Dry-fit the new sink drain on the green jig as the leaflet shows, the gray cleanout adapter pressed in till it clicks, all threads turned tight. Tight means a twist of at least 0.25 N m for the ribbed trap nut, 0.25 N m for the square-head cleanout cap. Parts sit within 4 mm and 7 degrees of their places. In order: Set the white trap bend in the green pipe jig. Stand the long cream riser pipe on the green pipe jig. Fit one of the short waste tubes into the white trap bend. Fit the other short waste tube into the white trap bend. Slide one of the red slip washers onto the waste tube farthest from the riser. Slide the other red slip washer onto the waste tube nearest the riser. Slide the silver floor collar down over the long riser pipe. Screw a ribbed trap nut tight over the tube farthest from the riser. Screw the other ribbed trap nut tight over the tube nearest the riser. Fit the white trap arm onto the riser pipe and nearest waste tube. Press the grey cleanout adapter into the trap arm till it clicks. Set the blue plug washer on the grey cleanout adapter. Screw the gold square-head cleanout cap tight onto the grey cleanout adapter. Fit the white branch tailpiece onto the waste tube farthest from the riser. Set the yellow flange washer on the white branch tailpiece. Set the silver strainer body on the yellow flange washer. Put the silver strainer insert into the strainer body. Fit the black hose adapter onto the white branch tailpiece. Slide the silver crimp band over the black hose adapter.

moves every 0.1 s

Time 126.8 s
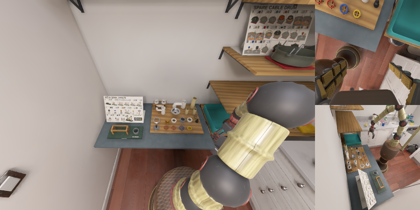C545 R623684349500600500594500535132e572543293

R499498499
B503499502
B509495508
B518490517
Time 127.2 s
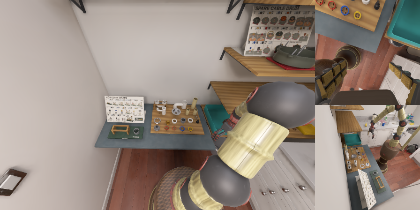C545 R623684351500600501594500535132e573543294

B527485525
R500500502 B534481531
B539479535
B541478537
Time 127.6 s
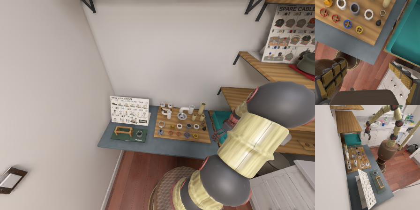C545 R623684350500600500594500535132e572543290

B542478538
B540479537
B536481533
B530484527
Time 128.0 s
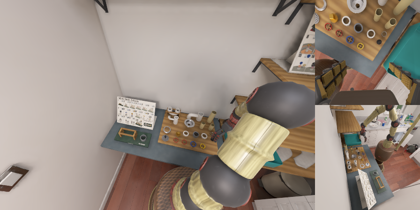C545 R623684349500600500594500535132e572543289

B523488520
B514493512
hold
hold
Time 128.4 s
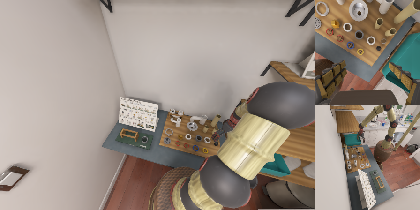C546 R623684348500600500594500535132e572542291

hold
hold
hold
R497497505
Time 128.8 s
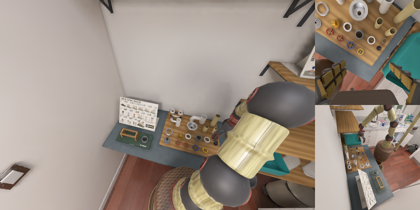C545 R623684350500600500594500535132e572543293

R494494507
R490495512
R488498517500501500460
R484500524500502500460
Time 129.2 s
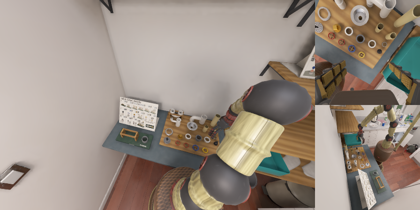C545 R619683357500600500594500534132e571543295

R481502531500503500460
R477505539501506500500
R473507545501509500500
R470508548501511500460
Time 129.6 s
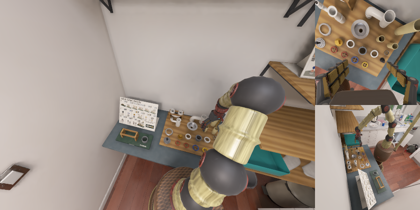C545 R608686375501600499597500524117e569547305

R469509550501513500460
R469509550501515501460
R469510550501516501460
R469511550501516500500
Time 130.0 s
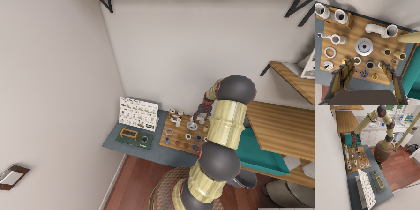C545 R595691397500600499600500501080e566554319

R469512550501516500500
R469512550502515500500
R469513550502513500500
R469513550501511501500
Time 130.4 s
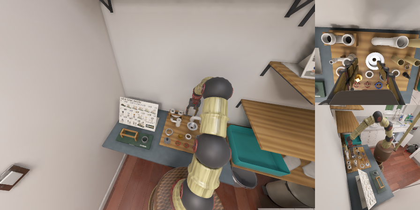C545 R581698418500600499598499480063e562565334

R471514549501509501500
R475513543501506500500
R478511535502503500500
R483509526
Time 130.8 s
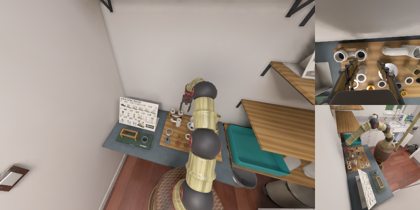C546 R570704436500600499596500473063e557577346

R488508519
R493507513
R495506507
R497503503
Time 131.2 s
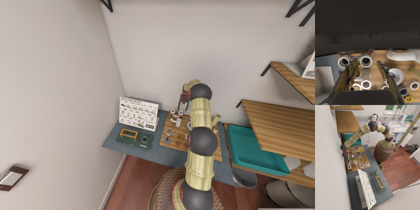C546 R567707441500600500596500473063e555584351

hold
R499498498500501500500
hold
R500498499
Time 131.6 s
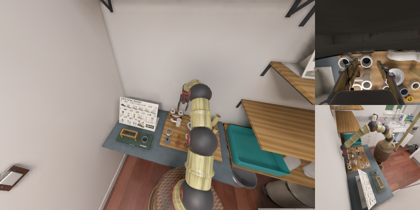C546 R567707441500600500596500472063e555584351

R500498499
R499502498
R497506497
R496512496501499500500
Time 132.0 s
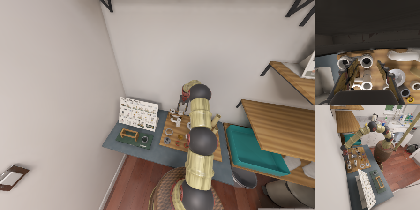C546 R566710441500600500596500472063e555585352

R495515496
R497516496
R499513498500500500473
R500509499
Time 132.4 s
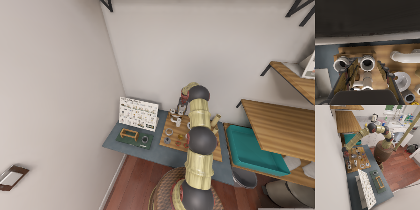C546 R566717440500600500596500473063e555588353

R499505499
R499502498
hold
hold
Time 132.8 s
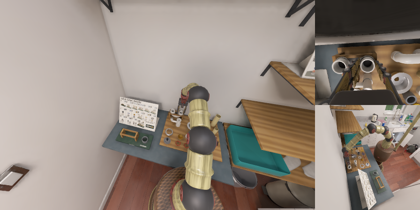C546 R566719440500600500596500473046e555589354

hold
hold
hold
hold
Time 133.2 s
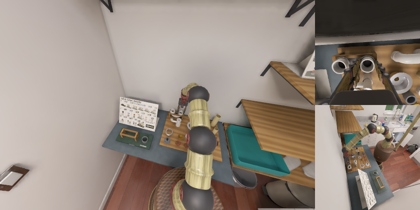C546 R566719440500600500596500473045e555589354

hold
R499496498
hold
hold
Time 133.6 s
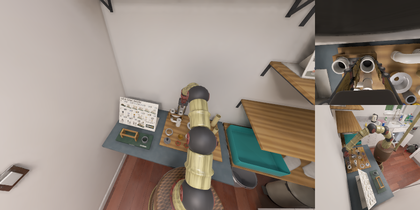C546 R565718440500600500596500473045e555589353

hold
R499492498
R499485498
R500478499
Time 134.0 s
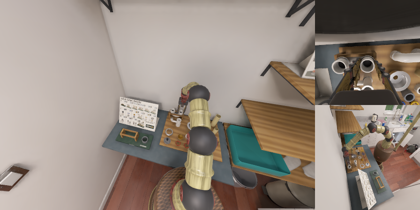C546 R565715440500600500596500473045e555587352

R500473499
R500466499
R499462498
R496463494
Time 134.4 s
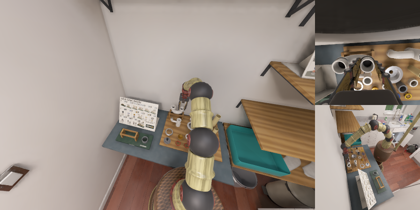C546 R565701440500600500596500473045e554580349

R491468488
R480472477
R469476465
R460481457
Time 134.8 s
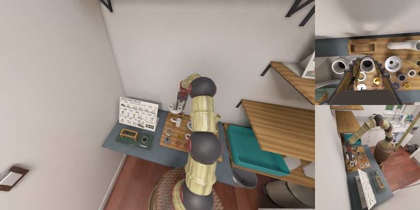C546 R555690428500600501596500473045e549568339

R456485455
R453489456
R452492458
R450495460
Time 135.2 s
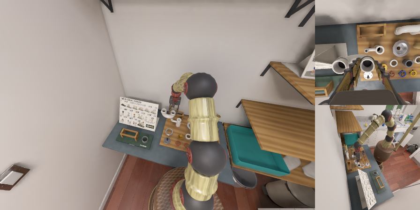C545 R538687413500600501596500473045e541556326

R448496461
R446496464
R444497466
R443499469
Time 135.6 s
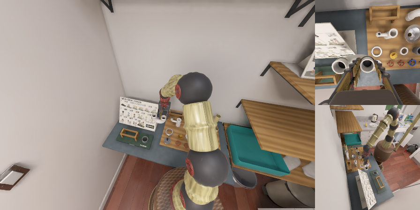C545 R512686395501600501596500473045e532550316

R442500471
R441501474
R441501477500499501500
R440502480
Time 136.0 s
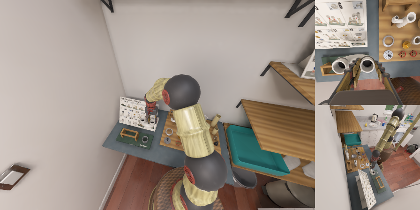C545 R487687384501600501596499473045e521549311

R439503483
R439504486
R440505489
R448505491
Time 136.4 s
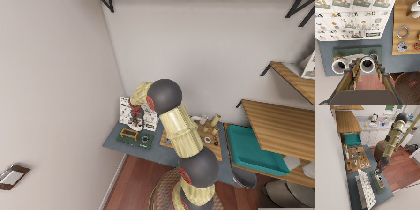C545 R461689378501600500596499473045e509552311

R457505494
R467504496
R476504498
R484504499
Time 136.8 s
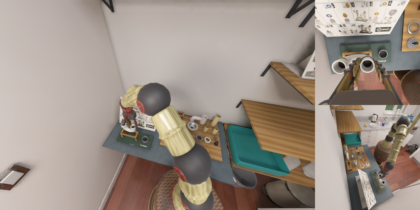C545 R449692376501600500596499473045e501557312

R489504499
hold
R499499499
hold
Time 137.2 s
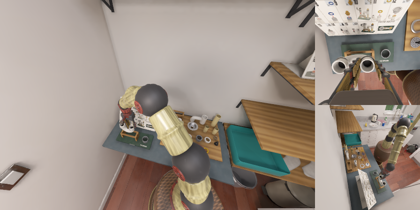C545 R446693376500600500596500473045e499558312

hold
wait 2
R502498500
R503498501
hold
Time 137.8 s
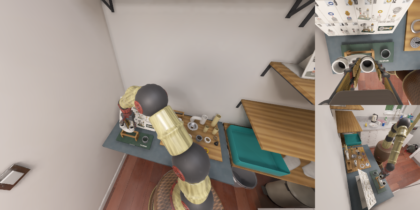C545 R446693376500600500596500473045e499558313

hold
hold
R502502497
R502506495
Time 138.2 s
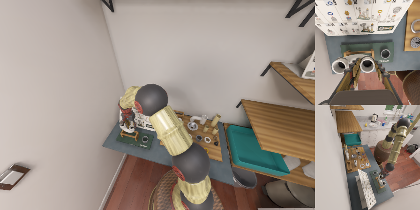C545 R446695376500600500596500473045e499558313

R501508496
R501508498
R501508498
R502509499
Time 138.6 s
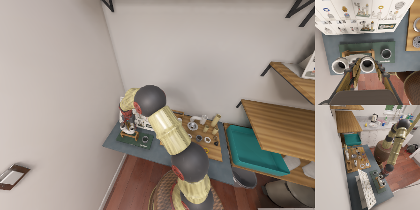C545 R446699375500600500596500473045e498560314

R502513499
R502519499
R501523499
R501523499
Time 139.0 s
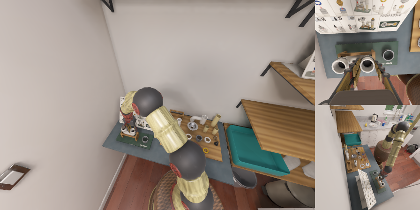C545 R446708375500600500596500473045e495565317

R501520499
R501516499
R501510499
R502506499
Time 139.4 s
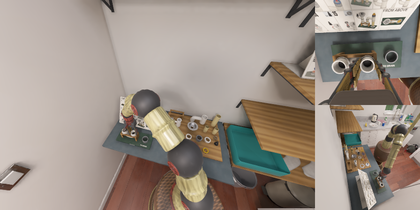C545 R446716375500600500596500473045e493569319

hold
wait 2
R501498500500500500514
hold
hold
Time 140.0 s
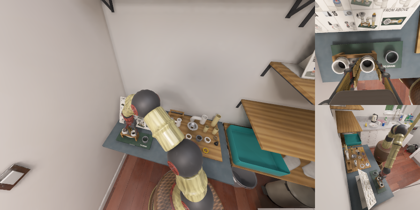C545 R446716375500600500596500473045e493569320

hold
R501498499
hold
hold
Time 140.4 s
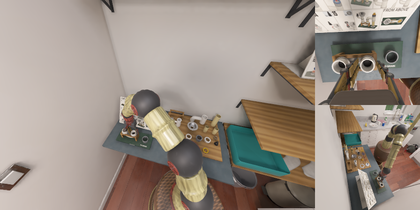C545 R446716375500600500596500473059e493569320

hold
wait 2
R501493499
R501487499
R501481500
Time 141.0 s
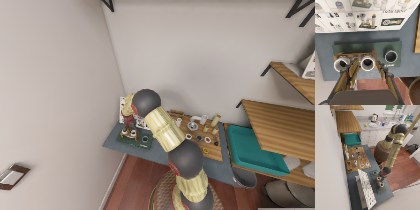C545 R446714375500600500596500473059e494568319

R504480500
R511484501
R521488503
R532491505
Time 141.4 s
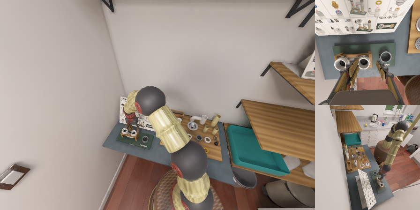C545 R452707376500600500596500473059e498564317

R541491507499500500510
R551491508
R558490510
R562491511
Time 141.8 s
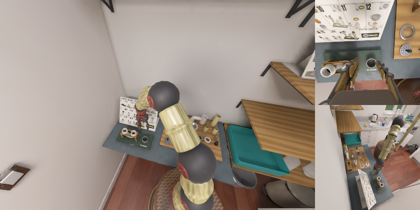C545 R474704381499600499596501473061e509559317

R563491511
R564492511
R564492511
R564493511
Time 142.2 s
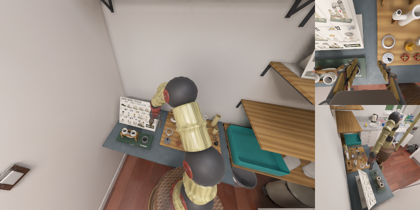C545 R498701386499600499596501473069e523555318

R564492512
R565493511
R565493511
R564493511
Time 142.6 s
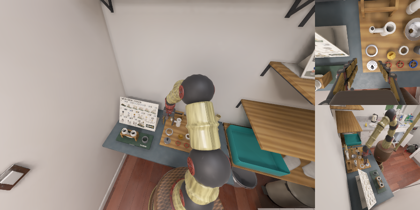C545 R528698392499600499596501473069e535553319

R564493512
R564494512
R564494512
R563494511
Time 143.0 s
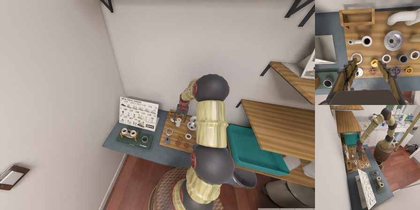C545 R556696397499600499596501473069e548554321

R563494512
R563494511
R564494511
R563495511
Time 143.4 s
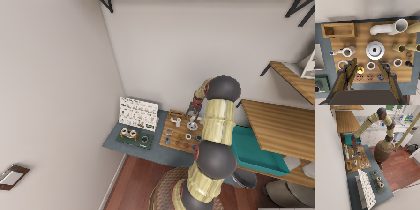C545 R583694403499600499596501473069e560557324

R563495512
R563495512
R563495511
R563495512
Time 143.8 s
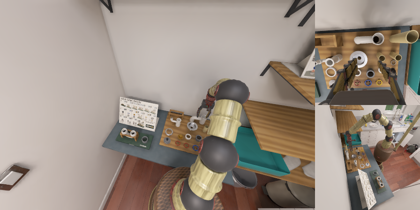C545 R611693408499600499596501474069e573564328

R562496511
R562496511
R560497511
R552498509
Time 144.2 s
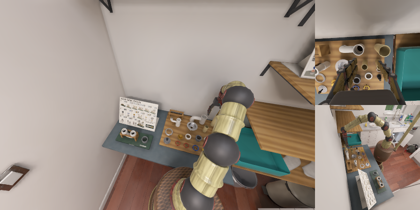C545 R637692414499600499596501473069e586574333

R543499507
R533499506501500499500
R525500504
R517500503
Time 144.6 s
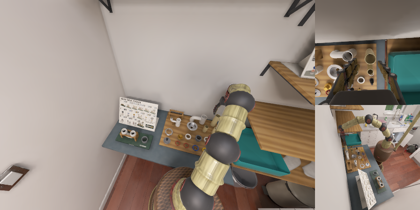C545 R650693416499600500596501474069e594583335

R511501501
R505500500
hold
hold
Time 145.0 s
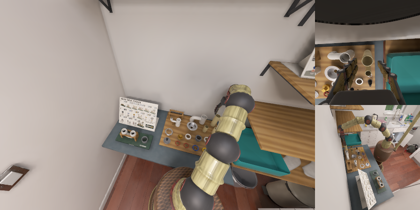C545 R653693417500600500596500474069e596585336

hold
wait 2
R498498498
R497498498
hold
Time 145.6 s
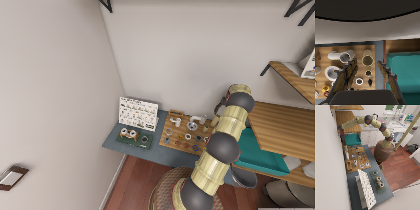C545 R652693417500600500596500474069e596585336

hold
hold
R500503498
R500509498
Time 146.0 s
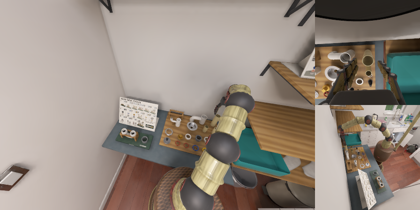C545 R652694417500600500596500474069e596585336

R500516498
R501520498
R500521498
R499518498500500500468
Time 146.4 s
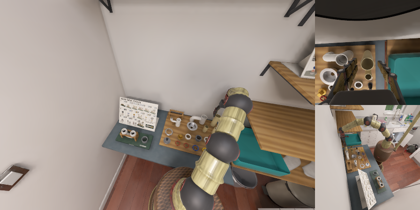C545 R653703416500600500596500474069e597589338

R499513499
R499507499
hold
R499499498
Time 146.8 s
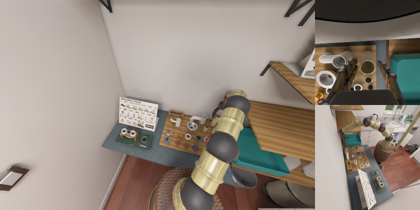C546 R652708416500600499596500474068e598592339

hold
hold
hold
hold
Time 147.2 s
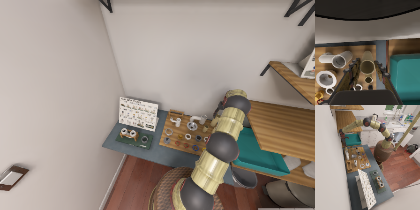C545 R653708417500600499596500474047e598592339

R499492499
R499485498
R498477498
R496471496
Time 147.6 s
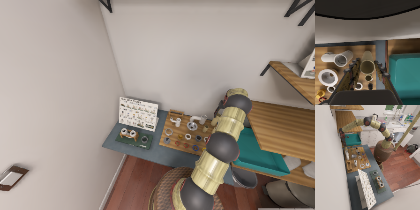C546 R652703416500600500596500474046e597589337

R489466492
R481463488
R469462481
R459463475
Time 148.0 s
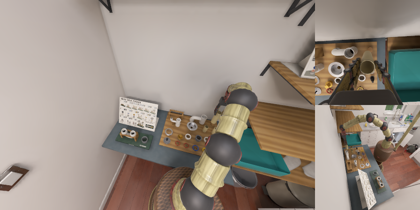C546 R644688412500600500596500474046e590575331

R450469470
R445475469499499501500
R442482469499499501500
R440487471499499501500
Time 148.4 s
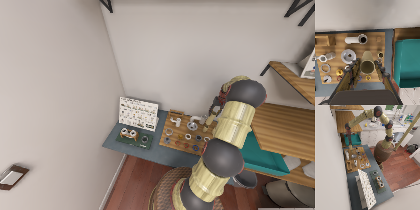C545 R622678399501600500597499474046e576557319

R439491472499498501500
R438493472
R437495473499498501500
R437497475
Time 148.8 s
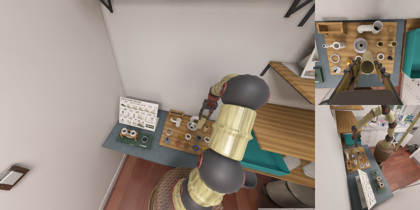C545 R596675388501600500597499477046e562546307

R437499477499498502500
R436500479500498502500
R435502480500498501500
R435504481499497501500
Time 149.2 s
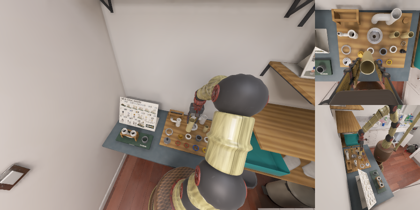C545 R569676379500600500598500480046e551541298

R435504484
R434505485500498501500
R434506487500498501500
R434507488500498502500
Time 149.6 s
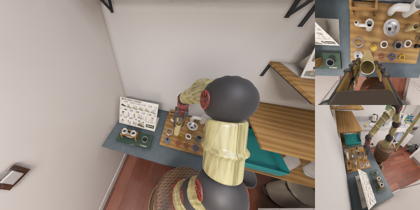C545 R541678373501600500599499483046e542540294

R434508490500498502500
R434509492500498501500
R434510494
R434511495499499502500
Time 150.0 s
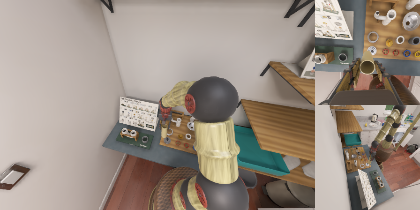C545 R512683369501600500599499485046e533541296

R435512496500499502500
R437512498500499502500
R444511499
R453510500
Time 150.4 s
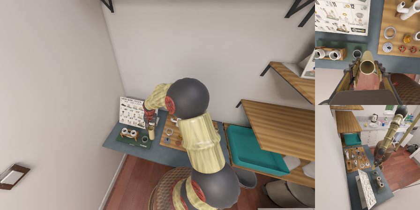C545 R486688367500600499599499487046e521546301

R464509501
R473507501
R482506501
R489505501
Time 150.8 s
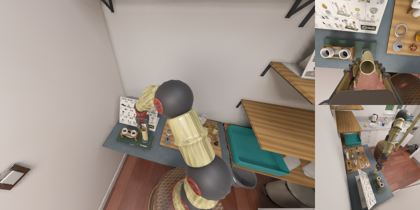C545 R473692367499600499599500487046e515549304

R495503500
hold
hold
hold
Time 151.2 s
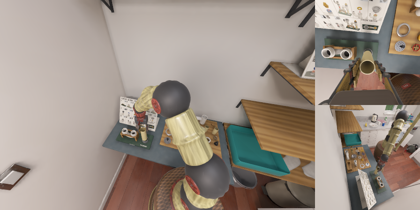C545 R472693368499600499599501486046e514550305

hold
hold
R503498500
hold
R503498500
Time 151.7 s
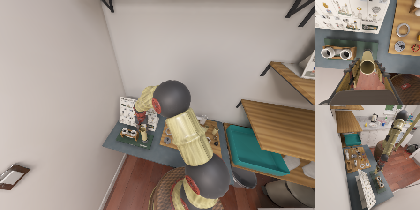C545 R472693368499600499599501487046e514550305

hold
hold
R501503500
R502507501
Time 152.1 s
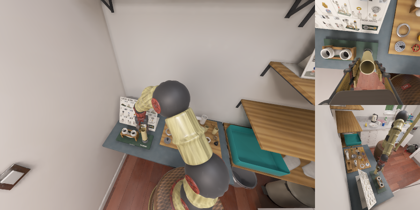C545 R472695368499600499599501487046e513551306

R502509501
R501507501501500500500
R501508499
R502509498
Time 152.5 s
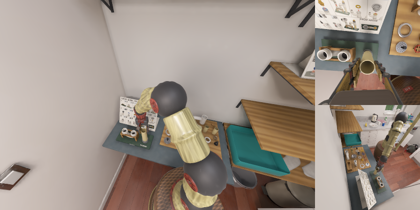C545 R472699368500600500599500486046e512553308

R502512499
R501513500
R501510500
R501505499
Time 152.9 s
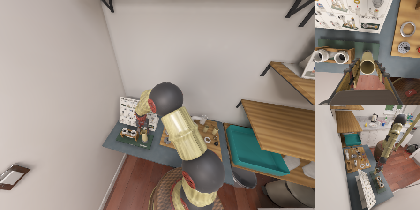C545 R472705368499600500599500487046e510555310

R501501499
hold
hold
R502498499500500500516
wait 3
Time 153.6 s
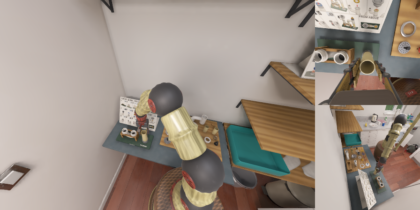C545 R472705368500600500599500487046e510556311

hold
hold
hold
hold
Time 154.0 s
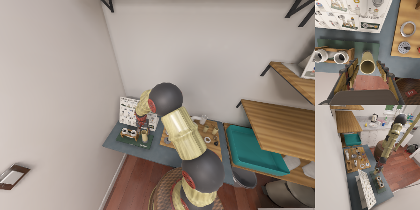C545 R472705368500600500599500487062e510556311

hold
hold
R501493499
R501486499
R501479500
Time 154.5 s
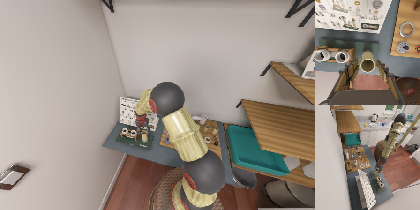C545 R472703368499600500599500487062e511554309

R502476500
R507478501
R514483502
R527489504
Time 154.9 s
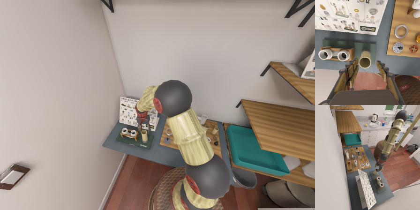C545 R476693369499600500599501487062e515550306

R540493507500500500497
R553497508
R560499510500500500497
R563501510
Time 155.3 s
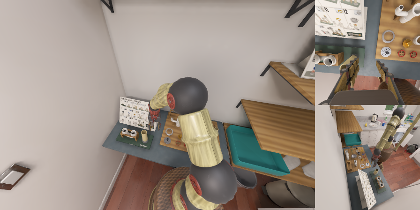C545 R499693374498600500599502487059e524548306

R564502511
R565504510
R565505510
R565505511
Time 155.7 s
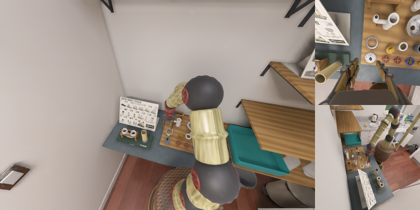C545 R526695379498600499599502487059e535548308

R565505511
R565506511
R565506511
R565507512
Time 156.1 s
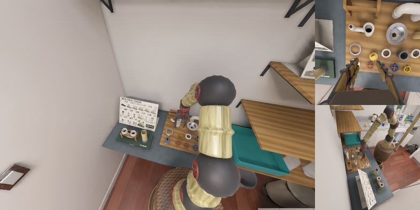C545 R554698384498600499599502487059e547551313

R565507512
R564508511
R564508511
R564508511
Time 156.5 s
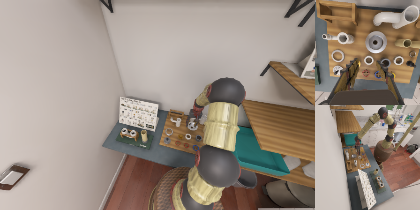C545 R582702390498600499599502487059e560556319

R563509511
R562510511
R561510511
R554509509
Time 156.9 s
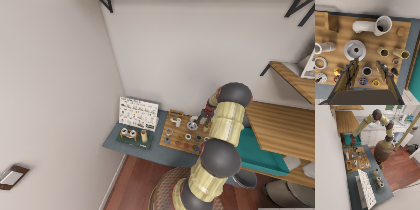C545 R609707395498600499599502487059e574565325

R545508507
R534507506
R524506504
R516506502
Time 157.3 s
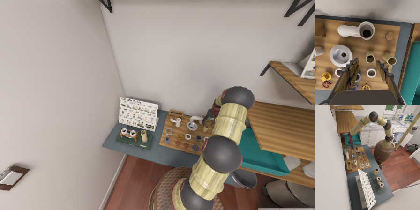C545 R622711397499600499599501487059e582572329

R511504502
R506502500
hold
R499498499
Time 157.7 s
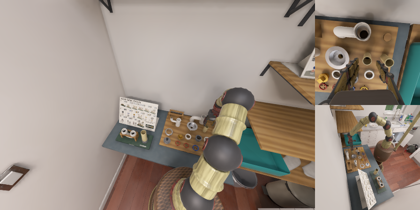C545 R625712398499600500599501487059e584574329

hold
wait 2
R499498499
R498498498
hold
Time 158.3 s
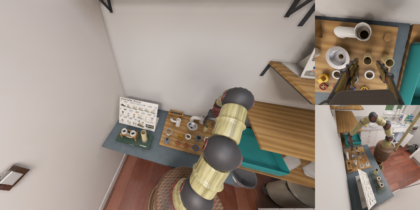C545 R624712398499600500599501487059e584574329

Re502497506
hold
hold
R499503499
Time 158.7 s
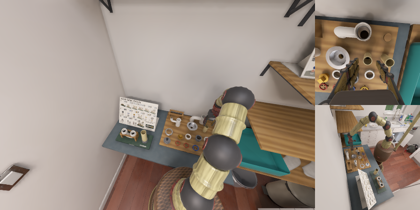C545 R624712398499600500599501487059e584573330

R499508498
R500515498
R501519499
R500519498
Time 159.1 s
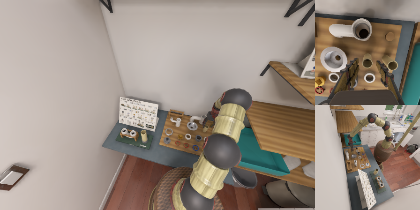C545 R625720398499600499599501487059e586577332

R499516498500501499468
R499511498
R499506499501500500500
R499502499
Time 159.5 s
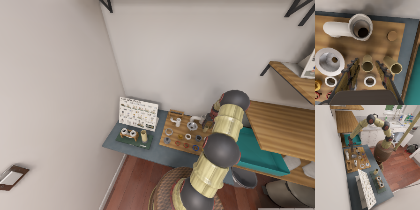C545 R625725397500600500599500486050e587580334

hold
hold
hold
hold
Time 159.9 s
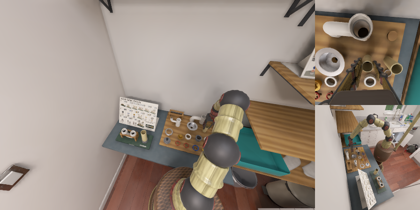C545 R624725398500600500599500486036e587580334

hold
R500492498
R499486498
R497479499
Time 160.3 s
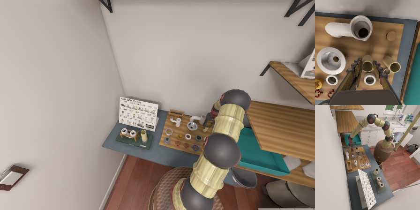C545 R624722397500600500599500486036e586579333

R492475498
R484472498
R474471497
R461471496
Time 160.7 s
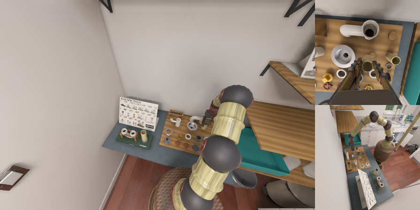C545 R616711397500600500599500486036e580570329

R451472496
R443475495499499500500
R439478495
R438481495500499501500
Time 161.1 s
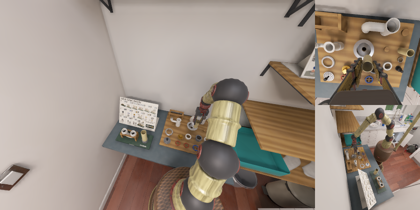C545 R591701395501600500599499487036e567560324

R438483494500499501500
R437485494
R436487494499498501500
R435489494
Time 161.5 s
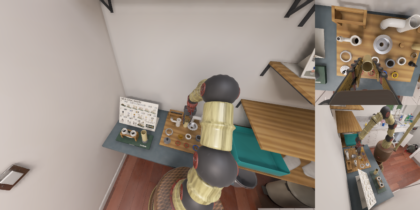C545 R564695393501600500599499489036e554553319

R435490495500498502500
R435490495500498502500
R435491494500498501500
R435492495500498501500
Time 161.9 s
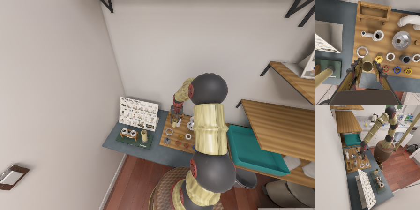C545 R537691390501600500600499492036e542550315

R435493495500498501500
R435494495500498501500
R435495495500498501500
R435495495500498502500
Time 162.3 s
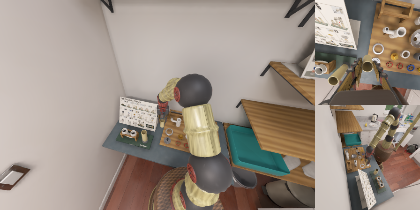C545 R509689388501600500600499495036e530549313

R436496495500498502500
R436497495500498501500
R435497496500498501500
R435497496
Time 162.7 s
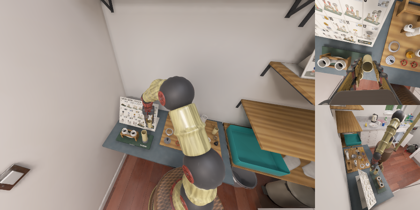C545 R481688386501600500600499497036e518552313

R436498496500499502500
R436500495500498501500
R436500495
R436501496
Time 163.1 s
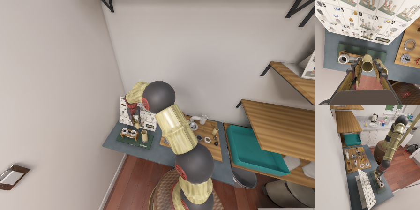C545 R453689384501600500600499499036e505557314

R439502496
R447503496
R457503497
R467504498
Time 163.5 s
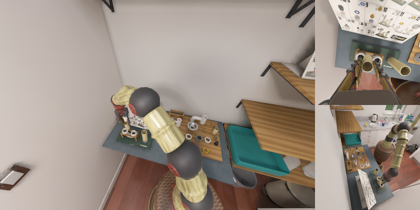C545 R432691382501600500600499499036e493564316

R476504498
R484505498
R490505499
R496503499
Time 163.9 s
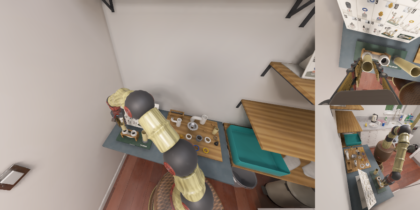C545 R425694381500600500600500499036e488568317

hold
hold
hold
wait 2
R502498499
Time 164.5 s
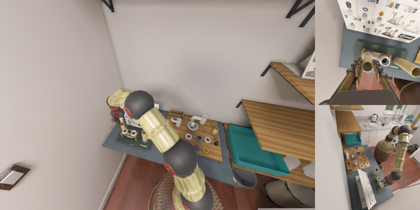C545 R424694381500600500600500499036e488568317

R503498500
Re497501505
hold
R502498499
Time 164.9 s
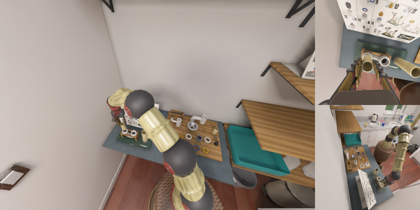C545 R425693382500600500600500499036e488568317

hold
R501500498
R500504496
R500507496
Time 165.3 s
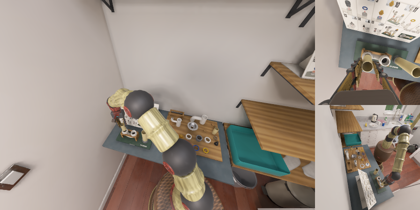C545 R425695381500600500600500499036e487568317

R501508498
R501507499
R502506500
R502507499
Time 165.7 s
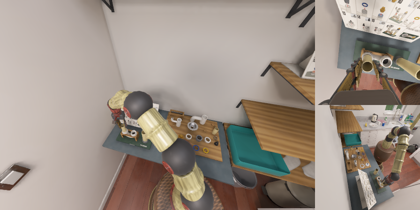C545 R425699381500600500600500499036e486570318

R502510499
R501510499
R501507500
R501504499
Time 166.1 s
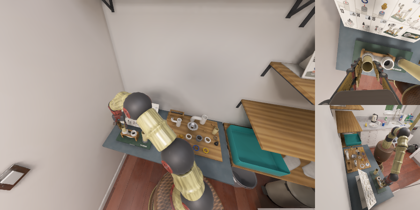C545 R425703381500600500600500499036e485572319

hold
hold
R502499499500499500516
hold
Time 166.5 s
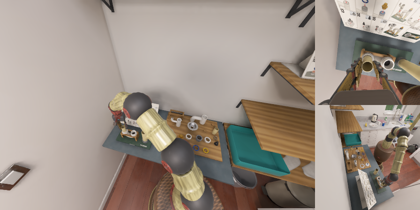C545 R424704381500600500600500500036e485572319

hold
hold
hold
hold
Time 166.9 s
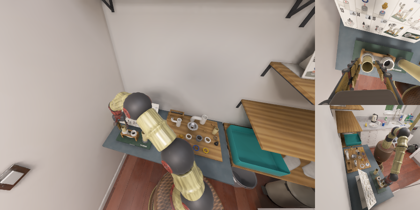C545 R425704381500600500600500500052e485572319

hold
hold
R501492499
R502486499
R504479500
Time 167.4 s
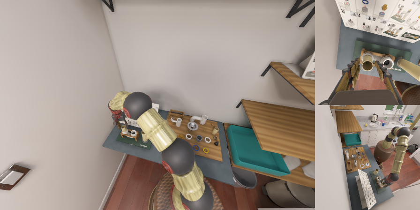C545 R425702380500600500600500500052e486571318

R508474500
R518471500
R530473500500500500508
R544476501
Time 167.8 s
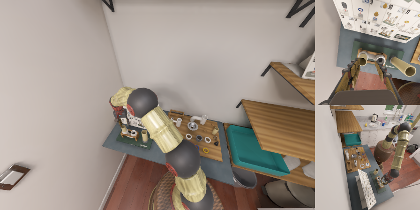C545 R432691381499600500600501500052e493563315

R555480502
R563485501
R566490502
R567494502
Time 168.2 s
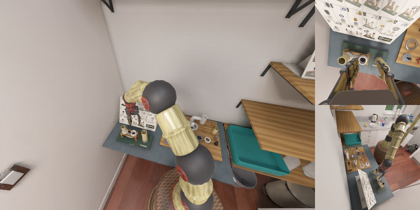C545 R457684382499600500600501500060e507553312

R567497502
R567498502
R568500501
R568502501
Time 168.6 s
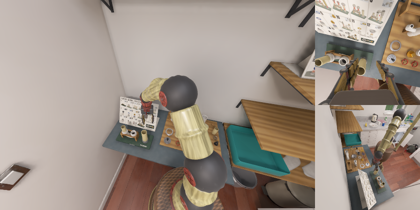C545 R485684384499600500600501500060e521548309

R568503502
R568504502
R568505502
R567506502
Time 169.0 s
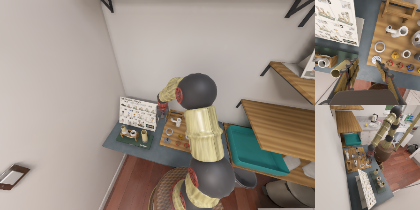C545 R514686385499600500600501500060e532546309

R567506503
R567507502
R567508502500501499500
R567508502
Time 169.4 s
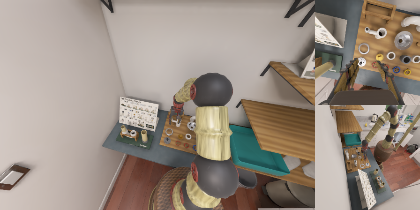C545 R542690387498600500600502500060e543547311

R567508502
R567509502
R566510502
R566510502
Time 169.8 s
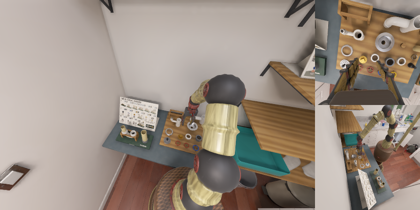C545 R571694388498600500600502499060e555551315

R566511502
R566511502
R565512502
R565512502
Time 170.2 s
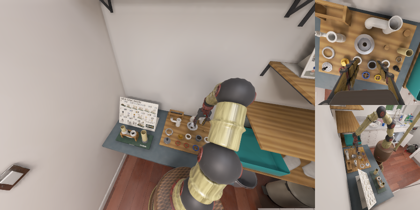C545 R599699389498600500600502499060e569557320

R565513502
R565513502
R563513502
R556513501
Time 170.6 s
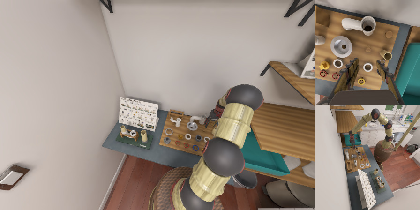C545 R627705391498600500600502499060e584567324

R547512501
R536509501
R526507500
R518506500
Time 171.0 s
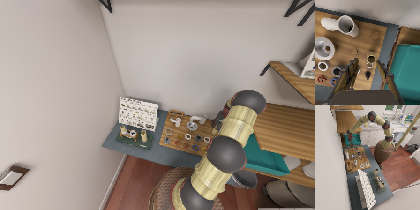C545 R643710391499600500600501499060e593575326

R512505500500500499500
R506503499
hold
hold
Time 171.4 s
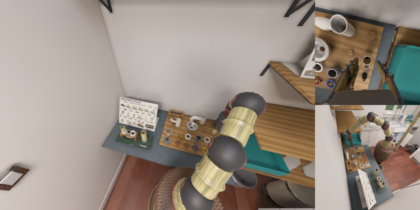C545 R646712391499600500600501499060e595577327

hold
hold
hold
R498498499
hold
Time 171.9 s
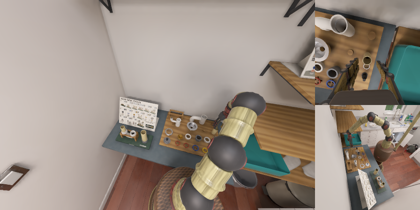C545 R646712391500600500600500499060e595577327

hold
hold
R499502499
R500508499
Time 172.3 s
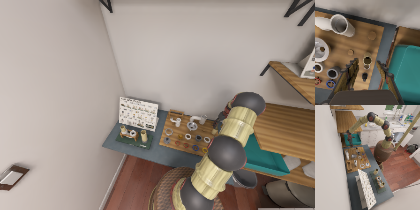C545 R646713392500600500600500499060e595577327

R500515499
R500520499
R499520498
R499516498500500500468
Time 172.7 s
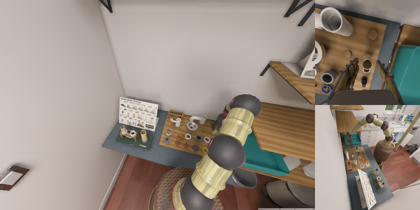C545 R646722392499600500600501499060e597582329

R499511498
R499506498
R499502498
R499499499
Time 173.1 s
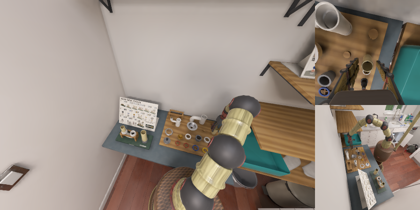C545 R646725391499600499600501499057e598585330

hold
hold
hold
hold
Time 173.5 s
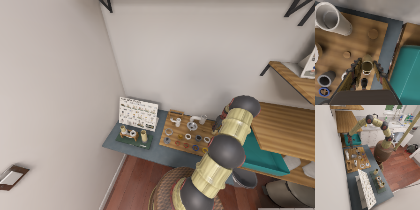C545 R646725392499600499600501499037e598585330

R500493499
R498487499
R492483498
R483484497
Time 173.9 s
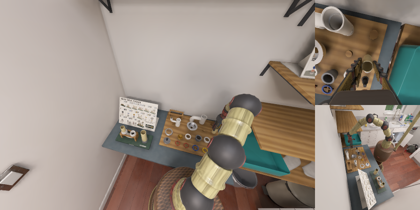C545 R643721391500600500600500499036e596582329

R473484497
R466482497
R457480496500499500500
R448478494
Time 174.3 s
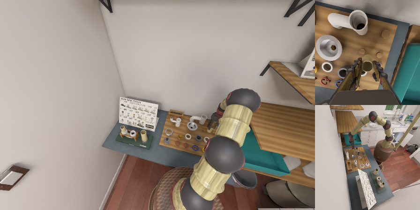C545 R628714390500600500600500500036e587573327

R441476494
R438475494
R437477494500499501500
R436478494500498501500
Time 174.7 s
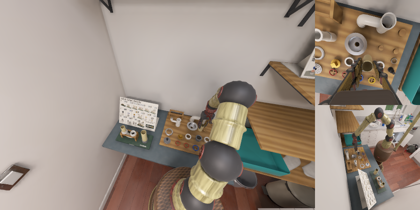C545 R601704388501600501600499501036e572561321

R436478494
R436478494499498501500
R436479494499498502500
R435480494499498502500
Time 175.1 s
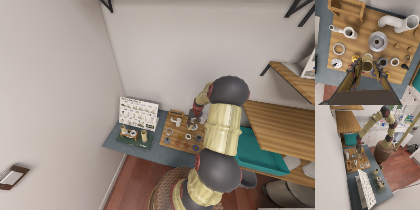C545 R574695386500600500600500503036e558552315

R435481494500498501500
R435481494500498501500
R434481494
R434482494499498502500
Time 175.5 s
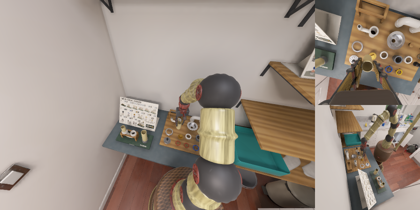C545 R546688383500600500600500506036e545546308

R434483495
R435484495500498501500
R434485495500498501500
R434486495500498502500
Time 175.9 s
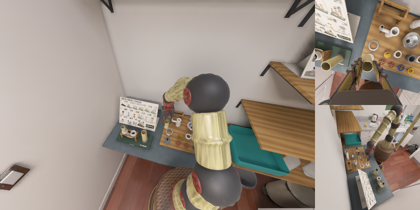C545 R517682381500600500600500509036e535544303

R434488495500498502500
R434489495500498501500
R433490495
R433492495499499502500
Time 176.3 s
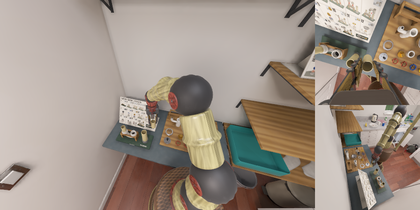C545 R489678378500600500599500511036e525544302

R433496495499498502500
R434500496
R435506496
R439511496
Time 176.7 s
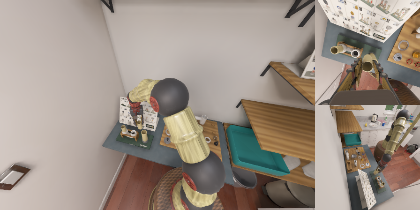C545 R464679376500600499599500513036e512549305

R450517496
R464522497
R479523498
R489521499
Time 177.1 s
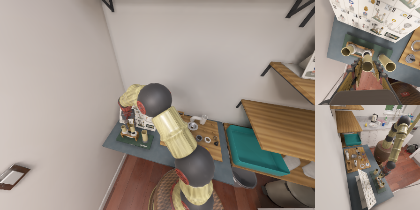C545 R447689374500600498599501513036e502556310

R496516500
R499510500
R501504500
R501500500
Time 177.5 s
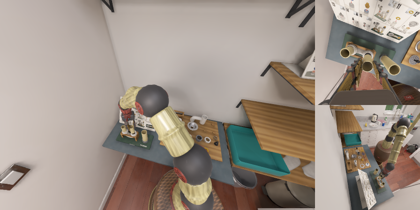C545 R446694375499600499599501513036e500558312

Re495499505
hold
hold
R502503499501500500500
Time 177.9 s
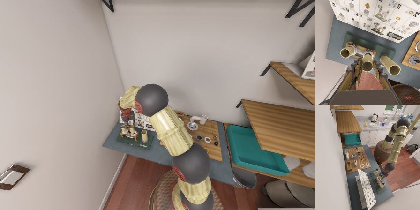C545 R445694375499600499599501513036e499558312

R502507500
R502509500
R501507500
R501507500
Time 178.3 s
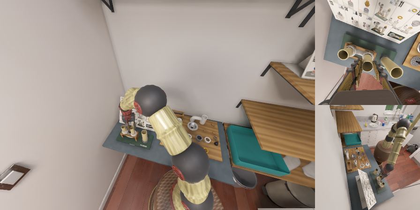C545 R446698375499600500599501513036e498560313

R501507499
R501510499
R501511499
R501508500
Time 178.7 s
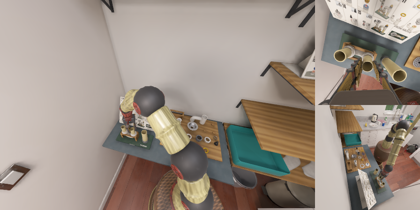C545 R446703375499600500599501513036e497562315

R501505500
hold
hold
R501499499500500500516
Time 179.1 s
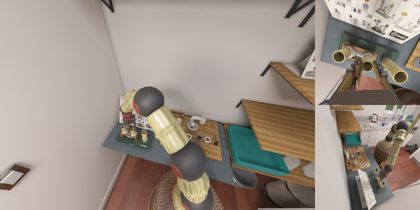C545 R445704375499600500599501513036e496563316

hold
hold
hold
hold
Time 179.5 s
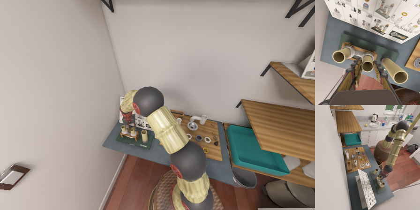C545 R445704375499600499599501513041e496563316

hold
hold
hold
hold
hold
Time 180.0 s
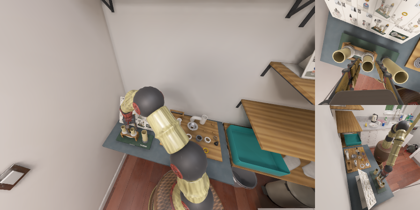C545 R446704375499600499599501513052e496563316

hold
hold
R503498499
hold
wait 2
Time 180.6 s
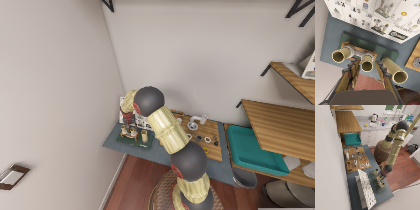C545 R446704375499600499599501513052e497563316

R501493500
R501486500
R502478499
R503474499
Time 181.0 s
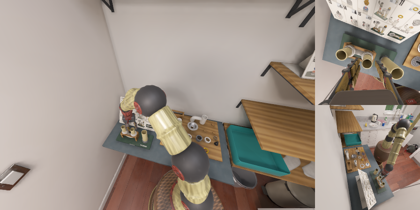C545 R446698375499600500599501513052e498560314

R508471499
R517471498500500500516
R534478495
R549487493500499500500
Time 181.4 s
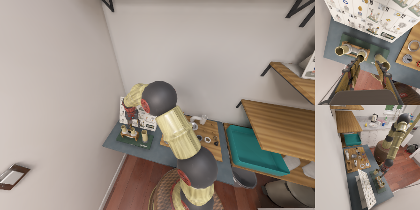C545 R457688374499600500599501513053e506553309

R559496491500498500500
R563503491500498500500
R564509491499498499500
R564513491499497499500
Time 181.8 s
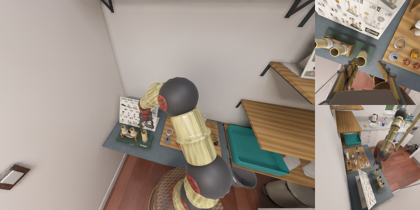C545 R483690371498600500599502516068e518548305

R563516491500496499500
R563518491501497499500
R562520491500497499500
R562521491500497498500
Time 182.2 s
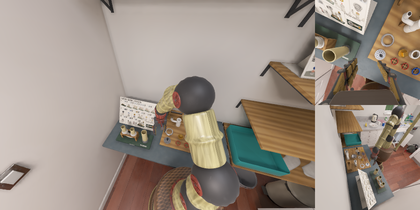C545 R509699368498600500598502521068e528547305

R561524492500497498500
R559526492501497499500
R558528491
R555529492500499499500
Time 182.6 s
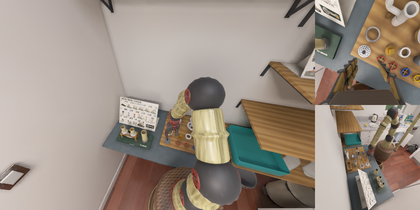C545 R532709365498600500597501525068e538550310

R547528493
R537527495
R526523497
R518519497
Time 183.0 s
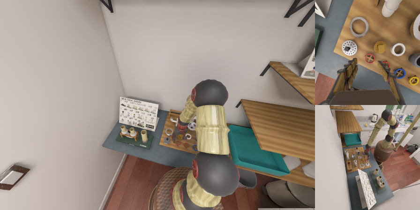C545 R548721363499600499597502525068e546557318

R510515498
R505511499
R501505499
R500501499
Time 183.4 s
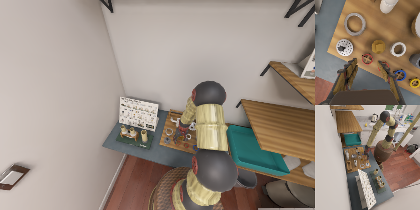C545 R551727362499600499597501525068e548561322

hold
hold
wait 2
R498499499
hold
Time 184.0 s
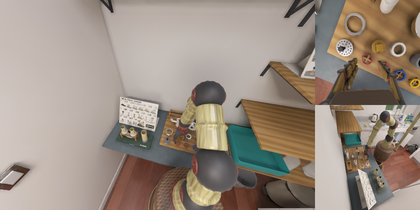C545 R551727363500600500597500525068e548561322

hold
R500498499
hold
R500499499
R500502499
R500506499
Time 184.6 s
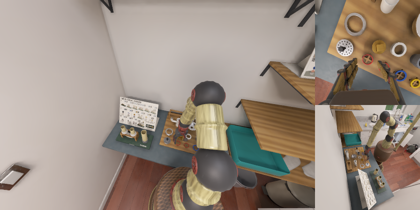C545 R551727363500600500597500525068e548561322

R500511499
R500515499
R500515499
R500512500501499500470
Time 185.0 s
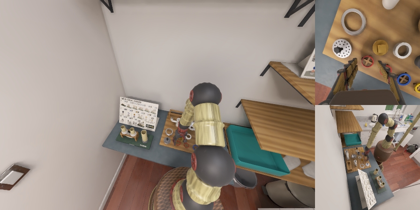C545 R551733362500600499597501525068e548566327

R500508498
R500505498
hold
hold
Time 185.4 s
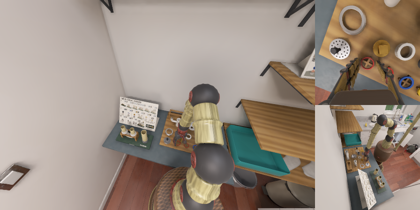C545 R551737363500600500597500526055e549568328

R500499499
hold
hold
hold
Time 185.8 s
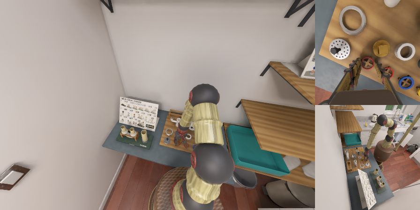C545 R551737363500600500597500526045e549568329

R500493499500500500492
R500486499
R499478499
R496473499
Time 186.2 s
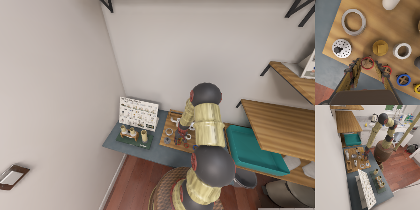C545 R551732362500600500597500526044e548564325

R490467501
R483462502
R471458504
R459456506
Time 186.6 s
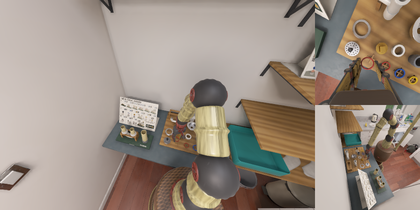C545 R545718363500600500597500526044e543554314

R449459507
R444465508
R441471509
R439475510
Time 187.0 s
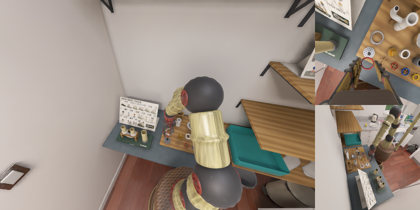C545 R520701367501600500597499526044e533547306

R437478510500500501500
R436482510
R435484509
R435487509
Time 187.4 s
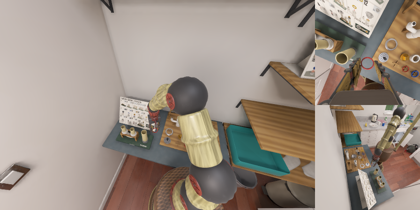C545 R493693371501600500597499526044e522547305

R435489510
R435491511
R434493511
R434495510
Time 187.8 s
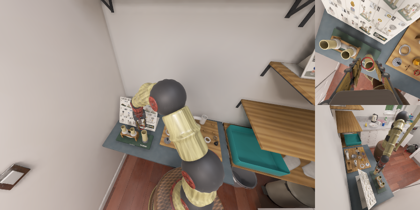C545 R464689375501600500597499526044e510552309

R435497510
R437499510
R445502509
R454504507
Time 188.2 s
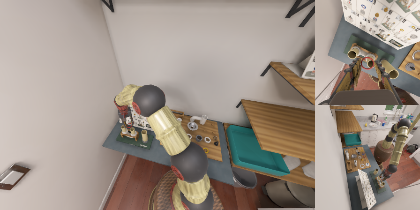C545 R438689379501600500597499526044e496560313

R466505505
R474505504
R484506502
R491507501
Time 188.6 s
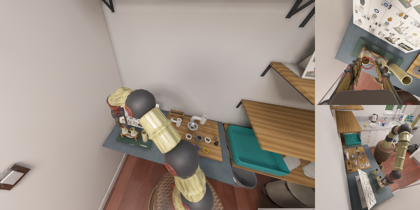C545 R426692381500600500597500526044e489567316

R496504500
hold
hold
hold
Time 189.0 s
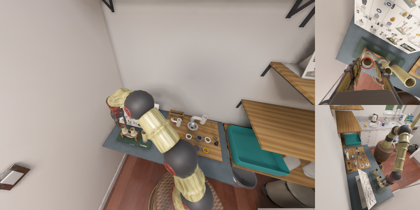C545 R424693381500600500597500526044e488568316

hold
hold
R502498500
R503498500
hold
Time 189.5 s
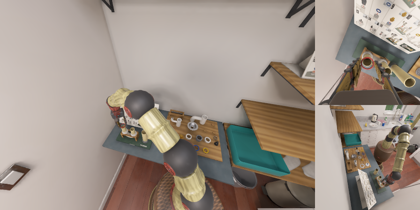C545 R425693381500600500597500526044e488568316

hold
hold
R501503498
R501508497
R501509498
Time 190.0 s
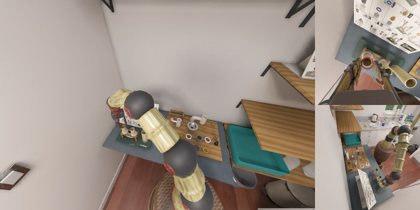C545 R424695381500600500597500526044e487569317

R501507499
R501508499
R502510499
R502515499
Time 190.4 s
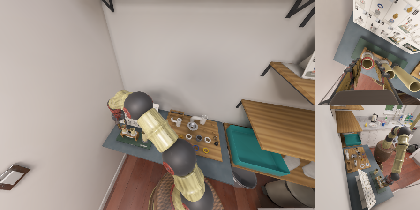C545 R424699380500600500597500526044e486571318

R501520500
R501521500
R501517499
R502512499
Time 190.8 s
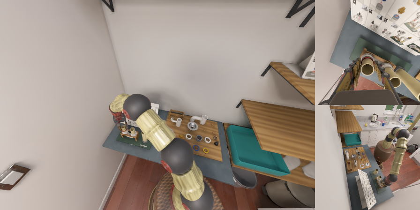C545 R425709380500600500597500526044e484575320

R502506499
Re493505506
R501499499
hold
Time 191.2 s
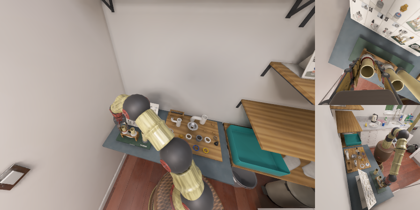C545 R424711381500600500597500526044e483576321

hold
R501499499500500500516
hold
hold
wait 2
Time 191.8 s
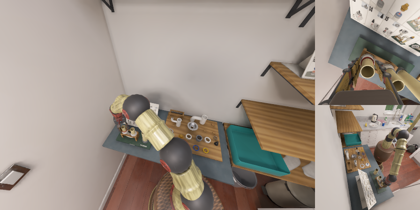C545 R424711380500600500597500526053e483576321

hold
hold
hold
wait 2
R502492500
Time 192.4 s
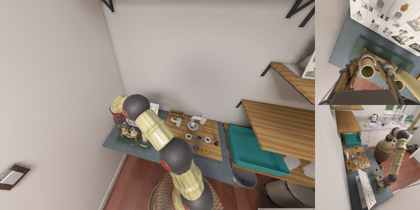C545 R424711380500600500597500526060e483576321

R502485499
R501477499
R502473499
R505471499
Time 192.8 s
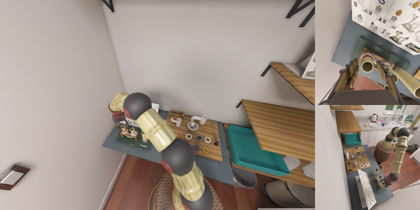C545 R425703380500600500597500526060e486572319

R512472498500500500508
R528475495
R544480492
R558486489
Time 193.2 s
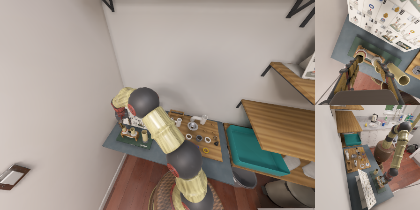C545 R436693379499600501597501526060e495562314

R564489488
R566493488
R566497488
R567500488
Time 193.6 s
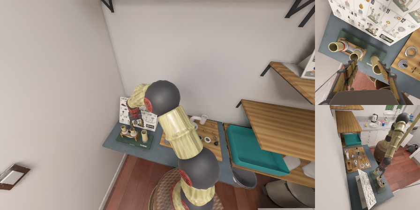C545 R463691374499600501597501526068e509552309

R567501488
R567503488
R567504488
R567506488
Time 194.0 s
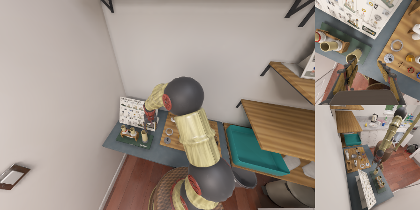C545 R491692370499600501597501526068e523546304

R567507489
R567509488499501498500
R566511489e523498505
R565513489e523500508
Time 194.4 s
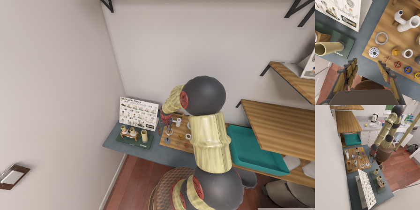C545 R519697366499600500597501525068e534545302

R565515489
R565518488
R564521488
R561525489
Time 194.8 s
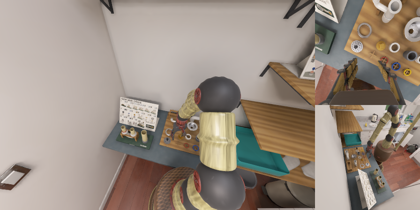C545 R547705361499600500597501525068e545547306

R556529491500500499500
R545531493
R534530494
R521527495
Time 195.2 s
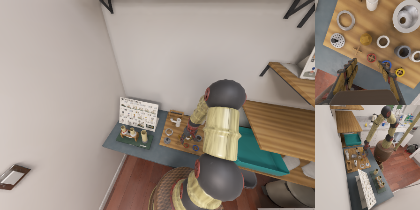C545 R567719358499600499597502525068e556555314

R512523497
R505517498
R502511500
R501505499
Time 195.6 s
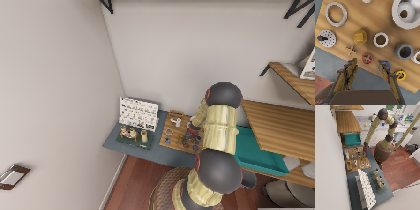C545 R570727357500600500597500525068e560561319

R500501498
hold
hold
hold
hold
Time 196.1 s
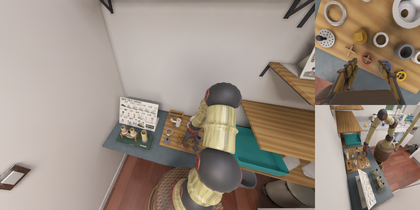C545 R570728357500600500597500525068e560561320

R498499499
hold
hold
R499498499
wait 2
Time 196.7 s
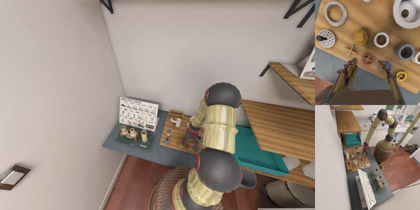C545 R570728357500600500597500525068e560561320

R500502499
R500506499
R500511499
R500515500
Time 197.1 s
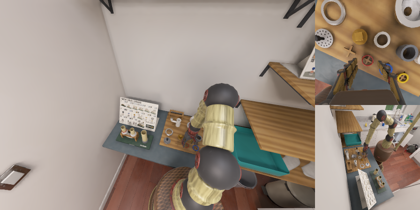C545 R570732357500600500597500525068e560564322

R500515500
R500512499501500500470
R499508498
R499504498
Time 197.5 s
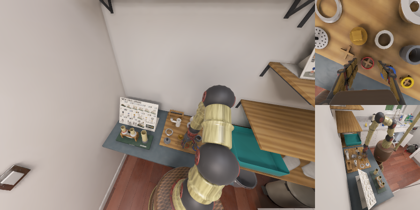C545 R570737357500600500597500525066e562568326

R500501499
hold
hold
hold
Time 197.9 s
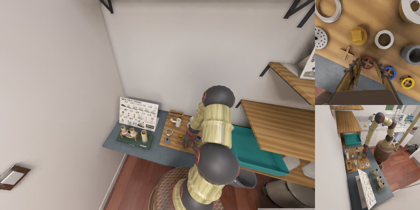C545 R570738357500600500597500525045e562569326

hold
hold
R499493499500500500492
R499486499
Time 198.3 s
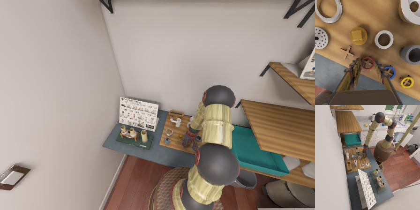C545 R570736357500600500597500525044e562568326

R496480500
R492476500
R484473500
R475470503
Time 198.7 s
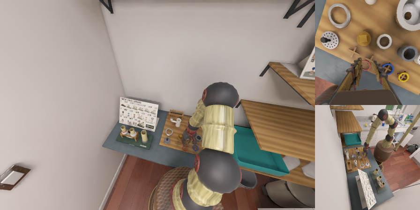C545 R565726358500600500597500525037e557561320

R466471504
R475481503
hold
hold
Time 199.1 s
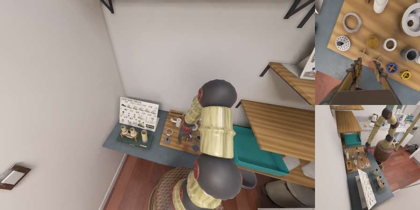C545 R558720359500600500597500525037e551555315

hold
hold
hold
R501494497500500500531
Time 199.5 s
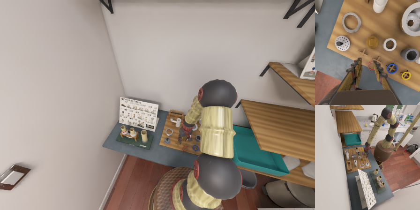C545 R557720359500600500597500525037e551556315

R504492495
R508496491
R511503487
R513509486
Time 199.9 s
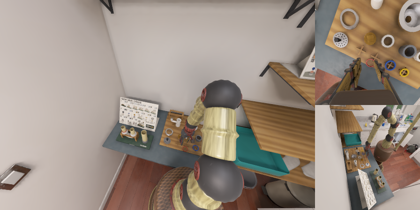C545 R561720356500600500597500525047e553555314

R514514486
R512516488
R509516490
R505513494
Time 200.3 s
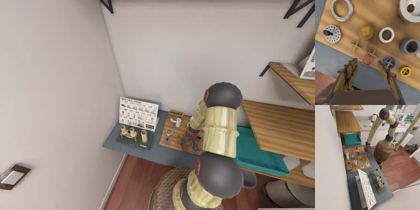C545 R566726352499600500597501525068e557559317

R502510496
R500505497
hold
hold
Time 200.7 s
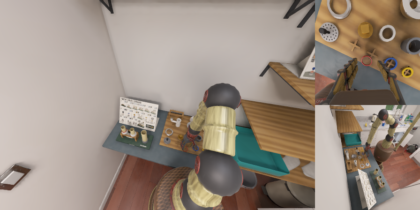C545 R567729351500600500597500525068e558561318

hold
hold
R499502499
R499506498
R498511497
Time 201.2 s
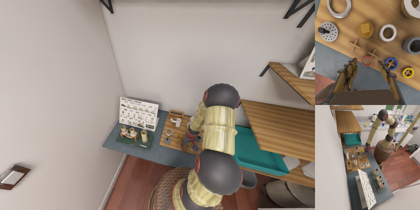C545 R566731351500600500597500525068e559562320

R498514497
R498514497
R499511497500499500470
R500507498
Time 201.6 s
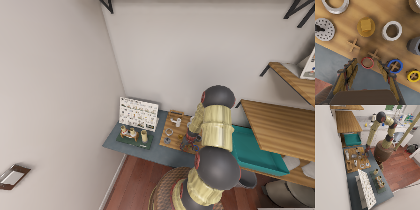C545 R566737350500600500597500525068e559567324

R500505499
hold
R499500499
hold
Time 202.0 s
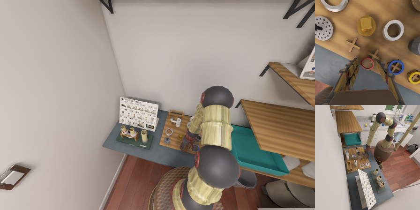C545 R566739350500600500597500526057e560568325

hold
hold
hold
hold
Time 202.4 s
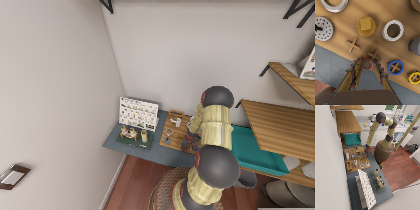C545 R566739350500600500597500526038e560568325

R499499499
hold
hold
hold
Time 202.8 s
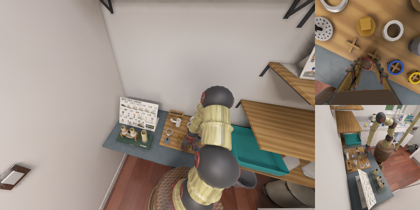C545 R566739350500600500597500526038e560568325

R499499499500500500530
hold
hold
hold
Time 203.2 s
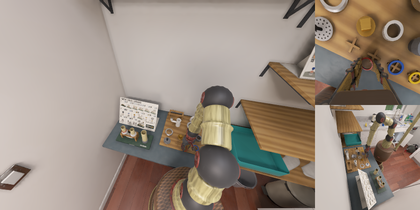C545 R566739350500600499597500525039e560568325

hold
R500498499
hold
hold
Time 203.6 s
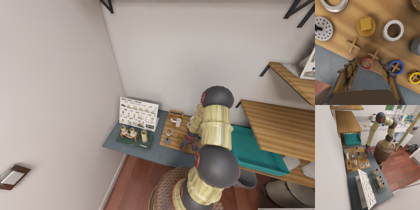C545 R566739350500600499597500526068e560568325

hold
hold
R499495499
R499490498
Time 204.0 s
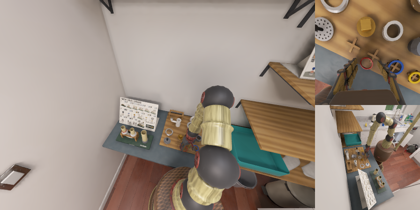C545 R566738350500600500597500526068e560568324

R499485498
R500482498
R500482499
R500484499
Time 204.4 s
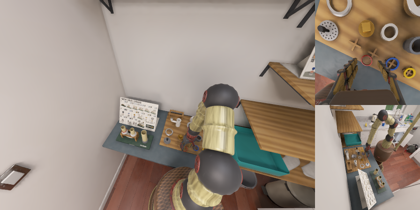C545 R566731350500600500597500526068e558562320

R499486499
R499489499
R499496498
R500503499
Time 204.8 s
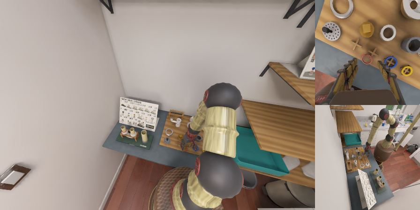C545 R566728350500600500597500526068e558559317

R500504499
R500501499
hold
hold
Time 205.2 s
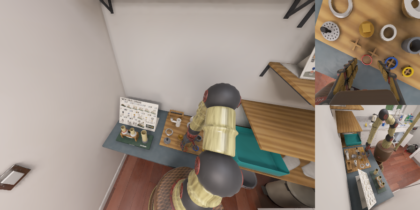C545 R566729350500600500597500526068e558561318

hold
R499502499
R499506499
R498512499
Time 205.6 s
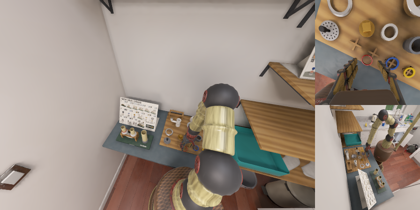C545 R566731350500600499597500526068e558562319

R498515499
R498514499
R499511498501500500470
R499508499
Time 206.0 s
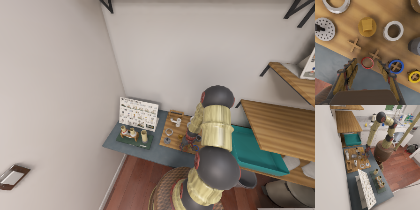C545 R565738350500600500597500526068e559567324

R500505499
R500501499
hold
hold
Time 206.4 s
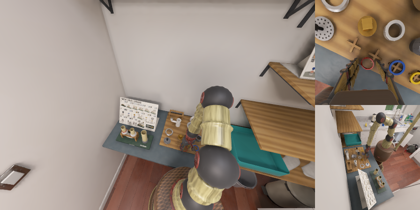C545 R565739350500600500597500526055e559568325

hold
hold
R499499499
hold
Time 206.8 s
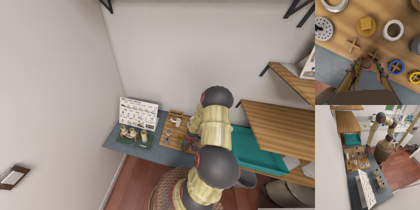C545 R565739350500600500597500525039e559568325

hold
R499498499500500500500
hold
R499499499500500500497
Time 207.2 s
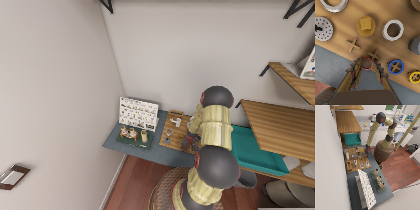C545 R566739350500600500597500525039e559568325

R499499499500500500496
R500498499500500500509
hold
R499498499500500500490
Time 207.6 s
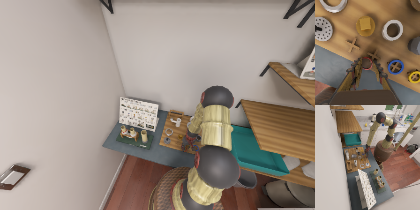C545 R566738350500600500597500525035e559568325

R499499498500500500505
hold
hold
R499500498500500501506
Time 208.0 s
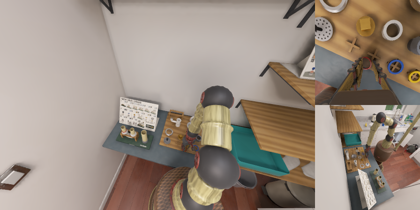C545 R566738350500600500597500525034e559568325

hold
R500500499500500500530
hold
hold
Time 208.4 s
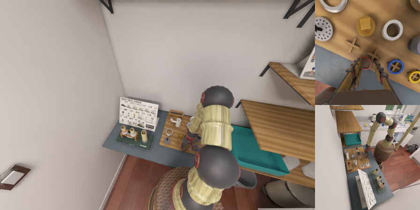C545 R566738350500600500597500524038e559568325

hold
hold
hold
hold
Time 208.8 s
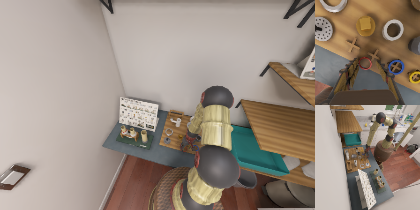C545 R566739350500600500597500524062e560568325

hold
hold
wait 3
R498493499500499500500
R497488499
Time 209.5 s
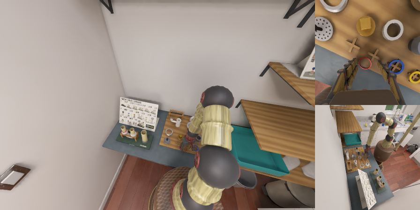C545 R566738350500600500597500525068e559567324

R498483499
R499481498
R500481499
R500484499
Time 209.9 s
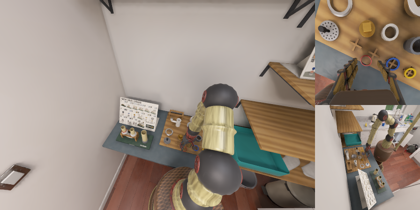C545 R565732350500600500597500525068e558562319

R499488499
R499491499
R500498499
R500504499
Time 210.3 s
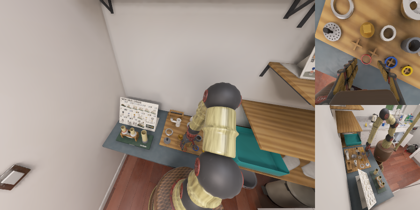C545 R565728350500600500597500525068e557559317

hold
hold
hold
hold
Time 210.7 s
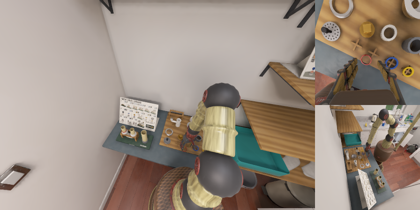C545 R565729350500600500597500525068e557560318

hold
R499503499
R498507499
R496512499
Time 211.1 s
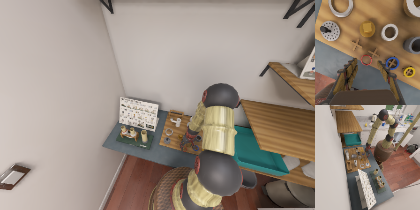C545 R565731350500600499597500525068e557562319

R496514499
R497514498
R499512498501500500470
R500508499
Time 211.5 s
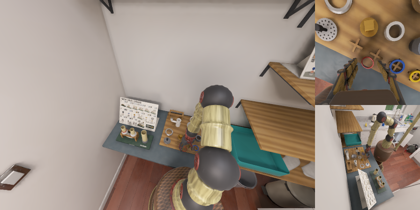C545 R564737350500600500597500525068e558567324

R500505499
R499502499
hold
hold
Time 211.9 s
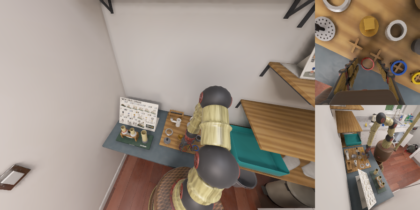C545 R564739350500600500597500525059e558568325

R500498499
hold
hold
hold
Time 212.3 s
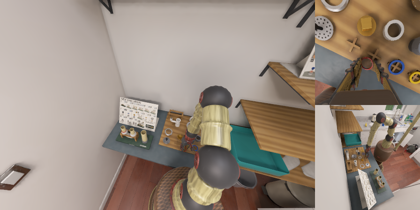C545 R564739350500600500597500525040e558568325

hold
R499499499500500500500
hold
R499499499
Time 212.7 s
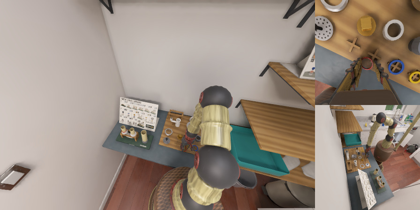C545 R564739350500600500597500524039e558568325

hold
R500498499500500500500
hold
R499499499
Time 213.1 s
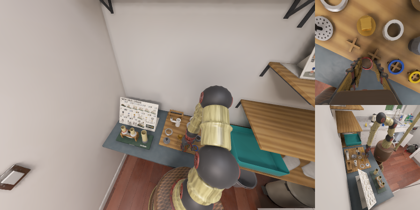C545 R565739350500600500597500524038e558568325

hold
R500498499
hold
hold
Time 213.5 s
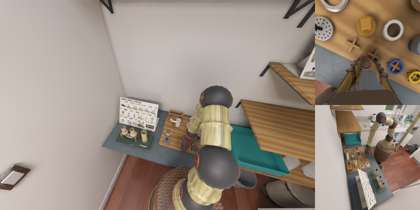C545 R565738350500600500597500524038e558568325

hold
R500499499500500500530
hold
hold
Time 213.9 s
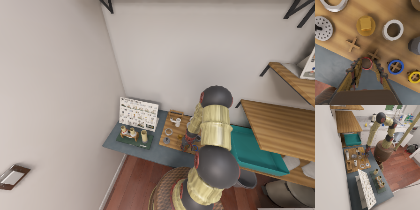C545 R565739350500600500597500524038e559568325

hold
hold
hold
hold
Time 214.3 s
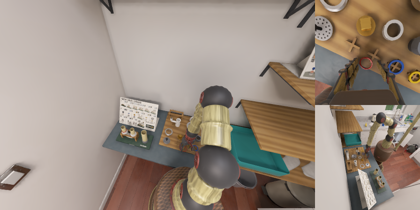C545 R565739350500600500597500524068e559568325

hold
hold
hold
R498494499
R496489499501499500500
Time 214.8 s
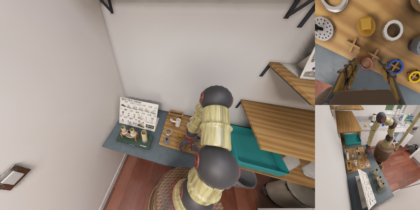C545 R564737350500600500597500525068e558567324

R497486499
R499486498500498500492
R500488499500495500500
R500491499500491500500
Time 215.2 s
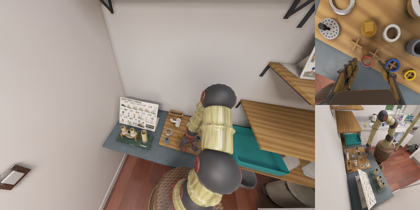C545 R564732350500600500595499530068e557563321

R499494499500489501500
R499496499500488500500
R500497498500487500500
R500497498500486500500
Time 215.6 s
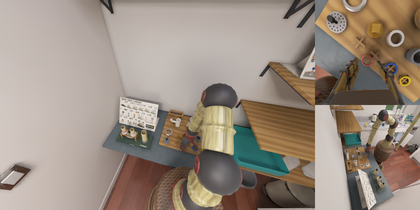C545 R564731350500600500588500548060e557562320

R500496499500485500500
R499497499500485500500
R499497499500485500500
R499498499500485500500
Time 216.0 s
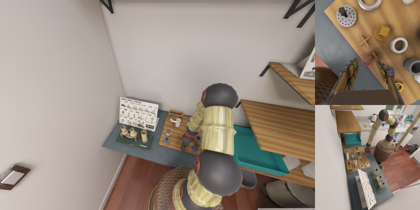C545 R564730350500600500574500567060e557561319

R500497499500484500500
R500497499500484500500
R500498499500484500500
R500498499500484500500
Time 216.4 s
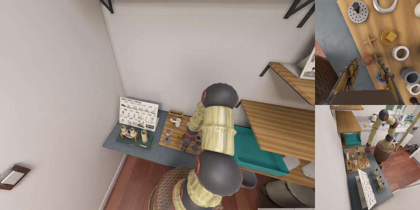C545 R564730350500600500558500581060e557561319

R499498499500484500500
R499498499501484500500
R500498499501483500500
R500498499500483500500
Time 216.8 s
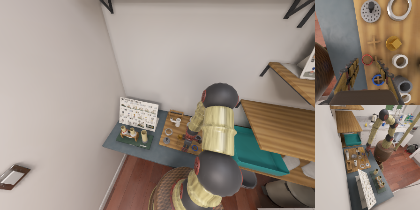C545 R564730350500600500533500594060e557561319

R500498499500483500500
R499498499500483500500
R499498499500483500500
R500498499500483500500
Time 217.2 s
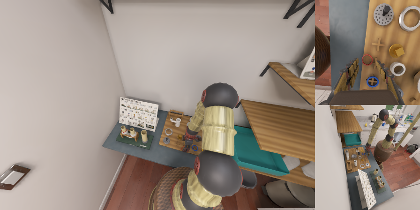C545 R564730350500600500508500600060e557561319

R500498499500483500500
R500498499500483500500
R499499498500483500500
R499499498500483500500
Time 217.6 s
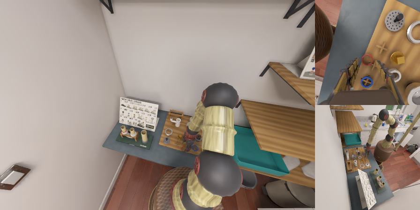C545 R564730349500600500482500598060e556561319

R499499499500483500500
R500499499500483501500
R500499499500483501500
R500499499500483500500
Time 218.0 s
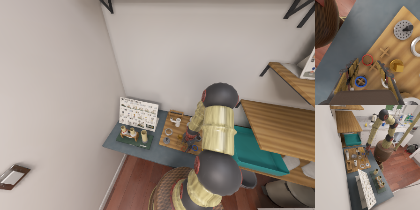C545 R564730350500600500457500590060e557561319

R499500499501484500500
R499502498501485500500
R500506498500490500500
R500508499
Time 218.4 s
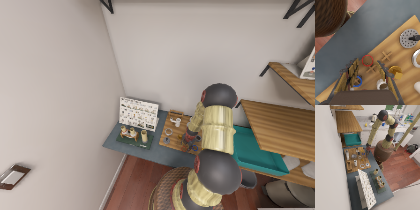C545 R564732350500600500441500581060e557562320

R499505499
R499501499
hold
hold
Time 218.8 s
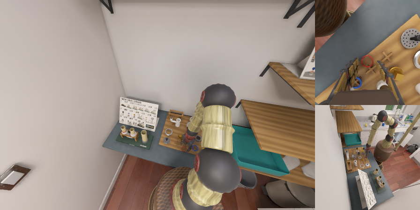C545 R563733349500600500441500581060e557564321

R500502499
R500505499500499500500
R499508499
R499509499501499500478
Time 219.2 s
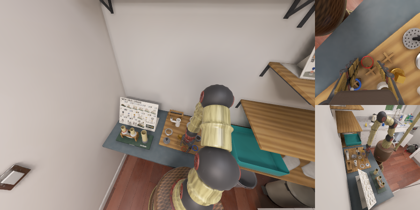C545 R563736350500600500440500580060e558566323

R499508498
R500505498
hold
hold
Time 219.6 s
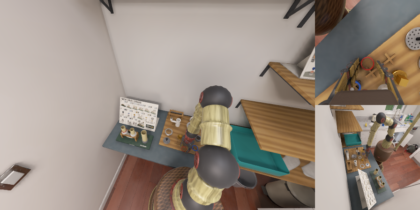C545 R563739349500600500440500580054e558568325

hold
hold
hold
hold
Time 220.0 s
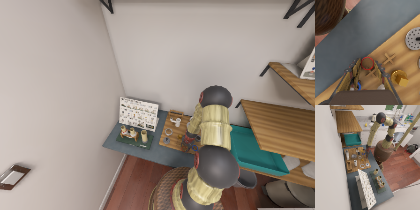C545 R563739349500600500440500580045e558568325

R499493499500500500492
R499487499
R496481500
R492478500
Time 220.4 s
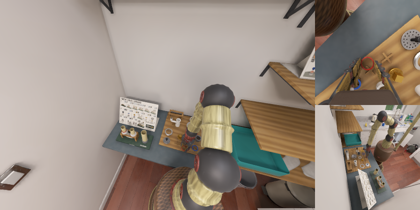C545 R562733350500600500440499580044e557564322

R485474503
R476472504
R466470508
R457468509499500501500
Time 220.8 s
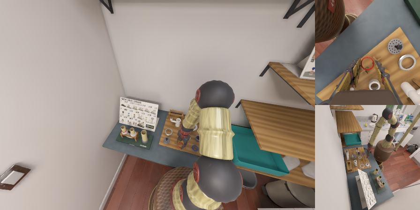C545 R550721352500600500440500580044e549556315

R450468511498500502500
R446469511498500503500
R444471513498500504500
R444472513498500504500
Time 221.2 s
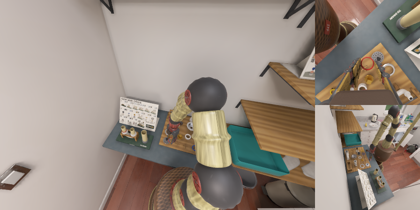C545 R527708358498600498440501580044e538549308

R443474513498500505500
R442476513497500505500
R442478513497500505500
R442479514497499505500
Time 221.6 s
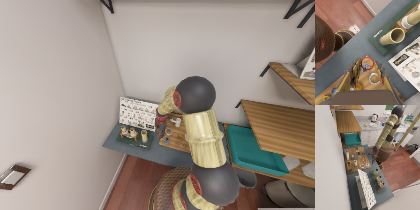C545 R502698363493600494440501580044e529547305

R441480514498499505500
R440481514498500505500
R440483514498500505500
R440485514498500505500
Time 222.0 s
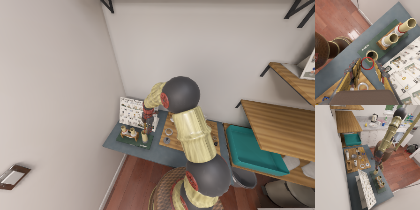C545 R476691369488599491439500579044e520548307

R442489514498500504500
R445492514
R453498512
R462502509500500502500
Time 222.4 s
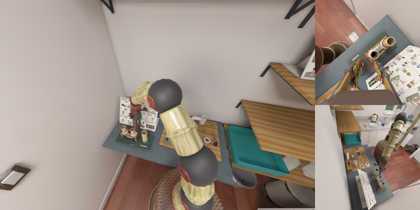C545 R454689374486598489439501580044e510553312

R473506506
R481509505
R490510503
R496509501
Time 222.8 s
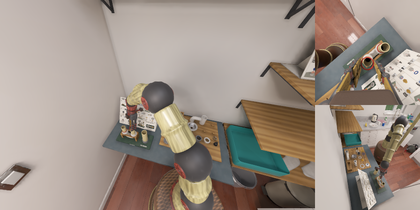C545 R447693375485598489439500579044e504558316

R499505500
R501501499
hold
hold
hold
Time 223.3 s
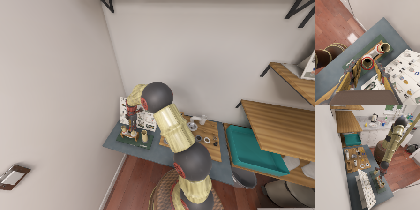C545 R446694376485598489439500580044e504559316

hold
R502498500
R503498500
hold
hold
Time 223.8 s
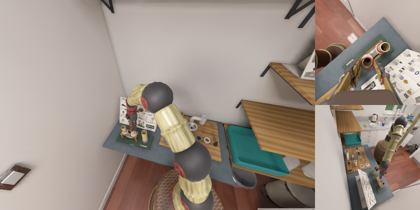C545 R446694376485598489439500580044e504559316

hold
R501503499
R501508499
R501510499
R501508499
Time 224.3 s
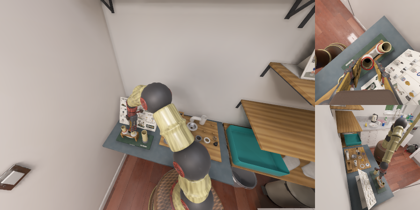C545 R446698376485598489439500580044e503561318

R502508499
R502510499
R501515499
R501520499
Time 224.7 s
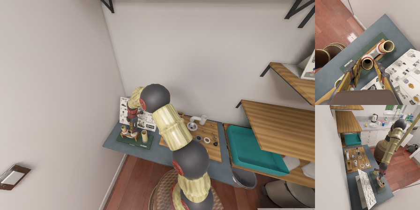C545 R446703376485598489439500579044e501563320

R501521499
R501518500
R502511499
R502505499
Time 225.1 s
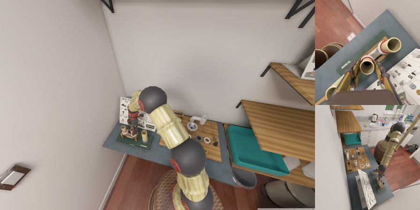C545 R447712375485598489439500580044e499568323

R502501499
hold
hold
R501499499500500500516
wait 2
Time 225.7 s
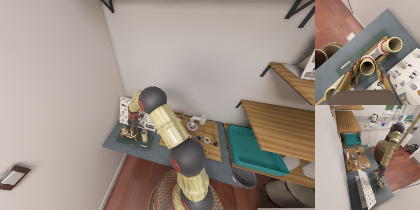C545 R446712376485598489439500580044e499568323

hold
hold
hold
hold
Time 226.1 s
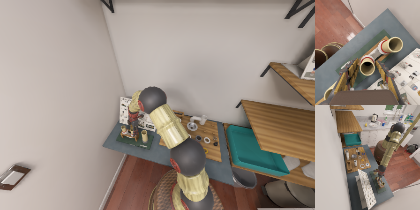C545 R447713375485598489439500580060e499568323

hold
hold
R501498500
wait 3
R502492499
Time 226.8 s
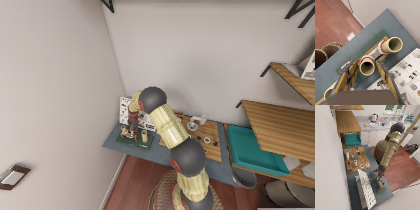C545 R446712376485598489439500580060e499568323

R502486499
R502479500
R504474500
R509468501
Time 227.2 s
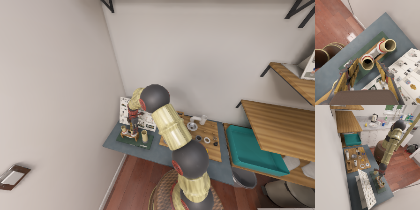C545 R448703376485598489439500579060e502564320

R516466502500500500540
R530469505500500500540
R543475508500500499540
R555488510501500497540
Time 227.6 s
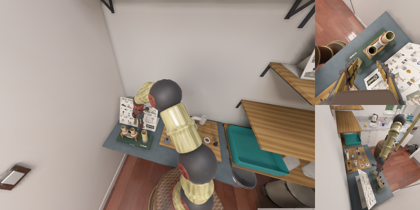C545 R459692378485598490439499580062e511556316

R560500511502500496540
R562512511503500496500
R561518511503500495500
R560523510503500494500
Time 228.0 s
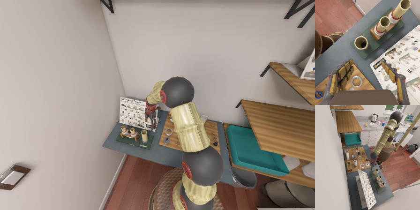C545 R484696384490599493440499580094e520555317

R559526510503500495500
R558529510503500495500
R557531510504500495500
R555533509503500496500
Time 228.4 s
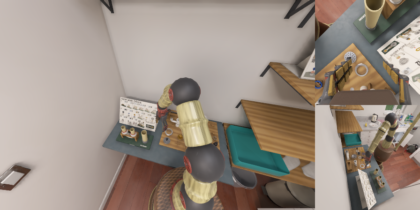C545 R509709389496600498439500580102e527559324

R551534509502500497500
R543532507
R535528506502500498500
R526523504
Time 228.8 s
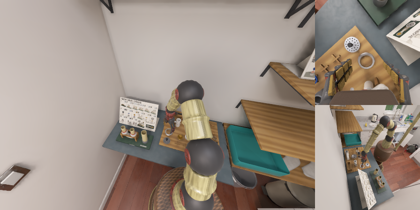C545 R529724392499600500439500580102e535567332

R518519502
R511514501
R506511500
R502506499
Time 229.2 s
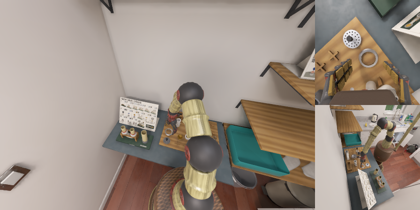C545 R533730393500600500439500580102e538572336

hold
hold
hold
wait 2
R499499499
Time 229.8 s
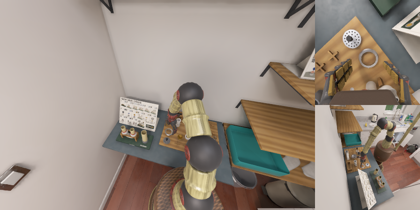C545 R533730393500600500439500580102e537572337

hold
R499498499
hold
hold
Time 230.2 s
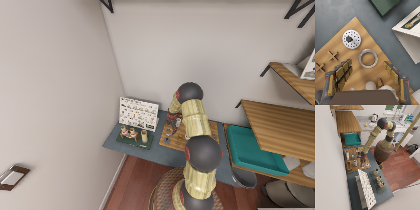C545 R533730393500600500439500580102e537572336

R499502499
R498506499
R496511499
R495514499
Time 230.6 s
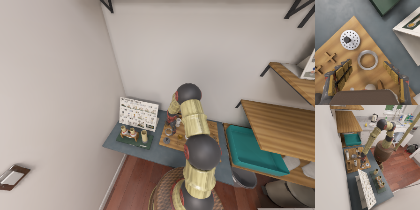C545 R532733393500600500439500580102e537574338

R497515499
R499512499500500500471
R500508499
R500505499
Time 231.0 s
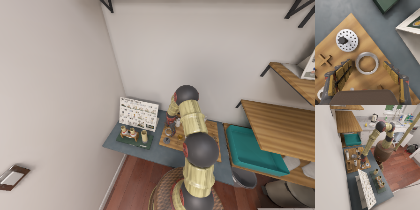C545 R531740393500600500439500580101e536579341

hold
hold
hold
hold
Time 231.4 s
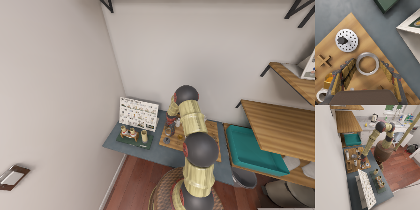C545 R531740393500600500439500580083e536579341

hold
hold
R501493499
R500486499
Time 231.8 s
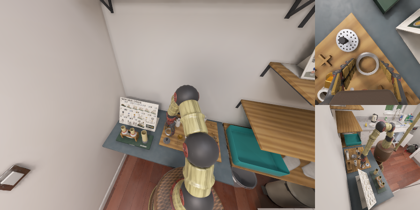C545 R531739393500600500439500580082e536579341

R498478499
R495473497
R490468495
R483463492
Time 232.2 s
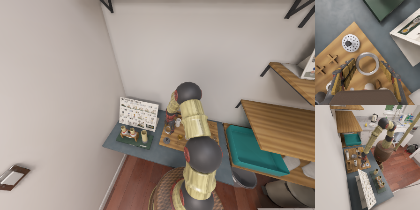C545 R528727392500600501440500580082e535571335

R473457488499501500500
R464454484499502500500
R457454481499503500500
R452457479499504501500
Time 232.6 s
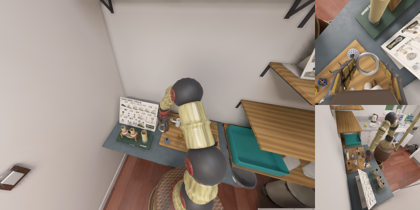C545 R512708385500600500443500582082e529558322

R450461479500504501500
R449465479500504501500
R448470477499504501500
R449474478499504501500
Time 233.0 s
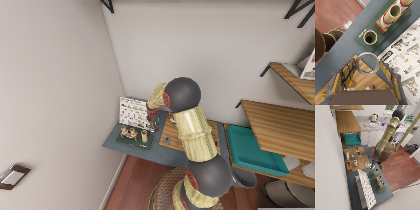C545 R492695377500600501447500585082e521550309

R455482481499503501500
R463491484499502501500
R472500488
R479505491
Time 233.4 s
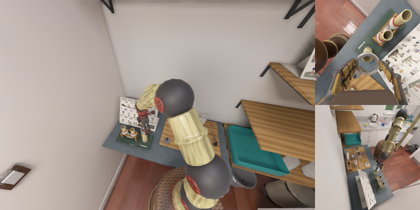C545 R475691370500600500450500587082e516549305

R488509494
R495510497
R500506498
hold
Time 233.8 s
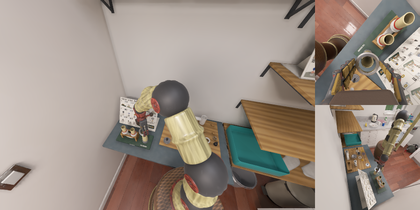C545 R472695368500600500450500587082e513551306

hold
R501498499
hold
hold
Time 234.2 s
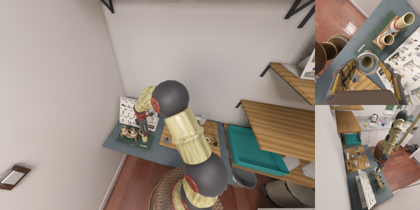C545 R472695368500600500450500587082e513551306

hold
R502498500
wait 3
R501504499
R501509499
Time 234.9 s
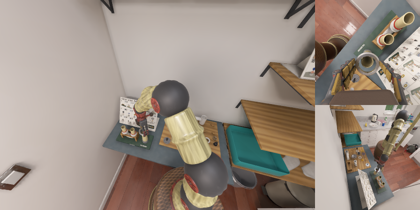C545 R472696368500600500450500587082e513551307

R501516499
R501520499
R502523499
R502524499
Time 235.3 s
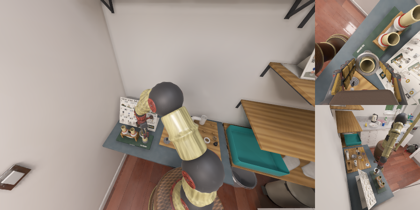C545 R472705368500600499450500587082e510555311

R501524499
R501524499
R502524499
R502524499
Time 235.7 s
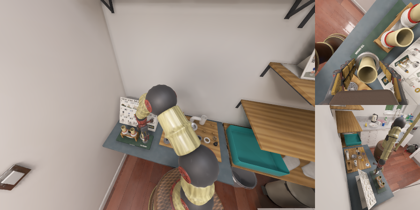C545 R472716368500600499450500587082e506562316

R501523500
R501522499
R501517499
R501511499
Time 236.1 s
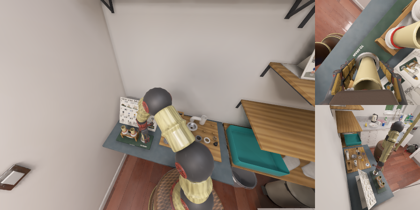C545 R472726368500600499450500587082e503568321

R501504500
hold
hold
hold
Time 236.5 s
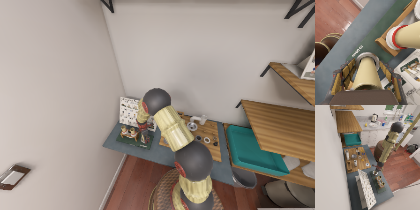C545 R472728368500600500450500587082e503569322

R501502499
R501505499
R501506499
R501505500
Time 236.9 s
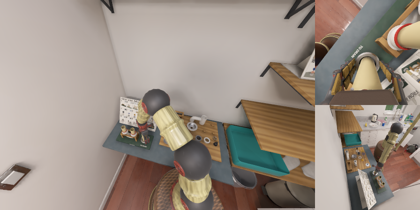C545 R472731368500600500450500587082e502571323

R502504499
R502504499
hold
hold
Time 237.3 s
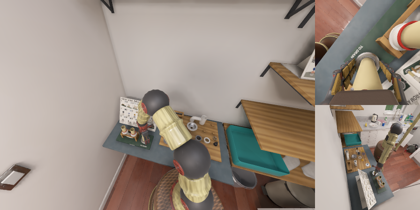C545 R472732368500600500450500587082e502572324

hold
R501498499500500500516
hold
hold
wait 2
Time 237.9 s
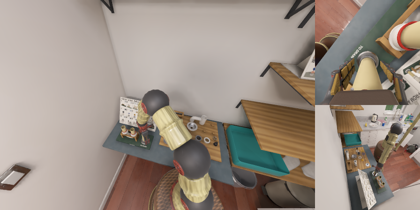C545 R472732368500600500450500587090e502572324

hold
hold
hold
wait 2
R501493500
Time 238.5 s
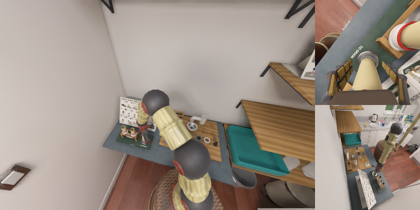C545 R472732368500600500450500587098e502572324

R501486500
R501478499
R502472499
R501464500
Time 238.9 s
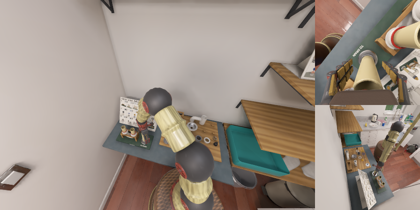C545 R472724368500600500450500587098e504567320

R502457500
R508448500
R517442501500500500479
R530446503
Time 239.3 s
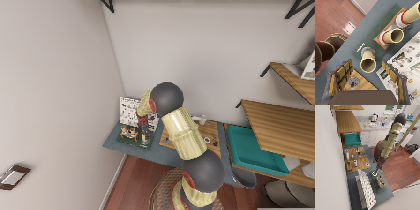C545 R476703368499600500450499587098e513554309

R543456504
R555471505499502499500
R563485506499503499500
R567499506500503499500
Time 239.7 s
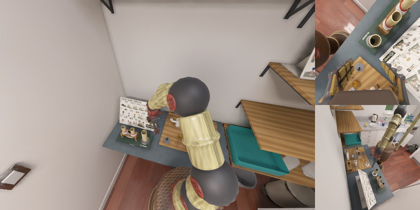C545 R497690371499600500452500588090e526546303

R567507505500503499500
R566514504500503499500
R565519505500504499500
R565524504500504498500
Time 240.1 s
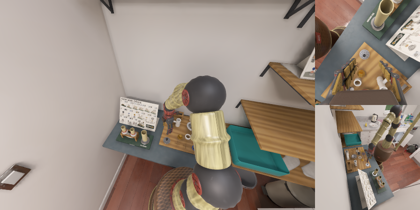C545 R524695374498600500456499590077e536547306

R563526505500504498500
R562528504500503499500
R561530504501503499500
R559532504
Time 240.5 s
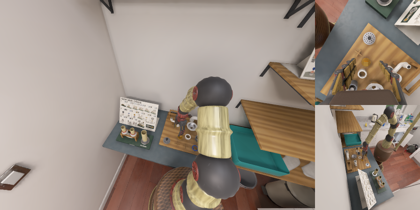C545 R551707377498600500460500592077e547553315

R556533503500502498500
R549531503
R541528503501501499500
R531523501
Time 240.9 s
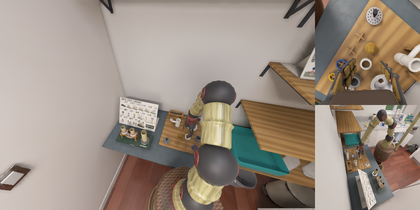C545 R572721379499600500462500593077e559563324

R522518500
R514513500
R509510499
R504505499
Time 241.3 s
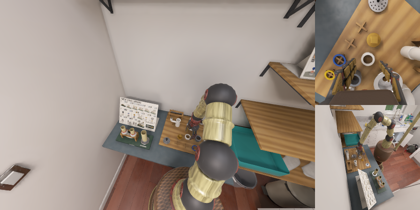C545 R578727379499600500462500593077e564568328

hold
hold
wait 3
R499498499
hold
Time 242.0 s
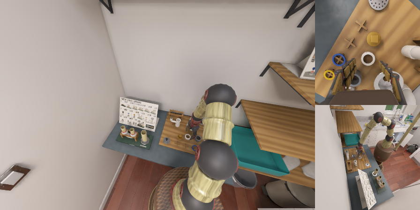C545 R579728379500600500462500593077e564568328

hold
hold
R498502499
R497507499
R496513499
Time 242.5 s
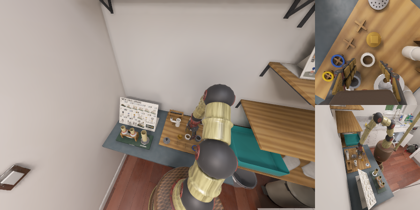C545 R578731379500600500463500593077e564570330

R496516499
R498515499
R499513499500500500468
R500509499
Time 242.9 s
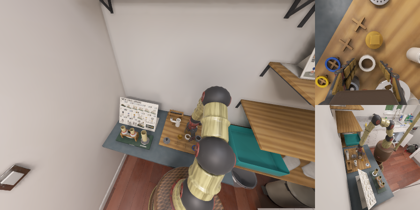C545 R577738379499600500462500593077e564575333

R499505498
R500501498
R500499499
hold
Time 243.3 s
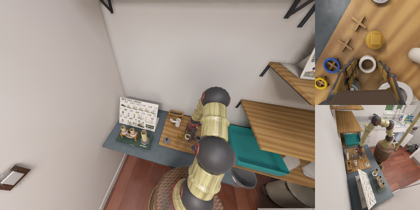C545 R578739379500600500462500593064e565576334

hold
hold
hold
R499493499
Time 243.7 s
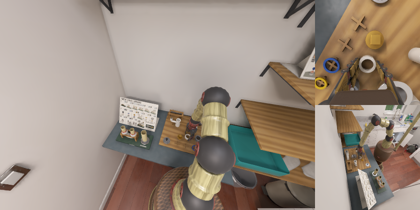C545 R578739379500600500462500593055e565576334

R499486499
R496480499
R491477498
R483474499
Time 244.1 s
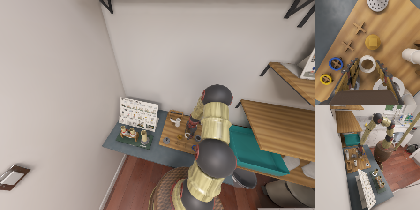C545 R575731379500600500463500593054e562571330

R474473499500499500500
R463471500500497500500
R454469500500494500500
R449470500500491500500
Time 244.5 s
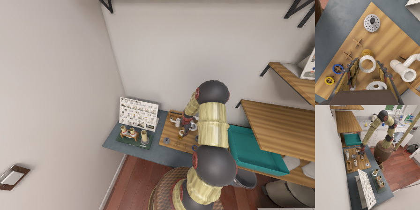C545 R561720379501600501458500591054e552562324

R445472500499488501500
R444474500499484501500
R444477500500482501500
R444478501500480502500
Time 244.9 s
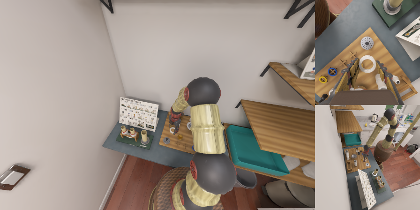C545 R534708380501600500437500577054e540555318

R444479501499478502500
R445481500499476501500
R446482501500475501500
R446483501500474501500
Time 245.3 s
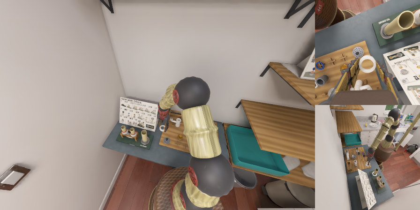C545 R511700380501600500413501550054e530552313

R446484500500474501500
R445485501500474502500
R445485501499474502500
R445487501499475501500
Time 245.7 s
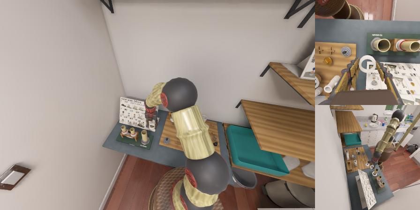C545 R487694380501600500401501514054e520552311

R445487502500476501500
R444488501500477501500
R443489501500478501500
R442490501500480501500
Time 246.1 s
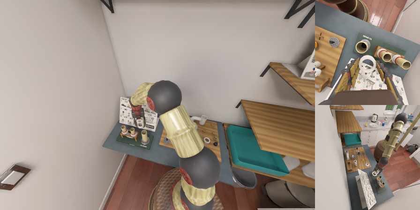C545 R462690380501600500402501480054e509554312

R442491501500483501500
R442494501500487502500
R444497501500491502500
R451500501500495501500
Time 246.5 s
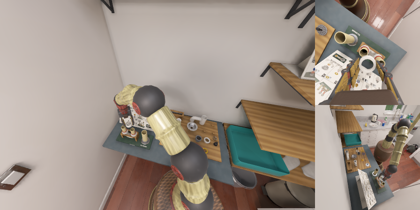C545 R437688380501600500407501463054e497560313

R461503501500498501500
R472506500
R481508500
R489509500
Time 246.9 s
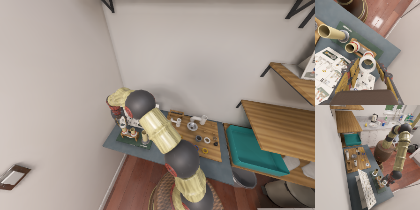C545 R425692380500600500408500462054e489567316

R495509500
hold
R502500499
hold
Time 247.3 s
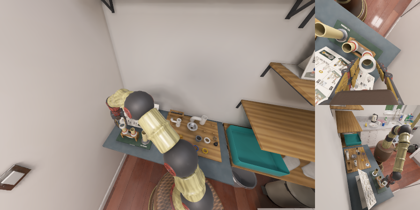C545 R424694380500600500408500462054e488568316

hold
hold
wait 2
R503498499
hold
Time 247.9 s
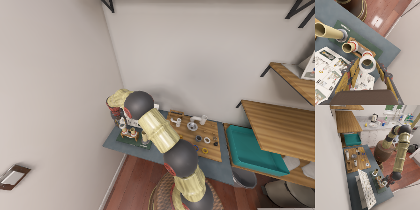C545 R424694380500600500407500462054e488568316

hold
hold
hold
R501504500
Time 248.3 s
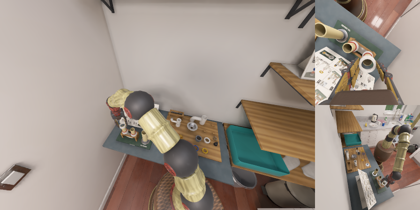C545 R424694381500600500407500462054e488568316

R501509500
R502514499
R501514499
R501512499
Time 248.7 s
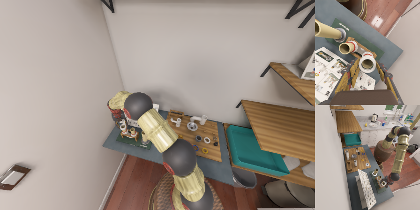C545 R424701381500600500407500462054e486571318

R502508499
R502507499
R502509499
R501513499
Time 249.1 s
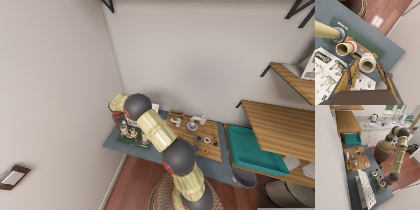C545 R424705381500600500407500462054e485574319

R501516499
R501513499
R501508500
R502504500
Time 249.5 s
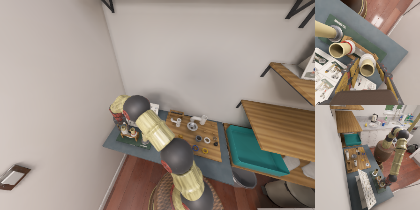C545 R424711381500600500407500462054e484577320

R502504499
hold
hold
R501499499500522500500
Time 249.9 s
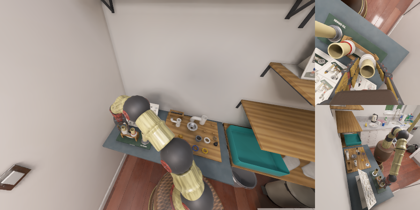C545 R424712381500600500406500466054e483578321

R501499499500545500500
R501499499501554500500
R501499499501554500500
R501499499500554500500
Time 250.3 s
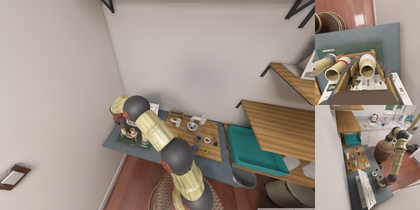C545 R424712381500600500410500543054e483578321

R502499499500554500500
R502499499500554500500
R501499499501554500500
R501499499501554500500
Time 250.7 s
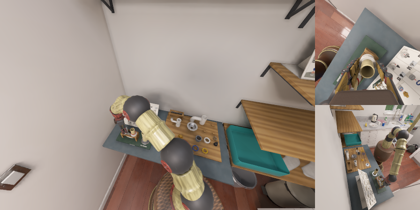C545 R424712380500600500470499595054e483578321

R501499499500553500500
R501499499500553500500
R501499499500554500500
R501499499500554500500
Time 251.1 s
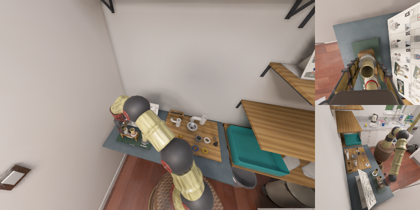C545 R424712380500600500548500588054e483578321

R501499499500554500500
R501499499500554499500
R501499499500554499500
R501499500500554500500
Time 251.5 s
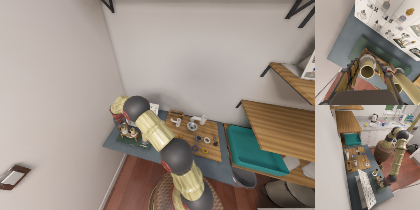C545 R424713380500600500597500526054e483578321

R501499500501554500500
R501499500501554500500
R501499500500554500500
R501499500500554500500
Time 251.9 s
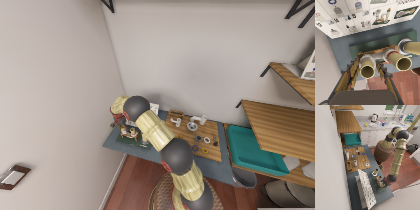C545 R424713381500600500585500447054e483578321

R501499500500554499500
R501499500500554499500
R501499500500554500500
R502499499501554500500
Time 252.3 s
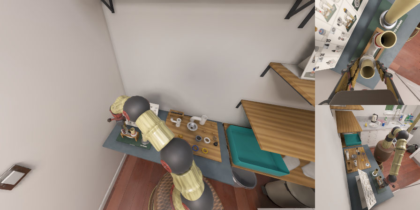C545 R424713381500600500520500402054e483578321

R502499499501554500500
R501499499500554500500
R501499500499550500500
R502499500500531500500
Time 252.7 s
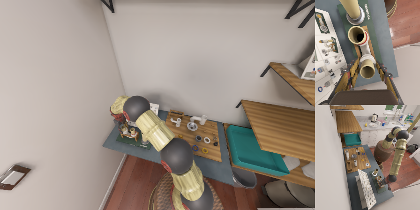C545 R424713381500600500448500415054e483578321

R502499499500511500500
R501499499
hold
R501499499499500500512
hold
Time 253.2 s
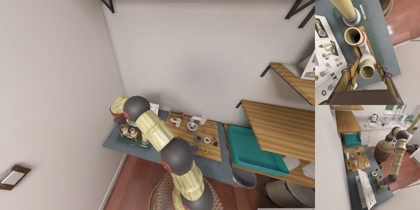C545 R424713381500600500444500417054e483578321

hold
hold
hold
hold
hold
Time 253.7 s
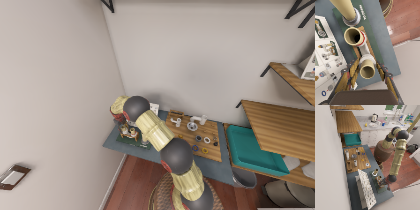C545 R424713381500600500444500417058e483578321

hold
hold
hold
R502497499500496500500
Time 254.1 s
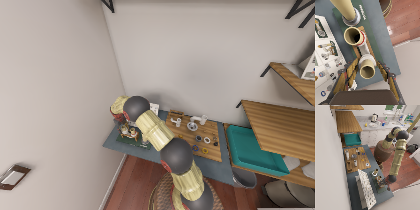C545 R424713381500600499445499417066e483578321

R502498499500478500500
R501498499500459500500
R501498499500450500500
R501498499500448500500
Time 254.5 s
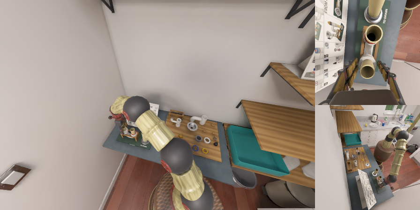C545 R424713380500600500493500400066e483578321

R502498499500448501500
R502498500500448501500
R502498500500449500500
R501498500500449500500
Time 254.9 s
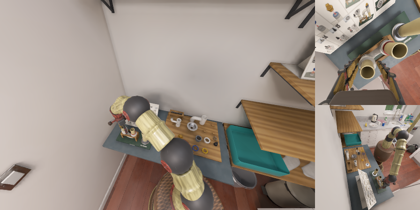C545 R424713380500600500572500431066e483578321

R501498499499448500500
R501498499499448500500
R501498499500448500500
R502498499500448500500
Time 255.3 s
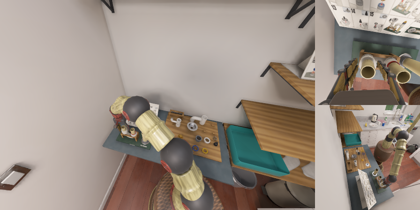C545 R424713380500600500600500502066e483578321

R502498499500448500500
R502498500500449500500
R501498500500449500500
R501498500499448500500
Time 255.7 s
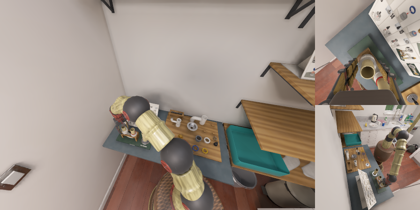C545 R424713381500600500570499572066e483578321

R501498499499448500500
R502498499500448501500
R502498499500448501500
R501498499500449500500
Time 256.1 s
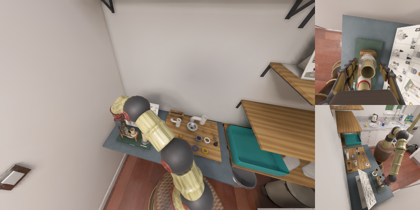C545 R425713380500600500508500600066e483578321

R500498500500449500500
R501498499500448500500
R502498499500448500500
R502498499500448500500
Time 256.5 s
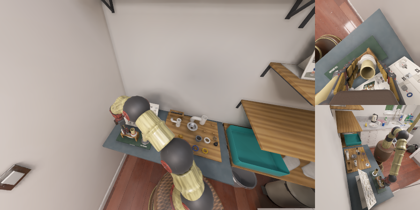C545 R425713380500600500429500570066e483578321

R501498499500448500500
R501498499499449501500
R501498500499449501500
R501498500500448500500
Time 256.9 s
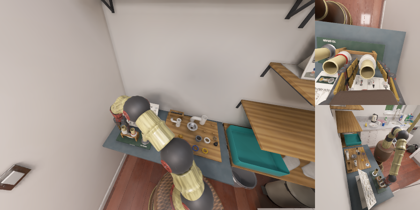C545 R424713381500600500400500500066e483578321

R501498499500448500500
R501498498500452500500
R502498499500470500500
hold
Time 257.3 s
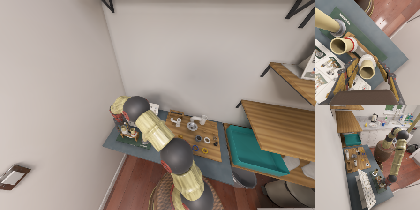C545 R424713380500600500416500446066e483578321

hold
R501498500500500501482
hold
hold
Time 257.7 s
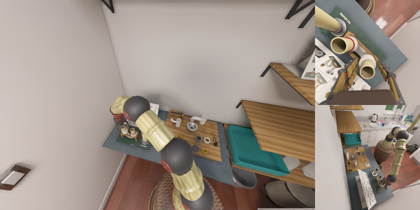C545 R424713381500600500416500446066e483578321

hold
hold
hold
hold
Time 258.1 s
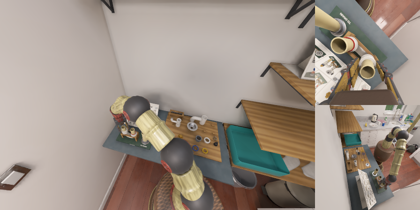C545 R424713381500600500416500446055e483578321

hold
R502498499500500500492
Re494503506
R501498499500504500500
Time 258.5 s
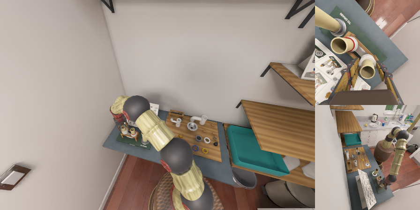C545 R424713380500600500416500446054e483578321

R501498499500522500500
R501499499500541500500
R501499499500550500500
R501499499500552500500
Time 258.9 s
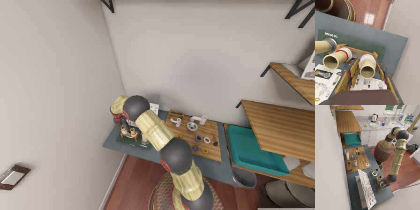C545 R424713381500600500400500504054e483578321

R501499499500552500500
R501499499500552500500
R501499499500552500500
R501499499500552500500
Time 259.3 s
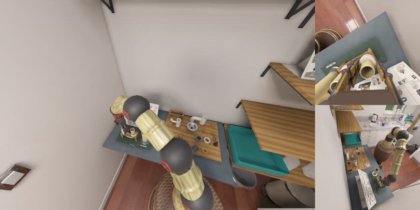C545 R424713381499600500426500567054e483578321

R501499499500551499500
R501499499500551499500
R501499499501552500500
R501499499501552500500
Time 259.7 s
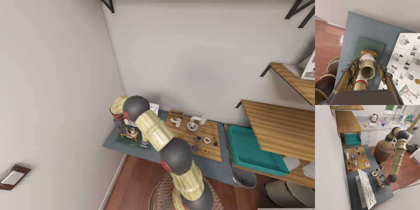C545 R424713380500600501504499600054e483578321

R501499499500552500500
R501499500500552500500
R501499500500552500500
R501499499500552500500
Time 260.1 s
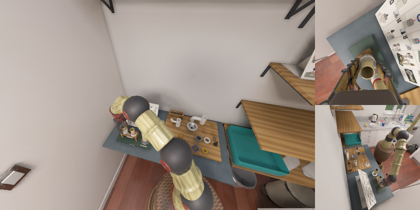C545 R424713381500600500573500568054e482578321

R501499499501552500500
R501499499501552500500
R502499500500552500500
R502499500500552500500
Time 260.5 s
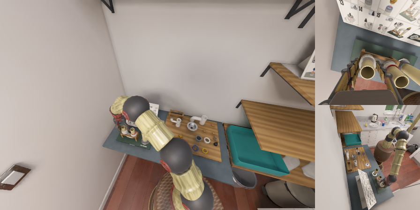C545 R424713381500600500600500497054e483578321

R502499500500552500500
R501499499501552500500
R501499499500552500500
R501499499500551500500
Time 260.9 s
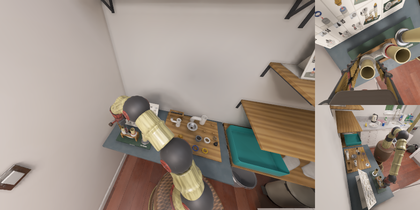C545 R424713381500600500575500434054e483578321

R501499499500551500500
R501499499500552499500
R501499499500552500500
R502499499500552500500
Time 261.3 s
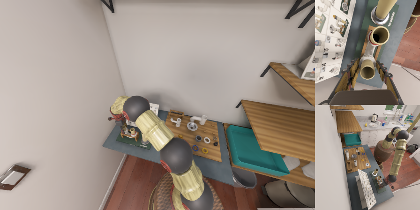C545 R424713381500600500508500400054e483578321

R502499499500552500500
R501498499500548500500
R501498499500530500500
R501498499500511500500
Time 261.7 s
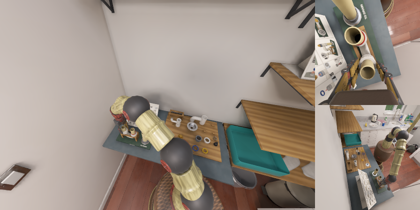C545 R424714380500600500445500416054e483578321

hold
hold
R501498499500500500512
hold
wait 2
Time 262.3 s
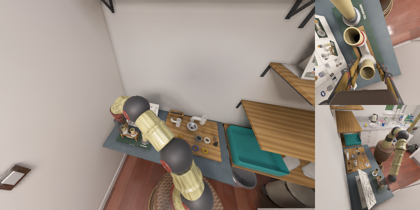C545 R424714380500600500445500417056e483578321

hold
hold
R502498500500496500500
R502498500500478500500
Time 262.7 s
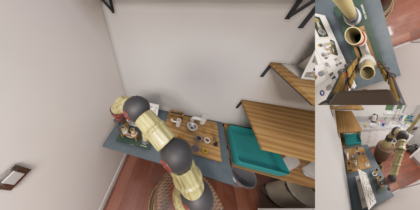C545 R424714381500600500450500413066e483578321

R502498499500459500500
R501498499500450500500
R501498499499449500500
R501498499499449500500
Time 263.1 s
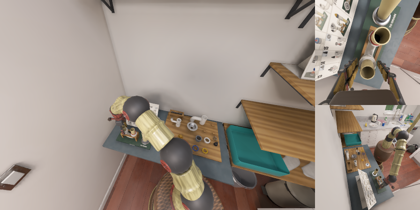C545 R424713380500600500522500402066e483579321

R502498500500448500500
R502498499500448500500
R502498499499448500500
R501498499499448500500
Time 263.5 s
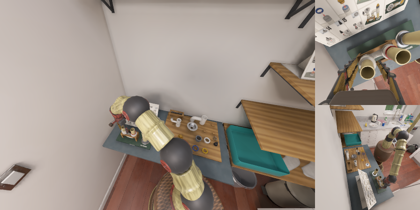C545 R424713380501600500584499446066e483579321

R501498500500448501500
R501499499500449501500
R502498499500449500500
R501498500500448500500
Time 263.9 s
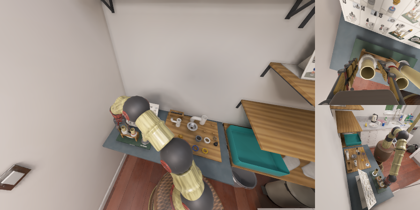C545 R424714380500600500599500511066e483578321

R501498500500448500500
R502498500500448500500
R502498499500448500500
R501498499499449500500
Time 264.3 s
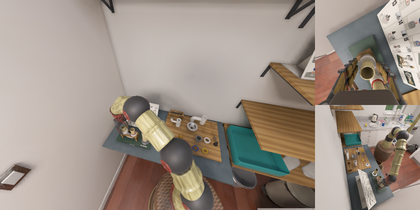C545 R425714380500600500554500584066e483578321

R501498499499449500500
R501498500500448500500
R502498499500448500500
R501498499500448500500
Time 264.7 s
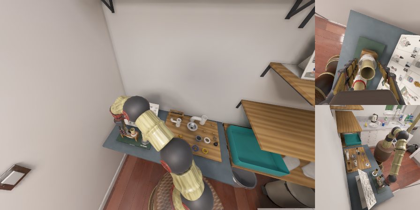C545 R425714380500600500489500599066e483578321

R501498499500448501500
R501498499500448501500
R502498500500449500500
R501498500500449500500
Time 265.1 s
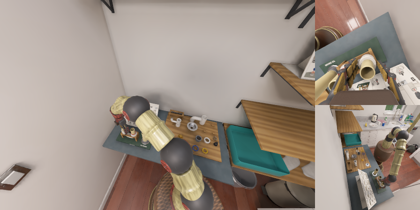C545 R424714381500600500417500555066e483578321

R501498499499448500500
R501498499500448500500
R501498499500448500500
R502498499500448500500
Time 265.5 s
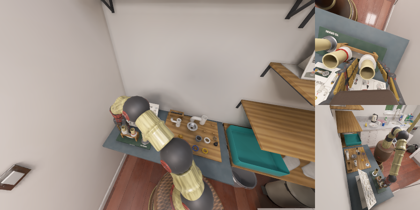C545 R424714380500600500402500480066e483579321

R502498499499452501500
R502498499499470501500
R501498500500490500500
hold
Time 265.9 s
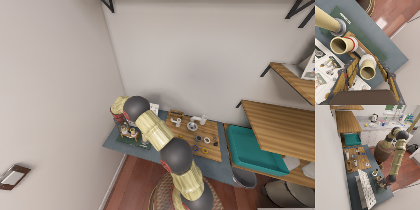C545 R424714381500600500416500446066e483579321

R501498499500500500482
hold
hold
hold
hold
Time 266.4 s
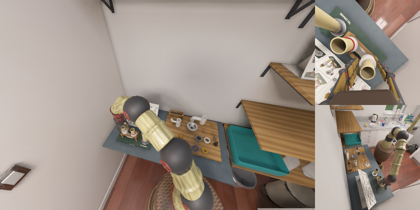C545 R424714380500600500416500446060e483579321

hold
hold
hold
R501498499500500500492
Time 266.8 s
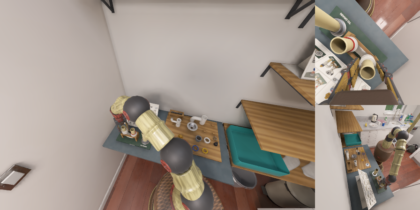C545 R424714380500600500416500446055e483579321

hold
R501498499500504500500
R501498499501522500500
R501498499501541500500
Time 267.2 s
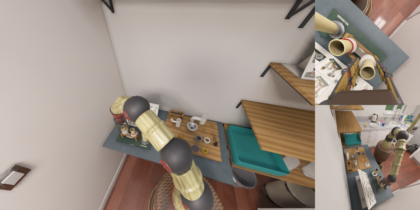C545 R424714380500600500409500458054e483578321

R501498499500550500500
R501499500500552500500
R501499500500552500500
R501498500501552500500
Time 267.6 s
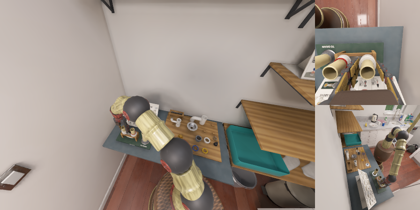C545 R424714380500600500403500524054e483579321

R501498499501552500500
R501498499501552500500
R501499499500552500500
R501499500500552500500
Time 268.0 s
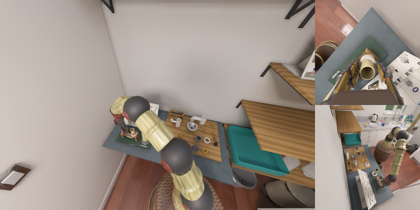C545 R424714381500600501456499590054e483578321

R501499500500552500500
R502499499500552500500
R502499499500552500500
R502499499500552499500
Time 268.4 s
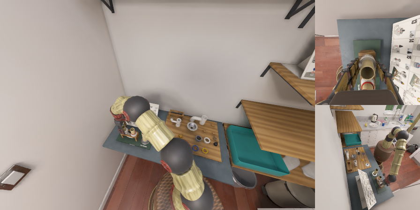C545 R424714381499600500533500594054e483578321

R501499499500551499500
R501499499500551500500
R502499499500552500500
R502499499500552500500
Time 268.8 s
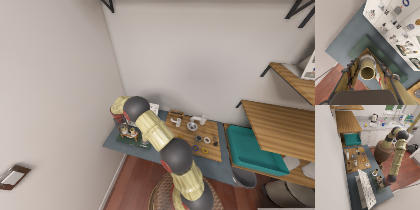C545 R424714381500600500590500544054e483579321

R501499499500552499500
R501499499500552499500
R501499499500552500500
R502499499500552500500
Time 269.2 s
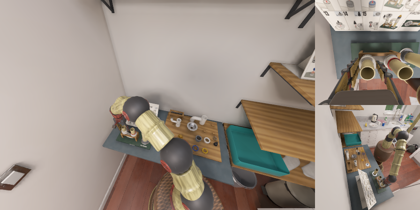C545 R424714381500600500595500468054e483579321

R502499499500552500500
R501499499500552500500
R501499499500552500500
R501498499500552500500
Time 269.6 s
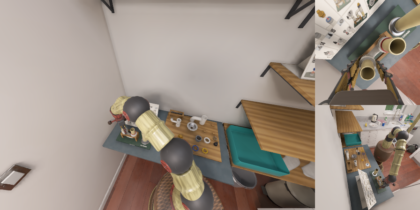C545 R424714381500600500545500411054e483579321

R501498499500552500500
R501498499500552500500
R501498499500552500500
R501498499500548500500
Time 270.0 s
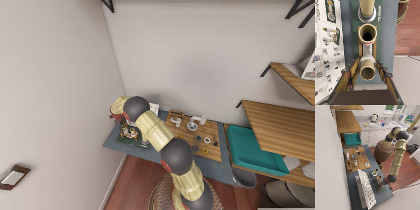C545 R424714380500600500469500405054e483579321

R501498499500530500500
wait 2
R501498499500500500500
hold
R501498499500500500512
hold
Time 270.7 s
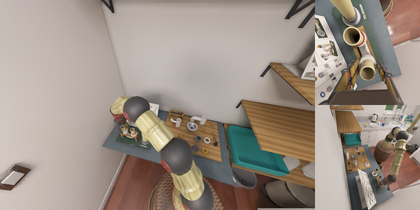C545 R424714380500600500445500417054e483579321

hold
hold
hold
hold
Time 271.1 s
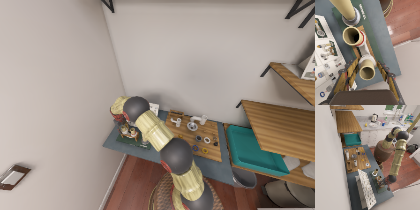C545 R424714380500600500445500417065e483579321

hold
hold
R502498500500497500500
R502498499500480500500
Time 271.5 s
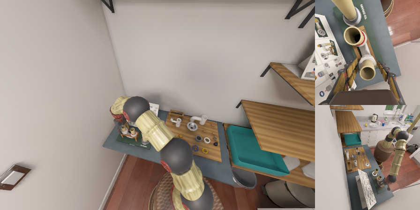C545 R424714381500600500449500414066e483579321

R501498499500463500500
R501498499500455500500
R501498500499453500500
R502498499499453500500
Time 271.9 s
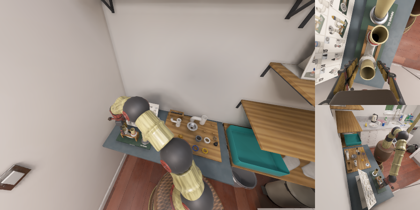C545 R424714381501600500514500401066e483579321

R502498499500453501500
R502498499500453501500
R502498499500453500500
R501498500499453500500
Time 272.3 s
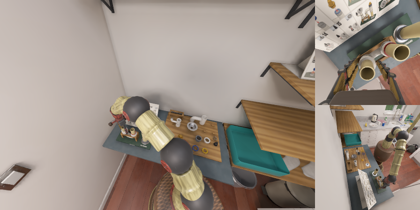C545 R424714380500600500576500435066e483579321

R501498500499453500500
R501498500500453500500
R501498499500457500500
R501498499500473500500
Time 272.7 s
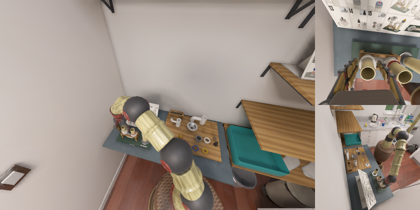C545 R424714380501600500600499494066e483579321

hold
hold
R502498499500500500481
hold
hold
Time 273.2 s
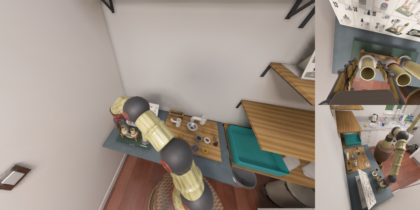C545 R424714380501600500600499497066e483579321

hold
hold
hold
hold
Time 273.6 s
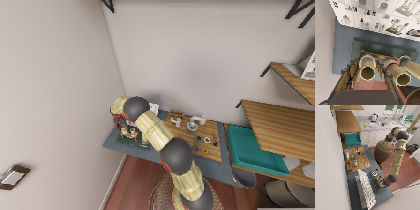C545 R424714380501600500600499497055e483579321

hold
R501498499500500500492
hold
R501499499500504501500
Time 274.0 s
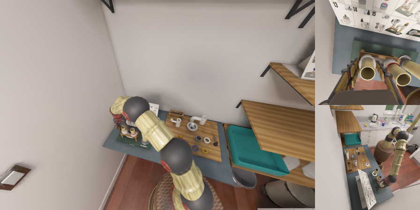C545 R424714380501600500600499497054e483579321

R501499499500522500500
R501499499500541500500
R501499499501550500500
R501499499501552500500
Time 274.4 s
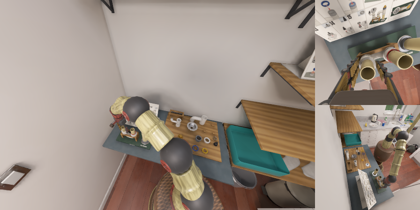C545 R424714380501600500586499449054e482579321

R501499499501552500500
R501499500501550500500
R501499500501543500500
R501499500501535500500
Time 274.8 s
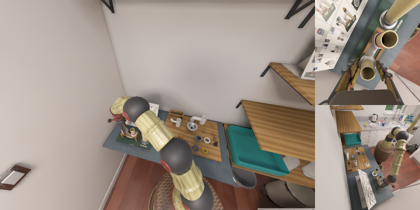C545 R424714381501600499524499403054e482579322

R501499500501525500500
R501499499501515500500
R501499499500507500500
Re496501504
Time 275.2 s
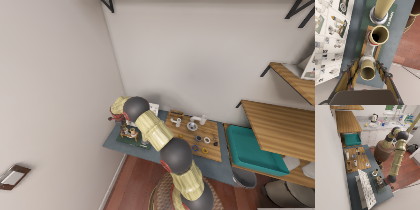C545 R424714381501600499505499400054e482580321

hold
hold
R501499499501503500500
R501499499501505500500
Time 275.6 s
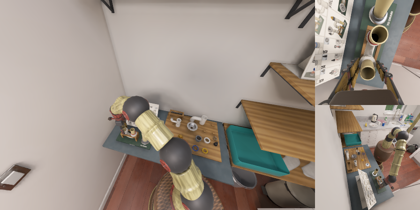C545 R424714381501600500503499400054e482579322

hold
hold
R502499499500502501515
hold
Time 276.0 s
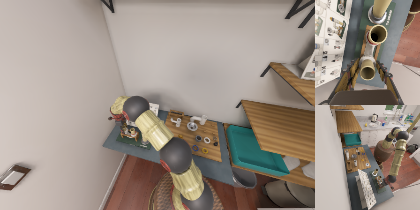C545 R424714381500600499501499400054e482579322

hold
hold
hold
hold
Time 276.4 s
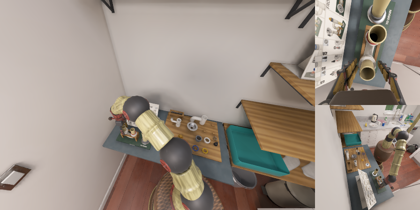C545 R424714380500600500500500400069e483579322

hold
hold
R501492499
R501485499
R501478499
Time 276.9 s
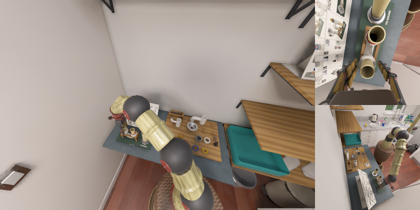C545 R424712380500600500500500400069e484577321

R504474499
R512468499
R522466499500500500508
R538469498500499500500
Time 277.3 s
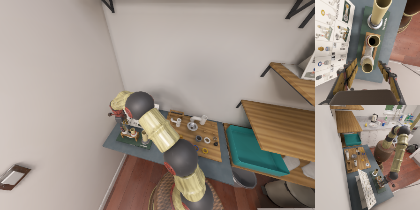C545 R429700380500600500500500400069e489569317

R552475496
R561483496499498499500
R565489496499496499500
R566495496500495499500
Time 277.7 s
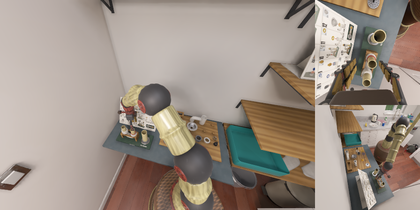C545 R453692379499600500504500400077e503557313

R566499495500494499500
R567502495499494499500
R567504495499493499500
R566505496500492499500
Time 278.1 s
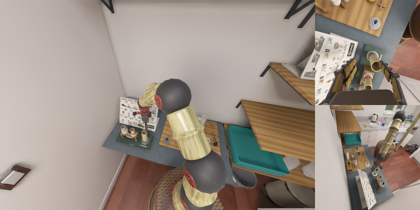C545 R481693378499600500513500401077e517551310

R566507495500491499500
R566508496500491499500
R566509496500491499500
R566510496500491499500
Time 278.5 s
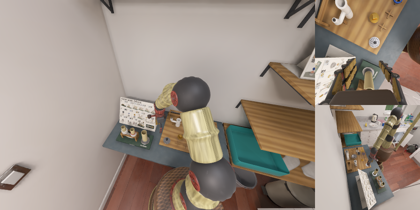C545 R509697377499600500526500403077e529549309

R565511496500490499500
R565512495500490499500
R565512496500490499500
R565513496500491499500
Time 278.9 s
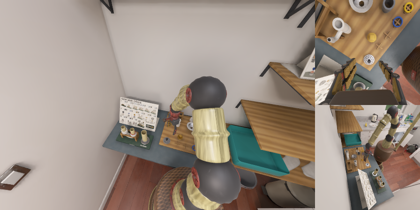C545 R536702376499600500539500408077e541550311

R564514496500491499500
R564515495500492499500
R564515496500492498500
R564515496500493498500
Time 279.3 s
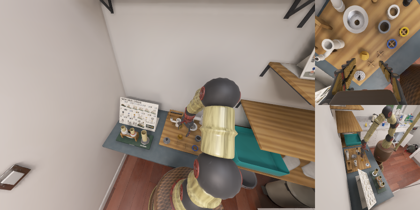C545 R564709374499600499550500414077e553554315

R564516496501493499500
R564517495500494499500
R563517496500495498500
R562518496500496498500
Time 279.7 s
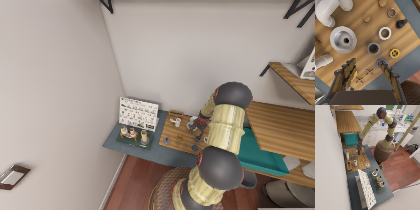C545 R591716373499600499558500418077e568560319

R561518496
R554517496501498499500
R545515497
R535512497500500498500
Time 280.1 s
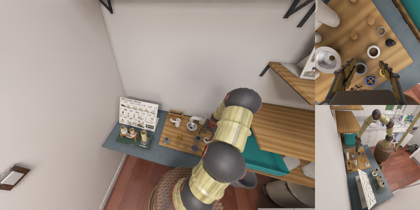C545 R612723372498600500560501420077e582569321

R526509498
R517508499
R511507499
R506503499
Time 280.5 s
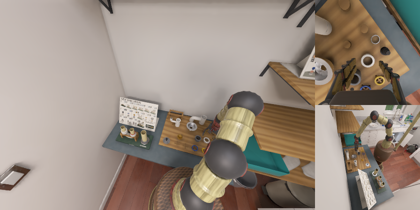C545 R623728372500600499560500420077e587573322

hold
hold
hold
hold
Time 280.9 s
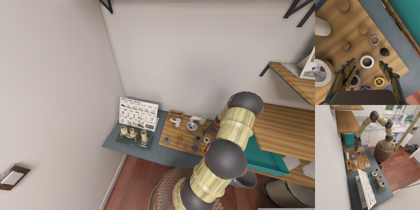C545 R623728372500600499560500420077e588573323

R499499499
R498499499
R498498498
hold
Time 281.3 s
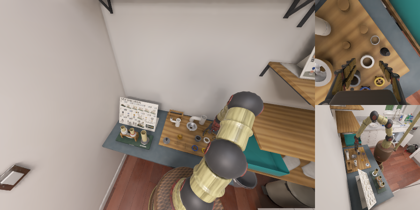C545 R623729371500600499560499420077e588573323

R499498499
hold
R499499499
R499502498
R498506497
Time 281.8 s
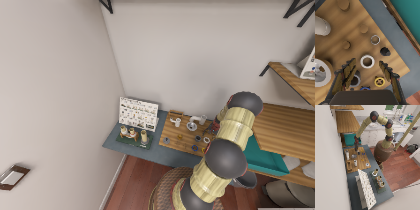C545 R623730371500600499560499420077e588574323

R497512497
R496515497
R497515498
R499512499501500500467
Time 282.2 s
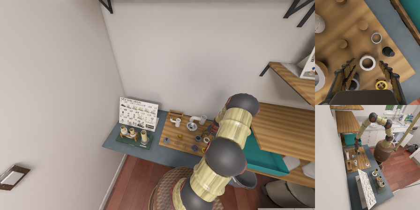C545 R621737371500600499560499420077e589578325

R499509498
R500506498
hold
R499499499
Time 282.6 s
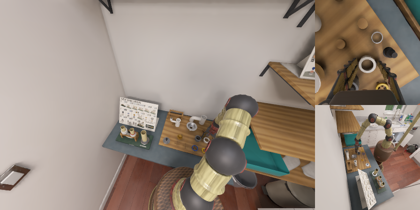C545 R622739371500600500560500420064e590580326

hold
hold
hold
hold
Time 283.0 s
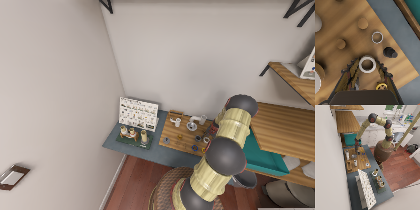C545 R621739371500600500560500420055e590580326

R500493499
R499486499
R497479499
R492476499
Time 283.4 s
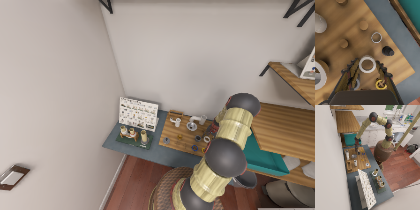C545 R621733371500600500560500420054e588576324

R484473499500499500500
R475471500499498500500
R464470500499494500500
R455470501500489501500
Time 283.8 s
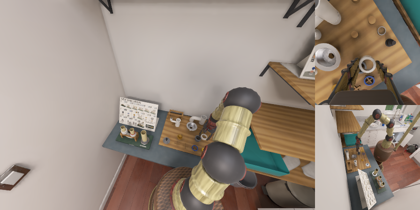C545 R608721371501600500565499424054e579567320

R449473500500483501500
R448476500500477501500
R449480500500471501500
R452482501500467501500
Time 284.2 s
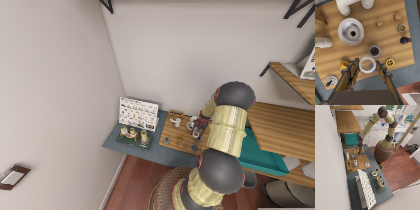C545 R589713371501600500585499447054e566557316

R454484501499464501500
R455486500499461501500
R456488500500460501500
R457488501500459501500
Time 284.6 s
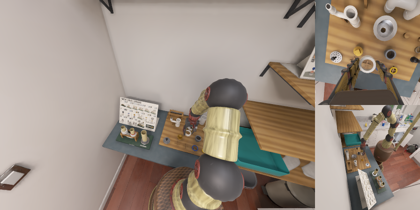C545 R567706372501600500600499509054e555553312

R459488500500458501500
R460489501500457502500
R460490501500457502500
R461491501500456501500
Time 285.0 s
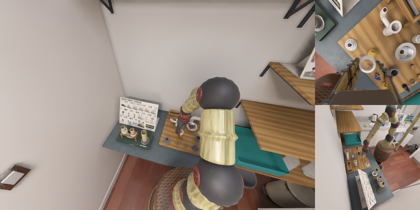C545 R550702372501600500574499567054e547550309

R462491500500456501500
R462491500500456501500
R462492501500455501500
R462492501500455501500
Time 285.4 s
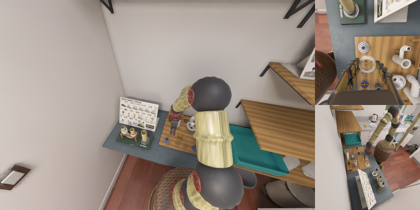C545 R533699373501600500516500599054e540548307

R462493501500456501500
R462493500500457501500
R462493500500457501500
R462492501500457501500
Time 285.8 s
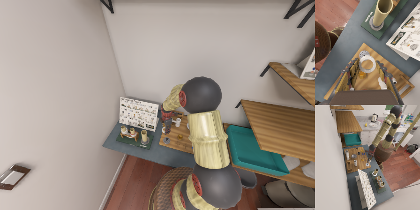C545 R517696373501600500452500588054e533548306

R461493501499457501500
R460493501499458501500
R459494501500459501500
R458493501500459501500
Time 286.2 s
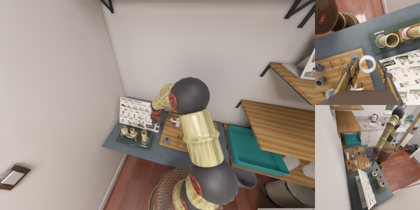C545 R499694373501600500410501543054e526548306

R457494500500461501500
R455494501500463501500
R452494501500465501500
R450495501500468501500
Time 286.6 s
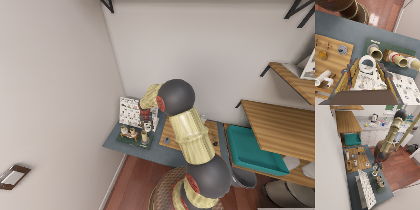C545 R478692374501600500401501489054e517550307

R447495502500474502500
R446496502499480502500
R452498502500487501500
R459500501500494501500
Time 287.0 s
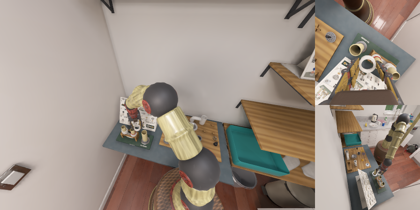C545 R456692374501600500407501462054e506554309

R469500500
R477501500500500501500
R485503500
R491504500
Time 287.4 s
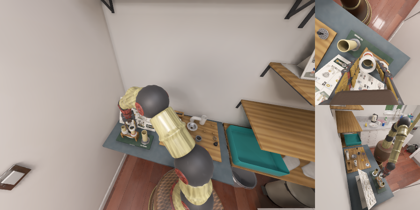C545 R447693374501600500408500462054e500558311

R496502500
hold
hold
hold
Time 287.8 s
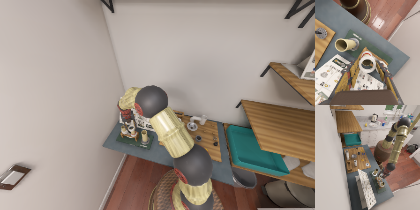C545 R445694374500600500408500462054e499559311

hold
hold
R503498500
R503498500
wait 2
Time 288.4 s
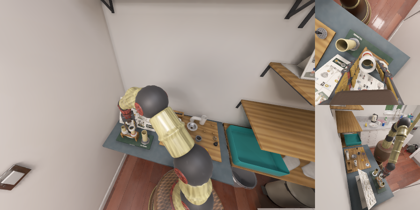C545 R446694374500600500408500462054e499559311

R502504500
R502509500
R502514500
R501515500
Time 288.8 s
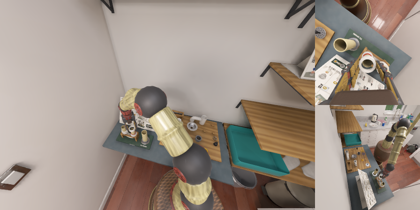C545 R446698375500600500408500462054e498561313

R502513499
R502508499
R502506499
R501509499
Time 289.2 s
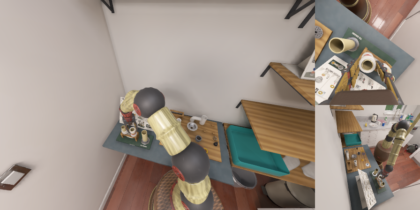C545 R446703375500600500408500462054e497563315

R501513499
R501516500
R501513500
R501508499
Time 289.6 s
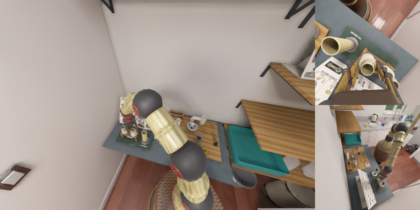C545 R446710375500600500408500462054e495567317

R501504499
R502504498
R502502499
hold
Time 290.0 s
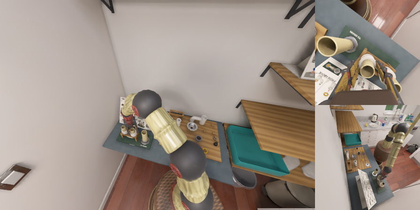C545 R446712375500600500408500462054e494568318

hold
R501500499501523500500
R501500499501546500500
R501500499501554500500
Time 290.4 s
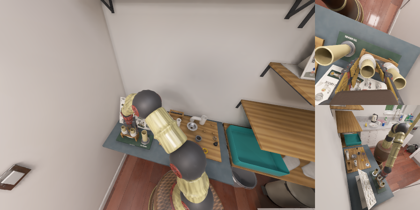C545 R446712375500600500400500494054e494568318

R501500500500555500500
R501500500500555500500
R501500499500555499500
R501500499501556499500
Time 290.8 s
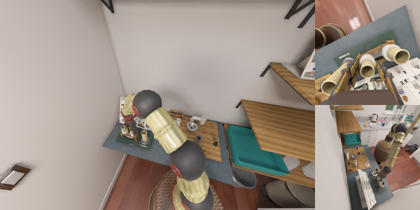C545 R445712375499600500427499569054e494568318

R501500499500556499500
R501500499500555499500
R501500499500555500500
R501500499500555500500
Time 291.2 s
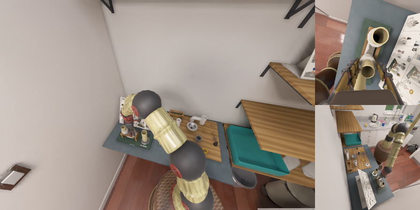C545 R445712375500600500502500600054e494568318

R501500499500555500500
R501500499500555500500
R501500499500555500500
R501500499500555500500
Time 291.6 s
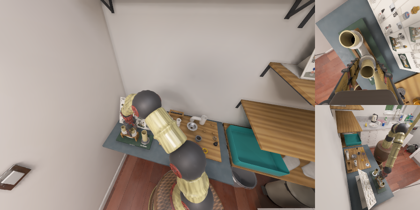C545 R445712375500600500574500567054e494569318

R501500499500556500500
R501500499500556500500
R501500499500555500500
R501500499500555500500
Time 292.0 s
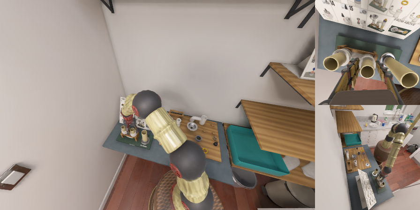C545 R446713375500600500600500491054e494569318

R501500499500555500500
R501500499500555500500
R501500499500556500500
R501500499500556499500
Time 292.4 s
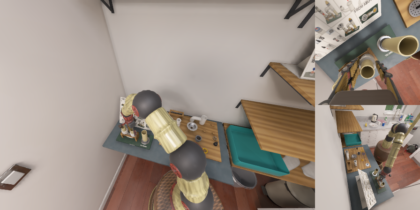C545 R446713375499600500561500421054e494569318

R501500499500555499500
R501500499500555500500
R501500499500555500500
R501500499500555500500
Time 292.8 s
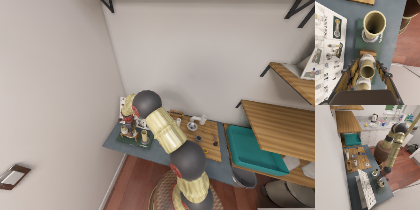C545 R446713375500600500483500401054e494569318

R501500499500552500500
R501500499500533500500
hold
R502499499500502500500
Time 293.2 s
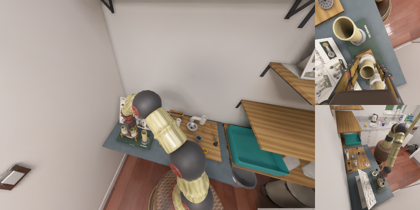C545 R445713375500600500439500421054e494569318

hold
R502499499500500500512
hold
hold
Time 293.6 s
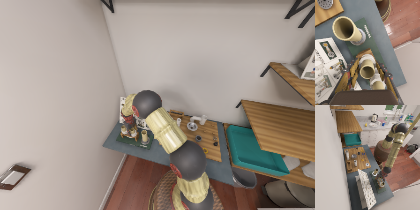C545 R446713375499600500438500421054e494568318

hold
R501499500
hold
R501498499500497500500
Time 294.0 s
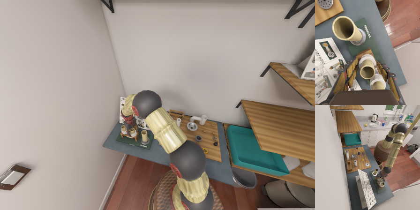C545 R446713375500600500439500421066e494569318

R501498499500479500500
R501498499500459500500
R501498499500450500500
R501498499500448500500
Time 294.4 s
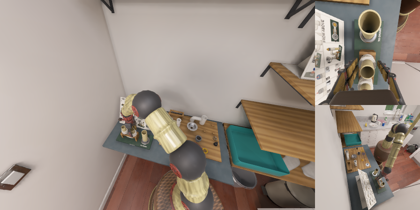C545 R446713375500600500494500400066e494569318

R502498500500448501500
R502498500500448501500
R502498499500448500500
R501498499500448500500
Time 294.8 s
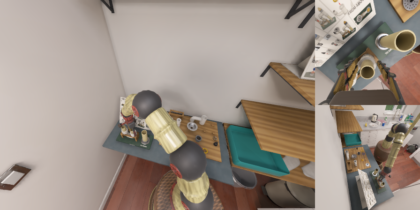C545 R446713375500600500567500425066e494569318

R501498499499449500500
R501499500499449500500
R501499500500448500500
R502498499500448500500
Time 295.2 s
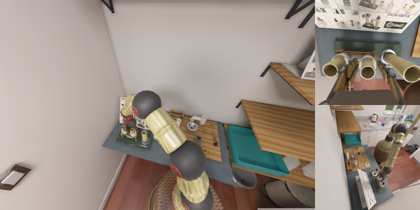C545 R446713375500600500600500494066e494569318

R502497499500448500500
R501498499500448501500
R501499499500448501500
R502499500500449500500
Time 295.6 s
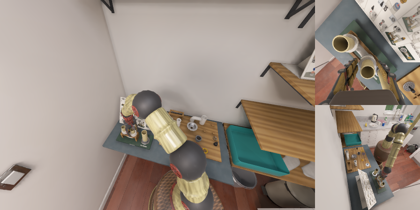C545 R446713375500600500575500566066e494569318

R501498500500449500500
R501498499500448500500
R501498499500448500500
R501498499500448500500
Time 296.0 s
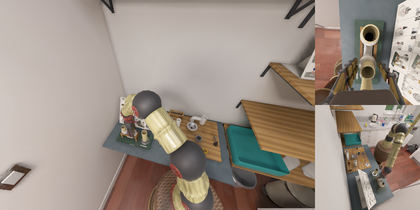C545 R446713375500600500507500600066e494569318

R501498500500448500500
R502498500500449500500
R502498499500449500500
R501498499500448500500
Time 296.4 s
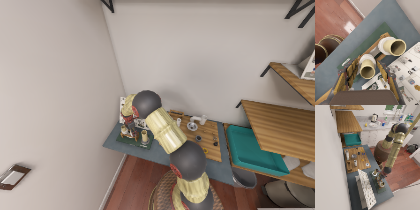C545 R446713375500600500435500576066e494569318

R501499499499448500500
R501499500499448500500
R501498500500448501500
R501498499500449501500
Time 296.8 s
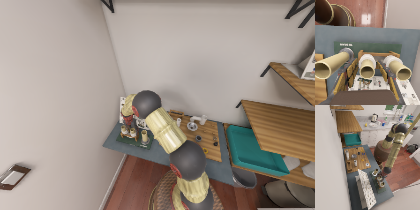C545 R446713375500600500401500517066e494569318

R502498499500449500500
R502498499500452500500
R501498499500470500500
R501498499500489500500
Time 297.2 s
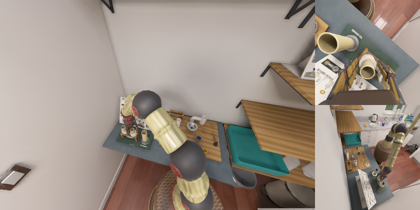C545 R446713375500600500411500454066e494569318

hold
R501498500500500501482
hold
R502498499500501500500
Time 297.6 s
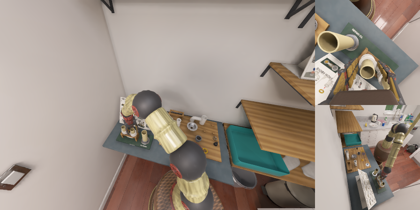C545 R446713375500600500412500453066e494569318

hold
hold
hold
hold
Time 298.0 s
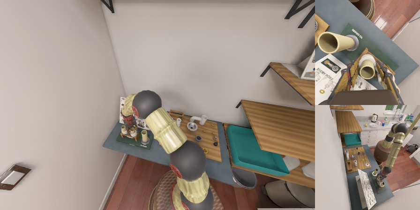C545 R446713375500600500411500454055e494569318

hold
R501499499500500500492
hold
R501499499500503500500
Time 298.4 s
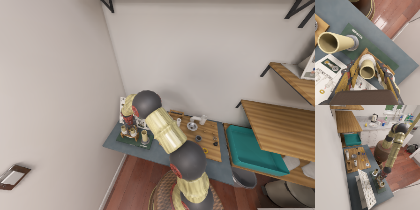C545 R446713375500600500411500454054e494569318

R501499499500521500500
R501499499500541500500
R501499500500550500500
R501499500500552500500
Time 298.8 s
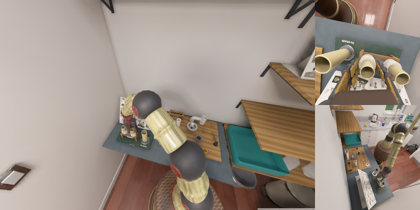C545 R446713375500600500401500512054e494569318

R501499500500552500500
R501499500500552500500
R501499499501552500500
R501499499501552500500
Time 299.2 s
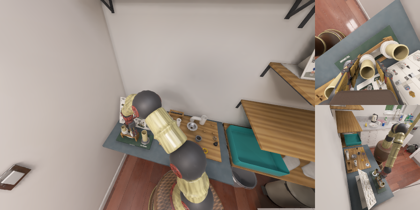C545 R446713375500600500438500579054e494569318

R502499499500552500500
R502499499500552500500
R502499499500552499500
R501499499500552499500
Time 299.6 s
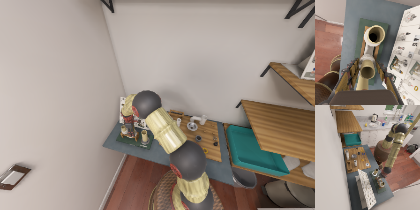C545 R446713375500600500512500599054e494569318

R501499499500552500500
R501499499500552500500
R501499499500552500500
R501499499501552500500
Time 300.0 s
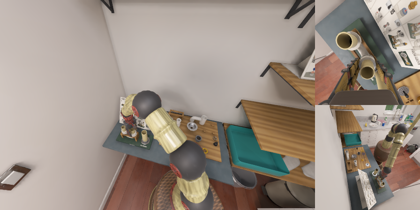C545 R446713375500600500572500569054e494569318

R501499499501552500500
R501499499500552500500
R501499499500552500500
R501499499500552500500
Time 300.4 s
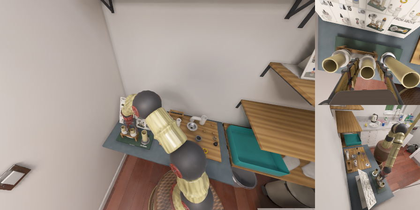C545 R446713375499600500599501488054e494569318

R501499499500551499500
R501499499500551499500
R501499499500552499500
R501499499500552499500
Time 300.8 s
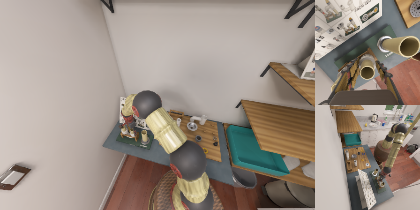C545 R446713375499600500563500422054e494569318

R501499499500552499500
R501499499500552500500
R501499499500552500500
R501499500500552500500
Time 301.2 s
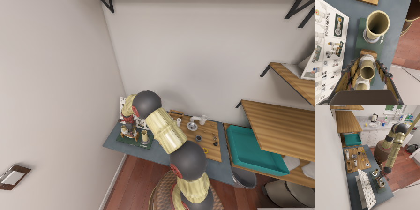C545 R446713375500600500499500400054e494569318

R501499500500552500500
R501499500500549500500
R501499500500530500500
R501499500500511500500
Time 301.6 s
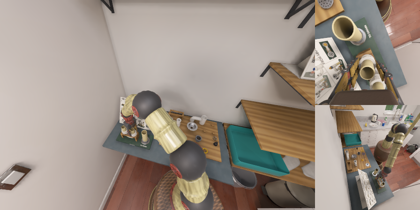C545 R446714375500600500438500422054e494569318

hold
hold
R501499499500499500512
hold
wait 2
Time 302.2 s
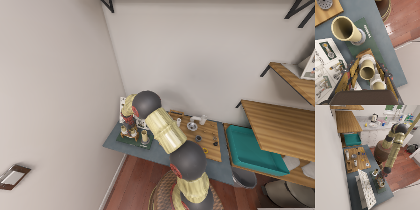C545 R446714375500600500438500422056e494569318

hold
hold
R502497499500497500500
R502498500500479500500
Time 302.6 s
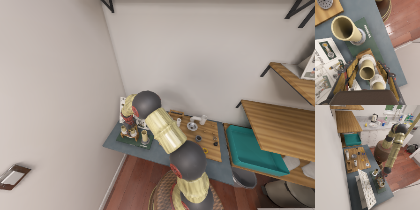C545 R446714375500600500439500421066e494569318

R501498500500459500500
R501498499500449500500
R501498499499448501500
R502498499499448500500
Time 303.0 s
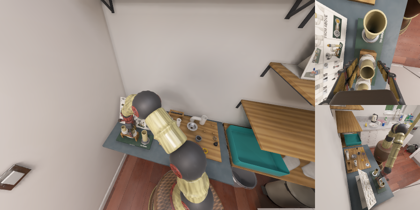C545 R446714375500600500504500400066e494569318

R502498500500448500500
R501498500500448500500
R501499499500448500500
R501499499499448501500
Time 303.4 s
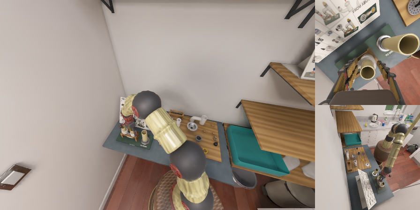C545 R446714375500600500573500432066e494569318

R502498499499448500500
R502498500500448500500
R501498499500448500500
R501498499500448500500
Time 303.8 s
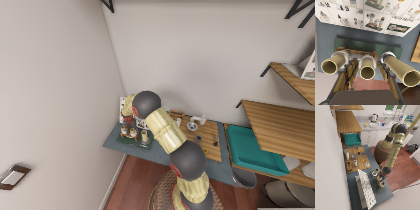C545 R446714375500600500600500504066e494569318

R501498500500448501500
R501498500499449501500
R502498499500449500500
R502498499500448500500
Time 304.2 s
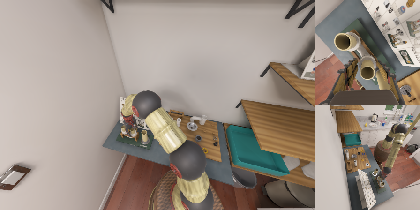C545 R446714375500600500568500573066e494569318

R501499499500448500500
R501498500500448500500
R501498499500448500500
R501498499500448500500
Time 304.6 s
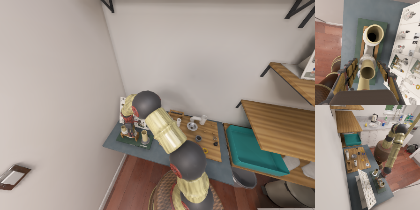C545 R446714375500600500497500600066e494569318

R501499499500448500500
R501498500500448501500
R502498500499448501500
R502498499500448500500
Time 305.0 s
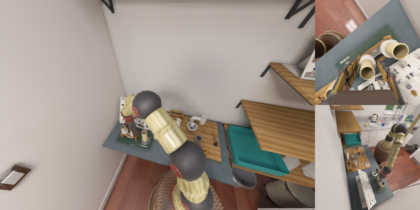C545 R446714375500600500427500568066e494569318

R501499499500449500500
R501498499500449500500
R501498500500448500500
R501498499500448501500
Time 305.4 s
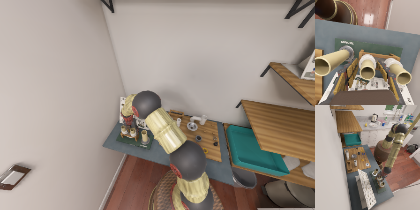C545 R446714375500600500400500497066e494569318

R501498499500452501500
R502498499500470500500
R502498499500489500500
Re494501507
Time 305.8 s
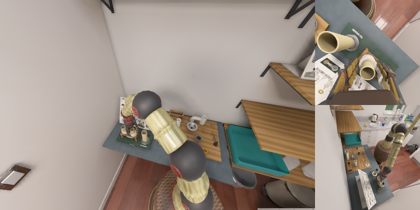C545 R446714375500600500412500452066e494569318

R501498500500500500482
hold
R501498499
hold
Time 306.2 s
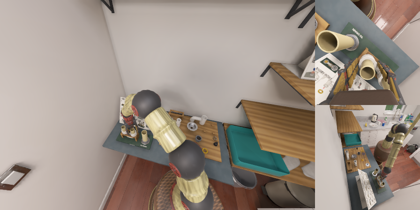C545 R446714375500600500412500452066e494569318

hold
hold
hold
hold
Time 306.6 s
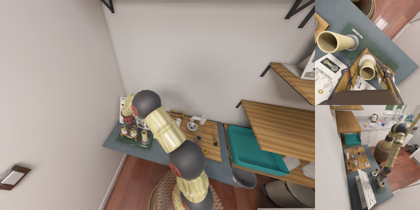C545 R446714375500600500412500452055e494569318

R501498500500500500492
hold
R501498500500504500500
R501499500500522500500
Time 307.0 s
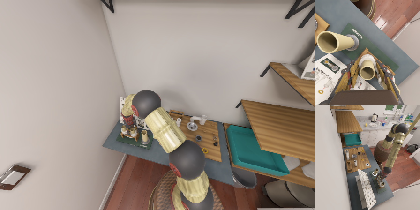C545 R446714375500600500411500454054e494569318

R501499499500541500500
R501499499500550500500
R501499499500552500500
R502499499500552500500
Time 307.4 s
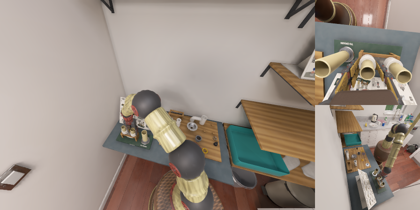C545 R446714375500600500402500521054e494569318

R502499499500552500500
R502499499500552500500
R502499499500552500500
R502499499500552499500
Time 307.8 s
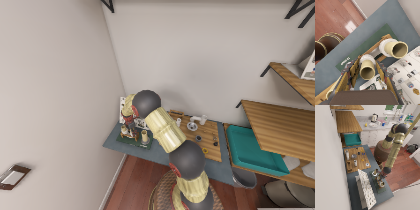C545 R446714375500600500437500578054e494569318

R501499499500552499500
R501499499500552500500
R501499499500552500500
R501499499500552500500
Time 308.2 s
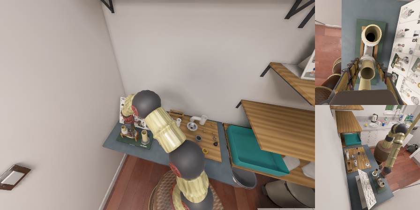C545 R446714375500600500521500598054e494569318

R501499499500552500500
R501499499500551500500
R501499499500551499500
R501499499500552499500
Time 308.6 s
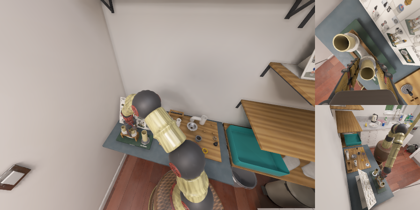C545 R446714375500600500577500563054e493569318

R501499499501552500500
R501499499501552500500
R501499499500552500500
R501499499500552500500
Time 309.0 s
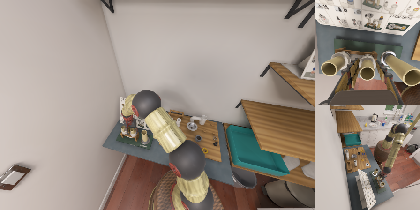C545 R446714375499600500598501481054e494569318

R501499499500552499500
R501499499500552499500
R501499499500552499500
R501499499500552499500
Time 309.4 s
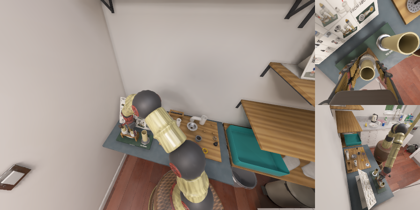C545 R446714375499600500564500423054e494569318

R501499499500552499500
R501499499500552500500
R501499499500552500500
R501499500500552500500
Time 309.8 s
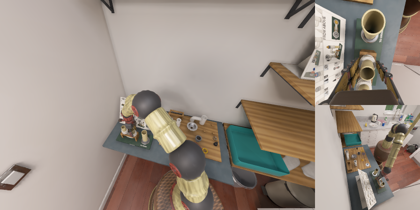C545 R446714375500600500481500402054e494569318

R501499500500548500500
R501498500500530500500
R501498500500511500500
hold
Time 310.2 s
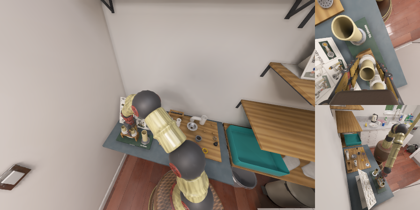C545 R446714375500600500439500421054e494569318

hold
R501498499500500500512
hold
hold
hold
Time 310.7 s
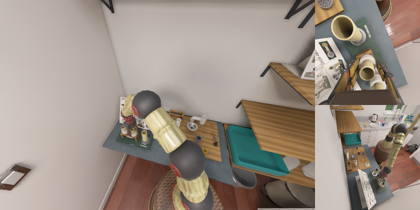C545 R446714375500600500439500421057e494569318

hold
hold
R501499500500496500500
R501499500500477500500
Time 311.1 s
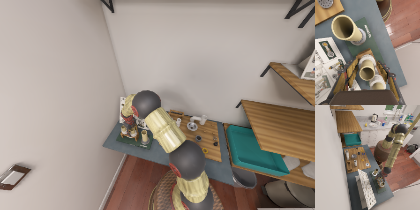C545 R446714375500600500441500420066e494569318

R501498499500457500500
R502498499500448501500
R502498499499447500500
R502498499499447500500
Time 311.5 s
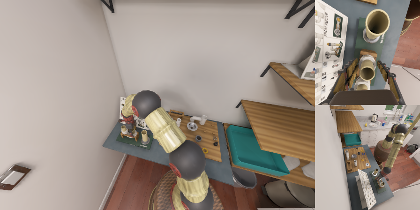C545 R446714375500600500508500400066e494569318

R501498500500446500500
R501498499500446500500
R501498499500446500500
R501498499499447501500
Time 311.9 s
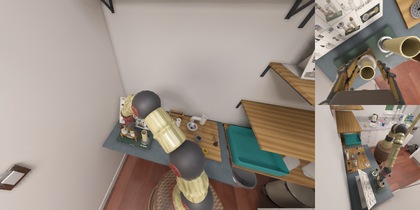C545 R446714375500600500578500437066e494569318

R502498500499450500500
R502498500500469500500
R501499499500489500500
hold
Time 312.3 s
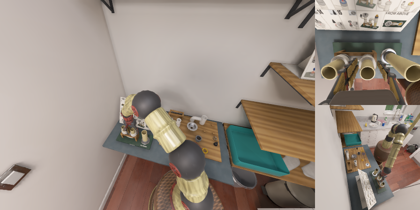C545 R446714375500600500598499480066e494569318

R501498499500500500482
hold
hold
Re497500505
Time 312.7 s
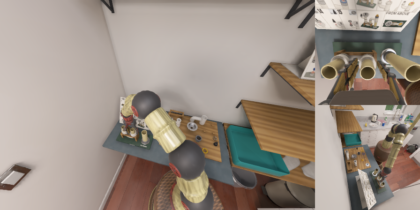C545 R446714375501600500598499480063e494569318

hold
hold
hold
hold
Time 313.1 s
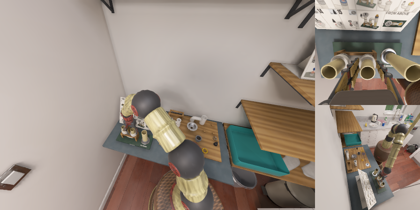C545 R446714375501600500598499480055e493569319

R501499500500501500492
hold
R501499500500503500500
R501499500500520500500
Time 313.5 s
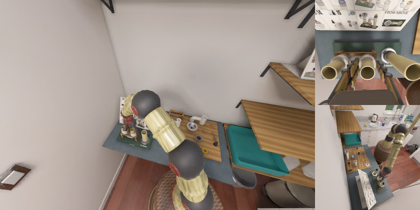C545 R446714375501600500597499475054e493569319

R501499500501538500500
R501499500501546500500
R501499500501547500500
R502499499501547500500
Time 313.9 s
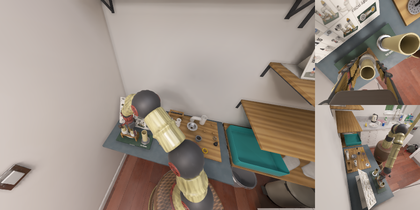C545 R446714375500600499566499425054e493569319

R502499499501546500500
R502499499501541500500
R502499499501534500500
R502499499500524500500
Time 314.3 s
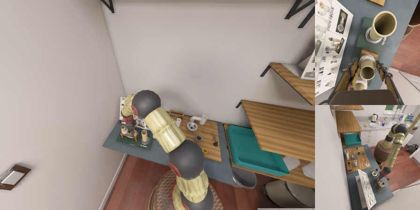C545 R446714375500600500506500400054e494569319

R502499499500515500500
R502499500501508500500
hold
hold
R501499500501501500515
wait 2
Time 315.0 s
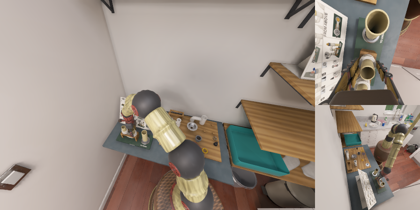C545 R446714375500600499497499400054e494569319

hold
hold
hold
hold
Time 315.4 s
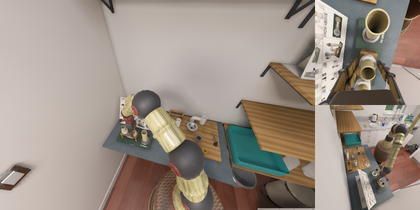C545 R446715375500600500496500400069e494569319

hold
hold
hold
R502492499
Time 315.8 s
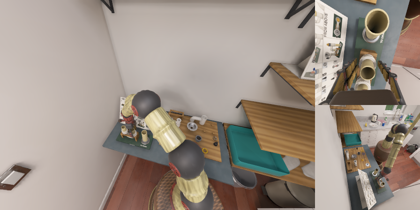C545 R446714375500600500496500400070e494569319

R502485499
R501477499
R502473499
R508469502
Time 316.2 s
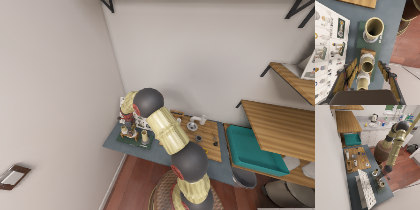C545 R446705375500600500496500400070e496564316

R517467505499500500491
R533470509499498500500
R548476514500494500500
R558483516500488500500
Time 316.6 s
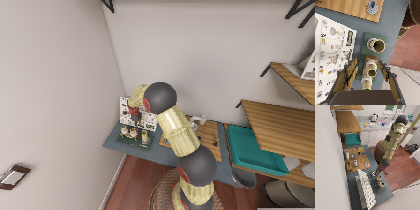C545 R462693380499600500503500400069e506557313

R560488517500483499500
R559493517500478499500
R557496516500474499500
R556498516500470499500
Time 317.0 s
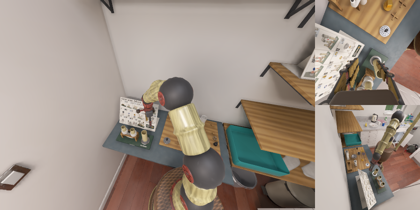C545 R486691388499600500537500407061e518553314

R555499515500467499500
R553500515500466499500
R551500515500465499500
R550501514500464499500
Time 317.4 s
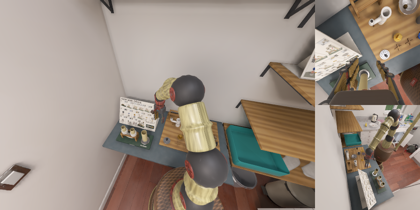C545 R508691395499600499578500438061e527553317

R550501514501463499500
R549502514501462499500
R549503513500462499500
R548503513500462500500
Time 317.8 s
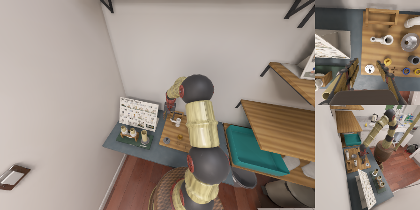C545 R530693401500600499599500490061e536555321

R548503514500462500500
R549504514501462499500
R549504514501463499500
R549504514500464499500
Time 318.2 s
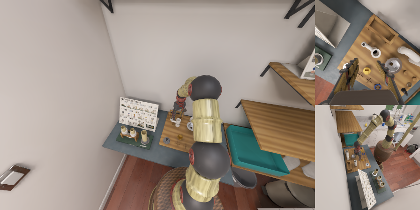C545 R551695408500600499590501544061e545558326

R549504515501465499500
R551505515501467500500
R552505515501468500500
R553506515500471499500
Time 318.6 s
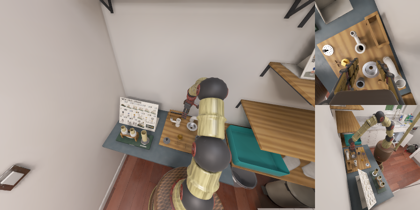C545 R573698415499600500558501582061e556564332

R555507515500474499500
R557508517501478499500
R557509516501483499500
R551509515501489499500
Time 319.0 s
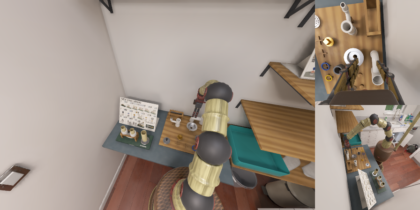C546 R598703423499600499531501595061e568574339

R543508512501494499500
R533507510
R524506507
R516505504
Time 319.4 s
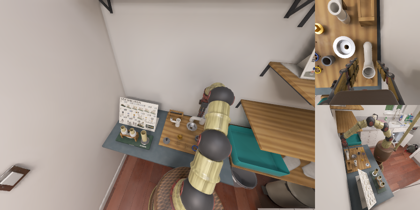C546 R610707427500600499528501596061e576582343

R511504503
R505502501
hold
hold
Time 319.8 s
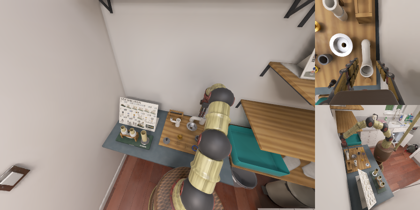C546 R614708428500600500528500596061e578585344

hold
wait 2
R499498498
R498497498
hold
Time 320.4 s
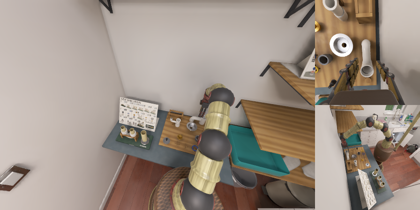C546 R613708428500600500528500596061e578584344

R498497499
hold
hold
R499502498
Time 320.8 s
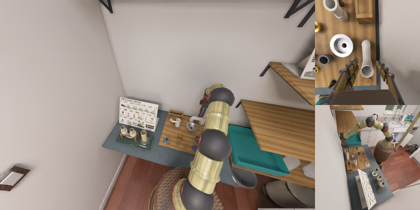C546 R613708428500600500528500596061e578584344

R497507498
R496512498
R495516498500501500500
R496519497
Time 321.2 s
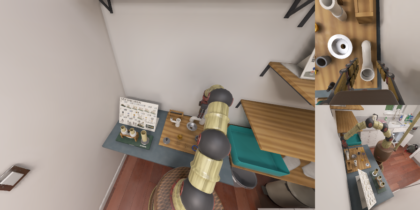C546 R612714428500600500529500596061e578587345

R498521498
R500520499
R500520498
R499517498
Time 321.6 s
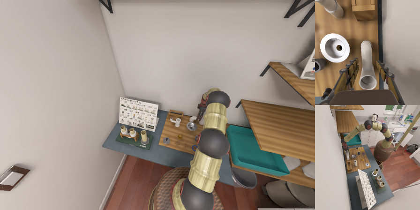C546 R612723427500600500529500596061e579593348

R499514498501500500467
R499509498
R500505499
R500501500
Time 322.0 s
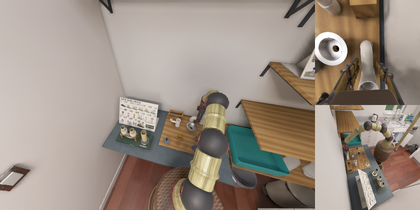C546 R612729427500600500529500596054e579596349

hold
hold
hold
hold
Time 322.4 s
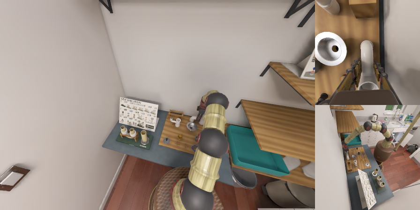C546 R612729427500600500529500596037e579596349

hold
R499491498
R499484498
R497477498
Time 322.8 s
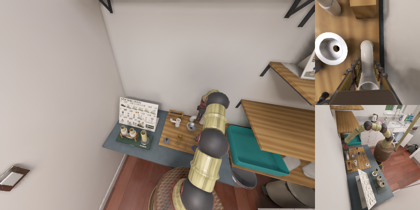C546 R611726427500600501529499596037e579594348

R494473496
R486468494
R477464492
R465463487
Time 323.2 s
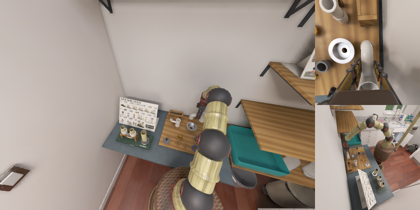C546 R606714425500600501529499596036e574584343

R455463482
R447466479499499500500
R443470479
R440475478
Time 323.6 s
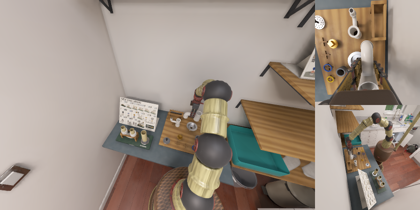C545 R585700417501600501528499596036e562568334

R440478477
R439481477499499501500
R439483477
R438484477
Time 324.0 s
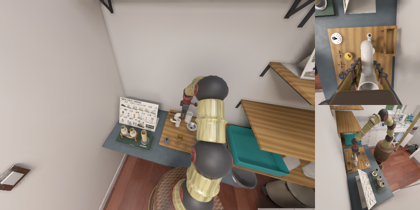C545 R559692408501600501528499596036e550557325

R438485477
R437486477499499501500
R437488477
R437489476499499501500
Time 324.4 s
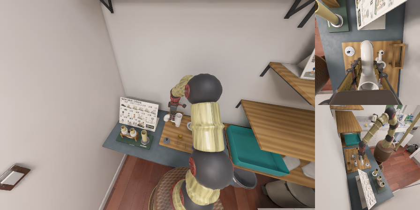C545 R532687398501600500527500596036e538551316

R437490476
R437491477500499501500
R438492477
R438493477
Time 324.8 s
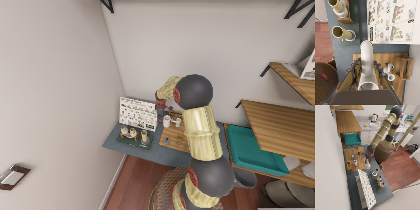C545 R505683388501600500526499597036e528548309

R437494477499499501500
R437495478
R439496479
R447497480
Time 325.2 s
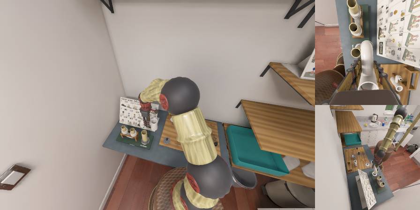C545 R478682378501600500525500597036e518548305

R456499483
R466500487
R474501491
R482502494
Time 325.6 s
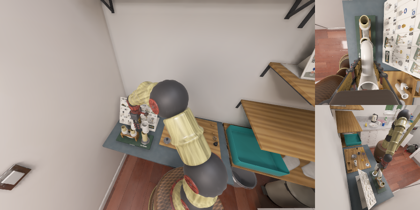C545 R464682373501600500525500597036e512549304

R489503495
R495501497
Re495499504
hold
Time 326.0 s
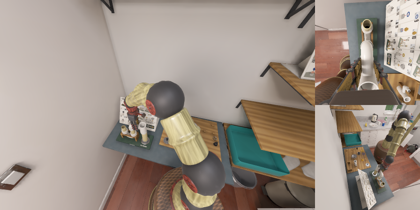C545 R459684371500600499525501597036e510550305

hold
hold
hold
R503499499
hold
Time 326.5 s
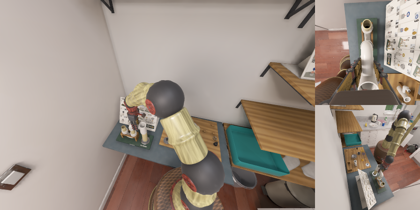C545 R459684371500600499525501597036e510550305

R503498500
hold
hold
hold
R501502499
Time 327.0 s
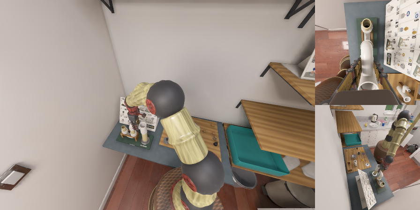C545 R459684371500600499525501597036e510550305

R502506500
R502508500
R502507500501500500500
R501506499
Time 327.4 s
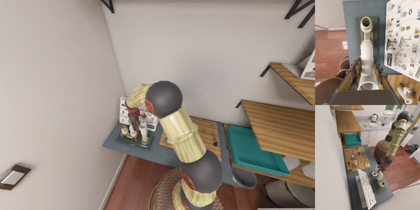C545 R460687371500600499525501597036e508551306

R501505499
R502507499
R502509500
R501508500
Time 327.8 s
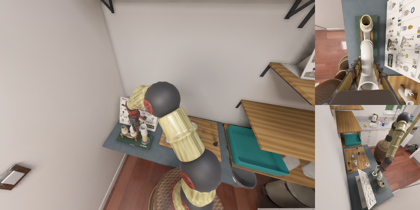C545 R460692372500600500525500597036e507553308

R501504499
hold
R502499498
hold
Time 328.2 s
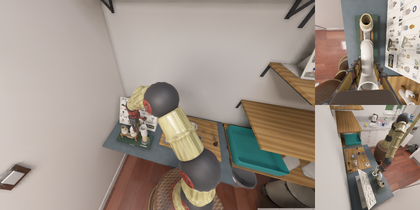C545 R460693371500600500525500597036e507554308

hold
R501500500500500500515
hold
hold
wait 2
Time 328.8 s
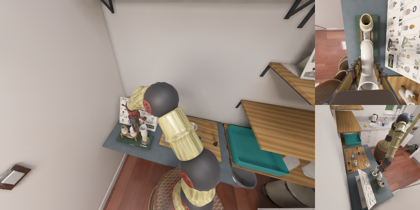C545 R459693372500600500525500597036e506554309

hold
hold
R502498499
hold
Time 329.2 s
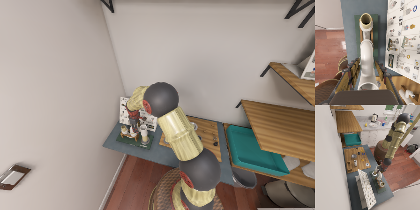C545 R460694371500600500525500597052e507554309

hold
hold
hold
R501492500
R501485499
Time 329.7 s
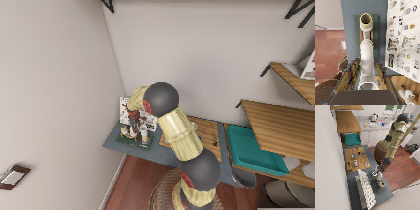C545 R460693371500600500525500597052e507553308

R501477499
R503473499
R509467500
R519466499500500500527
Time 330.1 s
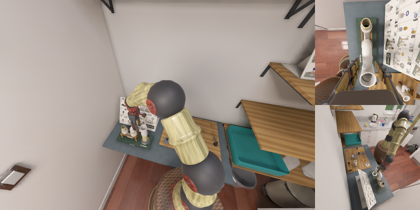C545 R460684371500600500525500597052e511549304

R537472499
R553481499499500500500
R563492500
R567502500
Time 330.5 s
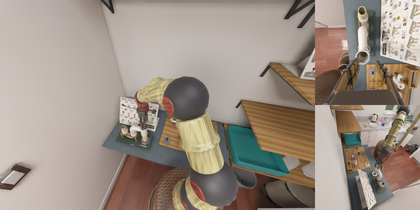C545 R481674372499600500525500597059e523542298

R567510499
R567514499
R566517499
R566519499500501499500
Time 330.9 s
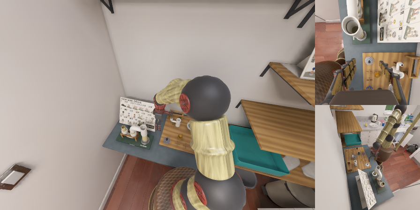C545 R509679372499600500525501597079e532541296

R566521499
R566522499
R565524499
R564525499
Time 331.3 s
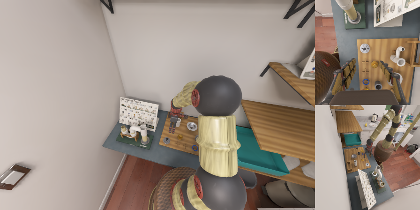C545 R537689373499600499525501597079e541544301

R563526499
R563526499501501499500
R562528499
R562529499
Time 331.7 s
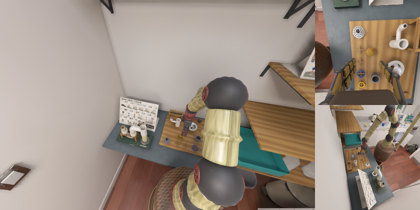C545 R563701373498600500526501597079e552550309

R561529499
R559529498
R552527499
R543524499
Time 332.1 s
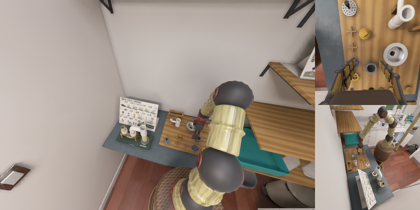C545 R586712373498600500526501596079e566559317

R533520499
R524516499
R516512499
R510509499
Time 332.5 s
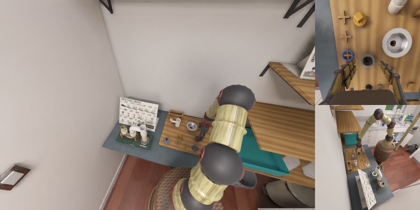C545 R599721373499600500526501596079e574565321

R505504499
hold
hold
hold
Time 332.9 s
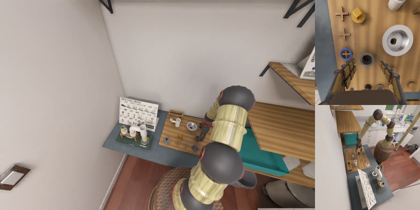C545 R601723373500600500526500596079e575566322

hold
hold
R498498499
hold
R498498498
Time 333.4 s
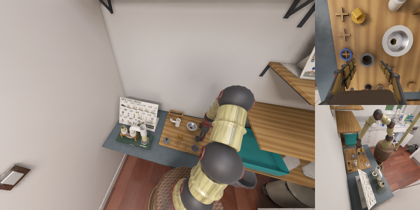C545 R600723373500600500526500596079e574566322

R499499498
hold
hold
R499502499
R499506499
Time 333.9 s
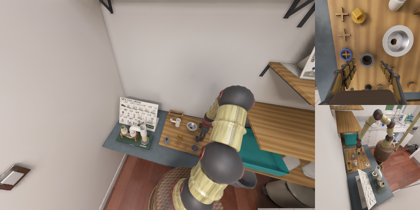C545 R600724373500600500526500596079e575566322

R499513498
R499516499
R499516499
R500513499500500500468
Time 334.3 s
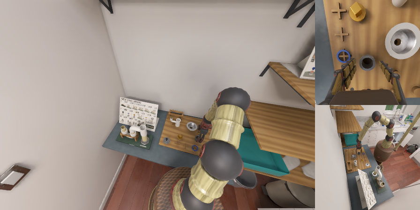C545 R600731373500600500526500596079e576571325

R500509498
R499505498
R499501499
hold
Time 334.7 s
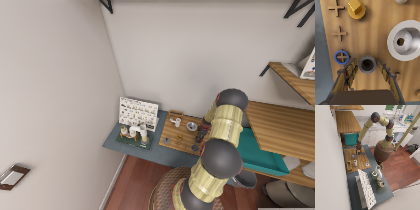C545 R600734373500600500526500596064e577573327

hold
hold
hold
hold
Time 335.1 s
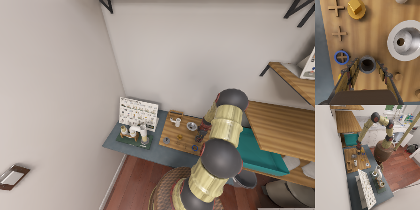C545 R600734373500600500526500596055e577573327

R500492499
R498486499
R493481499
R485479498
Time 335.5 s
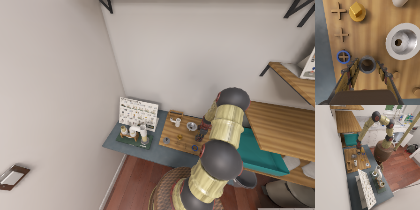C545 R599730373500600500526500596055e575570325

R476475498
R468473498500500500500
R459469498
R450466498
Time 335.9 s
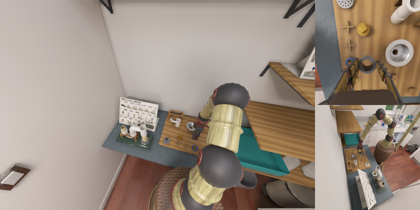C545 R588720372500600500527500596055e565561319

R445464498
R443464497
R442465497
R441466497
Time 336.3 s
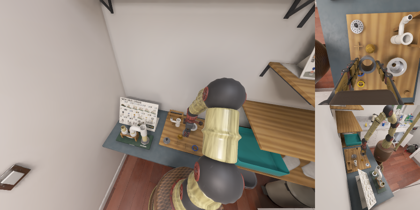C545 R565705372501600500527500596055e551550309

R441466498
R440467498
R440468498
R440468498
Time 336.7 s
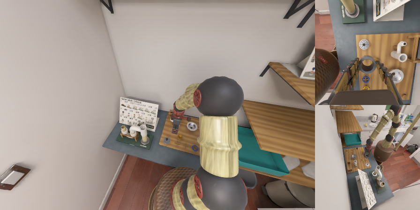C545 R536690371501600500526499596055e540543299

R439469498
R439470498
R439472498
R438472499
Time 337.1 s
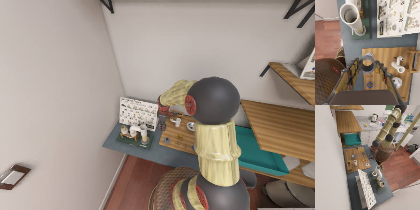C545 R510677370501600500526500596055e533540293

R439474499
R441477499
R448482498
R457487499
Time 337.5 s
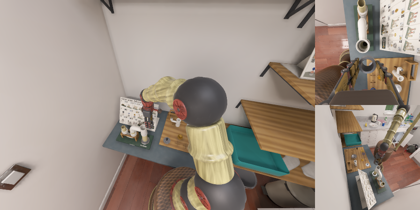C545 R484668369501600500526500596055e526540292

R468494499
R476499500
R485505499
R491507500
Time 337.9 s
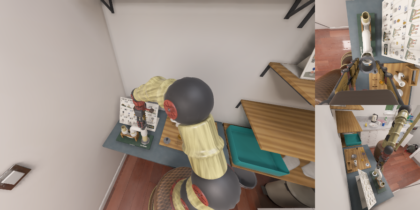C545 R473668368500600500526500596055e521541294

R497504500500500501500
hold
hold
hold
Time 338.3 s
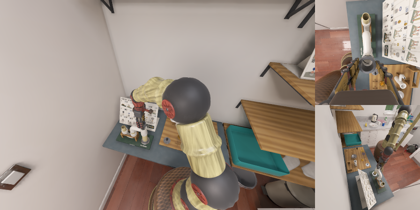C545 R472669368499600499526501596055e520542295

hold
R502499499
R503499500
R503498500
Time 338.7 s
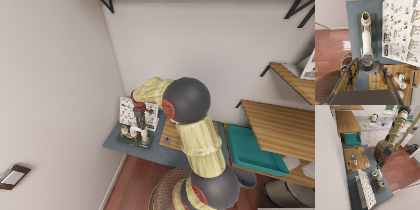C545 R472669368499600499526501596055e521542295

hold
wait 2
R502503499
R502507500
R502508500
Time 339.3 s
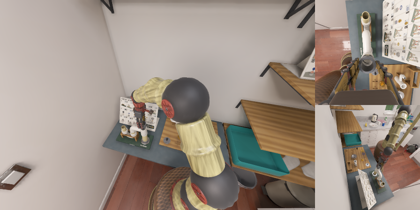C545 R472671369499600499526501596055e520542296

R501507500
R501507499
R502507498
R502508499
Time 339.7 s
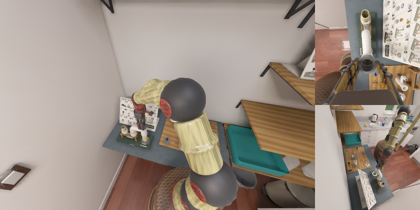C545 R472675368499600499526501596055e519543297

R501508499
R501506500
R501505499
R502505499
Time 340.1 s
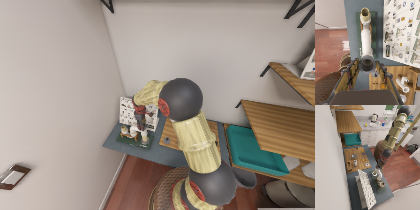C545 R472678369499600500526501596055e518544299

R502507499
R502508499
hold
hold
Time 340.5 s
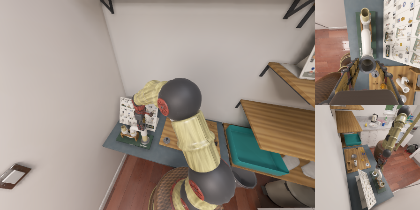C545 R472678370499600500526501596055e517545300

R502509499
R502510498
R502511498
R502511499
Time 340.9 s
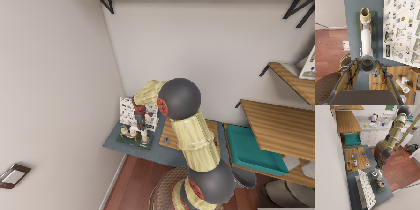C545 R471678370499600499526501596055e517545301

hold
hold
R502507498
R502503498
R502499498
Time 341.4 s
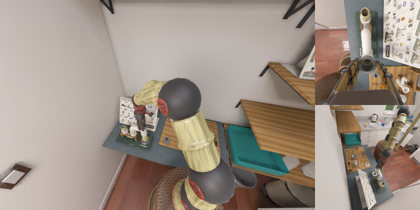C545 R472678370499600499526501597055e517545300

R502495498
hold
R502495498
hold
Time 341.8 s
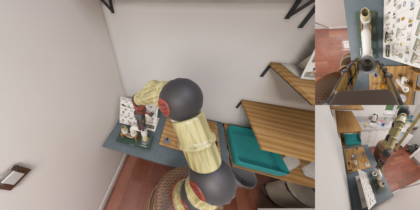C545 R473677368500600499526501596055e519544298

hold
hold
R501500500
R501502499
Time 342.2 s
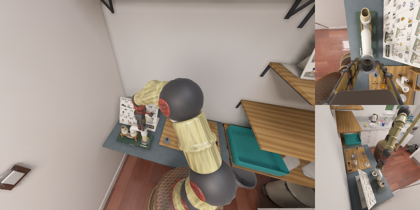C545 R472677369499600499526501596055e518544298

hold
R502499499
hold
hold
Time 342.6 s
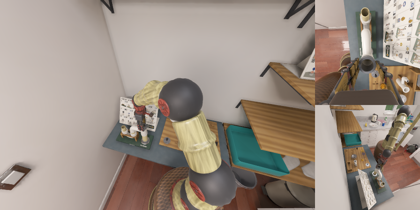C545 R472678369499600500526501596055e518544299

R501499499499500500516
hold
R502499499500500500500
hold
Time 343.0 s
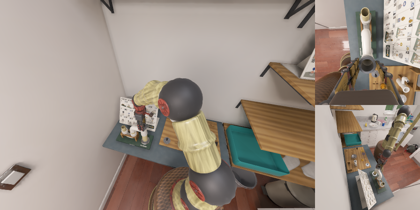C545 R472678369499600499526501596055e518544299

hold
hold
hold
hold
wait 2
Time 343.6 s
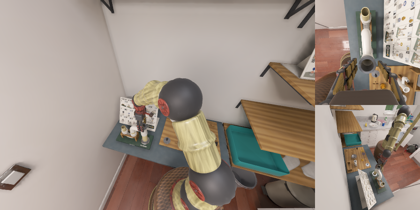C545 R472678368500600499526501596071e518545299

R501493499
R501486499
R502479500
R505477499
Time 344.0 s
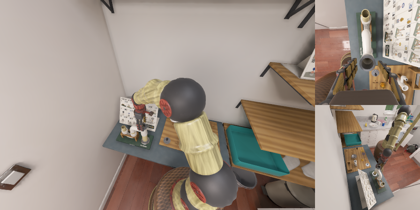C545 R473673368499600499526501596071e520543296

R516481497
R528488495500500500506
R539497494
R546506492
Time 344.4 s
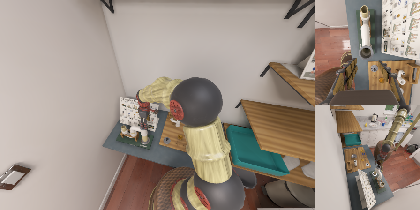C545 R483668367499600500526501596071e526540291

R553514491
R558518490
R560522490
R560525490e514501505
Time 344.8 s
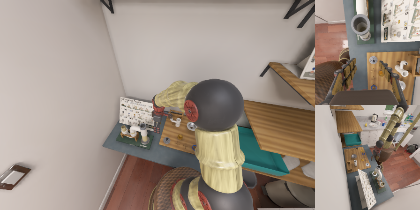C545 R503675364499600499526501596077e533539289

R560527490e513503509
R560528490e514505511
R559529490e515508514
R558529490e516509517
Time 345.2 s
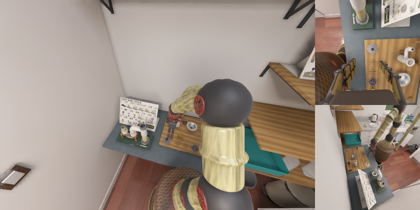C545 R532689360498600499526501596077e540541292

R558530490e519511520
R557532490e521512523
R556533490
R556533491
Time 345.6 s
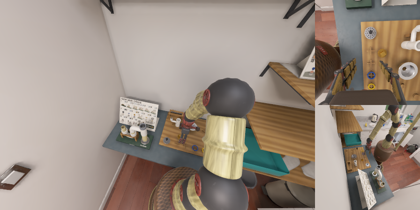C545 R554701357498600499526501596077e549546301

R555534491
R553534491
R546531492
R537527493
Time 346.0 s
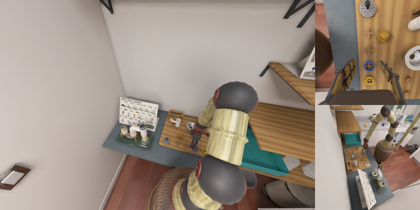C545 R579718353498600499526501596077e563555311

R527522495
R520517496
R512514497
R507510499501500499500
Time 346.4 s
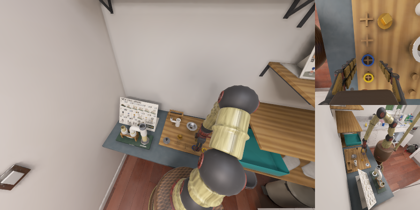C545 R588727352499600499526501596077e570561315

R503505499
hold
hold
hold
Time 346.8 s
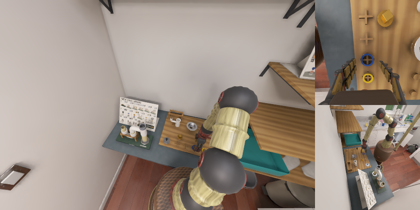C545 R589729352500600500526500596077e571562316

hold
hold
R498498499
hold
hold
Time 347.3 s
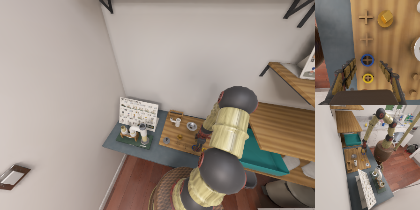C545 R589728352500600500526500596077e571562316

hold
R500502499
R500506499
R500511499
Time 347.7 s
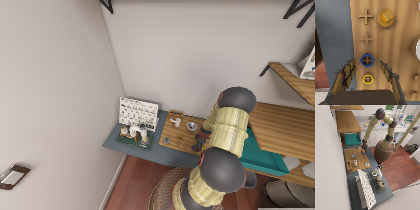C545 R589730352500600500526500596077e572563317

R500515499
R500514499
R500511498500500500470
R500507498
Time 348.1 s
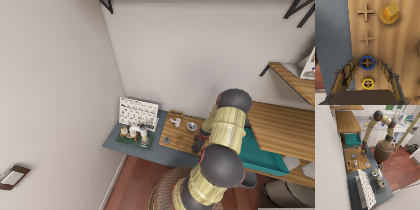C545 R589737351499600499526501596077e574568321

R500504499
hold
R499500499
hold
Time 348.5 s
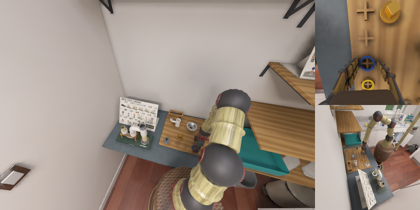C545 R589738352500600500526500596061e574570322

hold
hold
hold
R500492498
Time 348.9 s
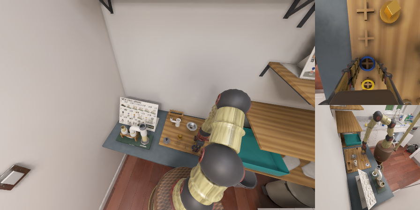C545 R589738352500600500526500596053e574570322

R499486499500500500493
R495480500
R489477501
R480474501
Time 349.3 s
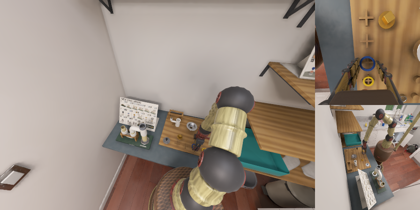C545 R586729352500600500527500596053e570564318

R473471503
R463466505500500500500
R456462506
R451461506
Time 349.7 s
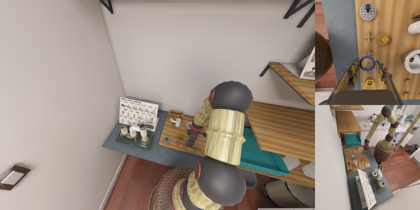C545 R569715354501600500526500596053e558554310

R448461507
R446462508
R446463507
R445464507
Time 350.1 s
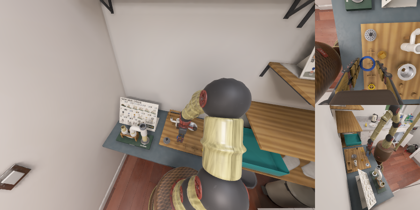C545 R546699358501600500526499596053e545544299

R445464508
R444465509
R443466509
R443466509
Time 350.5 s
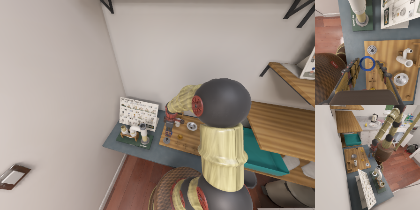C545 R522684361501600500526500596053e537540291

R443467509
R442469509
R442471509500500501500
R443474509
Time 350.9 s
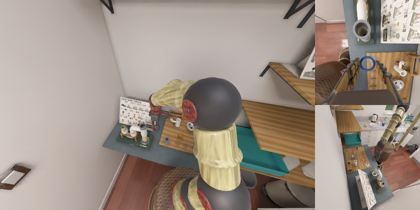C545 R497671365501600500526499596053e531538289

R445477509
R452484508
R461490506
R471497504
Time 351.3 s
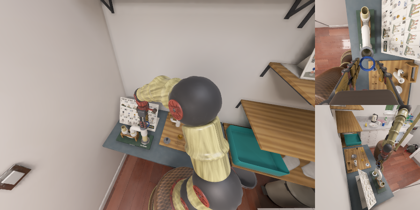C545 R477666367501600500526500596053e524539292

R479502504
R487507502
R494509501
R499505500
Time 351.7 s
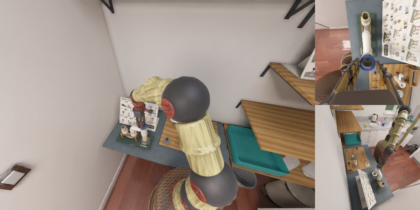C545 R472669368500600500526500596053e520541295

R501500499
hold
hold
hold
hold
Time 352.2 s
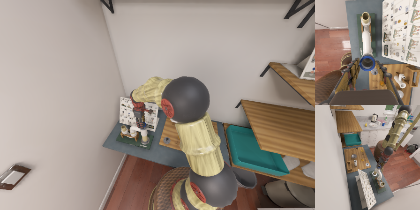C545 R472669368500600500526500596053e520541295

R502499500
R503499500
hold
hold
R502498499
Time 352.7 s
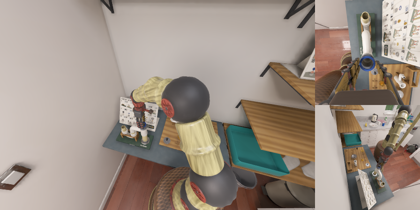C545 R472670368500600500526500596053e520541295

hold
R502500499
R501503499
R501505499
R501506499
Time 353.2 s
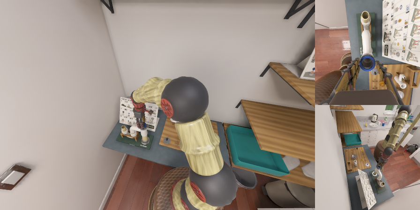C545 R472671368500600500526500596053e520542296

R502505499
R502504499
R502502499
hold
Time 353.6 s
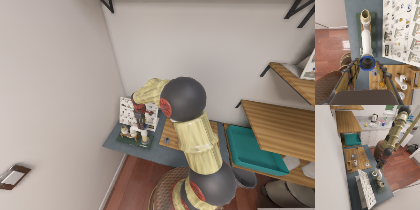C545 R472674368500600500526500596053e519542297

hold
R501499500500500500516
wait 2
R502499499
hold
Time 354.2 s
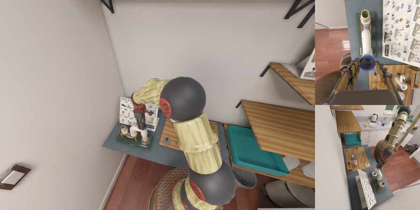C545 R472674369500600500526500596055e519543297

hold
hold
hold
hold
hold
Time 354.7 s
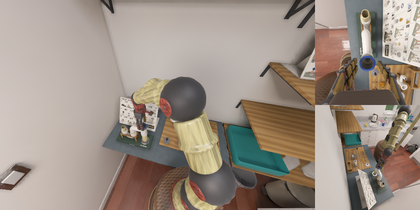C545 R472674368500600500526500596069e519543297

R501492499
R502486499
R505480500
R510478500500500501479
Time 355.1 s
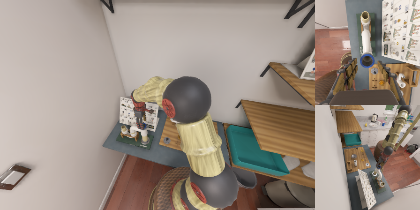C545 R474668368500600500526500596069e521541295

R521483502500499501500
R532493503500498500500
R541504504500495500500
R546512504500493499500
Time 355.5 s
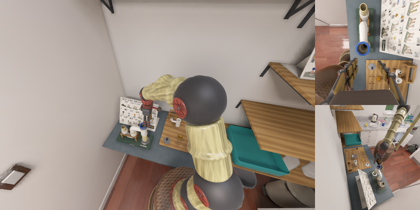C545 R488667370499600500521501598063e526539292

R551520504500490499500
R554526504500487499500
R555530504500485500500
R555532504501484500500
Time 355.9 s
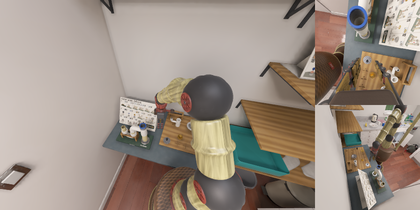C545 R510679373499600499501501600048e532541296

R554534505501484499500
R553535504501484499500
R551537504501485499500
R551539504501487499500
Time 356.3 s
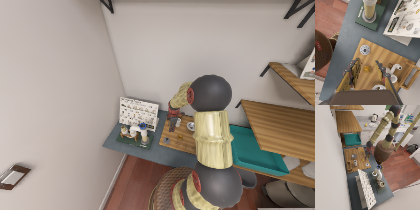C545 R532695375499600500479500598048e538546305

R550541504500490499500
R547542503500492499500
R540538503501495499500
R533534502
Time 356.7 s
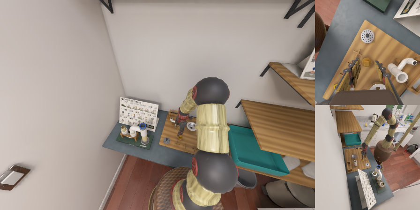C545 R551713377499600499469500595048e547555318

R523527502501499499500
R515522501
R508516500
R504512499
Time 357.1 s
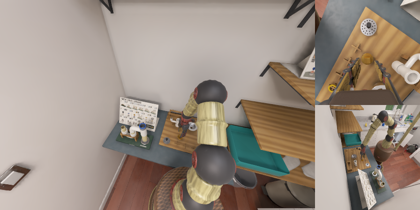C545 R557722378499600499468500595048e551562325

R502505499
hold
R500498499
hold
R499499499
hold
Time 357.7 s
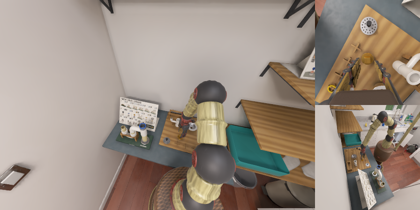C545 R558723378499600500469500595048e552563326

R498499499
hold
R498498498
hold
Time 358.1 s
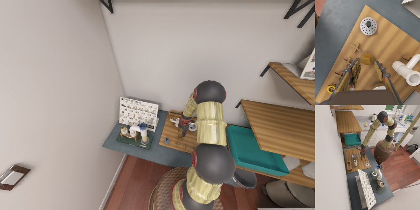C545 R557724378499600500468500595048e551563326

hold
R500502499
R500507499
R500512498500499500500
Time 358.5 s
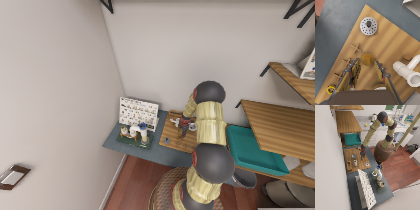C545 R557725378499600500469500595048e551564327

R500515498
R500515499501499500500
R500513499501499500467
R499509498
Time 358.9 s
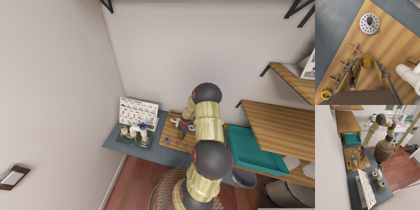C545 R557732378499600500467500594048e552569331

R499505498
hold
R500499499
hold
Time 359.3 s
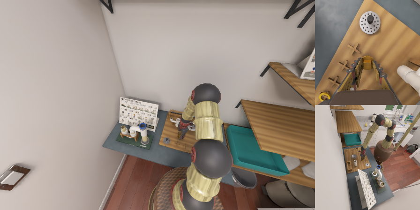C545 R557734378499600500467500594030e552570332

hold
hold
hold
hold
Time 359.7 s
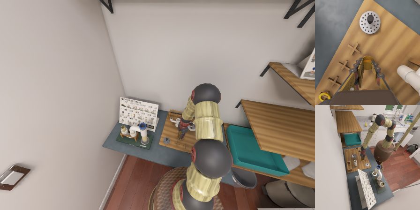C545 R557734378499600500467500594024e552570332

hold
R500498499
hold
hold
R500492499
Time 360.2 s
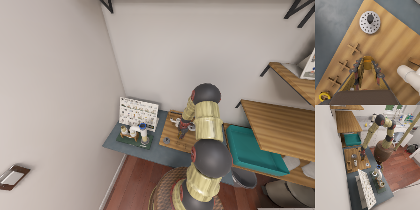C545 R558734378499600500467500594024e552570332

R499485499
R496477498
R493473497
R486467497
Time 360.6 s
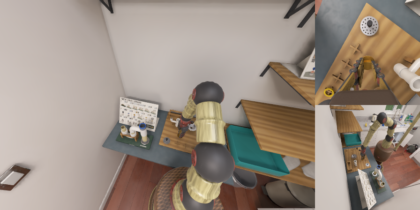C545 R556726377499600500467499594024e551564327

R479462497499498500500
R470456497499493500500
R462453496500488500500
R458452495500483500500
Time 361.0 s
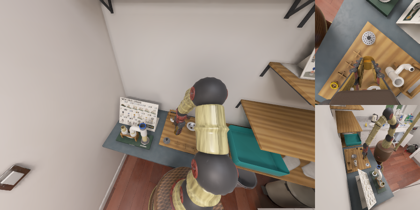C545 R544708376500600501458500591024e543553315

R457454494499478500500
R457457495499473501500
R458460495499470501500
R458462496499468501500
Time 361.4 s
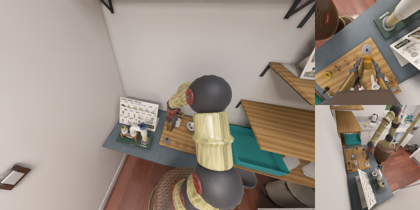C545 R526690374501600500427500569024e536544302

R458463495499466501500
R457464495500466501500
R457465495500466501500
R456466495499466501500
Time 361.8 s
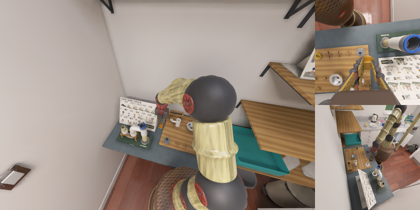C545 R507675372501600501403501525024e532540293

R454467495499468501500
R453469496499472501500
R454472495499476501500
R458478496499483501500
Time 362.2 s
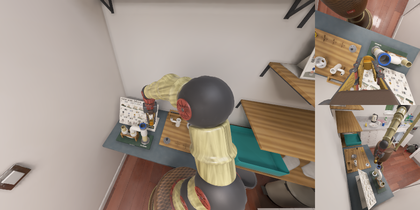C545 R487662370501600500401501483024e528538290

R464485496500490501500
R471494497
R478501497
R487507498
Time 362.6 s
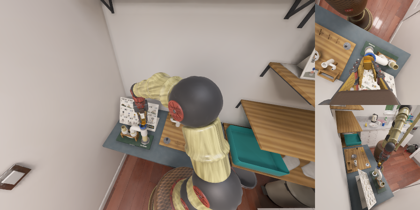C545 R475659369501600500403501475024e523539291

R495509499
R500505499
hold
hold
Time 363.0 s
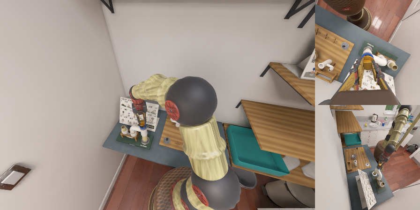C545 R472662368500600500403500475024e522539292

R501498499
hold
hold
R502499500
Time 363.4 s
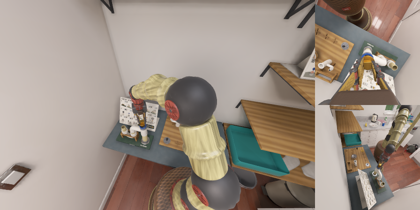C545 R472662368500600500403500475024e522540292

R503499500
hold
hold
hold
R502502499
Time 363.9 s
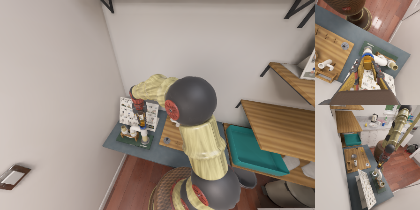C545 R472662368500600500403500475024e522540292

R502506499
R501508499500499501500
R501507499
R501506499
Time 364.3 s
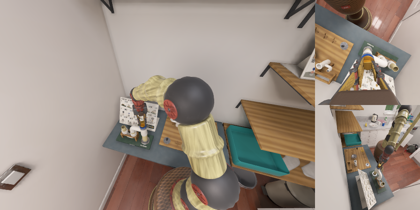C545 R472666368500600500403500474024e521540293

R502505499
R502505499
R501504499
R501502499
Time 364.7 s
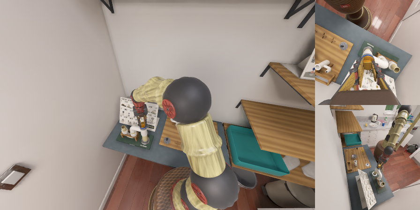C545 R472669368500600500403500474024e521541295

hold
hold
R502499499500523500500
R501499499500546500500
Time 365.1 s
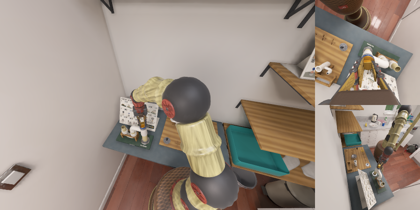C545 R472669368500600500401500487024e520541295

R501499499501554500500
R501500499501555500500
R502500499500555500500
R502500500500555500500
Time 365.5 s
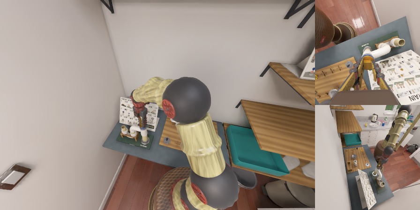C545 R472669368499600500423500564024e520541295

R502500500500555499500
R502500499500555499500
R502500499501554499500
R502499499500554499500
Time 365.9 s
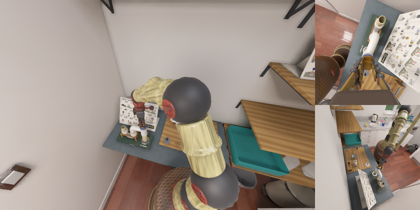C545 R472669368499600500494500600024e521541295

R502500499500555499500
R502500500500555499500
R502500500500555499500
R502499499500555499500
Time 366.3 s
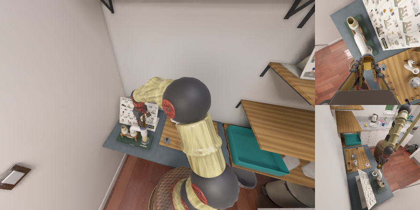C545 R472669369499600500569500572024e520541295

R502500499500555499500
R502500499500555499500
R502500499500555499500
R501499499499554499500
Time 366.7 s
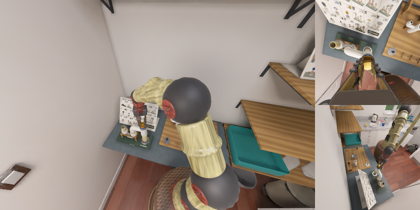C545 R472669369499600501600500508024e520541295

R501499499499554499500
R502500499500555500500
R502500499500555500500
R501500499500555500500
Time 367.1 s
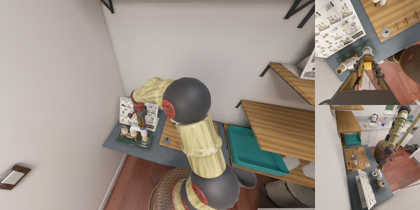C545 R472669369500600501567501426024e520542295

R501499499500555500500
R501500499500555500500
R501500500500555500500
R501500500500555500500
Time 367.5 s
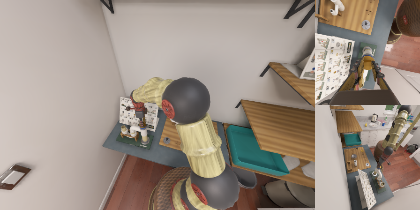C545 R472669369500600500490500400024e520542295

R501500499500555500500
R501500499500551500500
R501499499500532500500
hold
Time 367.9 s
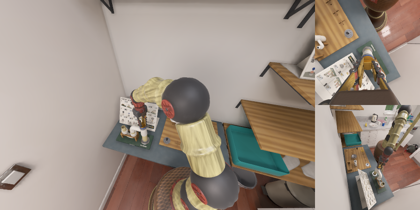C545 R472669368500600500430500429024e520542295

hold
hold
R502498499
hold
R501498499500500500500
hold
R501498499500500500521
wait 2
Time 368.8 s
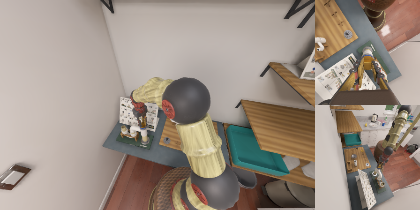C545 R472669368500600500429500430024e520542295

R502498500
hold
hold
hold
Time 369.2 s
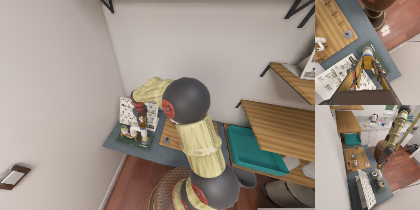C545 R473669368500600500429500430038e520542295

hold
hold
hold
R501499499500492500500
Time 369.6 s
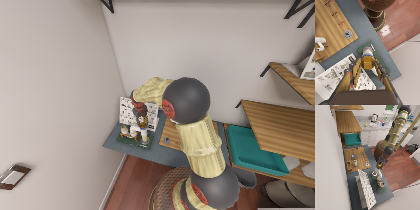C545 R473669368500600500430500429045e520542295

R501500499500472500500
R501500499500455501500
R501499499500449501500
R502498500500448500500
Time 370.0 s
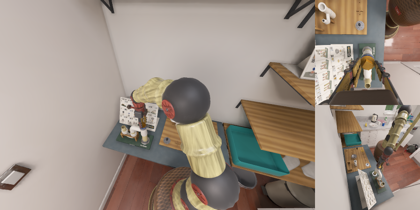C545 R472670368500600500488500401045e520542295

R502498499499448500500
R501498499499448500500
R501499500500448500500
R502499500500447500500
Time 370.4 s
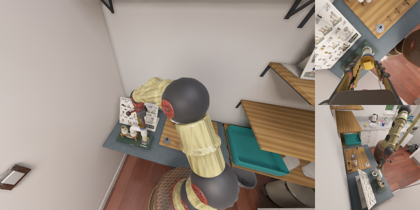C545 R472670368501600500562500421045e520542295

R502498499500448500500
R502498499499448501500
R501498499499448500500
R501499499500448500500
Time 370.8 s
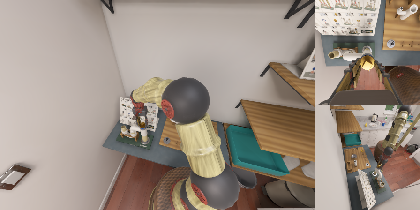C545 R472670368501600500599499488045e520542295

R501499499500448500500
R502498499500448500500
R502498500500448500500
R502498500499448500500
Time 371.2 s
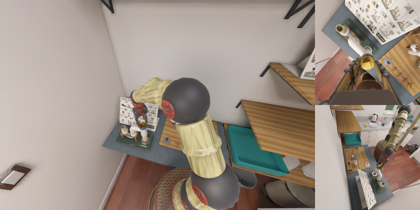C545 R472670368501600500579499562045e520542295

R501499499499448500500
R501499499500448501500
R501498499500448501500
R502498499500448500500
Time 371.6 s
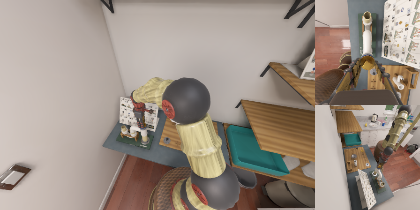C545 R472670368500600500512500599045e520542295

R502498499500448500500
R501499499500448500500
R501498500500448500500
R501498500499456500500
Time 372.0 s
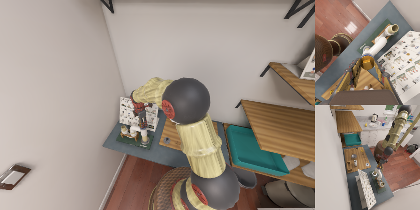C545 R472670368500600500440500580045e520542295

R502498499500476500500
R502499499500493500500
hold
R501498499500500500470
hold
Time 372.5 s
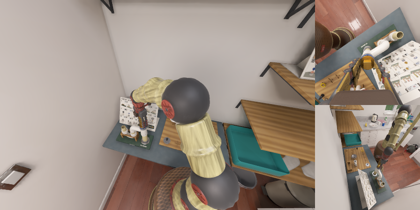C545 R472670368500600500429500571045e520542295

hold
hold
hold
hold
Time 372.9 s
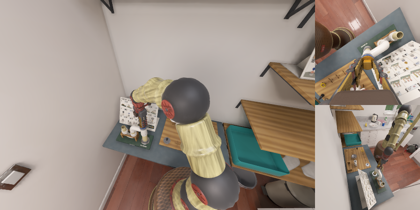C545 R472670368500600500429500571032e520542295

hold
hold
hold
hold
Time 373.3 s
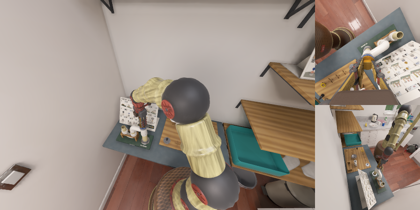C545 R472670368500600500429500571024e520542295

hold
hold
R502499500500508501500
R502499500500529501500
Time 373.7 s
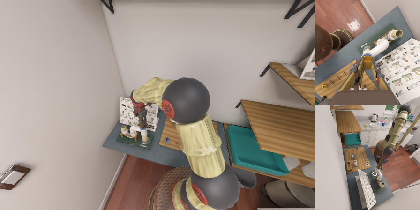C545 R472670368500600500433500574024e520542295

R501499499501545500500
R501499499501551500500
R501499500501552500500
R502499500501552500500
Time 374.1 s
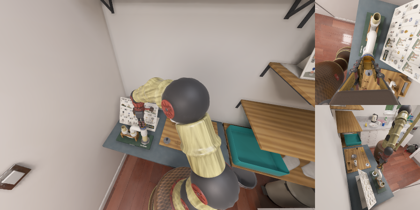C545 R472670368500600500508500600024e520542295

R502499500501552500500
R502499499501552500500
R502499499501552499500
R502499499501552499500
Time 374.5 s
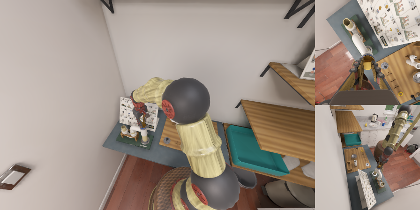C545 R472670368500600500570500572024e520542295

R502499500501553499500
R502499500500553499500
R502499499500552499500
R502499499501552499500
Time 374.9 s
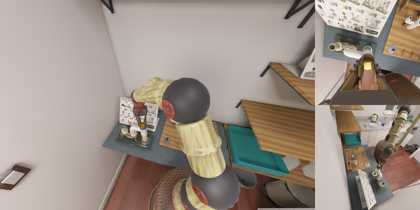C545 R472670368499600500600501491024e520542295

R501499499501552499500
R501499499500552499500
R501499499500552499500
R502499499500552499500
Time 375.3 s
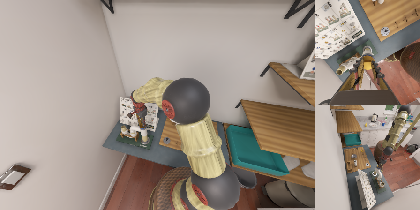C545 R472670368499600500565500424024e520542295

R502499499500552499500
R501499499500552499500
R501499499500552499500
R501499500500552499500
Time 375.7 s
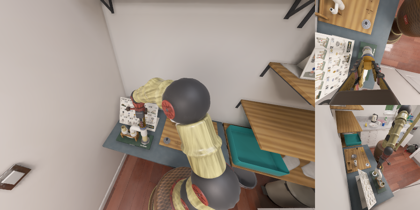C545 R472670368499600500502500400024e520542295

R502499500500553499500
R502499499500553499500
R501499499500544499500
R501499499500524500500
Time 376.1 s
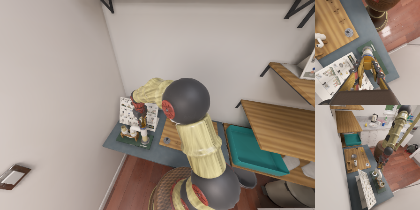C545 R472670368500600500431500428024e520542295

hold
hold
R501499499499500500521
hold
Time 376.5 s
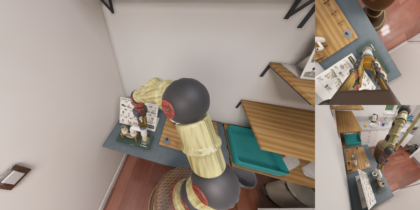C545 R472670368500600500429500430024e520542295

hold
hold
hold
R502498500
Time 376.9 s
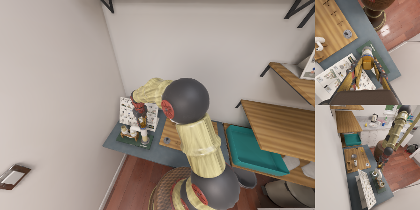C545 R472670368500600499429499430041e520542295

hold
hold
R501498499501498500500
R501498499501482500500
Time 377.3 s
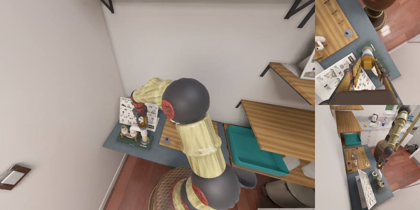C545 R472670368500600500432500426045e520542295

R502498499500462500500
R502499499499451500500
R501499500499448500500
R501498500500448500500
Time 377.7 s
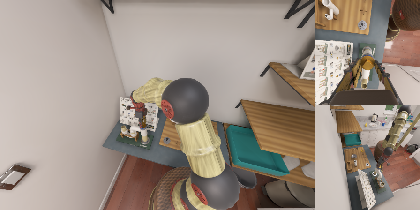C545 R472670368500600499488499401045e520542295

R501498499500448500500
R502498498500448500500
R502498499500448500500
R502498500499448501500
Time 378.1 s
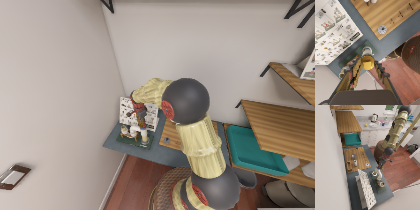C545 R472670368501600500562500421045e520542295

R502499500499448500500
R502499500500448500500
R501499499500448500500
R501498498500448500500
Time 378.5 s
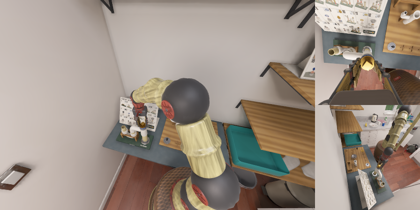C545 R472670368501600500600499498045e520542295

R501498499500448500500
R502498500499448500500
R502498500499448500500
R501499499500448501500
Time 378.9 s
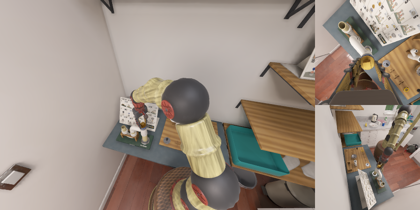C545 R472670368500600500572500569045e520542295

R501499499500448501500
R502498499500448500500
R501498499500448500500
R501498499500447500500
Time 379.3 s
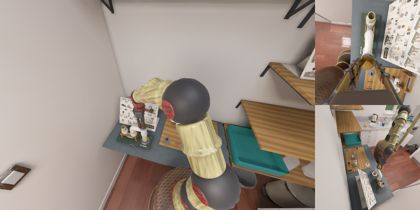C545 R472670368500600500512500599045e520542295

R502498499500447500500
R502498500500448500500
R501499500500450500500
R501499499500466500500
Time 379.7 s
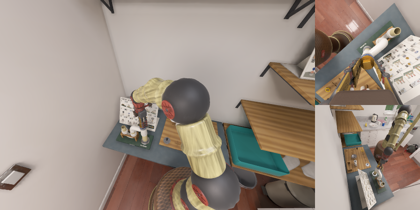C545 R472670368500600500433500575045e520542295

R501498499500486500500
R502498499
R502498499500500500470
hold
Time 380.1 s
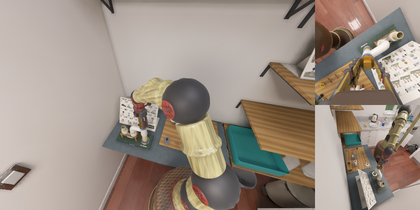C545 R472670368500600500429500570045e520542295

hold
hold
hold
hold
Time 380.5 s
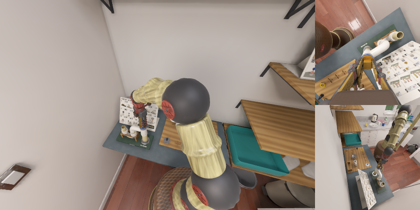C545 R472670368500600500429500571025e520542295

hold
hold
hold
hold
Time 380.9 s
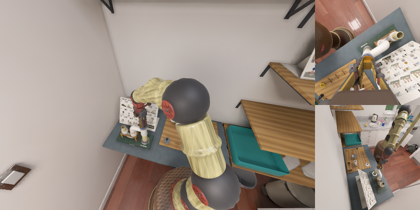C545 R472670368500600500429500571024e520542295

R501499499500502501500
R501499499500518500500
R501499499500538500500
R501499500500549501500
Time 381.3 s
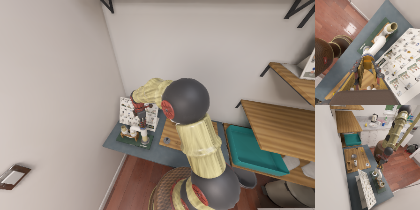C545 R472670368500600500452500587024e520542295

R502499500500552500500
R501499500500552500500
R501499499501552500500
R501499499501553500500
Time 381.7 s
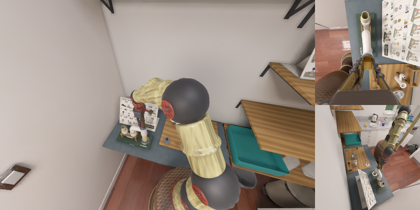C545 R472670368500600500537500593024e520542295

R502499499501553500500
R502499500501552500500
R502499500501552500500
R502499500501552499500
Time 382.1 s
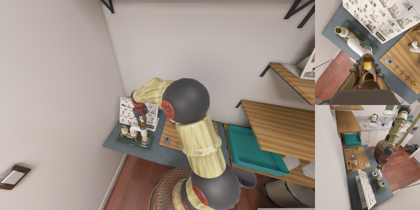C545 R472670368500600500592500540024e520542295

R502499499501552499500
R502499499501552499500
R502499499500552499500
R502499499500552499500
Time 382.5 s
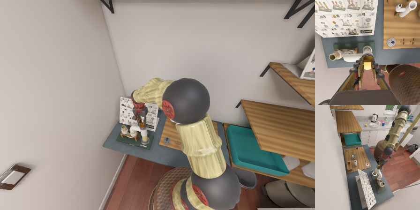C545 R472670368499600500593501463024e520542295

R502499499500552499500
R502499499500552499500
R502499499500553499500
R502499499500553499500
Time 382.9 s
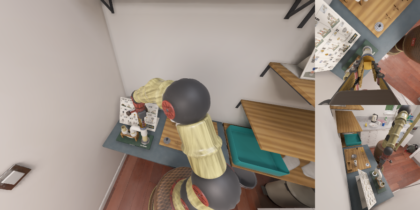C545 R472670368499600500540501408024e521542295

R501499499500552499500
R501499499500552499500
R501499499499552499500
R502499500499552499500
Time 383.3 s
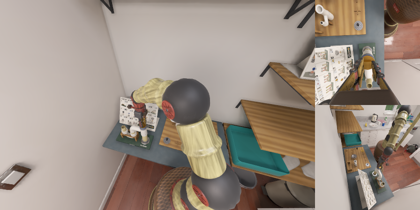C545 R472671368499600500463500407024e520542295

R502499500500551499500
R501499499500535499500
R501499499500514499500
hold
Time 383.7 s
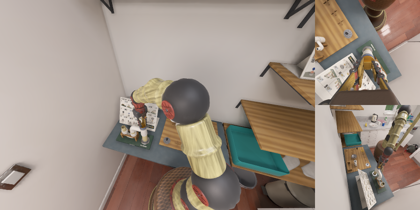C545 R472671368500600500429500429024e520542295

hold
R502499499500500500521
hold
hold
hold
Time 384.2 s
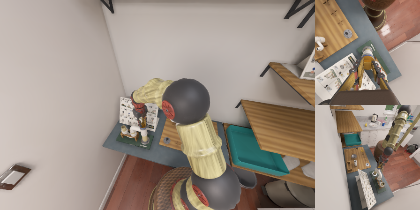C545 R472671368500600500429500429027e520542295

R501498500
hold
hold
hold
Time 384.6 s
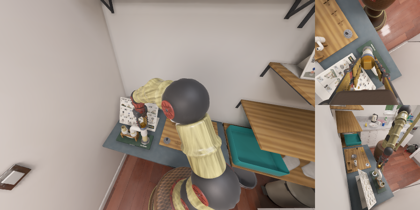C545 R472671368500600500429500429045e520542295

R502498499500492500500
R502498499499472500500
R501498499499455500500
R501499499500449500500
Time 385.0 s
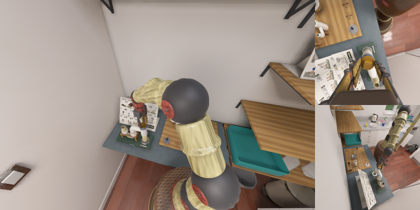C545 R472671368500600499460500408045e520543295

R501499499500448500500
R502498499500448500500
R502498500500448500500
R502498500499448500500
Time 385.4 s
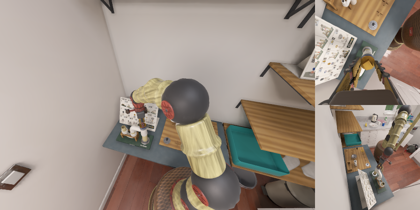C545 R472671368501600500527500404045e520542295

R501498499499448500500
R501499499500448501500
R502499499500448501500
R502498499500448500500
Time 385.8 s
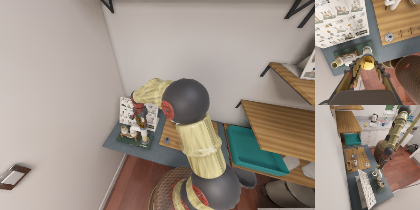C545 R472671368500600500592500460045e520542295

R501498499500448500500
R501498500500447500500
R502499500499448500500
R502498499499448500500
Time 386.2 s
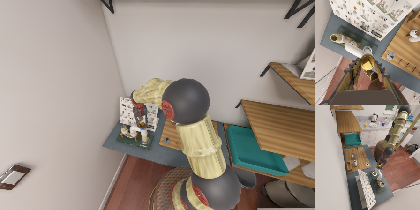C545 R472671368500600500593500537045e520542295

R501498499500448500500
R501498499500448500500
R502499499500448500500
R502499500500448500500
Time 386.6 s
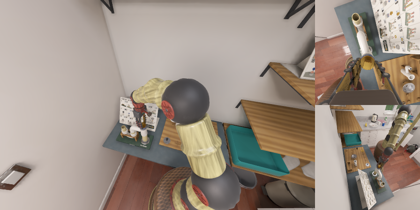C545 R472671368500600500540500592045e520542295

R502498499500448500500
R501498499500448500500
R501498499500448501500
R501499499499448500500
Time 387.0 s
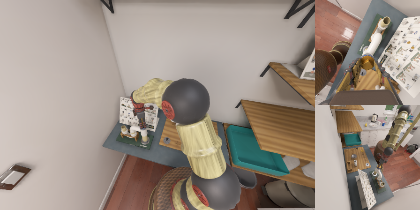C545 R472671368500600500463499593045e520542295

R502499500500456500500
R501498500500476500500
hold
hold
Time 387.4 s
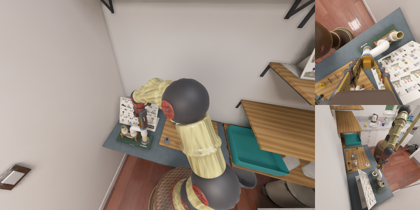C545 R472671368500600500429500571045e520542295

R502499499500500500470
hold
hold
hold
hold
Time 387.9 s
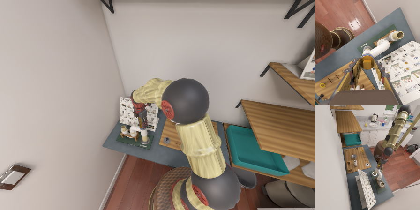C545 R472671368500600500429500571041e520542295

R501498499
hold
hold
hold
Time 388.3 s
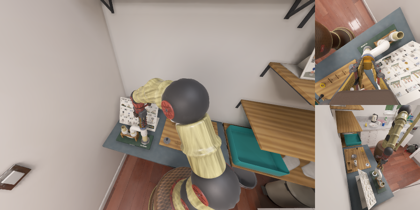C545 R472671368500600500429500571025e520542295

hold
hold
hold
R501498499500508501500
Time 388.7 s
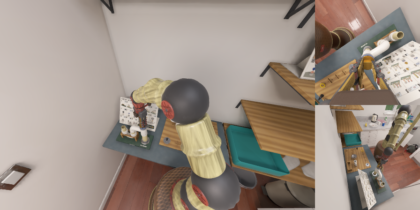C545 R472671368500600500430500572024e520542295

R501498499500528501500
R501498500500544500500
R501498500501550500500
R502499499501551500500
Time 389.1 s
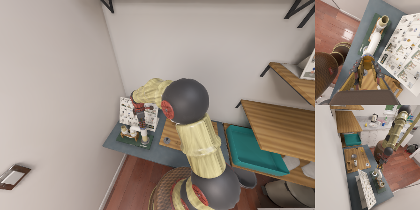C545 R472671368500600500487500599024e520543295

R502499499501551500500
R502499500501551500500
R502499500500552500500
R502499500501552500500
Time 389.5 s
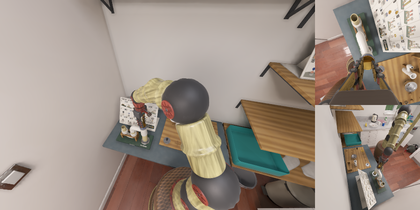C545 R472671369500600500560500580024e520543295

R502498499501551500500
R501498499501551499500
R501498499501551499500
R502499499500551499500
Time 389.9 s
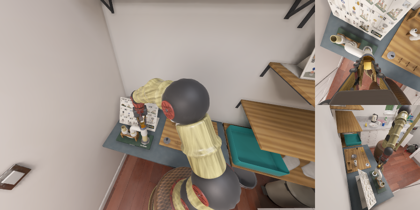C545 R472671368500600500599500516024e520542295

R502499499500551500500
R502499499500551499500
R501498500500551499500
R501499499500552499500
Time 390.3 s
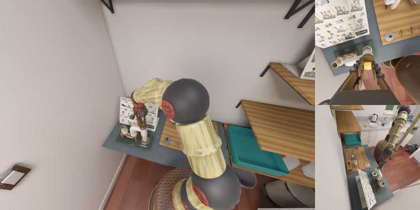C545 R472671368499600500582500443024e520543295

R502499499500552499500
R502499499500548499500
R502499499500541499500
R501498499500532499500
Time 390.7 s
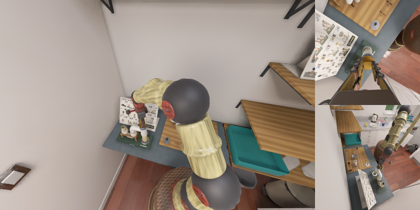C545 R472671368499600500534500406024e520543295

R501498499500521499500
R502499500500513499500
R502499500
hold
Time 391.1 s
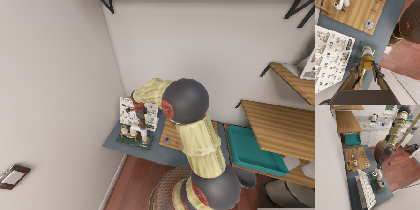C545 R472671368500600499514499401024e520543296

hold
R502500500501501499518
hold
hold
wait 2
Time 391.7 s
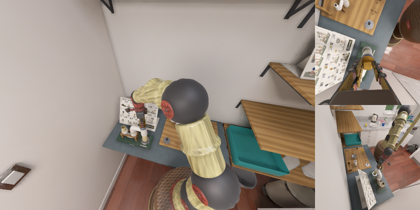C545 R472671368500600500513500401035e520543295

hold
hold
hold
R501498500
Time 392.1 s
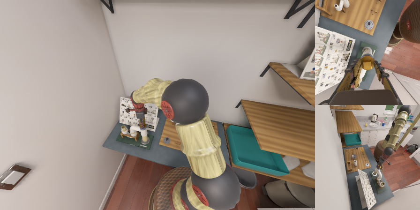C545 R472671368501600500513500401042e520543295

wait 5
R502498499
hold
hold
R502492499
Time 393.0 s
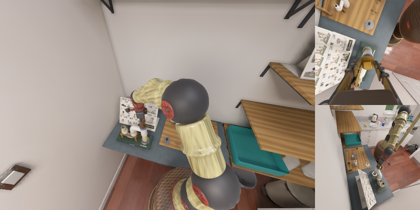C545 R472671368501600500513500401042e520543295

R502486499
R502479499
R503477500
R512482505
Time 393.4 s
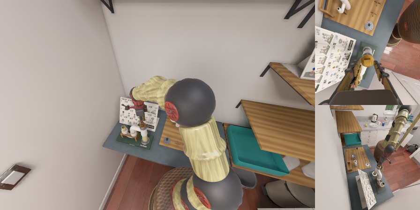C545 R473663368501600500513500401042e522540292

R522492510499498500527
R529500515499492500500
R533506518500485500500
R536511518500477500500
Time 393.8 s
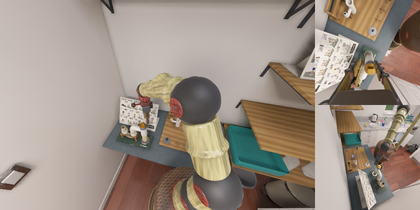C545 R484663375500600500525500403042e525541294

R537513517500469500500
R537514517500463500500
R536515518501459500500
R535515517501456500500
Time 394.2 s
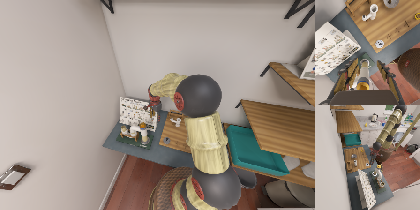C545 R499670383500600500570500429069e529543300

R534515517500455500500
R534515516500454500500
R533516516501454500500
R532516516501454500500
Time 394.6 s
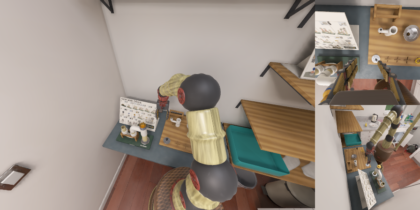C545 R513677391499600500599501490069e532546307

R532516515501454499500
R532517515501454499500
R533518516500455500500
R534519517500456500500
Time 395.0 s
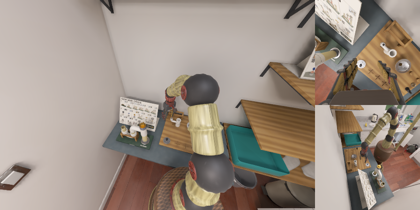C545 R527685398499600499583501555069e537551316

R536521518501458500500
R538523520501462500500
R539524520501467499500
R537524518501477499500
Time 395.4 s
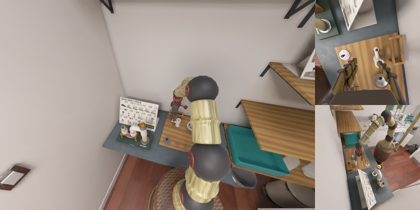C545 R543696407499600499540501592069e543559326

R533522516501486500500
R526519513501493500500
R520515510
R513511506
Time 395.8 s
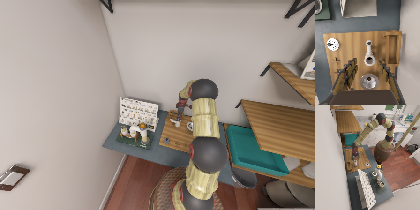C546 R555706413499600499527501596069e549567334

R507508502
R503504500
hold
hold
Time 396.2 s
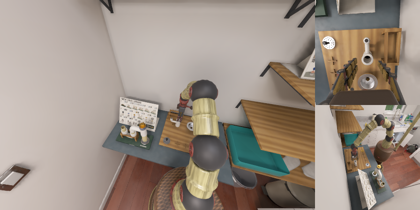C545 R557708414499600500527500596069e550569336

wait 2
R499498499
R498498499
R497498499
hold
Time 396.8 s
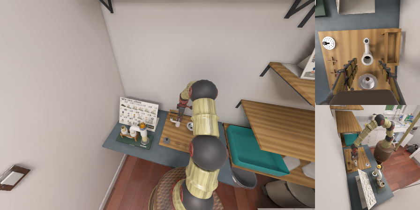C545 R557708414499600500527500596069e550569336

hold
hold
R499503499
R499509499
R499517499500501500500
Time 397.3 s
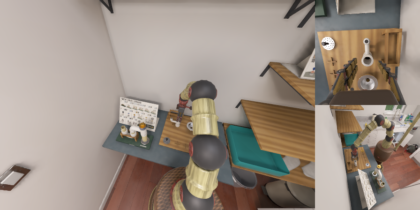C545 R556710415499600500527500596069e550570337

R499522499
R499525498
R499524499
R500524498
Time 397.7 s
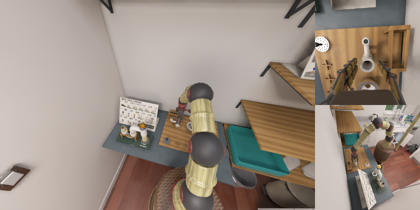C545 R556720415499600500528501596069e550576341

R500523499
R499522498
R499519499501500499468
R500513499
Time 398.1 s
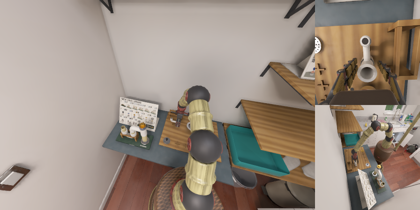C546 R556732414500600500528500596069e550583345

R500507499
R499502498
R499499498
hold
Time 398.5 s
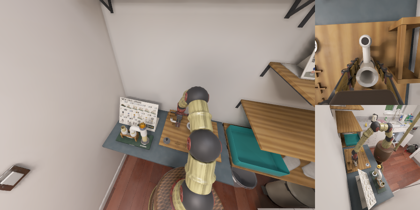C545 R556734414500600500528500596050e550584346

hold
hold
hold
R500492499
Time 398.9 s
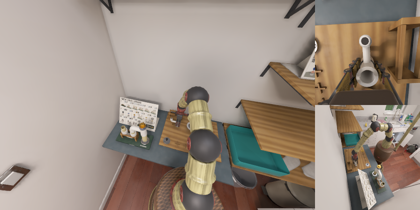C545 R556734415500600500528500596045e550584346

R499486499
R495479498500500500490
R490475496
R481470494
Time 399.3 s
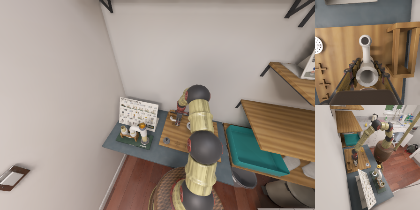C546 R554727414500600501528499596045e549579343

R472468492
R463465490
R454463488
R448463486
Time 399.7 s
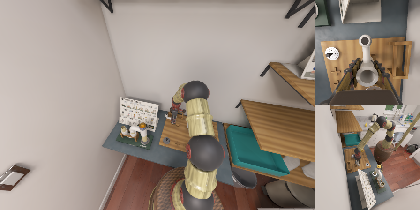C545 R539713410501600501528499596045e541569335

R445464486
R444466485
R443468485
R442470485499499501500
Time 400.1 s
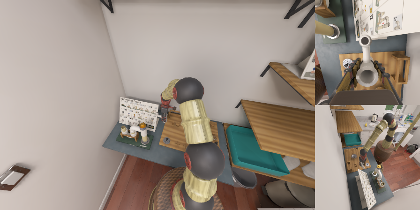C545 R515698404501600501528499596045e530560325

R441471485
R441473485
R440473485
R440475485
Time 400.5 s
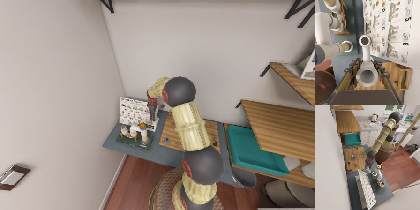C545 R490687398501600500527500596045e520555318

R439478485
R439480485500499501500
R438482484
R438485484
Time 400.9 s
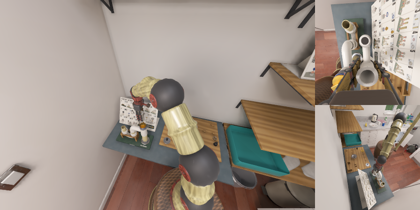C545 R463678391501600500527500596045e510554313

R438488485
R439495485
R441502485
R451511487
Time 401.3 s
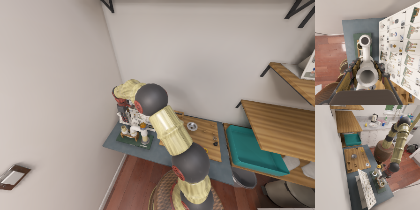C545 R436676384501600500527500596045e497559313

R464518490
R479520494
R490519497
R497516498
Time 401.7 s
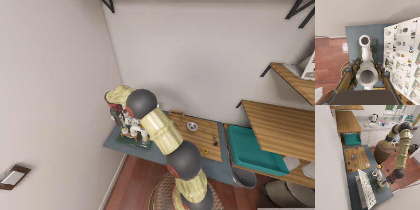C545 R425685381501600500527500596045e490565314

R500511499
R501505499
hold
hold
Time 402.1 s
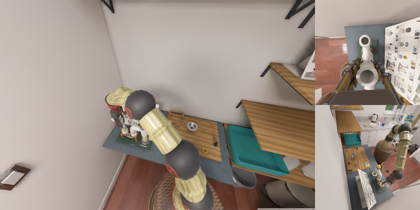C545 R424689381500600500527500596045e489566315

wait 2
R502498500
R504498500
R504498500
hold
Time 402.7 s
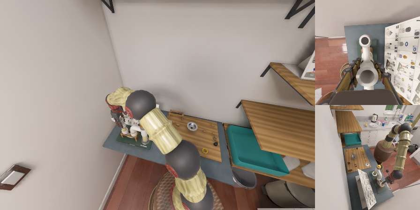C545 R425689381500600500527500596045e489566315

hold
hold
R501502499500500501500
R502506498
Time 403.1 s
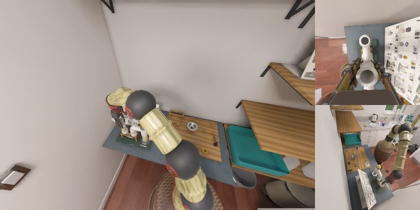C545 R425690381499600500527500596045e489567315

R502508498
R501506499
R501506499
R502506499
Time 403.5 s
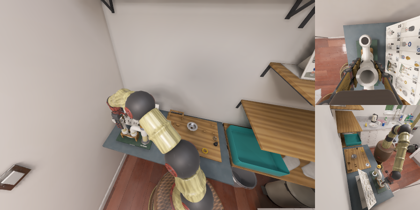C545 R425694381499600500527500596045e489568316

R502510499
R502514499
R501515499
R501513499
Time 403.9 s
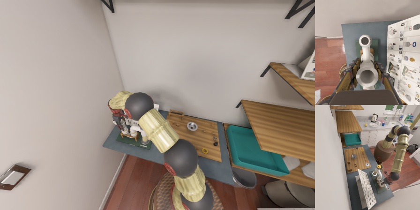C545 R425700381499600500527500596045e487571317

R502509499
R502504499
hold
hold
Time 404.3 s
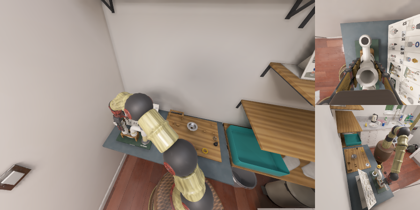C545 R425703380499600500527500596045e487572318

hold
hold
R501498500500500500516
hold
R502498499
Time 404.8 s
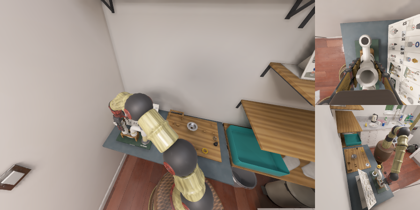C545 R425703381499600500527500596045e486573318

R502498499
hold
hold
hold
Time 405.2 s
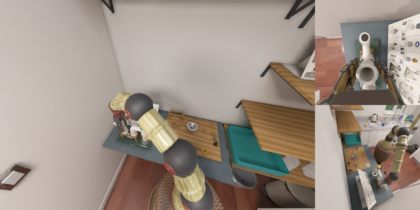C545 R425703381499600500527500596059e486573318

hold
hold
hold
R501492499
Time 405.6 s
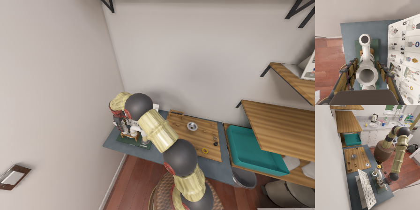C545 R425703381499600500527500596061e487573318

R501486499
R501479499
R502474499
R502466500
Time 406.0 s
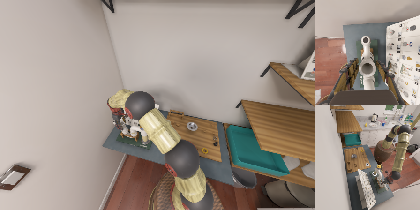C545 R425693380499600500527500596061e488569316

R502459500
R504450499
R508443498
R520443495
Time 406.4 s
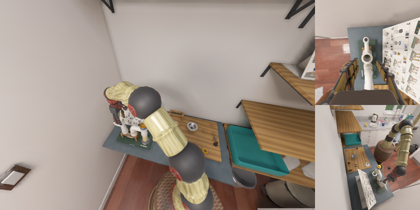C545 R427672380499600500526500596061e494560311

R533449493500500500509
R547461490
R557473489
R563485487
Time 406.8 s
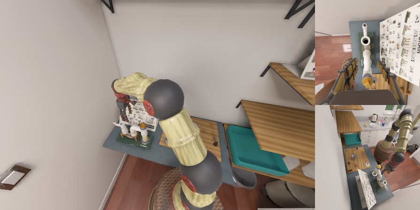C545 R444658377498600501526500596067e508547302

R564494487
R564502487
R564507487
R564511487
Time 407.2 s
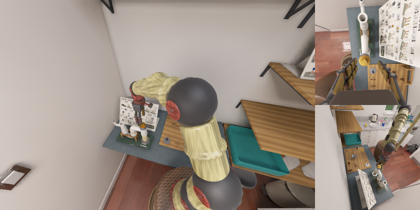C545 R471658372498600501527500596070e523540292

R564514487
R564516487
R563518487
R562519487
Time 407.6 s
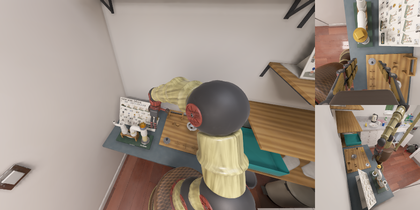C545 R501666367498600500527500596070e532538286

R562521487
R561522487
R561524487
R560525488e512502507
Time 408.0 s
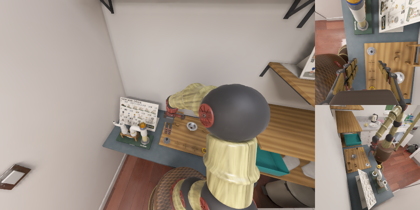C545 R527676362498600500526500596070e539538283

R559526487e512503511
R559527487
R559528487
R558528488500500498500
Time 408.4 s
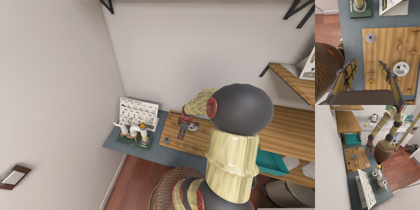C545 R552688357498600500527500596070e545540287

R558529487
R557530488
R556531488
R556532488
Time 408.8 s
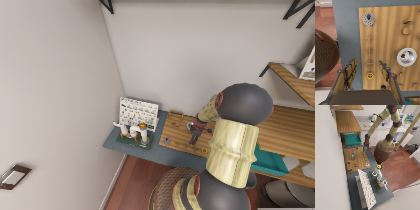C545 R576702353498600500526500596070e555546296

R555533487
R554533488
R551534488
R544531490
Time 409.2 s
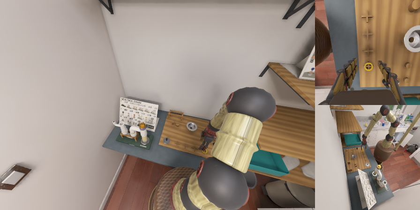C545 R598717348498600500526500596070e570555304

R535527491
R526522493
R518518495
R511514496500500499500
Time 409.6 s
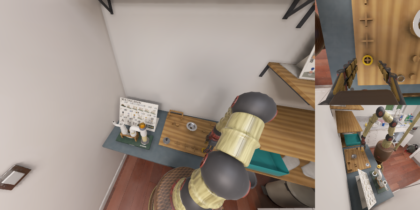C545 R608726346499600500526500596070e580562309

R507511497
hold
hold
hold
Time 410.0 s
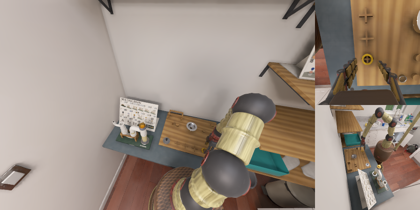C545 R610728346499600500526500596070e582565310

R499499499
hold
R500499499
hold
R498499498
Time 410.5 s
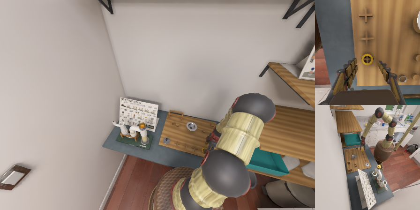C545 R610729346500600500526500596070e582565310

hold
hold
hold
R500502499
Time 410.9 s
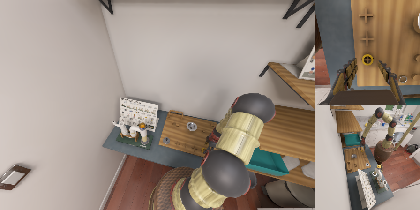C545 R609729346500600500526500596070e582565310

R500506499
R500511499
R500515500
R499515499
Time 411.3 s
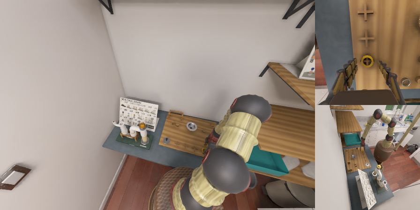C545 R610735346499600500527500596070e584569313

R499512499500500500470
R499508499
R500505499
hold
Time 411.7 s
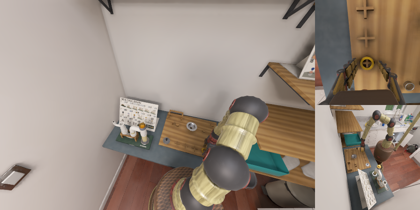C545 R610739346499600500526501596069e586572315

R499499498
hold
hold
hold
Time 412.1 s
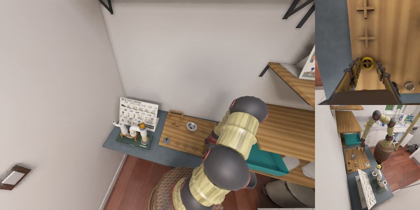C545 R609739346499600500527500596046e586572315

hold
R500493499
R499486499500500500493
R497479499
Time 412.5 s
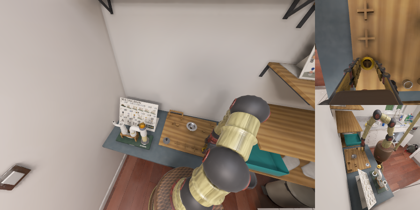C545 R609735346499600500527500596046e585570314

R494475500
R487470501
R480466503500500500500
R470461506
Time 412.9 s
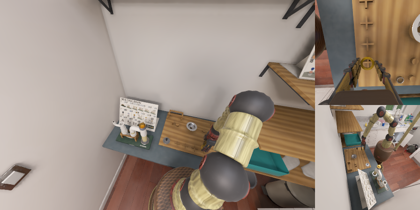C545 R604724347500600500527500596047e577561308

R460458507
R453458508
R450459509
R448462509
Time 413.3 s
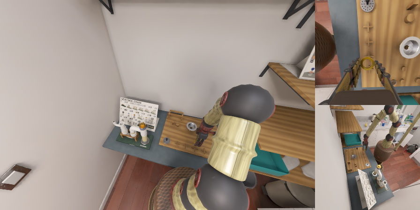C545 R583704351501600500527500596046e561549299

R447463510500500501504
R445465510
R443467511
R443469511
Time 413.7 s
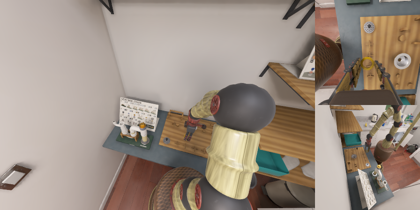C545 R559690356502600500527499596046e548542290

R443470511
R442471511
R441472511
R440473512
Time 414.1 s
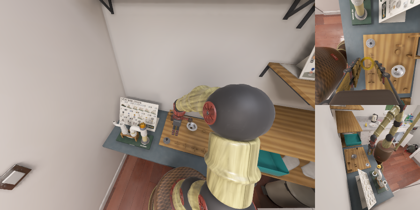C545 R534678360501600500527500596046e541538284

R440475512
R440476512
R440477512
R439479513
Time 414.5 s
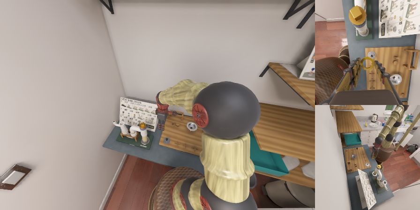C545 R507668365501600500527500596046e535537284

R439481513
R438482513
R438483512
R438486513
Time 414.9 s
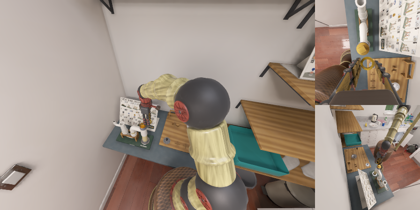C545 R481661370501600500527500596046e527539290

R437489513
R437492513
R437495513
R437501513
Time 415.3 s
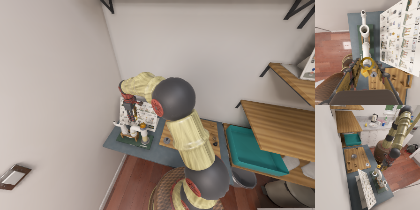C545 R453658375501600499526500596046e514544299

R437507513
R441517512
R448526510
R463532507
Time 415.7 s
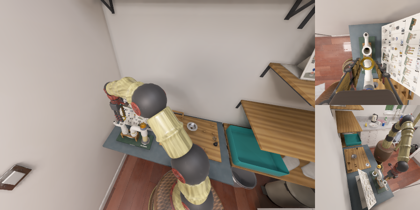C545 R430667379501600499526501596046e498555308

R477532505
R489528502
R495523500501500501500
R499516500
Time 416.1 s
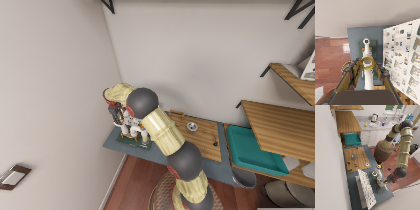C545 R424679380500600500527500596046e492562312

R500511500
R501505500
hold
hold
hold
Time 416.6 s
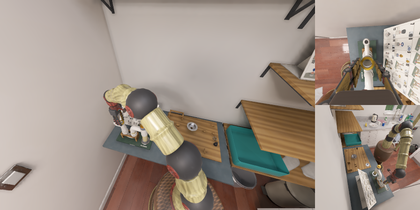C545 R424681381500600500526500596046e491563313

hold
R502498499
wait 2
R502501500
R502504500
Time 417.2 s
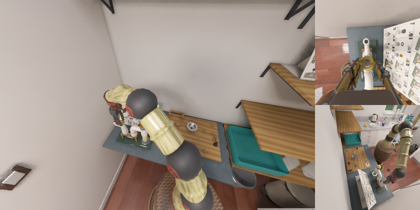C545 R424681381500600500526500596046e491563313

R502505499
R502505499
R502504499
R502503499
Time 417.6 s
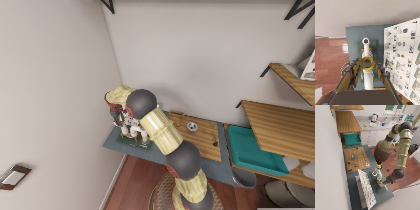C545 R425685381500600500526500596046e490565314

hold
hold
hold
R501498499500499500516
hold
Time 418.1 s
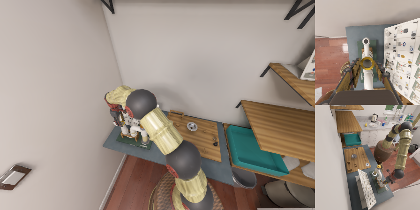C545 R425685381500600500526500597046e490565314

hold
hold
R502498499
hold
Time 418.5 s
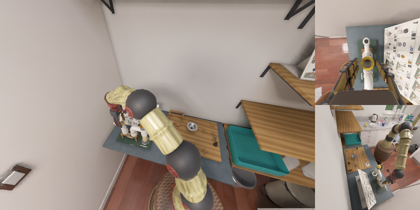C545 R425685381500600500526500597061e490565314

hold
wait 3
R502493499
R502486499
R503478500
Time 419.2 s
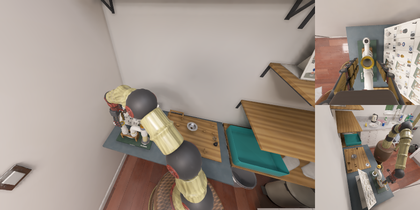C545 R425682381500600500526500597062e491564313

R504474500
R509469500
R516465501500501500540
R531462503500501500540
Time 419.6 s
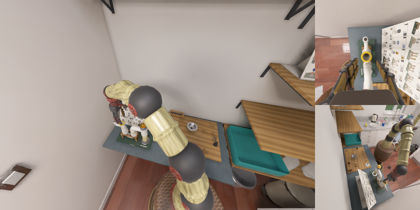C545 R428670381500600500526500597062e496558310

R545465505500500500540
R556474506500500500540
R562485507499500500540
R564496507499500499540
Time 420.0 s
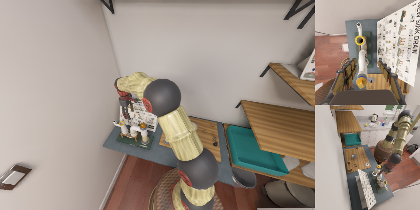C545 R447660384499600501526500596072e509549306

R564503507500500499540
R564508507500500499540
R564511507500500499533
R564515507
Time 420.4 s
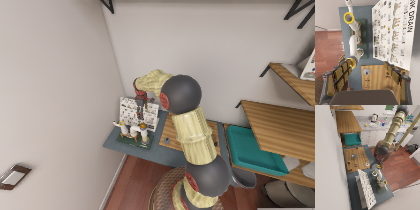C545 R477662388499600500526500596111e521545304

R564517507
R563519507
R562520507
R561522506
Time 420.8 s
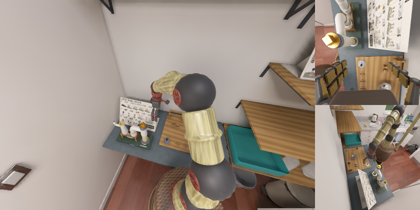C545 R503671392499600500526500596126e529545306

R561523506
R561524507
R560526507
R559527507
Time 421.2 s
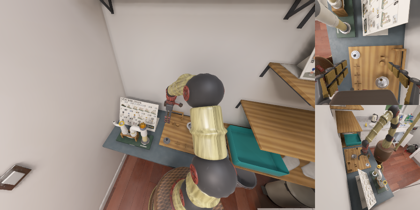C545 R529681395499600500526500596126e538548312

R558527507
R558529506
R557530506
R556531506
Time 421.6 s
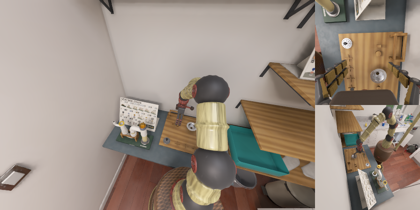C545 R554694398499600500526500596126e548555320

R556532506
R554533506500500499500
R551533505
R544530505
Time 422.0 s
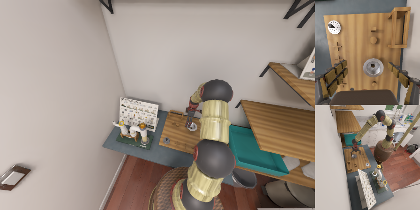C545 R577708402499600499526501596126e560565329

R536527503
R526522502
R518518501
R511513501501500499500
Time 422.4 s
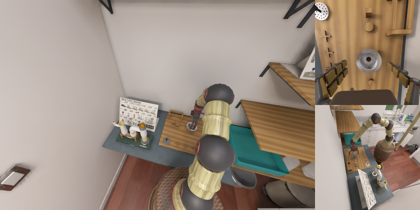C545 R589719403499600499526501596126e567573334

R506510500
R502505500
hold
hold
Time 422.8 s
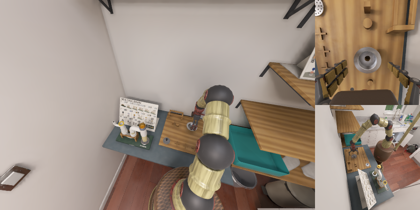C545 R591722403500600500526500596126e568575336

hold
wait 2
R498499498
hold
hold
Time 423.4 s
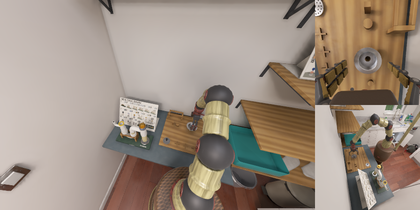C545 R590722403500600500526500596126e568575336

hold
R499501499
R499506500
R500512500
R500515499
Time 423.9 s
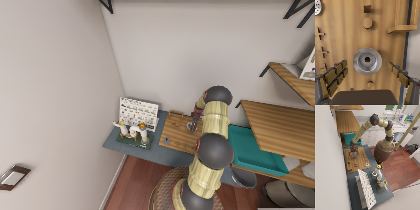C545 R591726404500600500526500596126e569577337

R500514498
R500511499501500500471
R500508499
R499505498500500500500
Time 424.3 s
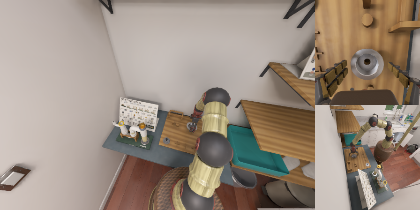C545 R591732404500600500526500596126e570581339

hold
hold
hold
hold
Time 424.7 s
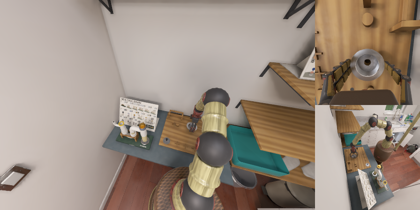C545 R591732404500600500526500596107e570582340

hold
hold
R500493499
R499486499
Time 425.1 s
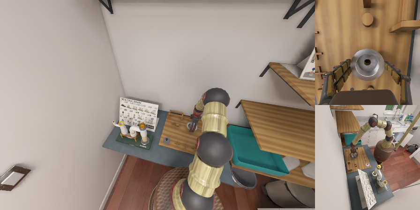C545 R591732403499600500526500596106e570581339

R498478499
R496472498
R490467497
R484462497
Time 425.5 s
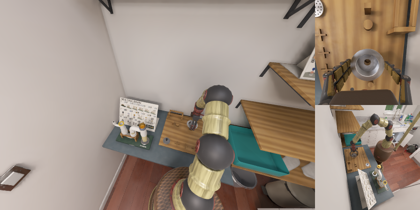C545 R588721403500600500526500596106e567574335

R473457496
R463454495
R455455493
R450458493499501500500
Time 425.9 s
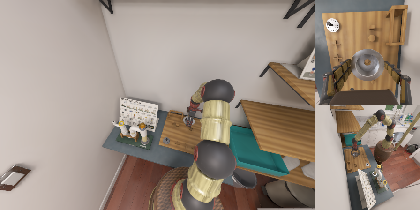C545 R574703401500600500526499596106e557561326

R446461492
R445464492500501501500
R443467492500501501500
R442469492499501501500
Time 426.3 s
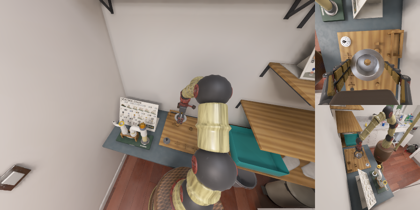C545 R554689399501600501528499596106e546552316

R441471492499502501500
R440473491
R439474491500502501500
R438476491500502501500
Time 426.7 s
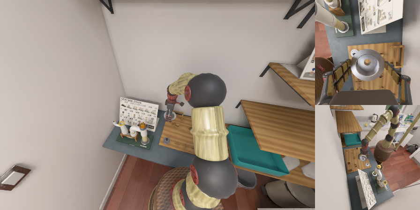C545 R525676395501600500531500595106e536547309

R438478492500502501500
R438479492500502501500
R437481492500502502500
R437482491499502502500
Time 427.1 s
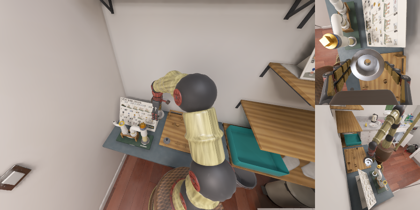C545 R498668391500600500534500594106e528545305

R437484492499502501500
R437486492500502501500
R436488492
R436489491500501501500
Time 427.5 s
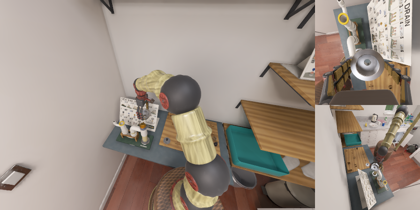C545 R471662387500600500537500593106e518546305

R436491491
R437495491500501502500
R438500492500501502500
R441504493
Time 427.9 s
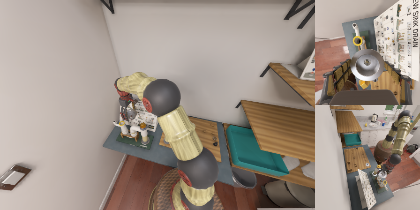C545 R444660383500600500538500592106e505551307

R450509493
R462513494
R475515496
R486516498
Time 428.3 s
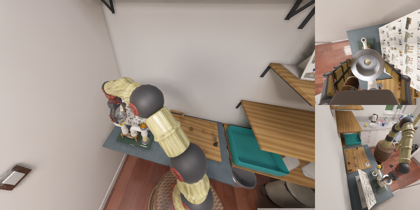C545 R427666381500600500538501592106e496557310

R494514498
R497510499
R500505499
hold
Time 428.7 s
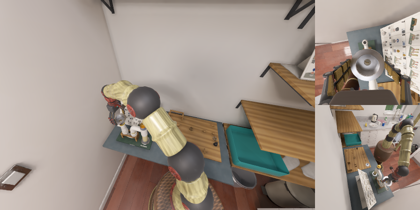C545 R424671380499600500538501592106e493560311

hold
hold
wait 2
R503498500
hold
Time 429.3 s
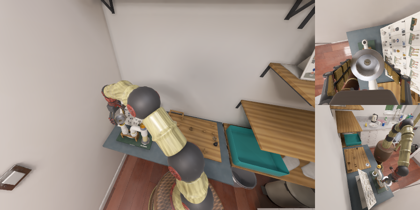C545 R424671381499600500538501592106e493560311

hold
hold
R502502499
R502506499
R501508499
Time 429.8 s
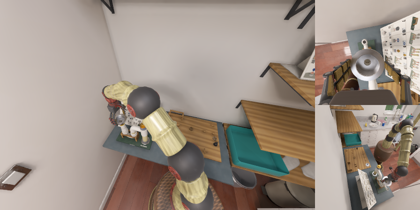C545 R424673381499600500538501592106e493560312

R501506500
R502505499
R502505499
R502506499
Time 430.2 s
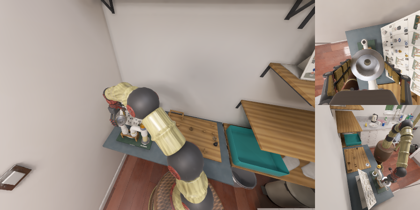C545 R425676381499600499538501592106e492562312

R501507499
R501506499
R502504499
R502501499
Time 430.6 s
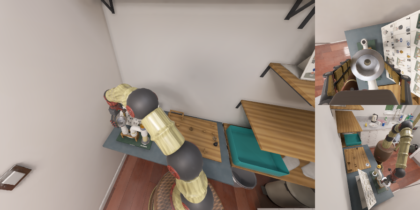C545 R424680381499600500538501592106e492563313

hold
hold
R501499499500501500514
hold
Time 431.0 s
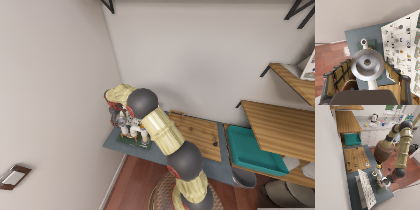C545 R424680381499600500539501592106e491563313

R502499499500500500500
hold
hold
hold
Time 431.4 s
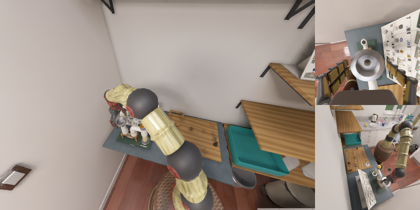C545 R425681381499600499539501592120e492563313

hold
R501498500
hold
hold
hold
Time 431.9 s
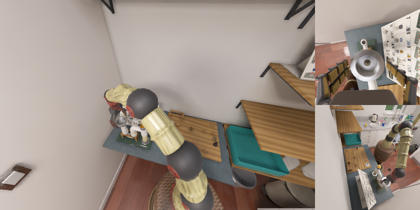C545 R424681381499600499539501592120e491563313

R502492499
R502486499
R502480499
R503477499
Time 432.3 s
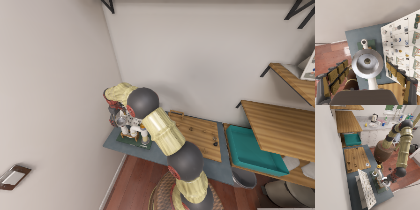C545 R425676381499600499539501592120e493561312

R512475498
R523476496500500500460
R537476495500500500460
R548477494500500500460
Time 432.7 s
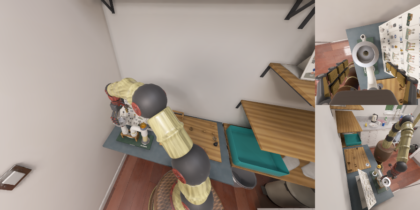C545 R434666380499600500539501592120e501554308

R557479493
R562482492499500499460
R564488492499500498460
R565493492500500498460
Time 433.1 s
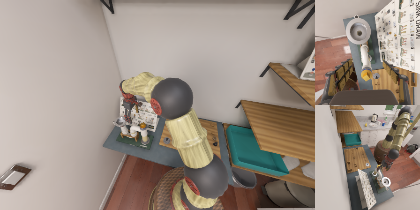C545 R458659377498600500538501592097e515544300

R565498492500500499460
R566503491500500499460
R565510492500501499462
R563517492
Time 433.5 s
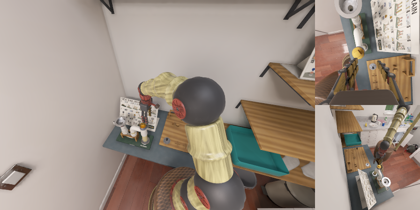C545 R486661375498600501539500592060e527540292

R560526493499500498500
R555533494
R549541494
R544547494
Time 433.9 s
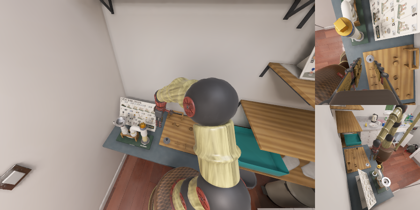C545 R509675372499600500539501592040e533541293

R536553494
R529557495
R522560496
R515559497
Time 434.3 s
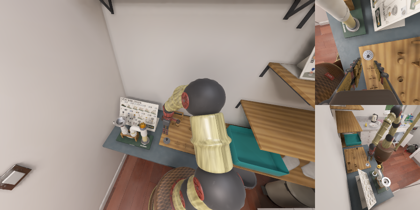C545 R522700371499600499539501592040e534549306

R510551498
R506541498501500500500
R503530499
R501522499
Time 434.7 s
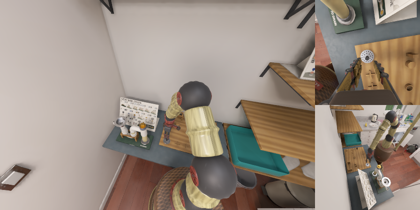C545 R525719370500600499539501592040e534559317

R501515499
R501511498
R500505499
hold
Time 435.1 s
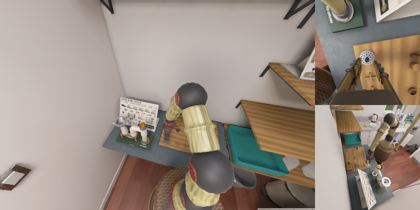C545 R525724370500600500539500592040e533562321

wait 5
R500499499
hold
hold
hold
R500502499
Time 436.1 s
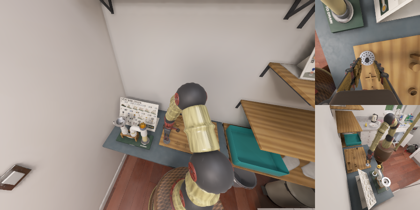C545 R525724370500600500539500592040e533562321

R500506499
R500511499
R500515498
R500514498
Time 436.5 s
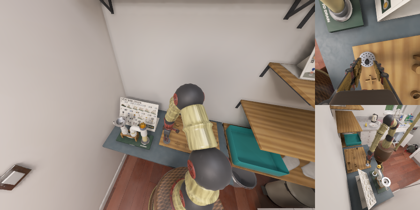C545 R524729370500600500539500592040e532566324

R500511498500500500468
R501507499
R501505499
hold
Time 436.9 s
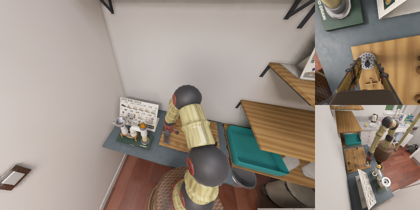C545 R525734370500600500539500592040e532569327

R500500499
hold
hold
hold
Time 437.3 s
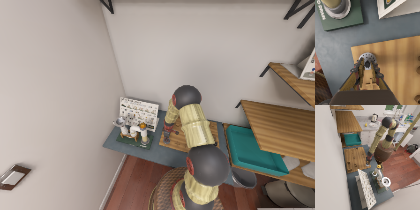C545 R524734370500600500539500592017e532569327

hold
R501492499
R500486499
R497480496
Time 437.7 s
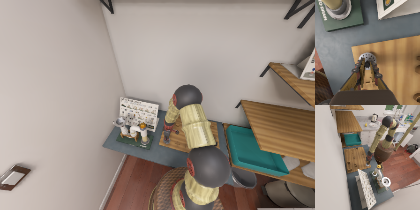C545 R524731369500600500539500592016e532567325

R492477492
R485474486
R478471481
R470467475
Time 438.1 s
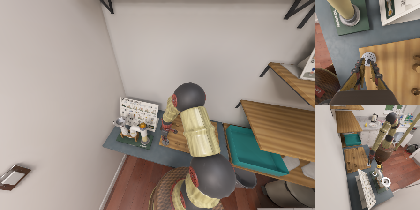C545 R518721364500600500539500592015e529559316

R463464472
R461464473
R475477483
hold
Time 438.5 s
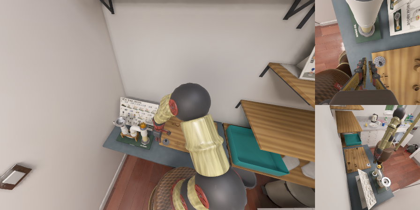C545 R504707355501600501539499592006e526550303

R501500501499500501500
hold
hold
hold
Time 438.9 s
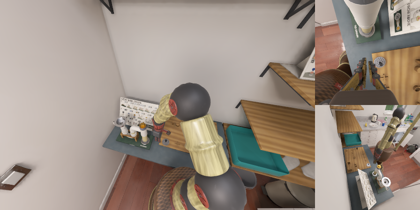C545 R504708354500600500539500592006e525550302

R504496501500500500533
R508494504
R513498507
R517504509
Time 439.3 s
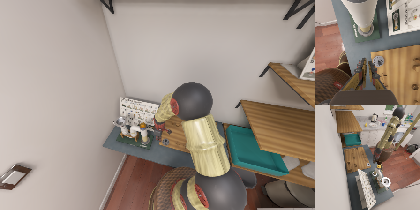C545 R506707356500600500539500592007e527550303

R520511511
R522515513
R524519514
R524522513
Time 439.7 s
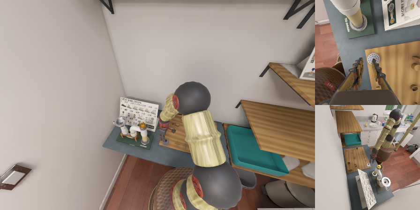C545 R515714362500600499539501592033e530554311

R520521510
R514518507
R508513504
R504510501
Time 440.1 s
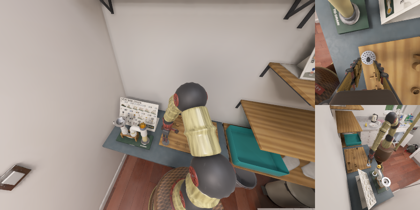C545 R522722366500600499539501592039e531560318

R502504500501500500500
hold
hold
R501499499
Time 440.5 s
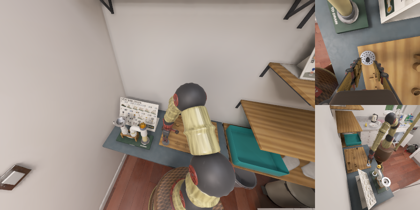C545 R522724366500600500539500592040e532561319

hold
R500502500
R500506500
R501512500
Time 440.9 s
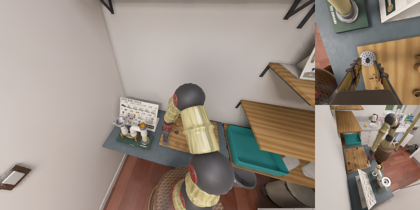C545 R522726366500600500539500592040e531562320

R501515500
R501514499
R500512499500500500469
R500508499
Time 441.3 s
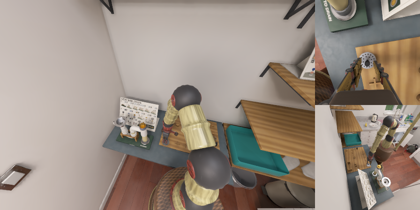C545 R522733366500600500539500592039e530567324

R501505499
R501502499
hold
hold
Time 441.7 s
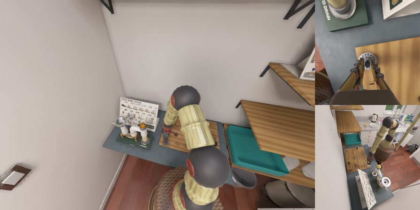C545 R522734366500600500539500592018e530569326

hold
hold
hold
R500492499
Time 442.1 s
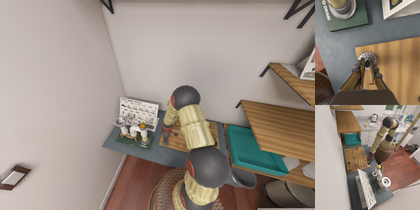C545 R522734366500600500539500592016e530568326

R500486499
R496481495
R490480489
R482477485
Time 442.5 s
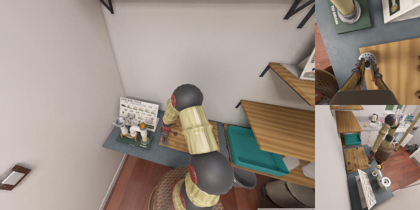C545 R519726363500600500539500592015e529563320

R476474481
R469469476
R462465473
R457462473
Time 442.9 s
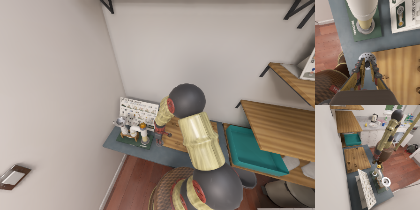C545 R504713353501600501539499592015e525554307

R454460475
R452460479
R450460484
R449459490
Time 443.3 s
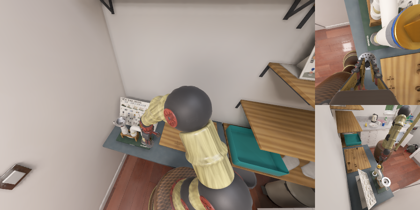C545 R483696345501600501539499592015e521545292

R448458496
R448459503
R448460510
R449461518
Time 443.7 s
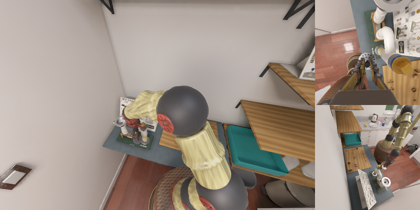C545 R460679347500600500539500592015e517542288

R451463524
R453466531
R455469537
R459473541
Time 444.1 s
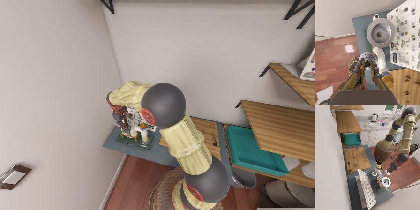C545 R440665361500600499539501592015e508545295

R463479542
R470487539
R478494533
R485500525
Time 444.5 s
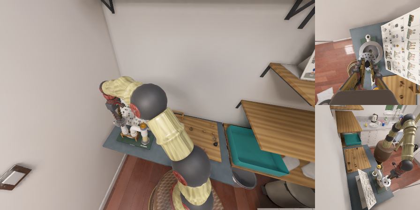C545 R427661376500600499539501592015e498553305

R490505519
R495509511
R499509504500499501500
R501504500
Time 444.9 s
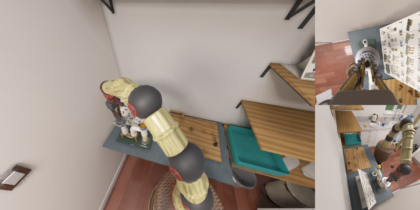C545 R425664380500600499538501592015e495558310

R502500499
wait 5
R502498499
hold
hold
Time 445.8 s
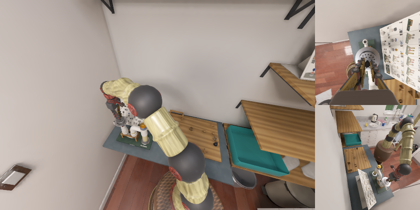C545 R425665381499600499538501592015e495558310

R502503500
R502508499
R502509499
R502507499501500500500
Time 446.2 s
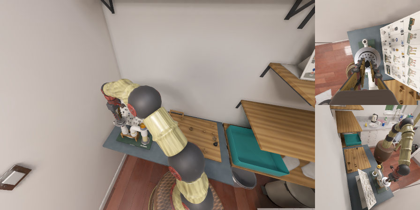C545 R425668381499600499538501592015e494559311

R502507499
R501508499
R501511499
R502513499
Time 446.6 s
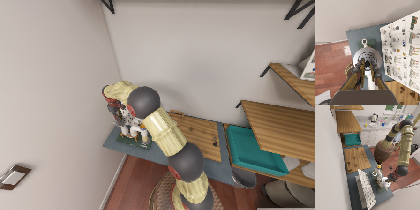C545 R425673381500600500538501592015e493560312

R502510499
R502505499
R502501499
hold
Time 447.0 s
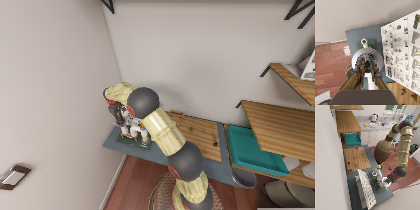C545 R425676381499600500538501592015e492561312

hold
R501500499500500500511
hold
hold
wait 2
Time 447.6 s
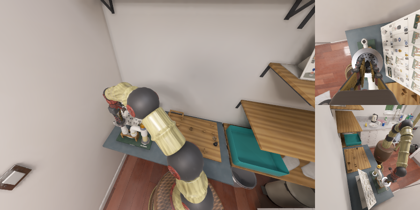C545 R425677381499600499538501592018e492562312

hold
hold
hold
R502497500
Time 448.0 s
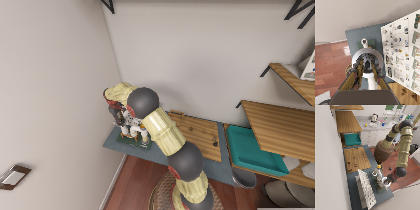C545 R425677380499600499538501592027e492561312

hold
hold
hold
R501492499
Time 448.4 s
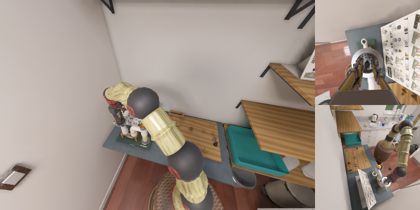C545 R425677381499600499538501592026e492561312

R502486499
R502478499
R504474498
R511470498
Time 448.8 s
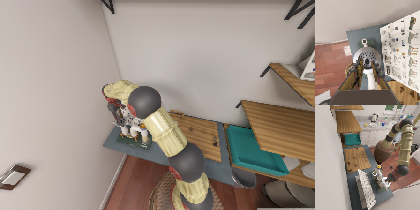C545 R425670381499600500538501592026e494558310

R522469497
R538472496500501500500
R553479495500501500524
R561488493499502499500
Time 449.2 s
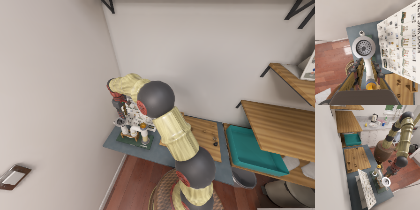C545 R437659379499600500539500592027e506549304

R564495493499502499500
R565502493500503499500
R566505493500504499500
R566507492500505499500
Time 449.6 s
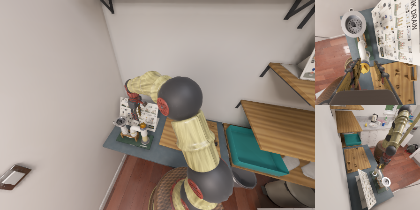C545 R467658377499600500543501590047e519542297

R565509493500505499500
R565511493500505499500
R565512493499506499500
R564514493499507499500
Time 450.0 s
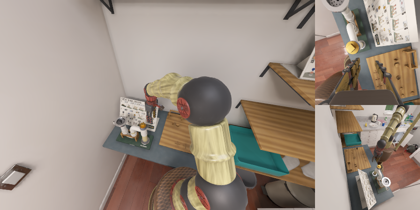C545 R495663375499600500550501586050e530539292

R564515494500507499500
R564515493500506499500
R564515493500506499500
R563517493501507498500
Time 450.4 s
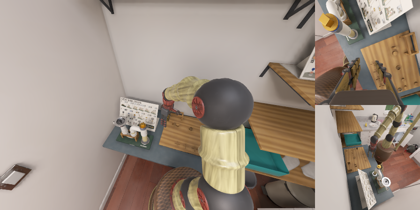C545 R522670372498600500558501581050e538539289

R563518493500507498500
R563519493500507499500
R563519494500507499500
R562520493500507498500
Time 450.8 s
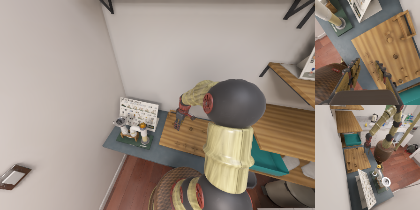C545 R548678370498600500567501574050e545540291

R562520493500507498500
R561521493500506499500
R561522493500506499500
R561522494501505498500
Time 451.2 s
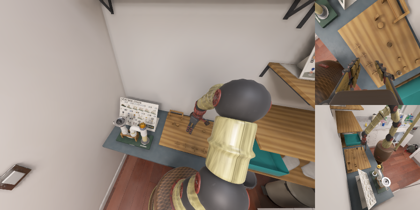C545 R575688368498600500574502568050e554544297

R561523493501505498500
R561523493500505498500
R560525493500504498500
R559525494500503498500
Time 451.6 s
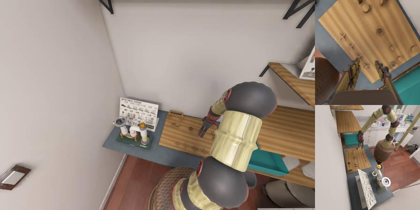C545 R601698365499600500578501563050e568551304

R559526493500503499500
R558527494
R555528494
R547526494
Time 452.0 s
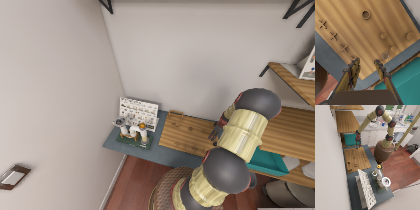C545 R625711363498600500579502561050e584561310

R538523495
R528519497
R520517498
R512514498
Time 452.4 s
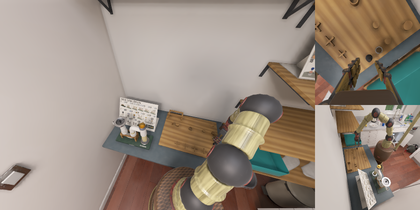C545 R638720362499600500579501561050e593569313

R507510498
R503505499
hold
hold
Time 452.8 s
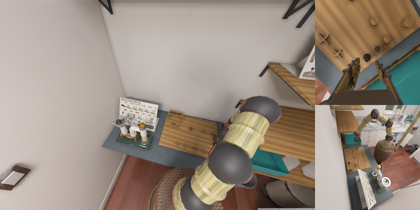C545 R640723362499600500579500561050e595572314

hold
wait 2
R498498498
hold
hold
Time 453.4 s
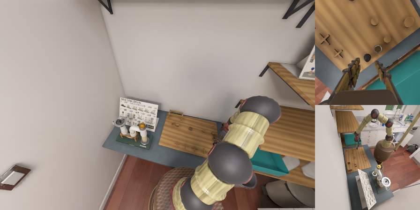C545 R640723362500600500579500561050e595572314

R499498499
hold
R499499499
R499502499
R499507499
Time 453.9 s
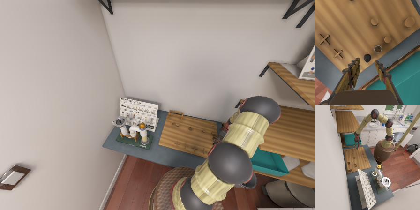C545 R640724362500600500579500561050e595572314

R499513499
R499517500
R499519500
R499520498
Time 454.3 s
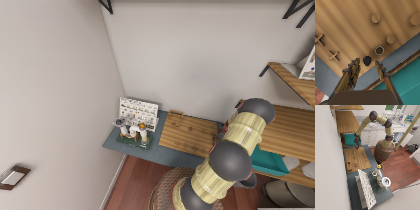C545 R639731362499600500579501561050e597577317

R499517498
R500513499501501499467
R500509499
R499506498500500500500
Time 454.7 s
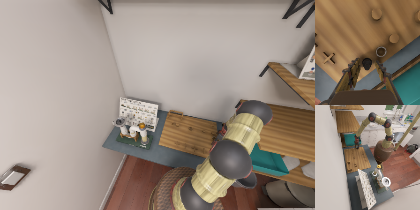C545 R640739362500600500580500560051e599582319

hold
hold
hold
hold
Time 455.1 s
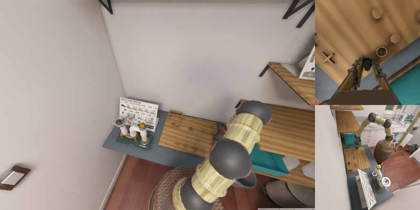C545 R639739362500600500580500560027e600582319

hold
hold
R500493499
R498487499
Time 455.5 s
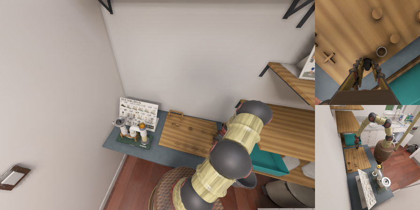C545 R639739362500600500580500560026e599582319

R493481500
R486479500
R478476502
R469475502
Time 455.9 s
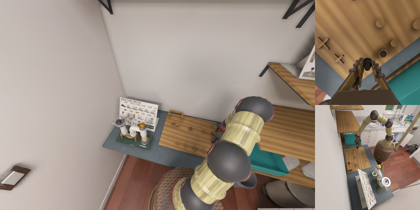C545 R634730362500600500580500560026e594575317

R459472504
R451469504500499501500
R446467505
R444467505500498501500
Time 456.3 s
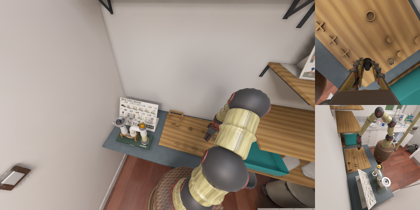C545 R611716365501600501579499561026e579563314

R443468505
R442468505500498501500
R441469506500497501500
R441470506499497501500
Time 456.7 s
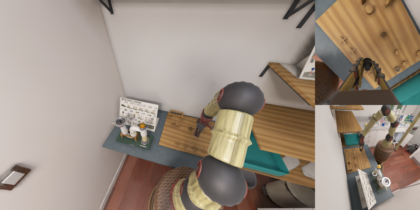C545 R586703368501600501577499564026e563552307

R441470506499496502500
R441470506500496502500
R441471506500496501500
R440472507500496501500
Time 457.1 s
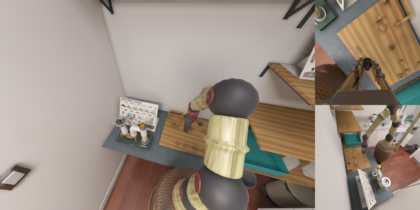C545 R561691370501600500573499568026e550545300

R440472506500496502500
R440473506500496502500
R440473507500495501500
R439474507500495501500
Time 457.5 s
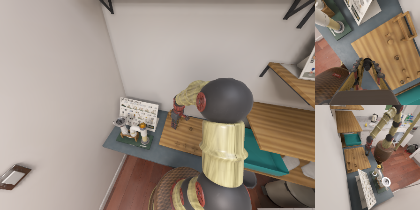C545 R535679373501600500568499573026e541541294

R439475507500495502500
R439475507500495502500
R439476507499495501500
R439477508499495501500
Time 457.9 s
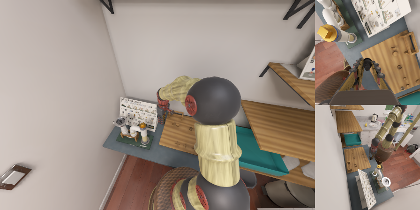C545 R508669376501600500563499578026e534540293

R438478508500496502500
R438478508500496502500
R438479507500496501500
R438480507500496501500
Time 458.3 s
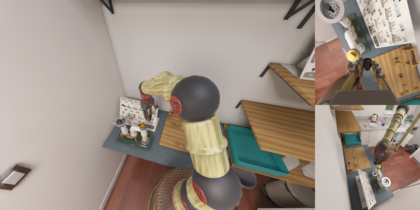C545 R481661378501600500558500581026e525541296

R438482508500496501500
R437483508500496502500
R437485508500496502500
R437486508500497501500
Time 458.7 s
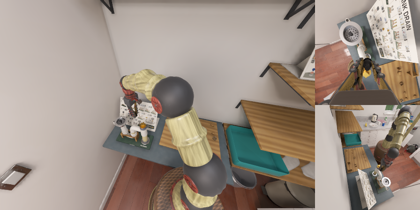C545 R454654381500600499553500585026e514545301

R436489508500497501500
R436492508
R436496507501498502500
R437502507
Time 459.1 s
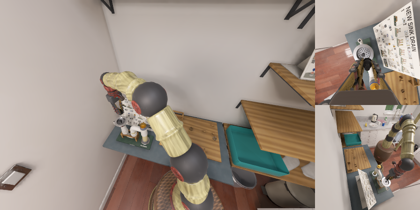C545 R426652384500600500551500586026e498554309

R440511507
R445520507
R459527505
R474530503
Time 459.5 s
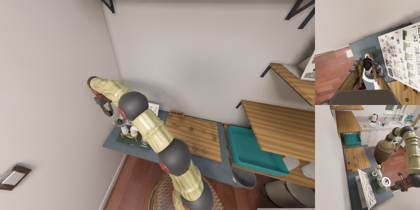C545 R405662386500600499551500586026e483569316

R488526501
R496520500
R500514499
R501511499
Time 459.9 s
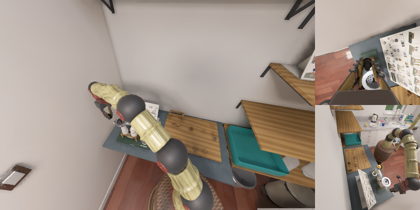C545 R402670386499600500551501586026e479574318

R501506500
hold
hold
hold
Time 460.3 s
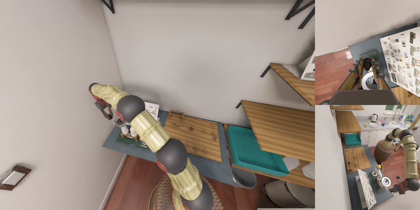C545 R402672387499600500551501586026e479575318

hold
hold
R503498499
R504498499
hold
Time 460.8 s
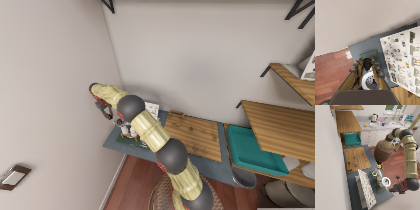C545 R402672387499600500551501586026e479574318

hold
hold
R504501498
R507505497
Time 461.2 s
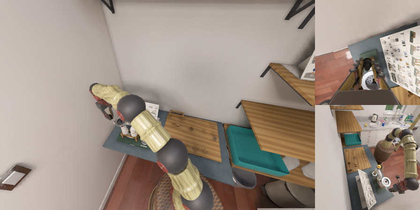C545 R403673386499600500551501586026e480574318

R512508496
R514509495
R510510496500499499500
R505511498
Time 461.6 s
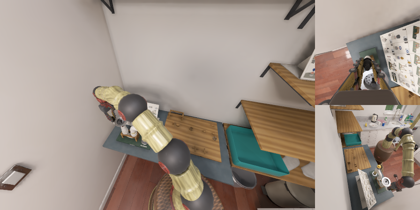C545 R407678385500600500550500587026e481573317

R501509500
R501507500
R502505499
R502504498
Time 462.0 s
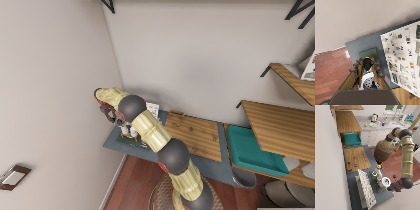C545 R407682385500600500550500587026e480574318

R502504499
R502506499
R502508499
R502508499
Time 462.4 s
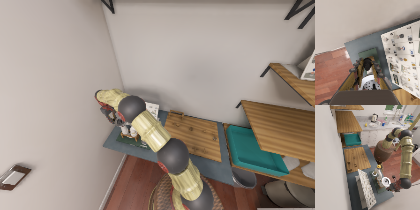C545 R407685385500600500550500587026e480576318

R502506499
R503504499500500501500
hold
R502499499
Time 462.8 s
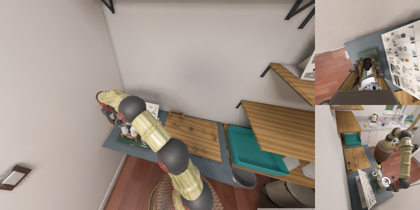C545 R407688385499600500550501587026e480576319

hold
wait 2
R502498499500500500512
hold
hold
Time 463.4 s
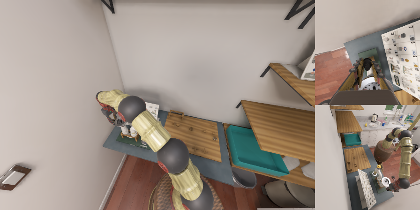C545 R407688385500600500550500587027e480577319

hold
hold
hold
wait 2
R501492499
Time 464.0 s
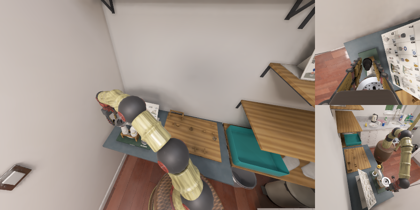C545 R407688385500600500550500587038e480577319

R501485499
R501477499
R502473499
R505466499
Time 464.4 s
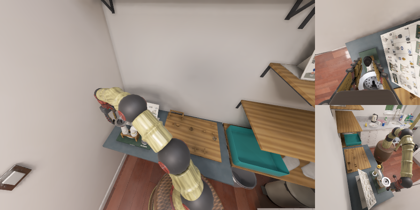C545 R407680385500600500550500587038e481573317

R509460499
R522456499
R538458498500501500519
R552466497
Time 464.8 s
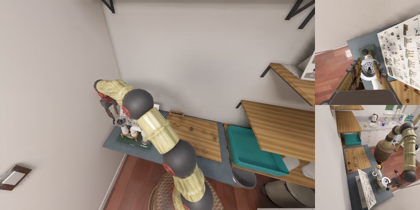C545 R417663385499600500550500586038e490562313

R561476496
R566487496
R566494496
R566500496
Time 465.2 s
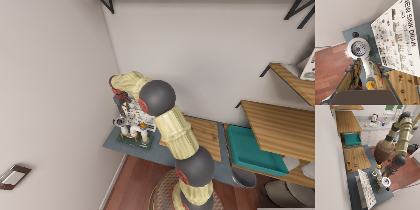C545 R442656384498600500551501586046e506550306

R567503497
R568506496
R567507496
R566510496
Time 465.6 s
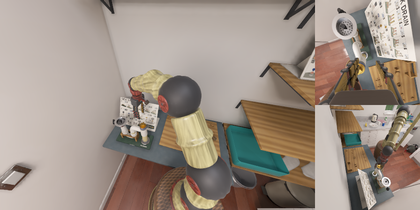C545 R471659383498600500551501586057e520544300

R566512496
R566513496
R566514497
R566515496
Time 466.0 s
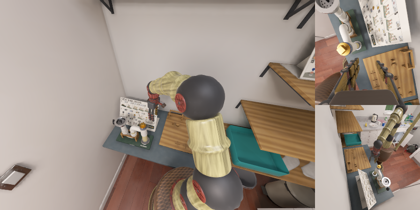C545 R498665382499600500551501586057e530541297

R565516496
R565517496
R565518497
R565519497
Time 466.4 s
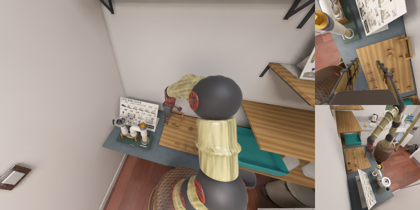C545 R526672381498600500551501586057e538541297

R564520496
R564521496
R563521496
R563522496
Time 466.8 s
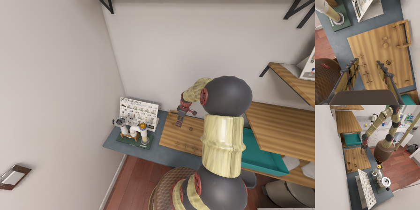C545 R549680380498600500551501586057e547544300

R563522497
R562523497
R561524496
R561525496
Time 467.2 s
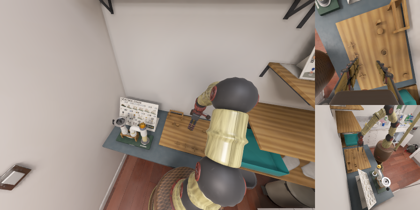C545 R579692379498600500551501586057e558549307

R561525496
R561526496
R560527497
R559528497
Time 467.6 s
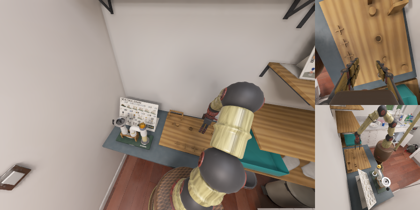C545 R602702378499600500551501586057e572558314

R558529496
R557530496
R555531496
R547529497
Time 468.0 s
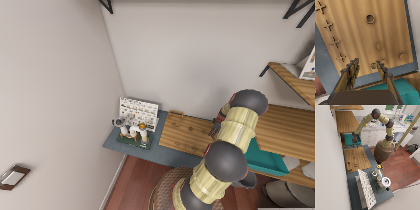C545 R630717377499600500551501586057e588570320

R538526498
R527522498
R518519498
R511515498
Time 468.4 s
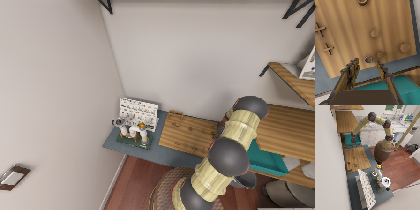C545 R642727377499600500551500586057e596580323

R505511499
R502505499
hold
hold
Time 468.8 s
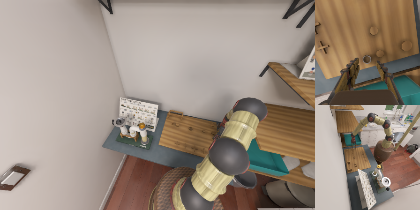C545 R644730377500600500551500586057e598582324

hold
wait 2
R499498499
R497498499
hold
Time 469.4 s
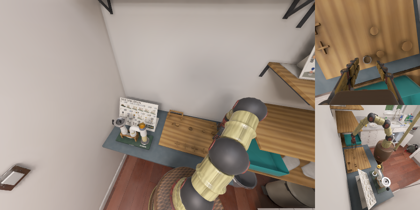C545 R643730377500600500551500586057e598582324

hold
hold
R500502499
R499506499
R499512499
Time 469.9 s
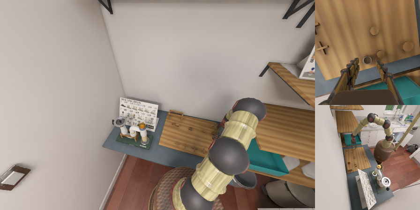C545 R643732377500600500551500586057e598583324

R499514499500500500500
R499514499
R499511499500500500470
R499507499
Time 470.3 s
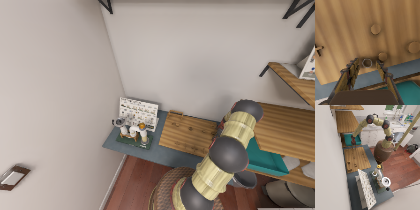C545 R643739377500600500551501586057e600588326

R499504499
hold
hold
R500498499
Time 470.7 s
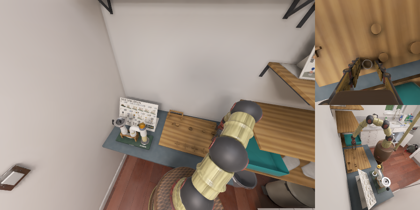C545 R643740377500600500551500586044e600589327

hold
hold
hold
R499493498
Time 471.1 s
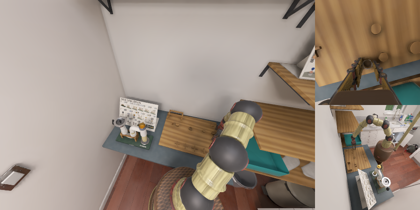C545 R643740377500600500551500586033e600589327

R498486499500500500492
R493480499
R486477500
R477475500
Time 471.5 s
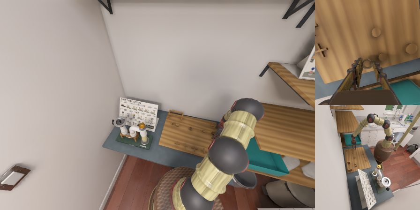C545 R640733377500600500551500586033e597583325

R469473500
R458470500
R449467501
R443466502
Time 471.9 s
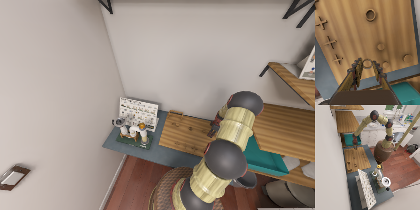C545 R623721377501600500551500586033e584571322

R441466502
R441467501
R440468501
R439470502
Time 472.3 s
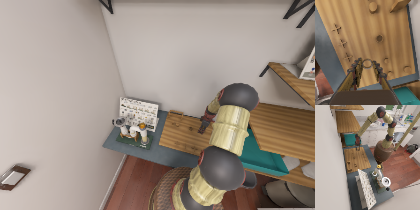C545 R598707378501600500551500586033e568558316

R439470502
R439471502
R439471502
R438472503500500501500
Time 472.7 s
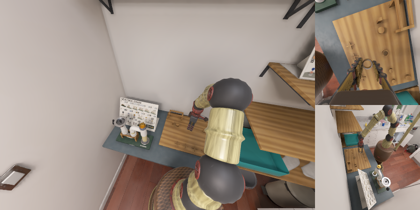C545 R572695379501600500551500586033e554550309

R437472502
R437473502
R437474502
R437475503
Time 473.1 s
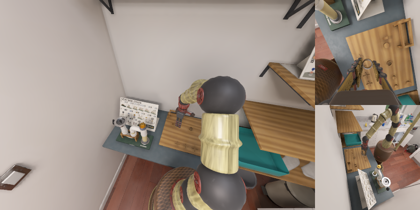C545 R545684380501600500551499586033e543545302

R437475503
R436475503
R436476503
R436477503
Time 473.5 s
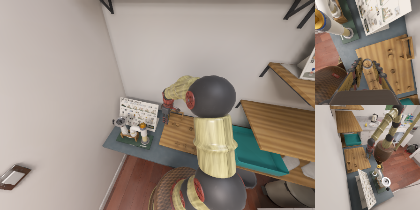C545 R517674381501600500551500586033e535542298

R436478504
R436479503
R436480503
R435481503
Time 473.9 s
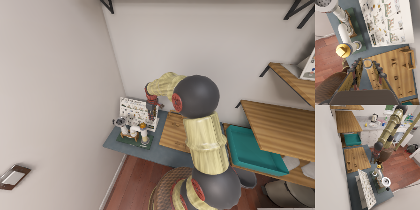C545 R489665382501600500551500586033e526543299

R435482504
R435483504
R435485504
R435487503
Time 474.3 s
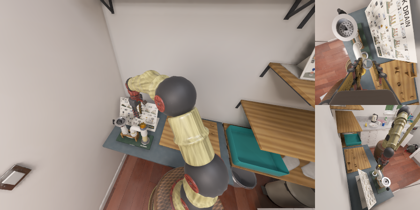C545 R461659383501600499551500586033e514546303

R434489503501499501500
R433493503
R434497503
R435504504
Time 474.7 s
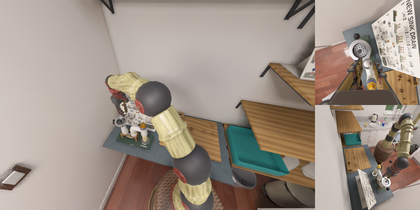C545 R432656384501600500550500587033e499554309

R439512504
R450521503
R463526502
R479526500
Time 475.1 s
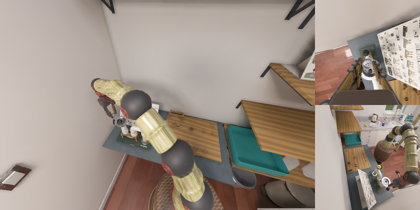C545 R410664385501600500550500587033e485567315

R491523500
R498517500
R501513499
R501507499
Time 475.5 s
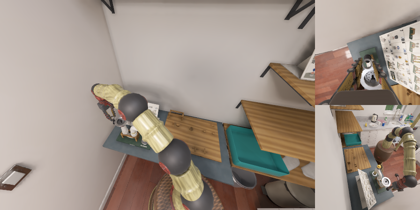C545 R407673385500600500550500587033e482571316

hold
hold
hold
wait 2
R502497500
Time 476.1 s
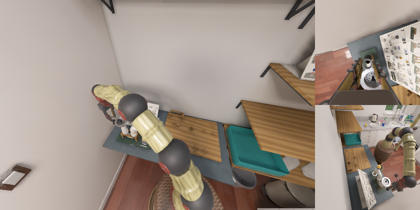C545 R407674385500600500550500587033e481572317

R503497500
hold
R503498499
hold
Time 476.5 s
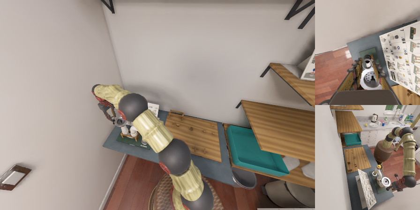C545 R407674385500600500550500587033e482571317

hold
R501503499
R501508499
R501513499
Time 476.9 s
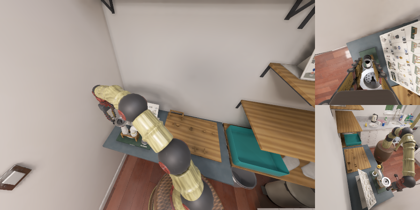C545 R407676385500600500550500587033e481572317

R501515500
R502514499
R502511499
R502507499
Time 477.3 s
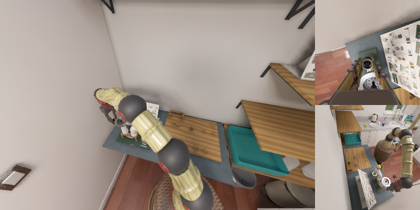C545 R407682385500600500550500587033e480575318

R502507499
R502507499
R502509499
R502507499
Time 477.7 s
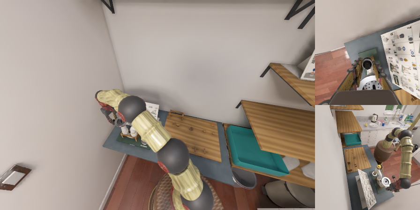C545 R407686385500600500550500587033e480576319

R502504499
R502500499
hold
hold
R502498499500500500512
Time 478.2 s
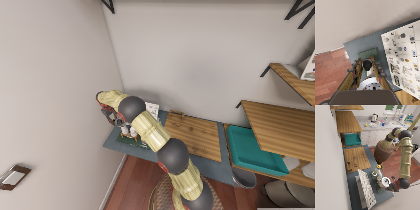C545 R407688385500600500550500587033e479577319

hold
hold
R501498499
hold
hold
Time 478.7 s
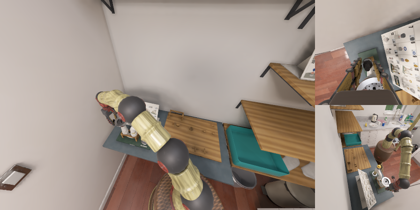C545 R407688385500600500550500587042e479577319

hold
hold
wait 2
R502493499
R502487499
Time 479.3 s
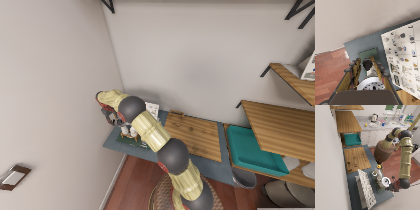C545 R407687385500600500550500587045e480577319

R501480499
R501475499
R501467500
R503462499500501500540
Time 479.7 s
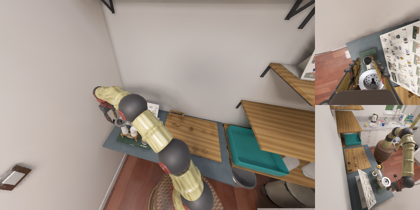C545 R407675385500600500550500587045e481573317

R506461498500501500540
R511463497500500500540
R519464495500500500540
R525465493499500500540
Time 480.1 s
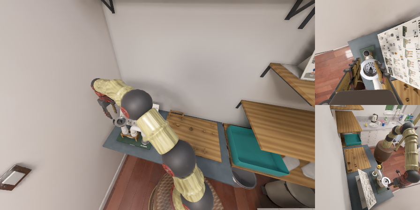C545 R413660384500600500551500586050e487564313

R521471494499500500540
R512480496500500499540
R504491498500500499540
R500497499500500500540
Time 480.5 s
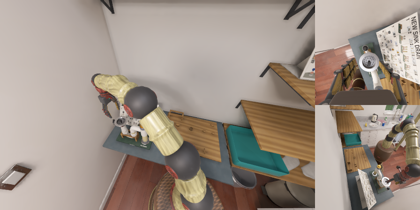C545 R416653383500600500550500586079e490559311

R501499500500500500540
R502498499500500500540
R503497498500500500536
hold
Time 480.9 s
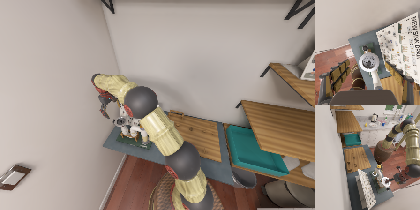C545 R417653383500600500551500586118e491559311

hold
R501499500
hold
hold
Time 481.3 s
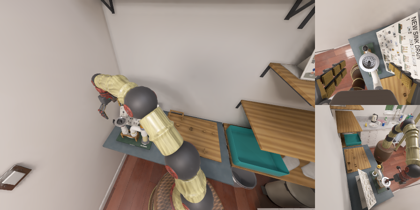C545 R417653383500600500550500586132e491559311

hold
hold
hold
hold
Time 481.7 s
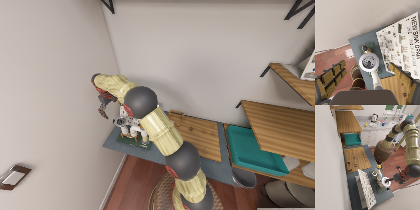C545 R417653383500600500551500586132e491559311

hold
hold
hold
hold
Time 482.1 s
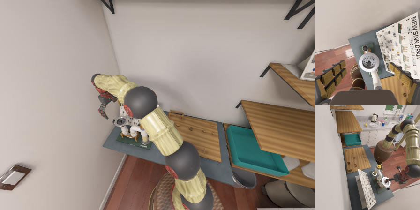C545 R417653383500600500551500586132e491559311

done
